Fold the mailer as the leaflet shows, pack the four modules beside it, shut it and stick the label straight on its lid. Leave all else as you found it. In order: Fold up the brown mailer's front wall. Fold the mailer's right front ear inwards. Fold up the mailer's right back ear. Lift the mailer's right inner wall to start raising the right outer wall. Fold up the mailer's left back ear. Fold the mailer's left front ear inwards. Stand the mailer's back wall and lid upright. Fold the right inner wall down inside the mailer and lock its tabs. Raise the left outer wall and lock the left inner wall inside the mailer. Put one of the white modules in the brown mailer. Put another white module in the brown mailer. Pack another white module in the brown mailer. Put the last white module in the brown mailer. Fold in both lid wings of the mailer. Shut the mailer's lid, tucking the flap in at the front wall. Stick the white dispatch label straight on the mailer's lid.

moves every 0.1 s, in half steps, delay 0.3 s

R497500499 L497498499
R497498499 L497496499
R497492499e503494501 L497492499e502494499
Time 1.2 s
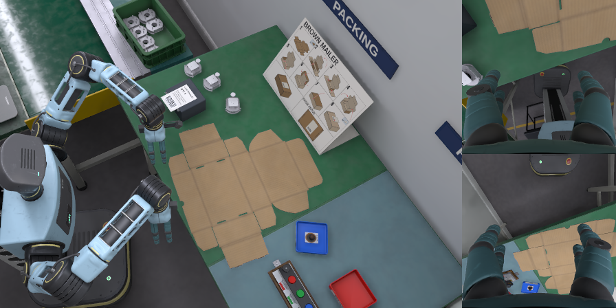C563 R464828358500600500488500599112t519434631i519566631m481566631r481434631e411791305 L455845432500600500512500401112t519566631i519434631m481434631r481566631e398805480

R498482501e503484501 L498484501e502484499
R498474501e503474501 L498474501e502474499
R498466501e503466501 L498466501e502466499
R497458499e501458502 L497458499e502458499
R497448499e501452502 L497448499e501452497
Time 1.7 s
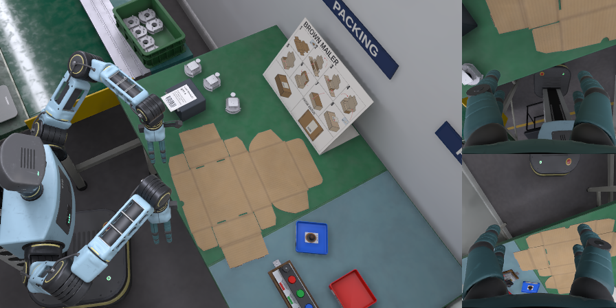C563 R464827358500600500488500599112t519434631i519566631m481566631r481434631e412790305 L455843432500600500512500401112t519566631i519434631m481434631r481566631e398803480

R497442499e501450504 L497442499e501448497
R497438499e502450506 L497436499e502448495
R498442501e501452504 L497442499e503450497
R498448501e503452503 L497448499e504452499
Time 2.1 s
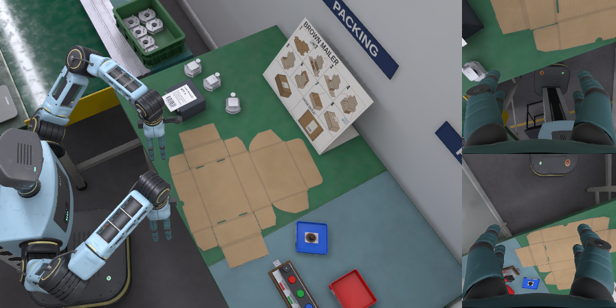C563 R464821358500600500488500599112t519434631i519566631m481566631r481434631e411783305 L455838432500600500512500401112t519566631i519434631m481434631r481566631e398796480

R497452499e503452501 L498452501e502452499
R497450499e503452501 L498450501e502452499
R497448499e501452502 L497448499e501450497
R497450499e503452501 L497450499e502452499
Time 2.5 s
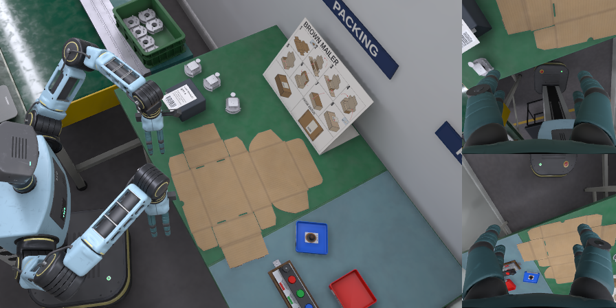C563 R464809358500600500488500599112t519434631i519566631m481566631r481434631e411774306 L455826431500600500512500401112t519566631i519434631m481434631r481566631e398787480

R497450499e503452501 L497450499e502450499
R497450499e503450501 L500452500e502452499
R498452501e503450501 L499452498e502450499
R498450501e503450501 L497450499e502450499
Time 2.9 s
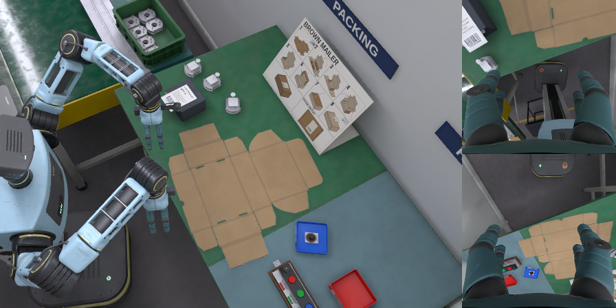C563 R464801358500600500488500599112t519434631i519566631m481566631r481434631e411765306 L455817432500600500512500401112t519566631i519434631m481434631r481566631e398778480

R497450499e503450501 L497448499e502450499
R497446499e501450502 L498446501e502450499
R497448499e501450502 L498448501e502450499
R497450499e503450501 L497450499e502450499
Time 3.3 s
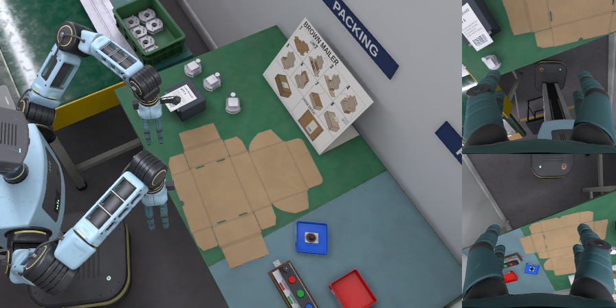C563 R464793358500600500488500599112t519434631i519566631m481566631r481434631e411756306 L455809432500600500512500401112t519566631i519434631m481434631r481566631e398769480

R497448499e503450501 L497448499e502450499
R497448499e503450501 L497450499e502450499
R497448499e503450501 L497448499e502450499
R497448499e503450503 L497446499e502448499
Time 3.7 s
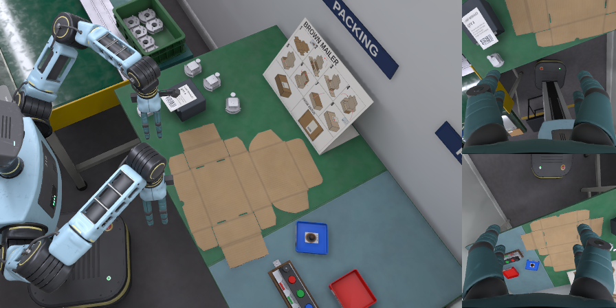C563 R464783358500600500488500599112t519434631i519566631m481566631r481434631e411747306 L455799432500600500512500401112t519566631i519434631m481434631r481566631e398760480

R497446499e503450503 L497446499e501448497
R498450501e503450501 L497450499e502450499
R498448501e503450501 L497448499e502450499
R497448499e503450501 L498448501e502450499
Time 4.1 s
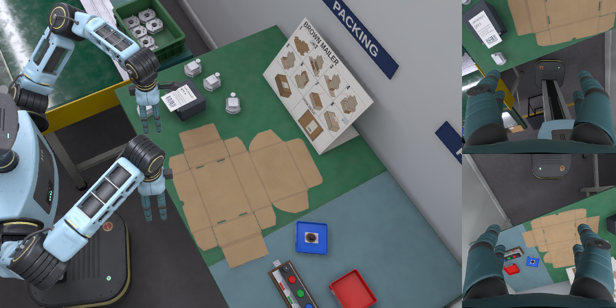C563 R464773358500600500488500599112t519434631i519566631m481566631r481434631e411737305 L455790432500600500512500401112t519566631i519434631m481434631r481566631e398751480

R497450499e501450502 L498450501e502450499
R496450499e501450502 L497450499e502450499
R496448499e503450501 L496448499e502450499
R497448499e503450501 L496446499e502450499
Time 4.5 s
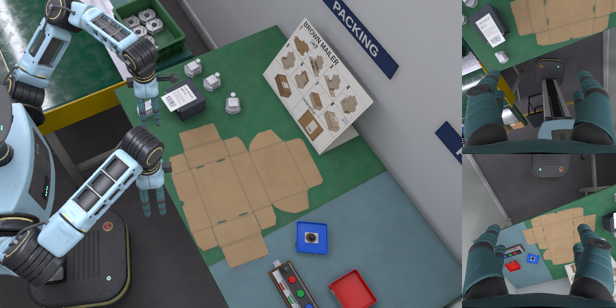C563 R464764358500600500488500599112t519434631i519566631m481566631r481434631e412728306 L455781432500600500512500401112t519566631i519434631m481434631r481566631e398742480

R497448499e503450501 L497448499e502450499
R497448499e503450501 L497448499e502450499
R497452499e503450501 L497452499e502450499
R497460499e504452499 L497460499e503452501
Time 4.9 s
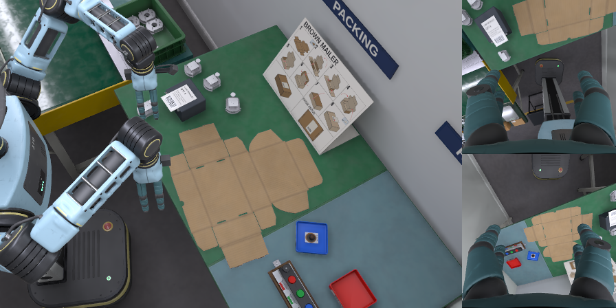C563 R464755358500600500488500599112t519434631i519566631m481566631r481434631e411719305 L455772432500600500512500401112t519566631i519434631m481434631r481566631e398733480

R497468499e504460499 L498468501e503460501
R497478499e502474499 L498478501e503474501
R498486501e503486501 L498486501e502486499
hold
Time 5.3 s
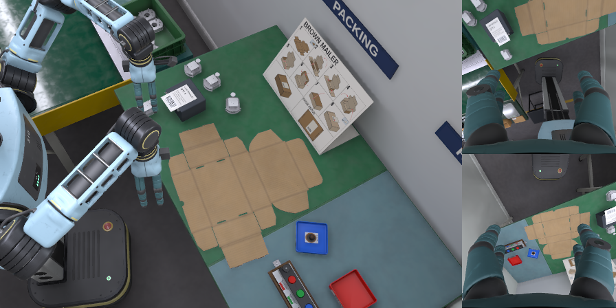C563 R464747358500600500488500599112t519434631i519566631m481566631r481434631e411710305 L455763431500600500512500401112t519566631i519434631m481434631r481566631e398724480

L497496499
hold
hold
hold
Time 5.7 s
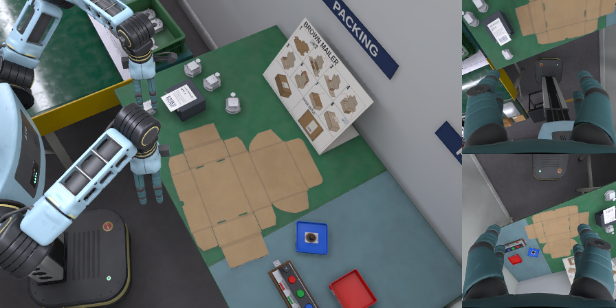C563 R464744358500600500488500599112t519434631i519566631m481566631r481434631e412706305 L455760432500600500512500401112t519566631i519434631m481434631r481566631e398720480

B506497504
B515492509
B525487516
B534483521
B542480525
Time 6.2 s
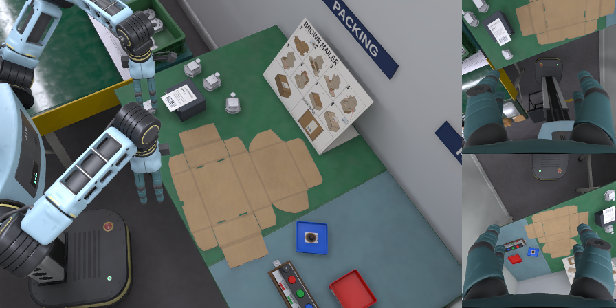C563 R465743359500600500487500599112t519434631i519566631m481566631r481434631e413706305 L455760432500600500513500401112t519566631i519434631m481434631r481566631e398720480

B547478528
R499500498 B549476530
B550476531
B549476530
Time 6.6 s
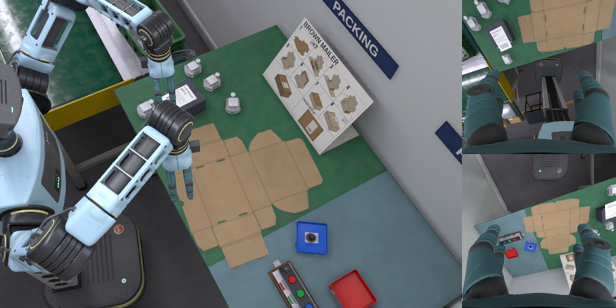C563 R484744361500600500481500598112t519434631i519566631m481566631r481434631e432706304 L470760433500600500519500402112t519566631i519434631m481434631r481566631e407720478

B545478528
B540481525
B533484520
B524488515
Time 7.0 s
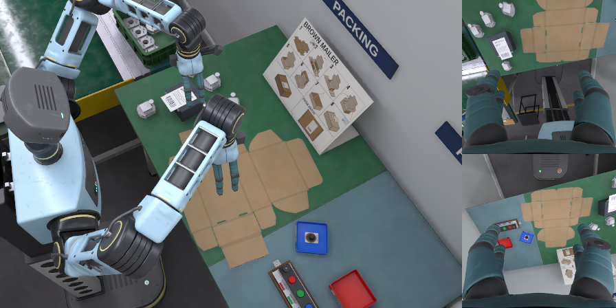C563 R508744365500600500472500596112t519434631i519566631m481566631r481434631e461706304 L487760436500600500528500404112t519566631i519434631m481434631r481566631e421720475

B514493509
hold
hold
hold
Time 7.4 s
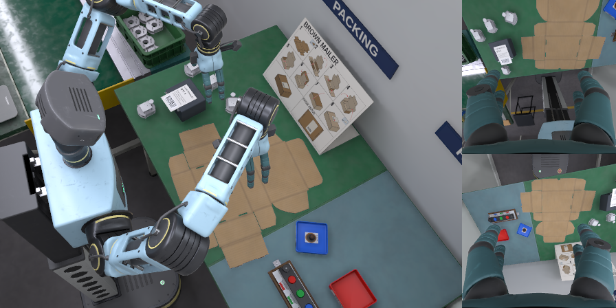C563 R522744369499600500467500594112t519434631i519566631m481566631r481434631e481706305 L498761439499600500533500406112t519566631i519434631m481434631r481566631e430720474

hold
hold
hold
hold
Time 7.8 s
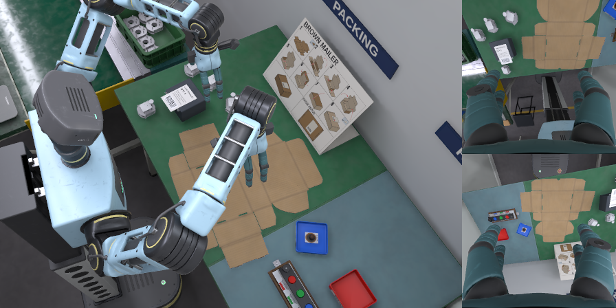C563 R521743370500600500466500594112t519434631i519566631m481566631r481434631e483706306 L496760439500600500534500406112t519566631i519434631m481434631r481566631e430720474

hold
hold
hold
hold
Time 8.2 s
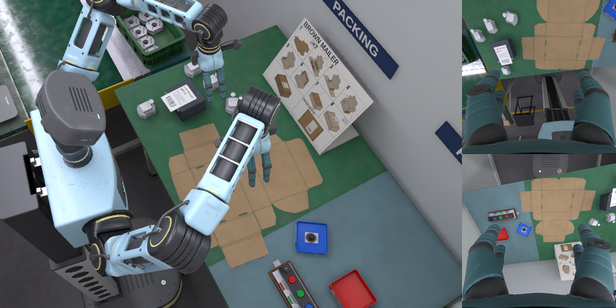C563 R523744370500600500466500594112t519434631i519566631m481566631r481434631e483706306 L498761439500600500534500406112t519566631i519434631m481434631r481566631e431720474

hold
L499500498
L499504490496502499500
L502514474485504499500
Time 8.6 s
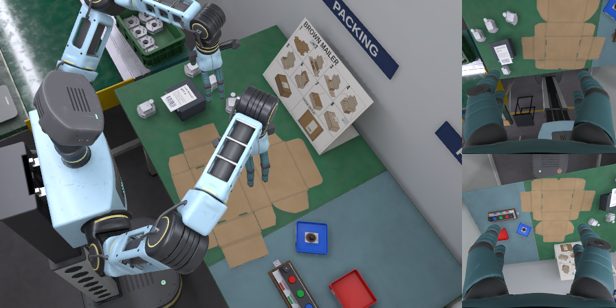C563 R522744370500600500466500594112t519434631i519566631m481566631r481434631e483706306 L497760439500600500534500406112t519566631i519434631m481434631r481566631e431720474

L507526453470506500500e510518509
L512538430455506499500e513526514
L516544406438506498500e515536520
L519542385421500498500e517548526
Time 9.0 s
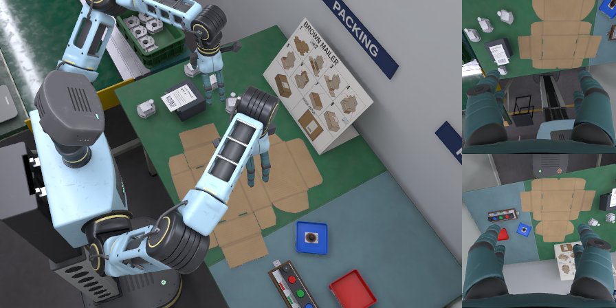C563 R522744370500600500466500594112t519434631i519566631m481566631r481434631e483706306 L498762437500600495532495406112t519566631i519434631m481434631r481566631e431721475

L523530371408492498500e518558528
L533512370396480500500e516570533
L545494380389464503500e514580533
L566482409387444510500e506588536
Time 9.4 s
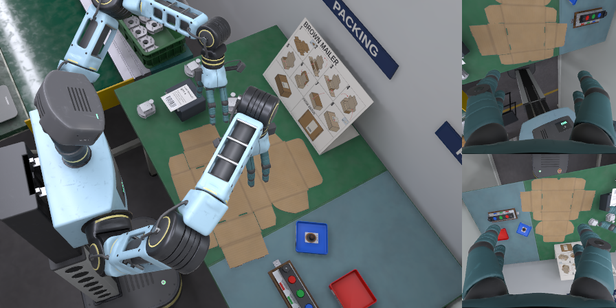C563 R522744370500600500466500594112t519434631i519566631m481566631r481434631e483706306 L501769419500590457530459414112t519566631i519434631m481434631r481566631e434726478

L588484448390424519500e499590534
L609506498399406531500e494594532
L618548548412392545500e485600531
L613602588431384562500e479594526
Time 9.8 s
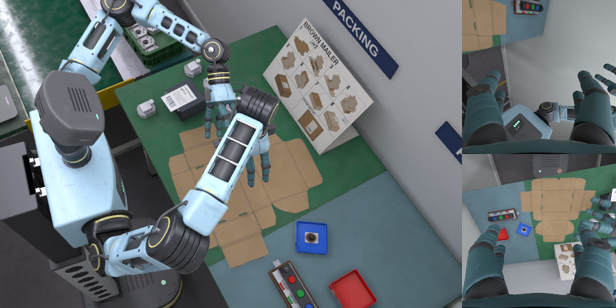C563 R522744370500600500466500594112t519434631i519566631m481566631r481434631e483706306 L511768398515546412547419465112t519566631i519434631m481434631r481566631e436739483

L588654607451382578500e481582519
L549692606473390592500e492560507
L503714594494402599500e504542499
L459710584515420603500e509522497
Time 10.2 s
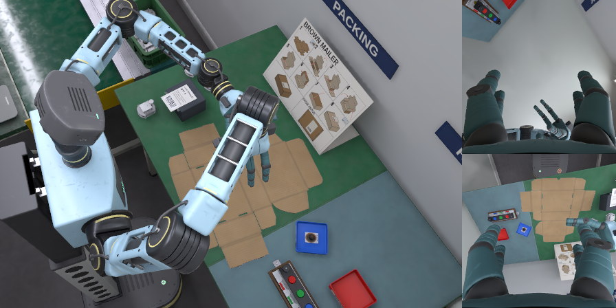C563 R522744370500600500466500594112t519434631i519566631m481566631r481434631e483706306 L533776406563513424565438543112t519566631i519434631m481434631r481566631e434755488

L422686580532440599500e513512494
L394648577547464594500e511508494
L376608571552488588500e504502499
L370572560547508581500e500504500
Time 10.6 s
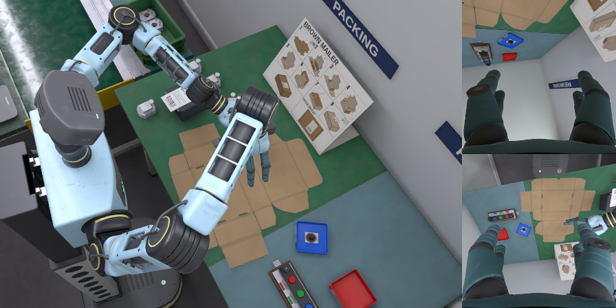C563 R522744370500600500466500594112t519434631i519566631m481566631r481434631e483706306 L534813424577554466553476581112t519566631i519434631m481434631r481566631e433763489

L372544547537520576500
L381524535528526569500e500500500
L396510524519526561500e502504499
L416500514513524549500
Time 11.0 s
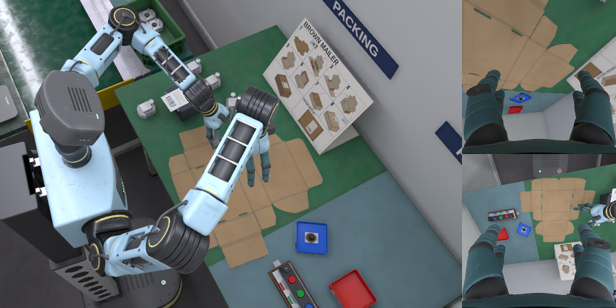C563 R522744370500600500466500594112t519434631i519566631m481566631r481434631e483706306 L513833437541591492559481579112t519566631i519434631m481434631r481566631e433765489

L439498508506520536500
L463496504503512522500
L482498502
hold
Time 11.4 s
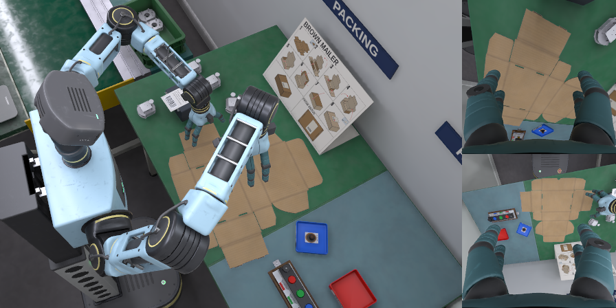C563 R522744370500600500466500594112t519434631i519566631m481566631r481434631e483706306 L496835442510599499573494568112t519566631i519434631m481434631r481566631e432765489

hold
hold
hold
hold
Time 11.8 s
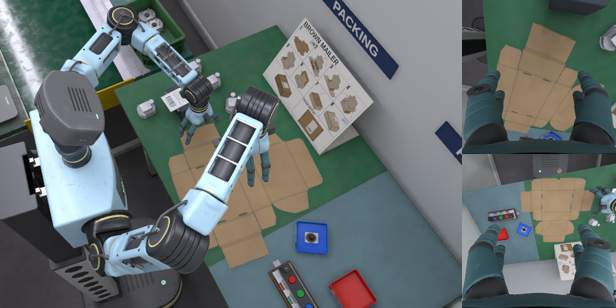C563 R522744370500600500466500594112t519434631i519566631m481566631r481434631e483706306 L491835442500600500577500564112t519566631i519434631m481434631r481566631e432765489

L497498497
hold
hold
L497498499
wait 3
R496506501503496501500
R493518509506488506500
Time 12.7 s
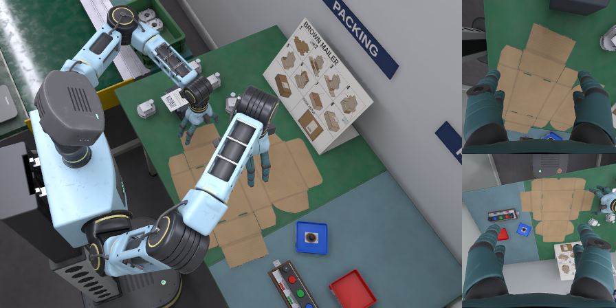C563 R522744370500600500466500594112t519434631i519566631m481566631r481434631e483706306 L491835442500600500576500564112t519566631i519434631m481434631r481566631e432765489

R490534520513476512500e519512500
R486552532520464521500e527520499
R479568543528454526500e535528496
R468580554538446531500e544538491
R456588562550440533500e549548487
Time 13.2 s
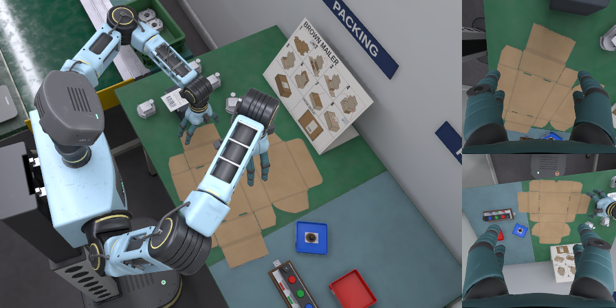C563 R521747372496600503460496592112t519434631i519566631m481566631r481434631e485707306 L491835442500600500576500564112t519566631i519434631m481434631r481566631e432765489

R445590568563438535500e553558482
R438588570576440535500e554568479
R432582572588448533500e555578475
R434576572595460528500e551588471
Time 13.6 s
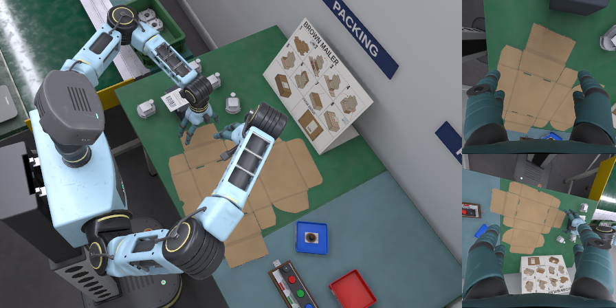C563 R516760382475595519437469571112t519434631i519566631m481566631r481434631e492713304 L491835442500600500576500564112t519566631i519434631m481434631r481566631e432764489

R439570568599476523500e548596466
R449566560599496516500e540602463
R460568550594514508500e531608455
R473578537580532498500e521608457
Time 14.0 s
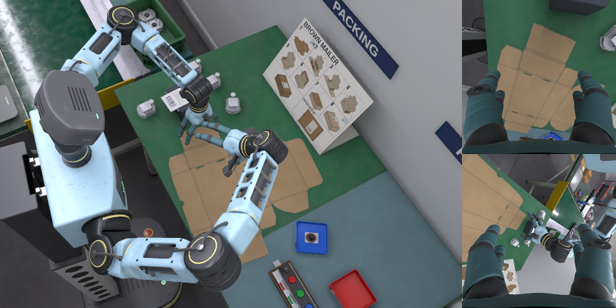C563 R506773394449574543430435529112t519434631i519566631m481566631r481434631e501726301 L491835442500600500576500564112t519566631i519434631m481434631r481566631e432764489

R497576529558550490500e510602454
R550542533533576493500e499584454
R602518530506594498500e493564460
R627534513478598503500
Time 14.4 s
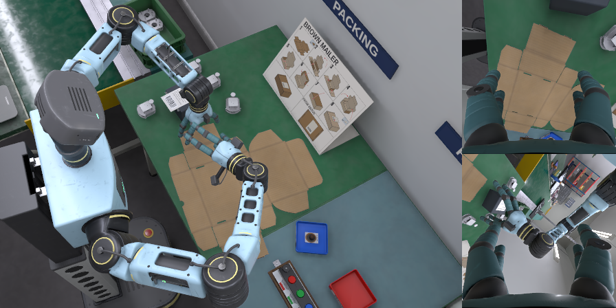C563 R497786406444529578435426481112t519434631i519566631m481566631r481434631e507744294 L491835442500600500576500564112t519566631i519434631m481434631r481566631e432764489

R621572481456590507500e494550477
R599600451440578510500e494548483
R570614423431566514500e493546486
R537618400424552518500e493540486
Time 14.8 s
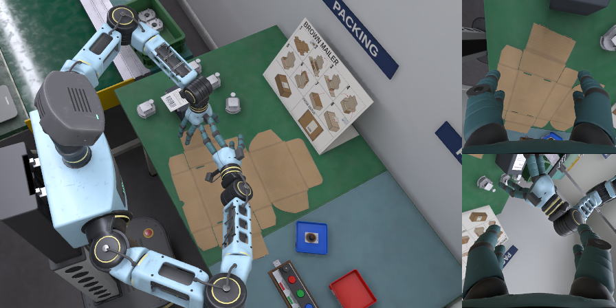C563 R508792412483520597429430502112t519434631i519566631m481566631r481434631e507756287 L491835442500600500576500564112t519566631i519434631m481434631r481566631e432765489

R507610387421540523500e493538492
R481600379420528526500e494534494 L497498499
R461584376423518529500e493528492
R449568378430510529500e492524490
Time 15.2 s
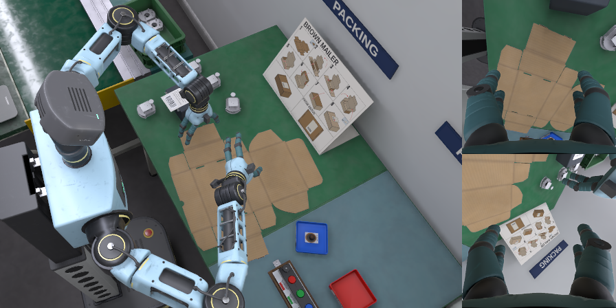C563 R527813401525558577449440562112t519434631i519566631m481566631r481434631e505764284 L491835442500600500576500564112t519566631i519434631m481434631r481566631e432765489

R443548386436502529500e494520494
R443532397442498529500e495520498
R446520411450494526500e496520501
R453512425459494523500e497514497
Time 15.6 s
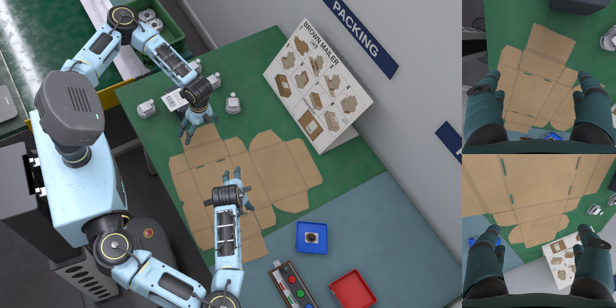C563 R522830379521589540467468589112t519434631i519566631m481566631r481434631e503770281 L491835442500600500576500564112t519566631i519434631m481434631r481566631e432765489

R464504440468494518500e498512501
R475500458477496512500
R485498476486498507500
hold
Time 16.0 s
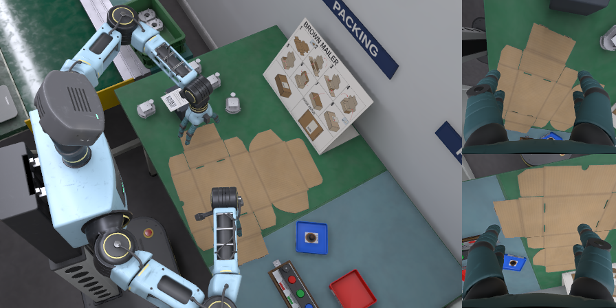C563 R512835362506599511468492594112t519434631i519566631m481566631r481434631e502773280 L491835442500600500576500564112t519566631i519434631m481434631r481566631e432764489

hold
hold
hold
hold
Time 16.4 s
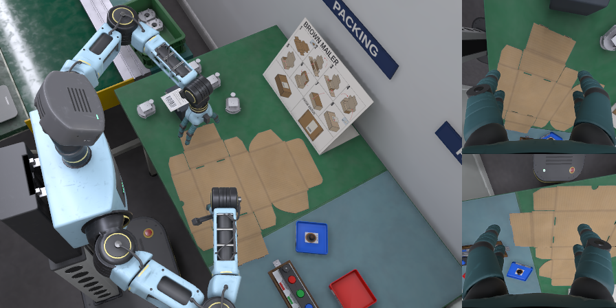C563 R509835356500600500466500594112t519434631i519566631m481566631r481434631e502774280 L491835442500600500576500564112t519566631i519434631m481434631r481566631e432765489

R497498499
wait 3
Lt500503499i500497499m500497499r500503499
R497500499 Lt500512494i500488494m500488494r500512494
Lt500522487i500478487m500478487r500522487
Lt500524483i500475483m500475483r500525483
Lt500518487i500481486m500481486r500519486
Li500489491m500489491r500511491
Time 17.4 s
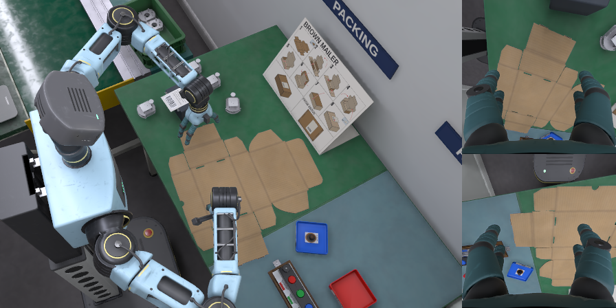C563 R509835356500600500466500594112t519434631i519566631m481566631r481434631e502774280 L491835442500600500576500564112t519569630i519431630m481431630r481569630e432765489

hold
hold
hold
Rt500497499i500504499m500504499r500496499
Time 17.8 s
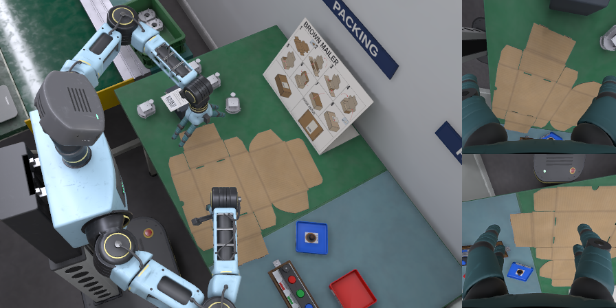C563 R509835356500600500466500594112t519434631i519566631m481566631r481434631e502774280 L491835442500600500576500564112t519594613i519408615m481408615r481592615e432765489

Rt500488494i500513494m500512494r500488494
Rt500478487i500522487m500522487r500478487
Rt500476483i500524483m500524483r500476483
Rt500482487i500519486m500519486r500481486
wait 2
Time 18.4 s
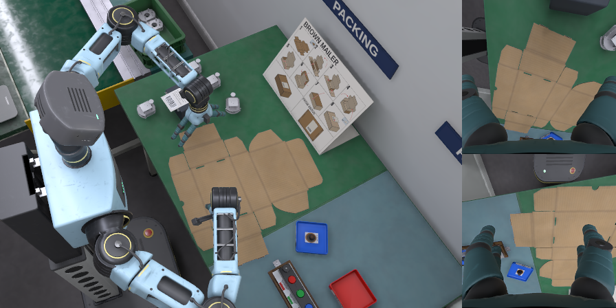C563 R509835356500600500466500594112t519428628i519572629m481572629r481428629e502774280 L491835442500600500576500564112t519594613i519406613m481406613r481594613e432765489

hold
R488506508508512497500t500504503i500496503m500496503r500504503 L507510489500488500500t500496503i500504503m500504503r500496503
R478512516513522494500t500513508i500486508m500487508r500513508 L517522481500476500500t500487509i500513509m500513509r500487509
R470518523518532492500t500513508i500487508m500487508r500513508 L524532472500464500500t500487508i500513509m500513509r500487509
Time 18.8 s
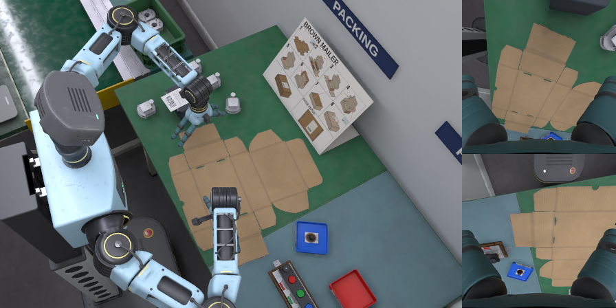C563 R509835356500600500466500594112t519406613i519594614m481593614r481407614e502774280 L491835442500600500576500564112t519594613i519406613m481406613r481594613e432765489

R467520526522536490500t500511507i500489506m500487508r500513508 L527534469500460500500t500489506i500513508m500513508r500487508
R466522529524538490500t500512508i500488508m500488508r500512508 L527536469500458500500t500490506i500511507m500511507r500489507
R466522529524538490500t500511507i500488508m500488508r500512508 L529536469500458500500t500489507i500509505m500509505r500490506
R466522529522538490500t500514508i500488508m500488508r500512508 L529538469499456498500t500488508i500513508m500513508r500487508
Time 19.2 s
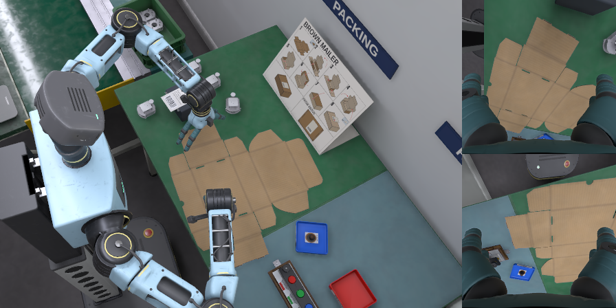C563 R506837358503600506477495597112t519416620i519585619m481585620r481415620e501775279 L494838440500600500568500573112t519584620i519415620m481415620r481585619e436766487

R465522527522538490500t500513505i500487506m500487505r500513505 L529536469499456498500t500497502i500506503m500506503r500495503
R464522530522538490500t500512503i500487504m500487503r500513503 L527538469499456498500t500488504i500522507m500522507r500479507
R464522530524540490500t500511501i500488502m500487501r500513501 L529536469500458500500t500496502i500504502m500504502r500496502
R464522530522540490500t500512500i500486501m500487500r500513500 L529538467500458500500t500483505i500522506m500522506r500477506
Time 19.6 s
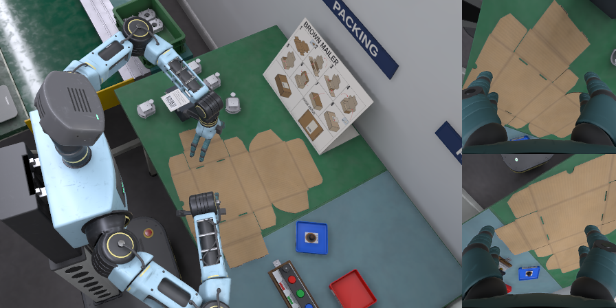C563 R501841364513598518499482598112t519429628i519573627m481572628r481428628e499779278 L499845434499600500546500589112t519572628i519426627m481427627r481573627e443770483

R464522530522540490500t500511500i500488500m500488500r500512500 L529536469501458497500t500501500i500495499m500495499r500504499
R466522529521538488500t500511500i500489500m500488500r500512500 L527536469501458497500e533520461
R466522529523538488500t500511500i500489500m500488500r500512500 L527536469499458498500
R466522529523538488500t500511500i500489500m500488500r500512500 L529536469499456498500
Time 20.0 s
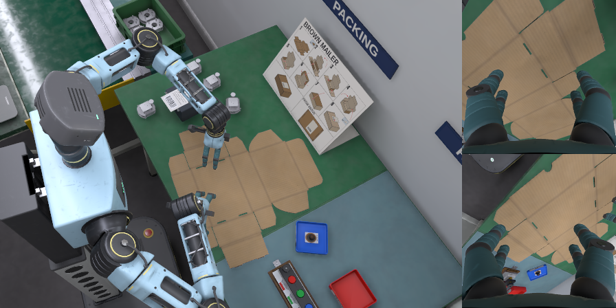C563 R495845369524593526521469592098t519444631i519558631m481557631r481443631e498786281 L505852429499600500521500598108t519563632i519439632m481439632r481561632e450775477

R466524529524538490500t500511500i500489500m500488500r500512500 L529538469499456498500
R466522529524538490500t500511500i500489500m500488500r500512500 L527538469500458500500t500501500
R464522530524538490500t500512500i500489500m500488500r500512500 L526538472500460500500
R464522531521538488500t500512500i500488500m500488500r500512500e470562553 L520544478499470498500
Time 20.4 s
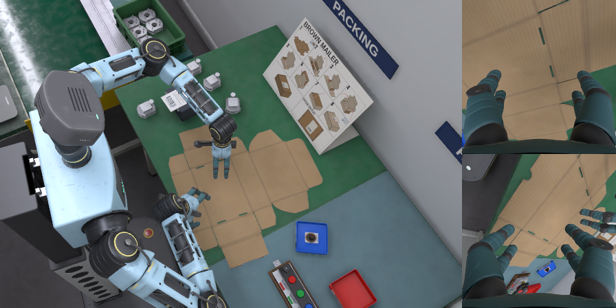C563 R490849375537587531540455580072t519458631i519545631m481543631r481457631e496796286 L510859423500600500494500600112t519565631i519435631m481435631r481565631e455779470

R464522531521538488500t500506500i500488500m500490500r500510500e467558556 L514548485501480497500
R464522531521538488500t500506500i500493500m500495500r500505500e463556557 L504546494501490497500
R464524531524538490500i500494500m500496500r500504500e456552556 L501540497
R464524531524538490500t500504499i500495499m500495499r500505499 L497530499
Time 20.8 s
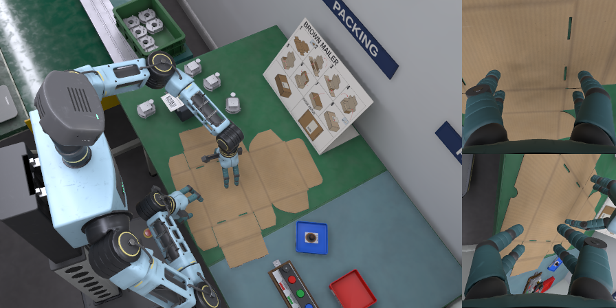C563 R484853380550580533554442561046t519471632i519533632m481530631r481470631e491808294 L515866418499600500470500595112t519566631i519434631m481434631r481565631e459784462

R466528529522536490500t500509497i500487496m500487496r500513496 L498522501
R472542523516530492500t500500499i500498500m500499500r500501500 L497514499
R480554515511520494500t500498501
R490544508
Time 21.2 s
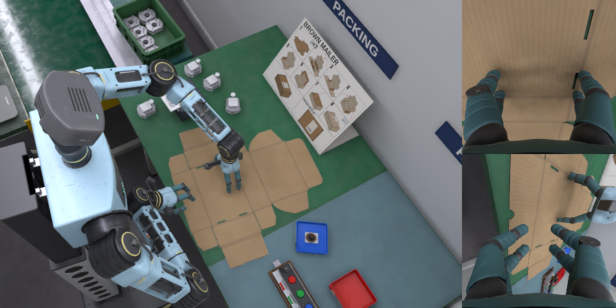C563 R479857386563572529561431538032t519477631i519525631m481524631r481476631e484817304 L516874417500600500466500594112t519566631i519434631m481434631r481565631e460788458

Rt500498501
R500506500502500499500
Ri500501500 Lt500499501r500500501
Li500500501
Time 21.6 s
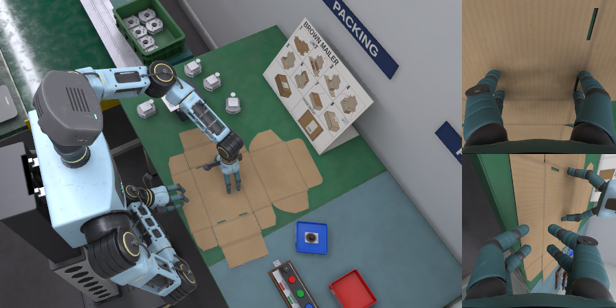C563 R475865389570567525563426523028t519477631i519522631m481521631r481479631e476823310 L516875417500600500466500594112t519567631i519434631m481434631r481566631e459789458

L498508501
R500508500 L498518501508500504500t500498501m500500501
R502518499 L498526501513500506500
R503526501 L498528501
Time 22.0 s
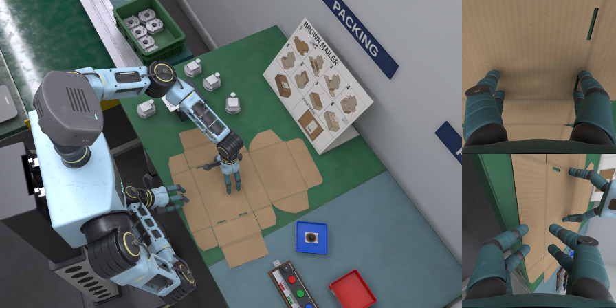C563 R475866389570567525563425523030t519477631i519523631m481522631r481478631e476823310 L516875417500600500466500594112t519567631i519434631m481434631r481567631e459789458

R504526501e503500503 L500528500510500505500t500499500i500502501
R513520502 Li500504501m500503501
R520510504 Lm500504502r500499500
R525504506 Li500505502m500504502
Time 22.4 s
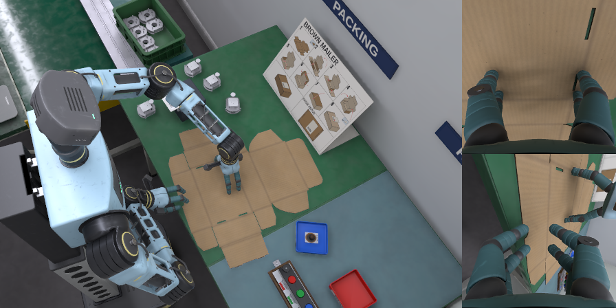C563 R475868389570566525562425523030t519477631i519523631m481522631r481478631e475823310 L516875417499600502466498594112t519565632i519431630m481431630r481566632e460789456

R526500508 Li500505502m500505502r500499500
R523496505 Li500506502
R521492505 Lm500505502
R520488504 Lm500505502r500498500
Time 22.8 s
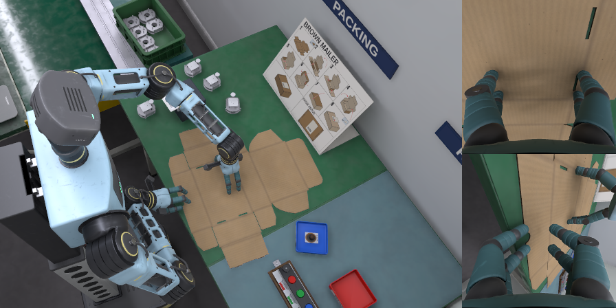C563 R476871390570567525562425523030t519477631i519523631m481522631r481477631e476823310 L516875417500600502466498594112t519566631i519432630m481432631r481567631e460789456

R518484504i500497499m500498499r500504499 Lt500499500i500506503m500506502
R520478504500500500500t500509497i500490497m500491497r500512497
R523472505499500503500 Li500507503
R530468507498500507500t500509498m500493498 Lm500506502
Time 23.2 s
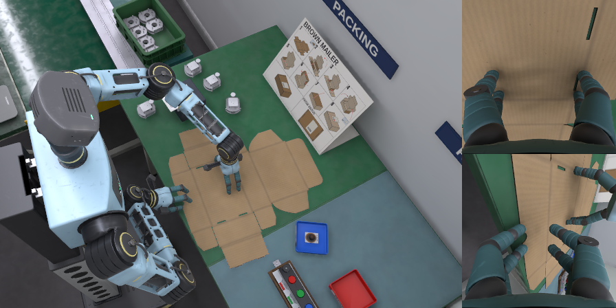C563 R477869390569568525563426523035t519472632i519523631m481522631r481472632e477822310 L516875417500600502466499594112t519566631i519432630m481432631r481567631e460789456

R536464511498500511500 Li500508503m500507502
R543462515496502514500t500506499r500511498e527484505
R539462514495500517500t500498501i500509502m500509502r500497501 Lm500507503
R540464511496500512500m500509503 Li500508504r500498501
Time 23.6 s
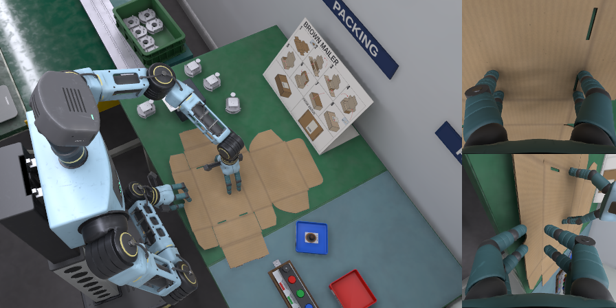C563 R479865390567570525566429525023t519475630i519515629m481515629r481474631e478822310 L517875417500600501466499594112t519566631i519432630m481433630r481566631e460789456

R537468510 L496526501512498504500i500509504
R513468502m500504501 Lm500508503
R485470488 Lt499499501m500508503
R465494455
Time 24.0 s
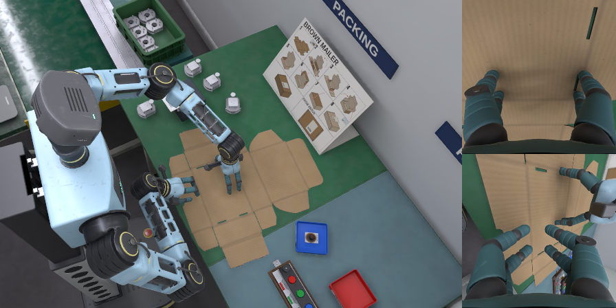C563 R485858393561576523572435526024t519479630i519519630m481519630r481480630e483819311 L517875417500600501466499594112t519566631i519432630m481433630r481566630e460789456

R464524426 Li500510504r500498502
R476546424e492494433 Lm500508504
R488554436 Lt500498501
R500556451 Li500510503r500497501
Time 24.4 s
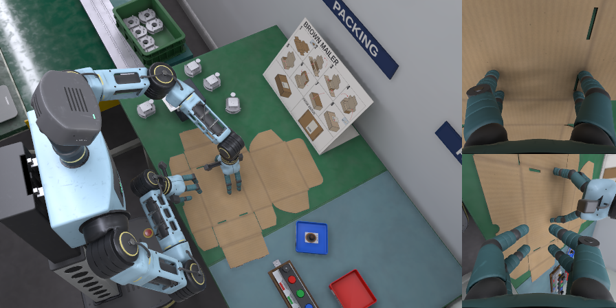C563 R484854391560577522572436527029t519478631i519522631m481523631r481477631e483818309 L517875417500600501466499594112t518567631i519433631m481433630r481566631e460789456

R505554458 L496528501i500510503m500508503
R505538471
Lt501497501
hold
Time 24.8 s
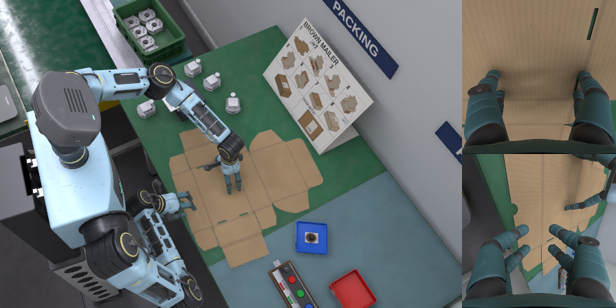C563 R481862379560576523572435526029t519478631i519522631m481523631r481477631e482817298 L517875417500600501466499594112t518567631i519433631m481434631r481567631e460789456

hold
hold
hold
Li500510504m500508502
R507502502
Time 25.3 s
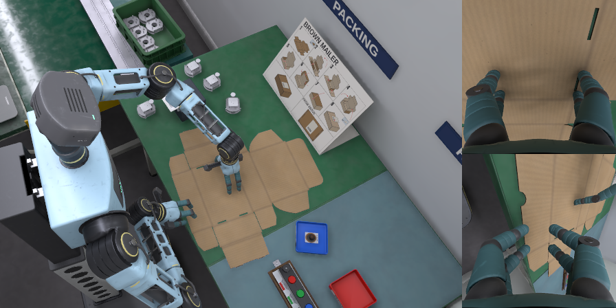C563 R481867375560577522572436526029t519478631i519522631m481523631r481477631e481816295 L517875417501600501466499594112t519566631i519434631m481434631r481566631e460789456

R509504501
hold
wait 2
R496504514501500496500 L496528501t500497501i500511504
R490508527502500493500 L498530501m500508503
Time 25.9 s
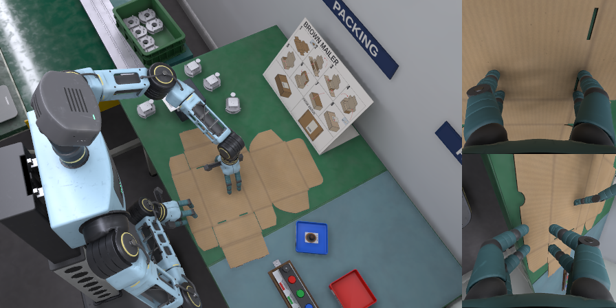C563 R482867375560577522572436526029t519478631i519522631m481523631r481477631e481816295 L517875417500600501466499594112t519566631i519433631m481434631r481566631e460789456

R487512536503500490500
R485512537505500490500e489518542 Lr500497500
R485512537505500490500 Lt499498500i500511503
R488512538505500490500
R488514538503500490500 Lr500497501
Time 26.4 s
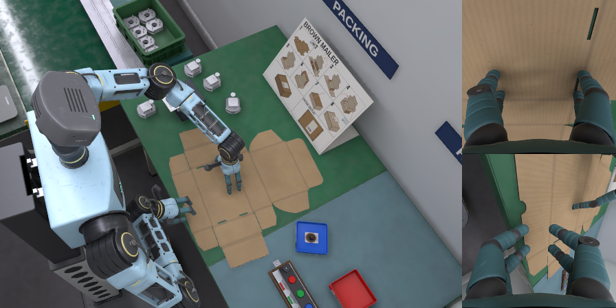C563 R480868379563574523569433526029t519478631i519523631m481523631r481477631e479819299 L517875417500600501466499594112t519566631i519434631m481434631r481566631e460789456

R489512536504500492500 Lt500498501m500507503
R501508527502500495500
R514506516 Li500511504
R527504512
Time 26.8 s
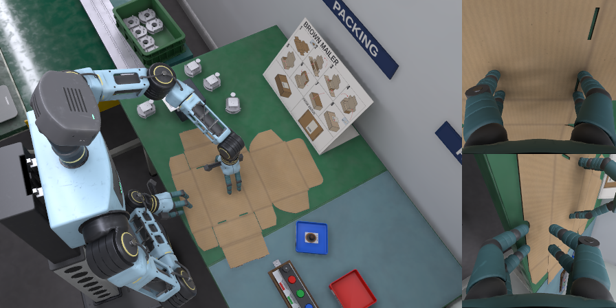C563 R477870385568569524565428524029t519478631i519523631m481523631r481477631e477822306 L517875417500600501466499594112t518566631i519434631m481434631r481566630e460789456

R530502508
R530498508 L499530503t500498501
R529496509 Lr500498501
R528492507501500497500r500504500 Lr500499501
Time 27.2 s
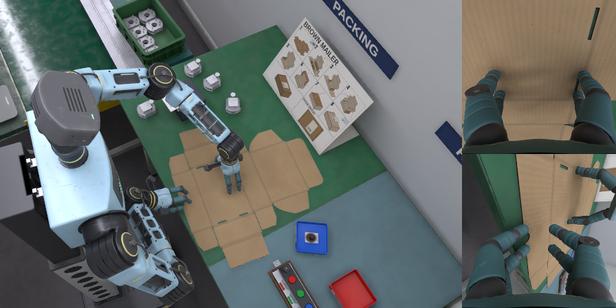C563 R477871390570567525563426523030t518477631i519523631m481523631r481477631e475823310 L517875417501600501466499594112t518566631i519434631m481434631r481565631e460789456

R525488506t500506500r500506500
R525482506501500497500t500509499r500509499e514492504 Lm500507503
R526476508500502500500t500511499r500512499e518490504 Lr500499501
R533470510498502505500t500513498r500513498 Lt501499501r500500501
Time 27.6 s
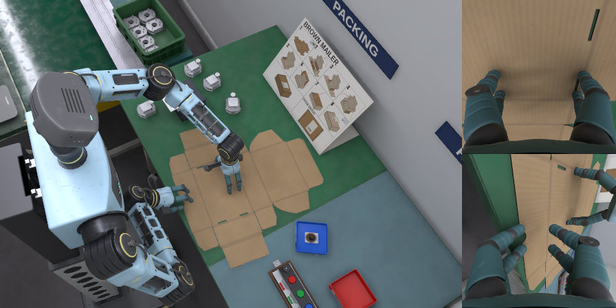C563 R478870390569568525564427524035t518472631i519523631m481523631r481471631e476823309 L517875417501600501465499594112t518566631i519434631m481434631r481565631e460789456

R540466511497502510500t500514498r500515498 Lm500507503
R548464515496500512500t500515497r500516498 Li500510505
R555466517496500512500t500516497r500516497
R560472519498502507500t500515497r500516497 Lm500507502
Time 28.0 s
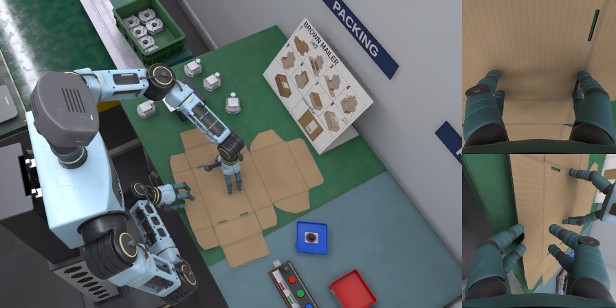C563 R479865391566571524566429525036t518470632i519523631m481523631r481470632e479821310 L517875417501600501465499594112t518566631i519434631m481434631r481565632e460789456

R559476518 Lr500500499
R532476508 Li500511503
R497476491t501500500r500501501 Lt500499500m500506502
R468494456t500493502r500494502e496500470
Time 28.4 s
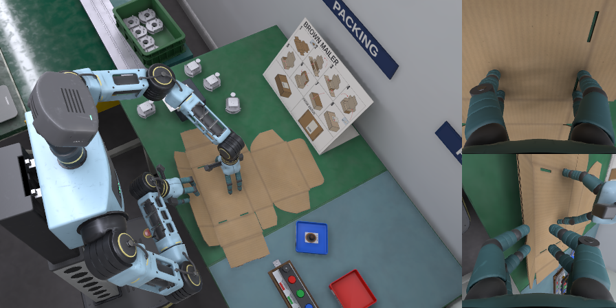C563 R484858392559578522573437527025t518482630i519523631m481523631r481481630e482819310 L517874417501600501465499594112t519566632i519434632m481434632r481566632e460789455

R462520427t500491502r500491502e492496439 Lt500499500
R473544423t500491502r500491502e491492431
R490554436e491492438 Li500511503
R499556449e493492449
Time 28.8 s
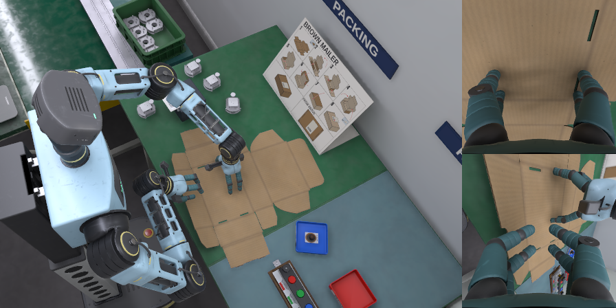C563 R486854391560577522572436526021t519486629i519523631m481523631r481486629e483819309 L518875417500600501465499594112t519566631i519434631m481434631r481566631e460789456

R505554458r500498500
R503536471
Lt499498500
R503506497
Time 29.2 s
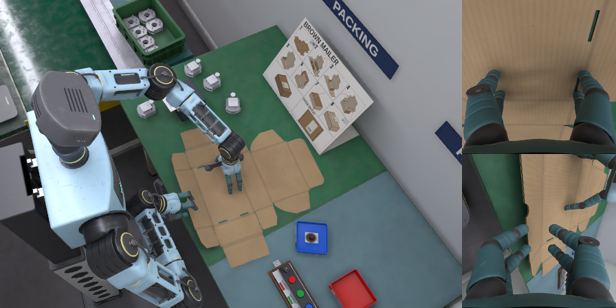C563 R482862379561576522572435526029t519477631i519523631m481523631r481478631e481817298 L518875417500600501465499594112t519566631i519434631m481434631r481566631e460789456

Li500510504
R504502501
R508502499
R537506498 L497528503506502504500t500499501m500506502r500498501
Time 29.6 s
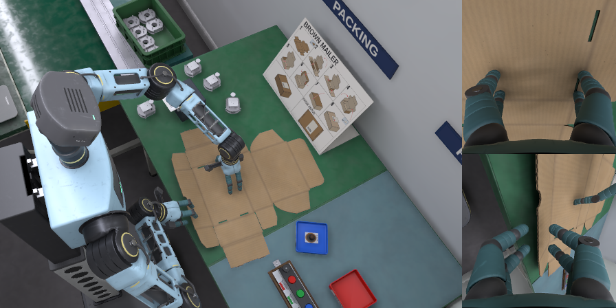C563 R482867375561576522572436526030t519477631i519523631m481523631r481477631e481816294 L517875417501600501465499594112t518566630i519434631m481434631r481566631e460789456

R571506497 L499526504501502502500
R586482504 L501524504501502502500r500498501
R586458517e537468498 Lt500497502
R581454527e537472508 L498524507503502501500i500507502m500506502r500493502
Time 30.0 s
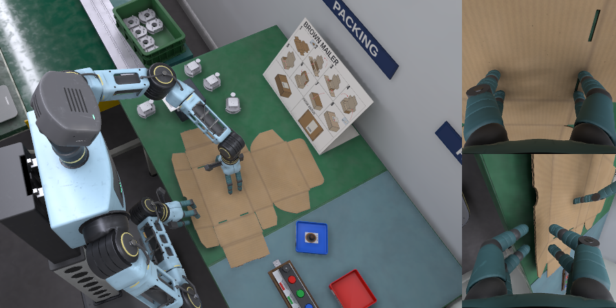C563 R485867375561576522572436526030t519477631i519523631m481523631r481477631e481816294 L518875417501600500465501594112t518567630i519435631m481435631r481567630e460789456

R583472531e532478514 L498524507t500491503i500512504m500511504r500486505
R581498531t500503499r500504499e525486517 Lt500490503i500513504m500513504r500483505
R571514526t499504499 Lt500492502i500510503m500510503r500488504
R532508512r500505499 Lt500495502i500507502m500507502r500491503
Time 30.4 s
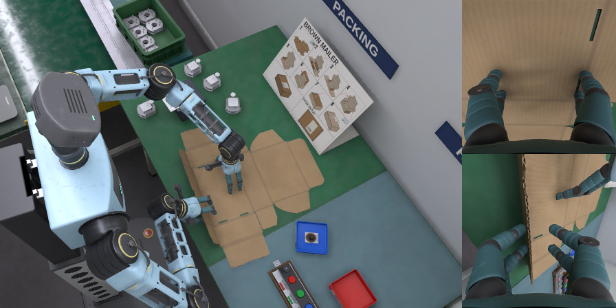C563 R499862377560577522572436526032t519474632i519523631m481523631r481474631e487811293 L518875416501600499466501594112t519568631i519436632m481436632r481568630e460790456

R490490495500500500500t500505499 Lt500497501i500505501m500505501r500494502
R469472471497500510500t500504500r500505500 Li500504501m500503501r500496502
R465462449493500522500 Lt499498501i500503501m500503501
R460460423489500529500 Li500502501m500502501r500497501
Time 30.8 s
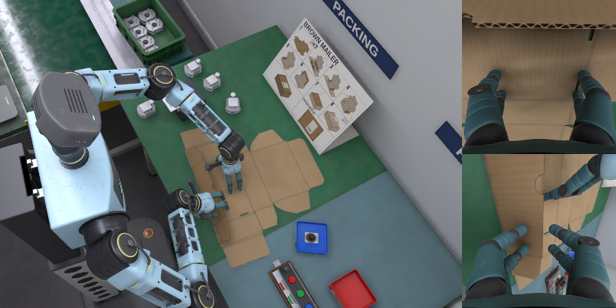C563 R508862381560577522572436526031t518475631i519523631m481523631r481475631e490809295 L518875417501600500466501594112t519566631i519435632m481436632r481565631e460789456

R451466407487500534500e495452425 Lm500502501r500497501
R451480413483502531500r500501500e493458437 Lt500498501i500502501m500501501r500498501
R459494430483504525500t500498500r500498500e493470456 Li500502501
R467504442482504521500 Lt500499501
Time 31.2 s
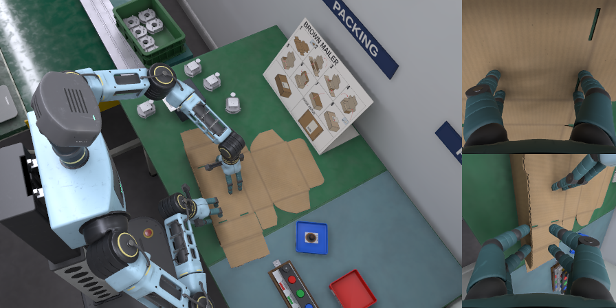C563 R501855370550585519580447529028t518479631i519523631m481523631r481479631e490806288 L518875417500600500466500594112t519566631i519434631m481435631r481566631e460789456

R470514443483504519500 Lt499497502i500504502m500504502r500495502
R475538435491504505500 Lt499496502i500505502m500505502r500494502
R485564427501502491500r500499500 Lt499497501i500504502m500504501r500496502
R511576441511498477500 Li500503501m500502500r500497501
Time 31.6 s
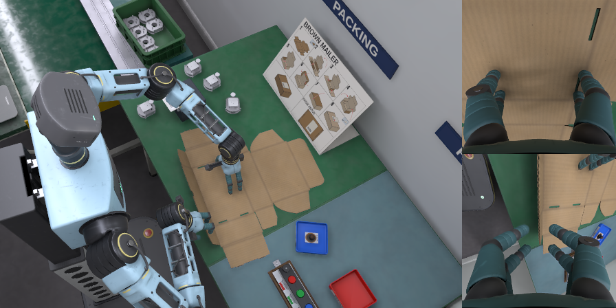C563 R493854357537592510587462532029t518478631i519523631m481523631r481478631e488799278 L518875417501600500466500594112t519567631i519434631m481435631r481566631e460789456

R537570466520494472500 Li500502501
R559546494519494474500 Lt500498501m500501501r500498501
R569524514512496481500 Li500501501m500501501
R565508528506498487500
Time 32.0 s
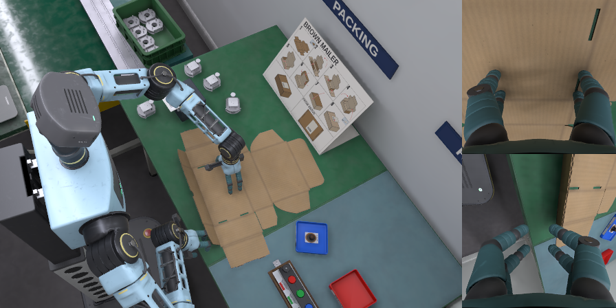C563 R492864346543590511585456530030t518477631i519523631m481523631r481477631e482795268 L518875417500600500466500594112t519567631i519435631m481435631r481566631e460789456

R554502534502500495500i500501501 Lt499498500
R541500539499500504500e527510529 Li500501500
R532498542496500512500 Lm500501500
R521496548493500517500
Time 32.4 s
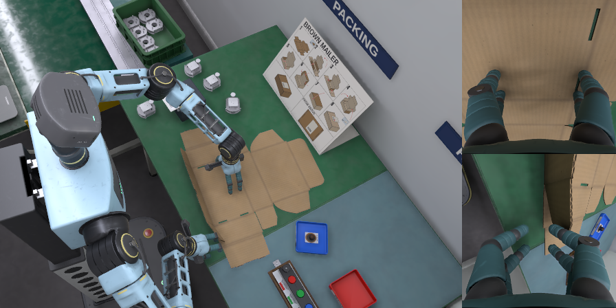C563 R503869348552583519578444528029t518477631i519522630m481523631r481477631e480794267 L518875417500600500466500594112t519567631i519434631m481435631r481566631e460789456

R510494554491500522500 Lt500499501
R496494563490500527500i500501500
R486492569489500529500
R477496574493500522500 Lt500497501i500503501m500503501r500496501
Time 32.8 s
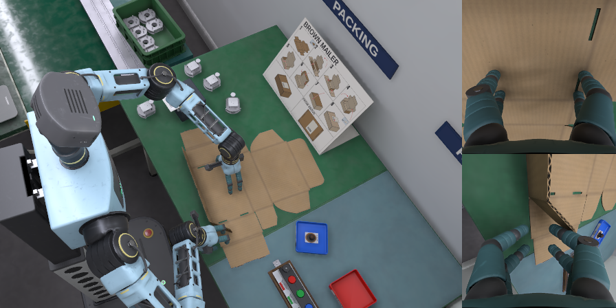C563 R508868355546587517582451529030t518477631i519523631m481523631r481477631e485796272 L518875417501600500466500594112t519567630i519434631m481435631r481567631e460789456

R472498578 Lt499496502i500504502m500504502r500495502
R469500581 Lt499497501m500503501
R471500574e510530571 Lm500504502
R491500524 Lm500503501
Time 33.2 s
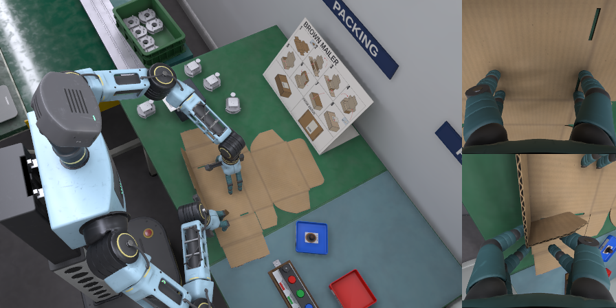C563 R505867366533594512588465532031t518477631i519523631m481523631r481477631e491802284 L518875417500600500466500594112t519567631i519434631m481435631r481567631e460789456

R517502464 Li500503501m500502501r500496501
R535502424i500499500 Li500502501r500497501
R540500414 Lt500499501m500502501r500498501
R536490422t501502500
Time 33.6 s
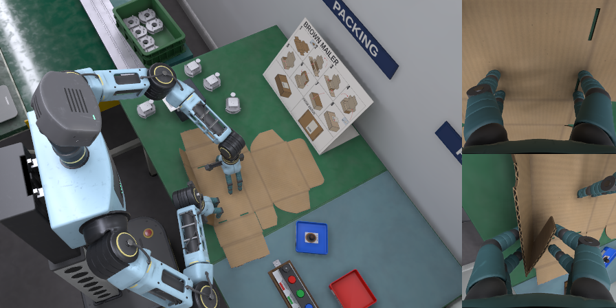C563 R501867375533594512588465532032t518476631i519524631m481523631r481476631e492807295 L518875417500600500466500594112t519566631i519434631m481435631r481566631e460789456

R529480433 Li500502501m500501501
R519482457t500501500 Lt499497501i500503501m500503501r500496501
R510490480498500501500 Lm500502501
Lt499498501i500502501r500497501
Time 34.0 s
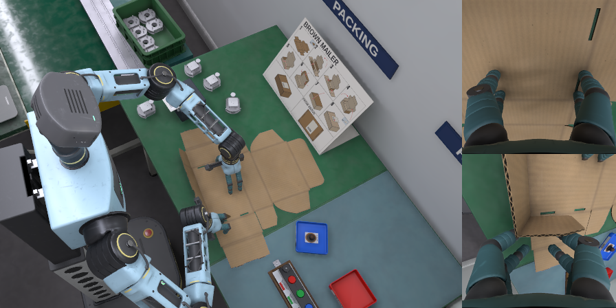C563 R507866361533594512588465532031t519477631i519524631m481523631r481477631e490800281 L518875417500600500466500594112t519567631i519434631m481435631r481567631e460789456

Lm500501501r500498501
Li500501501
hold
Lm500501500
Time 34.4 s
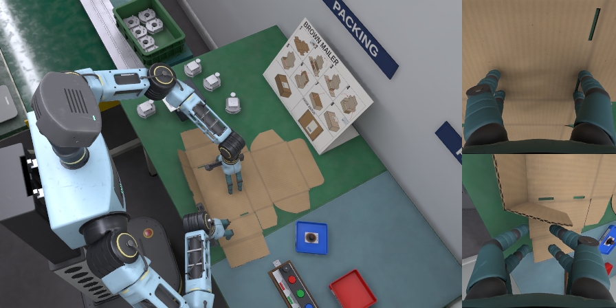C563 R509864356532594512588466532030t519477631i519523631m481523631r481477631e489796276 L518875417500600500466500594112t519567631i519434631m481434631r481566631e460789456

R501502504
Li500501500
R501502504
R501502504
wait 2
R519496493501488497500
R539488484502476495500
R555484475504464492500
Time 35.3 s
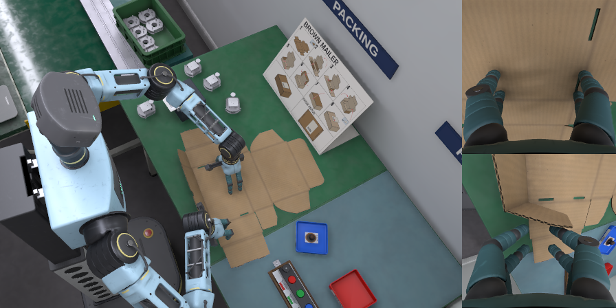C563 R508864356532594512588466532030t518477631i519523631m481523631r481477631e489796276 L518875417500600500466500594112t519567631i519434631m481434631r481566631e460789456

R560482473506460492500
R560486477507458491500
R557490487508458493500
R552494497511458494500
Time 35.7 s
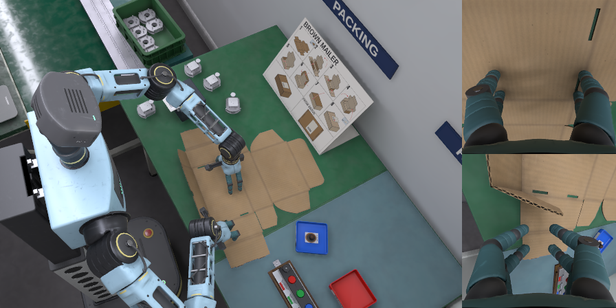C563 R515862353533593518581462544030t518477631i519523631m481523631r481477631e489792272 L518875417500600500466500594112t519567631i519434631m481434631r481566631e460789456

R548498504511458494500
R544504510513458494500
R542506517513458495500
R541510520513458495500e514494510
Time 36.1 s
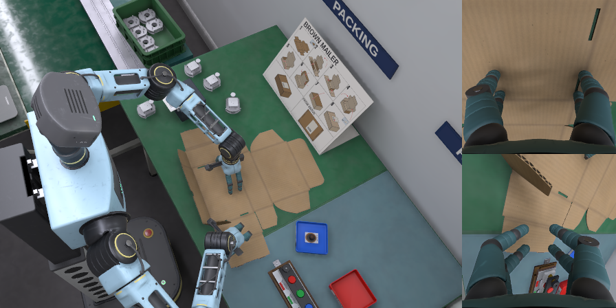C563 R524860351530590532566456561030t518477631i519523631m481523631r481477631e487785266 L518875417500600500466500594112t519567631i519434631m481434631r481566631e460789456

R541508522513458495500e520494516
R540510522513458495500
R540510522513460495500
R540510522516460497500
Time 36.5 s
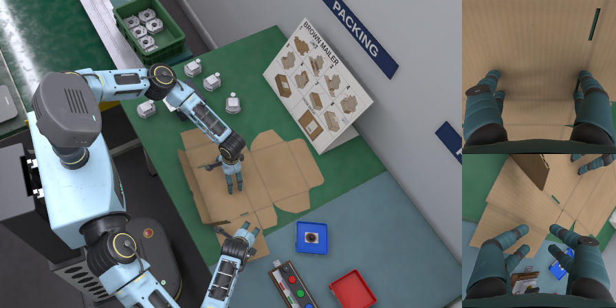C563 R531861354523586546547449572030t518477631i519523631m481523631r481477631e488783267 L518875417500600500466500594112t519567631i519434631m481434631r481566631e460789456

R541510522516458497500
R540510524515458495500
R538510525513458495500
R538510525513458495500
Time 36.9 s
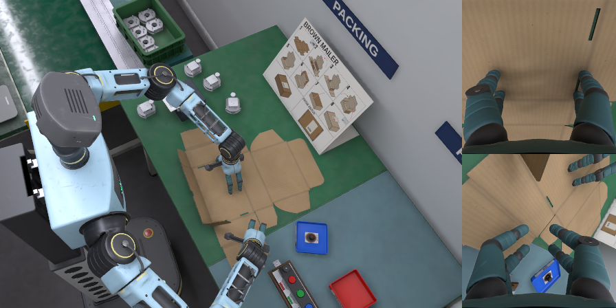C563 R538863358511581558527442577030t518477631i519523631m481523631r481477631e492784271 L518875417500600500466500594112t519567631i519434631m481434631r481566631e460789456

R538510525513458495500
R541510526515458495500
R541510526515458495500
R540514524513460495500
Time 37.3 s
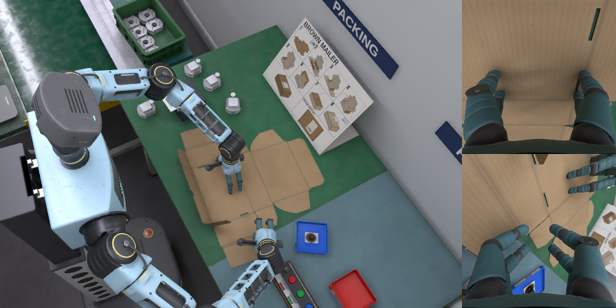C563 R545864362497575566505435575030t518477631i519523631m481523631r481477631e495790278 L518875417500600500466500594112t519567631i519434631m481434631r481567631e460789456

R535516522513464495500
R525526517509474495500
R513536514502486493500
R505532515499494496500
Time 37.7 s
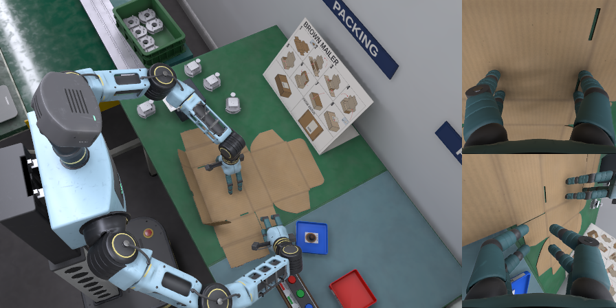C563 R551866366481569570485428567030t518477631i519523631m481523631r481477631e500796293 L518875417500600500466500594112t519567631i519434631m481434631r481567631e460789456

R500520517500496500500
R499508515
R497502516
R496498514
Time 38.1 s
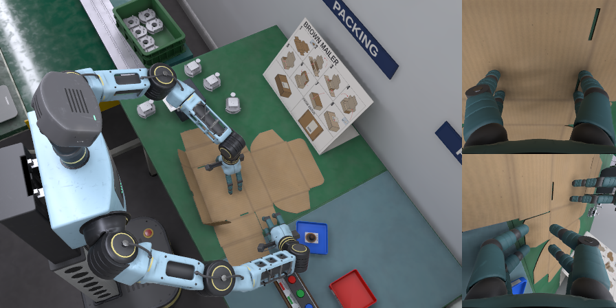C563 R553871369476567570477426563030t518477631i519523631m481523631r481477631e502798308 L518875417500600500466500594112t519567631i519434631m481434631r481567631e460789456

R496494514
R498490513501500502500r500502500
R498484513
R499476515500500500500t500504499r500505499
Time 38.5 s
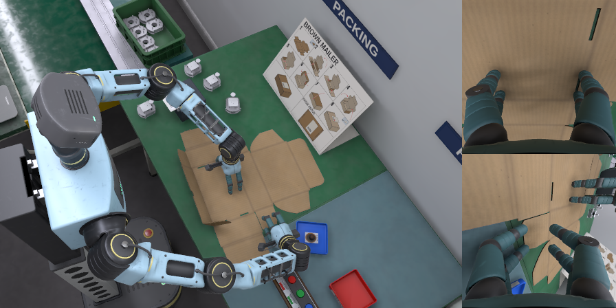C563 R553870369475567569476426563032t518475631i519523631m481523631r481475631e502798311 L518875417500600500466500594112t519567631i519435631m481435631r481567631e460789456

R496470518497500499500t500506499r500506499
R493464523493500498500r500507499e506478462
R490460531488500496500t500507499r500507499
R487460541485500495500t500507499r500507499
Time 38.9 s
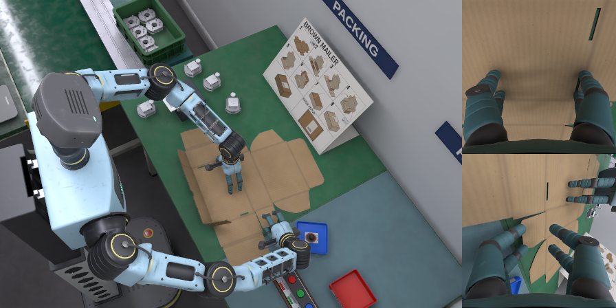C563 R553867370475568569476427564034t519473632i519523631m481523631r481473632e503798308 L518875417500600500466500594112t519567631i519435631m481435631r481567631e460789456

R483462548485500495500r500507499
R481468555t500505499
R482474553
R492478526t500500501r500500501
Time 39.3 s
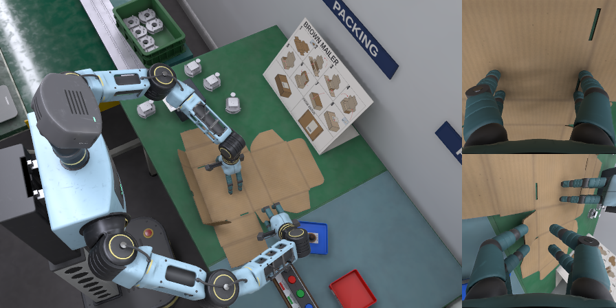C563 R552860373477575562474434570030t519478631i519523631m481523631r481478631e504793301 L518875417500600500466500594112t519567631i519435631m481435631r481567631e460789457

R504484492501500502500t500497501r500498501
R515506459t500496501r500496501
R522536442t500496501r500496501
R520570447
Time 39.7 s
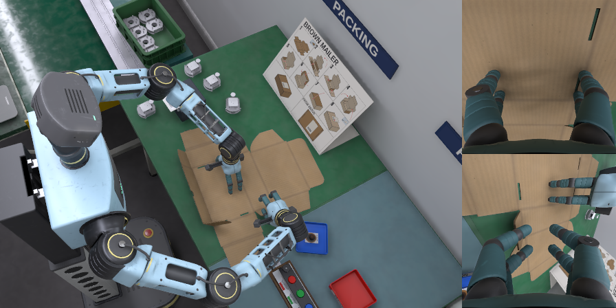C563 R549855380478577560473436572026t519482630i519523631m481523631r481482630e505790301 L518875417500600500466500594112t519567631i519434631m481434631r481567631e460790456

R515588463
R508568480t500499500
Rr500499500
hold
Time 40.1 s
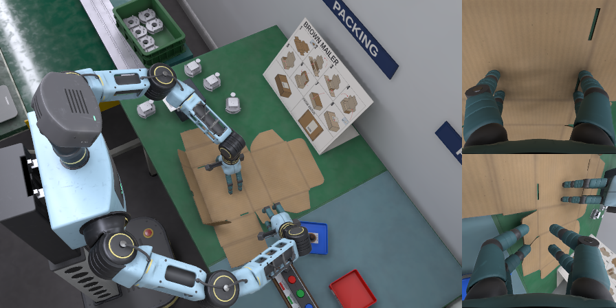C563 R553862371477576561474435572030t519478631i519523631m481523631r481478631e504792300 L518875417500600500466500594112t519567631i519434631m481434631r481566631e460789456

hold
hold
R493500528
R483496555e503494509
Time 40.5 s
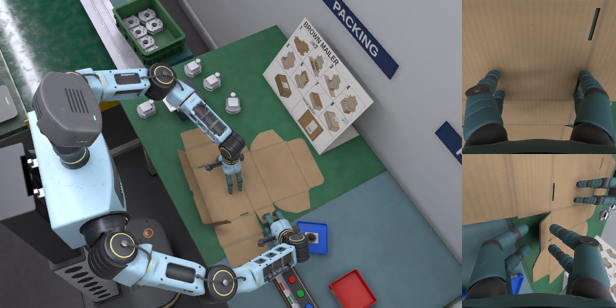C563 R553868369478576561474435572031t519477631i519523631m481523631r481477631e503795304 L518875417500600500466500594112t519567631i519434631m481434631r481566631e460789456

R477476574
R474456577
R474458579
R471476580
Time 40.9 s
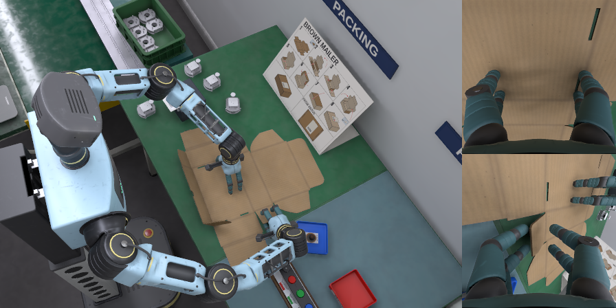C563 R551868374478577560474436572031t519477631i519523631m481523631r481477631e504795305 L518875417500600500466500594112t519567631i519434631m481434631r481566631e460789456

R473502579
R475522574
R482536557t500501500r500501499
R488536538
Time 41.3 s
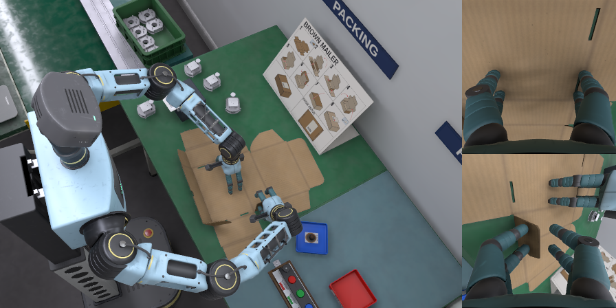C563 R546861388478577560474436572031t519476631i519523631m481523631r481476631e505793307 L518875417500600500466500594112t519567631i519434631m481434631r481567631e460789456

R498510507
R508480480
R518464455e509476452
R524470441t500499500
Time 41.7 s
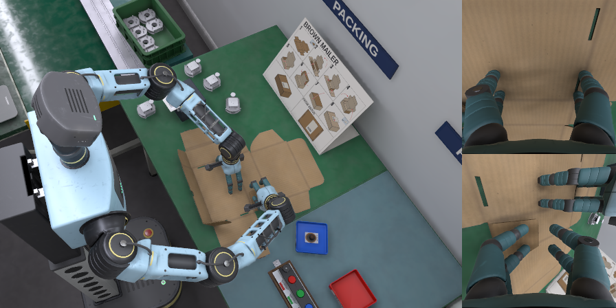C563 R543867397478577560474436572030t519477631i519523631m481523631r481477631e504796315 L518875417500600500466500594112t519567631i519434631m481434631r481566631e460789456

R524486436r500500501
R518498437
R492502435
R463500430
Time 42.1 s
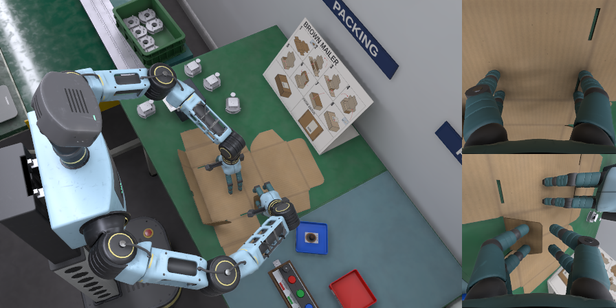C563 R546861389478577560474436572030t519477631i519523631m481523631r481477631e505793309 L518875417500600500466500594112t519567631i519434631m481434631r481566631e460789456

R434496421
R421494413e461472382
R417496406
R421500400503500503500
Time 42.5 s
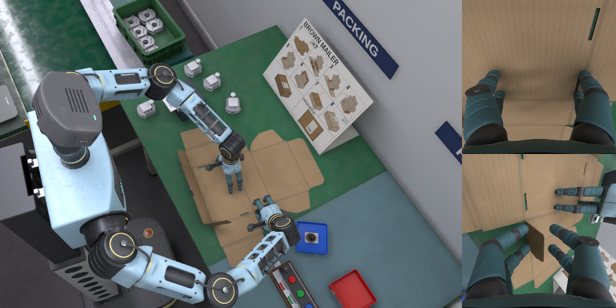C563 R543861377478577560474436572031t519477631i519523631m481523631r481477631e503793298 L518875417500600500466500594112t519567631i519434631m481434631r481566631e460789456

R440512389508498506500
R465524381513498506500
R486534380518498509500
R497540389518500509500
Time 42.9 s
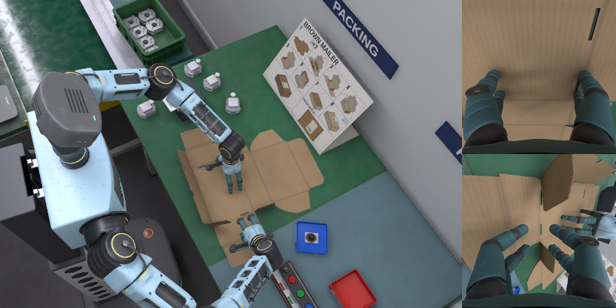C563 R529860359479576561474435571031t519477631i519523631m481523631r481477631e495788277 L518875417500600500466500594112t519567631i519434631m481434631r481566631e460789456

R500544422513500506500
R500546458
R498534494
R496520512500500500500
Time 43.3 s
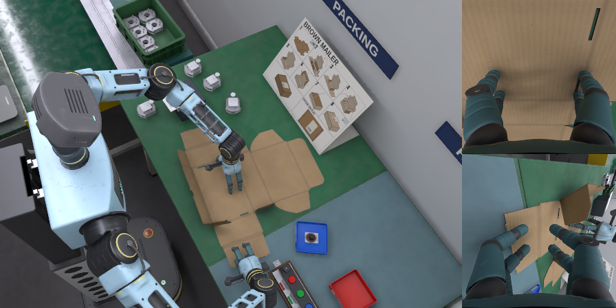C563 R526866339475568569477427564031t519477631i519523631m481523631r481477631e487786267 L518875417500600500466500594112t519567631i519434631m481434631r481566631e460789456

R496508520
R495502523
R495498523t499501500
R495494521r500501499
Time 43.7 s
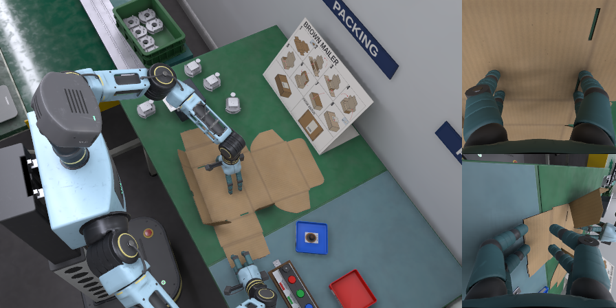C563 R526871336475567570477426563031t519476631i519523631m481523631r481477631e486789268 L518875417500600500466500594112t519567631i519434631m481434631r481567631e460789456

R496490518t499503500
R496484518t499505500r500504499
R496476520501500502500t499507499r500506499
R495470523498500501500t498509499r500508499
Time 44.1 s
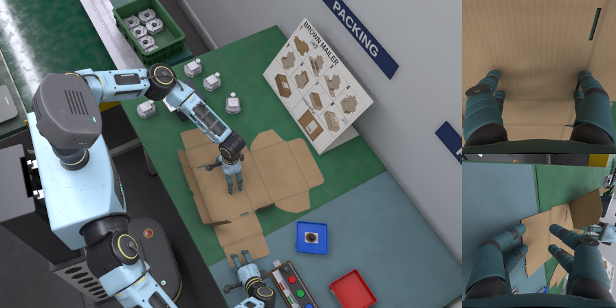C563 R525870337475568569477427564035t519472632i519523631m481523631r481473632e486789268 L518875417500600500466500594112t519568631i519435631m481435631r481567631e460789457

R492464530495500498500t498510498e503474490
R490460537490500495500t498511498r500510498
R486456551488500496500t498512498r500510498
R481456562488500496500t498511498r500510498
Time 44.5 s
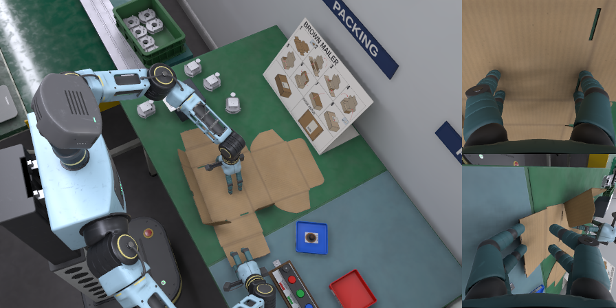C563 R525866337475570567477428566036t519472632i519523631m481523631r481472632e486786266 L518875417500600500466500594112t519568631i519435631m481435631r481567631e460789457

R479462573492500496500t498509498
R482466557t500498500r500500501
R494466525500500500500t501494501r500496501
R505470490
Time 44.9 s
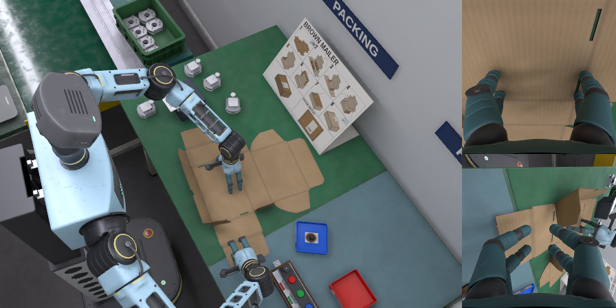C563 R522858345478576561474435571025t518483630i519523631m481523631r481481630e486781265 L518875417500600500466500594112t518568631i519434631m481434631r481567630e460789457

R520502448
R529544424
R529580431r500499500
R520594453
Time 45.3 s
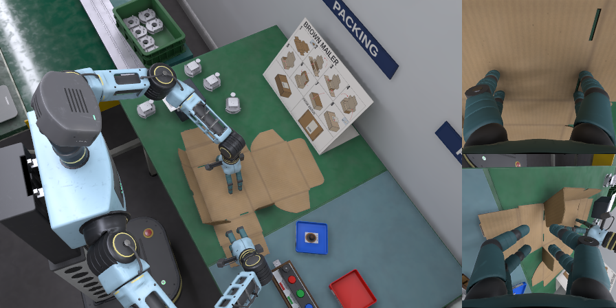C563 R521853348478577560474436572029t518478631i519523631m481523631r481479631e487780264 L518875417500600500466500594112t519568631i519434631m481434631r481567631e460789456

R509570478
R504536492
hold
hold
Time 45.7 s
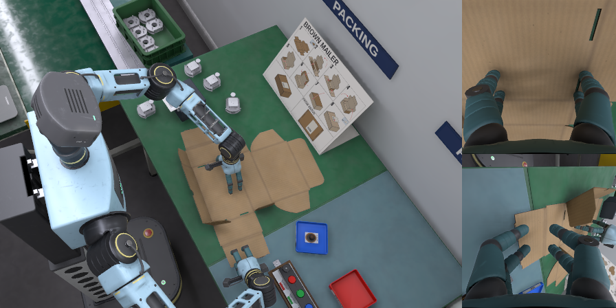C563 R526866337478576561474435571030t519478631i519523631m481523631r481478631e486783265 L518875417500600500466500594112t519568631i519434631m481434631r481567630e460789456

hold
R503508501505500502500
R502514499513500506500
R501518497520500508500
R501516497520500508500
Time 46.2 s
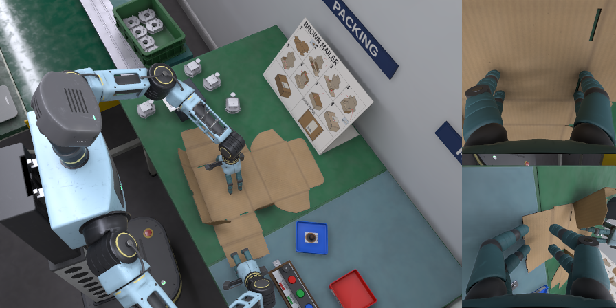C563 R526868336478576561474435572030t519478631i519523631m481523631r481477631e486785266 L518875417500600500466500594112t519568631i519434631m481434631r481567630e460789456

R500512506514500504500
R497508516507502502500e504504505
R495504523
R492500526
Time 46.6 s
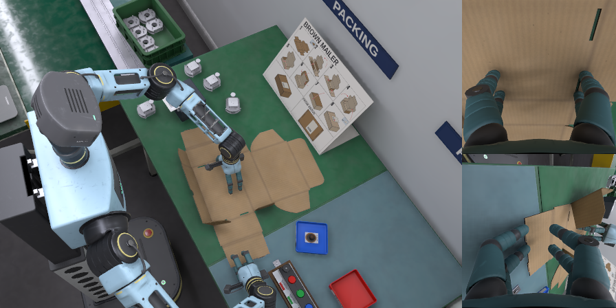C563 R526871336475569568476428565030t519478631i519523631m481523631r481477631e486788268 L518875417500600500466500594112t519568631i519434631m481434631r481567630e460789456

R492498526t500501501
R493494523t500503501
R495490521
R495488521503500501500t500507500
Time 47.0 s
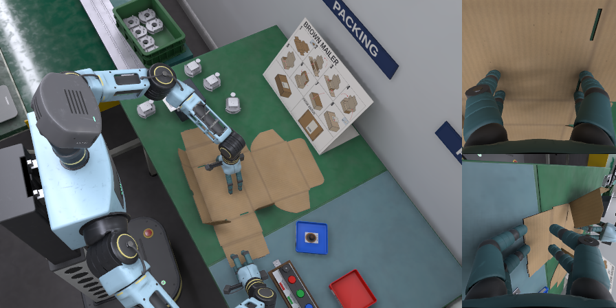C563 R525871336475567570477426564033t519475630i519523631m481523631r481477631e486788268 L518875417500600500466500594112t519568630i519435631m481435631r481568630e460789457

R495480521t500511499
R493472523500500500500t500514498
R492466530495500498500t500517497
R490462539490500497500t500519497
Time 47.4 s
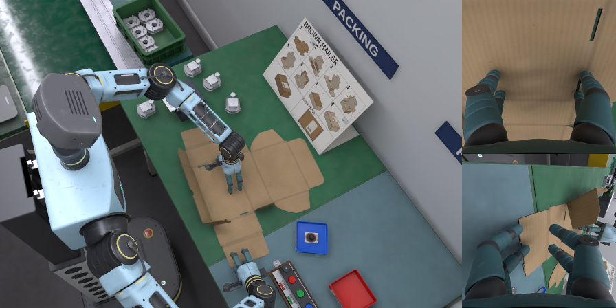C563 R525869337475568569477427564040t518468633i519523631m481523631r481477631e486787267 L518875417500600500466500594112t519568630i519435631m481435631r481568630e460789457

R484458552488502496500t500520496
R481456562488502496500
R481458555490502497500t500498500
R484464550t500492502
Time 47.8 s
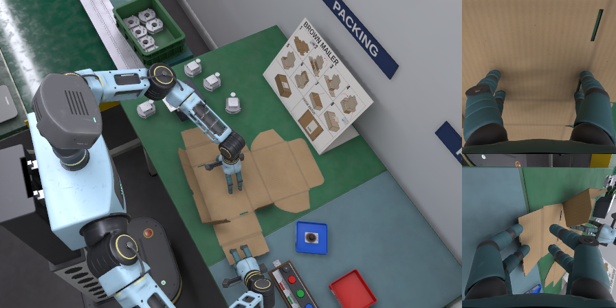C563 R524863339476572565475431568037t519471632i519523631m481523631r481477631e486783265 L518875417501600500466500594112t518569630i519435631m481435631r481568630e460789457

R492464526t500491502
R505466496
R513488466
R519514451
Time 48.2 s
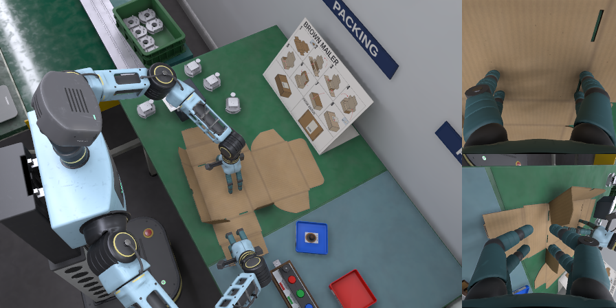C563 R521856350478577560474436572025t519482630i519523631m481523631r481477631e487781265 L518875417500600500466500594112t518569630i519434631m481434631r481568630e460789456

R520534447500498500500
R521544446
R518566455
R514582468e508528518
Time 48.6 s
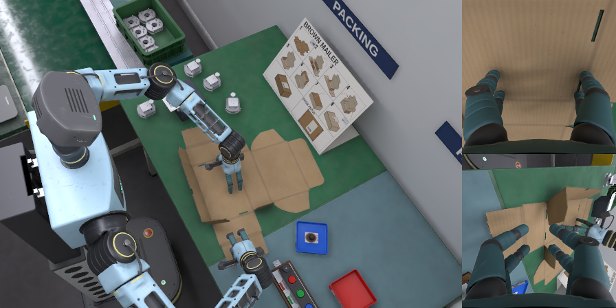C563 R522853346478576561475435572030t519477631i519523631m481523631r481477631e486779263 L518875417500600500466500594112t518569630i519434631m481434631r481568630e460789456

R507568483
hold
hold
hold
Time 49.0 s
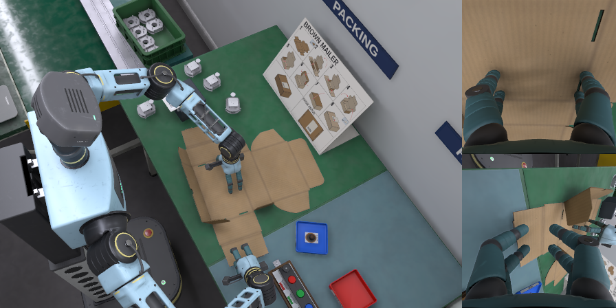C563 R525864338478576561474435572030t519477631i519523631m481523631r481477631e486783265 L518875417500600500466500594112t518569630i519434631m481434631r481568630e460789457

hold
hold
hold
R525502506510502503500 L497526499
R546506511519502506500 L497528499
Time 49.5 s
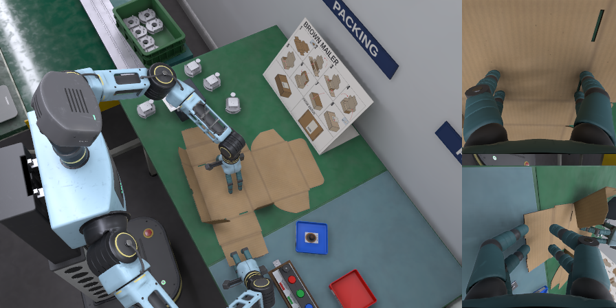C563 R525868337478576561474436572030t519477631i519523631m481523631r481477631e486784266 L518875417500600500466500594112t518569630i519434631m481434631r481568630e460789456

R550514516522502507500
R540522518517502507500
R521520518510502503500
R507512521
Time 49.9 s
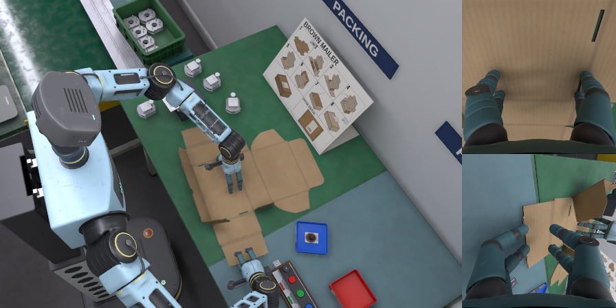C563 R530869338477572566476430567030t519477631i519523631m481523631r481477631e488786268 L518875417501600500466500594112t518569630i519434631m481435631r481568630e460789456

R497504522 L497528499
R495502523 L499528496
R495498523
R495496521
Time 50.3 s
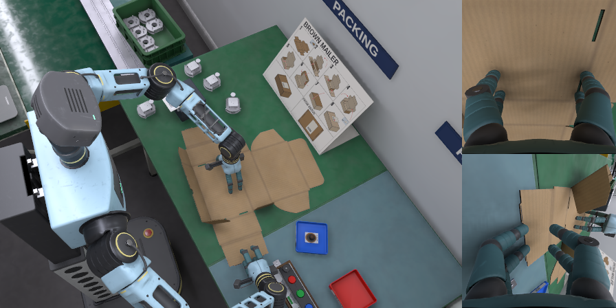C563 R533871340476567570478426563031t519477631i519523631m481523631r481477631e490792274 L518875417501600500466501594112t518569630i519434631m481435631r481569630e460789456

R496490520t500503500
R496486518t500505500r500505500
R496478520503500501500t500508499r500508500
R495472523500500500500t500510499r500509499
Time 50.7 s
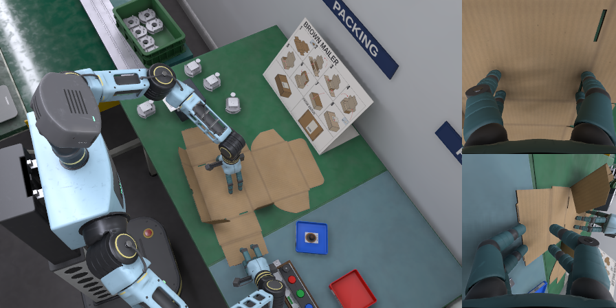C563 R533870341476568569478427564035t519472631i519523631m481523631r481472631e490791273 L518875417501600499466501594112t518570629i519435631m481436631r481570629e460790456

R492466530495500498500t500511499r500511499
R490462539490500497500t500512498r500512498
R486460551488500496500t500513498r500513498e508472493
R480458564489500498500
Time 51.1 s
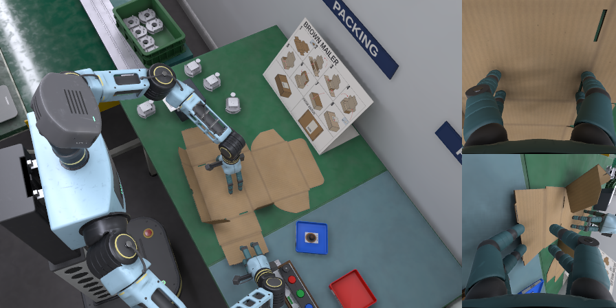C563 R533866342477570568477428566036t519471632i519523631m481523631r481471632e490789272 L518875417501600499466501594112t518570629i519435631m481436631r481570629e460790457

R476466576493498498500t499511498r500511498
R476474576t499507499
R489476542t499500501r500500501
R504474499t500496502r500496502
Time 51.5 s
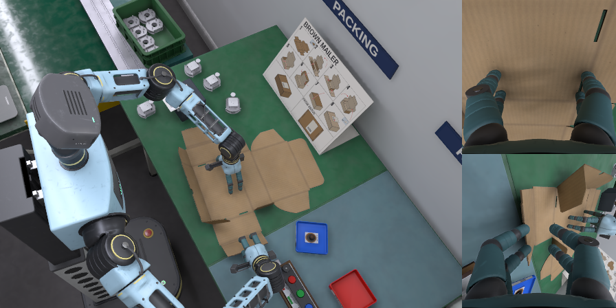C563 R531857348480577561475436573026t519482630i519523631m481523631r481482630e491783269 L518875417501600499466501594112t518571629i519435631m481436631r481570629e460790457

R515488465t500493502r500493502
R517514452t501493501r500492501
R521534446t500494501
R520546447
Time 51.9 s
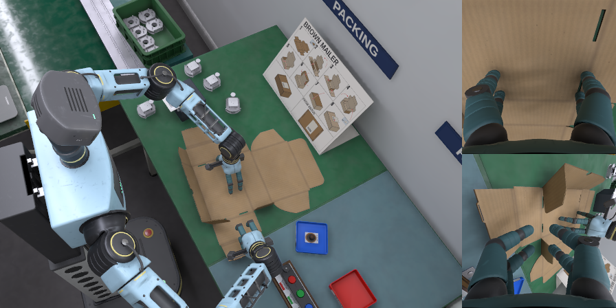C563 R529852354479577560475436573023t518484630i519523631m481523631r481485630e492782270 L518875417501600499466501594112t518570630i519434631m481434631r481569630e460790456

R518566455
R514582468t500499500
R511568482
hold
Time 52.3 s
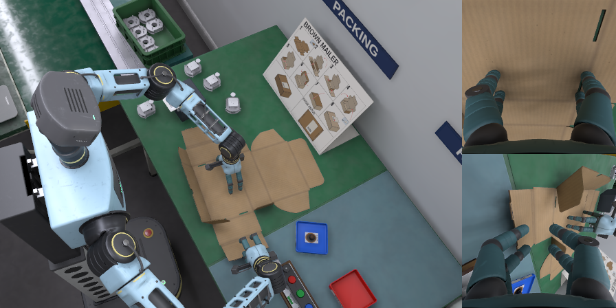C563 R532857345479576561475436572030t518478631i519523631m481523631r481478631e490782269 L518875417501600499466501594112t518570630i519434631m481435631r481569630e460790456

hold
hold
hold
hold
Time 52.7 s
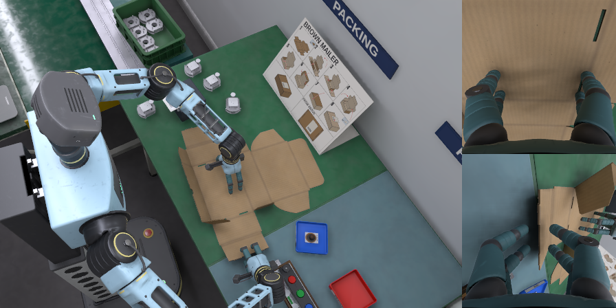C563 R534868341479576561475435572031t518477631i519523631m481523631r481477631e490787271 L518875417501600499466501594112t518570630i519434631m481435631r481569629e460790456

R493508528501502502500e506498506
R482512557503502501500
R475508581503500501500
R473494588
R480468581505500502500
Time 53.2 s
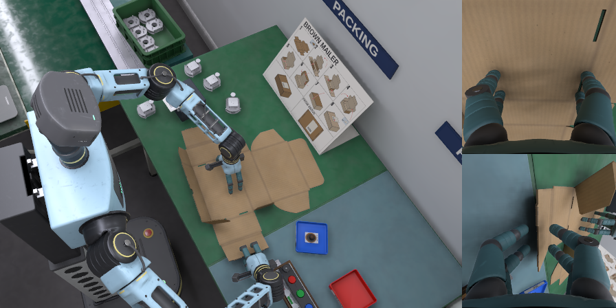C563 R533869343479576561475435572031t518477631i519523631m481523631r481477631e491787272 L518875417501600499466501594112t518570630i519434631m481435631r481569630e460790456

R485444573508500504500
R483428565512500504500
R477424567515500505500r500501500
R474436572512500504500t500502500e511488507
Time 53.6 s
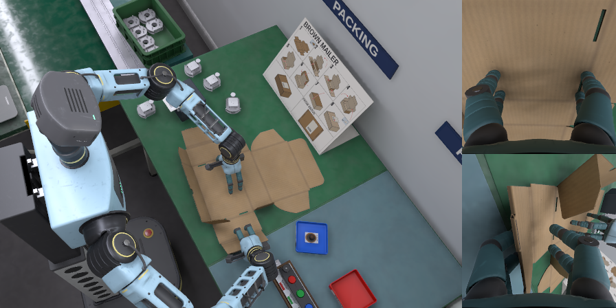C563 R528866357479575563476434571031t518476631i519523631m481523631r481476631e493789275 L518875417501600499466501594112t518570630i519434631m481435631r481569629e460790456

R473454579510500505500r500502500e517496519
R475472581505500502500
R478482576500500500500
R486468551495500498500t501503499r500503500
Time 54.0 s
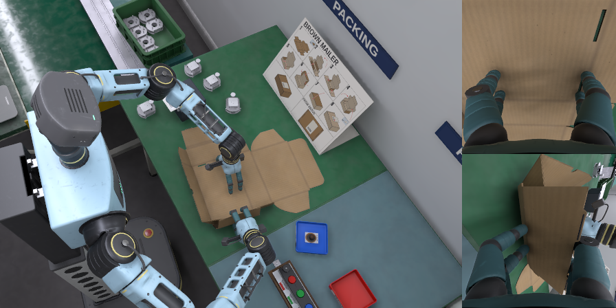C563 R524853369477570568477429566032t518476631i519523631m481523631r481476631e494786275 L518875417501600499466501594112t518570630i519434631m481435631r481570629e460790456

R496446525492500496500
R500430506486500496500
R501424502482500496500
R500424506477498493500
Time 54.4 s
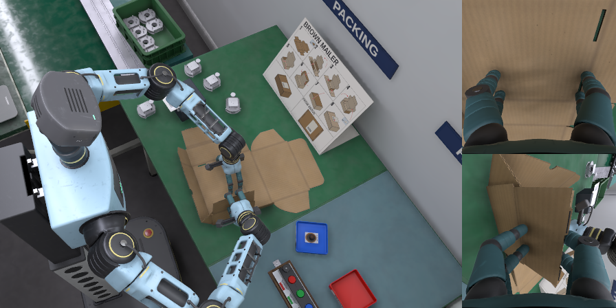C563 R520848381477571567477429567032t519476631i519523631m481523631r481476631e498786280 L518875417501600499466501594112t518570630i519434631m481435631r481570629e460790456

R501432510474498492500t499499500e526454521
R501456508481500494500e519470519
R504480505r500499500e510484509
R503496501
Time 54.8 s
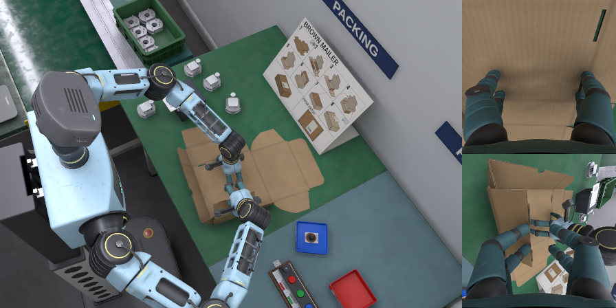C563 R519836381480578560475437573029t519478631i519523631m481523631r481478631e500780280 L518875417501600499466501594112t518570630i519434631m481435631r481570629e460790456

hold
hold
hold
hold
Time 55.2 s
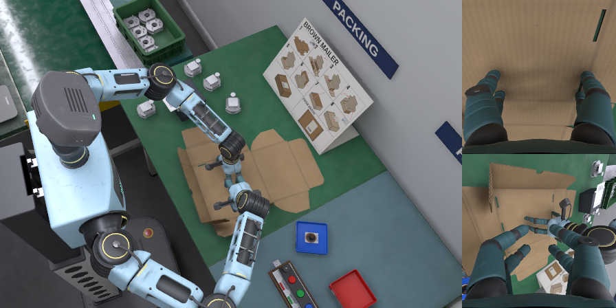C563 R519830382482583553473444578030t518477631i519523631m481523631r481478631e503775282 L518875417501600499466501594112t518570630i519434631m481435631r481569629e460790456

hold
R504504499
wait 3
R496504499496514501500t500494500i500506500m500506500r500494500
R487508498491530505500t500482500i500518500m500518500r500482500
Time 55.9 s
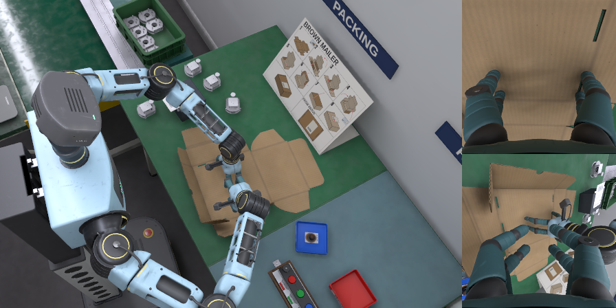C563 R519830382482583553473444578030t518477631i519523631m481523631r481477631e503776282 L518875417501600499466501594112t518570630i519434631m481435631r481569629e460790456

R477514500487546506500t500471500i500529500m500529500r500471500
R472516499486558507500t500464500i500537500m500537500r500463500
R468518499484564508500t500475500i500529499r500470499
R466518499484568508500t500485500m500519499
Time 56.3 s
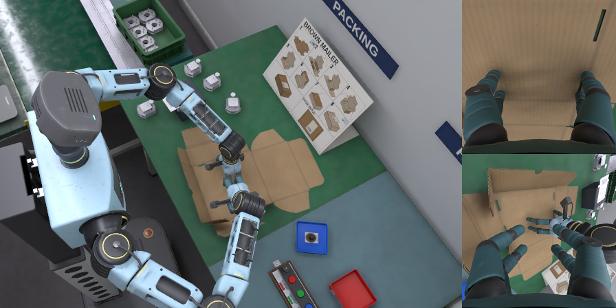C563 R518831382487584552483446583049t518467631i519532632m481532631r481469632e502775281 L518875417501600499466501594112t518570630i519434631m481435631r481569629e460790456

R465518502484570510500t500494500
R466518501484570510500
R466518501484570510500m500501500
R466520501482570508500i500501500e521514548
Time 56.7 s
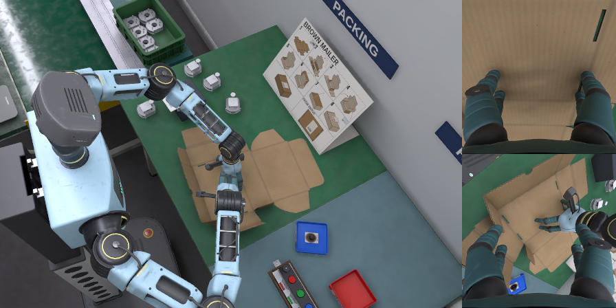C563 R513834381500588547514454588110t518437631i519563632m481563632r481437632e502775281 L518875417501600499466501594112t518570630i519434631m481435631r481569629e460790456

R466520501482570508500
R466520501482570508500
R466522501484570510500
R468528500484570510500
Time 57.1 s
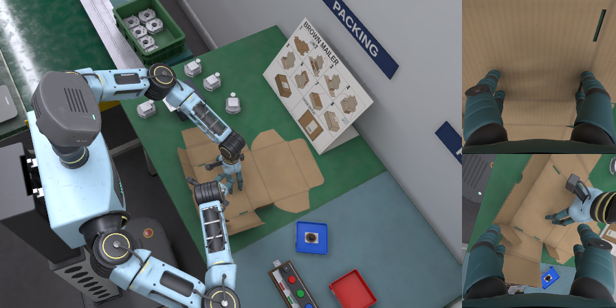C563 R505838381515594532557465575112t518434632i519566631m481566631r481434631e504778286 L518875417501600499466501594112t518570630i519434631m481435631r481569629e460790456

R475552500486562507500
R481578500487550506500
R494604502491530503500e488548534
R510612505496514501500e487540524
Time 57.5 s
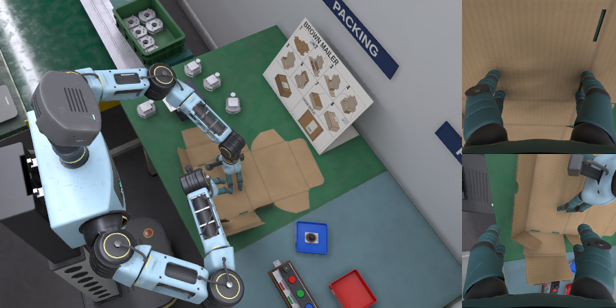C563 R499842380520597515585475547112t518434632i519566631m481566631r481434631e507783297 L518875417501600499466501594112t518570630i519434631m481435631r481569629e460790456

R543586515e493522517
R571548522501500502500e501504516
R576526522498498511500
R559522518495500521500
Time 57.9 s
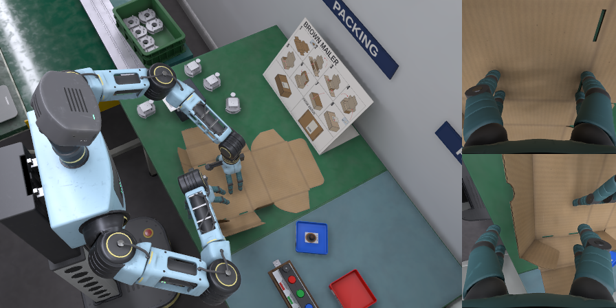C563 R498859381520598506593479532112t518434632i519566631m481566631r481434631e506791304 L518875417501600499466501594112t518570630i519434631m481435631r481569629e460790456

R529530509492500530500
R504538501490500537500t501501500
R492540496490500531500
R490538495493500522500 L497524497
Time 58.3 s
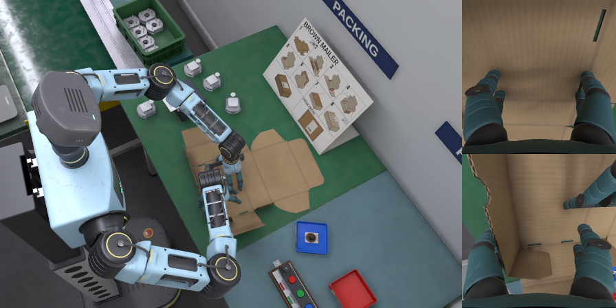C563 R509865385512599503594488532112t518433631i519566631m481566631r481434631e506792308 L518875417501600499466501594112t518570630i519434631m481435631r481569629e460790456

R492536496 L497506497
R494534496 L497488497e504486505
R497524497 L499484498
Rt499501500r500501501 Lr500497501
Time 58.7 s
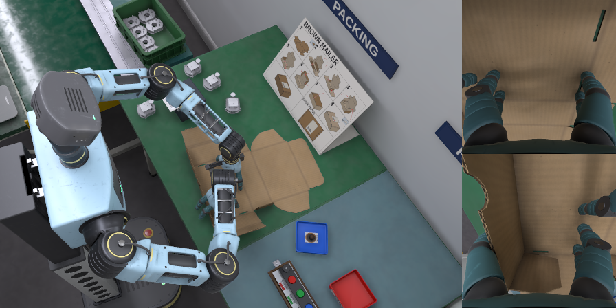C563 R507871384494600498594506532112t519434631i519566631m481566631r481434631e505794312 L518875417501600499466501594112t518570630i519434631m481435631r481569630e460790456

L497494499t501500500i500499500m500499500r500501500
Rm500498501 Lr500501500
Ri500498501r500502501
Rm500497501 L500500500
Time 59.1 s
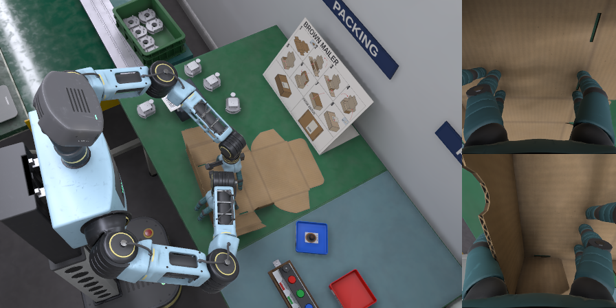C563 R507874384494600498594506532112t519434631i519567630m481568631r481433631e504796312 L518873417500600500466500594112t518565632i519435631m481435631r481565631e461788457

Ri500497501
Rm500496501 L501500502
Rr500503501
Ri500497501 L501502502
Ri500496502
Rt501500501m500496502
Rm500495502
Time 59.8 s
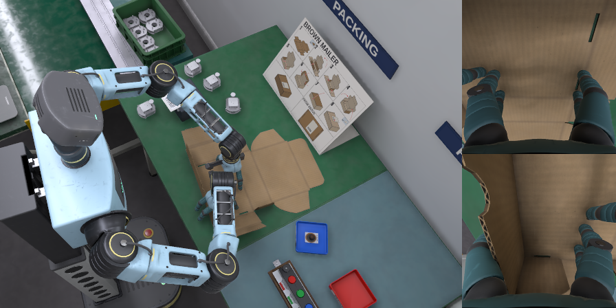C563 R507874384495600498594505532112t518434631i519567630m481567630r481434631e504796312 L518873417500600500466500594112t519566632i519434631m481434631r481566631e460787457

hold
R499512498498500505500 L500488511t500489500i500512500m500512500r500488500
R501518497497500510500i500495502 L500468532
R502522499496500512500 L501452557492502496500t500490499i500511499m500511499
R502524499495500515500t500502501i500494502m500494503 L502452573480502492500t500491499i500510499m500510499r500490499
R504526499493500515500t499502501m500493503 L506464578469502490500t500490500i500511500m500511500r500490500
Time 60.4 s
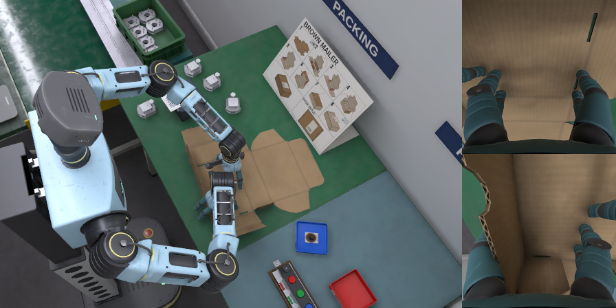C563 R507874384495600498594506532112t519433631i519568631m481567630r481435631e504796312 L518872418500600500466500594106t519560632i519439632m481439632r481561632e460787457

R504526499495500515500r500501500 L509478575463502490500t500489500i500512500m500512500r500489500
Rt499502500i500492503m500491503 L513490568460502489500t500489500i500512500m500513500r500489500
Ri500491503 L513496561460500489500t500489500i500512500m500512500r500489500
Rt500502500m500491504 L512498559459500487500t500489500i500512500m500512500r500489500
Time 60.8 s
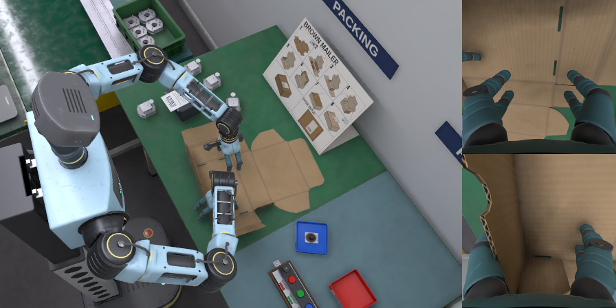C563 R506874384493600498594507532112t519434631i519569630m481569630r481435631e504796313 L518863429505599487468514594080t519548631i519451631m481452631r481549631e454784469

Ri500491503m500491504r500500501 L512498559459500487500t500488500i500512500m500512500r500489500
Rm500491504 L513498561459500487500t500488500i500512500m500512500r500488500
Ri500491504m500490504r500500501 L513498561461500486500t500493500i500511500m500510500r500488500
L512500559461500486500t500494500i500505500m500505500r500494500
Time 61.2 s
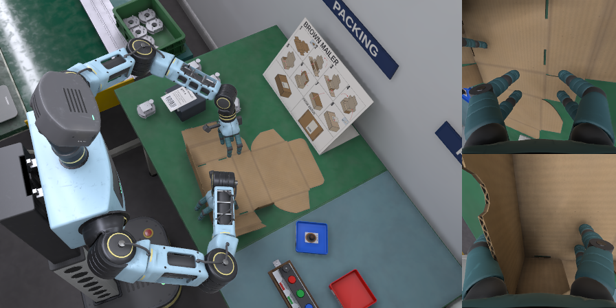C563 R507874384494600498595507532112t518435631i519567630m481568630r481435631e504796313 L519862440512592463470539587054t519535631i519465631m481465631r481537632e444786477

L512502557462500488500i500504500m500504500r500494500
Rt501500500i500490504m500489504r500503501 L511516551464498489500t500493498i500508498m500509498r500491497
L512538540473498490500t500499500i500501500m500501500r500498500
Rr500504501 L509554525484498491500i500501500r500499500
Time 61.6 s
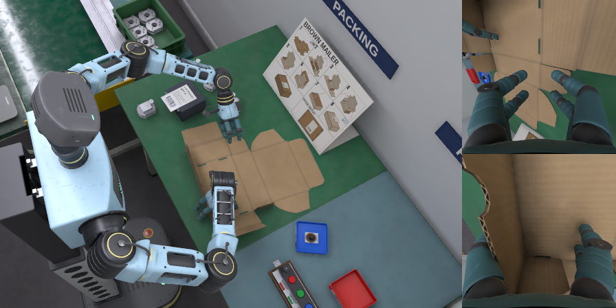C563 R507874384494600498595506532112t518435631i519567631m481568630r481432631e504796313 L521861450520579442475561575034t519525631i519475631m481475631r481526632e439791479

Rm500488504 L506558511495496493500i500498501m500497501
Rt500500501r500503501 L506548500r500501500
Ri500490504 L507530491501500502500i500499500
L510514486497504503500
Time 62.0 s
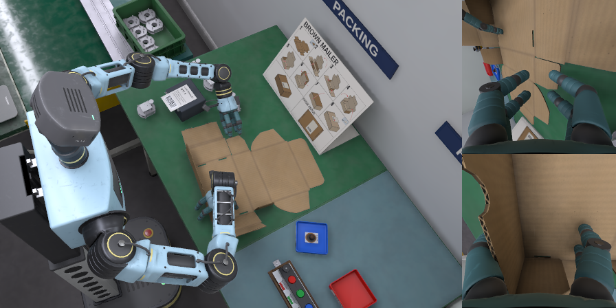C563 R507874384494600499595506532112t519434631i519567631m481567631r481434631e504796313 L522866456525567431479574564029t519523631i519478631m481478631r481522631e443796472

Rm500488505 L510506486
Rt499502501i500489504m500487505 L509502490
Ri500489503 L507496491
L507492491t499498499
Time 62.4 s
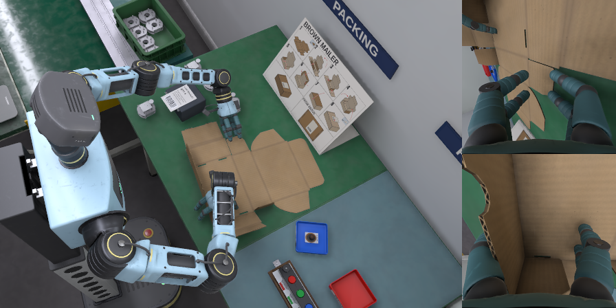C563 R507874384494600499595506532112t519433631i519567631m481567631r481434631e504796312 L522871455525567430479574563031t519524631i519477631m481477631r481523631e448798466

Rt500503501i500488503m500486504 L507488491r500498500
L507482491501500502500t499496499r500497500
L509476488t500495499i500505499m500506499r500494499e484486527
L511470483505500502500t500493498i500509497m500510497r500490497
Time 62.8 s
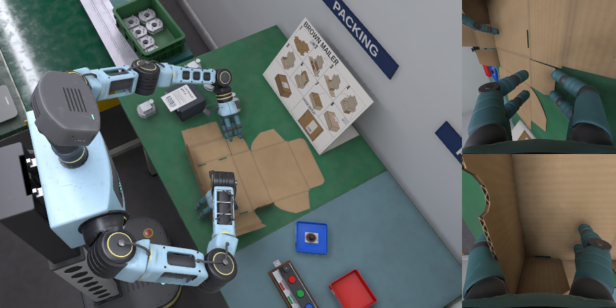C563 R507874384494600499595506531112t518433631i519567631m481567631r481435631e504796312 L523869454524567430479574564033t519526632i519477631m481477631r481526631e448798466

Rm500485505r500501501 L513466476510500505500
Ri500488504 L515460465515500505500t500493499i500507498r500491498
Rt500502500 L518458454515500505500t500494499i500505499m500504499r500491498
Rm500484505 L521460444512500504500
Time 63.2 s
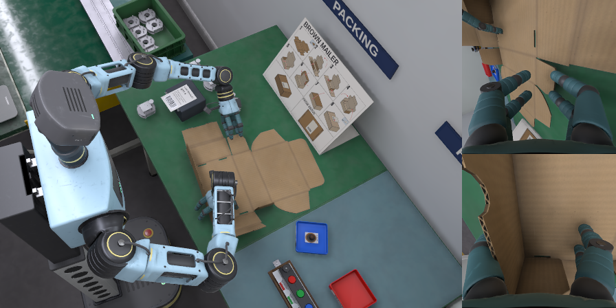C563 R507874384494600498595506531112t518434631i519567630m481567630r481435631e504796313 L523865453524570432478572566025t518523630i519482630m481483630r481523631e445796471

L522468442t500505502i500491503m500491503r500506502
Rr500503501 L517474458t500508503
Ri500487505m500484505 L507478485t501509503
Lt501507502
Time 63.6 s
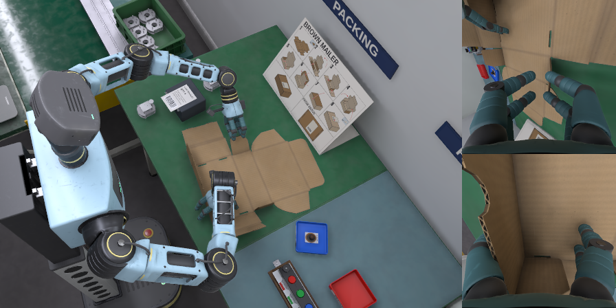C563 R507874384494600498595506531112t518435631i519567630m481567630r481433631e504796313 L526857446521576439476565572013t518516629i519488628m481487629r481514629e442791476

Rt500500501m500483505r500503501 Lt500502500m500498500
Rr500503501 Lt500499500
R504502501500500500500
Rr500503501 Lt500498500
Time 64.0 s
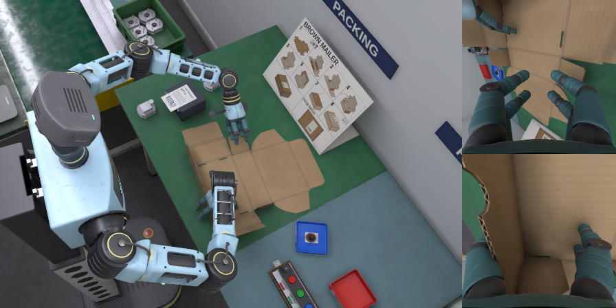C563 R507874384494600499595506532112t518435631i519566631m481567631r481433631e504796313 L526853443521577439475564572031t519525632i519478631m481478631r481522631e442789477

Rm500486504
Rt500501500i500495501m500493502
Ri500498501m500495502r500501501
Ri500499500m500497501
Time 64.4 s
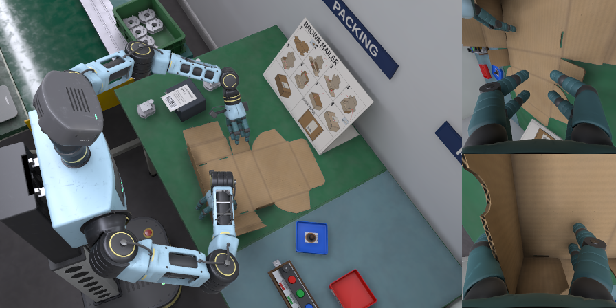C563 R508873385497600500595503531109t518434631i519559634m481558634r481435631e504796312 L527854443521576439475565572030t519524632i519478631m481477631r481523631e442789477

R495516493495500515500i500501499m500498501 L497496503
R492528488491498524500i500502499m500500501r500500501 L494492508
R491534486490498525500t500499500i500503499m500501500r500499500 L486510532503500501500
Ri500502499m500499500 L481540560
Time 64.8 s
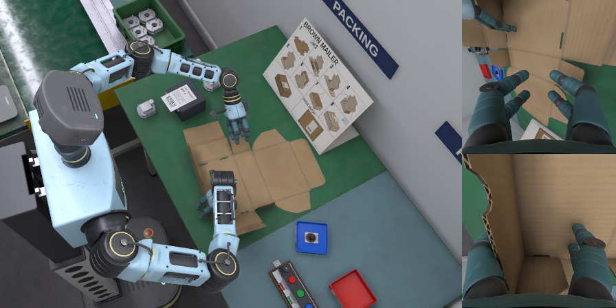C563 R508873385496600499595504532108t518435631i519559634m481558634r481435632e504795312 L527853443521576439475565572030t519523632i519478631m481477631r481523631e442789477

Rm500497501r500500499 L483572567
L491592552
L497580529
L501548510
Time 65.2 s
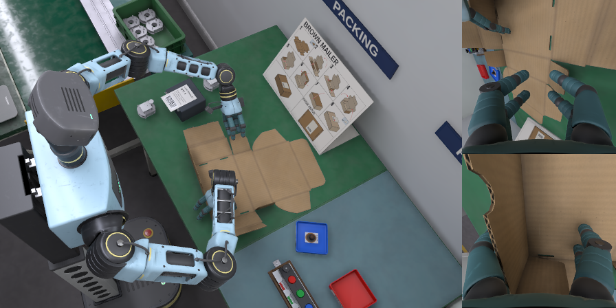C563 R506873384491600497594509532112t518434631i519567631m481567631r481434632e504796314 L523856450521577440475564573030t519523632i519478631m481477631r481523631e441790478

hold
Rm500494503r500499500
Ri500496502
L506504500500500500500
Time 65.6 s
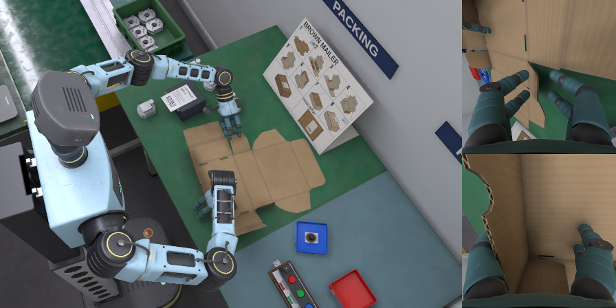C563 R506873384492600497594508532112t518434631i519567630m481567631r481435631e504796313 L522867455521577439475564573030t519523632i519478631m481477631r481523631e443795473

hold
Rm500493502 L513504494
Ri500496502 L533504472498502501500
Rr500501500 L547496448
Rt500501499i500495502m500493503 L548476432
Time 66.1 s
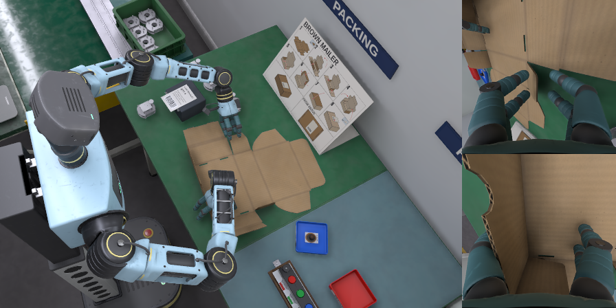C563 R506873384492600497594508532112t518434631i519567631m481567631r481433631e504796313 L521868455521577440475564573030t519523632i519478631m481477631r481523631e443795473

L539460425e514480504
L534462420e511482502
Ri500495502 L531482419
Rt500499500 L530508422t500499499
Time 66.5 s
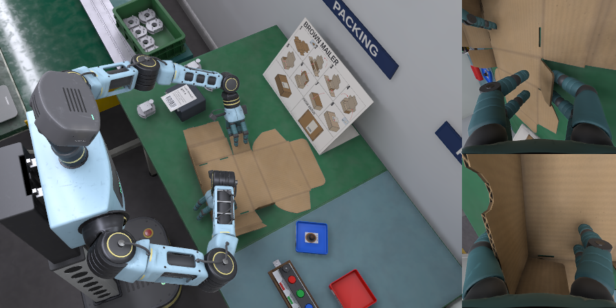C563 R506873384492600498594508532112t518434631i519566631m481566631r481434631e504796313 L528865446521576439476565572030t519523632i519478631m481477631r481523631e447795469

Rt500499501m500493503 L529528431
Ri500495503 L522540448r500499500
L517534469
L506506498
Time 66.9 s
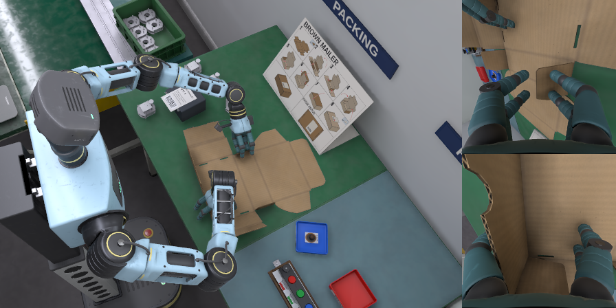C563 R506873384492600497594508532112t518435630i519566631m481566631r481434631e504796313 L532862434521576439476564573030t519524632i519478631m481477631r481524631e450793467

R504532492492500520500t500501500r500501501 L497478527
L489468553
L486476564
Ri500494502m500492503 L485492567
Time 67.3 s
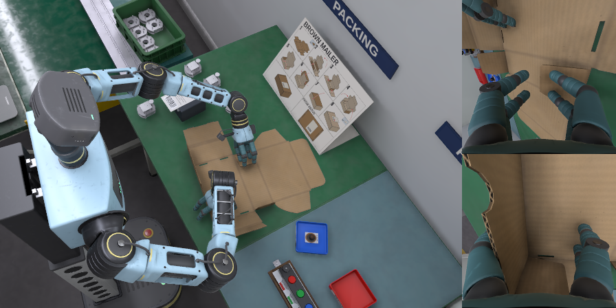C563 R506873384492600498594508533112t518433631i519567631m481566631r481434631e504796313 L534865428521576439476565573029t519523631i519478631m481477631r481523631e453796462

L480500564
L462494562e460486548
L443482560501498502500
Ri500494501 L422472557501488504500
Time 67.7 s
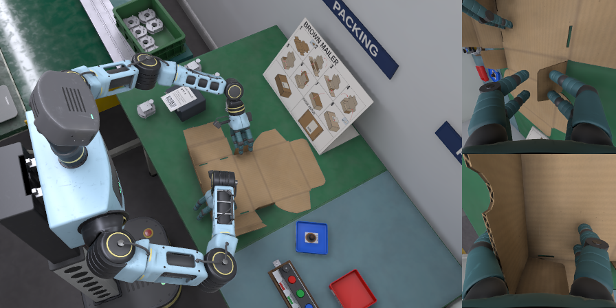C563 R506873384492600498594508532112t518434631i519567631m481567631r481434631e504796313 L530861439521576439476565573029t519523631i519478631m481477631r481522631e448793469

L413470549504478505500
L420476532505466507500
Ri500494502 L432482513505460509500
L443486501505456509500
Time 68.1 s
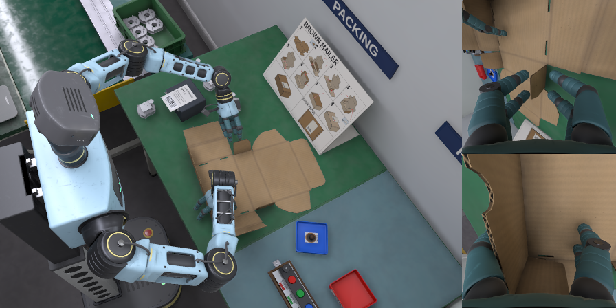C563 R506873384492600498594508532112t518434631i519566631m481566631r481434631e504796313 L519857449523577441473564572029t519523631i519478631m481477631r481522631e438790479

L450490496505456509500
L452492496505456507500
Rm500491504 L452490496505456507500
Rt501500500i500493503 L452490496505454507500
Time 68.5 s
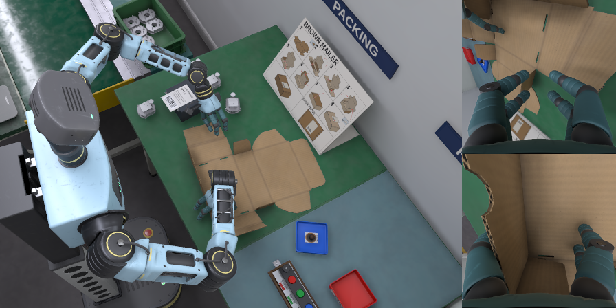C563 R506873384492600497594508532112t518434631i519566630m481566631r481434631e504796313 L506853453534581451453559565029t519523631i519478631m481477631r481523631e419784490

Rr500500499 L454490495505454509500
L455494492505454509500
Ri500493503 L457496492505454509500
L456500490503454508500
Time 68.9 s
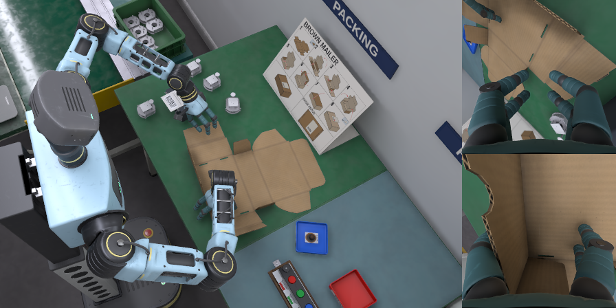C563 R506873384492600497594508532112t519434631i519567630m481567631r481434631e504796313 L496851452543583465434555551029t519523631i519478631m481477631r481523631e408778493

Ri500493503 L457504485503454508500
Rt499499500 L457508481502454506500
Ri500493503 L459510478502454506500
Rm500490503r500500501 L458514477500452506500
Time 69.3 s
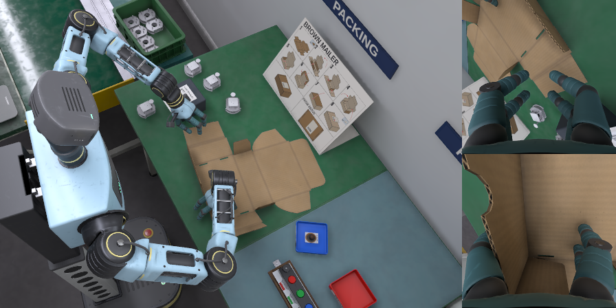C563 R506873384492600497594508532112t519434631i519566631m481567631r481434630e504796313 L487850451547586480420551532029t519523631i519478631m481477631r481523631e400775494

L459516474500452506500
Rt500501501 L459516474500452506500
L462516475500454506500
Ri500492503 L462516475500456511500e521526495
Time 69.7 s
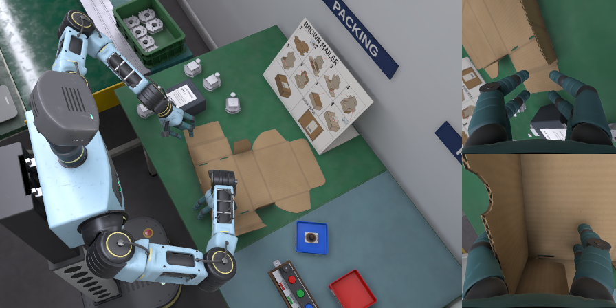C563 R506873384492600497594508532112t519433631i519566631m481567631r481434630e504796313 L479851448548588493413548512029t519523631i519478631m481477631r481523631e397775494

Rt500501500 L467524478500460511500
Rt500501500 L478540480501468502500
Rt500501500 L490560482503478490500
Rt500501500 L504578486505488485500
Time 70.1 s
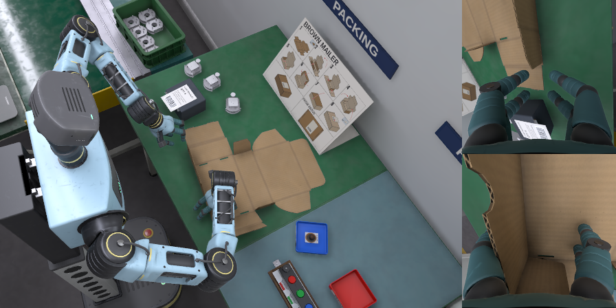C563 R506873384492600498594508532112t518433632i519566631m481566631r481434631e504796313 L469854443543590508412544483029t519523631i519478631m481477631r481523631e398779493

L518580492505496483500
L542558505505500483500
L560530513504500486500
Rr500501500 L568510512
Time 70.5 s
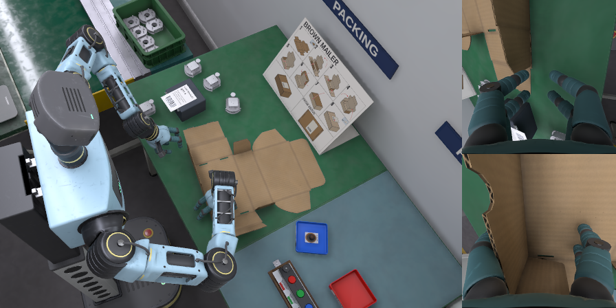C563 R506873384492600498594508532112t518435631i519566631m481566631r481434631e504796313 L467865440547587516417549473029t519523631i519477631m481477631r481523631e402787490

L563502505
Rt500499500 L557500493498500507500i500499500e542510494
Rm500490504 L551498482496500514500
L541498471493500522500i500498500
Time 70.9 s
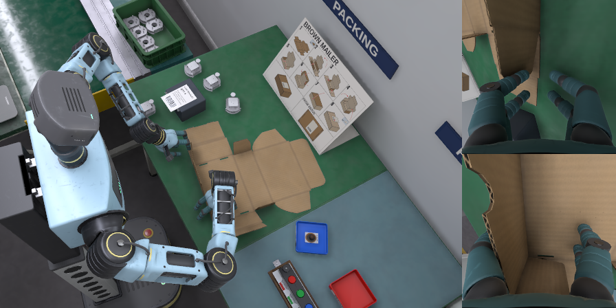C563 R506873384492600498594508532112t518435631i519566631m481566631r481434631e504796313 L475870442553583517421556474029t519523631i519478631m481477631r481523631e405793488

L532496459491500524500
L528494446491502529500i500498500
L528494435491502529500
Rt500500499 L529496426
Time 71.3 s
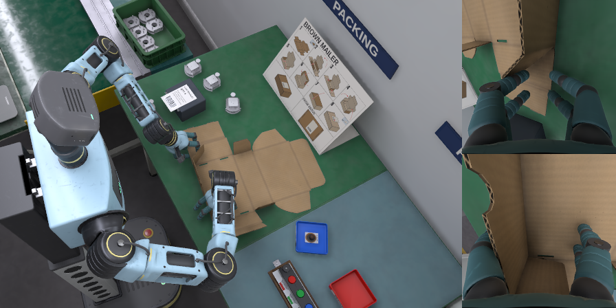C563 R506873384492600498594508532112t518434631i519566631m481566631r481435631e504796313 L483870439546588515417548472029t519523631i519478631m481477631r481523631e413795486

L526500423497500510500e560528458
Rr500499500 L524502428
Rm500490503 L518502447
L506502494i500501500
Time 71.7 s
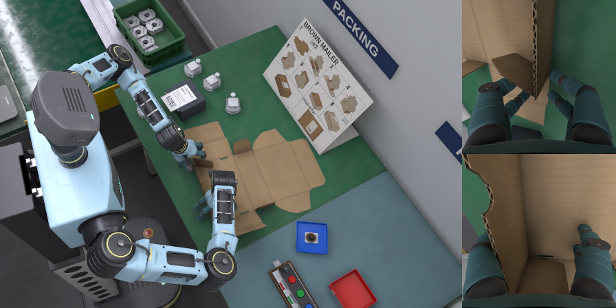C563 R506873384492600498594508532112t518434631i519566631m481566631r481434631e504796313 L487869427533594511411535471031t519523631i519476631m481477631r481523631e423799481

Rt500500501 L494502538i500502500
L487504572
Rr500502500 L482500582
Rt500501500i500492502 L478490577i500502500
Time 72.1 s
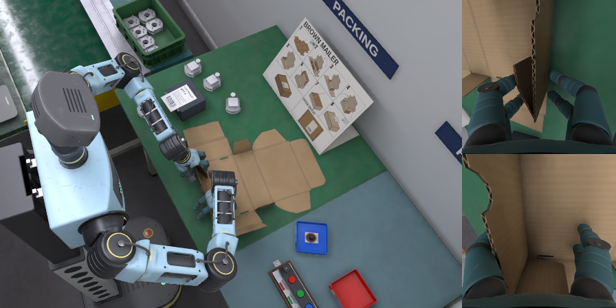C563 R506873384492600498594508532112t518434630i519566631m481566631r481433631e504796313 L489868421533594511411535470032t519523631i519475631m481477631r481523631e430802476

Rt500501500 L477482563
Rr500501501 L486486539
Rm500490504 L495494517
Ri500493503
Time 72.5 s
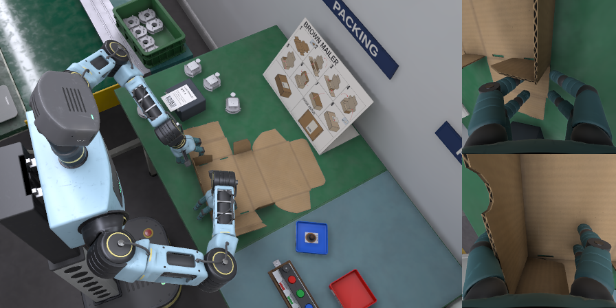C563 R506873384492600498594508532112t518434631i519566631m481566631r481434631e504796313 L484867434533594510411535470030t519523631i519477631m481477631r481523631e421797484

L506502500
Li500499500
hold
hold
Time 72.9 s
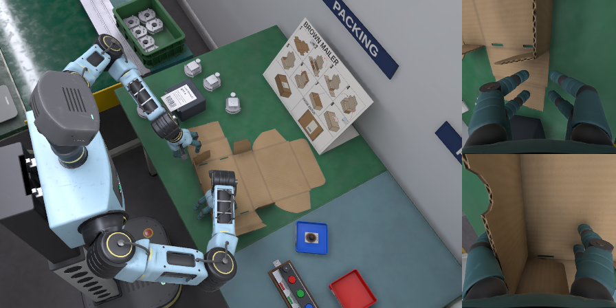C563 R506873384492600497594508532112t518434631i519566631m481566631r481434631e504796313 L482866438533594511411535470029t519523631i519478631m481477631r481523631e416793487

L510504499
L513504500
L513504500
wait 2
Ri500492503
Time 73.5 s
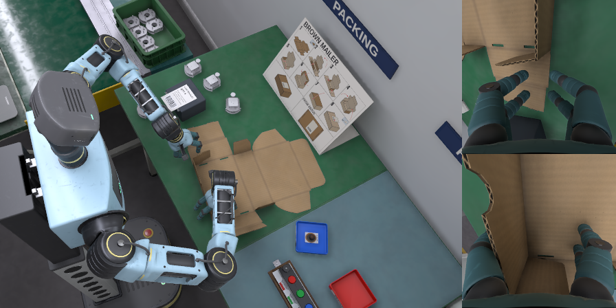C563 R506873384492600497594508532112t518434631i519566631m481566631r481434631e504796313 L482866437533594511411535470030t519523631i519477631m481477631r481523631e417794486

hold
L507502502t500504501i500497500m500496500r500504500
L516484516491500503500t500516501i500485500m500484500r500516500
Rr500500499 L527460535480502505500t500527500i500473500m500473500r500528500e481452526
L542438553466502506500t500535500i500464500m500464500r500536500
L556428559458502506500t500529499i500467499m500467499r500533499
L577440545447502506500t500519499
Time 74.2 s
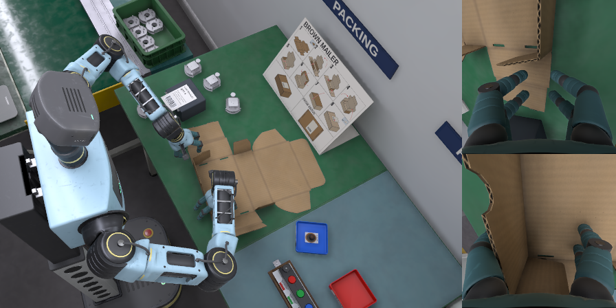C563 R506873384492600497594508532112t518434631i519566631m481566631r481434631e504796313 L483866438533594510411534470033t519524631i519476631m481476631r481524631e416793487

L595462524439500507500t500509498m500488498
Rt501500501r500500501 L609486502432500507500t500504499
Ri500492504 L615500490430498505500
Rm500489504 L617508483430498505500
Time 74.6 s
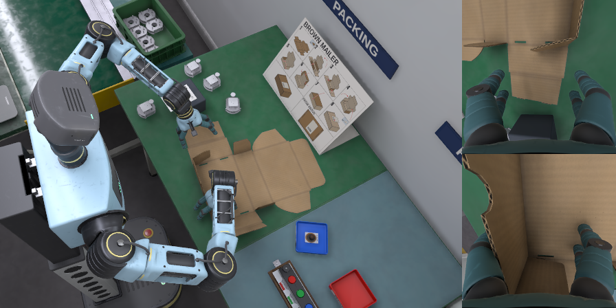C563 R506873384492600497594508532112t518434631i519566631m481566631r481434630e504796313 L491854447529595486409523465110t519563631i519437632m481437632r481563632e413783492

Rt500501500 L616512481430498505500
Ri500492503 L609516479434500506500
Rr500501500 L600520476440498504500
L575534467454496501500
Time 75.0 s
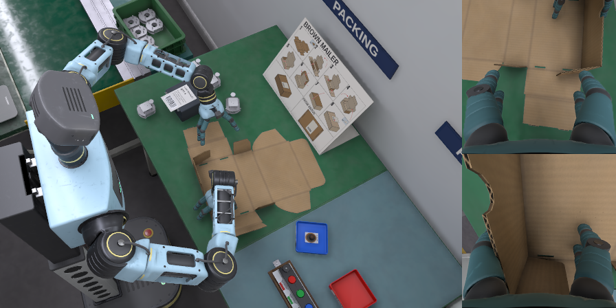C563 R506873384492600498594508532112t519433632i519566631m481566631r481434631e504796313 L510851446526582449409503459112t519567630i519433631m481433631r481567631e424788487

R501534491 L551554459472492499500
Ri500493502 L530568458489488498500
L518570460497488497500
Rt499500500m500490504 L510554473501490497500
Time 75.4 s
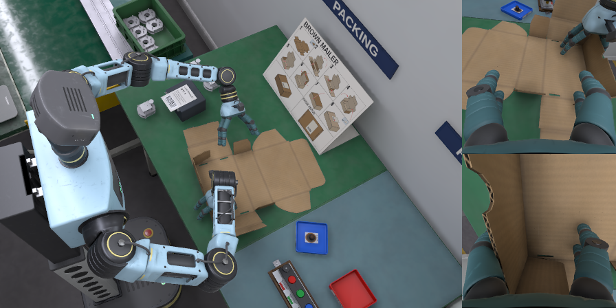C563 R506873384492600498594508532112t519434631i519565632m481566631r481434631e504796313 L527853442525558422409486460112t519567630i519433631m481433631r481567631e444797471

L507530485
Ri500493502
Ri500493502
Rm500490503
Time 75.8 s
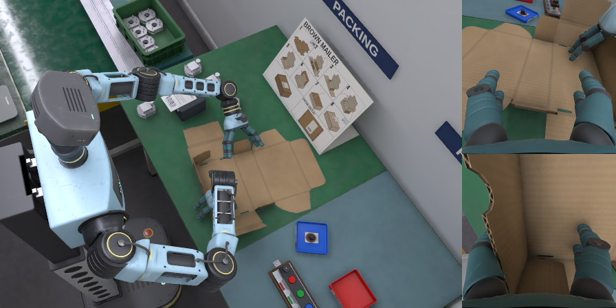C563 R506873384492600498594508532112t519434631i519566631m481566631r481434631e504796313 L531864435531553421412485455112t519567630i519433631m481433631r481567631e448802462

hold
Rt500500499r500499500
hold
L504506501
Ri500494503
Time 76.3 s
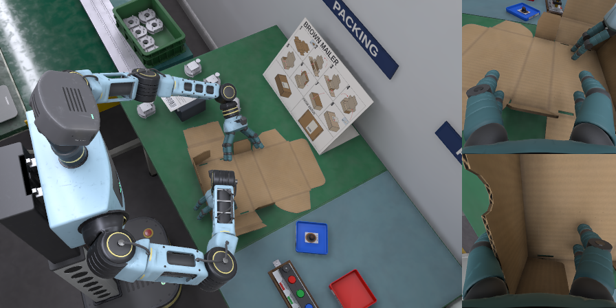C563 R506873384493600497594508532112t518434631i519566631m481566631r481434631e504796313 L531865435532553422412486454112t519567630i519433631m481433631r481567631e448802462

Rt500500501
Rr500501501
Rr500502501
hold
Rm500490504 L502500499498502501500
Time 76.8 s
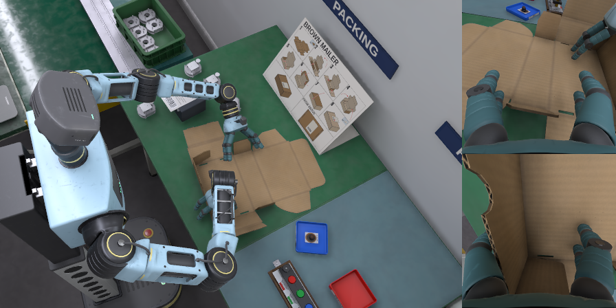C563 R506873384492600498594508532112t518434630i519566631m481566631r481433631e504796313 L531865435532553422412486454112t519567630i519433631m481433631r481567631e448802461

L494496500494506502500
Rt501500500 L484486501488510502500
Ri500493502 L473474503480514503500
Rr500501500 L467462503475516500500
L462458501470514500500
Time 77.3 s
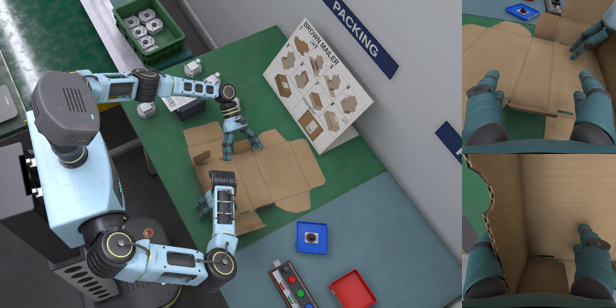C563 R506873384492600498594508532112t518434631i519566631m481566631r481434631e504796313 L530864435531552421412485456112t519567630i519433631m481433631r481567631e448802462

L459458497472510499500m500504502
L454462490473504497500m500507503e440516542
L450470485478500497500m500511505
L445478483480498496500m500515506
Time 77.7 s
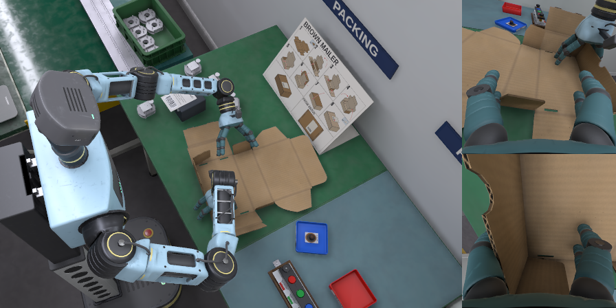C563 R506873384492600497594508532112t519434631i519566631m481566631r481434631e504796313 L524858435524541412408480466112t519567630i519433631m481427628r481567631e446802464

L448484484484496497500m500505502
Rt499500500i500494503 L452494483m500500499
Rt499500500 L455502482m500498499
Rt499500500 L458508483
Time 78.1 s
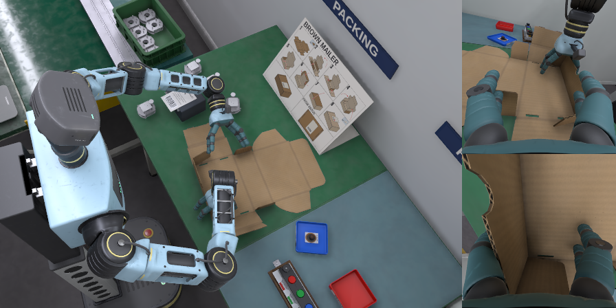C563 R506873384492600497594508532112t519434631i519566631m481566631r481435631e504796313 L515851433524528407407478469112t519567630i519433631m481433631r481567631e434805471

Rt500501499r500499499 L463512485m500499500
L473512488498502501500
L480514492501502496500
L490518495504502482500
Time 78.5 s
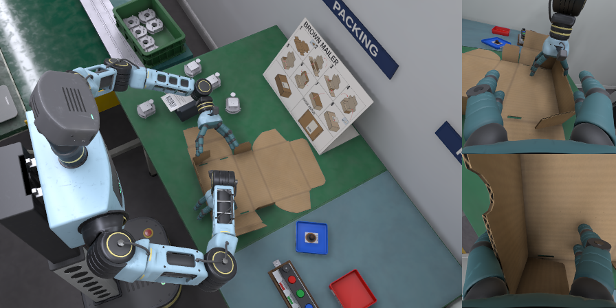C563 R506873384492600498594508532112t518434631i519566631m481567631r481435631e504796313 L506850430526524406408478469112t519567630i519433631m481434630r481567631e422807475

Rt500499501m500489504r500500501 L494524496508500470500
Ri500493503 L497526497513500464500
L501526496513500464500e482508498
Ri500492502m500488503 L502524495512500466500
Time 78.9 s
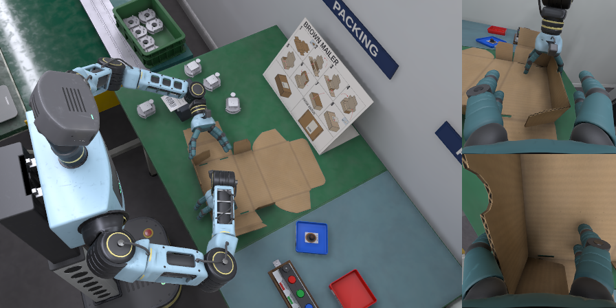C563 R506873384492600498594508532112t518435630i519567631m481567631r481434630e504796313 L500852428526524406407482469112t519567630i519433631m481433630r481567631e417808476

R501526491493500517500r500501500 L506522494509500471500r500499500
R499508492495502510500
R497496492498502505500m500488504r500502501
R497494492
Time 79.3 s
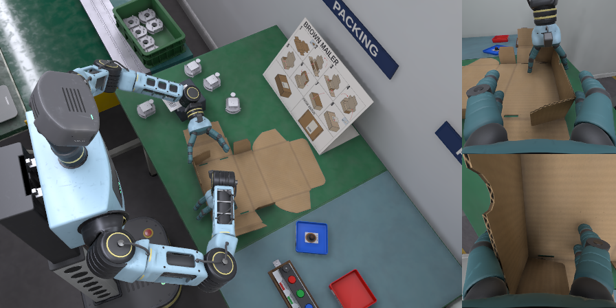C563 R506873384492600498594508532112t518434631i519567631m481567631r481433631e504796313 L499856428532524408405506469112t519567630i519433631m481433630r481568630e414810475

Rr500501500 Lr500496502
R494498494i500498501m500495502r500500499 Lr500496502
Ri500500501m500498501 Lr500495502
R497502497499500503500i500505499m500501500r500499500
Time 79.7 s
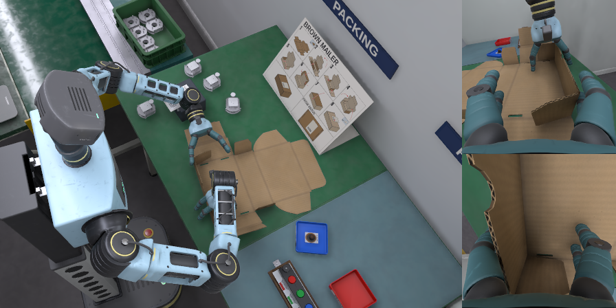C563 R506873384492600498595508532112t518434631i519562632m481561633r481434632e504796312 L500858428533524409406513469112t519567630i519433631m481433630r481570629e413811475

Ri500506498m500502500r500499500
Ri500506498m500503499
Ri500505498m500504499 L496500495
Ri500502499m500504499 L494498496
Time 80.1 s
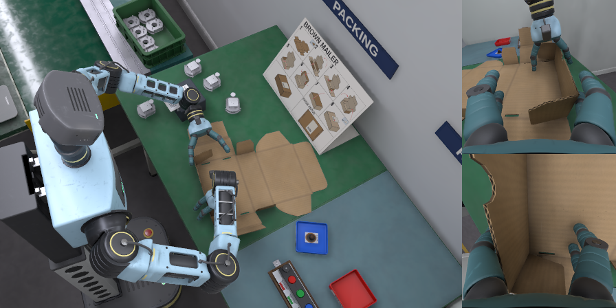C563 R506872383491600497594510531111t518434631i519561633m481559634r481435631e504796312 L500858427533524409406513469112t519567630i519433631m481433630r481567630e413810475

Rm500504499 L494498496
Ri500499500m500503498 Lr500500501
Rm500503498 Lr500501500
Lr500502499
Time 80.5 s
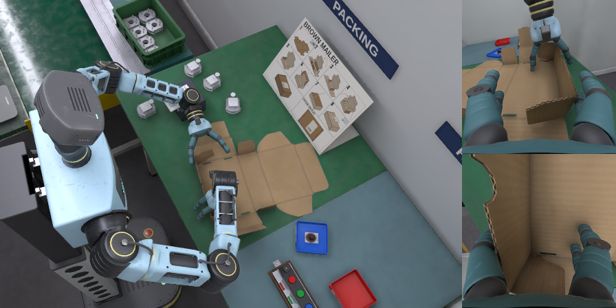C563 R506872383490599497594510531112t518434631i519567631m481562633r481434631e504796312 L500858427533524409406513469112t519567630i519433631m481433630r481566631e413810475

hold
Rm500502499
R497500497m500501500 L494498496 B501501498
R494500494500498500500m500500501 L489498493502498499500 B504503496
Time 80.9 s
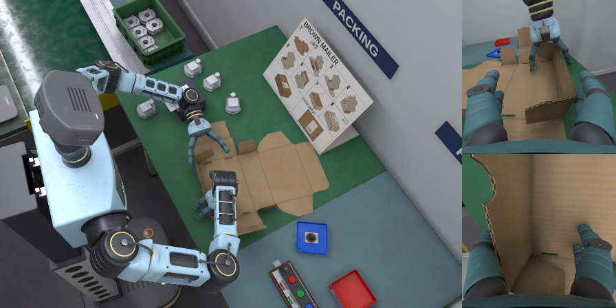C563 R506873383490599497594510531112t518434631i519566631m481566631r481434631e504796312 L499858427533524409406513469112t519567630i519433631m481433630r481567631e412810475

R489502493m500499501 L485500493 B506506494
R487502492500496500500r500501500 L480502492500496500500 B508507492
R482500491500496500500m500499500 L475502490500496500500 B510508490
R481500488500494500500r500501501 L472500486500494500500 B511509489
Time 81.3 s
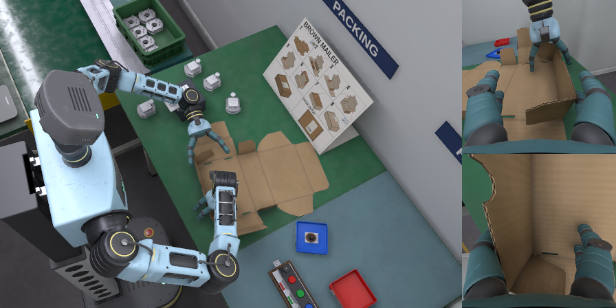C563 R506872383490599497595510531112t518434631i519566631m481567631r481434631e504796312 L499857426533524409406514469112t519567630i519433631m481433630r481567630e412810476

R481502488500494500500 L472500486 B510509489
R481502488 L472500486499496498500 B509509490
R482500489500496500500t500500499 L475498488499496498500 B509508491
R484500491 L477498489500496500500 B507506493
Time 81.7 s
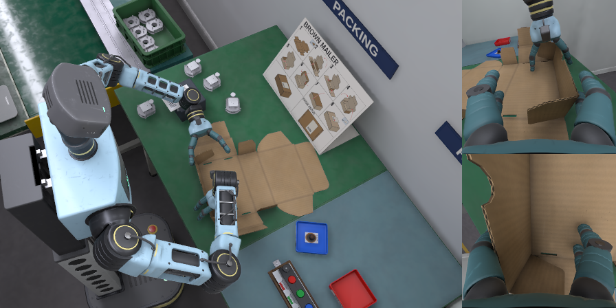C563 R506873383490599497595510531112t518434631i519566631m481566631r481434631e505796312 L500858427533524409406513469112t519567630i519433631m481433630r481568630e413810482

R489502493500496500500 L484500491 B505504495
hold
R496500495r500502500
Rt500500501
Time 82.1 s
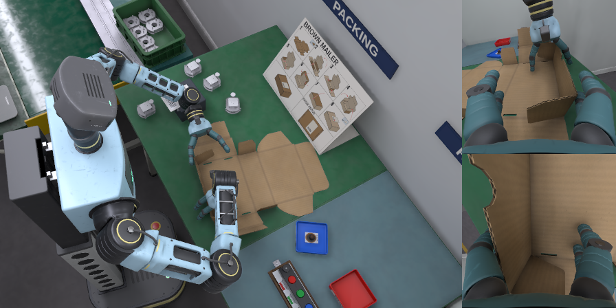C563 R506873384491600497595510531112t518434631i519566631m481566631r481433631e506796312 L500858427533524409406514469112t519567630i519433631m481433630r481568630e414809487

hold
hold
hold
R485490505501494497500 L496474501
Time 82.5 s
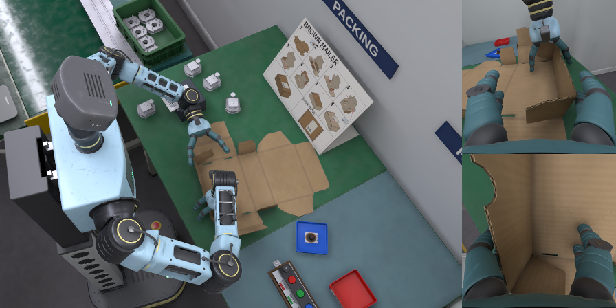C563 R506873383491600497594510532112t518434631i519566631m481566631r481435631e506796312 L499858427533524409406514469112t519567630i519433631m481433630r481568630e414809488

R471482514502486495500r500499500 L494448502
R464484531502476495500 L503430508501500504500
R467490545501470497500 L518432515503502509500
R472496554500466500500 L548456523507502519500
R477500555500466500500 L574484531510504528500
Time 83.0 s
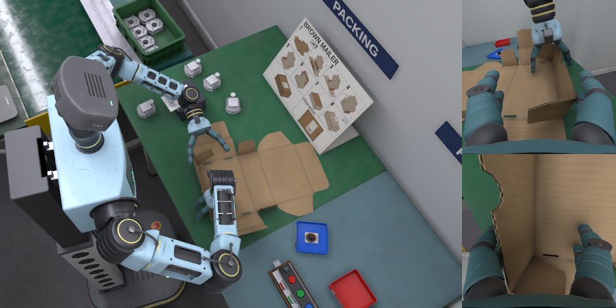C563 R504871384492600497593508535112t518434631i519566631m481566631r481435631e506796312 L499854427533524409406514469112t519567630i519433631m481433630r481568630e413807489

R483506542500472500500 L593500537514504533500
R488512527502480499500 L598506538514504535500
R493518511 L597506536514504535500
R496522501500494500500 L595508535514504533500
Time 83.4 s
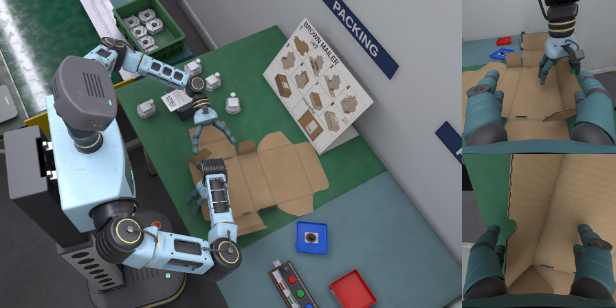C563 R498870393494600496585507552112t518434631i519566631m481566631r481434631e506797321 L506846431529531409404505471112t519567630i519433631m481433630r481568630e419803492

R501522496498496501500 L585518525512502530500
R505520496499492503500 L570530514510502522500
R508518493498486505500r500503501 L550542497506500513500
R511520490496478508500r500504502 L533548486
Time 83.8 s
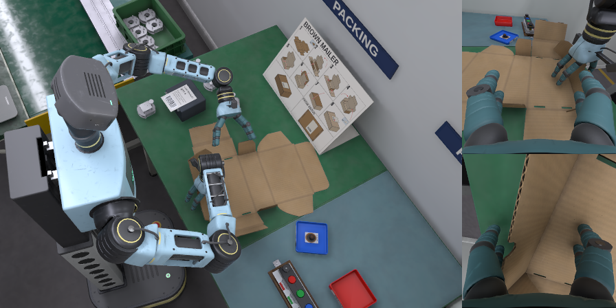C563 R497873397494600495580507560112t518434631i519566631m481566631r481432630e506798325 L523847438518543411404486474112t519567630i519433631m481433630r481568630e440802487

R512520487494470508500 L517538488
R516522486493464509500i500499501 L509522495500498500500
R518522485491462512500r500503501e505492515
R519522487489462512500m500502500r500502501
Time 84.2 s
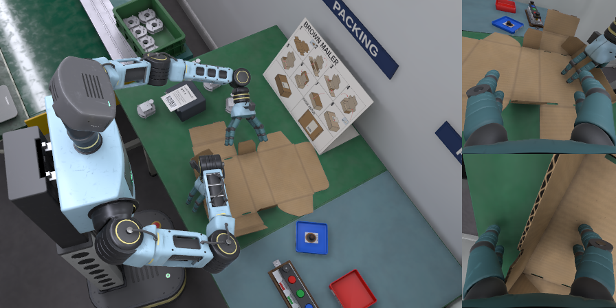C563 R498874396495600495575507565112t518434631i519567630m481565631r481433630e506798326 L533853439512547413406477474112t519567630i519433631m481433630r481568630e456801476

R514522491488472513500i500496502
hold
R503524497489494512500i500495502m500504499
Ri500495502m500505499r500499500
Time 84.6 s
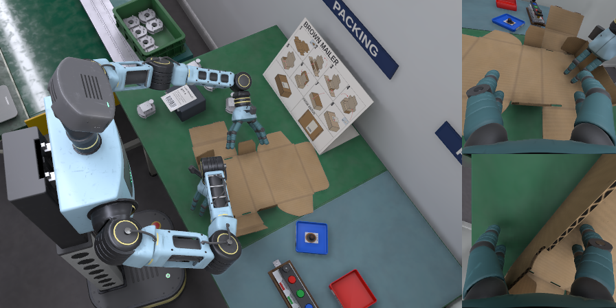C563 R500874394497600494560507580112t518434631i519569630m481564631r481435632e507795325 L534856438513547413406477474112t519567630i519433631m481433630r481568630e458801473

Ri500495502m500506499
Ri500494502m500506498 L503502501
Rm500507498
Rr500500499 L503504503
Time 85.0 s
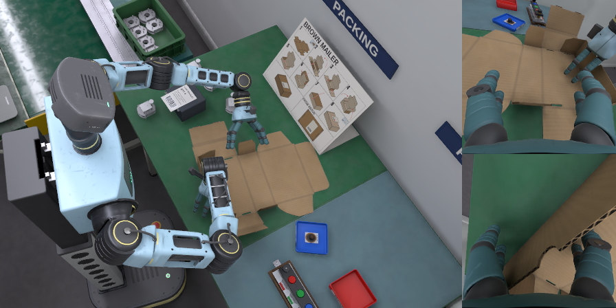C563 R501873393498600493555507583112t518434631i519568631m481563632r481435632e508795325 L534856438513547413406477474112t519567630i519433631m481433630r481568630e458801473

Rm500507498 L505504507
Ri500495502m500507497
Rm500507497
Ri500494502m500506497
Rm500503499
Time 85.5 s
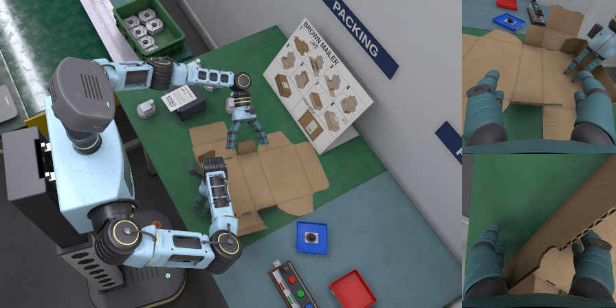C563 R501873393497600493555507583112t518434631i519567631m481565632r481434631e508795325 L534856439513547413406477474112t519567630i519433631m481433630r481568630e458801473

Ri500495502m500501500
Rm500499500
R499526498487500506500m500497501r500501501 L501510497
R497528499489504506500m500496501 L502524493497498499500
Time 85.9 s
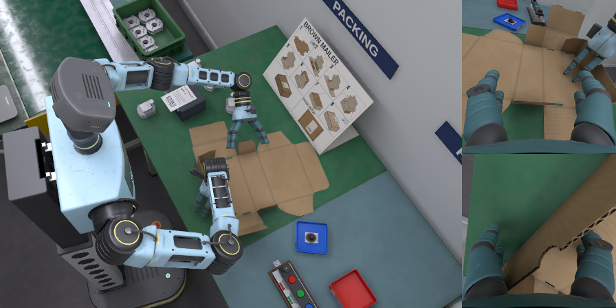C563 R501874393496600494555507583112t518434631i519566631m481571629r481434630e508795324 L534856439513547413406477474112t519567630i519433631m481433630r481568630e458801473

R497530499m500496501 L500536487497496497500
Rm500495502 L499540485499494496500
Rm500494502 L494530489497496499500
Ri500496503 L489514493496502499500
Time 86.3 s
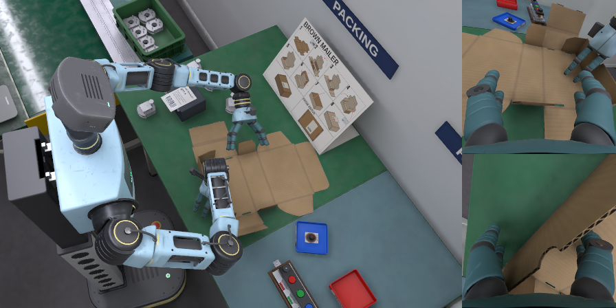C563 R501874393496600495555507583112t518434631i519566631m481571629r481433631e507795324 L534858438513547413406478473112t519567630i519433631m481433630r481568630e459802472

R499526498486500507500m500493503 L480496496492502501500e479506520
L473478495489500500500
Rm500494503 L465466495484498497500
Rm500494503 L458460494482498496500
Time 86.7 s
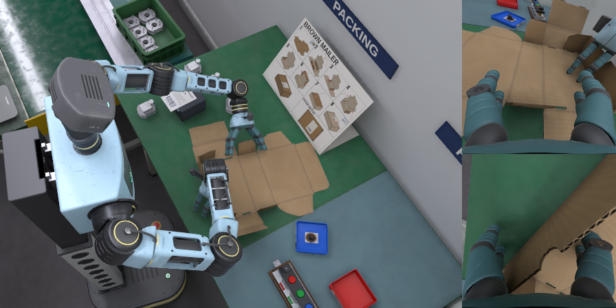C563 R501874393496600497556505583112t518434631i519565631m481569630r481434631e507795323 L533862435515545412406478473112t519567630i519433631m481433630r481568630e458804470

Ri500497501 L451460494480496496500m500506503
Rm500494502 L446462491480496496500m500510505
L444470490480496496500
Ri500498501 L445478489482498496500m500504501
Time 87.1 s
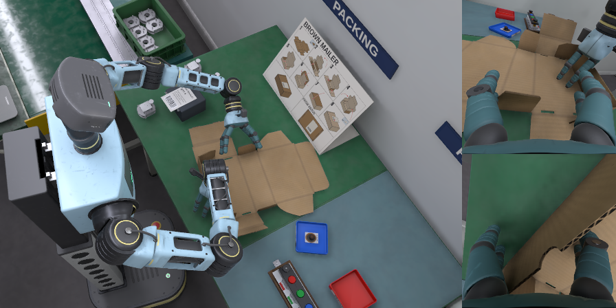C563 R501874394496600497556504583112t518434631i519565632m481567631r481434631e507795323 L527856434518537409406478473112t519567630i519433631m481423626r481568630e449806477

Ri500498501m500493502 L447488489486498496500m500501500
L447494489m500499499
L451500487e454496520
L456506490m500499500e464494517
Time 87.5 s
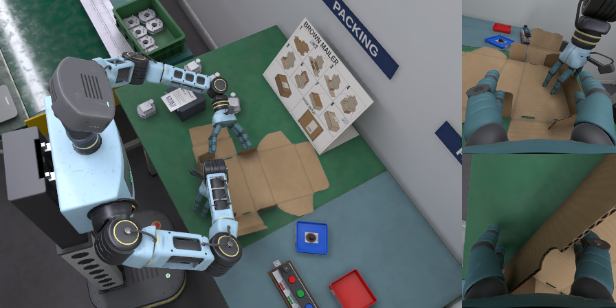C563 R501874394496600497556505582112t518434631i519565632m481567631r481434631e507795323 L517851432521526406406478473112t519567630i519433631m481434631r481568630e436808483

Ri500499501m500493503 L463510492
L470512493
L480516496501502491500
L487520498506502475500
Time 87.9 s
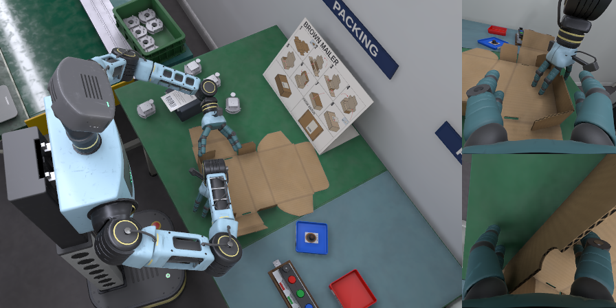C563 R501874394496600497556505582112t518434631i519565631m481567631r481434631e507795323 L508851429522524405406478473112t519567630i519433631m481433630r481568630e427808487

L492524501509500465500
Ri500499500m500492503 L494524500510500463500
L496522501508500463500
L501522502509500465500
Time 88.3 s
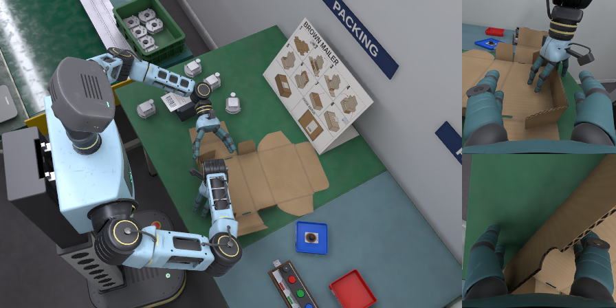C563 R501874393496600497556505582112t518434631i519565632m481567631r481434631e507795323 L504853428523524406404487473112t519567630i519433631m481432630r481568630e423808487

L501518502507500477500
L503510501504500488500
Ri500500501
Rm500491503
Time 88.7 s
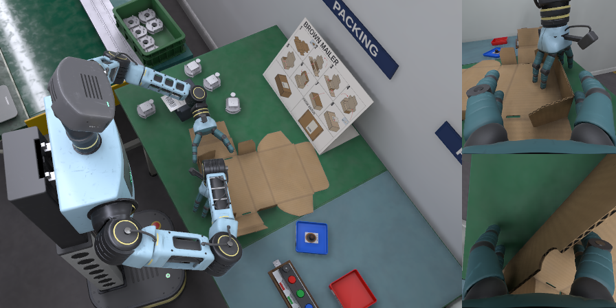C563 R501874394497600496556505582112t518434631i519565631m481567631r481434631e507795323 L503857428529524407404511473112t519567630i519433631m481432630r481568630e419811486

hold
hold
L501484504
L500458506
L505440509499498504500e492468530
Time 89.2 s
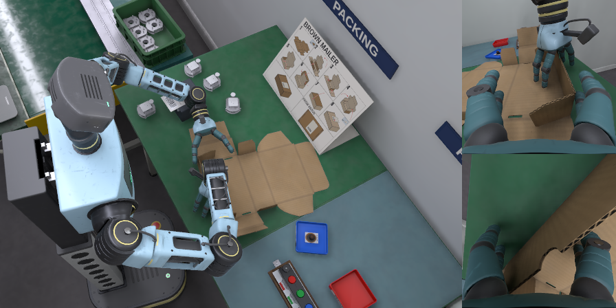C563 R501874394497600497556505582112t518434631i519566631m481567631r481434631e507795323 L503857428530524408405514473112t519567630i519433631m481432630r481568630e419811485

Ri500501500 L515434514498496511500
Rm500491503 L531448517495494523500
L546468516493492534500
L557484516492490539500
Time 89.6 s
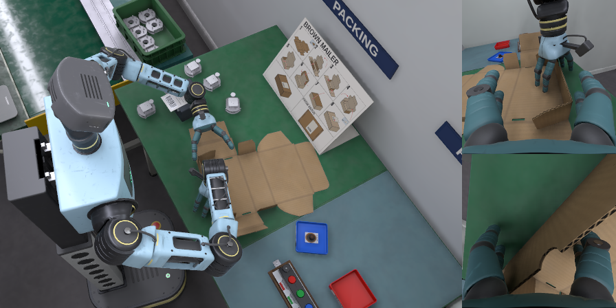C563 R501874394497600497556505582112t518434631i519566631m481566631r481434631e507795323 L503850429530525408405513473112t519567630i519433631m481432630r481568630e417808488

Ri500501499 L561490517493488541500
L561494517494488542500
L562494519494486542500
Rm500490503 L561494517494486542500
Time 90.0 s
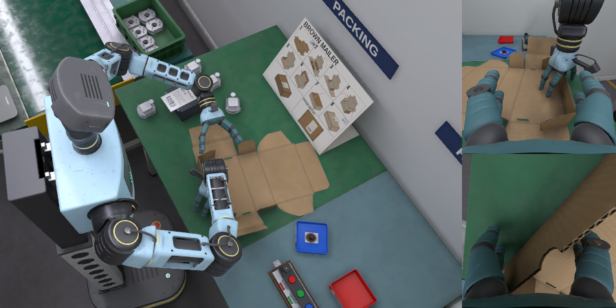C563 R501874394497600497556505582112t518434631i519566631m481566631r481434631e507795323 L511844431529527408406492468112t519567630i519433631m481432630r481568630e422805490

Ri500501500 L561492517495488542500
Rm500490504 L561492517495488542500
L561494517495488542500
L561494517494486542500
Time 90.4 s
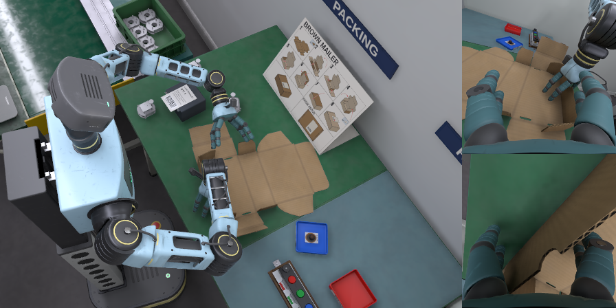C563 R501874394497600496556505582112t518434631i519566631m481566631r481434631e507795324 L521842434529531409414467462112t519567630i519433631m481432630r481568630e431804489

L561494517494486542500
L562506512494488538500
Ri500501501 L561522506495490535500
L552548497498490524500
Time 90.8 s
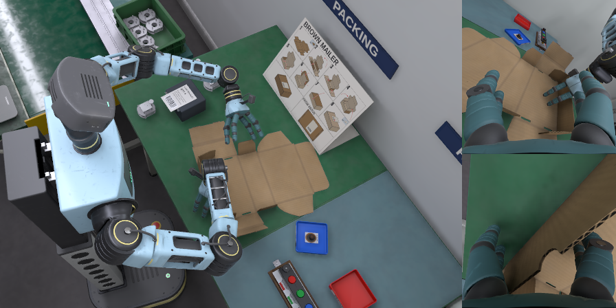C563 R501874394497600496556505582112t518434631i519566631m481567631r481434631e507795324 L531841437526535410429444458112t519567630i519433631m481432630r481568630e442802485

Rm500489504 L538570487502492512500
L521578480505492502500
L506572481508492497500
L495552487
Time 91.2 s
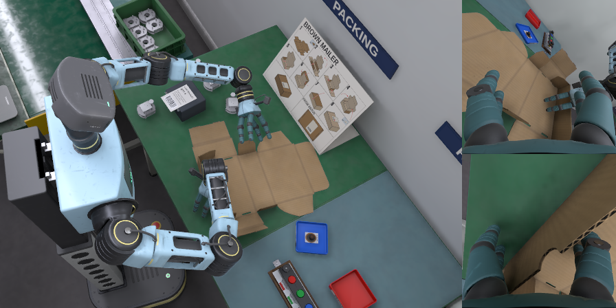C563 R501874394497600497556505583112t518434631i519566631m481566631r481434631e507795324 L541846437525537410443430456112t519567630i519433631m481432630r481568630e456800477

L490526495500502500500
L483500500493506505500
Ri500501499 L479480501489508506500e488496521
L473468501487506506500e473500537
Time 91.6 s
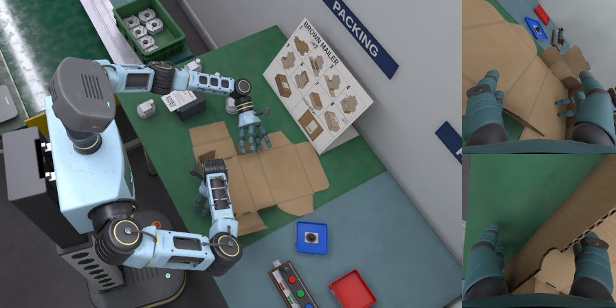C563 R501874394497600497556505583112t518434631i519566632m481566631r481434631e507795324 L542857434528540413445432452112t519567630i519433631m481432630r481568630e459803470

L468464500487504505500
Rm500489503 L472472499m500505502
Rr500499500 L481486500493502505500m500508503
Ri500502499r500499500 Lm500511505
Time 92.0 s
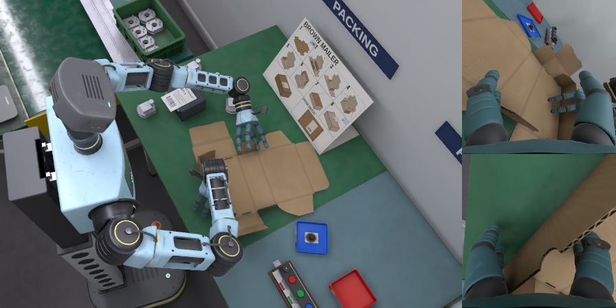C563 R501874394497600497556504583112t518434631i519566631m481566631r481434631e507795323 L538853433523535409445428458112t519567630i519433631m481427628r481568630e457803472

Rr500500499 Lm500514506
Rr500501500 Lm500515506
Rm500490504 Lm500517507
Ri500502500r500501501 Lm500518507
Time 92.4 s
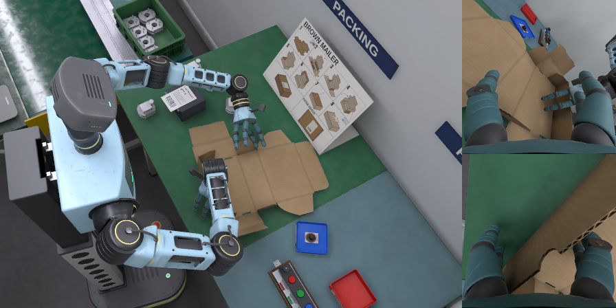C563 R501874394497600497556504583112t518434631i519566631m481566631r481433631e507795324 L536850434522532408443427461112t519567630i519433631m481424626r481568630e454803476

Lm500518507
R499524496i500502500r500502501 L495506498m500518506
R499516496488500508500 L495508498499496504500m500517506
R496510495m500490504 L497512499501496504500
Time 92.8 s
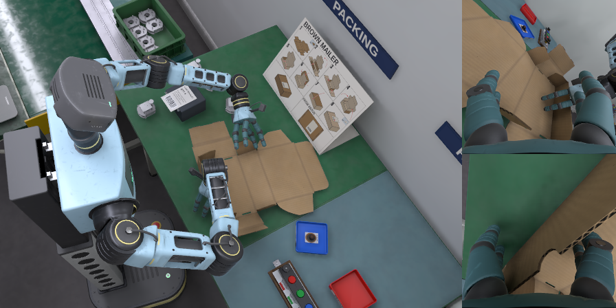C563 R501874394498600496556504583112t518434631i519566631m481566631r481433631e507795324 L536850434522532408443427461112t519567630i519433631m481428628r481568630e454803476

R494508494492498507500 L493514498501496504500
R488506491 L489514498499494504500m500507502
R485508488493496505500 L482512496499494504500m500504502
R483508487493496505500m500492503 L477510495499494504500m500502501
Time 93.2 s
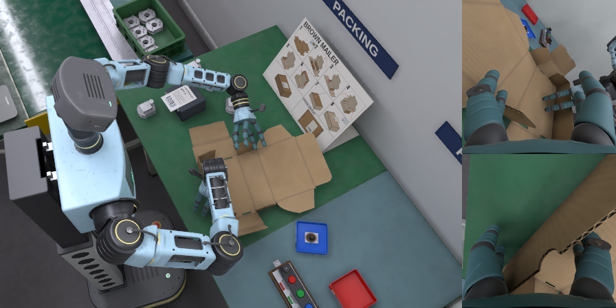C563 R501874394497600496556505583112t518434631i519567631m481566631r481434631e507795324 L536850434523533408443428460112t519567630i519433631m481439632r481568630e453803476

R483510489493496505500i500499500 L477506495501494502500m500500501
R483510489494496506500m500493502 L477502495501494502500m500499500
R485510488496496506500 L478500497501494502500m500498499
R483510489496496506500i500498501r500499500 L478500497499494503500m500498499
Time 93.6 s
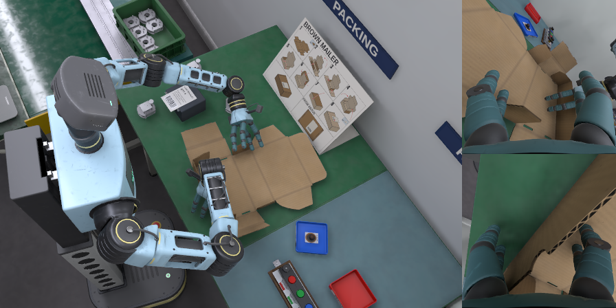C563 R499874393498600495554505584112t518434631i519568631m481564632r481435631e507795323 L534852434525534409445428458112t519567630i519433631m481440633r481568630e450804478

R486510490495496504500m500492502r500499500 L482500498498496501500m500498499
R489510493i500497502 L487500498
Rr500501500 Lm500499500
Ri500496502m500492503
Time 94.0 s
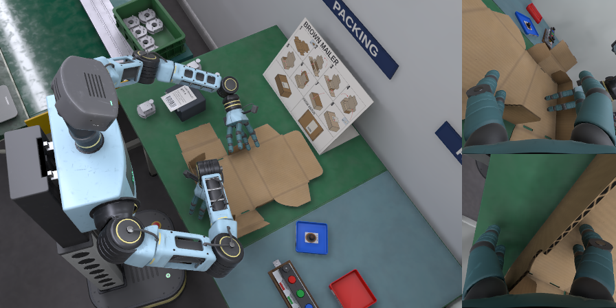C563 R497874392497600495552506585112t518434631i519568630m481566631r481434631e507795322 L531852433528535410447428455112t519567630i519433631m481435632r481568630e444805482

Ri500495502
Lm500501500
Ri500494502 Lm500502500
R496512495 L497500499500496500500
R496516495492496507500 L496502501500486500500
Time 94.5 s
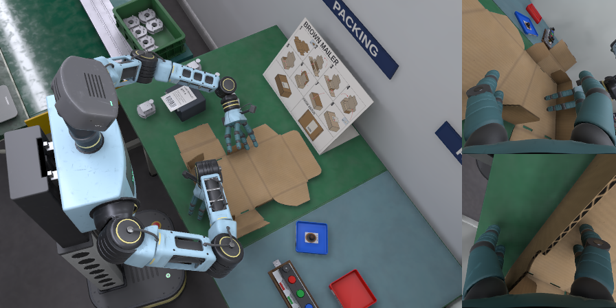C563 R497874391498600495551506586112t518434631i519568631m481566631r481434631e507796322 L530852433528534410447428456112t519567630i519433631m481432630r481568630e442805483

R498520494488494508500i500494502 L491500505500480500500m500502501
R498524494486492509500i500493502 L483494506498484501500
R498526494486492509500 L476488504494492502500
R498526494i500492502 L470480500491498505500m500504502
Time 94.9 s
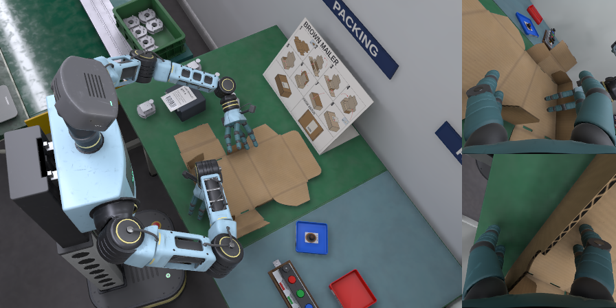C563 R497874391498600495551506586112t518434631i519568631m481566631r481434631e507796322 L530852434531534411448428454112t519567630i519433631m481432630r481568630e441806483

L463476492490502501500m500506502
Ri500491503 L448478484494506487500m500507503
L438482479497510473500
L438490481500510470500m500507503e448500514
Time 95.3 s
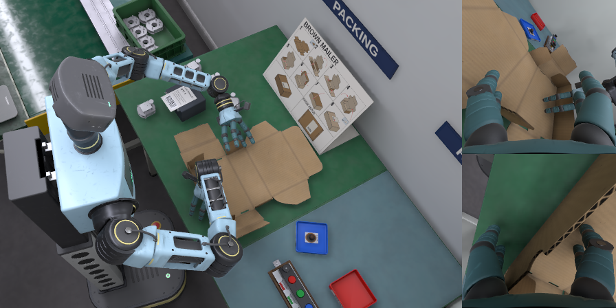C563 R497874391498600494549506587112t518434631i519568630m481566631r481434631e507795323 L527850435537533413451428452112t519567630i519433631m481429629r481568630e435805487

L447498482500508475500m500507503e457498511
Rm500494503 L454502484501508478500
Ri500491504 L457506485501508478500
L457510487504508475500
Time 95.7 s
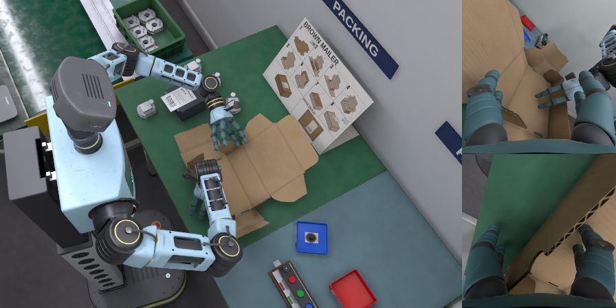C563 R497874391499600494549506587112t518434631i519567630m481565631r481434631e507795323 L518846432537528411439435454112t519567630i519433631m481432630r481568630e426805490

L459514487506508475500
L459516487508508474500
L461518486508510474500m500502501
Ri500490504r500500501 L464518487509508476500
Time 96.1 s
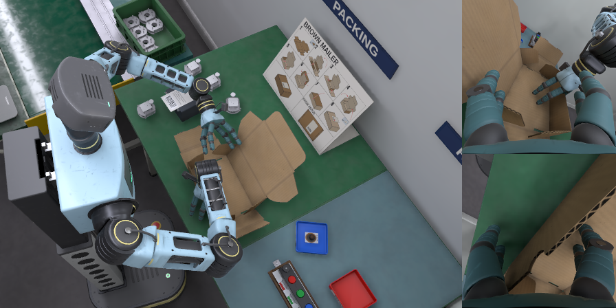C563 R497874391499600494549506587112t518434631i519567630m481566631r481434631e507795323 L510846429537525410427448456112t519567630i519433631m481435631r481568630e420805491

L467520490509508476500m500501500
L470522492507508478500
L471522491506508481500m500501500
Rm500494502 L473520490504504488500m500501500
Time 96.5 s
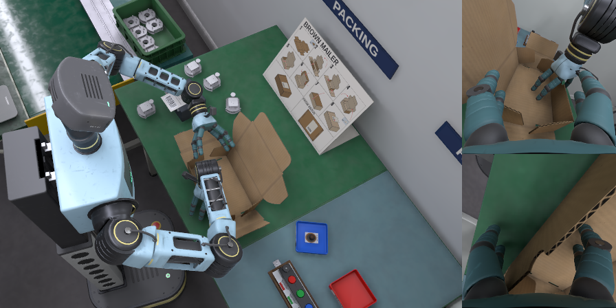C563 R497874391498600494549506587112t518434631i519567631m481566631r481434631e507795323 L503848427536524410417464457112t519567630i519433631m481435631r481568630e415805491

Ri500489504 L476518491504502492500m500500501
Rr500502500 L482520496507500485500
L487524498512500473500
Ri500488504 L491526499514500468500m500501500
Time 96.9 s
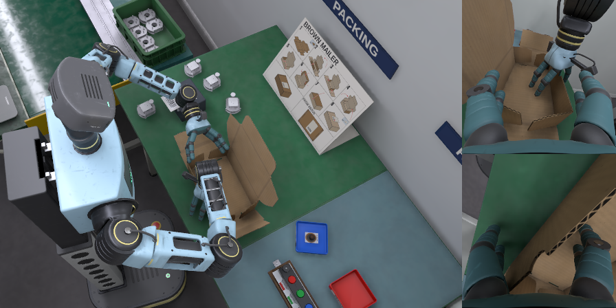C563 R497874391498600494549506587112t518434631i519567631m481566631r481433631e507795323 L498851425536524410412478459112t519567630i519433631m481434631r481568630e411806490

L493526498513500466500
L497526499514500468500m500500499
Ri500488503 L500524500512500473500
L503516501509500484500
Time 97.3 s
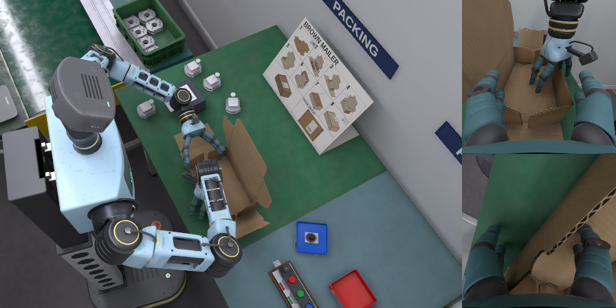C563 R497874391498600494549506587112t518434631i519567631m481566631r481435631e507795323 L495854424539524411409494458112t519567630i519433631m481433631r481568630e407807489

Rm500495502 L503510503e502500499
L503506503500500500500r500498501e505498502
Ri500488504r500499500 L503506503
Lm500502501
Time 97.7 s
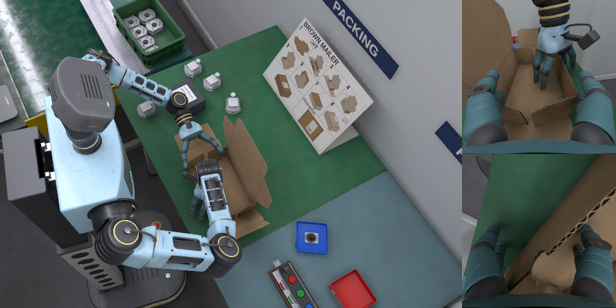C563 R497874391498600494549506587112t518434631i519567631m481566631r481435631e507795323 L494857424544524413410514459112t519567630i519433631m481432630r481569630e404809486

Rr500499499 Lr500497502
R496518495t500508500i500485502m500490501 Lm500502502
R496498495491498510500t500512500i500485501m500487500 Lm500503502
R494472494492500507500i500486501 Lr500496502
R494442487497502503500t500510499i500486501m500487500
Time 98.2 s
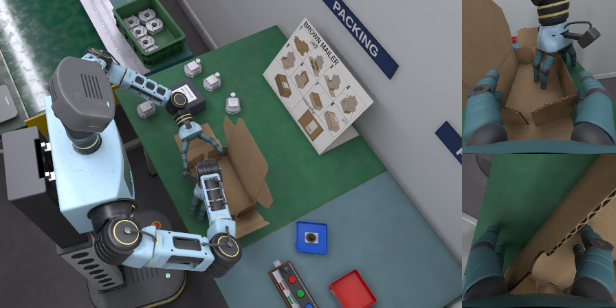C563 R497874391498600494549506587112t518434631i519567630m481566631r481434631e507795323 L494857424544524413410515459112t519567630i519433631m481431630r481569630e404809486

R496414482t500510500i500488500m500488500r500500501e517460477 Lm500503501r500494502
R498392475502504499500t500511500i500488500m500488500e520450466
R507384466504502499500t500511500i500488500m500488500e518444449 Lr500494502
R527394448512492498500t500511500i500488500m500488500
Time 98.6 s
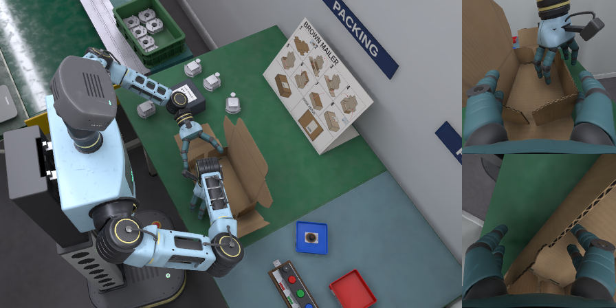C563 R496869391496600493549508587092t518446631i519554631m481554631r481434630e508794321 L494857424544524413410515459112t519567630i519433631m481432631r481570630e404809487

R549416428521482495500t500511500i500488500m500488500 Lr500494502
R569440412529472492500t500511500i500488500m500488500
R581458404534466488500t500511500i500488500m500488500
R589468401536462488500t500505499i500492499m500492499r500512502 Lm500501500
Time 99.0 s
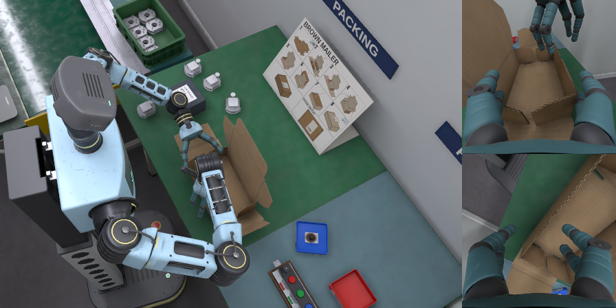C563 R498850385498600497549504587065t518460631i519541631m481541631r481434631e511785312 L494857424544524413410515459112t519567630i519433631m481433631r481568630e404809487

R587472404536460488500t500502500i500498500m500499500r500504500
R585474411538456489500t500502500i500498500m500497500r500511499
R581478423539452491500r500508498
R571484443539446495500r500509499 Lr500496501
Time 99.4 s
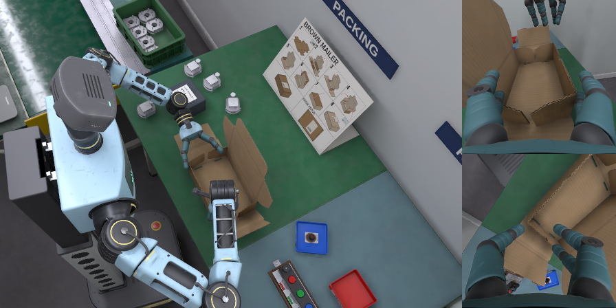C563 R511841370502599517531483594040t518472631i519528631m481528631r481435632e502776285 L494857424544524413410515459112t519567630i519433631m481433631r481567631e404809487

R560490464537442498500t500501500m500499500r500510500 Lm500501501
R551496482537438502500r500512500 Lr500497501
R543510489533440503500r500512500 Lm500501501
R535542490527450503500r500511500
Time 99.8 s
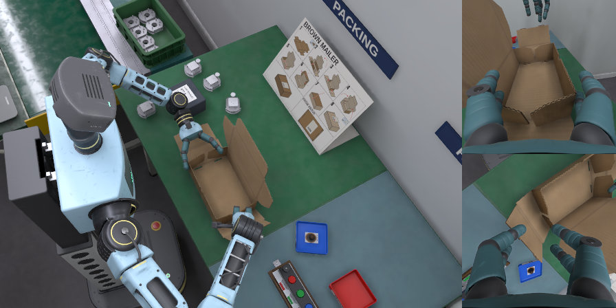C563 R526837356498592540502460592037t518474631i519526631m481526631r481447631e489771270 L494857424544524413410515459112t519567630i519433631m481433630r481566631e404809487

R523570492522464503500r500511500e531532536
R507582508520480504500r500512500
R496572518517492505500r500512500 Lm500501500r500497501
R491544518510500503500t500508498i500488497m500488497r500510498
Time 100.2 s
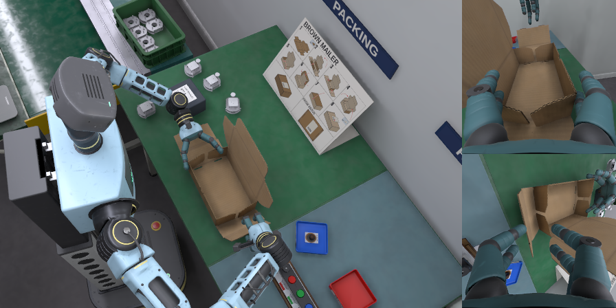C563 R533838353479582554473442577036t518474631i519526631m481526631r481459631e492774273 L495857424544524413410515459112t519567630i519433631m481433631r481567630e404809487

Rt500501500i500499500m500501500r500499500
R497504503t500499500i500501500m500501500r500503500 Lr500497502
hold
hold
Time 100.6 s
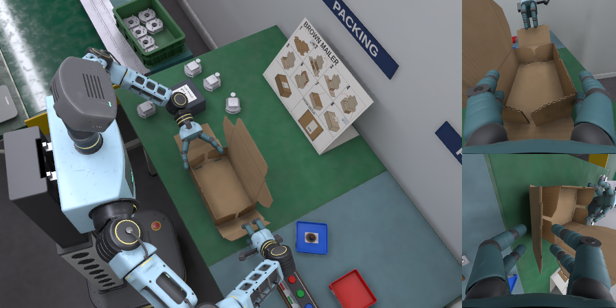C563 R534850355471575560469434568036t518474631i519526631m481526631r481470631e495780278 L495857424544524413410515459112t519567630i519433631m481433631r481567630e404809487

hold
Lr500497501
R498498501
R496496501
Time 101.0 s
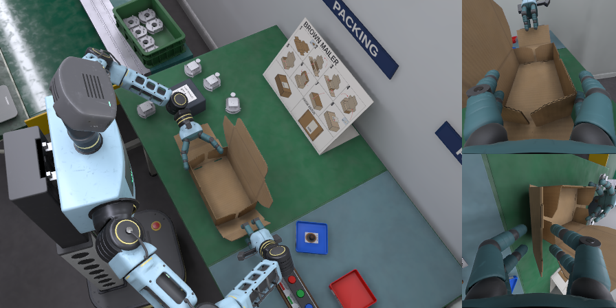C563 R534851356472574561469433568035t518474631i519525631m481525631r481474631e495780278 L495857424544524413410515459112t519567630i519433631m481433630r481567631e404809487

hold
hold
Lm500500501
hold
hold
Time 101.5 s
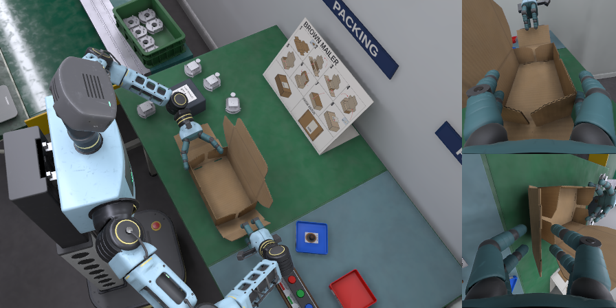C563 R533851356472575561469433568035t518474631i519525631m481525631r481474631e495780277 L495857424544524413410515459112t519567630i519433631m481433630r481567631e404809487

Lm500501500
hold
R497490510515498505500
R492470526538498517500
R486456545555498525500
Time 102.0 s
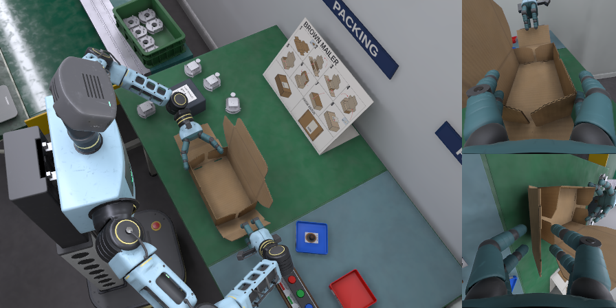C563 R533851356472574561469433568035t518474631i519525631m481525631r481474631e495780277 L495857424544524413410515459112t519567630i519433631m481432631r481567631e404809487

R479450560560498528500
R468458577560500526500
R456474598555500525500
R459508584540500518500e491574541
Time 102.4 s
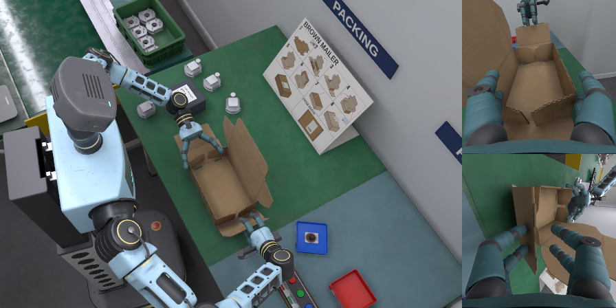C563 R531845361465556575476417551035t518474631i519525631m481525631r481474631e494783278 L495857424544524413410515459112t519567630i519433631m481433630r481567631e404809487

R482552538513500506500e489560536
R502584493483502493500e495532521 Lr500498500
R514598468460502482500r500499500e505500507
R514584468457500481500
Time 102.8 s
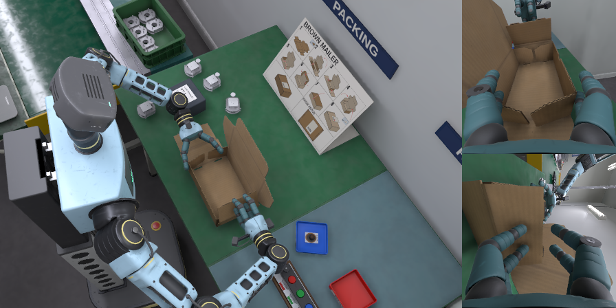C563 R525842376458527587488404524035t518474631i519525631m481525631r481475631e494793284 L495857424544524413410515459112t519567630i519433631m481432630r481567631e404809487

R509552478472500486500
hold
Lr500497501
R498500501497500499500
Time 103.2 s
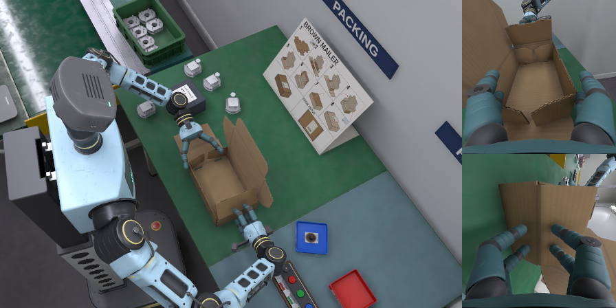C563 R527858371462546580480411542036t518474631i519526631m481525631r481476631e494796287 L495857424544524413410515459112t519567630i519433631m481432630r481567630e404809487

Lr500497502
hold
R499502504495500498500
R496508508490500495500
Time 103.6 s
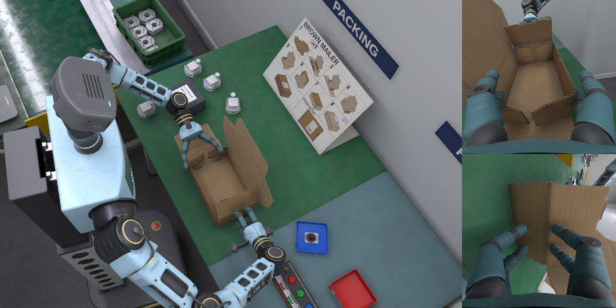C563 R527859371463549579479413544036t518474631i519526631m481525631r481474631e494796287 L495857424544524413410515459112t519567630i519433631m481433630r481567630e404809487

R495512510482500491500
R495512510477500489500
R493514511475500488500
R494514513475500488500i500497500
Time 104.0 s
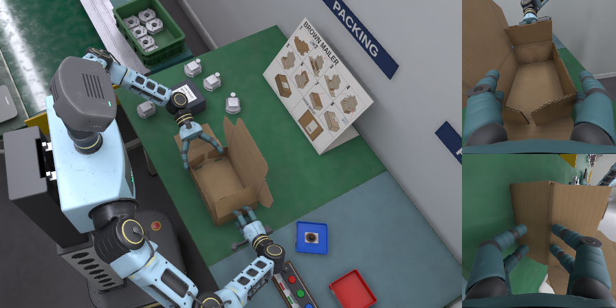C563 R527860371463553577477415548036t518474631i519527631m481525631r481474631e495795287 L495857424544524413410515459112t519567630i519433631m481433630r481568630e404809487

R493514515473500488500i500495500
R493514515473500488500i500493500m500495501
R491510516473500488500
R493504515473500488500i500492500m500494501 Lm500502501
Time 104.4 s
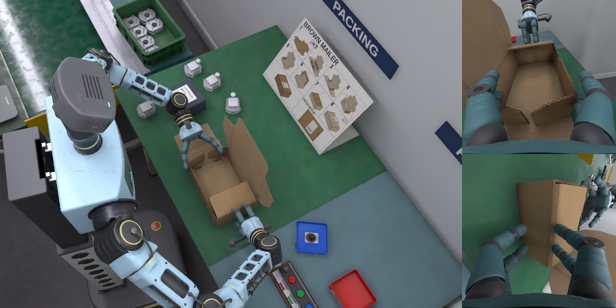C563 R527861372467564570472423557040t518474631i519530631m481529631r481474631e496792286 L494857424544524413410515459112t519567630i519433631m481432630r481567631e404809487

R493494515473500488500i500491500m500492500
R490482520475500490500i500490499e520472510
R486480526468500486500m500493499e531466523
R482488534450500477500e545466550
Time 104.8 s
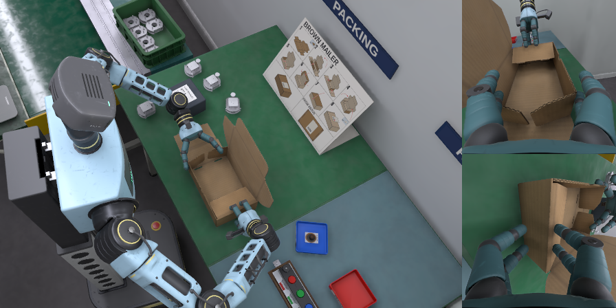C563 R526861374473577558467436569038t518474631i519529632m481529632r481474631e498789286 L494857424544524413410515459112t519567630i519433631m481432630r481567631e404809486

R483502531434500468500m500498499
R490518525426500464500i500499500 Lr500498501
R496534514436500467500i500501500m500501500
R502550506454500476500i500502500m500502500 Lr500497500
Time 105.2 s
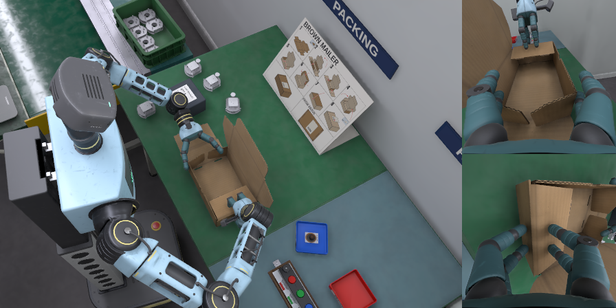C563 R523859378481591538461458582031t518474631i519521631m481522631r481474631e503784290 L494857424544524413410515459112t519567630i519433631m481433630r481567631e404809487

R502556499474500486500i500503500m500502500
R501552497i500503500m500502500r500501500
R499540496m500502500 Lr500497501
Ri500502500m500502500
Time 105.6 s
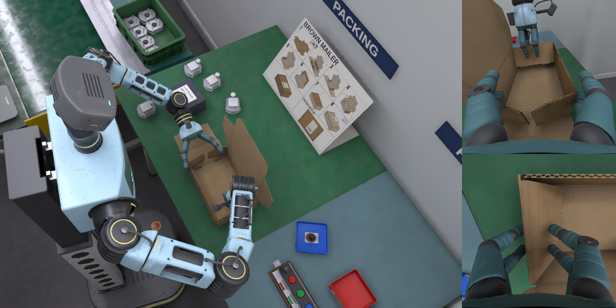C563 R523865380499600504457496590033t518474631i519522631m481523631r481474631e510783306 L494857424544524413410515459112t519567630i519433631m481433631r481568630e404809487

R499508498500500500500
hold
Lm500501500
Ri500500501 Lr500497502
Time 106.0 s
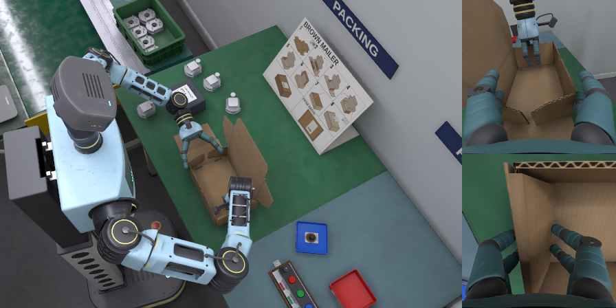C563 R523872380500600501457499590036t518474631i519526631m481526631r481474631e510786310 L495857424544524413410515459112t519567630i519433631m481433631r481567630e404809487

Ri500499501
hold
R501502497
R501502496m500499500
Ri500498499
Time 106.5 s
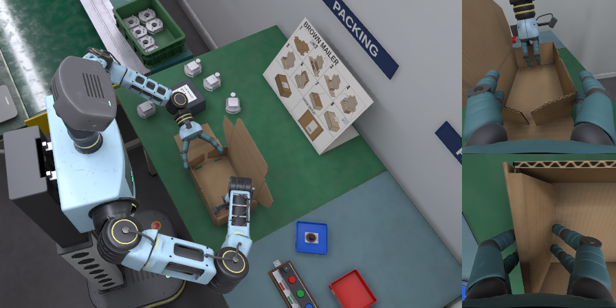C563 R523872380500600501457499590037t518474631i519527632m481527631r481474631e510786310 L495857424544524413410515459112t519567630i519433631m481433630r481568630e404809487

Lm500500501
hold
Rm500498500
Ri500498499
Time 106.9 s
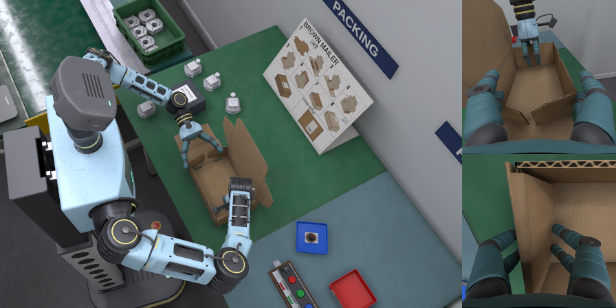C563 R523872379500600501457499590037t518474631i519527632m481527631r481474631e510786310 L494857424544524413410515459112t519567630i519433631m481433630r481568630e404809487

Rt500505500i500499500m500500501r500505500
R501500496m500501500 Lm500501500
R502500495t500505500r500505500
R502500495t500505500r500505500
R502500495503500501500t500505500i500499500r500505500
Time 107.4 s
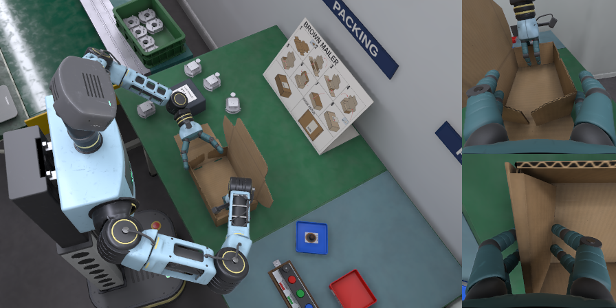C563 R523872379500600501457499590035t518476631i519526631m481526631r481476631e510786310 L494857424544524413410515459112t519567630i519433631m481432631r481568630e404809487

R502500493508500504500t500501500r500505500
R502500493513500506500t500505498i500488497m500489498r500509497
R503500490520500508500t500516493i500470489m500471490r500524489
R503500490517500507500t500526486i500458478m500459479r500537476
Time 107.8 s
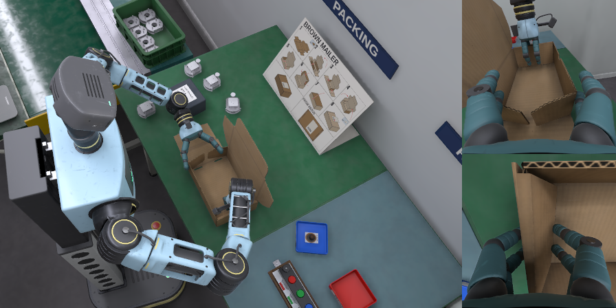C563 R524872379500600501457499590031t518481631i519528632m481528631r481481631e510786310 L495857424544524413410515459112t519567630i519433631m481433631r481568630e404809487

R504500492508500504500t500526485i500460476m500460477r500538473
R501500497493500498500t500521488i500468481m500469481r500534476
R498500501480500492500t500519491i500471482m500472483r500532478 Lm500501500
R498498501480500490500
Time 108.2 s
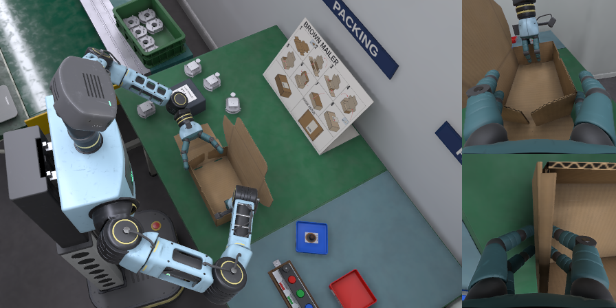C563 R524872377496599511457488590004t518492626i519511627m481511627r481492627e508786304 L495857424544524413410515459112t519567630i519433631m481432630r481567631e404809487

Lr500497501
Rt500519489
hold
Lr500497500
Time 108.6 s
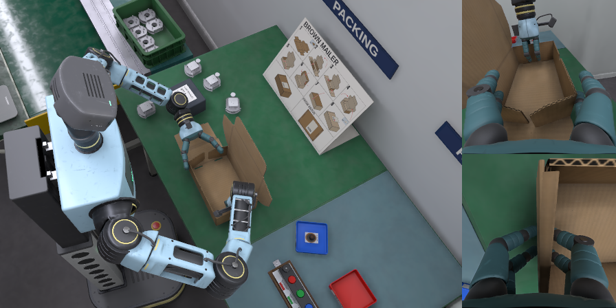C563 R524872377499600502457498590003t518493627i519512627m481511627r481493627e509786307 L495857424544524413410515459112t519567630i519433631m481432630r481567631e404809487

hold
Rt500510495i500484492m500484493r500518490
R497496499t500501500i500501500m500501500r500500499 Lm500502501r500498501
R498482501t500498500i500502500m500502500r500498500
R498460501t500496500i500504500m500504500r500496500e507476495
R498454501t500488501i500509501m500510501r500488501 Lr500498501
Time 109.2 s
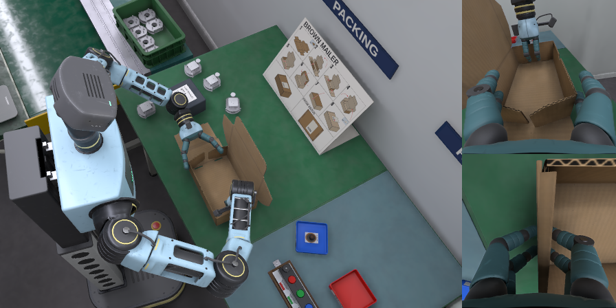C563 R524872377500600501457499590003t518493627i519512627m481512627r481493628e510786308 L495857424544524413410515459112t519567630i519433631m481432630r481566630e404809487

R500466500t500484502i500513502m500514502r500484502 Lr500498501
R499486498498500501500t500487503i500510503m500510503 Lm500502501
R500496500i500505502m500504502r500492502
hold
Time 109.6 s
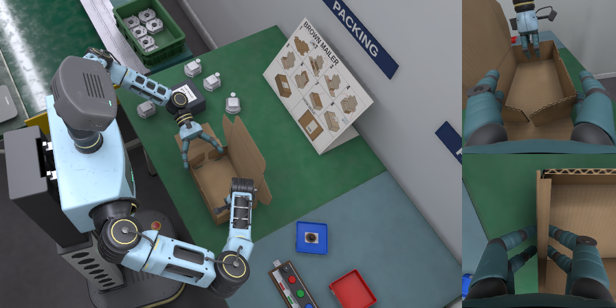C563 R524867377500600501457499590013t518488628i519517628m481516628r481488628e510783307 L495857424544524413410515459112t519567630i519433631m481432630r481567630e404809487

Rm500499501
R499486498 Lm500502501
R499460498 Lr500499501
R497438503504500501500m500501500
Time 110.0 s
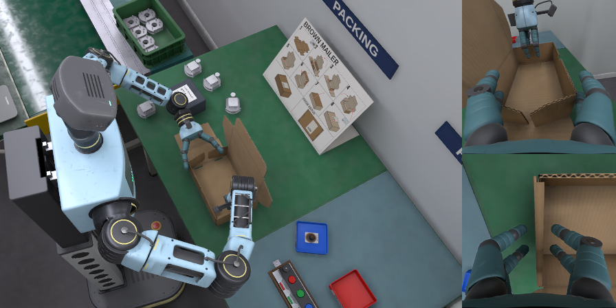C563 R524865377500600500457500590035t518475631i519526631m481526631r481475631e511782307 L495857424544524413410515459112t519567630i519433631m481433630r481567630e404809487

R493426511510500503500
R490438520515500507500 Lr500498501
R488462525521500512500
R488490525521500512500 Lr500497501
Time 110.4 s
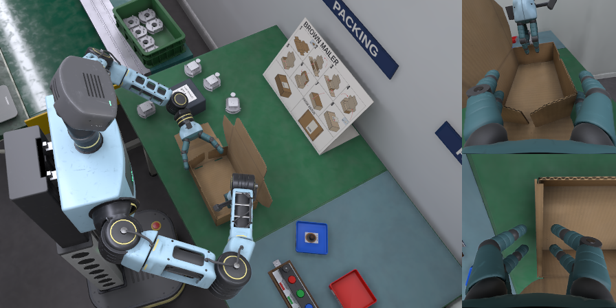C563 R524859377500600501457499590035t518475631i519526631m481525631r481474631e511780306 L495857424544524413410515459112t519567630i519433631m481433630r481568630e404809487

R489510518516500509500
R493522511510500505500
R497526503
R500522500 Lm500501501r500497501
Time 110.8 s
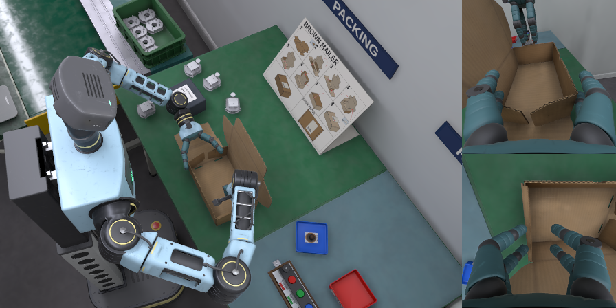C563 R522851382495599512458487590035t518475631i519526631m481526631r481474631e510778302 L495857424544524413410515459112t519567630i519433631m481433630r481568630e404809487

hold
Rt500498501r500498501 Lr500497501
hold
Rr500497501 Lm500502501
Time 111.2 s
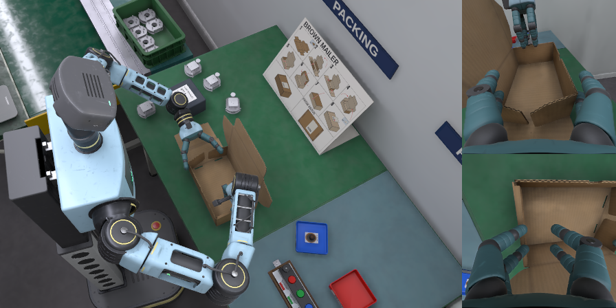C563 R521854383493598516458482589034t519475631i519526631m481526631r481475631e510780302 L495857424544524413410515459112t519567630i519433631m481433630r481568630e404809486

Rt500497501 Lm500502501
R498504501t500483501i500512500m500512500r500483501 L494492502500502500500t500488501i500513500m500514501r500501500
R497486503t500469500i500523501m500522500r500469500 L481474507503504497500
R489478529492500496500t500466498i500521500r500465498 L471460521511508490500t500487500i500512500m500512500
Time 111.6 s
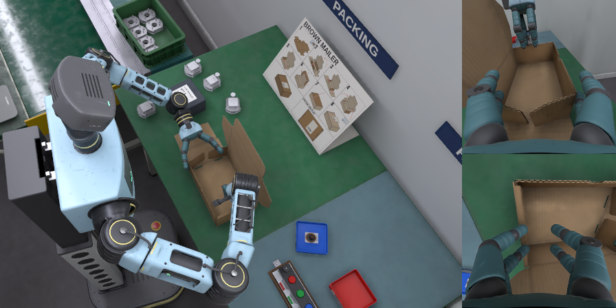C563 R521854383493599515458483589034t519476630i519526631m481526631r481476630e510780303 L494857424544524413410515459112t519567630i519433631m481432631r481567631e404809486

R477480574475500488500t500481498r500478498e528484605 L467458539522516478500t500489500i500511500m500509499
R471504588469500485500t500499499r500496499 L468462555531526466500t500489500i500512500m500509499
R483538565479500488500t500507501r500506501 L474468564537532460500t500488500i500512500m500510500
R495568529 L481474562540532456500t500489500i500511500m500511500
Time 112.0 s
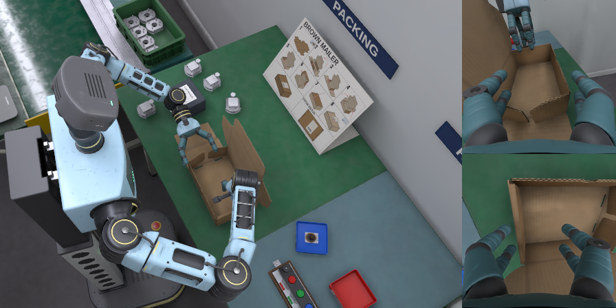C563 R521852386494599513458486590082t519446630i519544631m481544631r481449631e510780304 L492853427542527413410520462093t519554631i519445631m481446632r481568631e402805489

R504588505t500504501 L490478546541532454500t500489500i500511500m500512500
R509584488 L497484533543534453500t500488500i500512500m500511500
R512568479 L504488528544534455500t500488500i500512500m500511500
R516544467 L507492527542532456500t500488500i500512500m500512500e513478514
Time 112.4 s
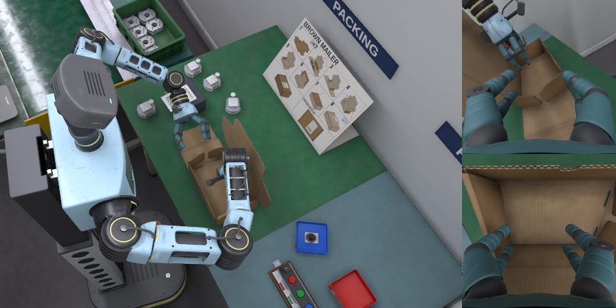C563 R518859397500600500457500590081t519451631i519547631m481548631r481450631e513781323 L487848438534537414413548486066t519541631i519458631m481456631r481568630e400796495

R520522455 L509494525542532456500t500495500i500511500m500512500
R523508445 L510494522542532456500t500495500i500506500m500505500
R524502441e501490460 L509494520544532455500i500504500m500506500
R525502443e501486460 L510498516542532456500t500495499i500506498m500506498r500491503
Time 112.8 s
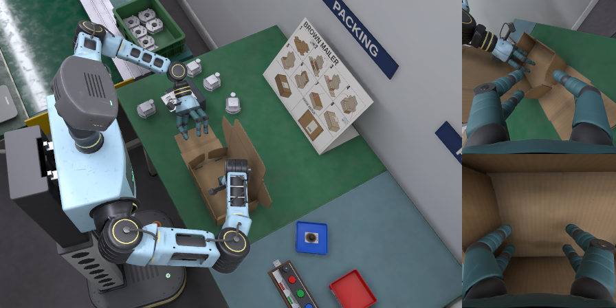C563 R521871393500600501457499590080t519452631i519547631m481548631r481451631e511787323 L488846444529551419431570519039t519527631i519471631m481469631r481568630e401791498

R525500443 L508504512539528459500t500486496i500521493m500521493r500473506
R525500443 L511520500529522469500t500500499i500501500m500502500r500489500
R525500445 L514540485517514481500t500503501i500496501r500493498
R512504456 L512556479508506493500r500500496
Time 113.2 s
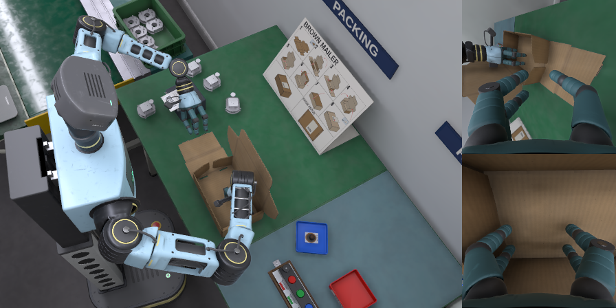C563 R525872384500600501457499590080t519452631i519547631m481548631r481451631e511786315 L490846448530563428459576550028t519522631i519478631m481477631r481565632e402787500

R491506474 L509562482m500495501r500494498
R475512490 L503564490r500490499
R474518498 L498564494r500489500
R483522500 L497550497r500488500
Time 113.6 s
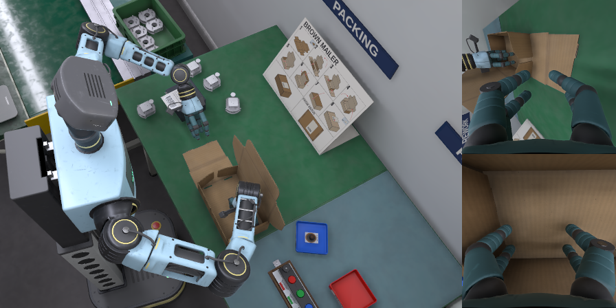C563 R529872375500600501457499590080t519452631i519547631m481548631r481451631e510784308 L492854446531567432472575560028t519522631i519478631m481479631r481552632e403792498

R492524501 L496530499r500488500
R496524499r500501500 Lr500488500
L499502498r500488500
Ri500502501 Lr500488500
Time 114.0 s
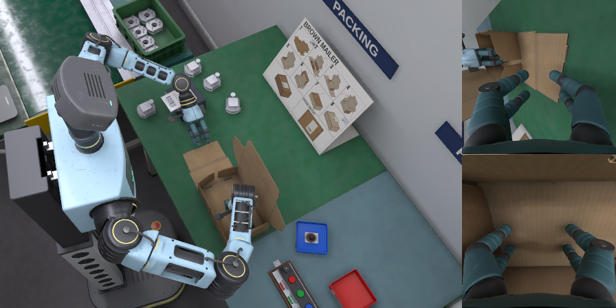C563 R525874375500600500457500590080t519451631i519547631m481548631r481451631e510786307 L492864445531567432472575560029t519523631i519477631m481477631r481540631e405799494

Rt500502501m500502500r500503500 Lt500491497i500514496m500514496r500488497
Rt500503501 Lt500501500i500500501m500499500r500494500
R496522495500500500500r500504501 Lt500502500i500498500m500498500r500498500
Ri500503501 Lt500505501
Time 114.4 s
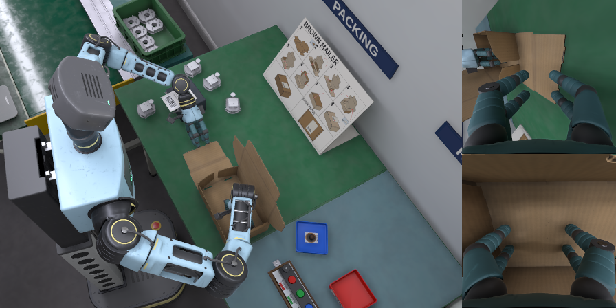C563 R525874375500600501457500590081t519450630i519547630m481547631r481450631e510786308 L492865445531567432471574560029t519523631i519477631m481477631r481529631e405800494

Rt500503501m500502501r500504501
Rt500503501r500504501
Rr500504501
Rt500503501m500502500 L501496497
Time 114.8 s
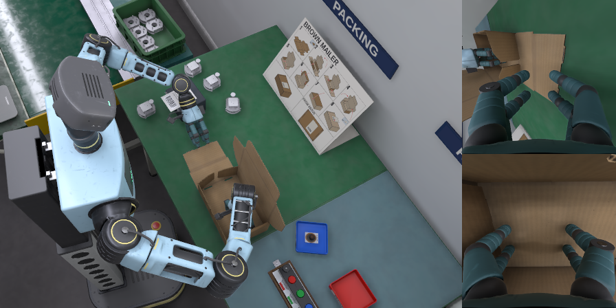C563 R525874375500600500457500590080t519451631i519547631m481548631r481451631e510786308 L492865445531567433471574560028t519523631i519478631m481478630r481523631e405800494

Rr500504501
hold
hold
R496526499 L499512498
Ri500503500 L497524499502500499500
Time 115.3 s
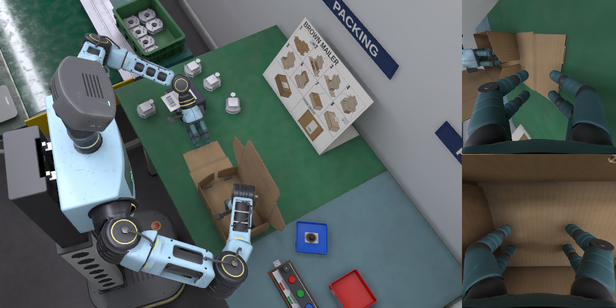C563 R525874375500600500457500590080t518452631i519548631m481548631r481451631e510786308 L492864445531567433471574560030t519523631i519477631m481477630r481523631e405800494

Rr500505500 L497534499
L500534500
Rt500503501 L504526492
R496526499 L507514485
L511504482
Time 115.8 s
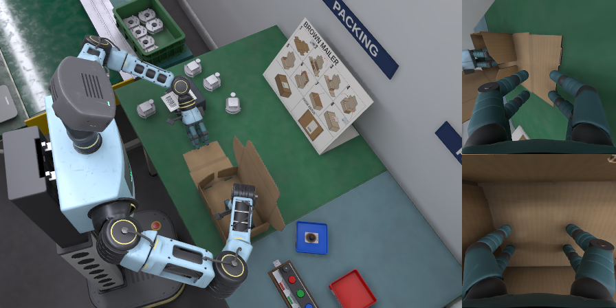C563 R525874375500600500457500590080t519452631i519548631m481548631r481451631e510786308 L491868445531567433472574561030t519523631i519477631m481477630r481523631e405801493

Rt500504501 L511500482
R496526499 L511496482i500501500r500499500
Rr500502501 L509492484t500495499i500507499m500506499r500492498
Ri500505501 L507488485t500493498i500508498m500508498r500489497
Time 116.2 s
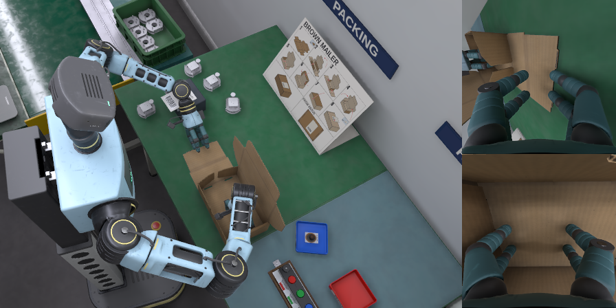C563 R525874375500600500457500590080t519451631i519547631m481548631r481453631e510786308 L492871443531567433472574561031t519524631i519477631m481477630r481524631e406804491

Rt500506501m500504500 L508482487
Ri500506501r500501501 L509476482500500500500m500504499r500489498
Rt500507501 L512470479503500501500t500493499
Rm500499500 L514466472505500502500
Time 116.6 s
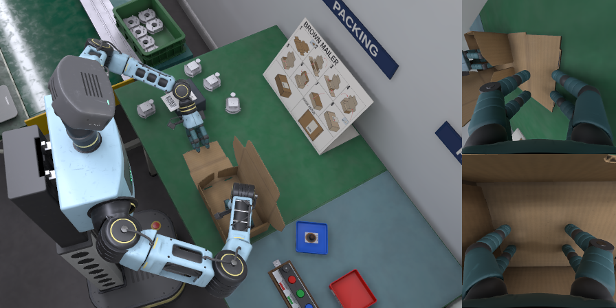C563 R525874375500600500457500590080t519450631i519546631m481547631r481453631e510786308 L492870443531568434471573562029t519526631i519481630m481481630r481526631e406803492

Rt500504500i500499500m500495500r500505500 L518462466508500504500
Rt500508500i500491500m500488500r500511500 L522458454510500505500t500494499i500501500m500501500r500490498
Rt500512500i500483499m500482500r500518499 L529458443511500507500t500493499i500503499m500503499r500489498
Rt500511500i500487500m500485500r500516500 L532464434t500493499i500505499m500505499r500489498
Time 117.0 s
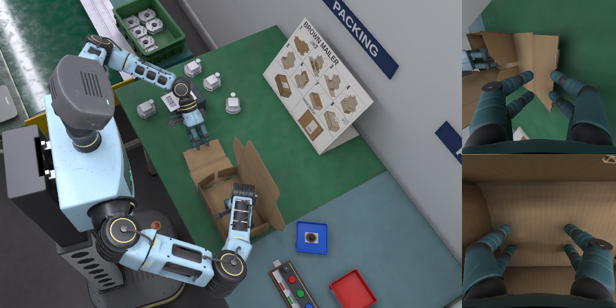C563 R525874375500600500457500590080t519450631i519546631m481550631r481453631e510786308 L493865442530571437470570564023t519524630i519484629m481485629r481524630e406801494

Rt500508501i500492501m500491501r500510501 L531470436t500498500i500503499m500503499r500494499
Rt500504501i500497501m500496501r500503501 L518470466500500500500t500503502i500499501m500499501r500500501
Rt500502501i500499501m500499501r500500501 L499472504t500510503i500489503m500489503r500511503
Rt500500501i500500501m500500501r500498501 L477502550
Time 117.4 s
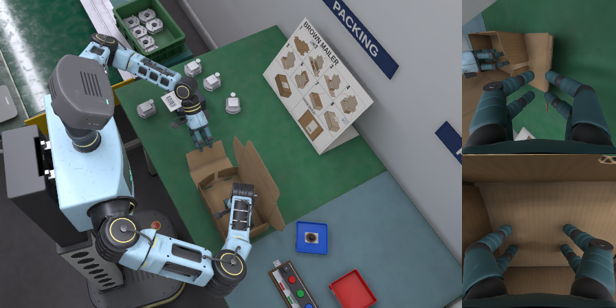C563 R525874376501600501457500590073t518453631i519543631m481543631r481458631e510786308 L496857435527577442467564570012t519515628i519486628m481487628r481514628e412801494

Rm500501500r500496500 L467542575t500505501
Rt500499500i500501500m500502500 L471578567
Ri500502500r500496500 L480592547
Ri500503500m500503500r500496500 L490570520
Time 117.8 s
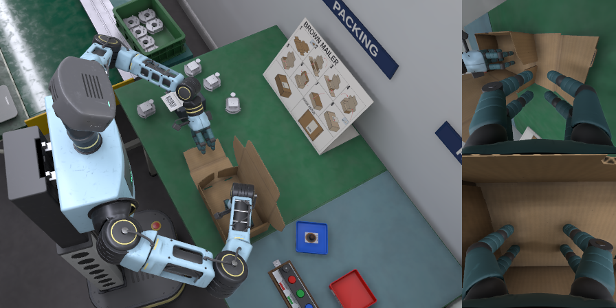C563 R525874375501600500457500590073t519455631i519543631m481543631r481459631e510786308 L496853434527577442467564570024t519521630i519481630m481481630r481519630e412800495

Rt500499500m500504500
Ri500504501r500495501
hold
hold
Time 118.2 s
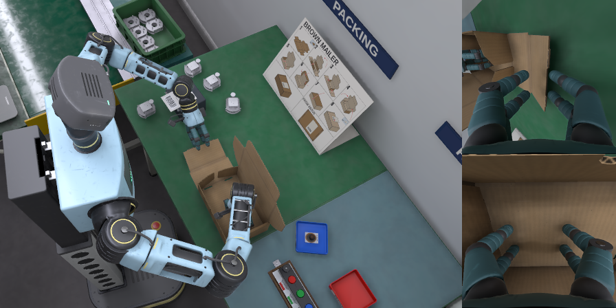C563 R525874375501600501457500590073t519454631i519543631m481542631r481458631e510786308 L492867444527576442467565569029t519523631i519477631m481477631r481523631e407800494

hold
Rm500503500
hold
L506502498
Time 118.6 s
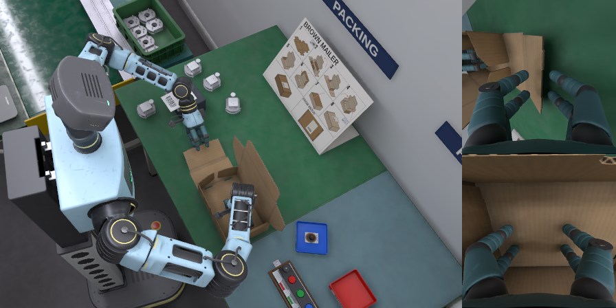C563 R525874376501600501457500590073t519454631i519543631m481545631r481458631e510786308 L491868444527577442467564569029t519523631i519477631m481477631r481523631e407800494

hold
hold
L503500497
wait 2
L515506471497500499500
L528512446
L539508423497500499500
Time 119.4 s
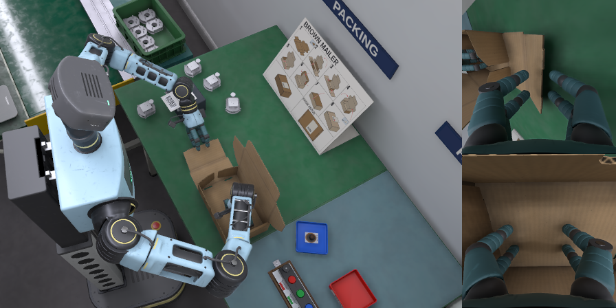C563 R525874376501600501457500590073t519454631i519542631m481547631r481458631e510786308 L492868444527577442467564569029t519523631i519477631m481477631r481523631e408800494

L543492417
L541466424495500498500
L536442434492500496500
L536428439490500495500
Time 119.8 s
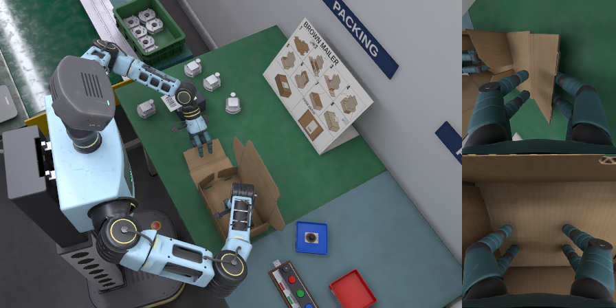C563 R525874376501600501457500590073t519454631i519542631m481547631r481458631e510786308 L495869437528576441468565568029t519523631i519477631m481477631r481523631e411805491

L536424434487500494500t500499500r500498500
L543434422488500496500
L541446418490500497500t500498500
L523456456r500498500
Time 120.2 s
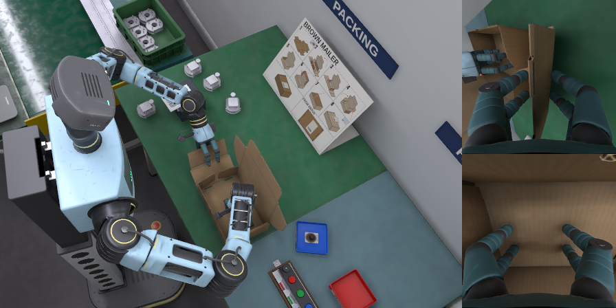C563 R525874376501600501457500590073t519453631i519542631m481547631r481458631e510786308 L502861425529573438469568566031t519524631i519477631m481477631r481525631e417809487

L495460510500500500500r500497500
L469466568
L449474603
L443492615r500499500
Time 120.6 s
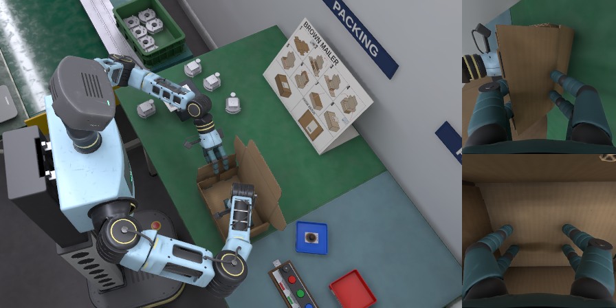C563 R525874376501600501457500590073t519454631i519542631m481547631r481458631e510786308 L508850413531569434470572562031t519524631i519477631m481477631r481524631e424812483

L443506611r500501500
L462512575t500501500
L483508538
hold
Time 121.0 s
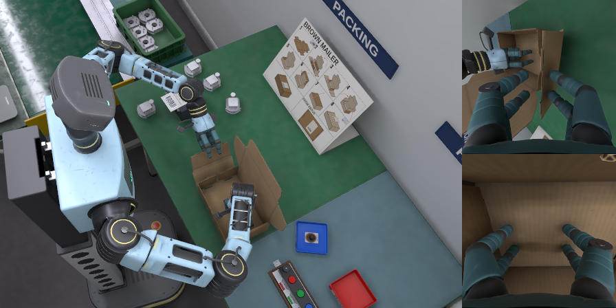C563 R525874376501600500457500590073t519454631i519542631m481547631r481458631e510786308 L500845428531569435470572563029t519522631i519477631m481477631r481522631e414803493

hold
hold
hold
hold
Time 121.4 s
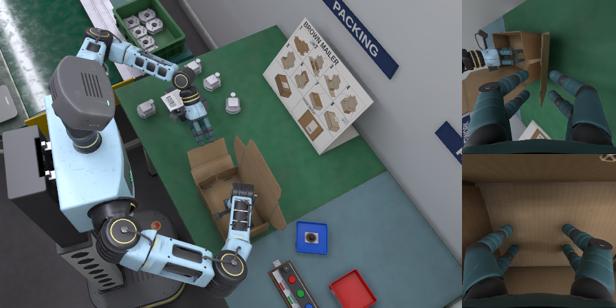C563 R525874376501600501457500590073t519454631i519542631m481547631r481458631e510786308 L495846438531569435471572562030t519523631i519477631m481477631r481523631e407796497

hold
L501502497
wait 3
R498524494 L495518515t500495500i500505500m500505500r500494500e493488505
R498522494 L488538527
L493566517497500499500t500495500m500505500
L502586495495500498500t500499500i500501500m500501500r500498500
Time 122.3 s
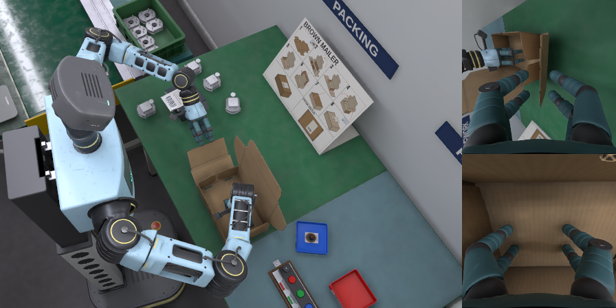C563 R525874376501600501457500590073t519454631i519542631m481547631r481458631e510786308 L495847438531569435470572563030t519523631i519477631m481477631r481523631e407796497

L514588472495500498500t500492497i500511496m500512496r500488495
L519580457495500498500t500498500i500502500m500502500r500498500
L523564452495500498500t500493498i500511496m500511496r500489496
L525548449495500498500t500503501i500497501m500497501r500503501
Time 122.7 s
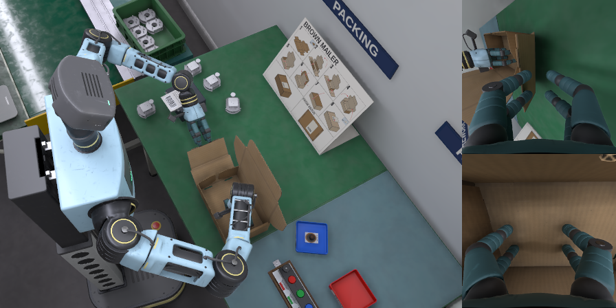C563 R525874376501600501457500590073t519453631i519542631m481547631r481458631e510786308 L494856440531568433471574561021t519518631i519482631m481482631r481518631e406798495

L525510455495500498500t500502501i500497501m500497501r500504501
L525474457494498496500r500506502
L528454454490498495500t500501501i500497502
L532452445487500494500
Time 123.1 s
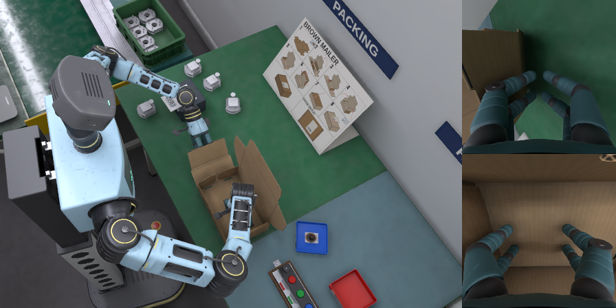C563 R525874376501600501457500590073t519454631i519542631m481547631r481458631e510786308 L497869433532564430473577558008t519513630i519489629m481489629r481510629e410809488

L532460440487500494500
L531470438490500495500
L524482447497500499500m500499501
L518490460508500504500i500498501
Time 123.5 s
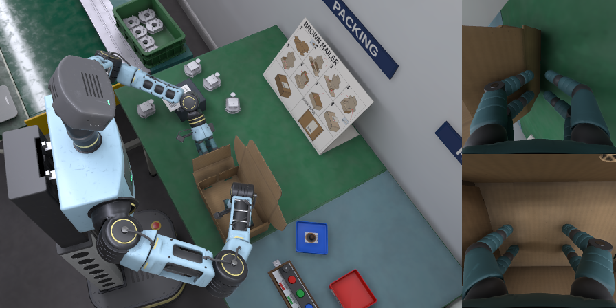C563 R525874376501600501457500590073t519454631i519542631m481547631r481458631e510786308 L501864426534560428474580555016t519516631i519485630m481485630r481516631e413811485

L512500473515500507500
L511506482522500509500i500497501m500498501
L510512480525500512500
Rr500496500 L510514480531500515500i500494502m500494502
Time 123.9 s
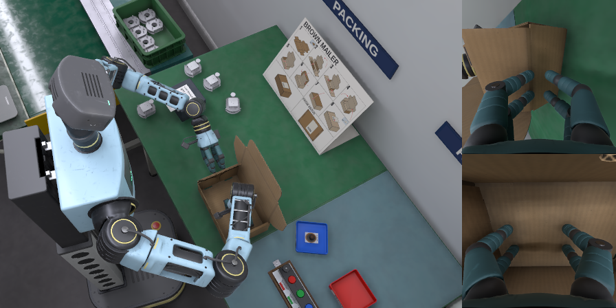C563 R525874376501600501457500590073t519453631i519542631m481547631r481458631e510786308 L507859415535557426476582552015t519516631i519485631m481485631r481516631e417814482

L509510478531500517500i500492503
L510514480531500515500i500490504m500491504
L510516480523500511500i500489504m500489504
L509510482i500487505m500487505
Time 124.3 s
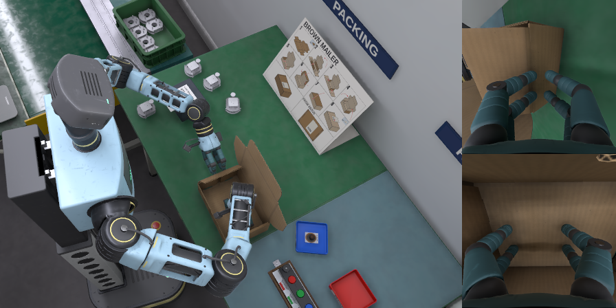C563 R525874376501600501457500590073t519453631i519541631m481547631r481457631e510786308 L507859415531567433472574561011t519516631i519489629m481489629r481516631e422813482

R500522494 Li500484505m500485505
Li500484505m500485505
Li500484504m500485504
Li500484504m500485503
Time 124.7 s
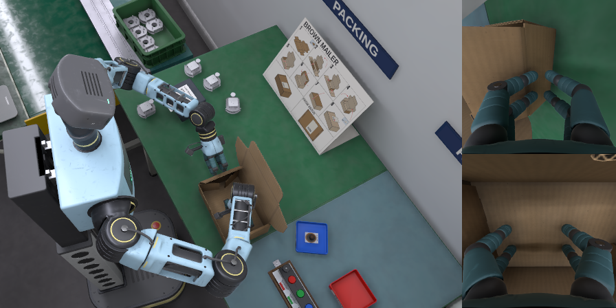C563 R525874375500600501457499590075t519451630i519542631m481547631r481453630e510786307 L508861413526579445467561572010t519516631i519490629m481490629r481516631e428814481

Lt500509500i500473502m500475501r500510500
L502502495503500501500i500472501m500474500
L503496490505500502500t500508500i500472500m500475500
L508484480510500505500i500476499m500479499r500504500
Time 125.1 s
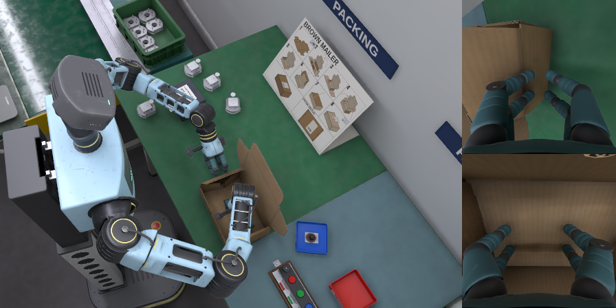C563 R525874375500600501457499590078t519451630i519544631m481547631r481451630e510786308 L508861413526580446466560572015t519516631i519485631m481485631r481516631e428814480

L513482466524500513500m500484500
L519486457546500522500m500487500
L519502457564500531500i500484501m500488501
L515520465575500533500m500489501
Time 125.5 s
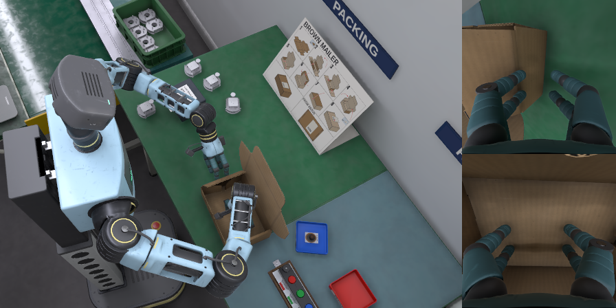C563 R525874375500600501457499590078t519451630i519544631m481547631r481450630e510786308 L508860413524582448465557574037t519525631i519472631m481470631r481525631e429814480

L510540475567500529500i500485502m500490502
L507554483550500521500i500485502m500491502
L503564490531500515500i500486503m500492502
L503564490m500494501
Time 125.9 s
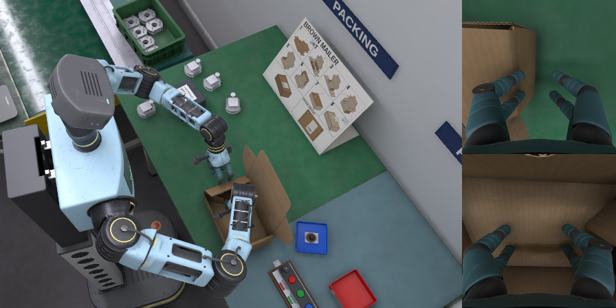C563 R525874375500600501457499590076t519450630i519542631m481547631r481450630e510786308 L510860409510597477459525588038t519526631i519471630m481470630r481525631e447813470

L503552490i500489501m500498500
L502534489i500494500m500503500
Li500498499m500506500
Li500500499m500507500
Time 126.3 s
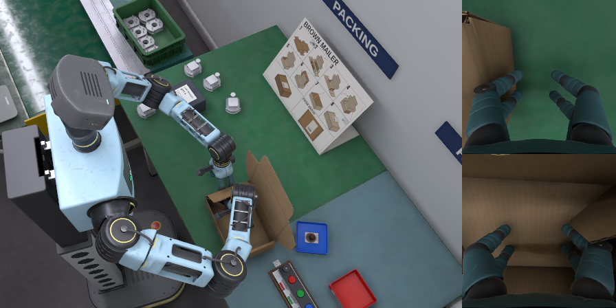C563 R525874375500600501457499590075t519450630i519541631m481547631r481450630e510786308 L510868409501600496458504591043t519526631i519466633m481464632r481525631e454812462

Li500501499m500508499
Rt500506501i500495500m500495500r500509501 Li500502499
Rt500502501i500501501m500500501r500503501 Lt500494500i500506499m500508499r500495500
L499502498i500507499
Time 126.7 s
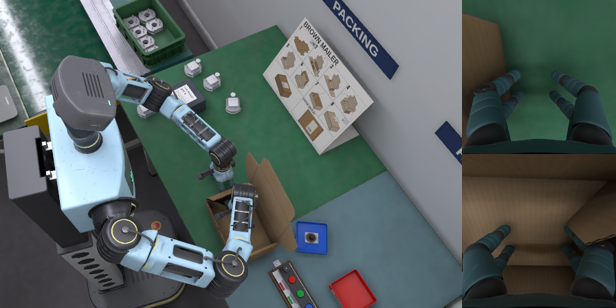C563 R525874375500600501457499590080t519450630i519546631m481547631r481450630e510786308 L510872408501600498458502591044t519526631i519466633m481468632r481525631e454813460

Rt500506501i500493501m500496501r500509501 L498502501i500507499m500506500
Lt500494500i500507499m500506500r500495500
L499502503t500494500i500507500m500506500r500496501
L498502505495500498500i500506500m500506500r500496500
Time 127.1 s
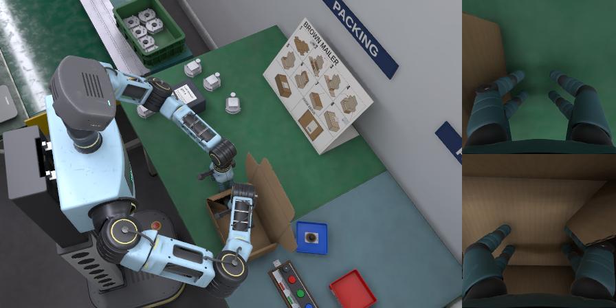C563 R525874375500600501457500590079t519451631i519546631m481547631r481451631e510786308 L510871408500600499458501591033t519522631i519472632m481475631r481523631e455813460

L498502505490500495500t500494500i500506500m500506500r500495500
L496502508482500491500t500494500i500506500m500506500r500494500
L496500508482500491500t500494500i500506500m500506500
L496500508t500494500i500506500m500506500r500495500
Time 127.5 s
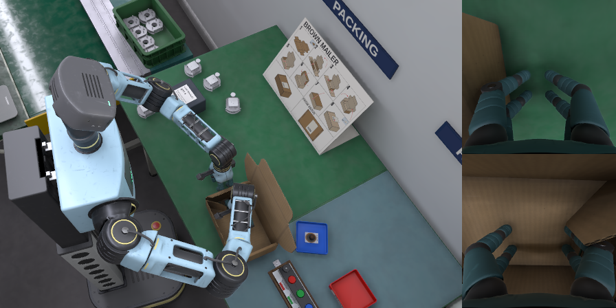C563 R525874375500600501457500590078t519452631i519545631m481546631r481454631e510786308 L510872408501600499458501591019t519515631i519480631m481482631r481518631e454813461

L499500504501500502500t500494500i500506500m500506500r500495500
L500502500515500507500i500506500m500506500r500494500
L501502497523500511500i500505500m500506500r500495500
Li500505500r500495500
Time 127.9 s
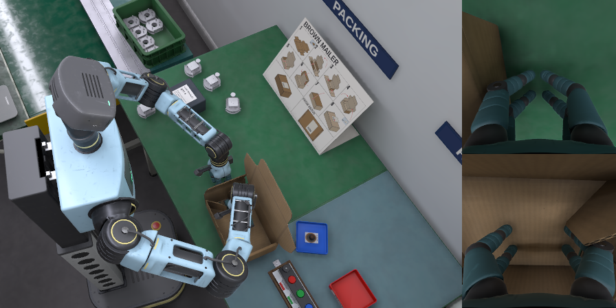C563 R525874375500600500457500590077t519452631i519545631m481546631r481455631e510786308 L509872410505599489458512590005t519508631i519488631m481488631r481512631e449814466

Lt500491496i500513494m500512494r500488495
Lt500496498i500505498m500505498r500496498
Lt500497498m500504498
Lm500504498r500497498
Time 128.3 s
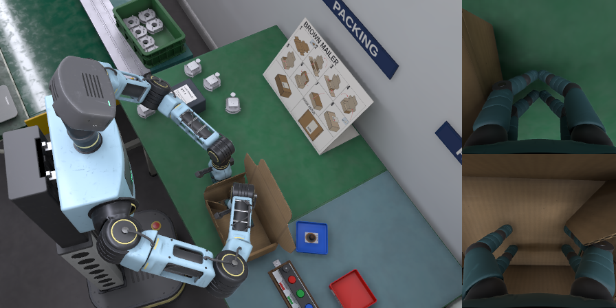C563 R525874375501600500457500590076t519453631i519545631m481546631r481456631e510786308 L509872410501600498458503591000t519505632i519492632m481493632r481508631e453813462

Lt500497498i500505497r500495497
Li500506497m500505497
L499498498r500495498
Li500505498m500505498
hold
Lm500504498
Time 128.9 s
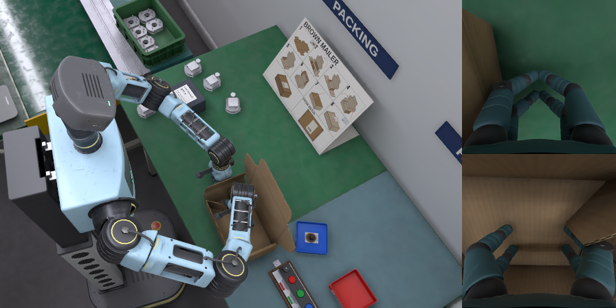C563 R525874375501600500457500590076t519453631i519545631m481546631r481456631e510786308 L509872410500600499458501591000t519505631i519493631m481494631r481507631e453813462

hold
Li500504498r500496498
Lt500497499
Lt500500499i500501498m500501498r500499498
L500496500t500510500i500492500m500492500r500508500
L502480499t500519500i500483500m500482500r500517500
L501458497t500520501i500481501m500480501r500518501
L503454497t500514500i500482500
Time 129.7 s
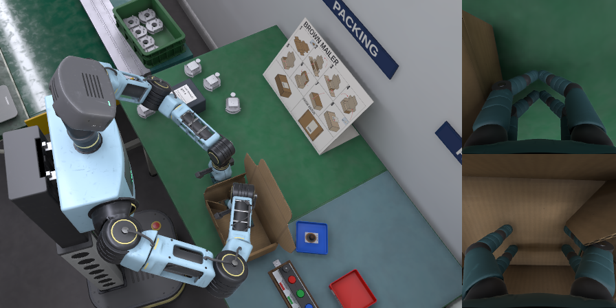C563 R525874375501600500457500590076t519453631i519545631m481546631r481456631e510786308 L509872410500600499458501591000t519506631i519492631m481494630r481508630e453813462

Lt500506500i500487499m500492500
L502490499503500501500
hold
L499500498i500498500
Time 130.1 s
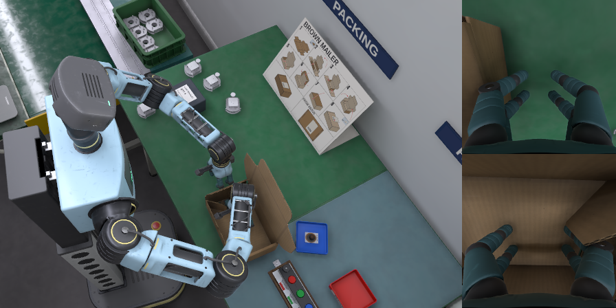C563 R525874375501600500457500590076t519453631i519545631m481546631r481456631e510786308 L509865410501600499458501591036t519526631i519474631m481475631r481524631e454812463

Lt500499500i500501500m500501500
L498498505i500502500
R497518497 L488492532i500503500
R497514497 L476486559497500499500i500503500
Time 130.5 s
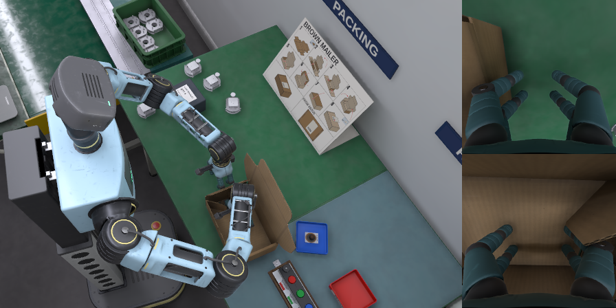C563 R525874375501600500457500590076t519453631i519545631m481546631r481456631e510786308 L509865410500600500458500591041t519527631i519469630m481474631r481526631e455812463

R499512496500502500500 L468482577487500494500i500503501
R499510498500506500500 L465480582475500490500i500503501
R502506499500514500500 L469482574466502487500
R504504501501522502500 L472484565461502484500i500501500
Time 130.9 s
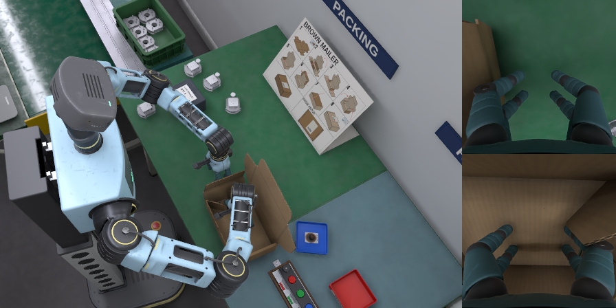C563 R525874375500600500457500590076t519453631i519545631m481546631r481456631e510786308 L507863416501600499458501591038t519526631i519472631m481475631r481526631e452811467

R509498501500528500500t500498500i500504500m500502500r500496500 L475488555460502482500e407466575
R510488499500528500500t500498500i500505500 L476488553460502482500
R511462488 L476488553460502482500
R512432475500506500500t500498500i500504500m500503500r500496500e504460469 L476488553458502483500
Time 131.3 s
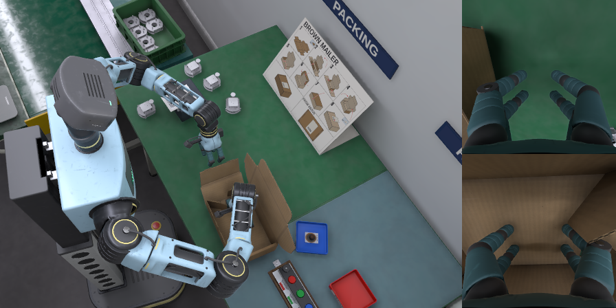C563 R526874375500600500464500593071t519455631i519542631m481544632r481458631e510786308 L502860427508598481459521589035t519526631i519474631m481475631r481526631e436809483

R515410457500490500500 L475488551457502481500
R518400443500480500500 L477490550457500481500
R526408428500476500500 L479492550460500482500
R532426417500478500500 L484492544467500484500
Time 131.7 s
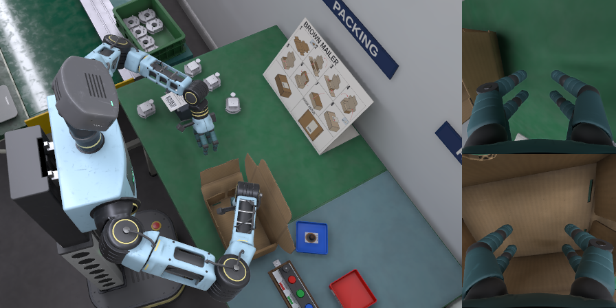C563 R528866373500600500474500597079t519452631i519547631m481547632r481454631e510783305 L498857437519587454465550579035t519526631i519474631m481475631r481526631e420801494

R539456404 L491494529479500488500
R540486403 L496496512490500495500
R532518423498498501500
R521542450 L497500497
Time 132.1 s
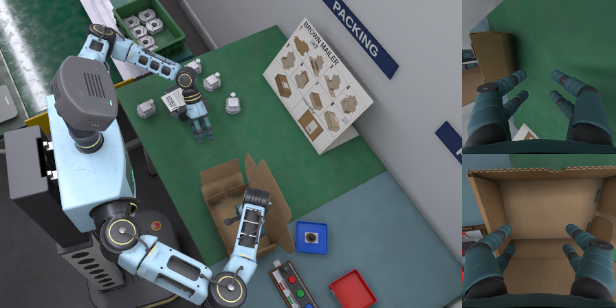C563 R533851360501600501462499592080t519452631i519548631m481548632r481453631e507774293 L494856446528572436472570566035t519526631i519474631m481475631r481526631e409794498

R507558478
R498562501e508518518
R487548524500500500500
R481528543
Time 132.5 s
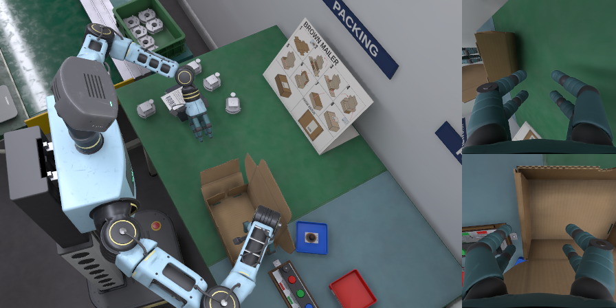C563 R539854348500600500460500592080t519452631i519548631m481548632r481452631e503773285 L494855446528569434472572564035t519526631i519474631m481475631r481526631e407793498

R475512555
R470504561
R470500561 L498500501
R471500563
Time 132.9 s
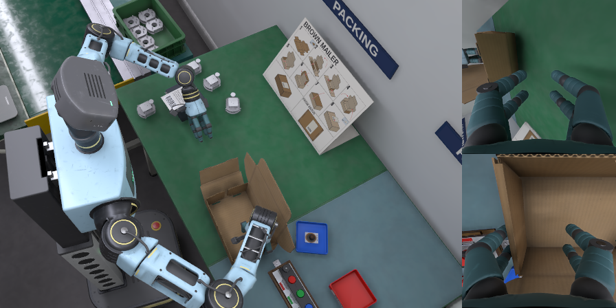C563 R537862352500600500460500592080t519452631i519548631m481548632r481452631e505776289 L494855446528569434472572564035t519526631i519474631m481475631r481526631e407793498

R471500563
R470500561
R472500560
R474504553
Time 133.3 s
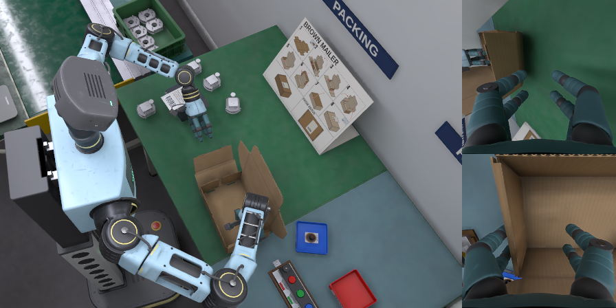C563 R532863363500600500461500592080t519451631i519548631m481548632r481451631e508779296 L494855446528569434472572564035t519526631i519474631m481475631r481526631e407793498

R479520526e505510526
R484538497e498512507
R489548481499500498500
R493546479497500497500
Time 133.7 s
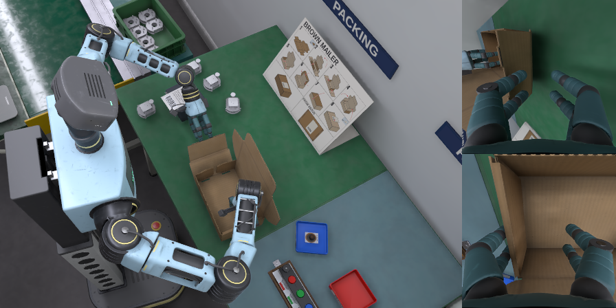C563 R528863374500600500461500592080t519451631i519548631m481548632r481451631e510781303 L494855447528569434472572564035t519526631i519474631m481475631r481526631e407793498

R495538487495500498500
R496530495495500498500
R497526499495500498500
R496520501
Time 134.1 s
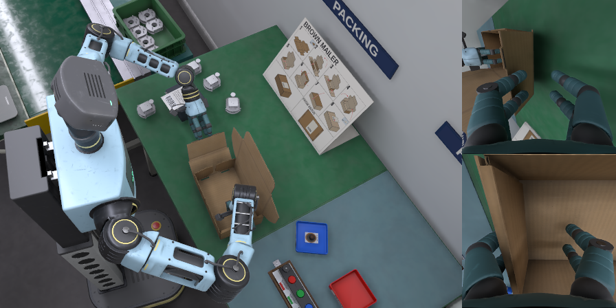C563 R526871372501600499461501592080t519451631i519548631m481548632r481452631e510784305 L494855446528569434472572564035t519526631i519474631m481475631r481526631e407793498

R496520499
R497520499496500499500i500501500m500501500
Rt500501500
hold
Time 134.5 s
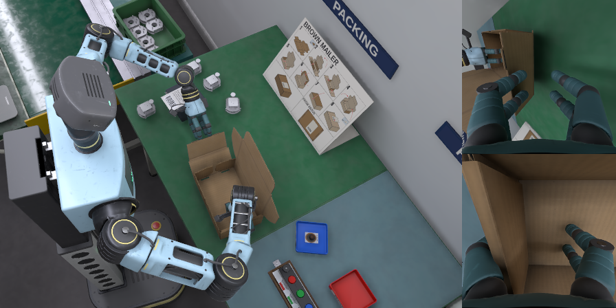C563 R526874372502600498461503592080t519451631i519547631m481547631r481452631e509785306 L494855446528569434473572564035t519526631i519474631m481475631r481526631e407793498

Rm500501500
Ri500502501
hold
Rm500502500r500501500
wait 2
Ri500502501r500501500 L506522492497502499500
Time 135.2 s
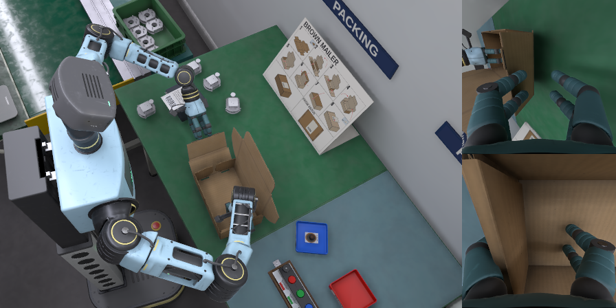C563 R526874371501600498460502592080t519452631i519548631m481548631r481451631e509785306 L494855446528569434472572564035t519526631i519474631m481475631r481526631e408793498

Rm500502501 L511546482
L514562474495502498500
L516558473495502498500
Ri500503501 L517528469492500496500
L518494462488500496500
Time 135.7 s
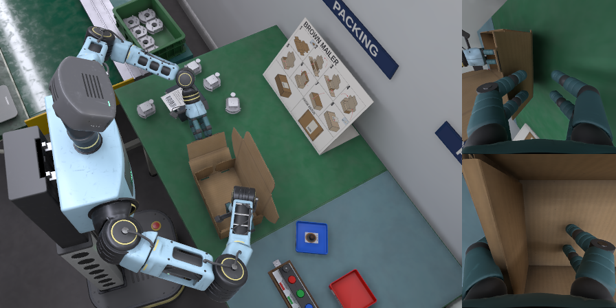C563 R526874371501600498460502592080t519452631i519548631m481548631r481452631e509785306 L495859445528569433473573563035t519526631i519474631m481475631r481526631e409796496

L521472450483500493500
L524466441478500491500
L528472433478498491500
L526482436480498492500
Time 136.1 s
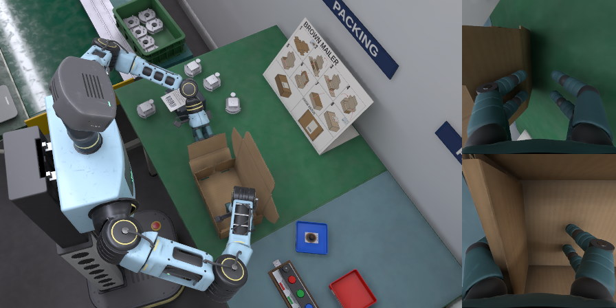C563 R526874371501600499460502592080t519452631i519548631m481548631r481452631e509785306 L498865439529565429475576560035t519526631i519474631m481475631r481526631e411803492

Rm500503500 L521496450492500496500
L513506470507500502500
L507512485517500507500
Ri500504501 L505514490522500509500m500499500
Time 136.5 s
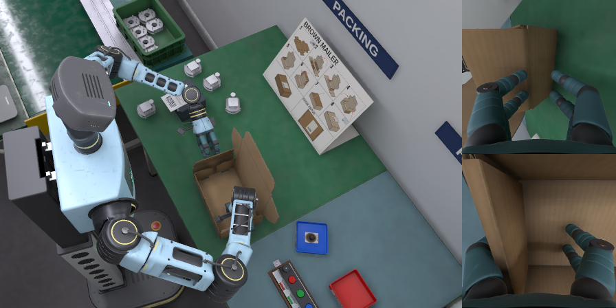C563 R526874371501600499460502592080t519452631i519548631m481548631r481452631e509785306 L502859428532553422479585549035t519526631i519475631m481475631r481526631e413808488

L503514490525500512500
L505514490528500514500m500502500
L506514487530500513500i500504500
L506514487527500512500m500504500
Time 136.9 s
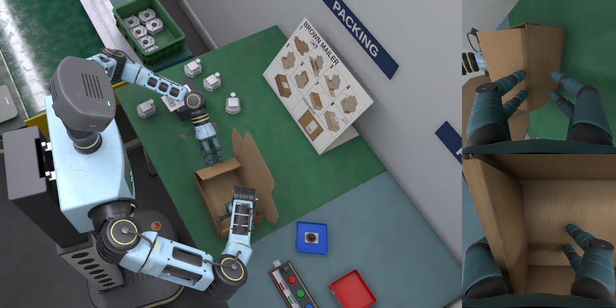C563 R526874371501600499460502592080t519452631i519547631m481548631r481452631e509785306 L504860424531559425478581555037t519526631i519472631m481473631r481526631e417809487

L505514490520500510500i500506500m500505500
L502514493513500506500m500505500
L501512497i500507500m500506500
Ri500505501 Li500508500m500508500
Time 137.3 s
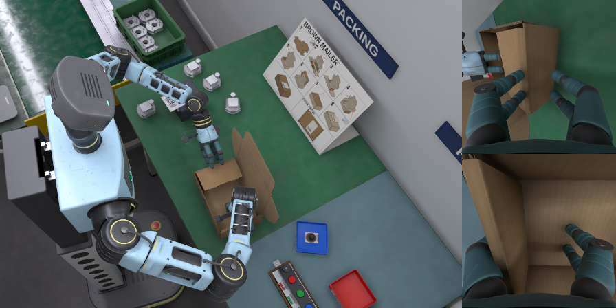C563 R526874371501600499461502592079t519452631i519547631m481548631r481452631e509785306 L504861423527571435473570566038t519526631i519471631m481471631r481526631e421808488

Li500509500
Li500508499m500508500
Ri500504500 Li500509499
Rr500500501 L498504501505500502500m500508499
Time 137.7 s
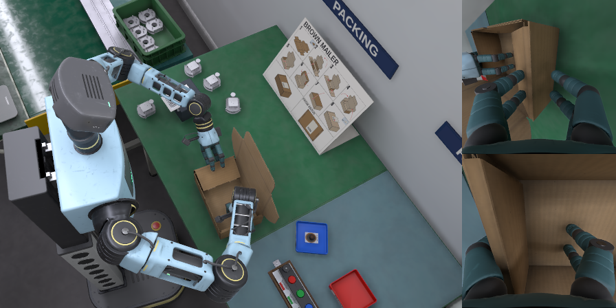C563 R526874371501600499460501592080t519452631i519548631m481549631r481452631e509786306 L505862422525575439471566569038t519526631i519472632m481472631r481526631e423808488

Rm500500499 L501498497513500506500i500509498m500508499
L503490490518500509500
Rm500499500 L507482483520500510500i500508498
Rr500500499 L510482473532500514500m500505499
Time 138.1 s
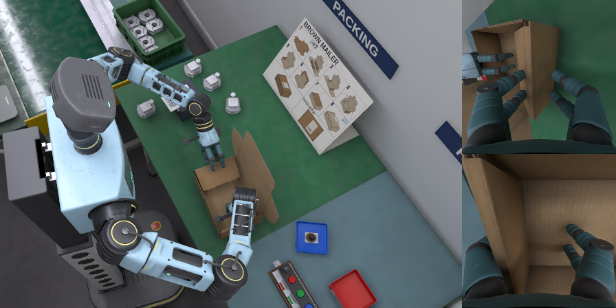C563 R526874371500600499461501592080t519452631i519548631m481550631r481452631e509785306 L505862422525575439471566569037t519526631i519473632m481473632r481526631e423808488

L512488468552500522500i500502499m500503499
L513502470567500529500m500500499
Rm500499501r500501500 L511518477576500531500i500498500m500499499r500499500
L506534487568500525500i500497501m500498500
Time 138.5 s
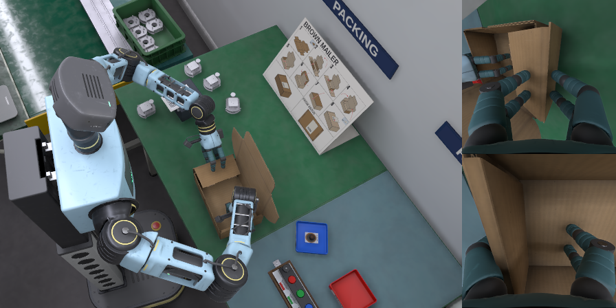C563 R526874371500600499460502592080t519452631i519548631m481549631r481451632e509786306 L506859419521584449468555577030t519526631i519480630m481479631r481526631e429808486

L501548497548500517500i500496501m500497500
Ri500504501m500498500 L499554504527500512500i500496502m500497501
Rt500500499r500501500 L498554505i500496501m500497501
L499540503
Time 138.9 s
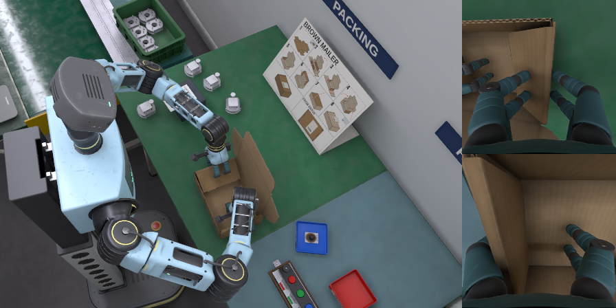C563 R526874371501600499460501592080t519452631i519548631m481549631r481452631e509785306 L507862415505599488462513592031t519526631i519479630m481479630r481526631e449809474

Rm500497501 L499522503i500498500m500498500
L499508503
hold
Rt500500501m500497501
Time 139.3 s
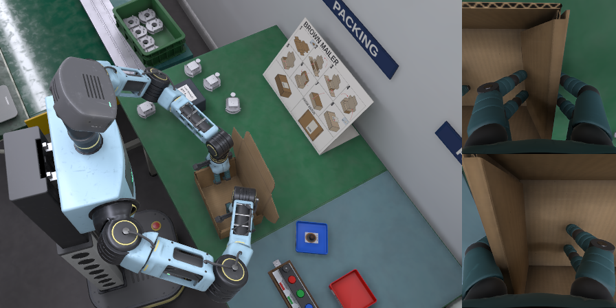C563 R526874371500600499460501592080t519452630i519548631m481549631r481452631e509785306 L507871416499600500462500592036t519526631i519474631m481475631r481526631e452811468

Li500501500m500501500
Lt500495500m500499500r500495500
L498502505m500500501
Rm500496501r500500501 L498502507t500495500m500500501r500495500
L498502507t500500499m500501500r500495500
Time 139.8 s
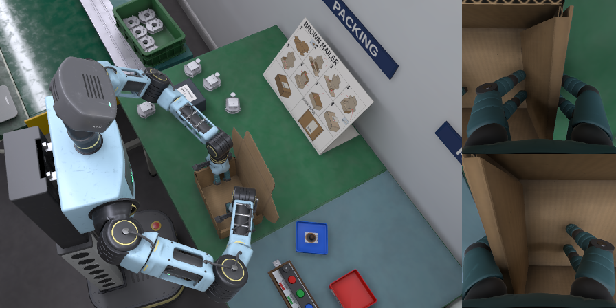C563 R526874371501600499460501592080t519452631i519548631m481549631r481452631e509785306 L507871416500600500462500592037t519526631i519473631m481473631r481526631e452811468

L498502507497500499500t500501500r500494500
L498500507492500496500r500497500
L497500510487500494500t500488497i500518495m500519495r500484494
L495500510480500490500t500477490i500535485m500535485r500469483
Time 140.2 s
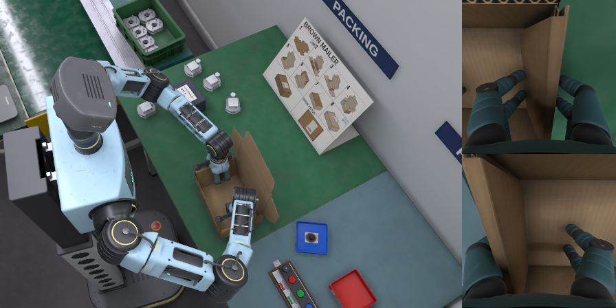C563 R526874371501600499460501592080t519452631i519548631m481549631r481452631e509785306 L507872416500600500462500592033t519521631i519472632m481472632r481521631e452811468

Rm500495500r500501500 L496500512483500493500t500470485i500544475m500545475r500459473
L496498508492500496500t500476487i500539477m500539477
L502494499505500502500t500479489i500527483m500528483r500466475
L501494497520500508500t500480490i500527484r500466476
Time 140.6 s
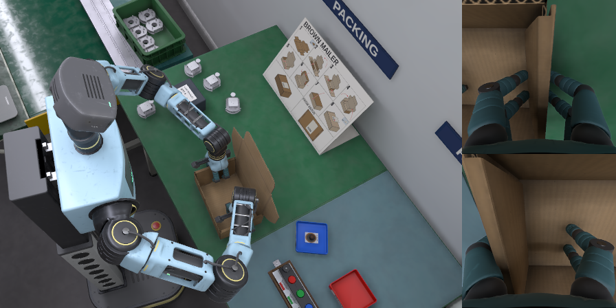C563 R526874371501600499460501592080t519452631i519548631m481549631r481452632e509785306 L507872417503600493462508592020t519515629i519479630m481479630r481515630e448811472

Rr500501499 L501494497520500508500
Ri500505500 L501494497515500505500
hold
Rm500497501
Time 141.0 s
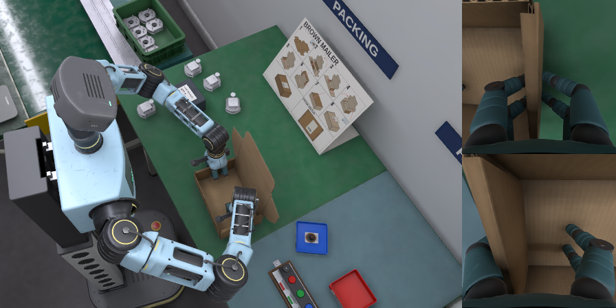C563 R526874371500600499460501592080t519452631i519548631m481547631r481452631e509785306 L506872418502600494462506592003t519509627i519490627m481490627r481509628e448811472

hold
Ri500506501m500498501
Rr500500501 Lt500489495i500514493m500515493r500481489
L499492498t500499500i500499500m500499500r500499500
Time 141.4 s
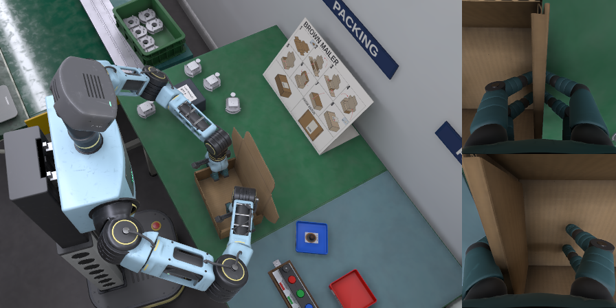C563 R526874372501600499460501592080t519452631i519548631m481547631r481452630e509785306 L506872418500600500461500592003t519509628i519490627m481490627r481509629e450811470

L501478497t500502500i500498500m500498500r500502500e508490506
L501456497t500504500i500496500m500496500r500504500
Ri500506500 L501450497t500510500i500490501m500490501r500511500
Rm500498500 Lt500513501i500488502m500488502r500514500
Lt500512502i500490503m500490503r500513501
Rm500498500 L499498503t500506502r500507501
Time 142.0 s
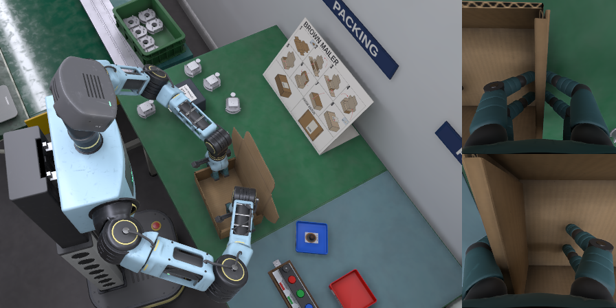C563 R526874371500600499460501592080t519452631i519548631m481547631r481452631e509785306 L506869418500600500461500592009t519513629i519488627m481488627r481513630e451809471

Li500496502m500497502r500502501
Rm500498500 Lm500498501
R496500499 L501486502
R495472498495500498500 L501460502
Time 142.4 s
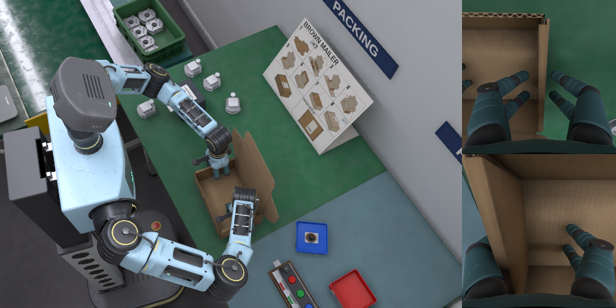C563 R526874371500600499460501592080t519452631i519548631m481548631r481452631e509785306 L506865418500600500462500592033t519526630i519477630m481477630r481526630e452808471

R494436496497500497500m500499501 L501436497496500499500m500499500
R494398494501500497500i500499500m500501500 L500426489490500497500
R494382489503502501500i500496500e502446463 L502438480485500493500
R493378486503502503500e499442462 L506462475477500489500
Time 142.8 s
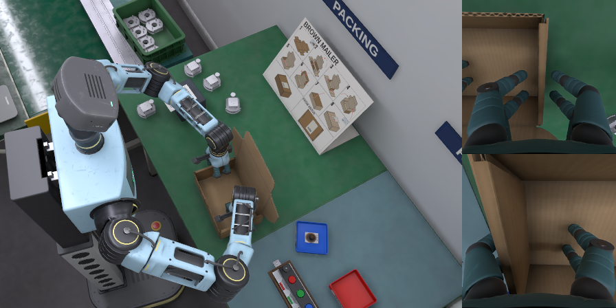C563 R526872371501600498460502592085t519452631i519552632m481546631r481452631e509785305 L507861418500600500461500592035t519525631i519475631m481475631r481526631e452808472

R490386472i500496500m500501500 L509488476478500491500
R482402449503500501500 L507510483483500493500
R476420430 L503522490
R474436424 L499526496
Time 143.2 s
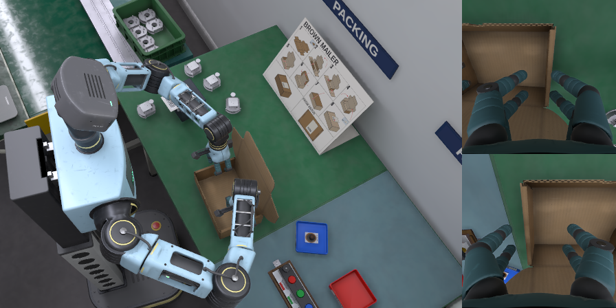C563 R525851369501600500461500592082t519452631i519550631m481547631r481452631e509776299 L508851414504599490462511592035t519525631i519475631m481474631r481526631e452806474

R476454438 L497522499
R486474465
Lt500501501
Lt500502501r500502501
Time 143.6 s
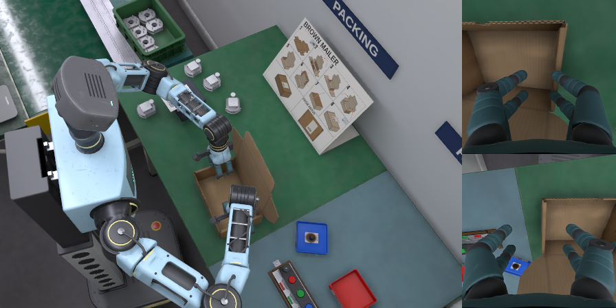C563 R522838358501600501461499592080t519452631i519548631m481548631r481452631e504769286 L509854412507599484462517591034t519525631i519475631m481474631r481525631e450808474

Lt500503501
L497510499r500503501
R500500500 Lt500504501
Lr500504501
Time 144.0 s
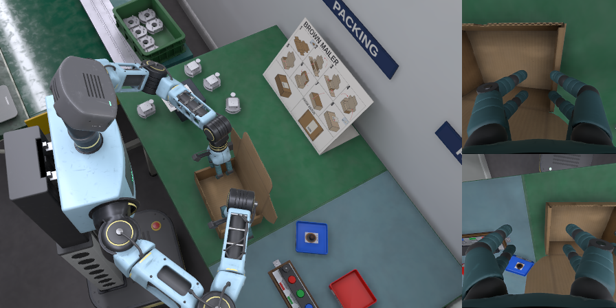C563 R520835355500600501461499592080t519452631i519548631m481548631r481452631e501768281 L509854413506599485462516591033t519524630i519475631m481474631r481524630e451808474

L497510499e511476519
Lt500504502r500504502e526448533
Lt500504502e535426541
Le536420536
Le535416528
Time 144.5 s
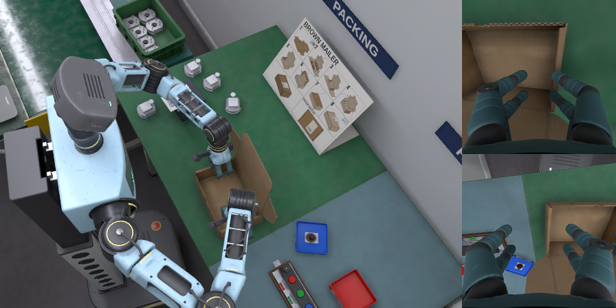C563 R520836355500600501461500592080t519452631i519548631m481548631r481452631e501768282 L509854412506599485462516591034t519525630i519475631m481474631r481525630e451807474

Lt500504501e536414519
Lr500503501e536414511
Lr500503501e535416503
Le522442501
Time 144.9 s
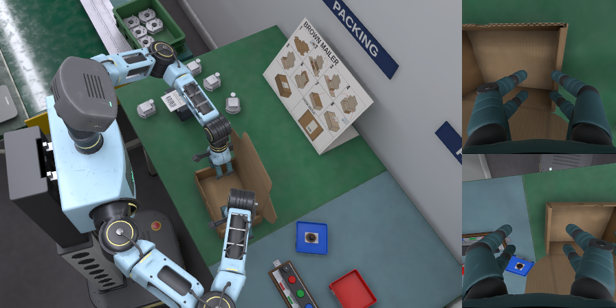C563 R520836355500600501461500592080t519452631i519548631m481548631r481452631e501768282 L509854412507599485462516591035t519525631i519475631m481474631r481526631e459793480

hold
hold
hold
R503500473t500503500i500498500m500497500r500503500 L496476506t500507501i500496500m500497500r500507501
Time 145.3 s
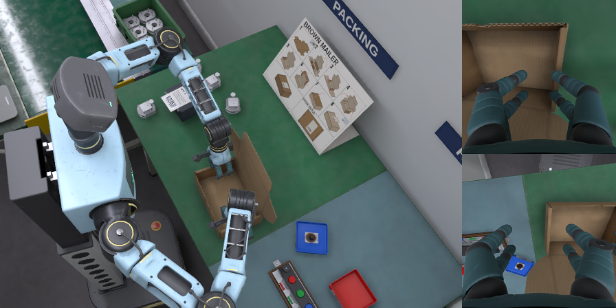C563 R521836355500600501461499592080t519452631i519548631m481548631r481452631e501768282 L509854412506599485462516591035t519526631i519475631m481474631r481526631e465778481

R507500442t500505500i500496500m500495500r500504500 L491448516500502500500t500522500i500484500m500485500r500521500
R510498420 L474438553508504497500t500526499i500478500m500478500r500526499e468458543
R508498419t500504500i500496500m500496500r500504500 L451452597516508497500t500517499i500481500r500518499e443454562
R504498446i500497500m500496500r500503500 L442474632522510497500t500505499r500508499
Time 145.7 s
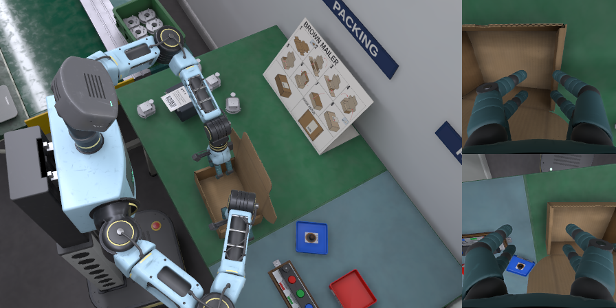C563 R521836352500600501461499592078t519453631i519547631m481547631r481453631e500768281 L509852413506599485462516591040t519530632i519473631m481473631r481529632e465776482

R502500476t500511499i500484499m500484499r500516499 L446486650523512498500
R501500496t500504500i500495500m500494500r500505500 L473494660519514500500
Rt500498500i500501500m500502500r500499500 L505498661515518501500
R498500501i500506500 L539500656509520501500
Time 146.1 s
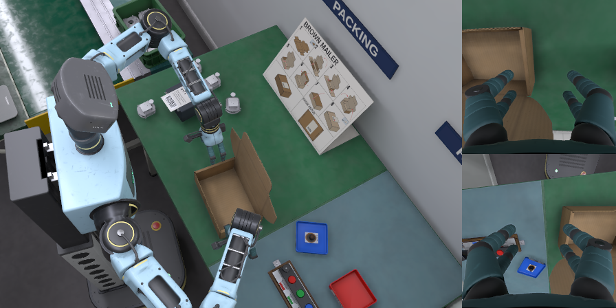C563 R523836340500600501461499592070t519458631i519544631m481543631r481457631e492767271 L503845426508599492466510593080t519550631i519454631m481454631r481549631e456769492

Rt500496500 L563500650504522501500e469488515
Re506492504 L577498647502522499500e492492503
L580500646502522499500e515496495
L578512640502524499500
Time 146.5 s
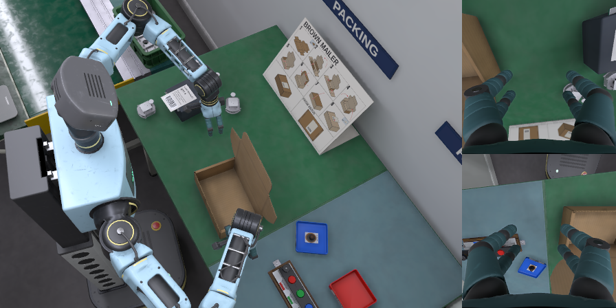C563 R523836340500600501461499592066t519459631i519541631m481540631r481460631e491767271 L504844458508600500477502597080t519548631i519452631m481452631r481548631e441766500

L571530626501524497500
L550554589503522497500
L525572546507518495500
L506558517
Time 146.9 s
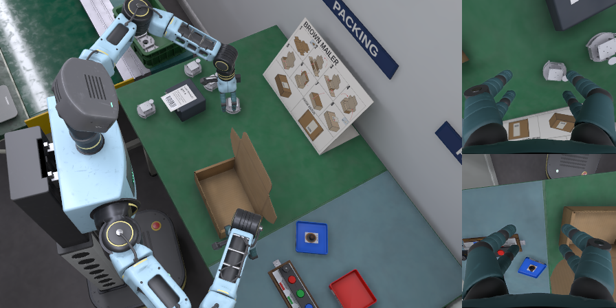C563 R523836340500600501461500592068t519458631i519542631m481542631r481459631e491767271 L518845483507600498491503600080t519548631i519452631m481452631r481548631e442766500

L499530504
L498508501
hold
hold
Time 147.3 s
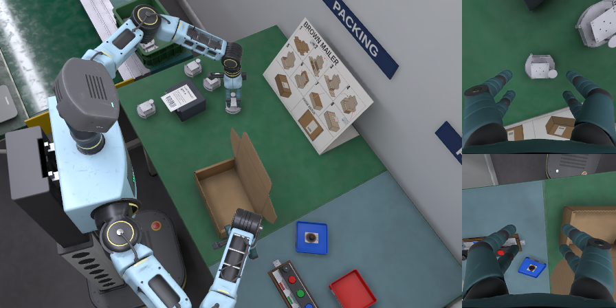C563 R523836340500600501461500592068t519458631i519542631m481542631r481459631e491767271 L523856491508600499501501600080t519548631i519452631m481452631r481548631e447771497

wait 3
R498498501
hold
hold
L497500499
hold
hold
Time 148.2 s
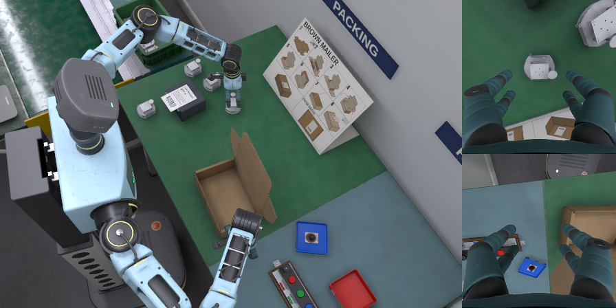C563 R523836340500600501461500592068t519458631i519542631m481542631r481459631e491767271 L523856492509600500501500600080t519548631i519452631m481452631r481548631e447772497

L498524501
L501552502
L501572502
L498574501
L497560499
L497544499
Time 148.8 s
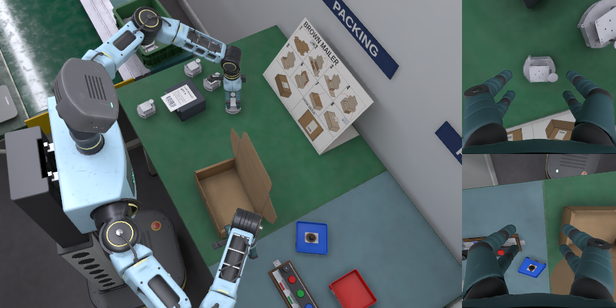C563 R523836340500600501461500592068t519458631i519542631m481542631r481459631e491767271 L523859492509600500501500600080t519548631i519452631m481452631r481548631e448774496

L496524499
L497510499
hold
hold
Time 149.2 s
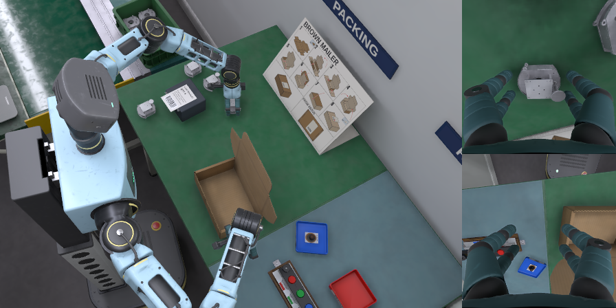C563 R523836340500600501461500592068t519458631i519542631m481542631r481459631e491767271 L523871492509600500501500600080t519548631i519452631m481452631r481548631e451780493

hold
Lt500488500i500512500m500512500r500488500
hold
Lt500488500i500511500m500512500r500488500
Lt500488500i500511500m500512500r500489500
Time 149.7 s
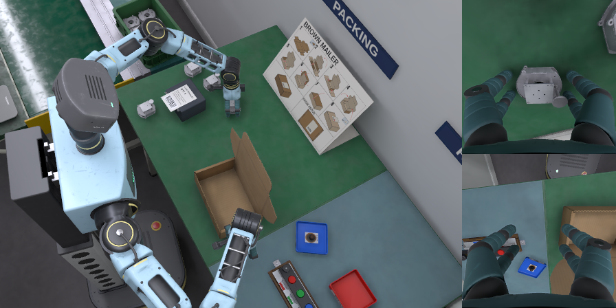C563 R523836340500600501461500592068t519458631i519542631m481542631r481459631e491767271 L523874492509600500501500600080t519548631i519452631m481452631r481548631e451780493

Lt500495499i500507499m500507499r500493499
Lt500484496i500526494m500526494r500475494
Lt500473492i500542485m500543485r500459486
Lt500469490i500547480m500547480r500454481
hold
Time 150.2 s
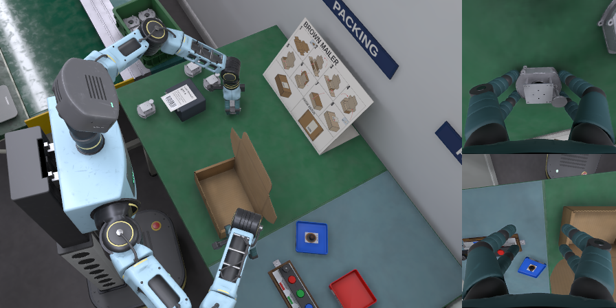C563 R523836340500600501461500592068t519458631i519542631m481542631r481459631e491767271 L523873492509600500501500600056t519535631i519463631m481463631r481537631e451780493

Lr500456482
hold
Lt499471491
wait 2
L497464499
L497428499500498500500e485462518
L497386497500492500500e475442526
L489368487500484500500e467438528
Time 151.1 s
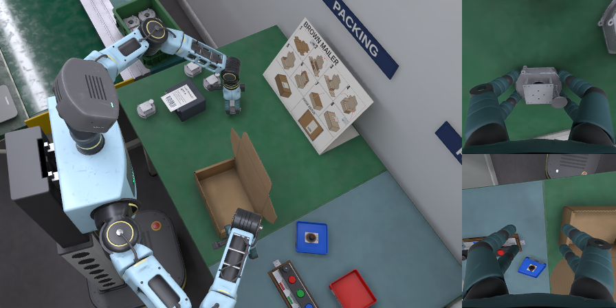C563 R523836340500600501461500592068t519458631i519542631m481542631r481459631e491767271 L523873492509600500501500600053t519534630i519465631m481465631r481535631e451780493

L471382453500478500500e463446528
L447414415500476500500e462458524
R497498499 L429450383498478501500
L420472369498480501500
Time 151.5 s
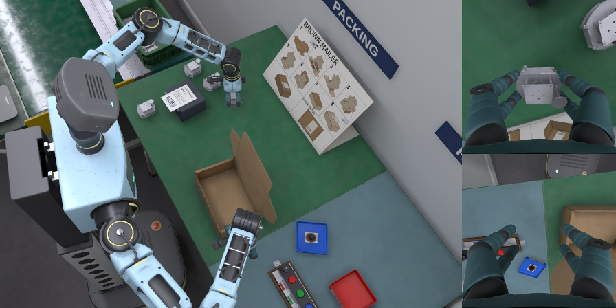C563 R523836340500600501461500592068t519458631i519542631m481542631r481459631e491766271 L522857491509600501497500600053t519534630i519465631m481465631r481535631e447772497

L417488364499480503500
L418492361499482503500
L430494355497482503500
L448494351497484503500
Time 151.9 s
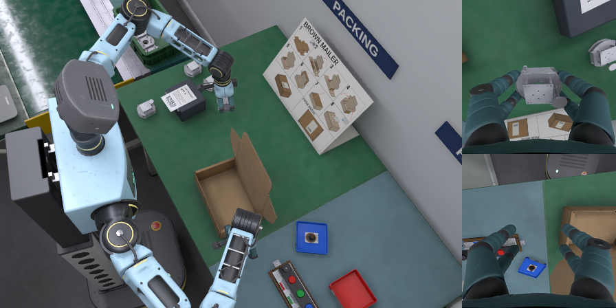C563 R523835340500600501461500592068t519458631i519542631m481542631r481459631e491768271 L512845473510599502483499599053t519534630i519465631m481465631r481535631e440766501

L480496346497486503500
L510498346498490501500e610510428
L538498347498492501500e620508405
L553498348
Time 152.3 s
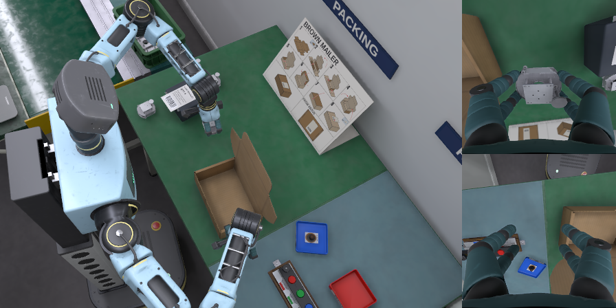C563 R523835340500600501461500592068t519458631i519542631m481542631r481459631e491768271 L501844452509600503473499596053t519534630i519465631m481465631r481535631e444767499

L558500351497494499500
L561500352497494499500
L561500352
L562502356497496499500e559516359
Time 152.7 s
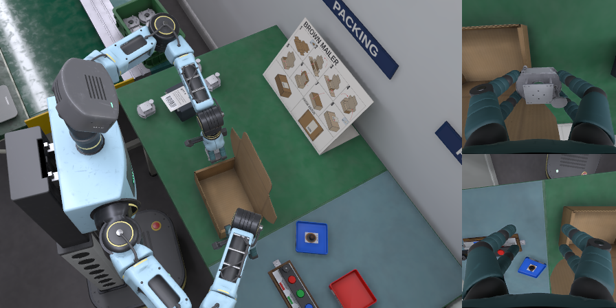C563 R523836340500600500461500592068t519458631i519542631m481542631r481459631e491767271 L505844422508600504467499594053t519534630i519465631m481465631r481535631e465768484

L560524375499496496500
L558550404500496494500
L549582447499498492500
L538604482501500491500
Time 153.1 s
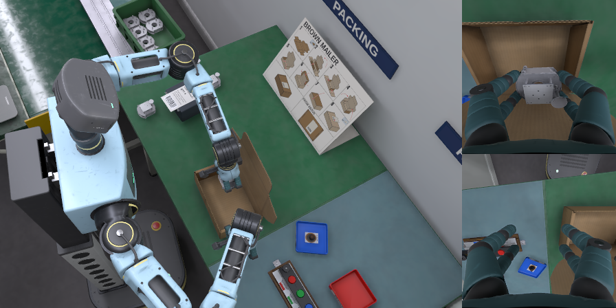C563 R523836340500600501461500592068t519458631i519542631m481542631r481459631e491767271 L517844396507600504464499593053t519534630i519465631m481465631r481535631e479772460

L522606503499500492500
L510596505500500494500
L501572504
L498550501
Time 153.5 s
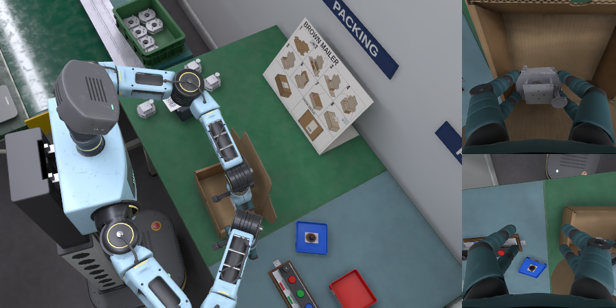C563 R523836340500600501461499592068t519458631i519542631m481542631r481459631e491767271 L526857384509599505462499593053t519534630i519465631m481465631r481535631e481780443

L496526501
hold
hold
hold
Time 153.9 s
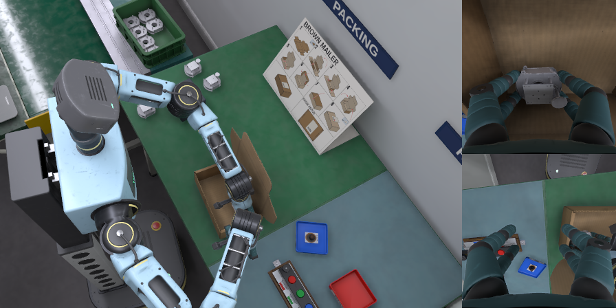C563 R523836340500600501461499592068t519458631i519542631m481542631r481459631e491767271 L528871384511599505462499592053t519534630i519465631m481465631r481535631e479787438

hold
hold
hold
hold
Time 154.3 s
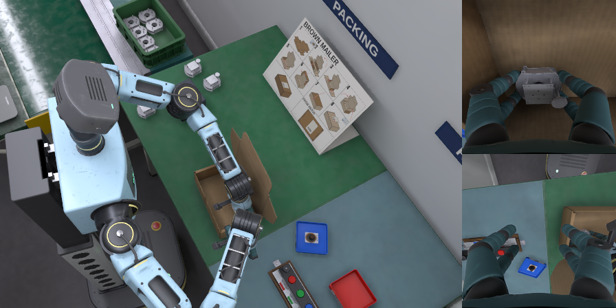C563 R523836340500600501461499592068t519458631i519542631m481542631r481459631e491767271 L528873384512599505462500592053t519534630i519465631m481465631r481535631e479788438

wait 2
Lt500485497i501525494m501525494r501476494
Lt500500501i500499500m500499500r500499500
Lt500502500i500498500m500498500r500502500
Lt500504500i500496500m500496500r500504500
Lt500507500i500494500m500494500r500506500
L497500503t499507500i500494500m500494500r500506500
Lt499504500i500497500m500497500r500504500
Lt499501500
L498482501m500501500e504484501
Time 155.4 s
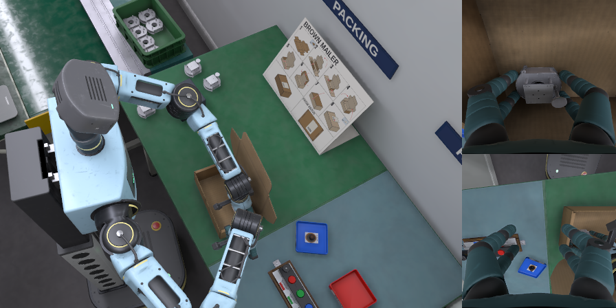C563 R523836340500600501461499592068t519458631i519542631m481542631r481459631e491767271 L528873384512599505462500593062t519538630i519461631m481460631r481539631e479788438

L498452501
L493416498
L482388496
L463384511500496500500
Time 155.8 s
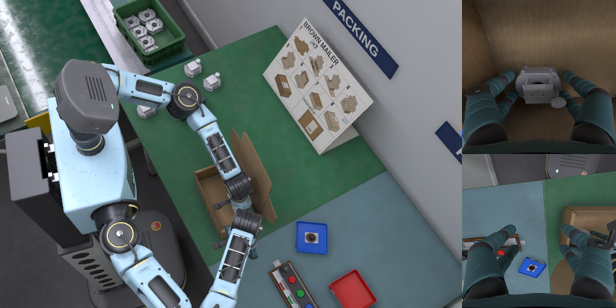C563 R523836340500600501461499592068t519458631i519542631m481542631r481459631e491767271 L528872384512599505462500593069t518542630i519457631m481457631r481542631e479788438

L445398542499490503500e500444578
L435428582499484503500e486454605
L432458615499478503500e469466623
L431480636499476504500e452474631
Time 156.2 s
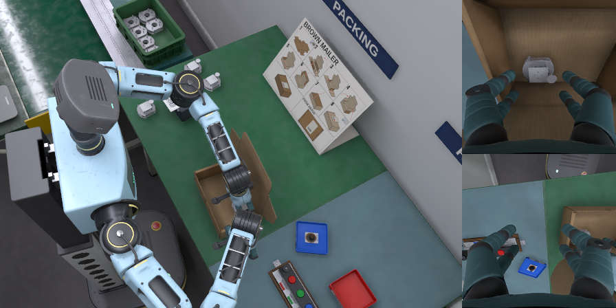C563 R523836340500600501461499592068t519458631i519542631m481542631r481459631e491767271 L526858384512599505462500592069t518542631i519457631m481458631r481542631e481779445

L430490645499474504500
L432492646500472506500
L432492646499470504500
L439494648499468504500
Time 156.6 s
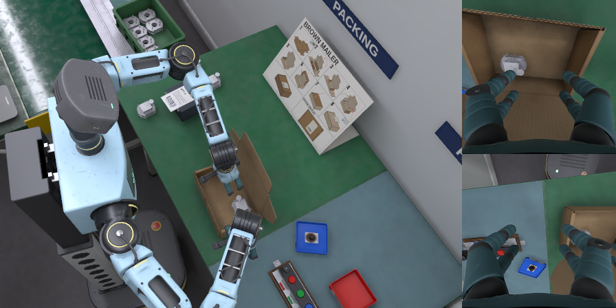C563 R523836340500600501461499592068t519458631i519542631m481542631r481459631e491767271 L515846398512599505453501588069t518542631i519457631m481458631r481542631e476771466

L447494652499462504500e389486596
L464496657499454504500e390484579
L481498659501446502500
L495500661501438502500
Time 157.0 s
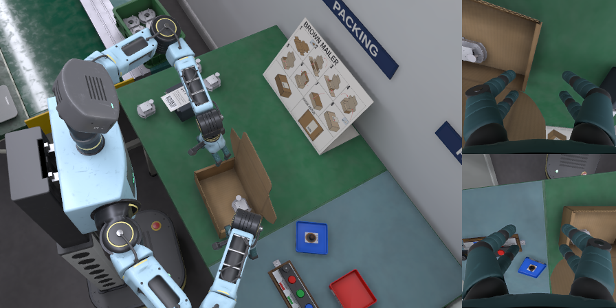C563 R523836340500600501461499592068t519458631i519542631m481542631r481459631e491767271 L503844427509599506437501577069t518542631i519457631m481458631r481542631e460769488

L503500660503434501500
L507500661503432501500
L507500661502432499500
L507500661502432499500
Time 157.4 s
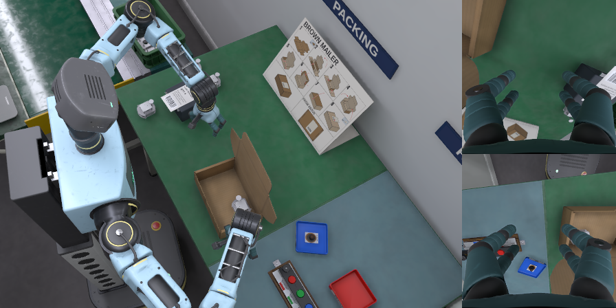C563 R523836340500600501461499592068t519458631i519542631m481542631r481459631e491767271 L498844455505600507416501554069t518542631i519457631m481458631r481542631e441767500

L507498661502432499500e473494507
L507500659502432499500e492492503
L508502656502432499500e504500499
L507518635502432499500e520508495
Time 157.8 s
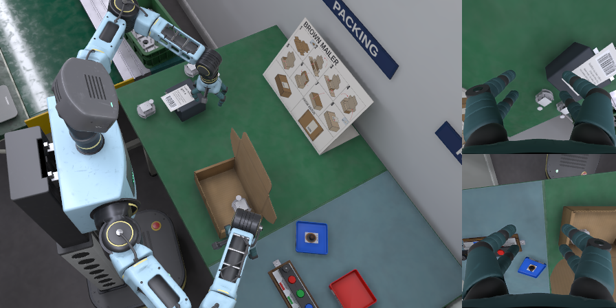C563 R523836340500600501461499592068t519458631i519542631m481542631r481459631e491767271 L500844480502600508402500521069t518542631i519457631m481458631r481542631e430767504

L505542600502432499500
L502558561502440499500
L499562528503450501500
L499548509502464499500
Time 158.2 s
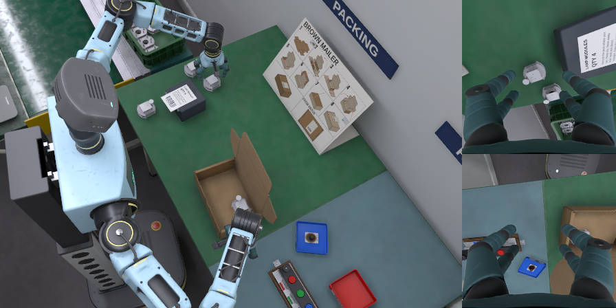C563 R523835340500600501461500592068t519458631i519542631m481542631r481459631e491767271 L501845510498600508403500475069t518542631i519457631m481458631r481542631e429767504

L498528501
hold
L497500499502498499500
hold
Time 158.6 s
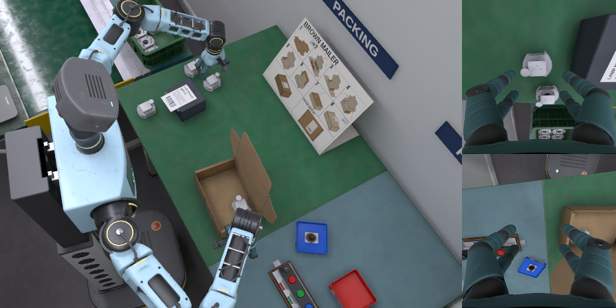C563 R523836340500600501461500592068t519458631i519542631m481542631r481459631e491766271 L502854518495600507415499447069t518542631i519457631m481458631r481542631e435771502

hold
hold
hold
hold
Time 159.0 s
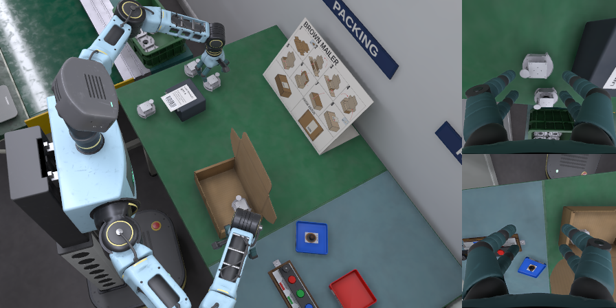C563 R523836340500600501461500592068t519458631i519542631m481542631r481459631e491766271 L502856518495600507419500442069t518542631i519457631m481458631r481542631e435771502

L499498496
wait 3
L502526499500498500500t500505500i500495500m500495500r500505500
L504552501500496500500t500506500m500494500r500506500
L504572501500496500500i500495500
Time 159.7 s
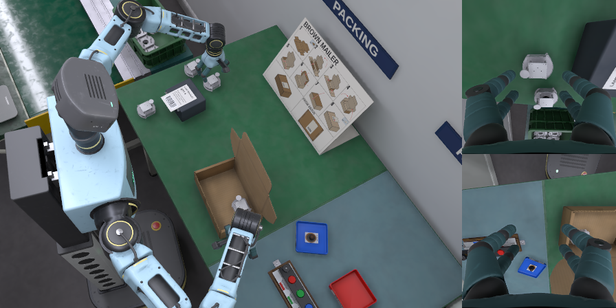C563 R523836340500600501461500592068t519458631i519542631m481542631r481459631e491766271 L502856518495600507418500442069t518542631i519457631m481458631r481542631e435771502

L500574500
L497562499
L497544499
L497524499
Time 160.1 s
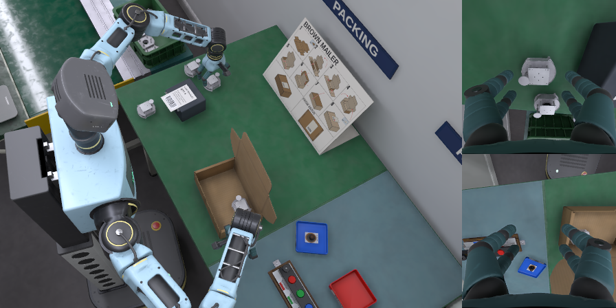C563 R523836340500600501461500592068t519458631i519542631m481542631r481459631e491766271 L503864518494600507420500441078t518547631i519453631m481453631r481547631e438775500

hold
hold
hold
Lt500493501i500506500m500506500r500494500
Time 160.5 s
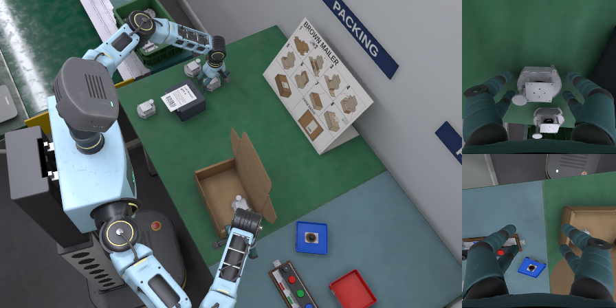C563 R523836340500600501461500592068t519458631i519542631m481542631r481459631e491766271 L503873518494600507420499440080t518548631i519452631m481452631r481548631e441779498

Lt500486501i500512500m500512500r500488500
Li500512500m500512500r500488500
Lt500489500i500512500m500512500r500488500
Lt500495500i500511500m500511500r500488500
Lt500489498i500516498m500517498r500484498
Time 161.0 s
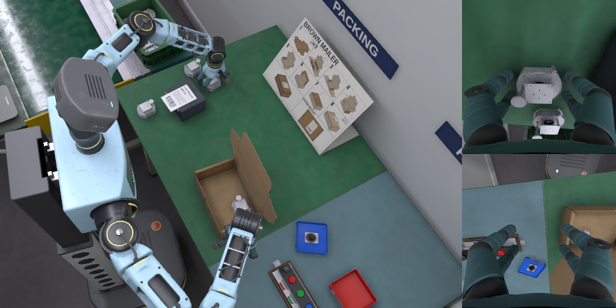C563 R523836340500600501461500592068t519458631i519542631m481542631r481459631e491766271 L503873518495600507420500440070t518542631i519456631m481456631r481544631e441779498

Lt500477494i500533491m500534491r500467491
Lt500467489i500546481m500547481r500454481
Lt500469489m500547480
hold
Li500546480
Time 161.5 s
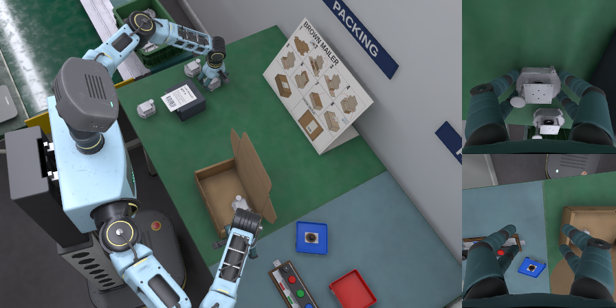C563 R523836340500600501461500592068t519458631i519542631m481542631r481459631e491766271 L503873518495600507420500440054t518534631i519464631m481463631r481535631e441779498

hold
hold
L497462499500502500500e493476509
L497424499500508500500
L497400497500526500500
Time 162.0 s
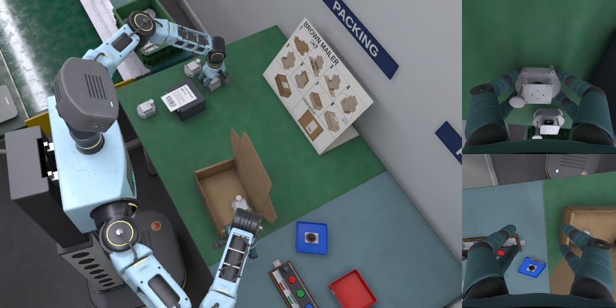C563 R523836340500600501461500592068t519458631i519542631m481542631r481459631e491766271 L503873518495600507420500440052t519533630i519464631m481464631r481534631e441779498

L496396495502548499500
L496404482502564499500
L496416463502570499500
L493438424501572502500
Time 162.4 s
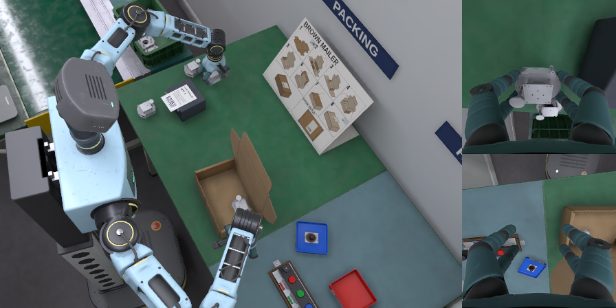C563 R523836340500600501461500592068t519458631i519542631m481542631r481459631e491767271 L503861518496600508414500448052t519533630i519464631m481464631r481534631e438774501

L490458385499570503500
L487476352499566503500e494490502
L486486338499564503500e512490498
L486494331499562503500e526492495
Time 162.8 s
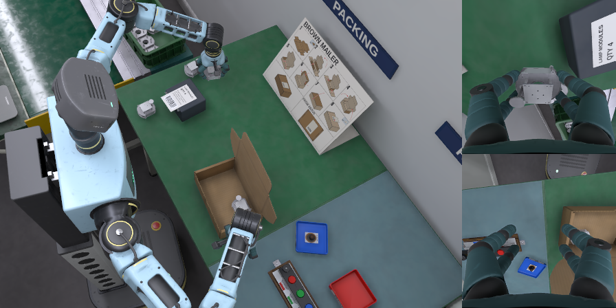C563 R523836340500600501461500592068t519458631i519542631m481542631r481459631e491767271 L502847509500599510401501488052t519533630i519464631m481464631r481534631e430768504

L485494329498562501500
L485496329498560501500
L485494329496560501500
L489496328497560503500
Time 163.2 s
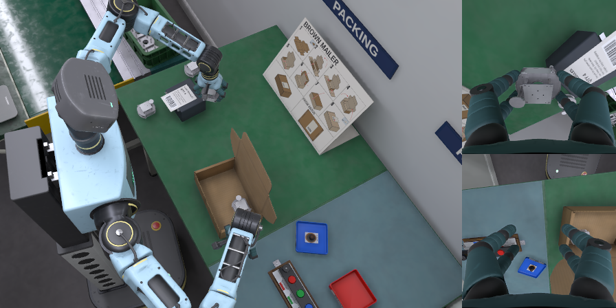C563 R523836340500600501461500592068t519458631i519542631m481542631r481459631e491767271 L500845481503599510404500527052t519533630i519464631m481464631r481534631e430766504

L496496330499560503500e603504449
L511496331498558501500e614500433
L529496333498554501500
L547498337498550501500
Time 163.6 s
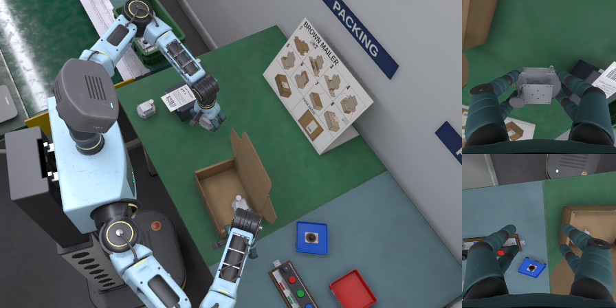C563 R523835340500600500461500592068t519458631i519542631m481542631r481459631e491767271 L499844452505600508420499560052t519533630i519464631m481464631r481534631e442767500

L560502344498548501500
L565518359497544499500
L566540380499538496500e569528387
L557574425500524494500t499471491i501546480m501547480r501457482
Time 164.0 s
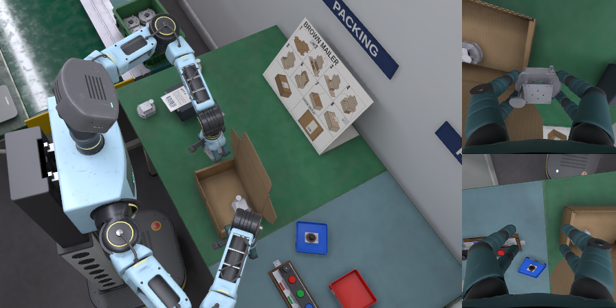C563 R523836340500600500461500592068t519458631i519542631m481542631r481459631e491767271 L505844423507600506444498583052t519533630i519464631m481464631r481534631e462768486

L545602470501512491500
L527612497
L513606506
L503580503
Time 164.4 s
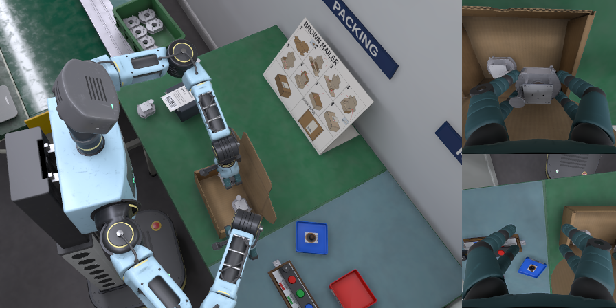C563 R523836339500600501461499592068t519458631i519542631m481542631r481459631e491767271 L517853404509599506461498592052t519533630i519464631m481464631r481534631e476773466

L498556501
hold
L496512501
L496502501499500498500
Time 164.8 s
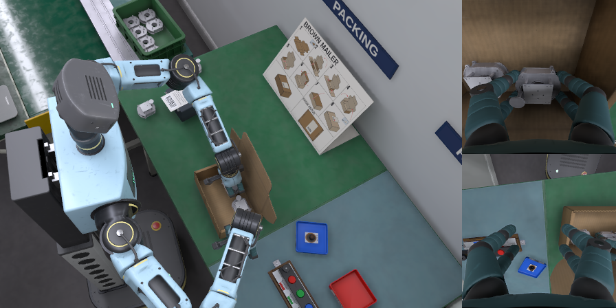C563 R523836340500600501461500592068t519458631i519542631m481542631r481459631e491767271 L520870404511599505462499593052t519533630i519464631m481464631r481534631e476783461

hold
hold
hold
hold
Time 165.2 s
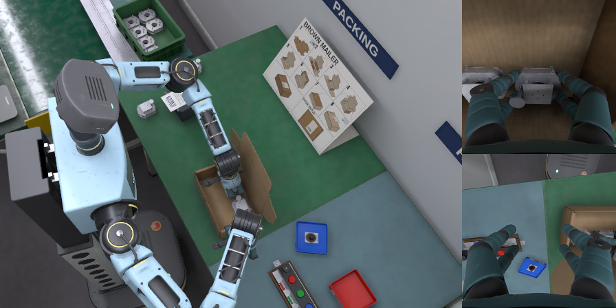C563 R523836340500600501461499592068t519458631i519542631m481542631r481459631e491767271 L520872404512599505462500593052t519533630i519464631m481464631r481534631e476785460

L499500503
L498500505
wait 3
L498500501t500478495i501536488m501537488r501466489
Lt500492499i500513498m500513498r500488498
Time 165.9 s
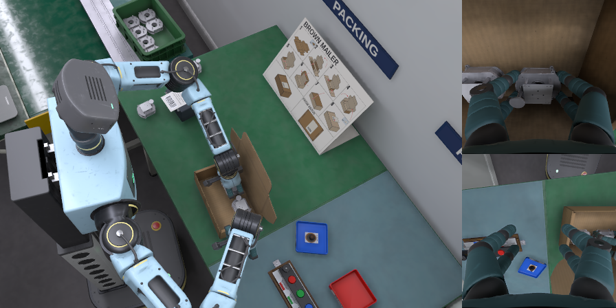C563 R523836340500600501461499592068t519458631i519542631m481542631r481459631e491767271 L520873405512599505462500593052t519533630i519464631m481464631r481534631e476785460

Lt500501500i500499500m500499500r500501500
Lt500503500i500497500m500497500r500503500
Lt500505500i500495500m500495500r500505500
Lt500508500i500494500m500494500r500507500
Lm500494500
Lt500504500i500498500m500499500r500503500
L498494501
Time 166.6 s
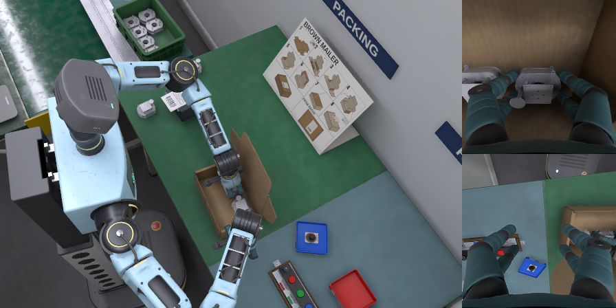C563 R523836340500600501461499592068t519458631i519542631m481542631r481459631e491767271 L520873405512599505462500593059t519537631i519461631m481460631r481537631e476785460

L498466501t500499501i500501500e505476507
L496432501
L484396497
L470378498500498500500
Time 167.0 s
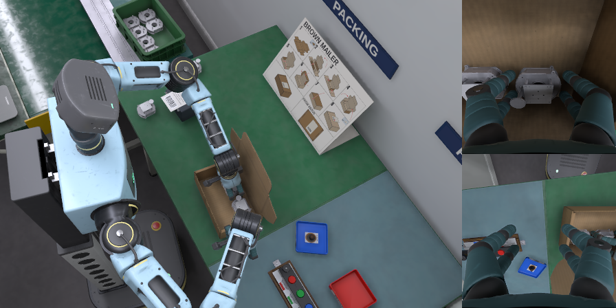C563 R523836340500600501461499592068t519458631i519542631m481542631r481459631e491767271 L520873405512599505462500593069t519543631i519457631m481457631r481542631e476785460

L449388530499488503500
L433414574499476503500e459448588
L426448615498466505500e436458607
L425470638498458505500
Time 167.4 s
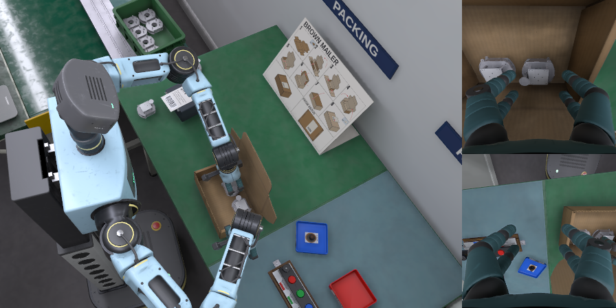C563 R523836340500600501461499592068t519458631i519542631m481542631r481459631e491767271 L518860404512599505462500593068t519542631i519458631m481457631r481542631e476777465

L430486651498454507500
L436490656498450505500
L446494661499448504500
L455496662501446504500e376490569
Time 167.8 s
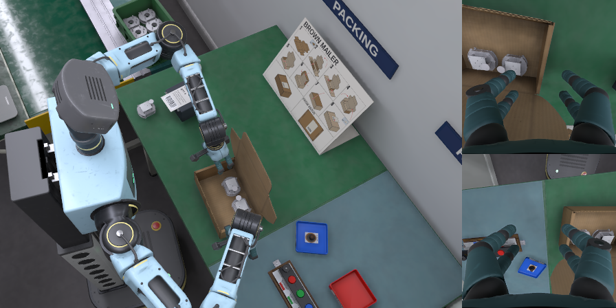C563 R523836340500600501461499592068t519458631i519542631m481542631r481459631e491767271 L506845421510599505446501584068t519542631i519458631m481457631r481542631e466769483

L464498665501444502500e379488553
L469500666501442502500
L471502667503440501500
L474500668503440501500
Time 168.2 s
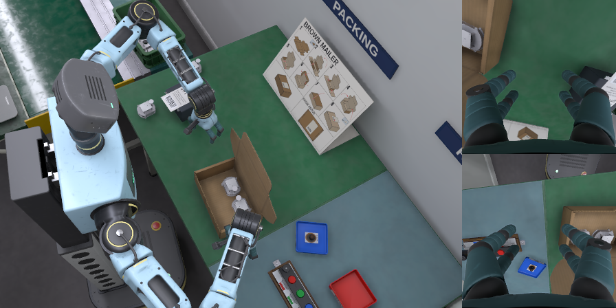C563 R523836340500600501461499592068t519458631i519542631m481542631r481459631e491767271 L496844449506600506423501564068t519542631i519458631m481457631r481542631e443767499

L474500668503440501500
L474500668502440499500
L472500669502440499500
L472500669502440499500
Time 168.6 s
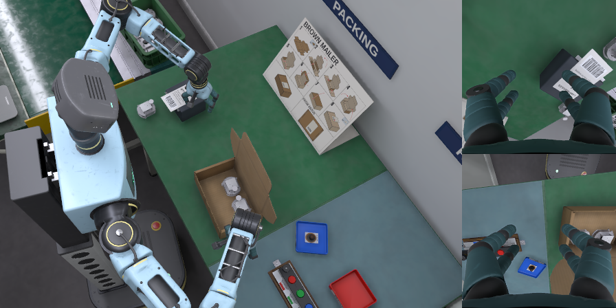C563 R523836340500600501461499592068t519458631i519542631m481542631r481459631e491767271 L491844478503600508405500533068t519542631i519458631m481457631r481542631e423766505

L471500667503440501500
L473506660504440501500e505496502
L478526631504436501500
L485548596502434499500
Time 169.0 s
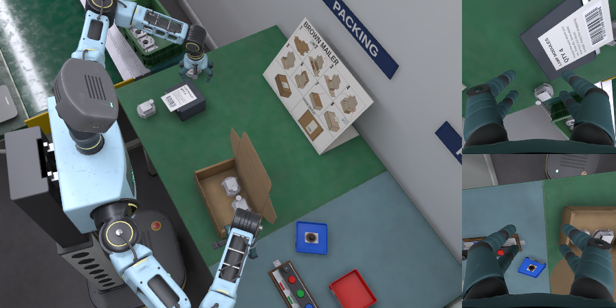C563 R523836340500600501461499592068t519458631i519542631m481542631r481459631e491767271 L487844504500600508400500501068t519542631i519458631m481457631r481542631e413766506

L489562555502440499500
L494560525502452499500
L496540506502470499500
hold
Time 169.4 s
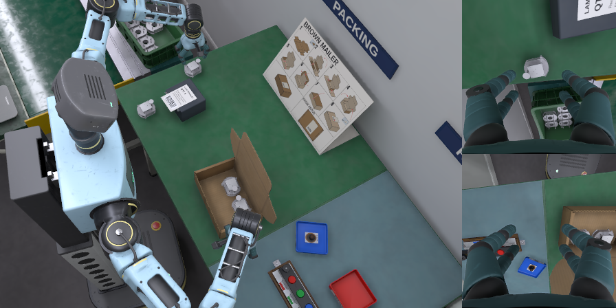C563 R523835340500600501461500592068t519458631i519542631m481542631r481459631e491767271 L483847530497600508407500464068t519542631i519458631m481457631r481542631e416767506

L497504499
hold
hold
hold
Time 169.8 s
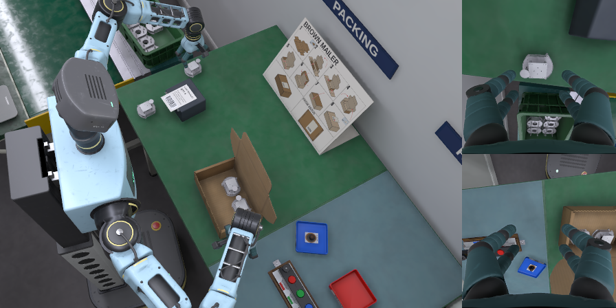C563 R523836340500600501461500592068t519458631i519542631m481542631r481459631e491767271 L482856535495600506420499441068t519542631i519458631m481457631r481542631e420769505

hold
L499498496
hold
L499498496
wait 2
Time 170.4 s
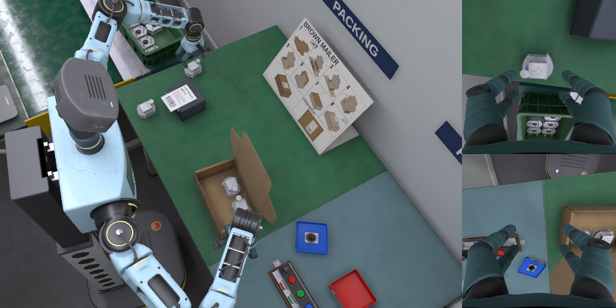C563 R523836340500600501461500592068t519458631i519542631m481542631r481459631e491767271 L482857535495600507420500440068t519542631i519458631m481457631r481542631e420769505

L502524499t500506500i500494500m500495500r500506500
L503552501
L503570501m500495500
L501572502
L498560501
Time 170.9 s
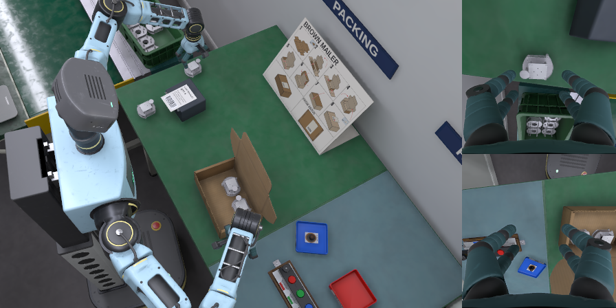C563 R523835340500600501461500592068t519458631i519542631m481542631r481459631e491767271 L483857534495600507420500440069t519542632i519457631m481457631r481543631e421769505

L497544499
L497524497
hold
hold
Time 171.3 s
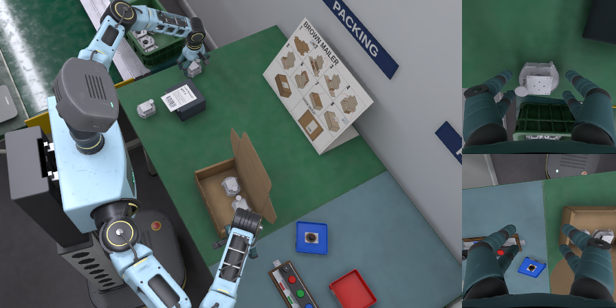C563 R523836340500600501461500592068t519458631i519542631m481542631r481459631e491767271 L483870535495600506420500440079t519547632i519452631m481453631r481548631e427774504

hold
Lt500495500i500506500m500505500r500494500
Lt500489500i500512500m500511500r500488500
Lm500511500r500488500
Lt500489500i500512500m500511500r500488500
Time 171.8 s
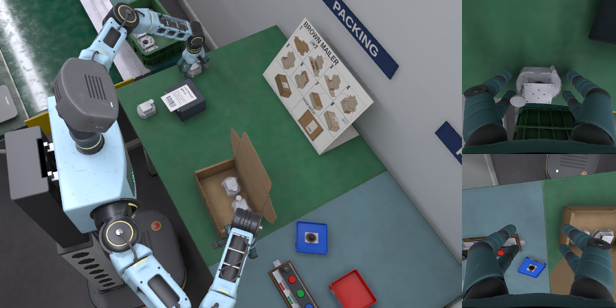C563 R523836340500600501461500592068t519458631i519542631m481542631r481459631e491767271 L483873535495600507420500440079t519547632i519452631m481452631r481548631e428776503

Lt500489500i500512500m500511500r500489500
Lt500495499i500509499m500508499r500491499
Lt500484496i500527494m500527494r500473494
Lt499473491i500543484m500543484r500458484
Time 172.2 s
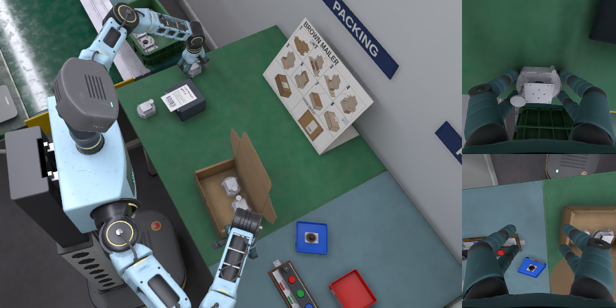C563 R523836340500600501461500592068t519458631i519542631m481542631r481459631e491767271 L483873535495600507420500440058t519537632i519462631m481462631r481537631e428776503

Lt499470490i500547480m500547480r500454480
hold
Lr500456481
hold
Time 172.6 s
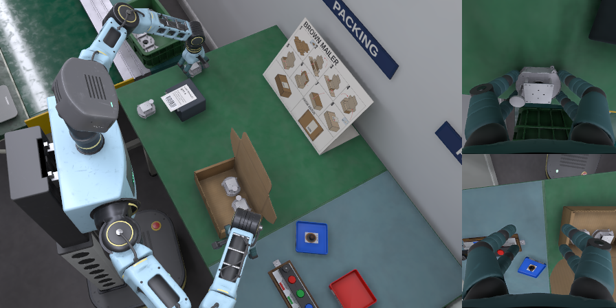C563 R523836340500600501461500592068t519458631i519542631m481542631r481459631e491767271 L483873535495600507420500440053t519534631i519464631m481464631r481534631e428776503

hold
L499464498500502500500
L499428498500508500500
L499402498500526500500e464458512
L499398496500546500500
L499404485500562500500
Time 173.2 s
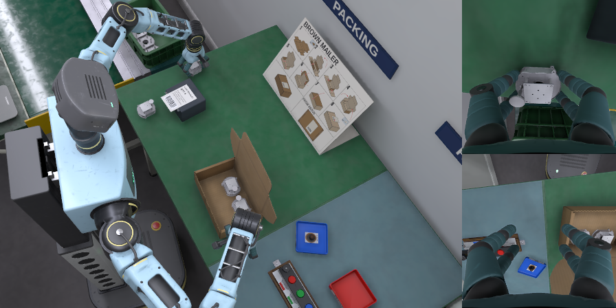C563 R523836340500600500461500592068t519458631i519542631m481542631r481459631e491767271 L483870535495600507419500441053t519534630i519464631m481464631r481534631e427775504

L503416465500568500500
L509436427501568502500
L514458387501564502500
L518476356500558500500
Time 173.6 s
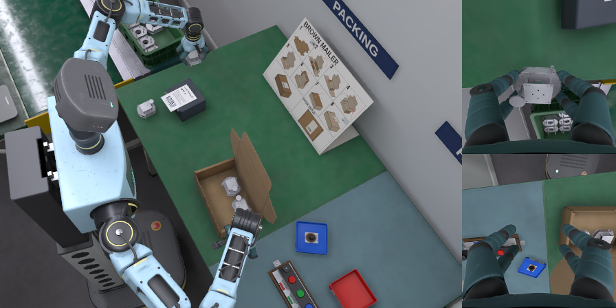C563 R523836340500600501461500592068t519458631i519542631m481542631r481459631e491767271 L483855534497600508408500461053t519534630i519464631m481464631r481534631e419768505

L521488340498552501500
L521494336498548501500
L521496334498548501500e542498500
L521496334498550501500e558496497
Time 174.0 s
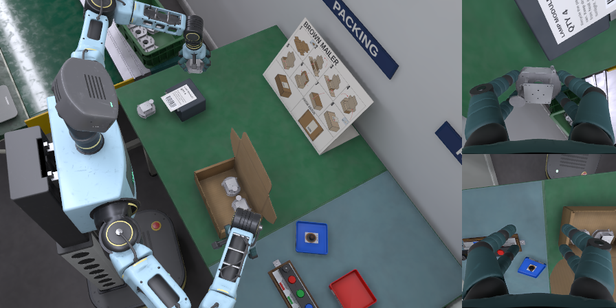C563 R523836340500600500461500592068t519458631i519542631m481542631r481459631e491767271 L486846514501600510400500503053t519534630i519464631m481464631r481534631e413766506

L521496334498550501500e572494494
L521496334498550501500
L519496335498548501500
L521496334498548501500
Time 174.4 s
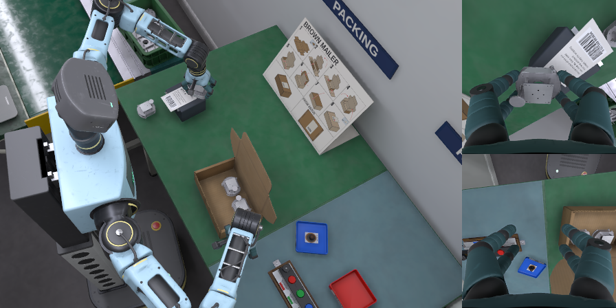C563 R523836340500600500461500592068t519458631i519542631m481542631r481459631e491767271 L490845485503600509405500533053t519534630i519464631m481464631r481534631e419766506

L521496334498548501500
L523496335498546501500e625506440
L527498334498542501500e628504424
L531498334498536501500
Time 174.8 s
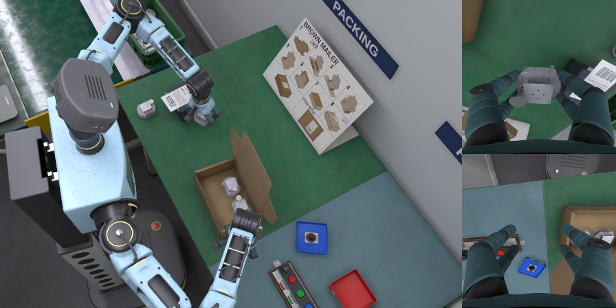C563 R523836340500600500461500592068t519458631i519542631m481542631r481459631e491767271 L495844456505600508419499559053t519534630i519464631m481464631r481534631e436766502

L534500336497532499500
L536500337496530499500
L537500339496530499500e590514375
L539498338497530499500
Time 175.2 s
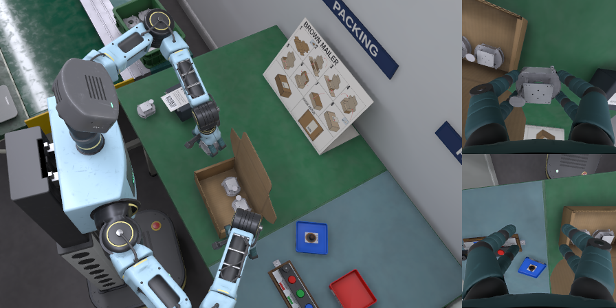C563 R523836340500600500461500592068t519458631i519542631m481542631r481459631e491767271 L500844431506600507434498575053t519534630i519464631m481464631r481534631e458767490

L538502341497528499500
L535518350497526499500
L529542369497522499500
L518578413497516499500
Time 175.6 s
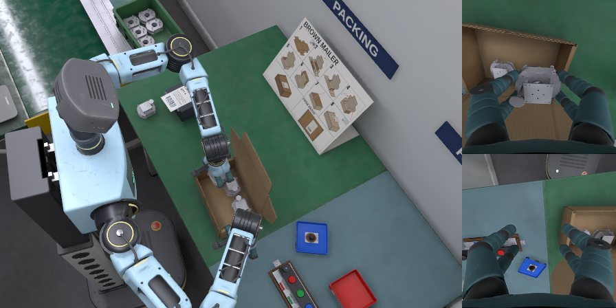C563 R523836340500600500461500592068t519458631i519542631m481542631r481459631e491767271 L507844403507600506449499586053t519534630i519464631m481464631r481534631e475770469

L506606458e498554439
L500612487e491554463
L497602497e488550472
L496578499e488540479
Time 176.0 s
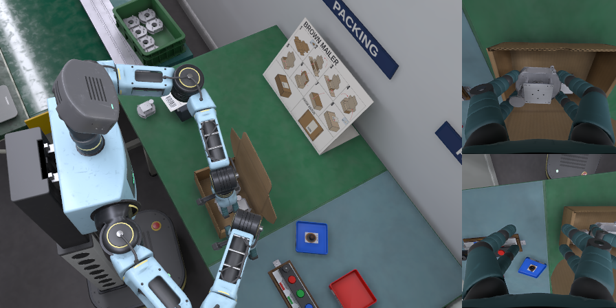C563 R523836339500600501461499592068t519458631i519542631m481542631r481459631e491767271 L513853379507600505462498592053t519534630i519464631m481464631r481534631e481776446

L496554499
L496528499
hold
hold
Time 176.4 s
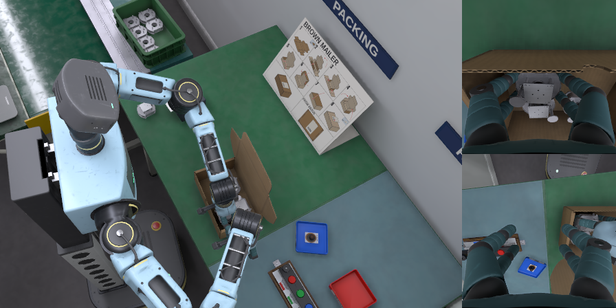C563 R523836340500600501461500592068t519458631i519542631m481542631r481459631e491767271 L513870378507600504462499593053t519534630i519464631m481464631r481534631e480785441

hold
hold
hold
L499500503
L497500503
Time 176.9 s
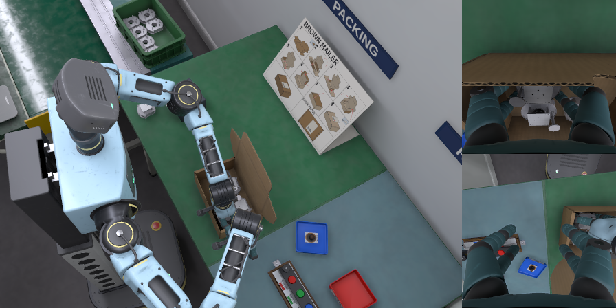C563 R523836340500600501461499592068t519458631i519542631m481542631r481459631e491767271 L513873378508600504462500593053t519534630i519464631m481464631r481534631e479787440

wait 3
Lt500485497i500526494m500526494r500476494
Lt500499500i500501500m500500501r500501500
Lt500502500i500498500m500498500r500502500
Lt500504500i500496500m500496500r500504500
Lt500507500i500494500m500494499r500507500
Lt499507500i500494500m500494499r500507500
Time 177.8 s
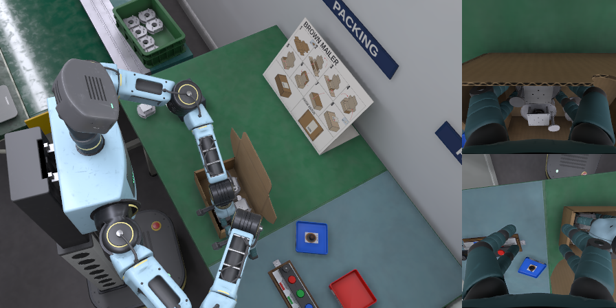C563 R523836340500600501461499592068t519458631i519542631m481542631r481459631e491767271 L513873378508600503462500593054t519534630i519464631m481463631r481535631e479787440

Li500497500m500497500r500505500
Lt499501500m500499500r500502500
L498480501i500501500m500501500
L499450503r500499500
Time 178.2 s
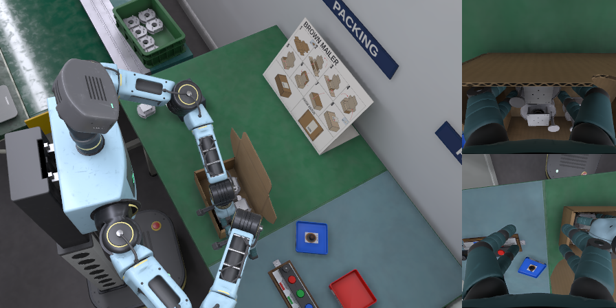C563 R523836340500600501461499592068t519458631i519542631m481542631r481459631e491767271 L513873378508600503462500593066t519541631i519458631m481458631r481541631e479787440

L499412503
L497380503
L490378527500504500500e509436550
L479400573500510500500e497438588
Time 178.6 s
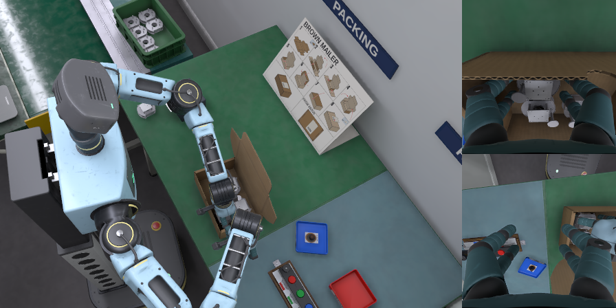C563 R523836340500600501461499592068t519458631i519542631m481542631r481459631e491767271 L513869378508600503462500593069t518542631i519457631m481457631r481543631e479785441

L467434617500516500500e479446622
L458464646501520502500
L454482660501522502500
L453490663501524502500
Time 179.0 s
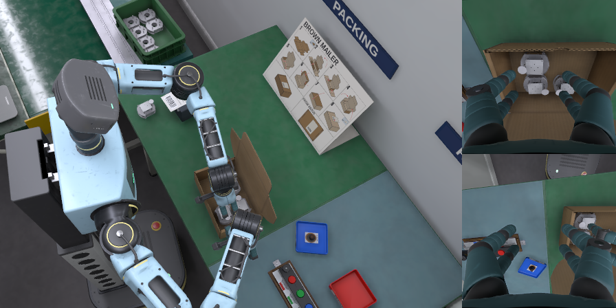C563 R523836339500600501461499592068t519458631i519542631m481542631r481459631e491767271 L512850383509600503465500594068t518542631i519458631m481457631r481542631e481775451

L450494661503526501500
L448496660503530501500e389476619
L445498659503536501500e374478607
L441500658501542504500e360482595
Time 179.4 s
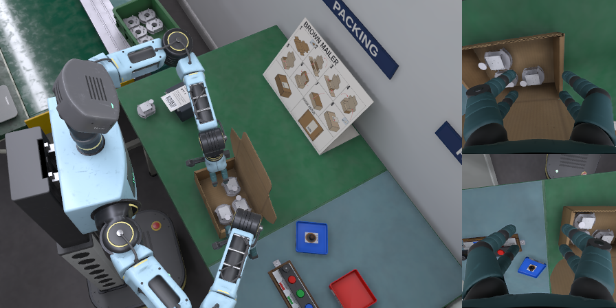C563 R523836340500600501461499592068t519458631i519542631m481542631r481459631e491767271 L505845410509600501477501597068t518542631i519458631m481457631r481542631e471769476

L436504658501548504500e348488580
L436504658503550501500e341492562
L436504656503552501500
L436504656503552501500
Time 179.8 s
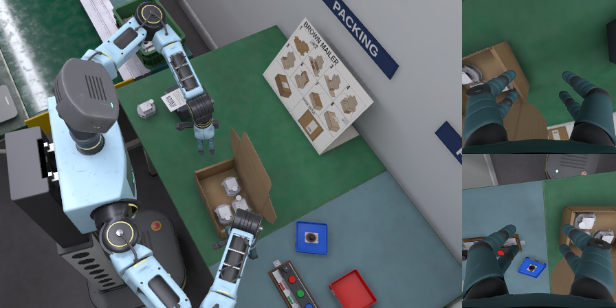C563 R523836340500600501461499592068t519458631i519542631m481542631r481459631e491767271 L496844437509600500498500600068t518542631i519458631m481457631r481542631e448765497

L435506654503554501500
L436506656503554501500
L434506656503552501500
L434506656501552502500
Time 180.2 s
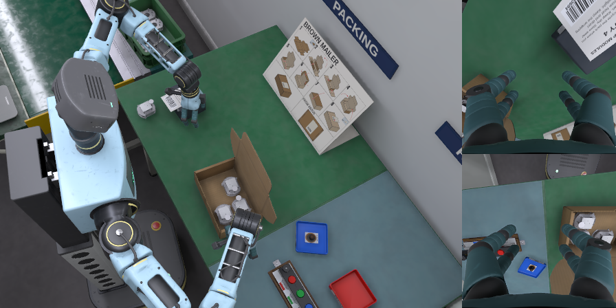C563 R523835340500600501461499592068t519458631i519542631m481542631r481459631e491767271 L487845462509600497525500597068t518542631i519458631m481457631r481542631e419765506

L439504646502548499500
L447504627502542499500
L460502592503532501500
L475502551503518501500
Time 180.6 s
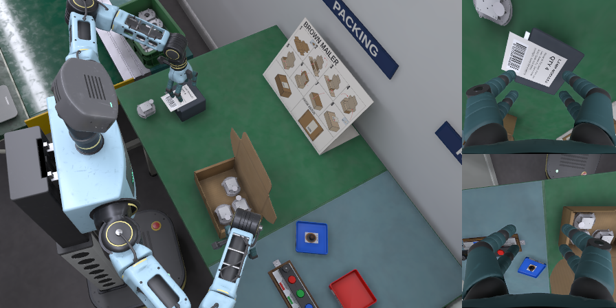C563 R523836340500600501461499592068t519458631i519542631m481542631r481459631e491767271 L474846492507600494559500581068t518542631i519458631m481457631r481542631e398766504

hold
hold
hold
hold
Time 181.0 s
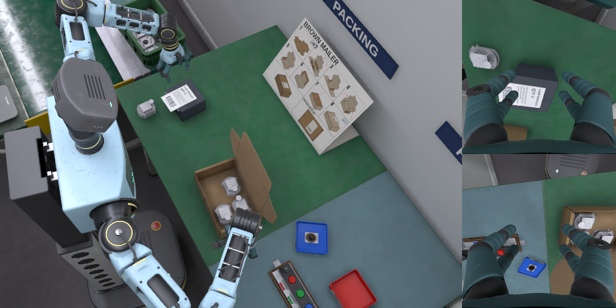C563 R523835340500600501461500592068t519458631i519542631m481542631r481459631e491767271 L467846510506600493574501567068t518542631i519458631m481457631r481542631e392767502

hold
hold
L499498496
hold
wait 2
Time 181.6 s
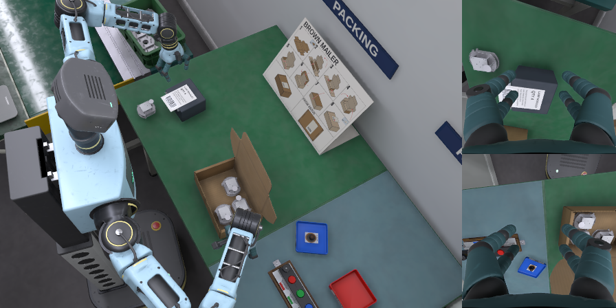C563 R523836340500600501461500592068t519458631i519542631m481542631r481459631e491767271 L466846511506600494575500567068t518542631i519458631m481457631r481542631e392767502

B499499500
B494493504
B485483511
B475472517
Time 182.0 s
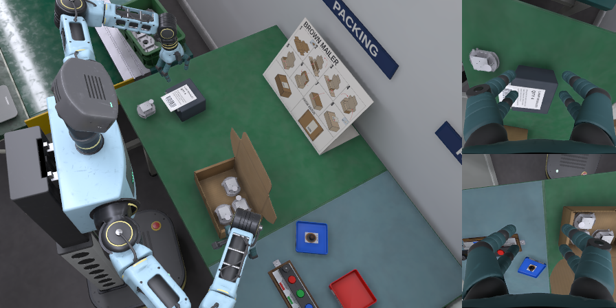C563 R523836340500600501461500592068t519458631i519542631m481542631r481459631e491767271 L466846511506600494575500567068t518542631i519458631m481457631r481542631e392767502

L494492487 B468464521
B465460523
B466462523
B472468519
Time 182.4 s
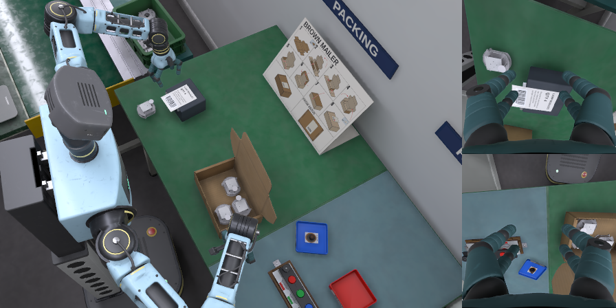C563 R520836334500600500458500591068t519458631i519542631m481542631r481459631e490767265 L457847503506600494572500569068t518542631i519458631m481457631r481542631e384767493

B481479513
B492491506
hold
hold
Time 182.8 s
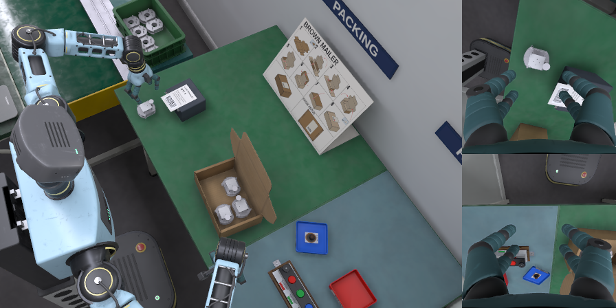C563 R513835320500600501452499588068t519458631i519542631m481542631r481459631e489767251 L439846484507600495568499574068t518542631i519458631m481457631r481542631e368767471

hold
R498500494500502500500
R495498491
hold
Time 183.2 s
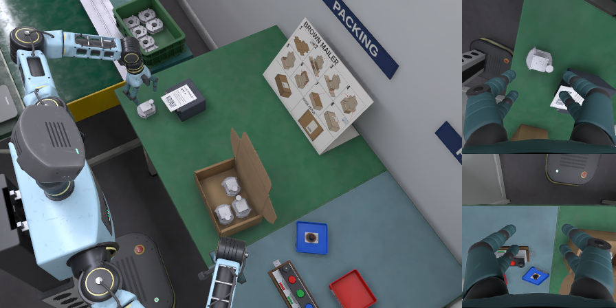C563 R513836322500600500451500587068t519458631i519542631m481542631r481459631e489767249 L439847485506600494567500574068t518542631i519458631m481457631r481542631e365767468

hold
hold
hold
hold
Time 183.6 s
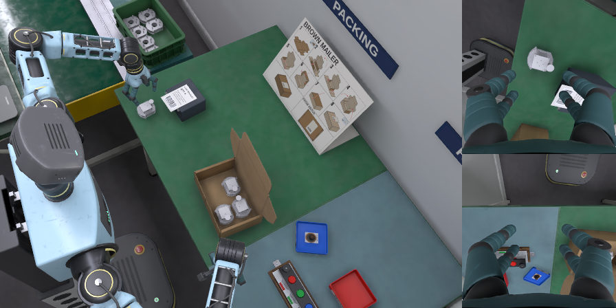C563 R513835321500600500452500588068t519458631i519542631m481542631r481459631e489767249 L438846484506600495567500574068t518542631i519458631m481457631r481542631e365767468

hold
L497528499t500504500i500496500m500496500r500504500
L498558501t500506500i500494500m500495500r500506500
L498584501m500495500
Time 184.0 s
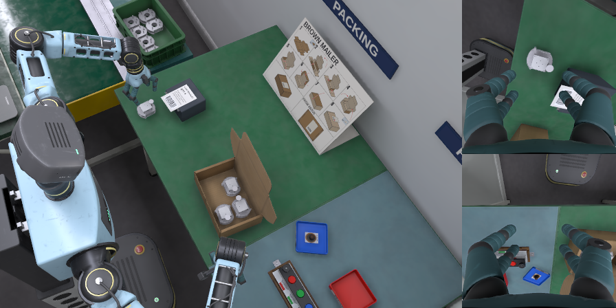C563 R513835321500600500452500588068t519458631i519542631m481542631r481459631e489767249 L439847485506600494567500574068t518542631i519458631m481457631r481542631e365767468

L500590500
L497588499
L497580499
L497564499
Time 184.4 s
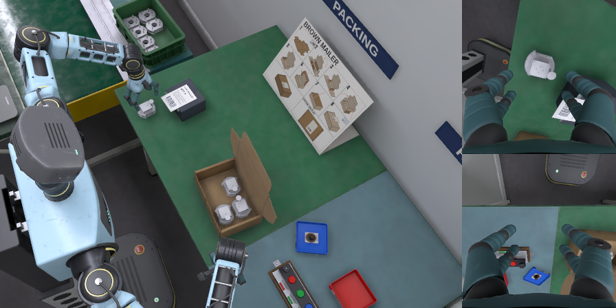C563 R513835321500600500452500588068t519458631i519542631m481542631r481459631e489767249 L439857485506600494567500574078t518547631i519453631m481453631r481547631e369767470

L497546499
L499526498
hold
hold
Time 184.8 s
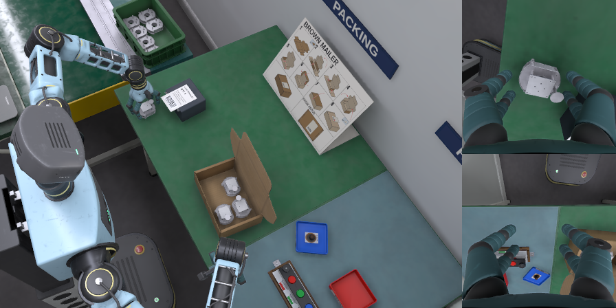C563 R513835321500600500452500588068t519458631i519542631m481542631r481459631e489767249 L439871485506600494567500574080t518548631i519452631m481452631r481548631e376768472

hold
Lt500493500i500506500m500507500r500494500
Lt500487500i500512500m500513500r500488500
Lt500487500r500488500
Lt500487500i500511500m500512500r500488500
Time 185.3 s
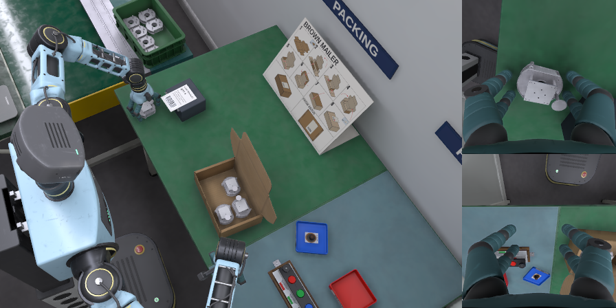C563 R513835321500600500452500588068t519458631i519542631m481542631r481459631e489767249 L439874485506600494567500574080t518548631i519452631m481452631r481548631e379769473

Lt500501500i500512500m500510500r500489500
Lt500489499i500517498m500517498r500484498
Lt500477495i500534491m500535490r500468491
Lt500466489i500545481m500546480r500454480
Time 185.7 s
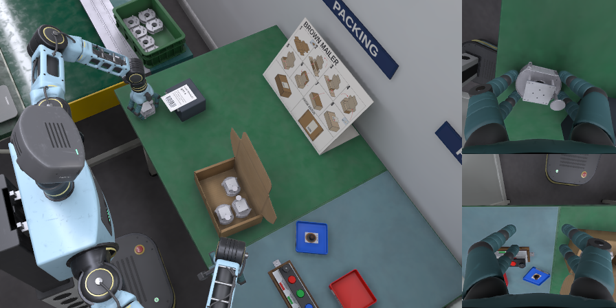C563 R513835321500600500452500588068t519458631i519542631m481542631r481459631e489767249 L439873485506600494567500574058t518536631i519462631m481463631r481536631e378769473

Li500545481
Li500545481r500455481
Lt500469490m500546480
Li500546481
hold
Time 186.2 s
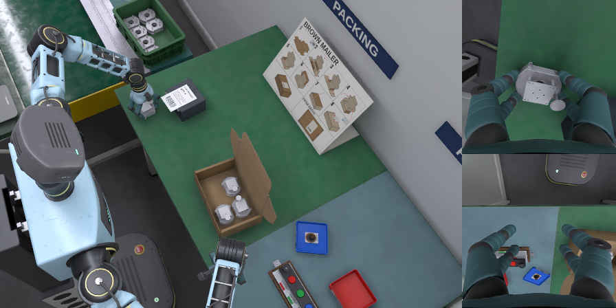C563 R513835321500600500452500588068t519458631i519542631m481542631r481459631e489767249 L439873485506600494567500574054t519534630i519464631m481465631r481534631e378769473

hold
L497466499
L499430498500496500500
L499400496500478500500
L502388493500458500500
L518394479500444500500
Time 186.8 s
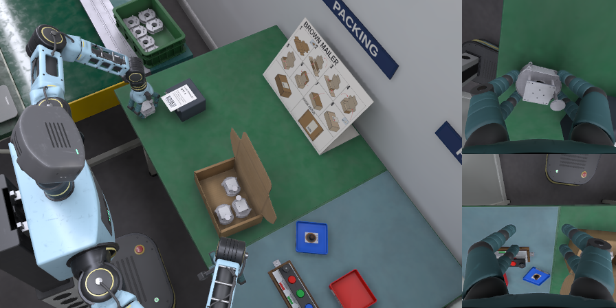C563 R513836321500600500452500588068t519458631i519542631m481542631r481459631e489767249 L439870485506600494567500574054t519534630i519464631m481465631r481534631e378769472

L542408458500440500500
L573438430498448501500
L595466408498458501500
L609484394498466501500
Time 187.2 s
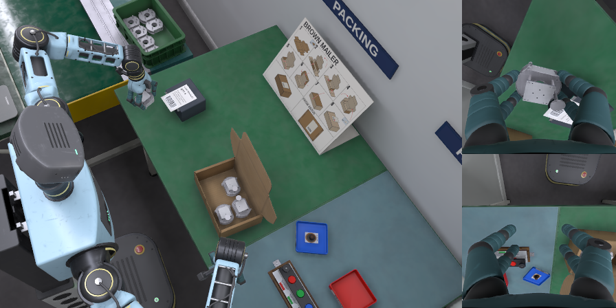C563 R513835321500600500452500588068t519458631i519542631m481542631r481459631e489767249 L439854484508600496550499586054t519534630i519464631m481465631r481534631e368766469

L612492389500470500500e619496526
L612492389499470498500e631494516
L610492390499470498500e639490504
L610494390499470498500
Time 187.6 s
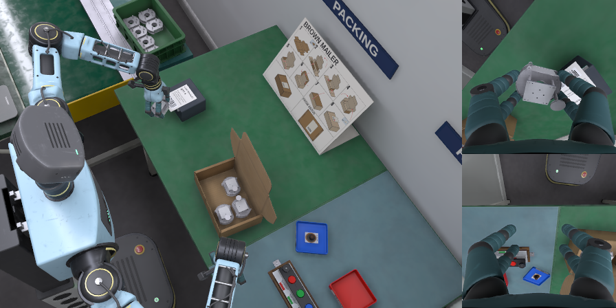C563 R513836321500600500452500588068t519458631i519542631m481542631r481459631e489767249 L458846467508600498522500598054t519534630i519464631m481465631r481534631e378766473

L612494389499470498500
L609494388499468498500
L606494385499466498500e641500449
L593494377499458498500
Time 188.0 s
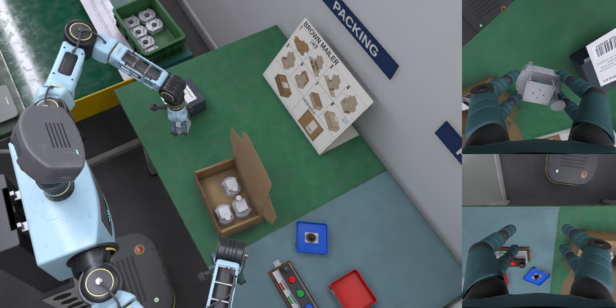C563 R513835321500600500452500588068t519458631i519542631m481542631r481459631e489767249 L478845448508600500503499600054t519534630i519464631m481465631r481534631e402765474

L579496367499450498500
L557496359499440498500
L541502361499436498500
L527524376499440496500e577522422
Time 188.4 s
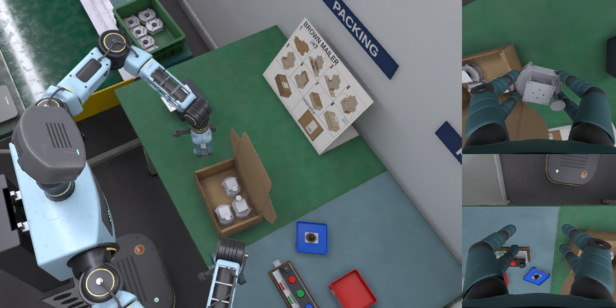C563 R513836321500600500452500588068t519458631i519542631m481542631r481459631e489767249 L494844430508600502484499599054t519534630i519464631m481465631r481534631e427765466

L516552399499450496500i501546481m501546480r501456482e563534425
L508584438499468498500i501546481m501546480r501456482e539548442
L501606472i501546481m501546480r501456482e520556459
L498608494497496499500i501546481m501546480r501456482e507556472
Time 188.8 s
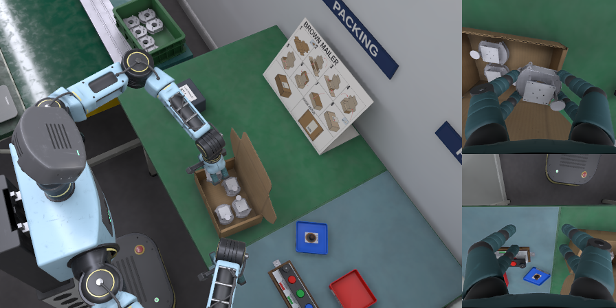C563 R513836320500600500452500588068t519458631i519542631m481542631r481459631e489767249 L504847404507600506446499584054t519534630i519464631m481465631r481534631e445768452

L497598503i501546481m501546480r501456482
L498572505i501546481m501546480r501456482
L495550504i501546481m501546480r501456482
L495526504i501546481m501546480r501456482
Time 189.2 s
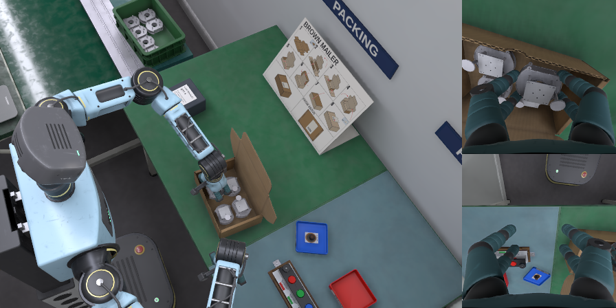C563 R513836321500600500452500588068t519458631i519542631m481542631r481459631e489767249 L505862398506600506438499578054t519534630i519464631m481465631r481534631e451777443

L497510503t499470491i501546481m501546480r501456482
Li502546481m502546480r502456482
Li502546481m502546480r502456482
Li502546481m502546480r502456482
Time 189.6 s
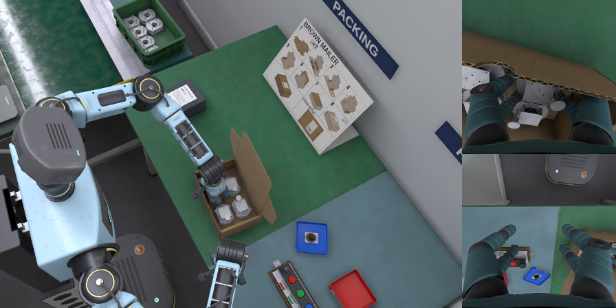C563 R513836321500600500452500588068t519458631i519542631m481542631r481459631e488767249 L505873398506600506438500578054t519534630i519464631m481465631r481534631e451783441

Li502546481m502546480r502456482
Li502546481m502546480r502456482
L497498503i502546481m502546480r502456482
Li502546481m502546480r502456482
Li502546481m502546480r502456482
Li502546481m502546480r502456482
Li502546481m502546480r502456482
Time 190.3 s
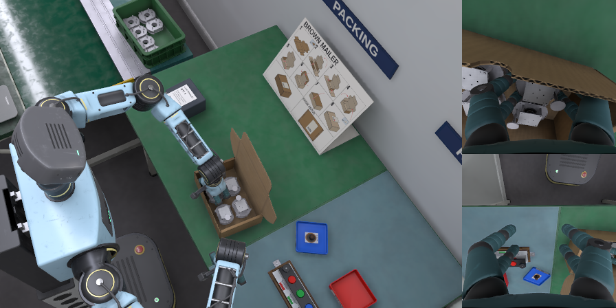C563 R513836321500600500452500588068t519458631i519542631m481542631r481459631e489767249 L505873398507600506438500578054t519534630i519464631m481465631r481534631e450783441

Li502546481m502546480r502456482
Li502546481m502546480r502456482
R504496505503496497500t500512500i500488500m500488500r500511500 Lt499484497i501525494m501525494r501476494
R515492514512486492500 Lt501500500i500501500m500501500r500501500
R527488522521478488500t500512500i500488500m500488500r500511500 L496484501t500502500i500498500m500498500r500502500
R535486526526472484500t500501500i500497500m500497500r500504500 L496454501t500504500i500496500m500496500r500504500
R537484527528470484500t500509498i500487497m500487497r500513497 L498420501t499506500i500494500m500494500r500506500
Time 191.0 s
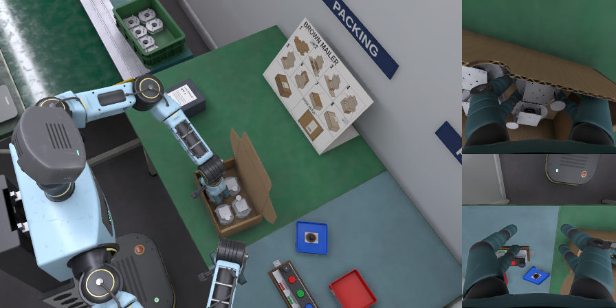C563 R514835321501600502451499587059t519463631i519538631m481538631r481462632e488767249 L505873398507600506438500578055t519534630i519464631m481465631r481534631e450783441

R537484527528468484500t500505500i500495500m500495500r500505500 L498392501t499507501i500494500m500494500r500507500e500440523
R538484529528468484500r500505500 L496382512501508496500t500504501i500497500m500496500r500505500
R540484529528468482500t500510498i500484496m500484496r500516496 L492386532499520485500m500499500r500502500
R540484529529470481500t500500501i500501500m500500501r500500501 L490404556498534477500t500499500i500501500
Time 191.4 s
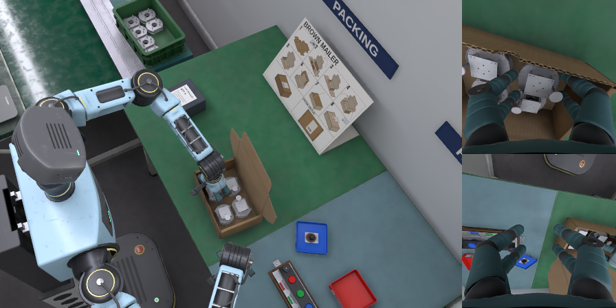C563 R520833326508598518436491577038t519473630i519527631m481527631r481473631e486767247 L505864398507600505438500578065t519540630i519459632m481460631r481539631e450779443

R538482531530470483500t500498500i500502500m500502500r500498500 L488430574496546470500
R540482530530470483500 L487448583496552465500
R540484529528470484500i500504501 L485458586498554463500
R541486528528468482500 L485460586497556461500
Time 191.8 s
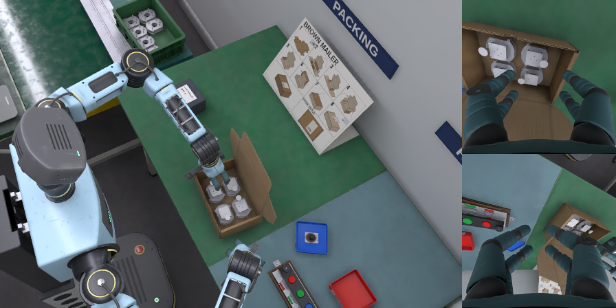C563 R528830331512592537422486560024t519479630i519519630m481519630r481481630e485767245 L504845404517598503450506586069t519542631i519457632m481457631r481542631e445768453

R541486528529468481500 L485462586497556461500
R539486527528470482500 L485462586496556463500
R536486525526472484500 L485462586498554463500
R528488520521478486500 L487462585498554463500
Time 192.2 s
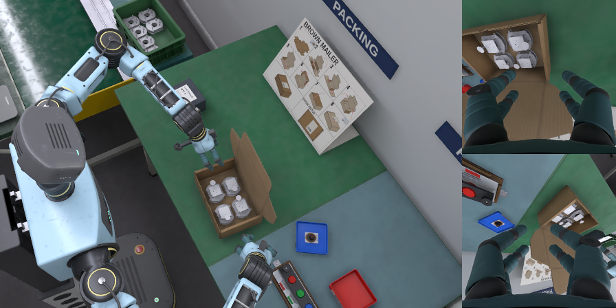C563 R534828337511584553411485544034t519475631i519525631m481525631r481475631e485768246 L503838417536593493479515597068t519542631i519457632m481458631r481542631e425765467

R517494511514488491500 L489464584498552463500
L491468577496548465500
L493472564498540469500
L494480542498528477500
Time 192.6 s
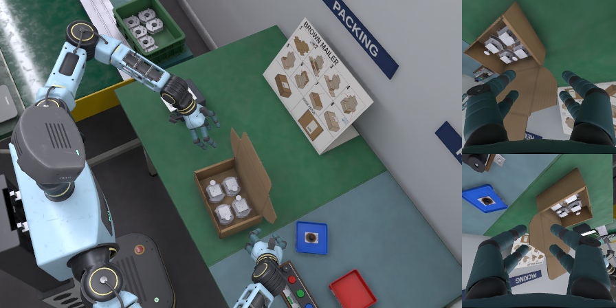C563 R542825342508573568404488524034t519475631i519525631m481525631r481475631e487770248 L501830434552581473521518596068t519542631i519458632m481458631r481542631e404765474

L497488522
L498496507501506496500
hold
R497498499
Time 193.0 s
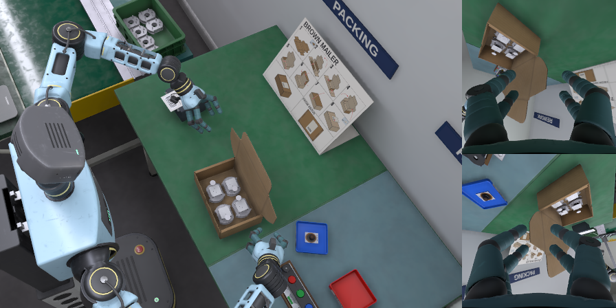C563 R542825342508572569403489523034t519475631i519525631m481525631r481475631e487770248 L500825444558571460544514589068t519542631i519458632m481458631r481542631e394767475

hold
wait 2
R496498499 L498498494
hold
hold
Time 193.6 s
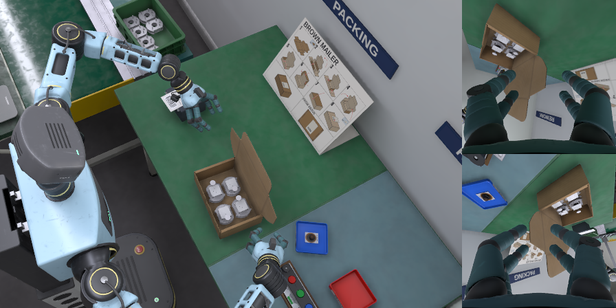C563 R542825342508572569403489523034t519475631i519525631m481525631r481475631e487770248 L500825445558570459546513588068t519542631i519458632m481458631r481542631e394767475

R497500499
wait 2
R497500499508490497500 L496500501499512492500t500488500i500511500m500511500r500488500
R503500501516480492500 L501502504499524484500
R527502516523474488500e521516524 L524506509497534478500t500488500i500511500m500512500r500488500e531514498
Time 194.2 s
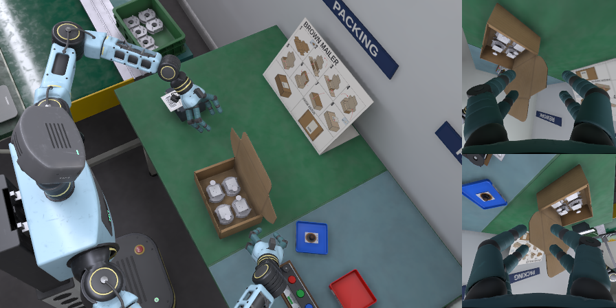C563 R542825342508572569403489523034t519475631i519525631m481525631r481475631e487770248 L500825444558570459546513588068t519542631i519458632m481458631r481542631e394767475

R552506535523474488500 L553508513496536476500t500495500i500511500m500511500r500489500
R563516552518480492500 L579514508497530480500t500495500i500505500m500505500r500495500
R553526562511488494500 L588522497499520485500t500496500i500506500m500505500r500495500e588548480
R524532564 L569530474t500492498i500511497m500511497r500490498e569550478
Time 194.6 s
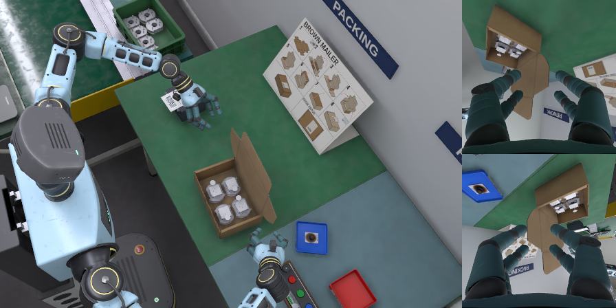C563 R543825343504566575401491513034t519475631i519525631m481525631r481475631e488772249 L501825445558566451557510581048t519531631i519467632m481467631r481532631e395769474

R493536560 L541536454t500499499i500503499m500502499r500498499e547540482
R475536555 L522538442t500499500m500501500r500499500e531528485
R471536550 L516538442t500502501m500497501r500503501e529522486
R480526534 L511528460e524514490
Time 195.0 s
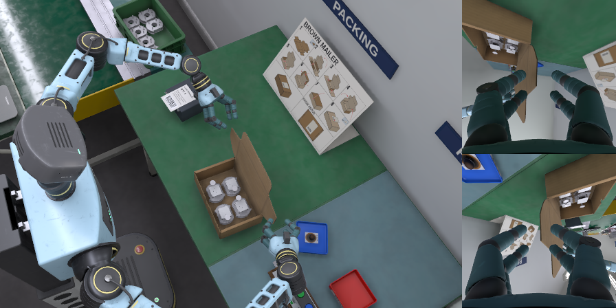C563 R552829352498560580400494503034t519475631i519525631m481525631r481475631e496778261 L514828445555560442569506572037t519526631i519473632m481473631r481527631e410776472

R491514518
hold
hold
hold
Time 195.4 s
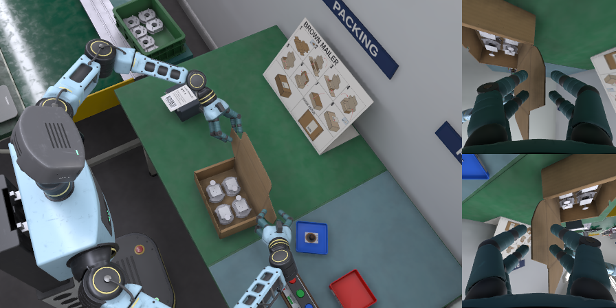C563 R549835362499559581400495503034t519475631i519525631m481525631r481475631e498781265 L519835436556559442569505572033t519525631i519476631m481475631r481524631e415780469

hold
hold
R500498500
hold
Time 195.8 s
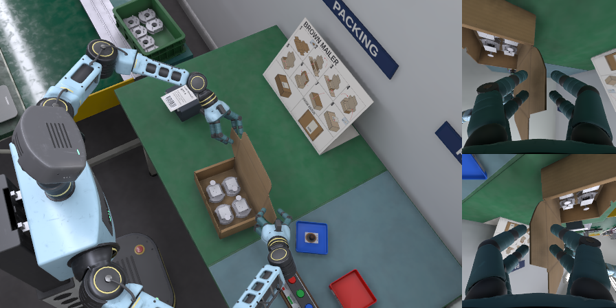C563 R548836363499559580400495503034t519475631i519525631m481525631r481475631e498781266 L519836435556559442569505572034t519525631i519475631m481475631r481525631e415780469

R499498498
R499498498
hold
hold
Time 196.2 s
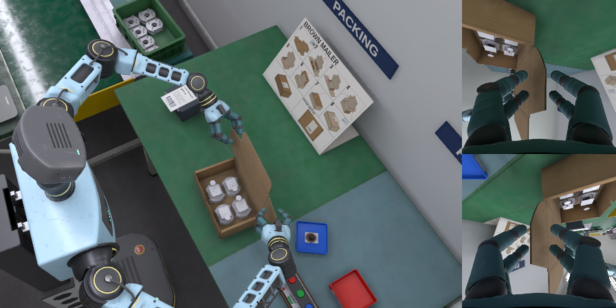C563 R549836363499559580400495503034t519475631i519525631m481525631r481475631e498781266 L520836435556559442569505572034t519525631i519475631m481475631r481525631e415780469

R496498499t500504500i500495500m500496500r500504500 L495498498t500495500i500504500m500505500r500495500
R493498498 L492498496
R488498496t500504500r500504500 L489498493t500495500m500505500r500495500
R482498496t500504500i500495500m500496500r500504500 L484498491t500495500i500504500m500505500r500495500
R475498496500504500500t500504500i500495500m500496500r500504500 L481498488500496500500t500495500i500504500m500505500r500495500
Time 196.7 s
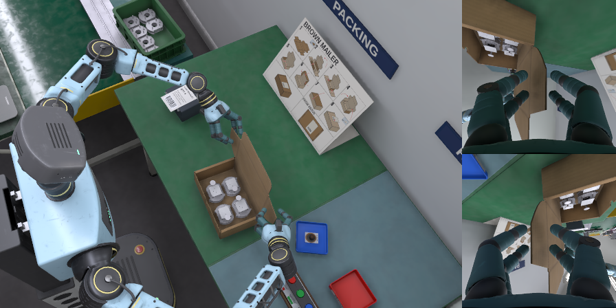C563 R549836363499559580400495503031t519476631i519523631m481524631r481476631e498781266 L519836435556560442569505572030t519523631i519477631m481477631r481523631e415780469

R471498497500510500500t500504500m500496500r500504500 L478498484500490500500t500495500m500505500r500495500
R472498499500520500500t500499500i500495500m500496500r500504500 L479498482500480500500t500501500i500504500m500505500r500495500
R477496500497530499500i500495500m500496500r500504500 L483498483502470499500t500502500i500504501m500505500r500495500
R477498502497534499500m500496500r500504500e499460484 L488498483503466501500m500505500r500495500
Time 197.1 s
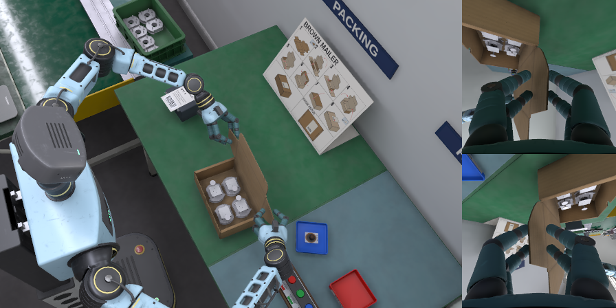C563 R546836363500559580400495504022t519480631i519518631m481520631r481480631e497780264 L517836433556560443569505573021t519518631i519481631m481482631r481518631e413779470

R482498502497536499500i500495500m500496500r500504500e503452490 L488498485503464501500i500504501m500499500r500495500
R480498503500536500500i500495500m500496500r500504500e509450501 L488498483501464502500i500505500m500499500r500495500
R480498505500532500500m500496500r500504500 L487498481500468500500i500506500r500495500
R477496508501528502500t500501500i500495500m500501500r500501500 L488496477498472501500i500506500r500495500e496498501
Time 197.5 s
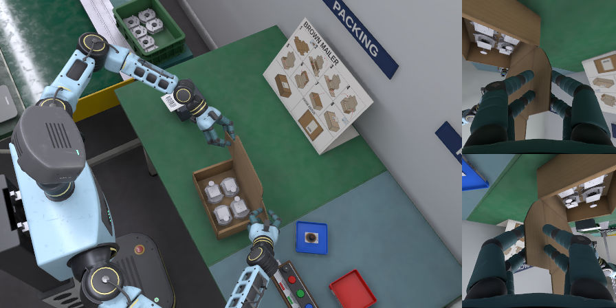C563 R543836363513561579402496520019t519479631i519513631m481516631r481485631e495776259 L515836431564560453556504583019t518520632i519485631m481486631r481513631e409776472

R482496508500528500500t500501500i500495500r500498500 L492496482500470500500i500506500r500495500
R484496508500530500500i500499500m500498500r500501500 L495496485500470500500m500502499r500498499
R487498506499532498500t500508498i500492496m500488496r500510496 L496496489502468499500t500492498i500508496m500511496r500492496
R487498506497536499500t500513495i500485491m500479491r500519492 L497496486502466499500t500486495i500515491m500519492r500485491
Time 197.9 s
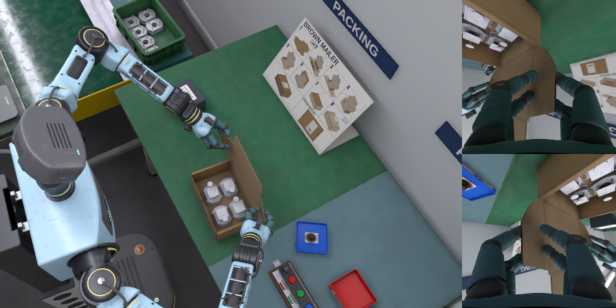C563 R539836363529561573408496540015t518477631i519508631m481514631r481488631e496771258 L513836428572561469537504593014t518521632i519491632m481485631r481507631e409769473

R484500514497552499500t500516494i500481488m500477489r500521489 L498498477503448501500t500483493i500519488m500524489r500480488
R478498521497570497500i500486491r500517491 L500498468504430501500t500487495i500514491m500524489
R476496528497582497500t500510497i500492495 L502496463504418499500t500489496i500512493m500522489r500480488
R477498531500584494500i500493496m500483491r500518490 L505498460505418496500t500490496i500511494m500519490r500481489
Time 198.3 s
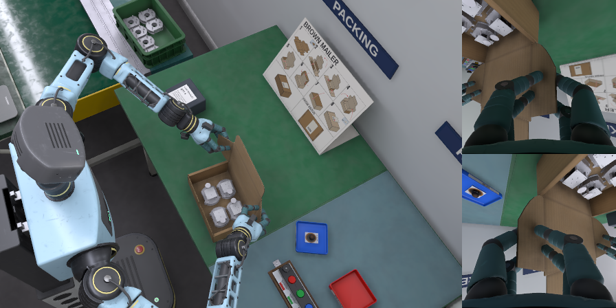C563 R537836365544562565418497557000t518482630i519498627m481510630r481494629e494778258 L512836426577562484518503598000t518516630i519500628m481487631r481503630e407777472

R470504529507574485500m500485492 L498506456507426483500m500517491
R460514525514560472500m500487493r500519490 L488514453511440471500m500514492e572570426
R453520516518536462500 L477520457513464459500i500512493m500512494r500478487e542560439
R455526509519518457500m500491496r500521489 L474526462516484456500m500510495r500476486
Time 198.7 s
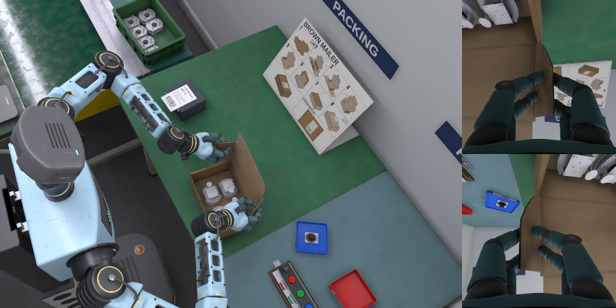C563 R535836368570561537454500589000t518483629i519497626m481505628r481491630e496790270 L513836421576561523471500596000t518514630i519500627m481493629r481506631e418788466

R458534502518504454500t500508497i500490495m500494497r500522488e476542521 L473534471518496455500i500513492m500507497
R461540499517500452500e474540517 L472540476522500452500
R466546495517498452500t500507497i500489493m500496498r500525486e472540518 L472544480522502452500
R472550493515494452500e472540518 L474548486523506456500t500493497i500515491m500504498r500472484
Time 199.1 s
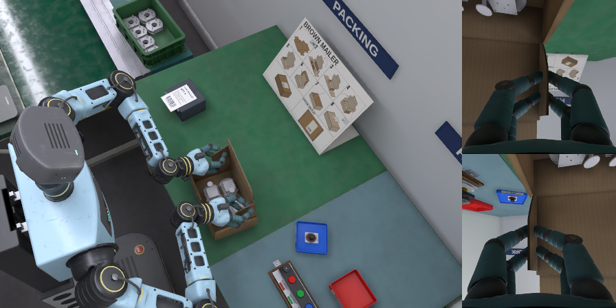C563 R528838370589539525475497597000t518485629i519499627m481501627r481487631e494802282 L509839415580539545450503587000t518513629i519499628m481497627r481510632e427799455

R478548486508484455500i500488493m500498499e480524505 L477546493525516464500
R486542484499476460500 L478540499529524473500m500504499
R492530488493480475500 L485528501523522486500t500493498i500516490m500503499
R496520495494488489500t500506498 Lr500472484
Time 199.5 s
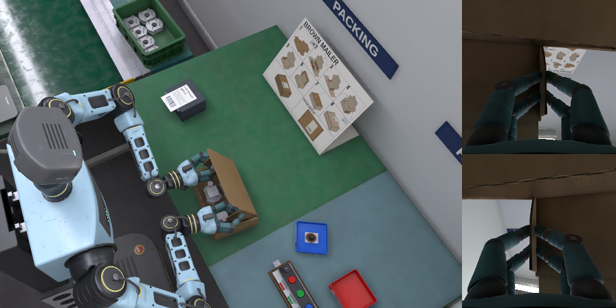C563 R523844368596508528472493596000t518485629i519499627m481501627r481487631e489809285 L504844413588508547452507587000t518513629i519499628m481497627r481511632e425807449

Ri500487492
Li500517489
R503508501i500486491m500497499r500525486 Lr500472484
Rt500504499i500489494m500498500r500519491
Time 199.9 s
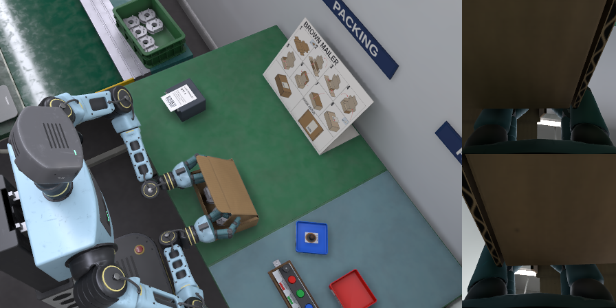C563 R521847366592494538462498593000t518486629i519500627m481502627r481488630e488810283 L501848413592493538462502592000t518512629i519498629m481496628r481510632e423809449

Rt500501500i500496498m500499500r500507498 Lm500504499
Rt500499500i500501500m500501500r500499500 Lt500494498r500472483
Rt500497500i500503500m500502500r500497500
Lt500495498i500518488
Ri500502500m500502500
Li500519487
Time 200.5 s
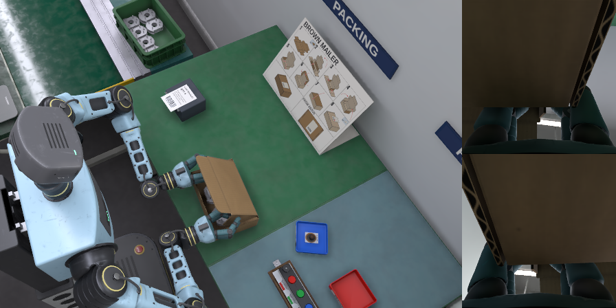C563 R521848366592494538462498592000t518485629i519500628m481503628r481486631e488810283 L501848413592493538462502593000t518512629i519498629m481495628r481509631e423809449

Rr500502499 Lr500472483
Rr500503499
Rt500502499
Rr500504499
hold
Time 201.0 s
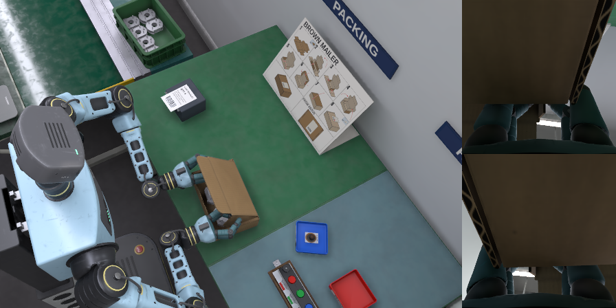C563 R521848366592495538462499592005t518482629i519503628m481505628r481483631e488810283 L502848413592494538462502593000t518512629i519498629m481495629r481509631e423809449

R495500498t500495500i500510501m500510501r500497499
R470502487t500478502i500529503m500526503r500481500 Lt500496498
R443502475498500501500t501460500i500541503m500539503r500464498
R429500466489498506500t500472501i500536502m500534502r500468499
R435496465477498514500t500488500i500524500m500523501r500481500
R460492470464496525500r500494501e511472458
R483488476452494534500m500505500r500500501e522456459
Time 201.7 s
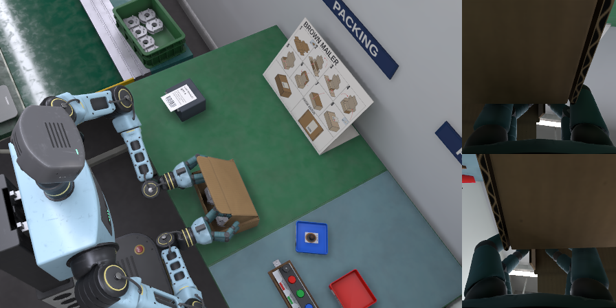C563 R517849364592495538462500592044t518464631i519524631m481524631r481470631e487811282 L502848413592494538462503593000t518512629i519497629m481495629r481509631e423809449

R500486481445492536500e527448463 Lt500497499
R503484484444492539500e527448469
R504484486444492539500i500501500m500501500
R502484487444492539500 Li500520486
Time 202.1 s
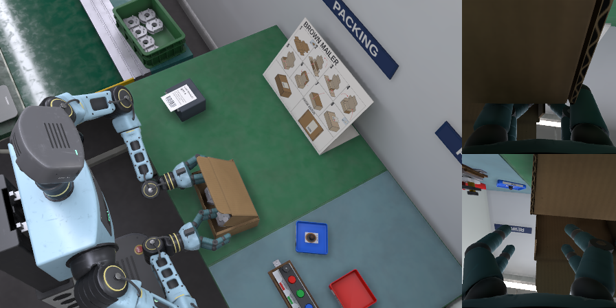C563 R508848359591515539459513590080t518451631i519547631m481546631r481451631e488807275 L502848413592494538462502593000t518512629i519497629m481495629r481509631e423809449

R502484489444490539500
R502482489444490541500
R503476490444488541500
R502468495446484540500
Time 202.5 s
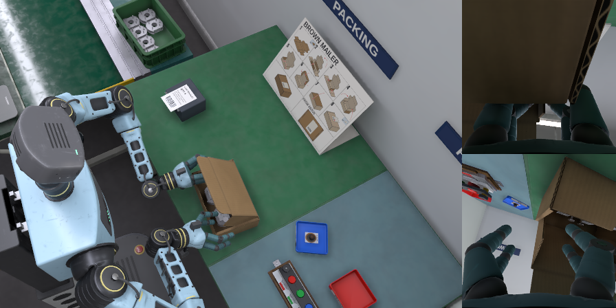C563 R509846356581549532449532580080t518451631i519548631m481547631r481452631e492798271 L502848413592494538462502593000t518512629i519497629m481495629r481509631e423809449

R499448504452474540500
R499426515461464539500
R497400527473452537500e528432514
R495384535483444536500e524430509
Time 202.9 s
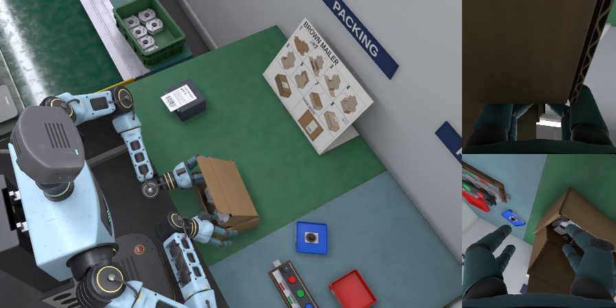C563 R509843354564575516434543562080t518451631i519548631m481548631r481452631e497791273 L502848413592494538462503593000t518512629i519497629m481495629r481509631e423809449

R493374541491442535500e521430512
R492374543493442534500
R496382548494444532500 Li500521486
R497400552492446530500
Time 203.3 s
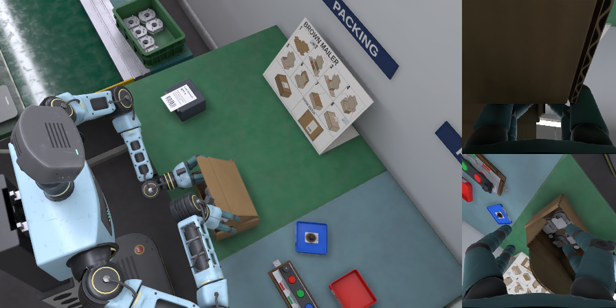C563 R508830357544589513415537537080t518451631i519548631m481548631r481452631e502780276 L502848413592494538462503593000t518512629i519497629m481495629r481509631e423809449

R501444559489456523500
R505486564487466517500
R510520566484474510500
R510536566485478505500
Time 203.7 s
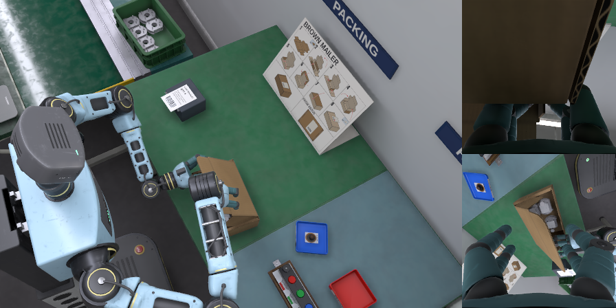C563 R507807367516597519401517498080t518452631i519548631m481548631r481452631e506771282 L502848413592494538462503593000t518512629i519497629m481495629r481509631e423809449

R512542566484480503500
R512544566484482503500
R512542564484482503500
R510540560486484503500 Li500521485
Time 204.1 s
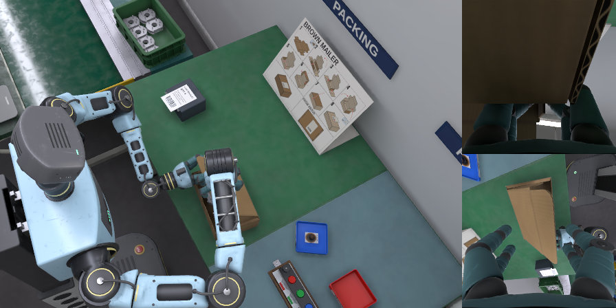C563 R508807378504599512403506478080t518452631i519548631m481548631r481452631e507770297 L502848413592494538462503593000t518512629i519497629m481495629r481509631e423809449

R507528540492490501500
hold
hold
hold
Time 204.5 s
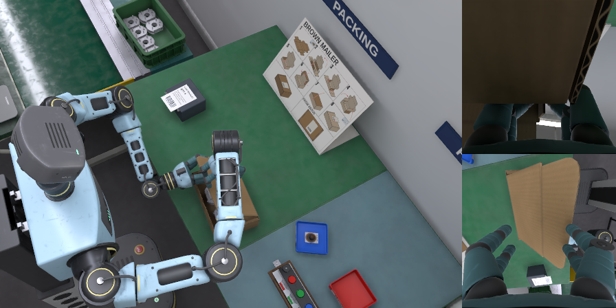C563 R510815390500600501406500466080t518452631i519548631m481548631r481452631e505770313 L502848413592494538462503593000t518512629i519497629m481495629r481509631e423809449

hold
hold
hold
R499500498
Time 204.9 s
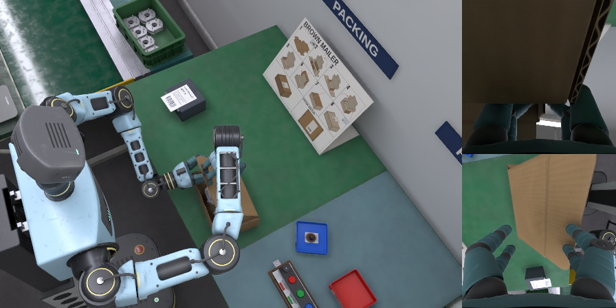C563 R510817392500600500407500464080t518452631i519548631m481548631r481452631e504771316 L502848413592494538463503593000t518512629i519497628m481495629r481508631e423809449

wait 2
R495512491 Lt500491496i500530474m500515492r500461468e502490495
R491522486 Lt500487495i500533470m500520489r500458463
R483532483 Li500534469r500458462
R476536485 Li500533470r500461467
R477544489498500505500 Lt500489495i500533471
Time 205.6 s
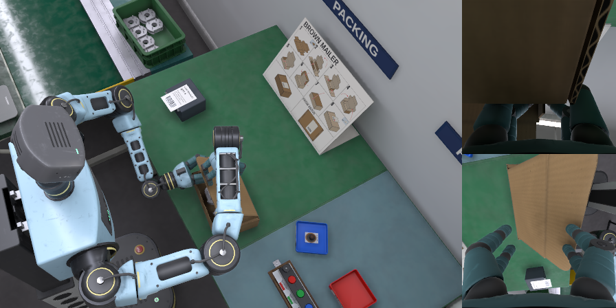C563 R510818392500600500407500464080t518452631i519548631m481547631r481452631e504771316 L502848413592494538463503593000t518511629i519497628m481495629r481508631e423808449

R482552491495500510500m500502499
R492558494493500515500i500501500
R499560498493500517500 Li500533470
R504554501492500520500
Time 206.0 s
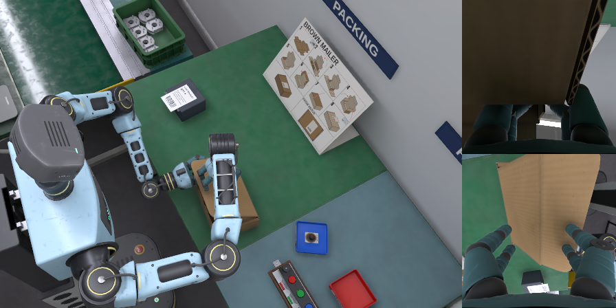C563 R507824390498600500407498465080t518452631i519547631m481547631r481452631e505773314 L502849413592494538462502593000t518510629i519497628m481495629r481508630e423808448

R509546501492500520500m500502500 Lm500519489
R509536501493500517500
R509528501495500515500i500500501m500501501 Lr500461467
Ri500499501 Lm500519490
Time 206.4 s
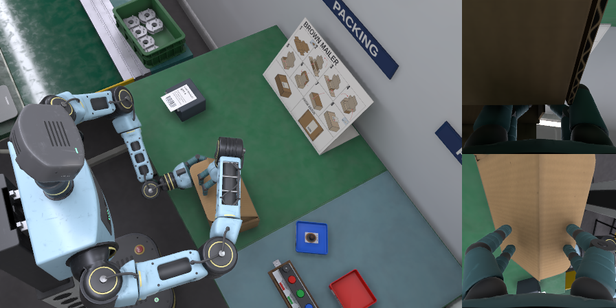C563 R506834390486599495407485465081t518452631i519549631m481549630r481452631e503778316 L502849413592494538462502593000t518510629i519497628m481495629r481508630e424808448

Ri500498501m500498501
R499504498i500496501 Li500533469m500518490
Rm500496501 Lr500461466
Ri500495501m500495501 Lt500490495
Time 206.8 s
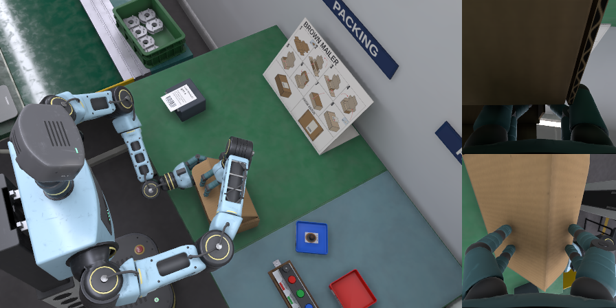C563 R508838390477597491409475466084t518452631i519551631m481552631r481452631e501780321 L502849413592494538462502593000t518510629i519497628m481495629r481508630e424808448

Ri500495501
Ri500495501m500495501
Ri500495501 L500498500
Ri500495500 Li500534468
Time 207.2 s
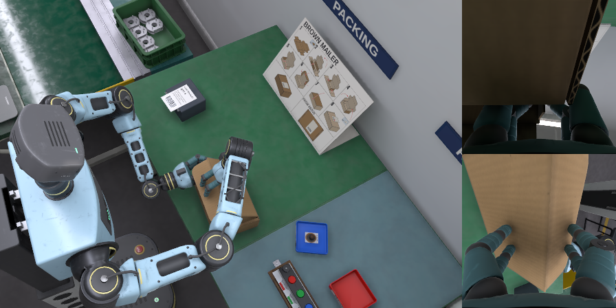C563 R508838390477597491409476466083t518452631i519550631m481550631r481452631e501780321 L502849413592494538462502593000t518510629i519497628m481495629r481508630e423808448

Ri500495500m500495500
Ri500495500 Lm500518491
Ri500495500r500501500
Lt500490496r500460466
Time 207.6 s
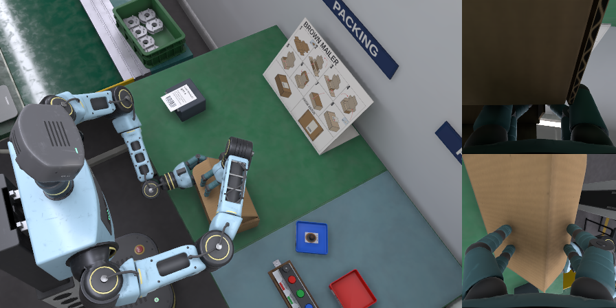C563 R508838390477597491409476466082t518451631i519549631m481549631r481451631e501780321 L502848413592494538462502593000t518510629i519497628m481495629r481507630e424808448

Rt500501500
Rr500502500 Lt500495498i500520486m500509496r500477486
Rm500495501 Lt500500499i500501500m500500499r500501500
Ri500495501 Lt500502500i500498500m500498500r500502500
Lt500504500i500496500m500496500r500504500
Rr500502500 L500498500t500506501i500490500m500492501r500508500
Lt500507501i500488501m500490501r500509500
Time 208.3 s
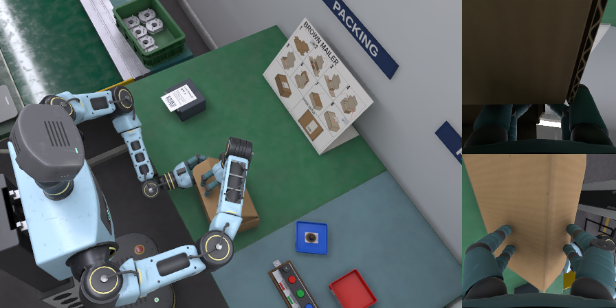C563 R508838390478597491409476466081t518452631i519548631m481548631r481451631e501780321 L502849413592494538462502593000t518511629i519496629m481494629r481508630e424808448

Lt500503501r500506500
Rt501501501m500496500 Lt500501501m500495501
Ri500495500 Lt500500501i500498501
Rr500503500 Li500499501
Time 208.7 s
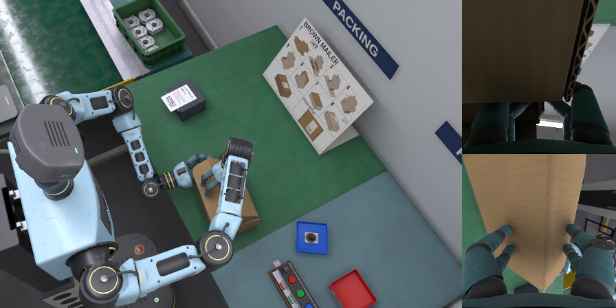C563 R507838390478597491409476466081t518452631i519548631m481548631r481451631e501780321 L502848414592495538462501593012t518516630i519488629m481488630r481515631e423807449

Lm500499501
hold
Rr500502501
Rt500501500
L482500491t500512500i500488500m500488500r500512500
Rt499501499i500496500 L452502478t500524500i500476500m500476500r500524501
Rt499501499 L433504460t500534500i500466500m500466500r500535501
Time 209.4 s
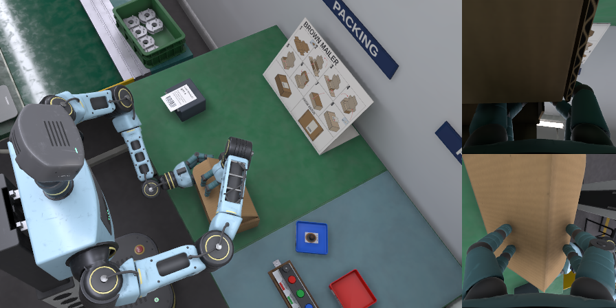C563 R507838390478597491409476466080t519452632i519548631m481548631r481452631e501780321 L502848414593495538462500593020t518518631i519482631m481482631r481518631e424807449

L435506440499500503500t500538500i500461500m500461500r500540500
Rr500501500 L457508420499502504500t500526500i500470499m500470499
Rm500497500 L488508405498504507500t500515499e522528448
Ri500497501 L509506399497506510500t500505499e531526438
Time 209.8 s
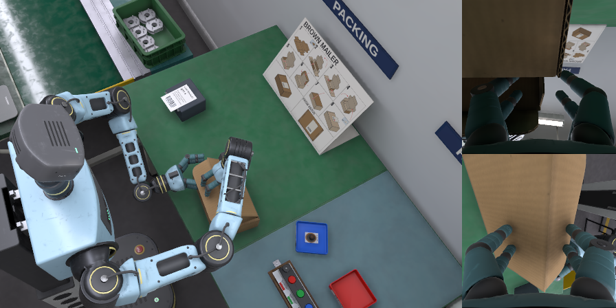C563 R508838390478597491409476466079t519452631i519548631m481548631r481452631e501780321 L496849411593495537463500593059t518539632i519464632m481464632r481536632e421809449

L519506402495506510500e531522436
L515506423497504510500i500499500e522518448
Rt500499500 L510502454
Rm500497500
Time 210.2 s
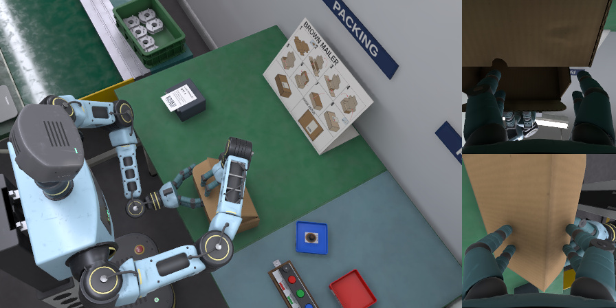C563 R507838390478597491409476466079t518453631i519548631m481548631r481452631e501781321 L492851393594500535465500594112t518565631i519434631m481434631r481565631e423814440

hold
hold
L498512501
L498524501
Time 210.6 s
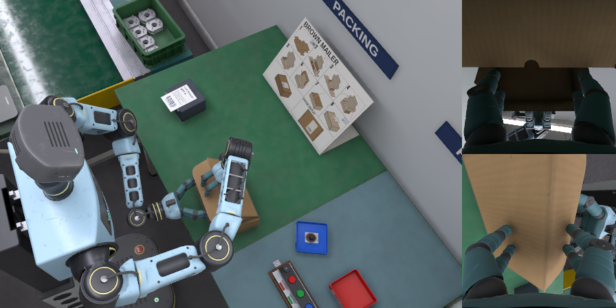C563 R507838390478597491409476466080t518452631i519548631m481548631r481452631e501781321 L494851385594503535465500594112t518566631i519434631m481434631r481566631e426817433

Rr500501500 L499522498
Rm500498501 L499512498
Ri500497500r500501500
Rr500501500 Lt502500500
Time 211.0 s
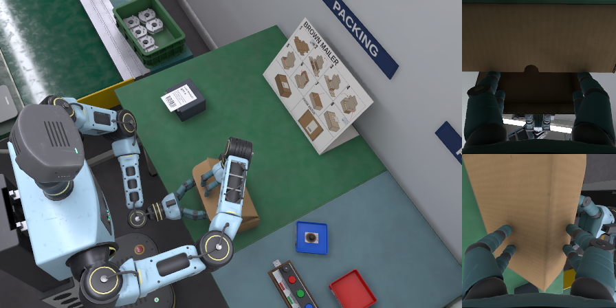C563 R507838390478597491409476466080t518452631i519548631m481548631r481452631e501781321 L494853385594503534466500594112t518566631i519434631m481434631r481566631e426817433

Rr500501500
Rr500499500 L498508501t503499500i500499499
Rr500499500 L498500501503500501500
Ri500496500m500497500 L496492499503500497500
R502500499502500495500 L493494498506500492500t503499501
R500500500504502492500 L490498497505500485500
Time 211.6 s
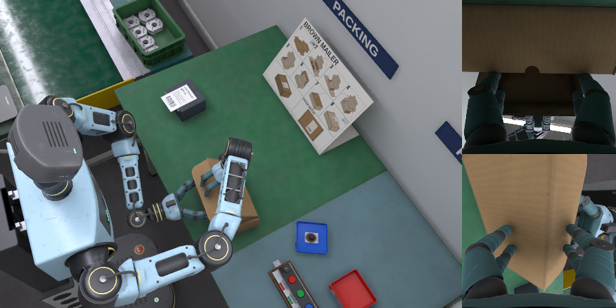C563 R507838390478597491409476466081t518452631i519548631m481548631r481452631e500781321 L494853385594503534466501594112t517567631i519435631m481434631r481566631e426817432

R500502500506502487500 L492508494504500488500
R500504500506502487500 L495514498t501500500
R507508502503502490500 L496514499
R515514505m500496500 Li500500501
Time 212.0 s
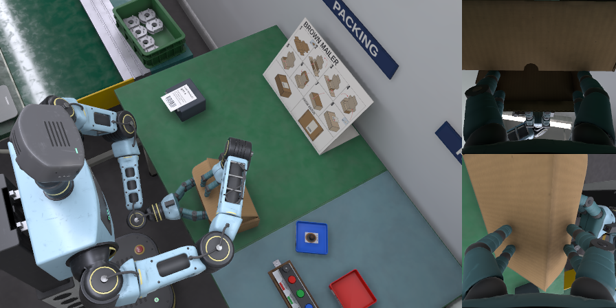C563 R508838390479598492409478466081t518452631i519549631m481549631r481452631e501781320 L493853385594498534466500594112t520565631i519434631m481434631r481566631e426818432

R520518508 L498510501
R524518509i500495501
R524514509 Lt502501499i500501500
R524510509501500497500
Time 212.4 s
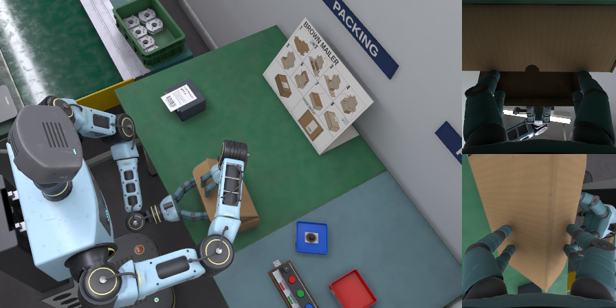C563 R508839390484599494407483466081t518452631i519549631m481549631r481452631e501781319 L492853385594494534466500594112t518566632i519434631m481434631r481566631e425819430

Rm500495501
Ri500494501 L501508502501500502500
Rm500494501
hold
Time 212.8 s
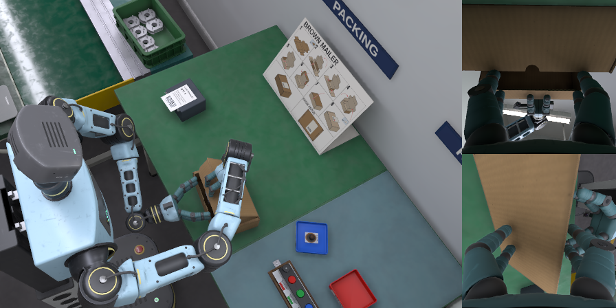C563 R512842392484599494407483466081t518452631i519549631m481549631r481452631e500781322 L492854384594494534466500594112t518566631i519434631m481434631r481566631e425819430

hold
Lt503500500
hold
hold
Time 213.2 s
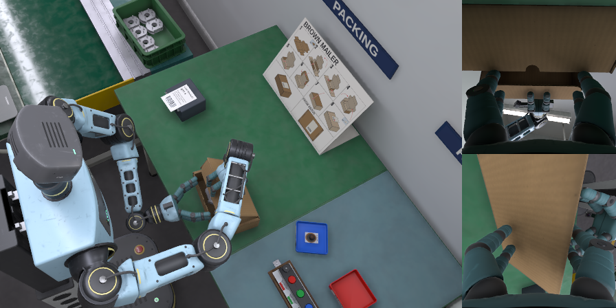C563 R513842392485599494407484466080t518452631i519548631m481548631r481452631e500781322 L492854384594494534466501594112t518566631i519434631m481434631r481566631e425819430

R500514500499500503500
R495528498499500504500i500495500
R490534495502500495500
R487530494506500481500
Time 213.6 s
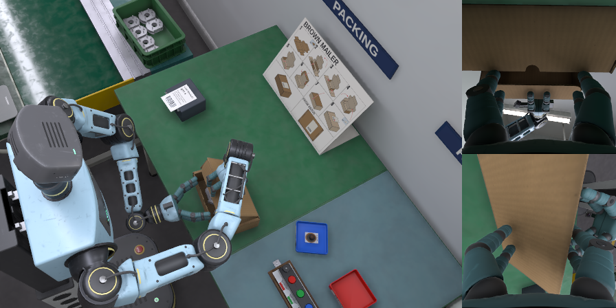C563 R513842392485599494407484466080t518452631i519548631m481548631r481452631e500781322 L492854384594494534466500594112t518566631i519434631m481434631r481566631e425819430

R485530493509500471500m500496500e511506460
R485530493511502471500t500501501r500502500 Lt504500501
R485528493512500473500
R485526495509500476500t501502501r500503501 Li500501501
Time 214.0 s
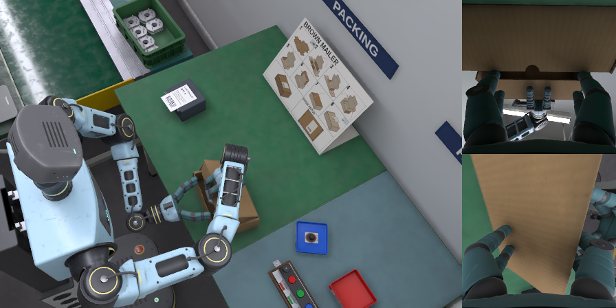C563 R511847391491599496407490466081t518451630i519547631m481547631r481450631e500783320 L493854385594494534466500594112t518566631i519434631m481434631r481566631e425819430

R485524495507500478500t501503501i500497500m500497500r500504501 Lt504500500
R485520495507500483500 Lt504500499
R490514495505500490500t500505501m500498500r500506501
Ri500494500m500494500r500507501
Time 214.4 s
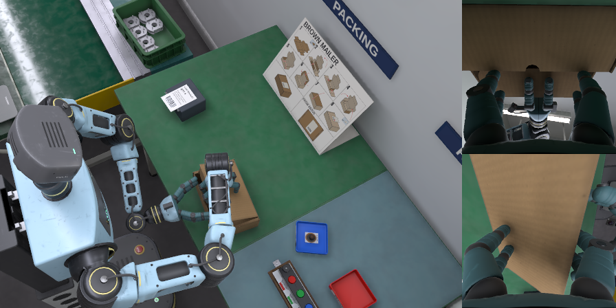C563 R508851390508600503406509466081t519449631i519547631m481547631r481449631e502784314 L492854384594494534466500594112t518566632i519434631m481434631r481566631e425819430

Rt500508500i500490500m500490500r500512501 Lt504501499
hold
Ri500492500m500492500
Rt500507501m500495500
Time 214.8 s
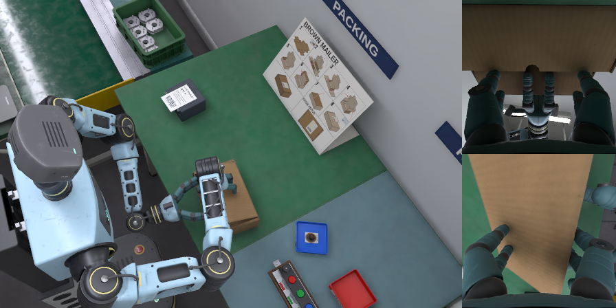C563 R507853390516599506407517466082t519448631i519546631m481546631r481448631e502785311 L492854385594494534466500594112t519566631i519434631m481434631r481566631e425819430

Ri500496500 Li500502500
Rr500510501 L498506501t502494500i500507499m500506500r500494500
R493502498t500505501i500498500m500498500r500508501 L493496498496500512500t500487500i500512500m500512500r500488500
R488502496498502501500t500504501i500499500m500499500r500506501 L481484494494500519500
R488500496t500503501i500501500m500501500r500505501 L445478483493500517500t500486500i500513500m500511499r500489499e466510518
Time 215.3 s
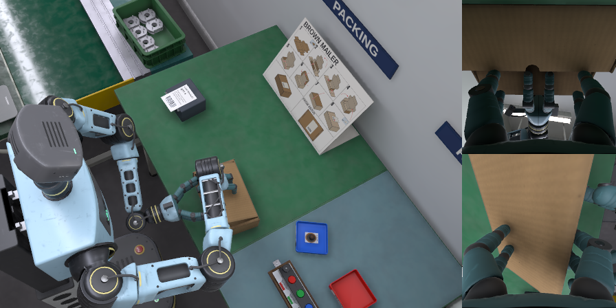C563 R507853390516599506407517466077t519450631i519542631m481542631r481450631e502785311 L493854384594494534466500594112t519566631i519434631m481434631r481566631e425819430

R488500496i500501500m500501500r500504500 L412480478499500509500t500488500i500512500m500511499r500490499e434528510
R488502496498500505500t500503500i500501500m500501500r500503500 L398488506517498511500t500487500i500511500m500511500r500489500e409524525
R486504496497500510500t500505501i500497501m500497501r500506501 L406494547534500518500t500487500i500512500m500512500r500488500e403506551
R488508496495500515500t500509500i500492500m500492500r500512501 L425498590549500525500t500487500i500512500m500513500r500488500e412478577
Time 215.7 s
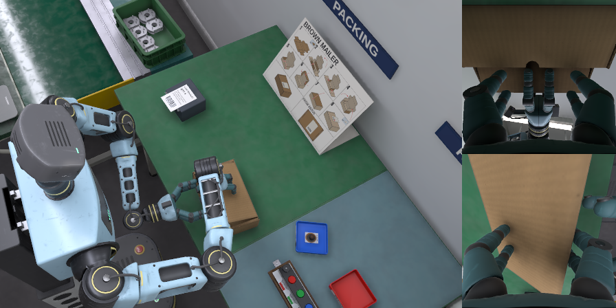C563 R507853390516598506407517466078t519449631i519543631m481543631r481449631e502785311 L491852384594501534466500594095t519555631i519444631m481444631r481555632e423819433

R490510497494500519500t500508501 L440504614555500530500t500488500i500512500m500512500r500488500
R490510497493500522500t500508501i500490500m500490500r500513501 L450504625559498530500t500488500i500512500m500512500r500488500
R490512497493500522500t500508501i500489500m500489500r500513501 L454504628559498530500t500488500i500512500m500512500r500488500
R492510496493500522500t500506500i500493500m500493500r500509501 L454504630560498532500t500490500i500512500m500512500r500488500
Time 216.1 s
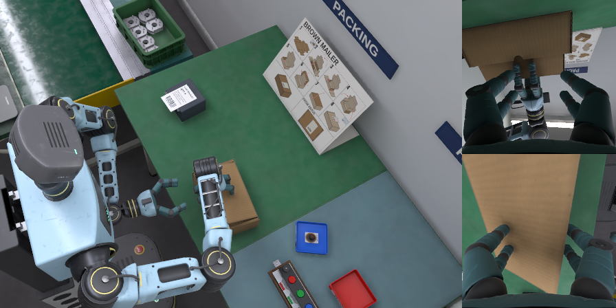C563 R505853389513599505407514466080t519449631i519545631m481545631r481449631e502786311 L473851389594508534468481593063t519538631i519458631m481459631r481542631e407820441

R497510497492500520500t500504500i500496500m500496500r500506500 L453506633560498532500t500495500i500511500m500511500r500489500e454420573
R499512498494500519500t500502500i500498500m500499500r500503500 L455506638558498533500t500497500i500506500m500505500r500495500
R499510498495500515500t500498500i500506500m500506500r500501500 L458506642558498533500t500500501i500502500
R499506498497500510500i500507500m500507500r500499500 L459504643557498531500t500489497i500516495m500516495r500484495
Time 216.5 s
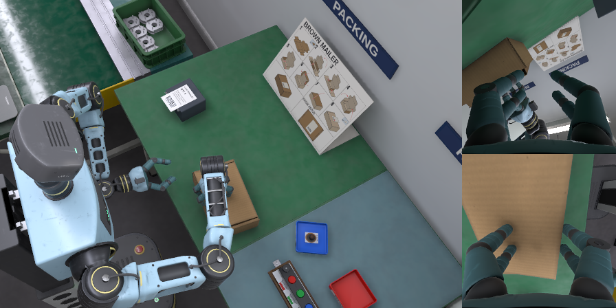C563 R503854389502600501406502466071t519454631i519541631m481541632r481454631e501787313 L464852412592513538475444579036t519524631i519471631m481472631r481528631e397809456

Rt500497500i500507500r500498500 L459504643557498531500t500499500i500502500m500502500r500498500
Rm500504500 L460504645555498530500r500499500
R499506498i500503500 L461506645553498530500
Rm500502500 L469508636550498529500
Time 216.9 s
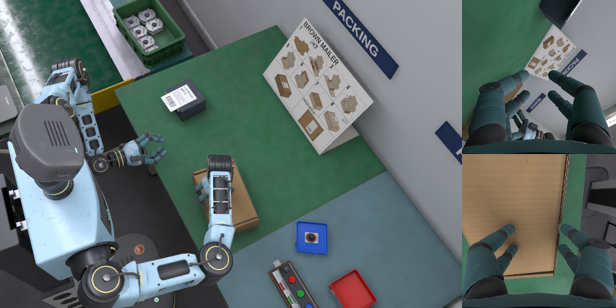C563 R503855389493600498406493466070t519456631i519542631m481542632r481456631e500787315 L456853437588517544490416553025t519520631i519479631m481479631r481521631e387793467

Rr500498500 L479514622543498525500
L502524590529498517500
L521532560516498509500
Rt500498500 L523524530
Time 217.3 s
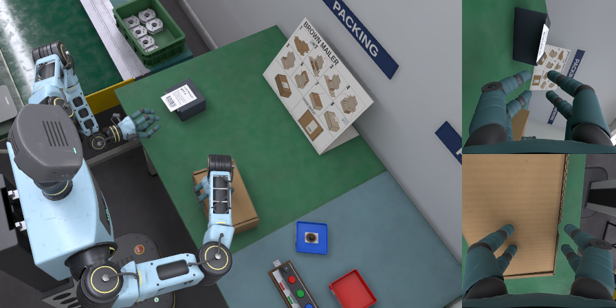C563 R503855389493600497406493466075t519455631i519546631m481545632r481455631e500787315 L449854464585517550507403522024t519520631i519480631m481480631r481520631e379781470

Rm500501500 L514512510
hold
Ri500501500 L501500497
hold
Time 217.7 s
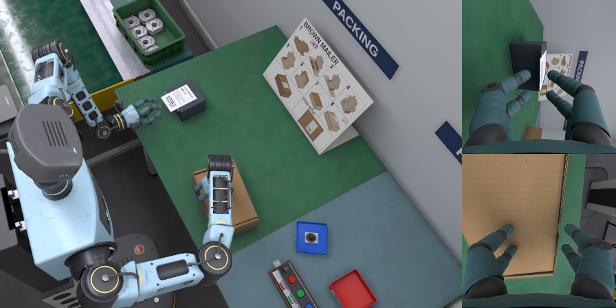C563 R503855389493600497406493466075t519455631i519546631m481546632r481455631e500787315 L451859477584517552514401509024t519520631i519480631m481480631r481520631e380781470

hold
hold
hold
L501500496
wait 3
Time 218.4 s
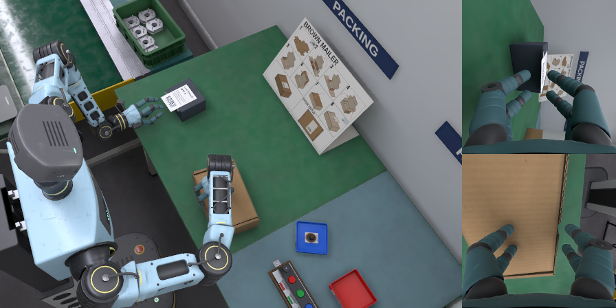C563 R503855389493600497406493466076t519455631i519547631m481546632r481455631e500787315 L452859477583517553514401509024t519520631i519480631m481480631r481520631e380781470

R509478497500500500500 L518498509i500501500m500501500e511500502
R522450497501500497500 L534498518t500495499i500508498m500508498r500493499e518500504
R554432498505500490500t500498500i500501499m500502499r500498500 L542498523t500498500i500502500m500502500r500498500
R581434495508500480500 L537498521t500493498i500510497m500510497r500490497
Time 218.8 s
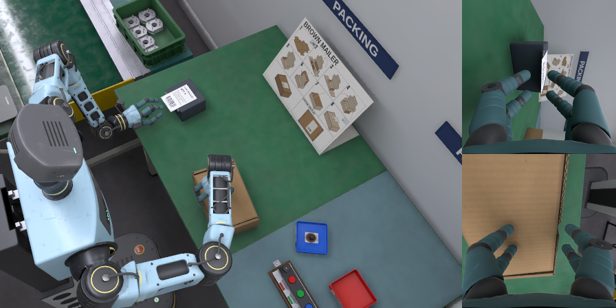C563 R503855389493600497406493466076t519455631i519547631m481546632r481455631e500787315 L452859477583517553514401509024t519520631i519480631m481480631r481520631e380782470

R578448494508500480500i500501500m500501500 L523498511t500501501i500498501m500498501r500501501
R547470494i500501500 Lr500502501
Lt500503501
R502498499499500498500
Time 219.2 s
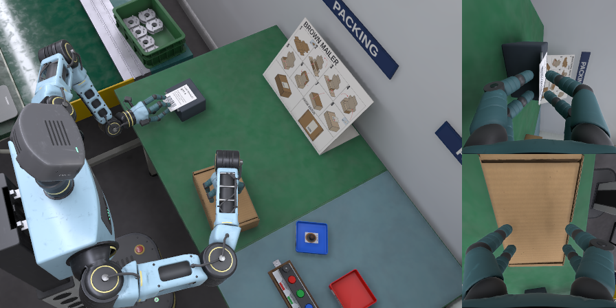C563 R514845389501600501406501466079t519452631i519547631m481548631r481453631e503783313 L459860481583517553514401509014t519516630i519486630m481486630r481514630e383782471

R499500498 Li500499500
hold
R497500497
R490504495501500502500 L499496496
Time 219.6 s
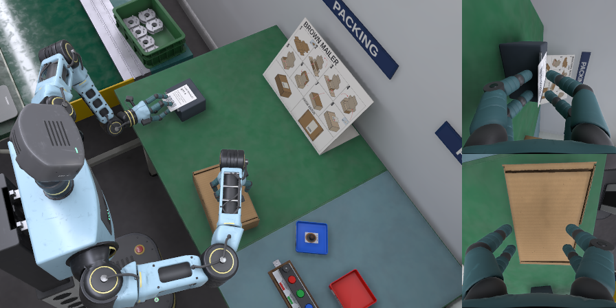C563 R518842389504600502406505466080t519452631i519548631m481548631r481453631e503781312 L460859482583517553514401509020t519518631i519482631m481482631r481517631e384782471

R494502494 L497494497
R521488495502500495500
R545474495504500488500
R539478497
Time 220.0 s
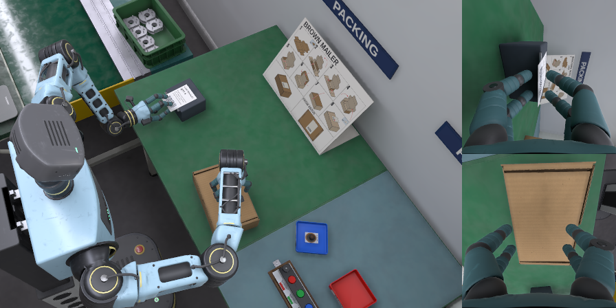C563 R517842388504600501406504466080t519452631i519548631m481548631r481453631e503781312 L460859482583517553514402509020t519518631i519482631m481482631r481518631e383782471

R520488495
hold
hold
R499498498
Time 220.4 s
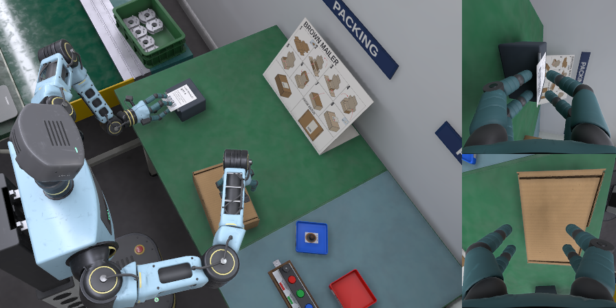C563 R523840388508600503406509466080t519452631i519548631m481548631r481453631e504779311 L459859482583517553514402509020t519518631i519482631m481482631r481518631e383782471

hold
hold
L499498496
hold
L497498497
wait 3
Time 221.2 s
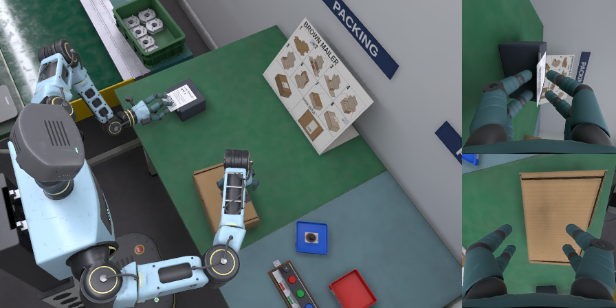C563 R523839388509600503406509466080t519452631i519548631m481548631r481453631e504779311 L459859481583517553514402509020t519518631i519482631m481482631r481518631e383782471

Lt500495500i500505500m500505500r500495500
hold
Lt500495500i500505500m500505500r500495500
Lt500495500i500505500m500505500r500495500
Lt500495500i500505500m500505500r500495500
Lt500495500i500505500m500505500r500495500
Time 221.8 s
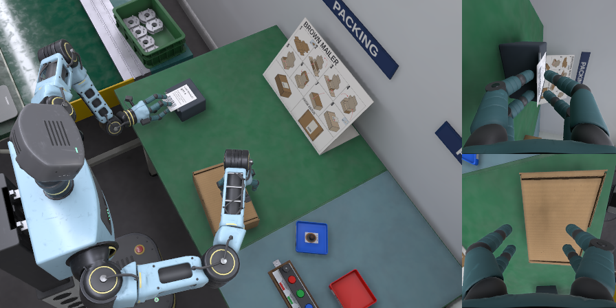C563 R523839388509600503406509466080t519452631i519548631m481548631r481453631e504779311 L459859481583517553514402509012t519514631i519486631m481486631r481514631e383782471

Lt500495500i500505500m500505500r500495500
Lt500495500i500505500m500505500r500495500
Lt500498499i500503499m500503499r500498499
Lt500494497i500509496m500509496r500491496
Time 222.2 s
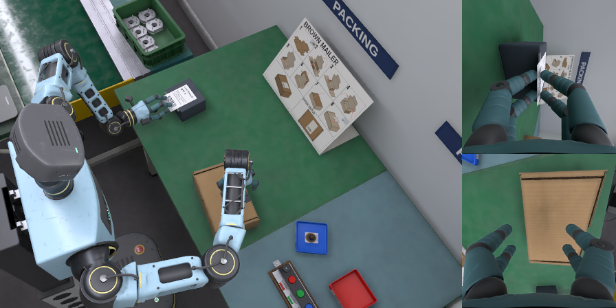C563 R523839388509600503406509466080t519452631i519548631m481548631r481453631e504779311 L459859481583517553514402509002t519509631i519491631m481491631r481509631e383782471

Lt500490494i500516491m500516491r500484491
Lt500488494i500518490m500519490r500481490
Lm500517490r500483490
hold
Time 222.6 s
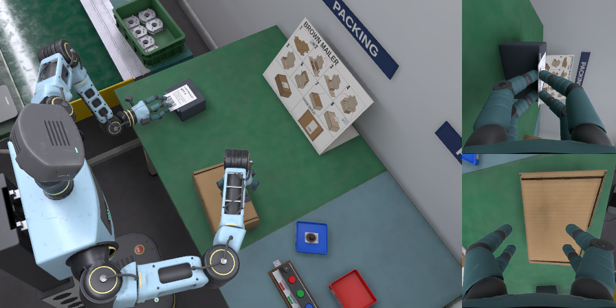C563 R523839388509600503406509466080t519452631i519548631m481548631r481453631e504779311 L459859481583517553514401509000t519506631i519493631m481493631r481507631e383782471

Rt500509500i500491500m500493500r500509500 L494494496
Rt500512500i500488500m500489500r500512500 L485478488
Rt500512500i500488500m500489500r500512500 L474456479
Rt500512500i500488500m500489500r500512500 L464432468
Rt500512500i500488500m500489500r500512500 L473422454500502500500
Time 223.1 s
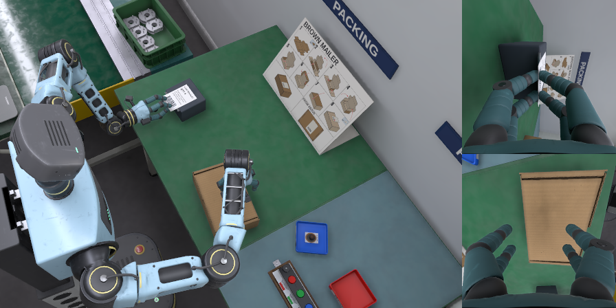C563 R523839388509600503406509466078t519453631i519547631m481547631r481453631e504779311 L459859481583517553514401509000t519505630i519494630m481494630r481506630e383781471

Rt500512500i500488500m500488500r500512500 L505436422501504502500
Rt500512500i500488500m500488500r500512500 L538458391499506503500
Rt500512500i500488500m500487500r500512500 L561480371499508503500
Rt500512500i500488500m500487500r500512500 L573492362499510503500
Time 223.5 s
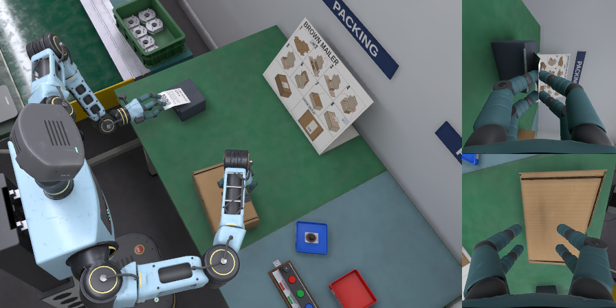C563 R523839388509600503406509466051t519467631i519534631m481536631r481466631e504779311 L455851478583518553515402510000t519505630i519494630m481494630r481506630e376774471

Rt500508500i500488500m500487500r500512500 L574496360499512503500e587574493
Rt500505500i500495500m500494500r500505500 L574496360499512503500e596576484
Rt500503500i500494500m500493500r500505500 L574496360498510505500e603576473
Rt500505498i500494497m500493497r500506497 L574498360498510505500e603578460
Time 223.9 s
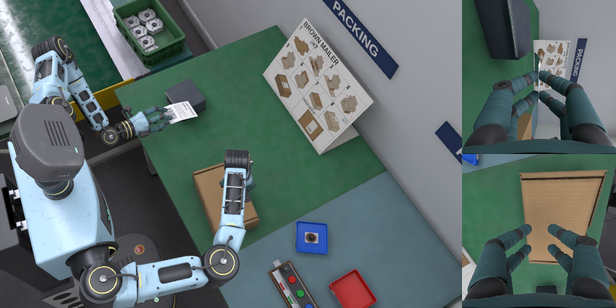C563 R523839388509600503406509466020t519484631i519519631m481520632r481481631e504779311 L463844456585520549518402510000t519505630i519494630m481494630r481506630e381780471

Rt500502500i500498500m500497500r500502500 L574498360498510505500e602576447
Rt500504498i500494497m500493497r500506497 L574498360498512505500e600570435
Rt500499501i500501501m500501501r500499501 L572498361498512505500e597562426
Ri500500501 L572498361498510505500e594556417
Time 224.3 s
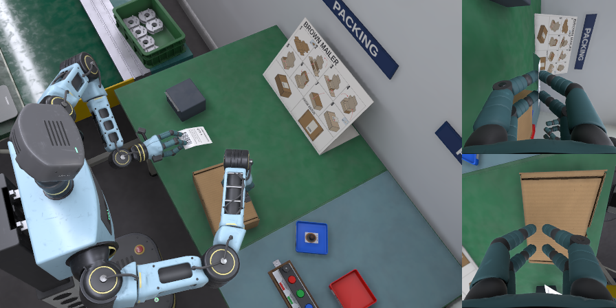C563 R523839388509600503406509466006t519489631i519511631m481511631r481489631e504779311 L477844432587523544521403510000t519505630i519494630m481494630r481506630e399794467

L572498361498510505500e589548408
Ri500501501r500499501 L572498365497510503500e580538402
L565504378497510503500e567528407
L555514402497508503500
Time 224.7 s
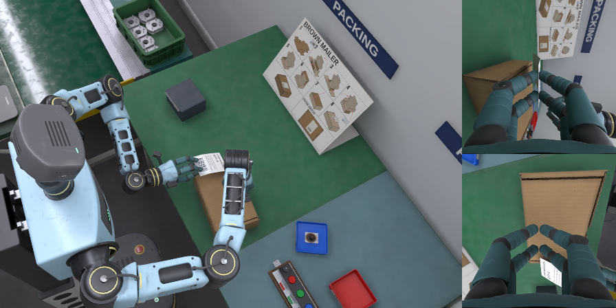C563 R523839388509600503406509466002t519491631i519509630m481509631r481491630e504779311 L491844407589526538524403510000t519505630i519494630m481494630r481506630e417806454

L537530441499506503500
L521536476
L507528495
L501514502
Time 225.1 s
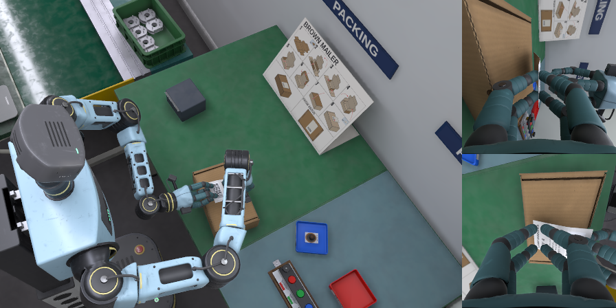C563 R523839388509600503406509466004t519490631i519510631m481510631r481490631e504779311 L503845385590529534527404510000t519505630i519494630m481494630r481506630e430812437

hold
hold
hold
hold
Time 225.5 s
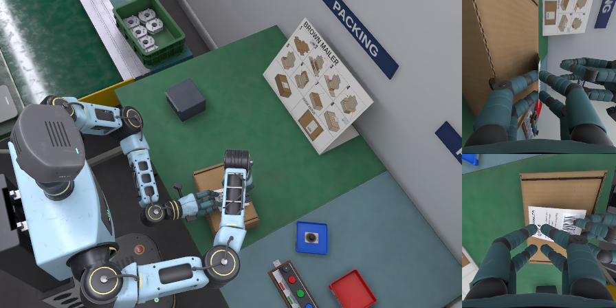C563 R523839388509600503406509466004t519490631i519510631m481510631r481490631e504779311 L506850381590529533527404510000t519505630i519494630m481494630r481506630e431814433

hold
L499500503
R496498501
hold
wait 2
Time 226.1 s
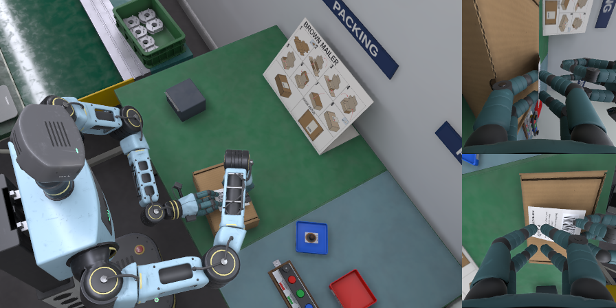C563 R523839388509600503406509466004t519490631i519510631m481510631r481490631e504779311 L506850382590529532527404510000t519505630i519494630m481494630r481506630e431814433

R502524499
R507548502499502503500
R510562503
R508560504
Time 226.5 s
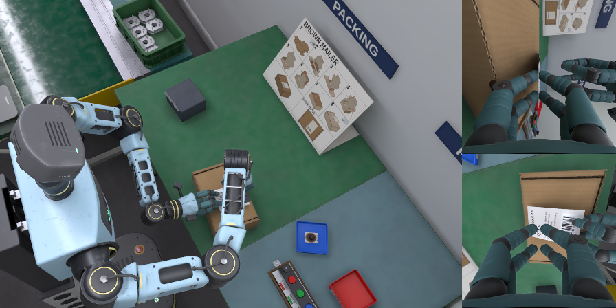C563 R523839388509600503406509466004t519490631i519510631m481510631r481490631e504779311 L506850382590529532527404510000t519505630i519494630m481494630r481506630e431814433

R504548501
R500536500
R499528498
R497524499 Lm500516492r500484492
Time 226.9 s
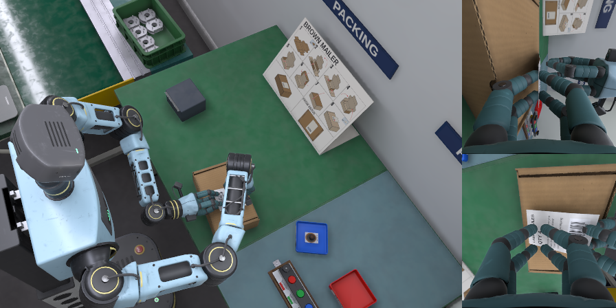C563 R525849389507600502406508467004t519490631i519510631m481510631r481490631e502783314 L506850382590529532528404510000t519505630i519494630m481494630r481506630e431814433

R497516499
hold
R500506500
hold
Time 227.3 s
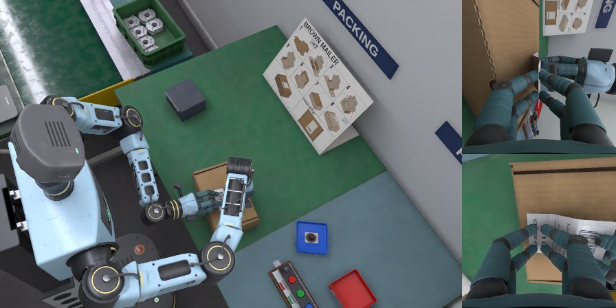C563 R525854389508600503406508467004t519490631i519510631m481510631r481490631e501785315 L506850382590529532527404510000t519505630i519494630m481494630r481506630e431814433

hold
Ri500502501 Lt500492496i500513493m500512494r500487494
Lt500497499i500505498m500504498r500496498
Rm500502501 Lt500501500i500499500m500499500r500501500
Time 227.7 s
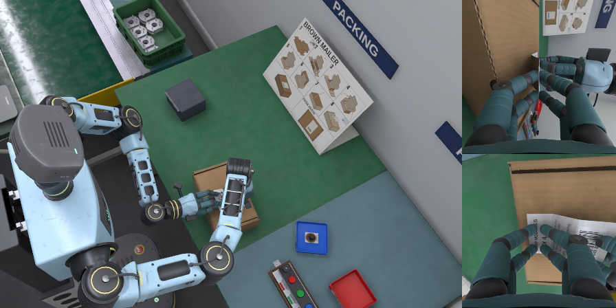C563 R525855389508600503406508467003t519490631i519509631m481509631r481490631e501786315 L506850382590529532527404510000t519505630i519494630m481494630r481506630e431814433

Lt500503500i500497500m500497500r500503500
Ri500502501 Lt500505500i500495500m500495500r500505500
Lt500508500i500492500m500492500r500508500
Rm500502501 Li500494500m500491500
Ri500503501 Lm500491500
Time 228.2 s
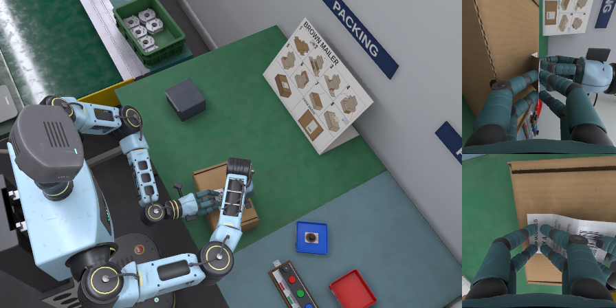C563 R525855389507600503406508467003t519490631i519509631m481509631r481490631e501786315 L506850382590529532527404510000t519507631i519492631m481493630r481507631e431814433

Lm500493501
Ri500503502 L498500501
hold
Rm500503502
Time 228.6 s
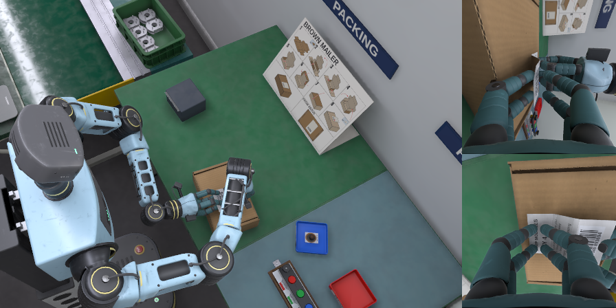C563 R525855389507600503406508467003t519490631i519510631m481510631r481490631e501786315 L506850382590529532527404510013t519515631i519486631m481486630r481514631e431814433

Lm500497501
hold
L496500499m500498501
L474496492
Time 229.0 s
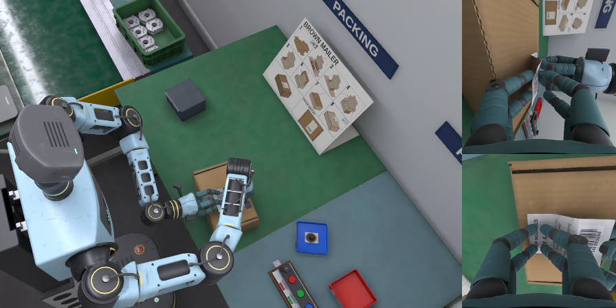C563 R525855389508600503406508467003t519490631i519510631m481510631r481490631e501786315 L506850382590529532527404510014t519515631i519485631m481483631r481515631e431814433

Ri500503501m500503501 L449492488m500499501
L425484503500502500500
R496506499i500503501 L412476528m500503499
R488506496503500490500 L413470566m500503499
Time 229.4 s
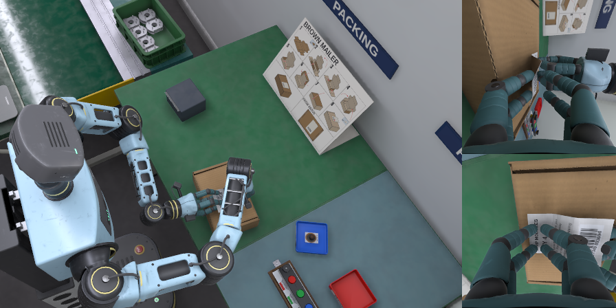C563 R525855389508600503406508467004t519490631i519510631m481510631r481490631e501786315 L505850382590529532528404510014t519515631i519485631m481482632r481515631e431814433

R476504491506500481500 L417466595m500503499e444462596
R464504487506500481500 L421464608e434446603
R454504484505500485500i500506502m500505502 L424464609e424436598
R449504482503500490500 L432468596e425438581
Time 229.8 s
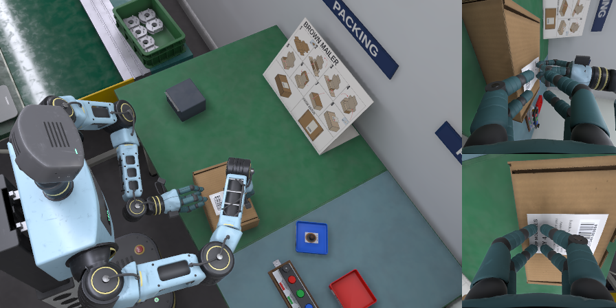C563 R525855389509600503406509467003t519490631i519509631m481509631r481490631e501786314 L491846385590530531528405510014t519515631i519485631m481483631r481515631e424814441

R446504479m500506502 L445472579
R446504479501500497500i500507502 L466482548
R446504479501500497500i500506502m500506502e502502482
R446506479501500497500e501500485
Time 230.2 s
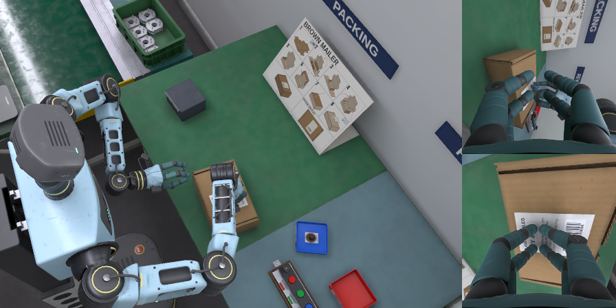C563 R519855387519598507408520468002t519490631i519508630m481508630r481490631e502786308 L477840404590530531528405510014t519515631i519485631m481484631r481515631e411803459

R448506480
R462504483i500506502m500506502
R480504490
hold
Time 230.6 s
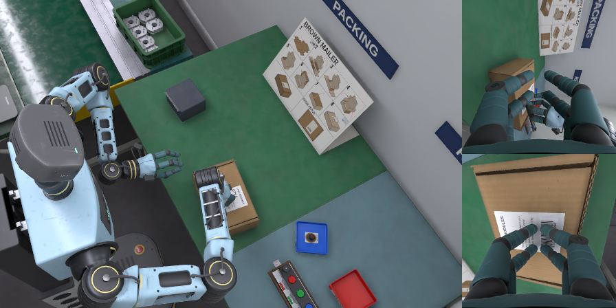C563 R510855384522597508408523468004t519490631i519510631m481510631r481490631e503787304 L473838410590530531528404510014t519515631i519485631m481484631r481515631e405799463

R497504497500500500500
hold
hold
Ri500505503
hold
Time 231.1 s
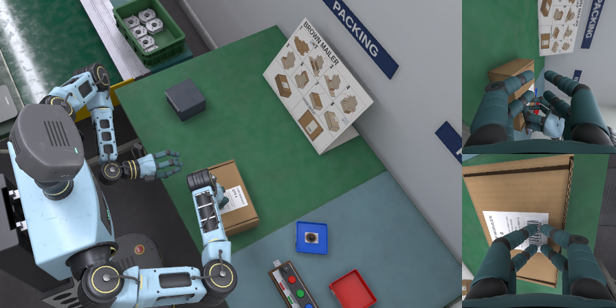C563 R505855382522597508408523468004t519490631i519510631m481510631r481490631e503787303 L473838410590529532528404510014t519515631i519485631m481484631r481515631e405799463

hold
hold
Ri500506502 L501500497
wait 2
Rm500504502
hold
R497490497t500488500i500519501m500517501r500489500
R495464498499500503500t500476500i500535499m500532499r500477500
R500434487498500507500t500474500i500542496m500540497r500473500
R509412471496500512500i500519498m500519498
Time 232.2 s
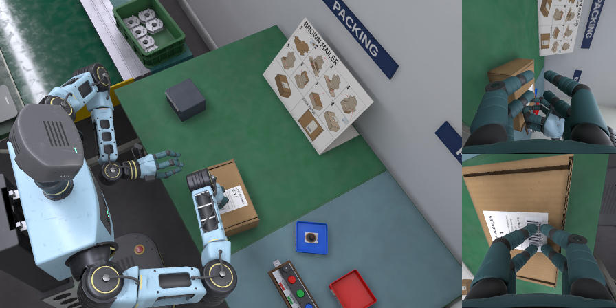C563 R505855382522597508408523468004t519490631i519510631m481511631r481490631e503787303 L473838410590529532528404510014t519515631i519485631m481484631r481515631e406799463

R523408445493500517500i500503499m500504499
R539416419493500522500i500493501m500495501
R546430408491500522500
R546442412492500520500t500499500m500497500
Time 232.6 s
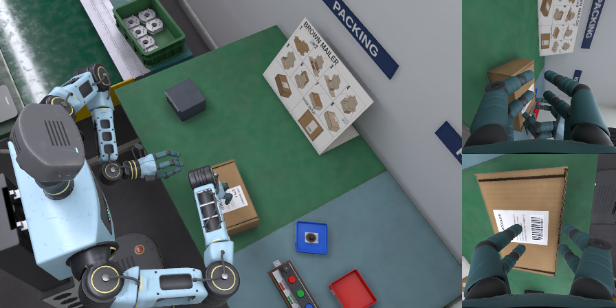C563 R505846380519598507407520468064t519465631i519545630m481544631r481467632e504783300 L473838410590529531528404510014t519515631i519485631m481484631r481515631e406799463

R533460436495500515500
R517478464
hold
R499498498498500501500
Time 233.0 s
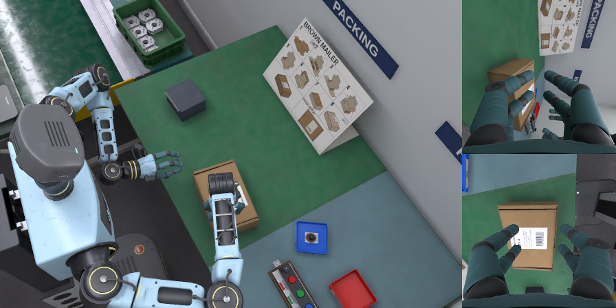C563 R513833366506600503406507467060t519463631i519539631m481539631r481462631e506777288 L473838410590529531528404509014t519515631i519485631m481484631r481515631e406799463

hold
hold
hold
hold
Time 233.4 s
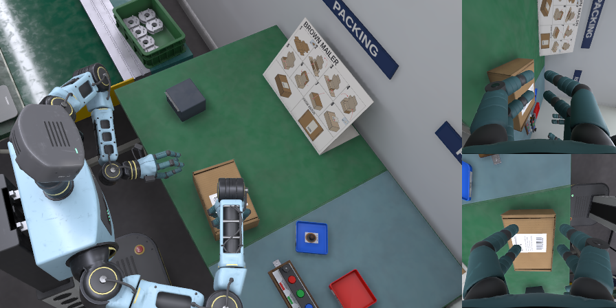C563 R515830361503600501406503467060t519462631i519538631m481538631r481462631e505775284 L473838410590529532528404509014t519515631i519485631m481484631r481515631e406799463

hold
hold
hold
hold
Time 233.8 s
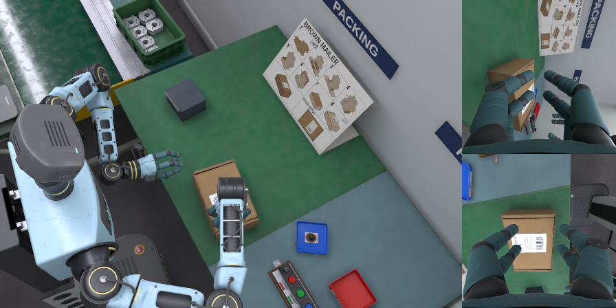C563 R515830361503600501406503467060t519462631i519538631m481538631r481462631e505775285 L473838410590529532528404509014t519515631i519485631m481484631r481515631e406799463

hold
hold
hold
hold
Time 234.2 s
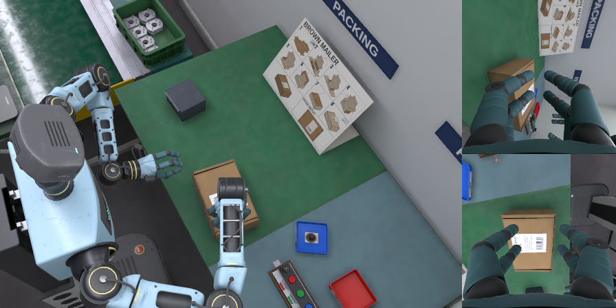C563 R515830361503600501406503467060t519462631i519538631m481538631r481462631e505775285 L473838410590529532528404510014t519515631i519485631m481484631r481515631e406799463

done
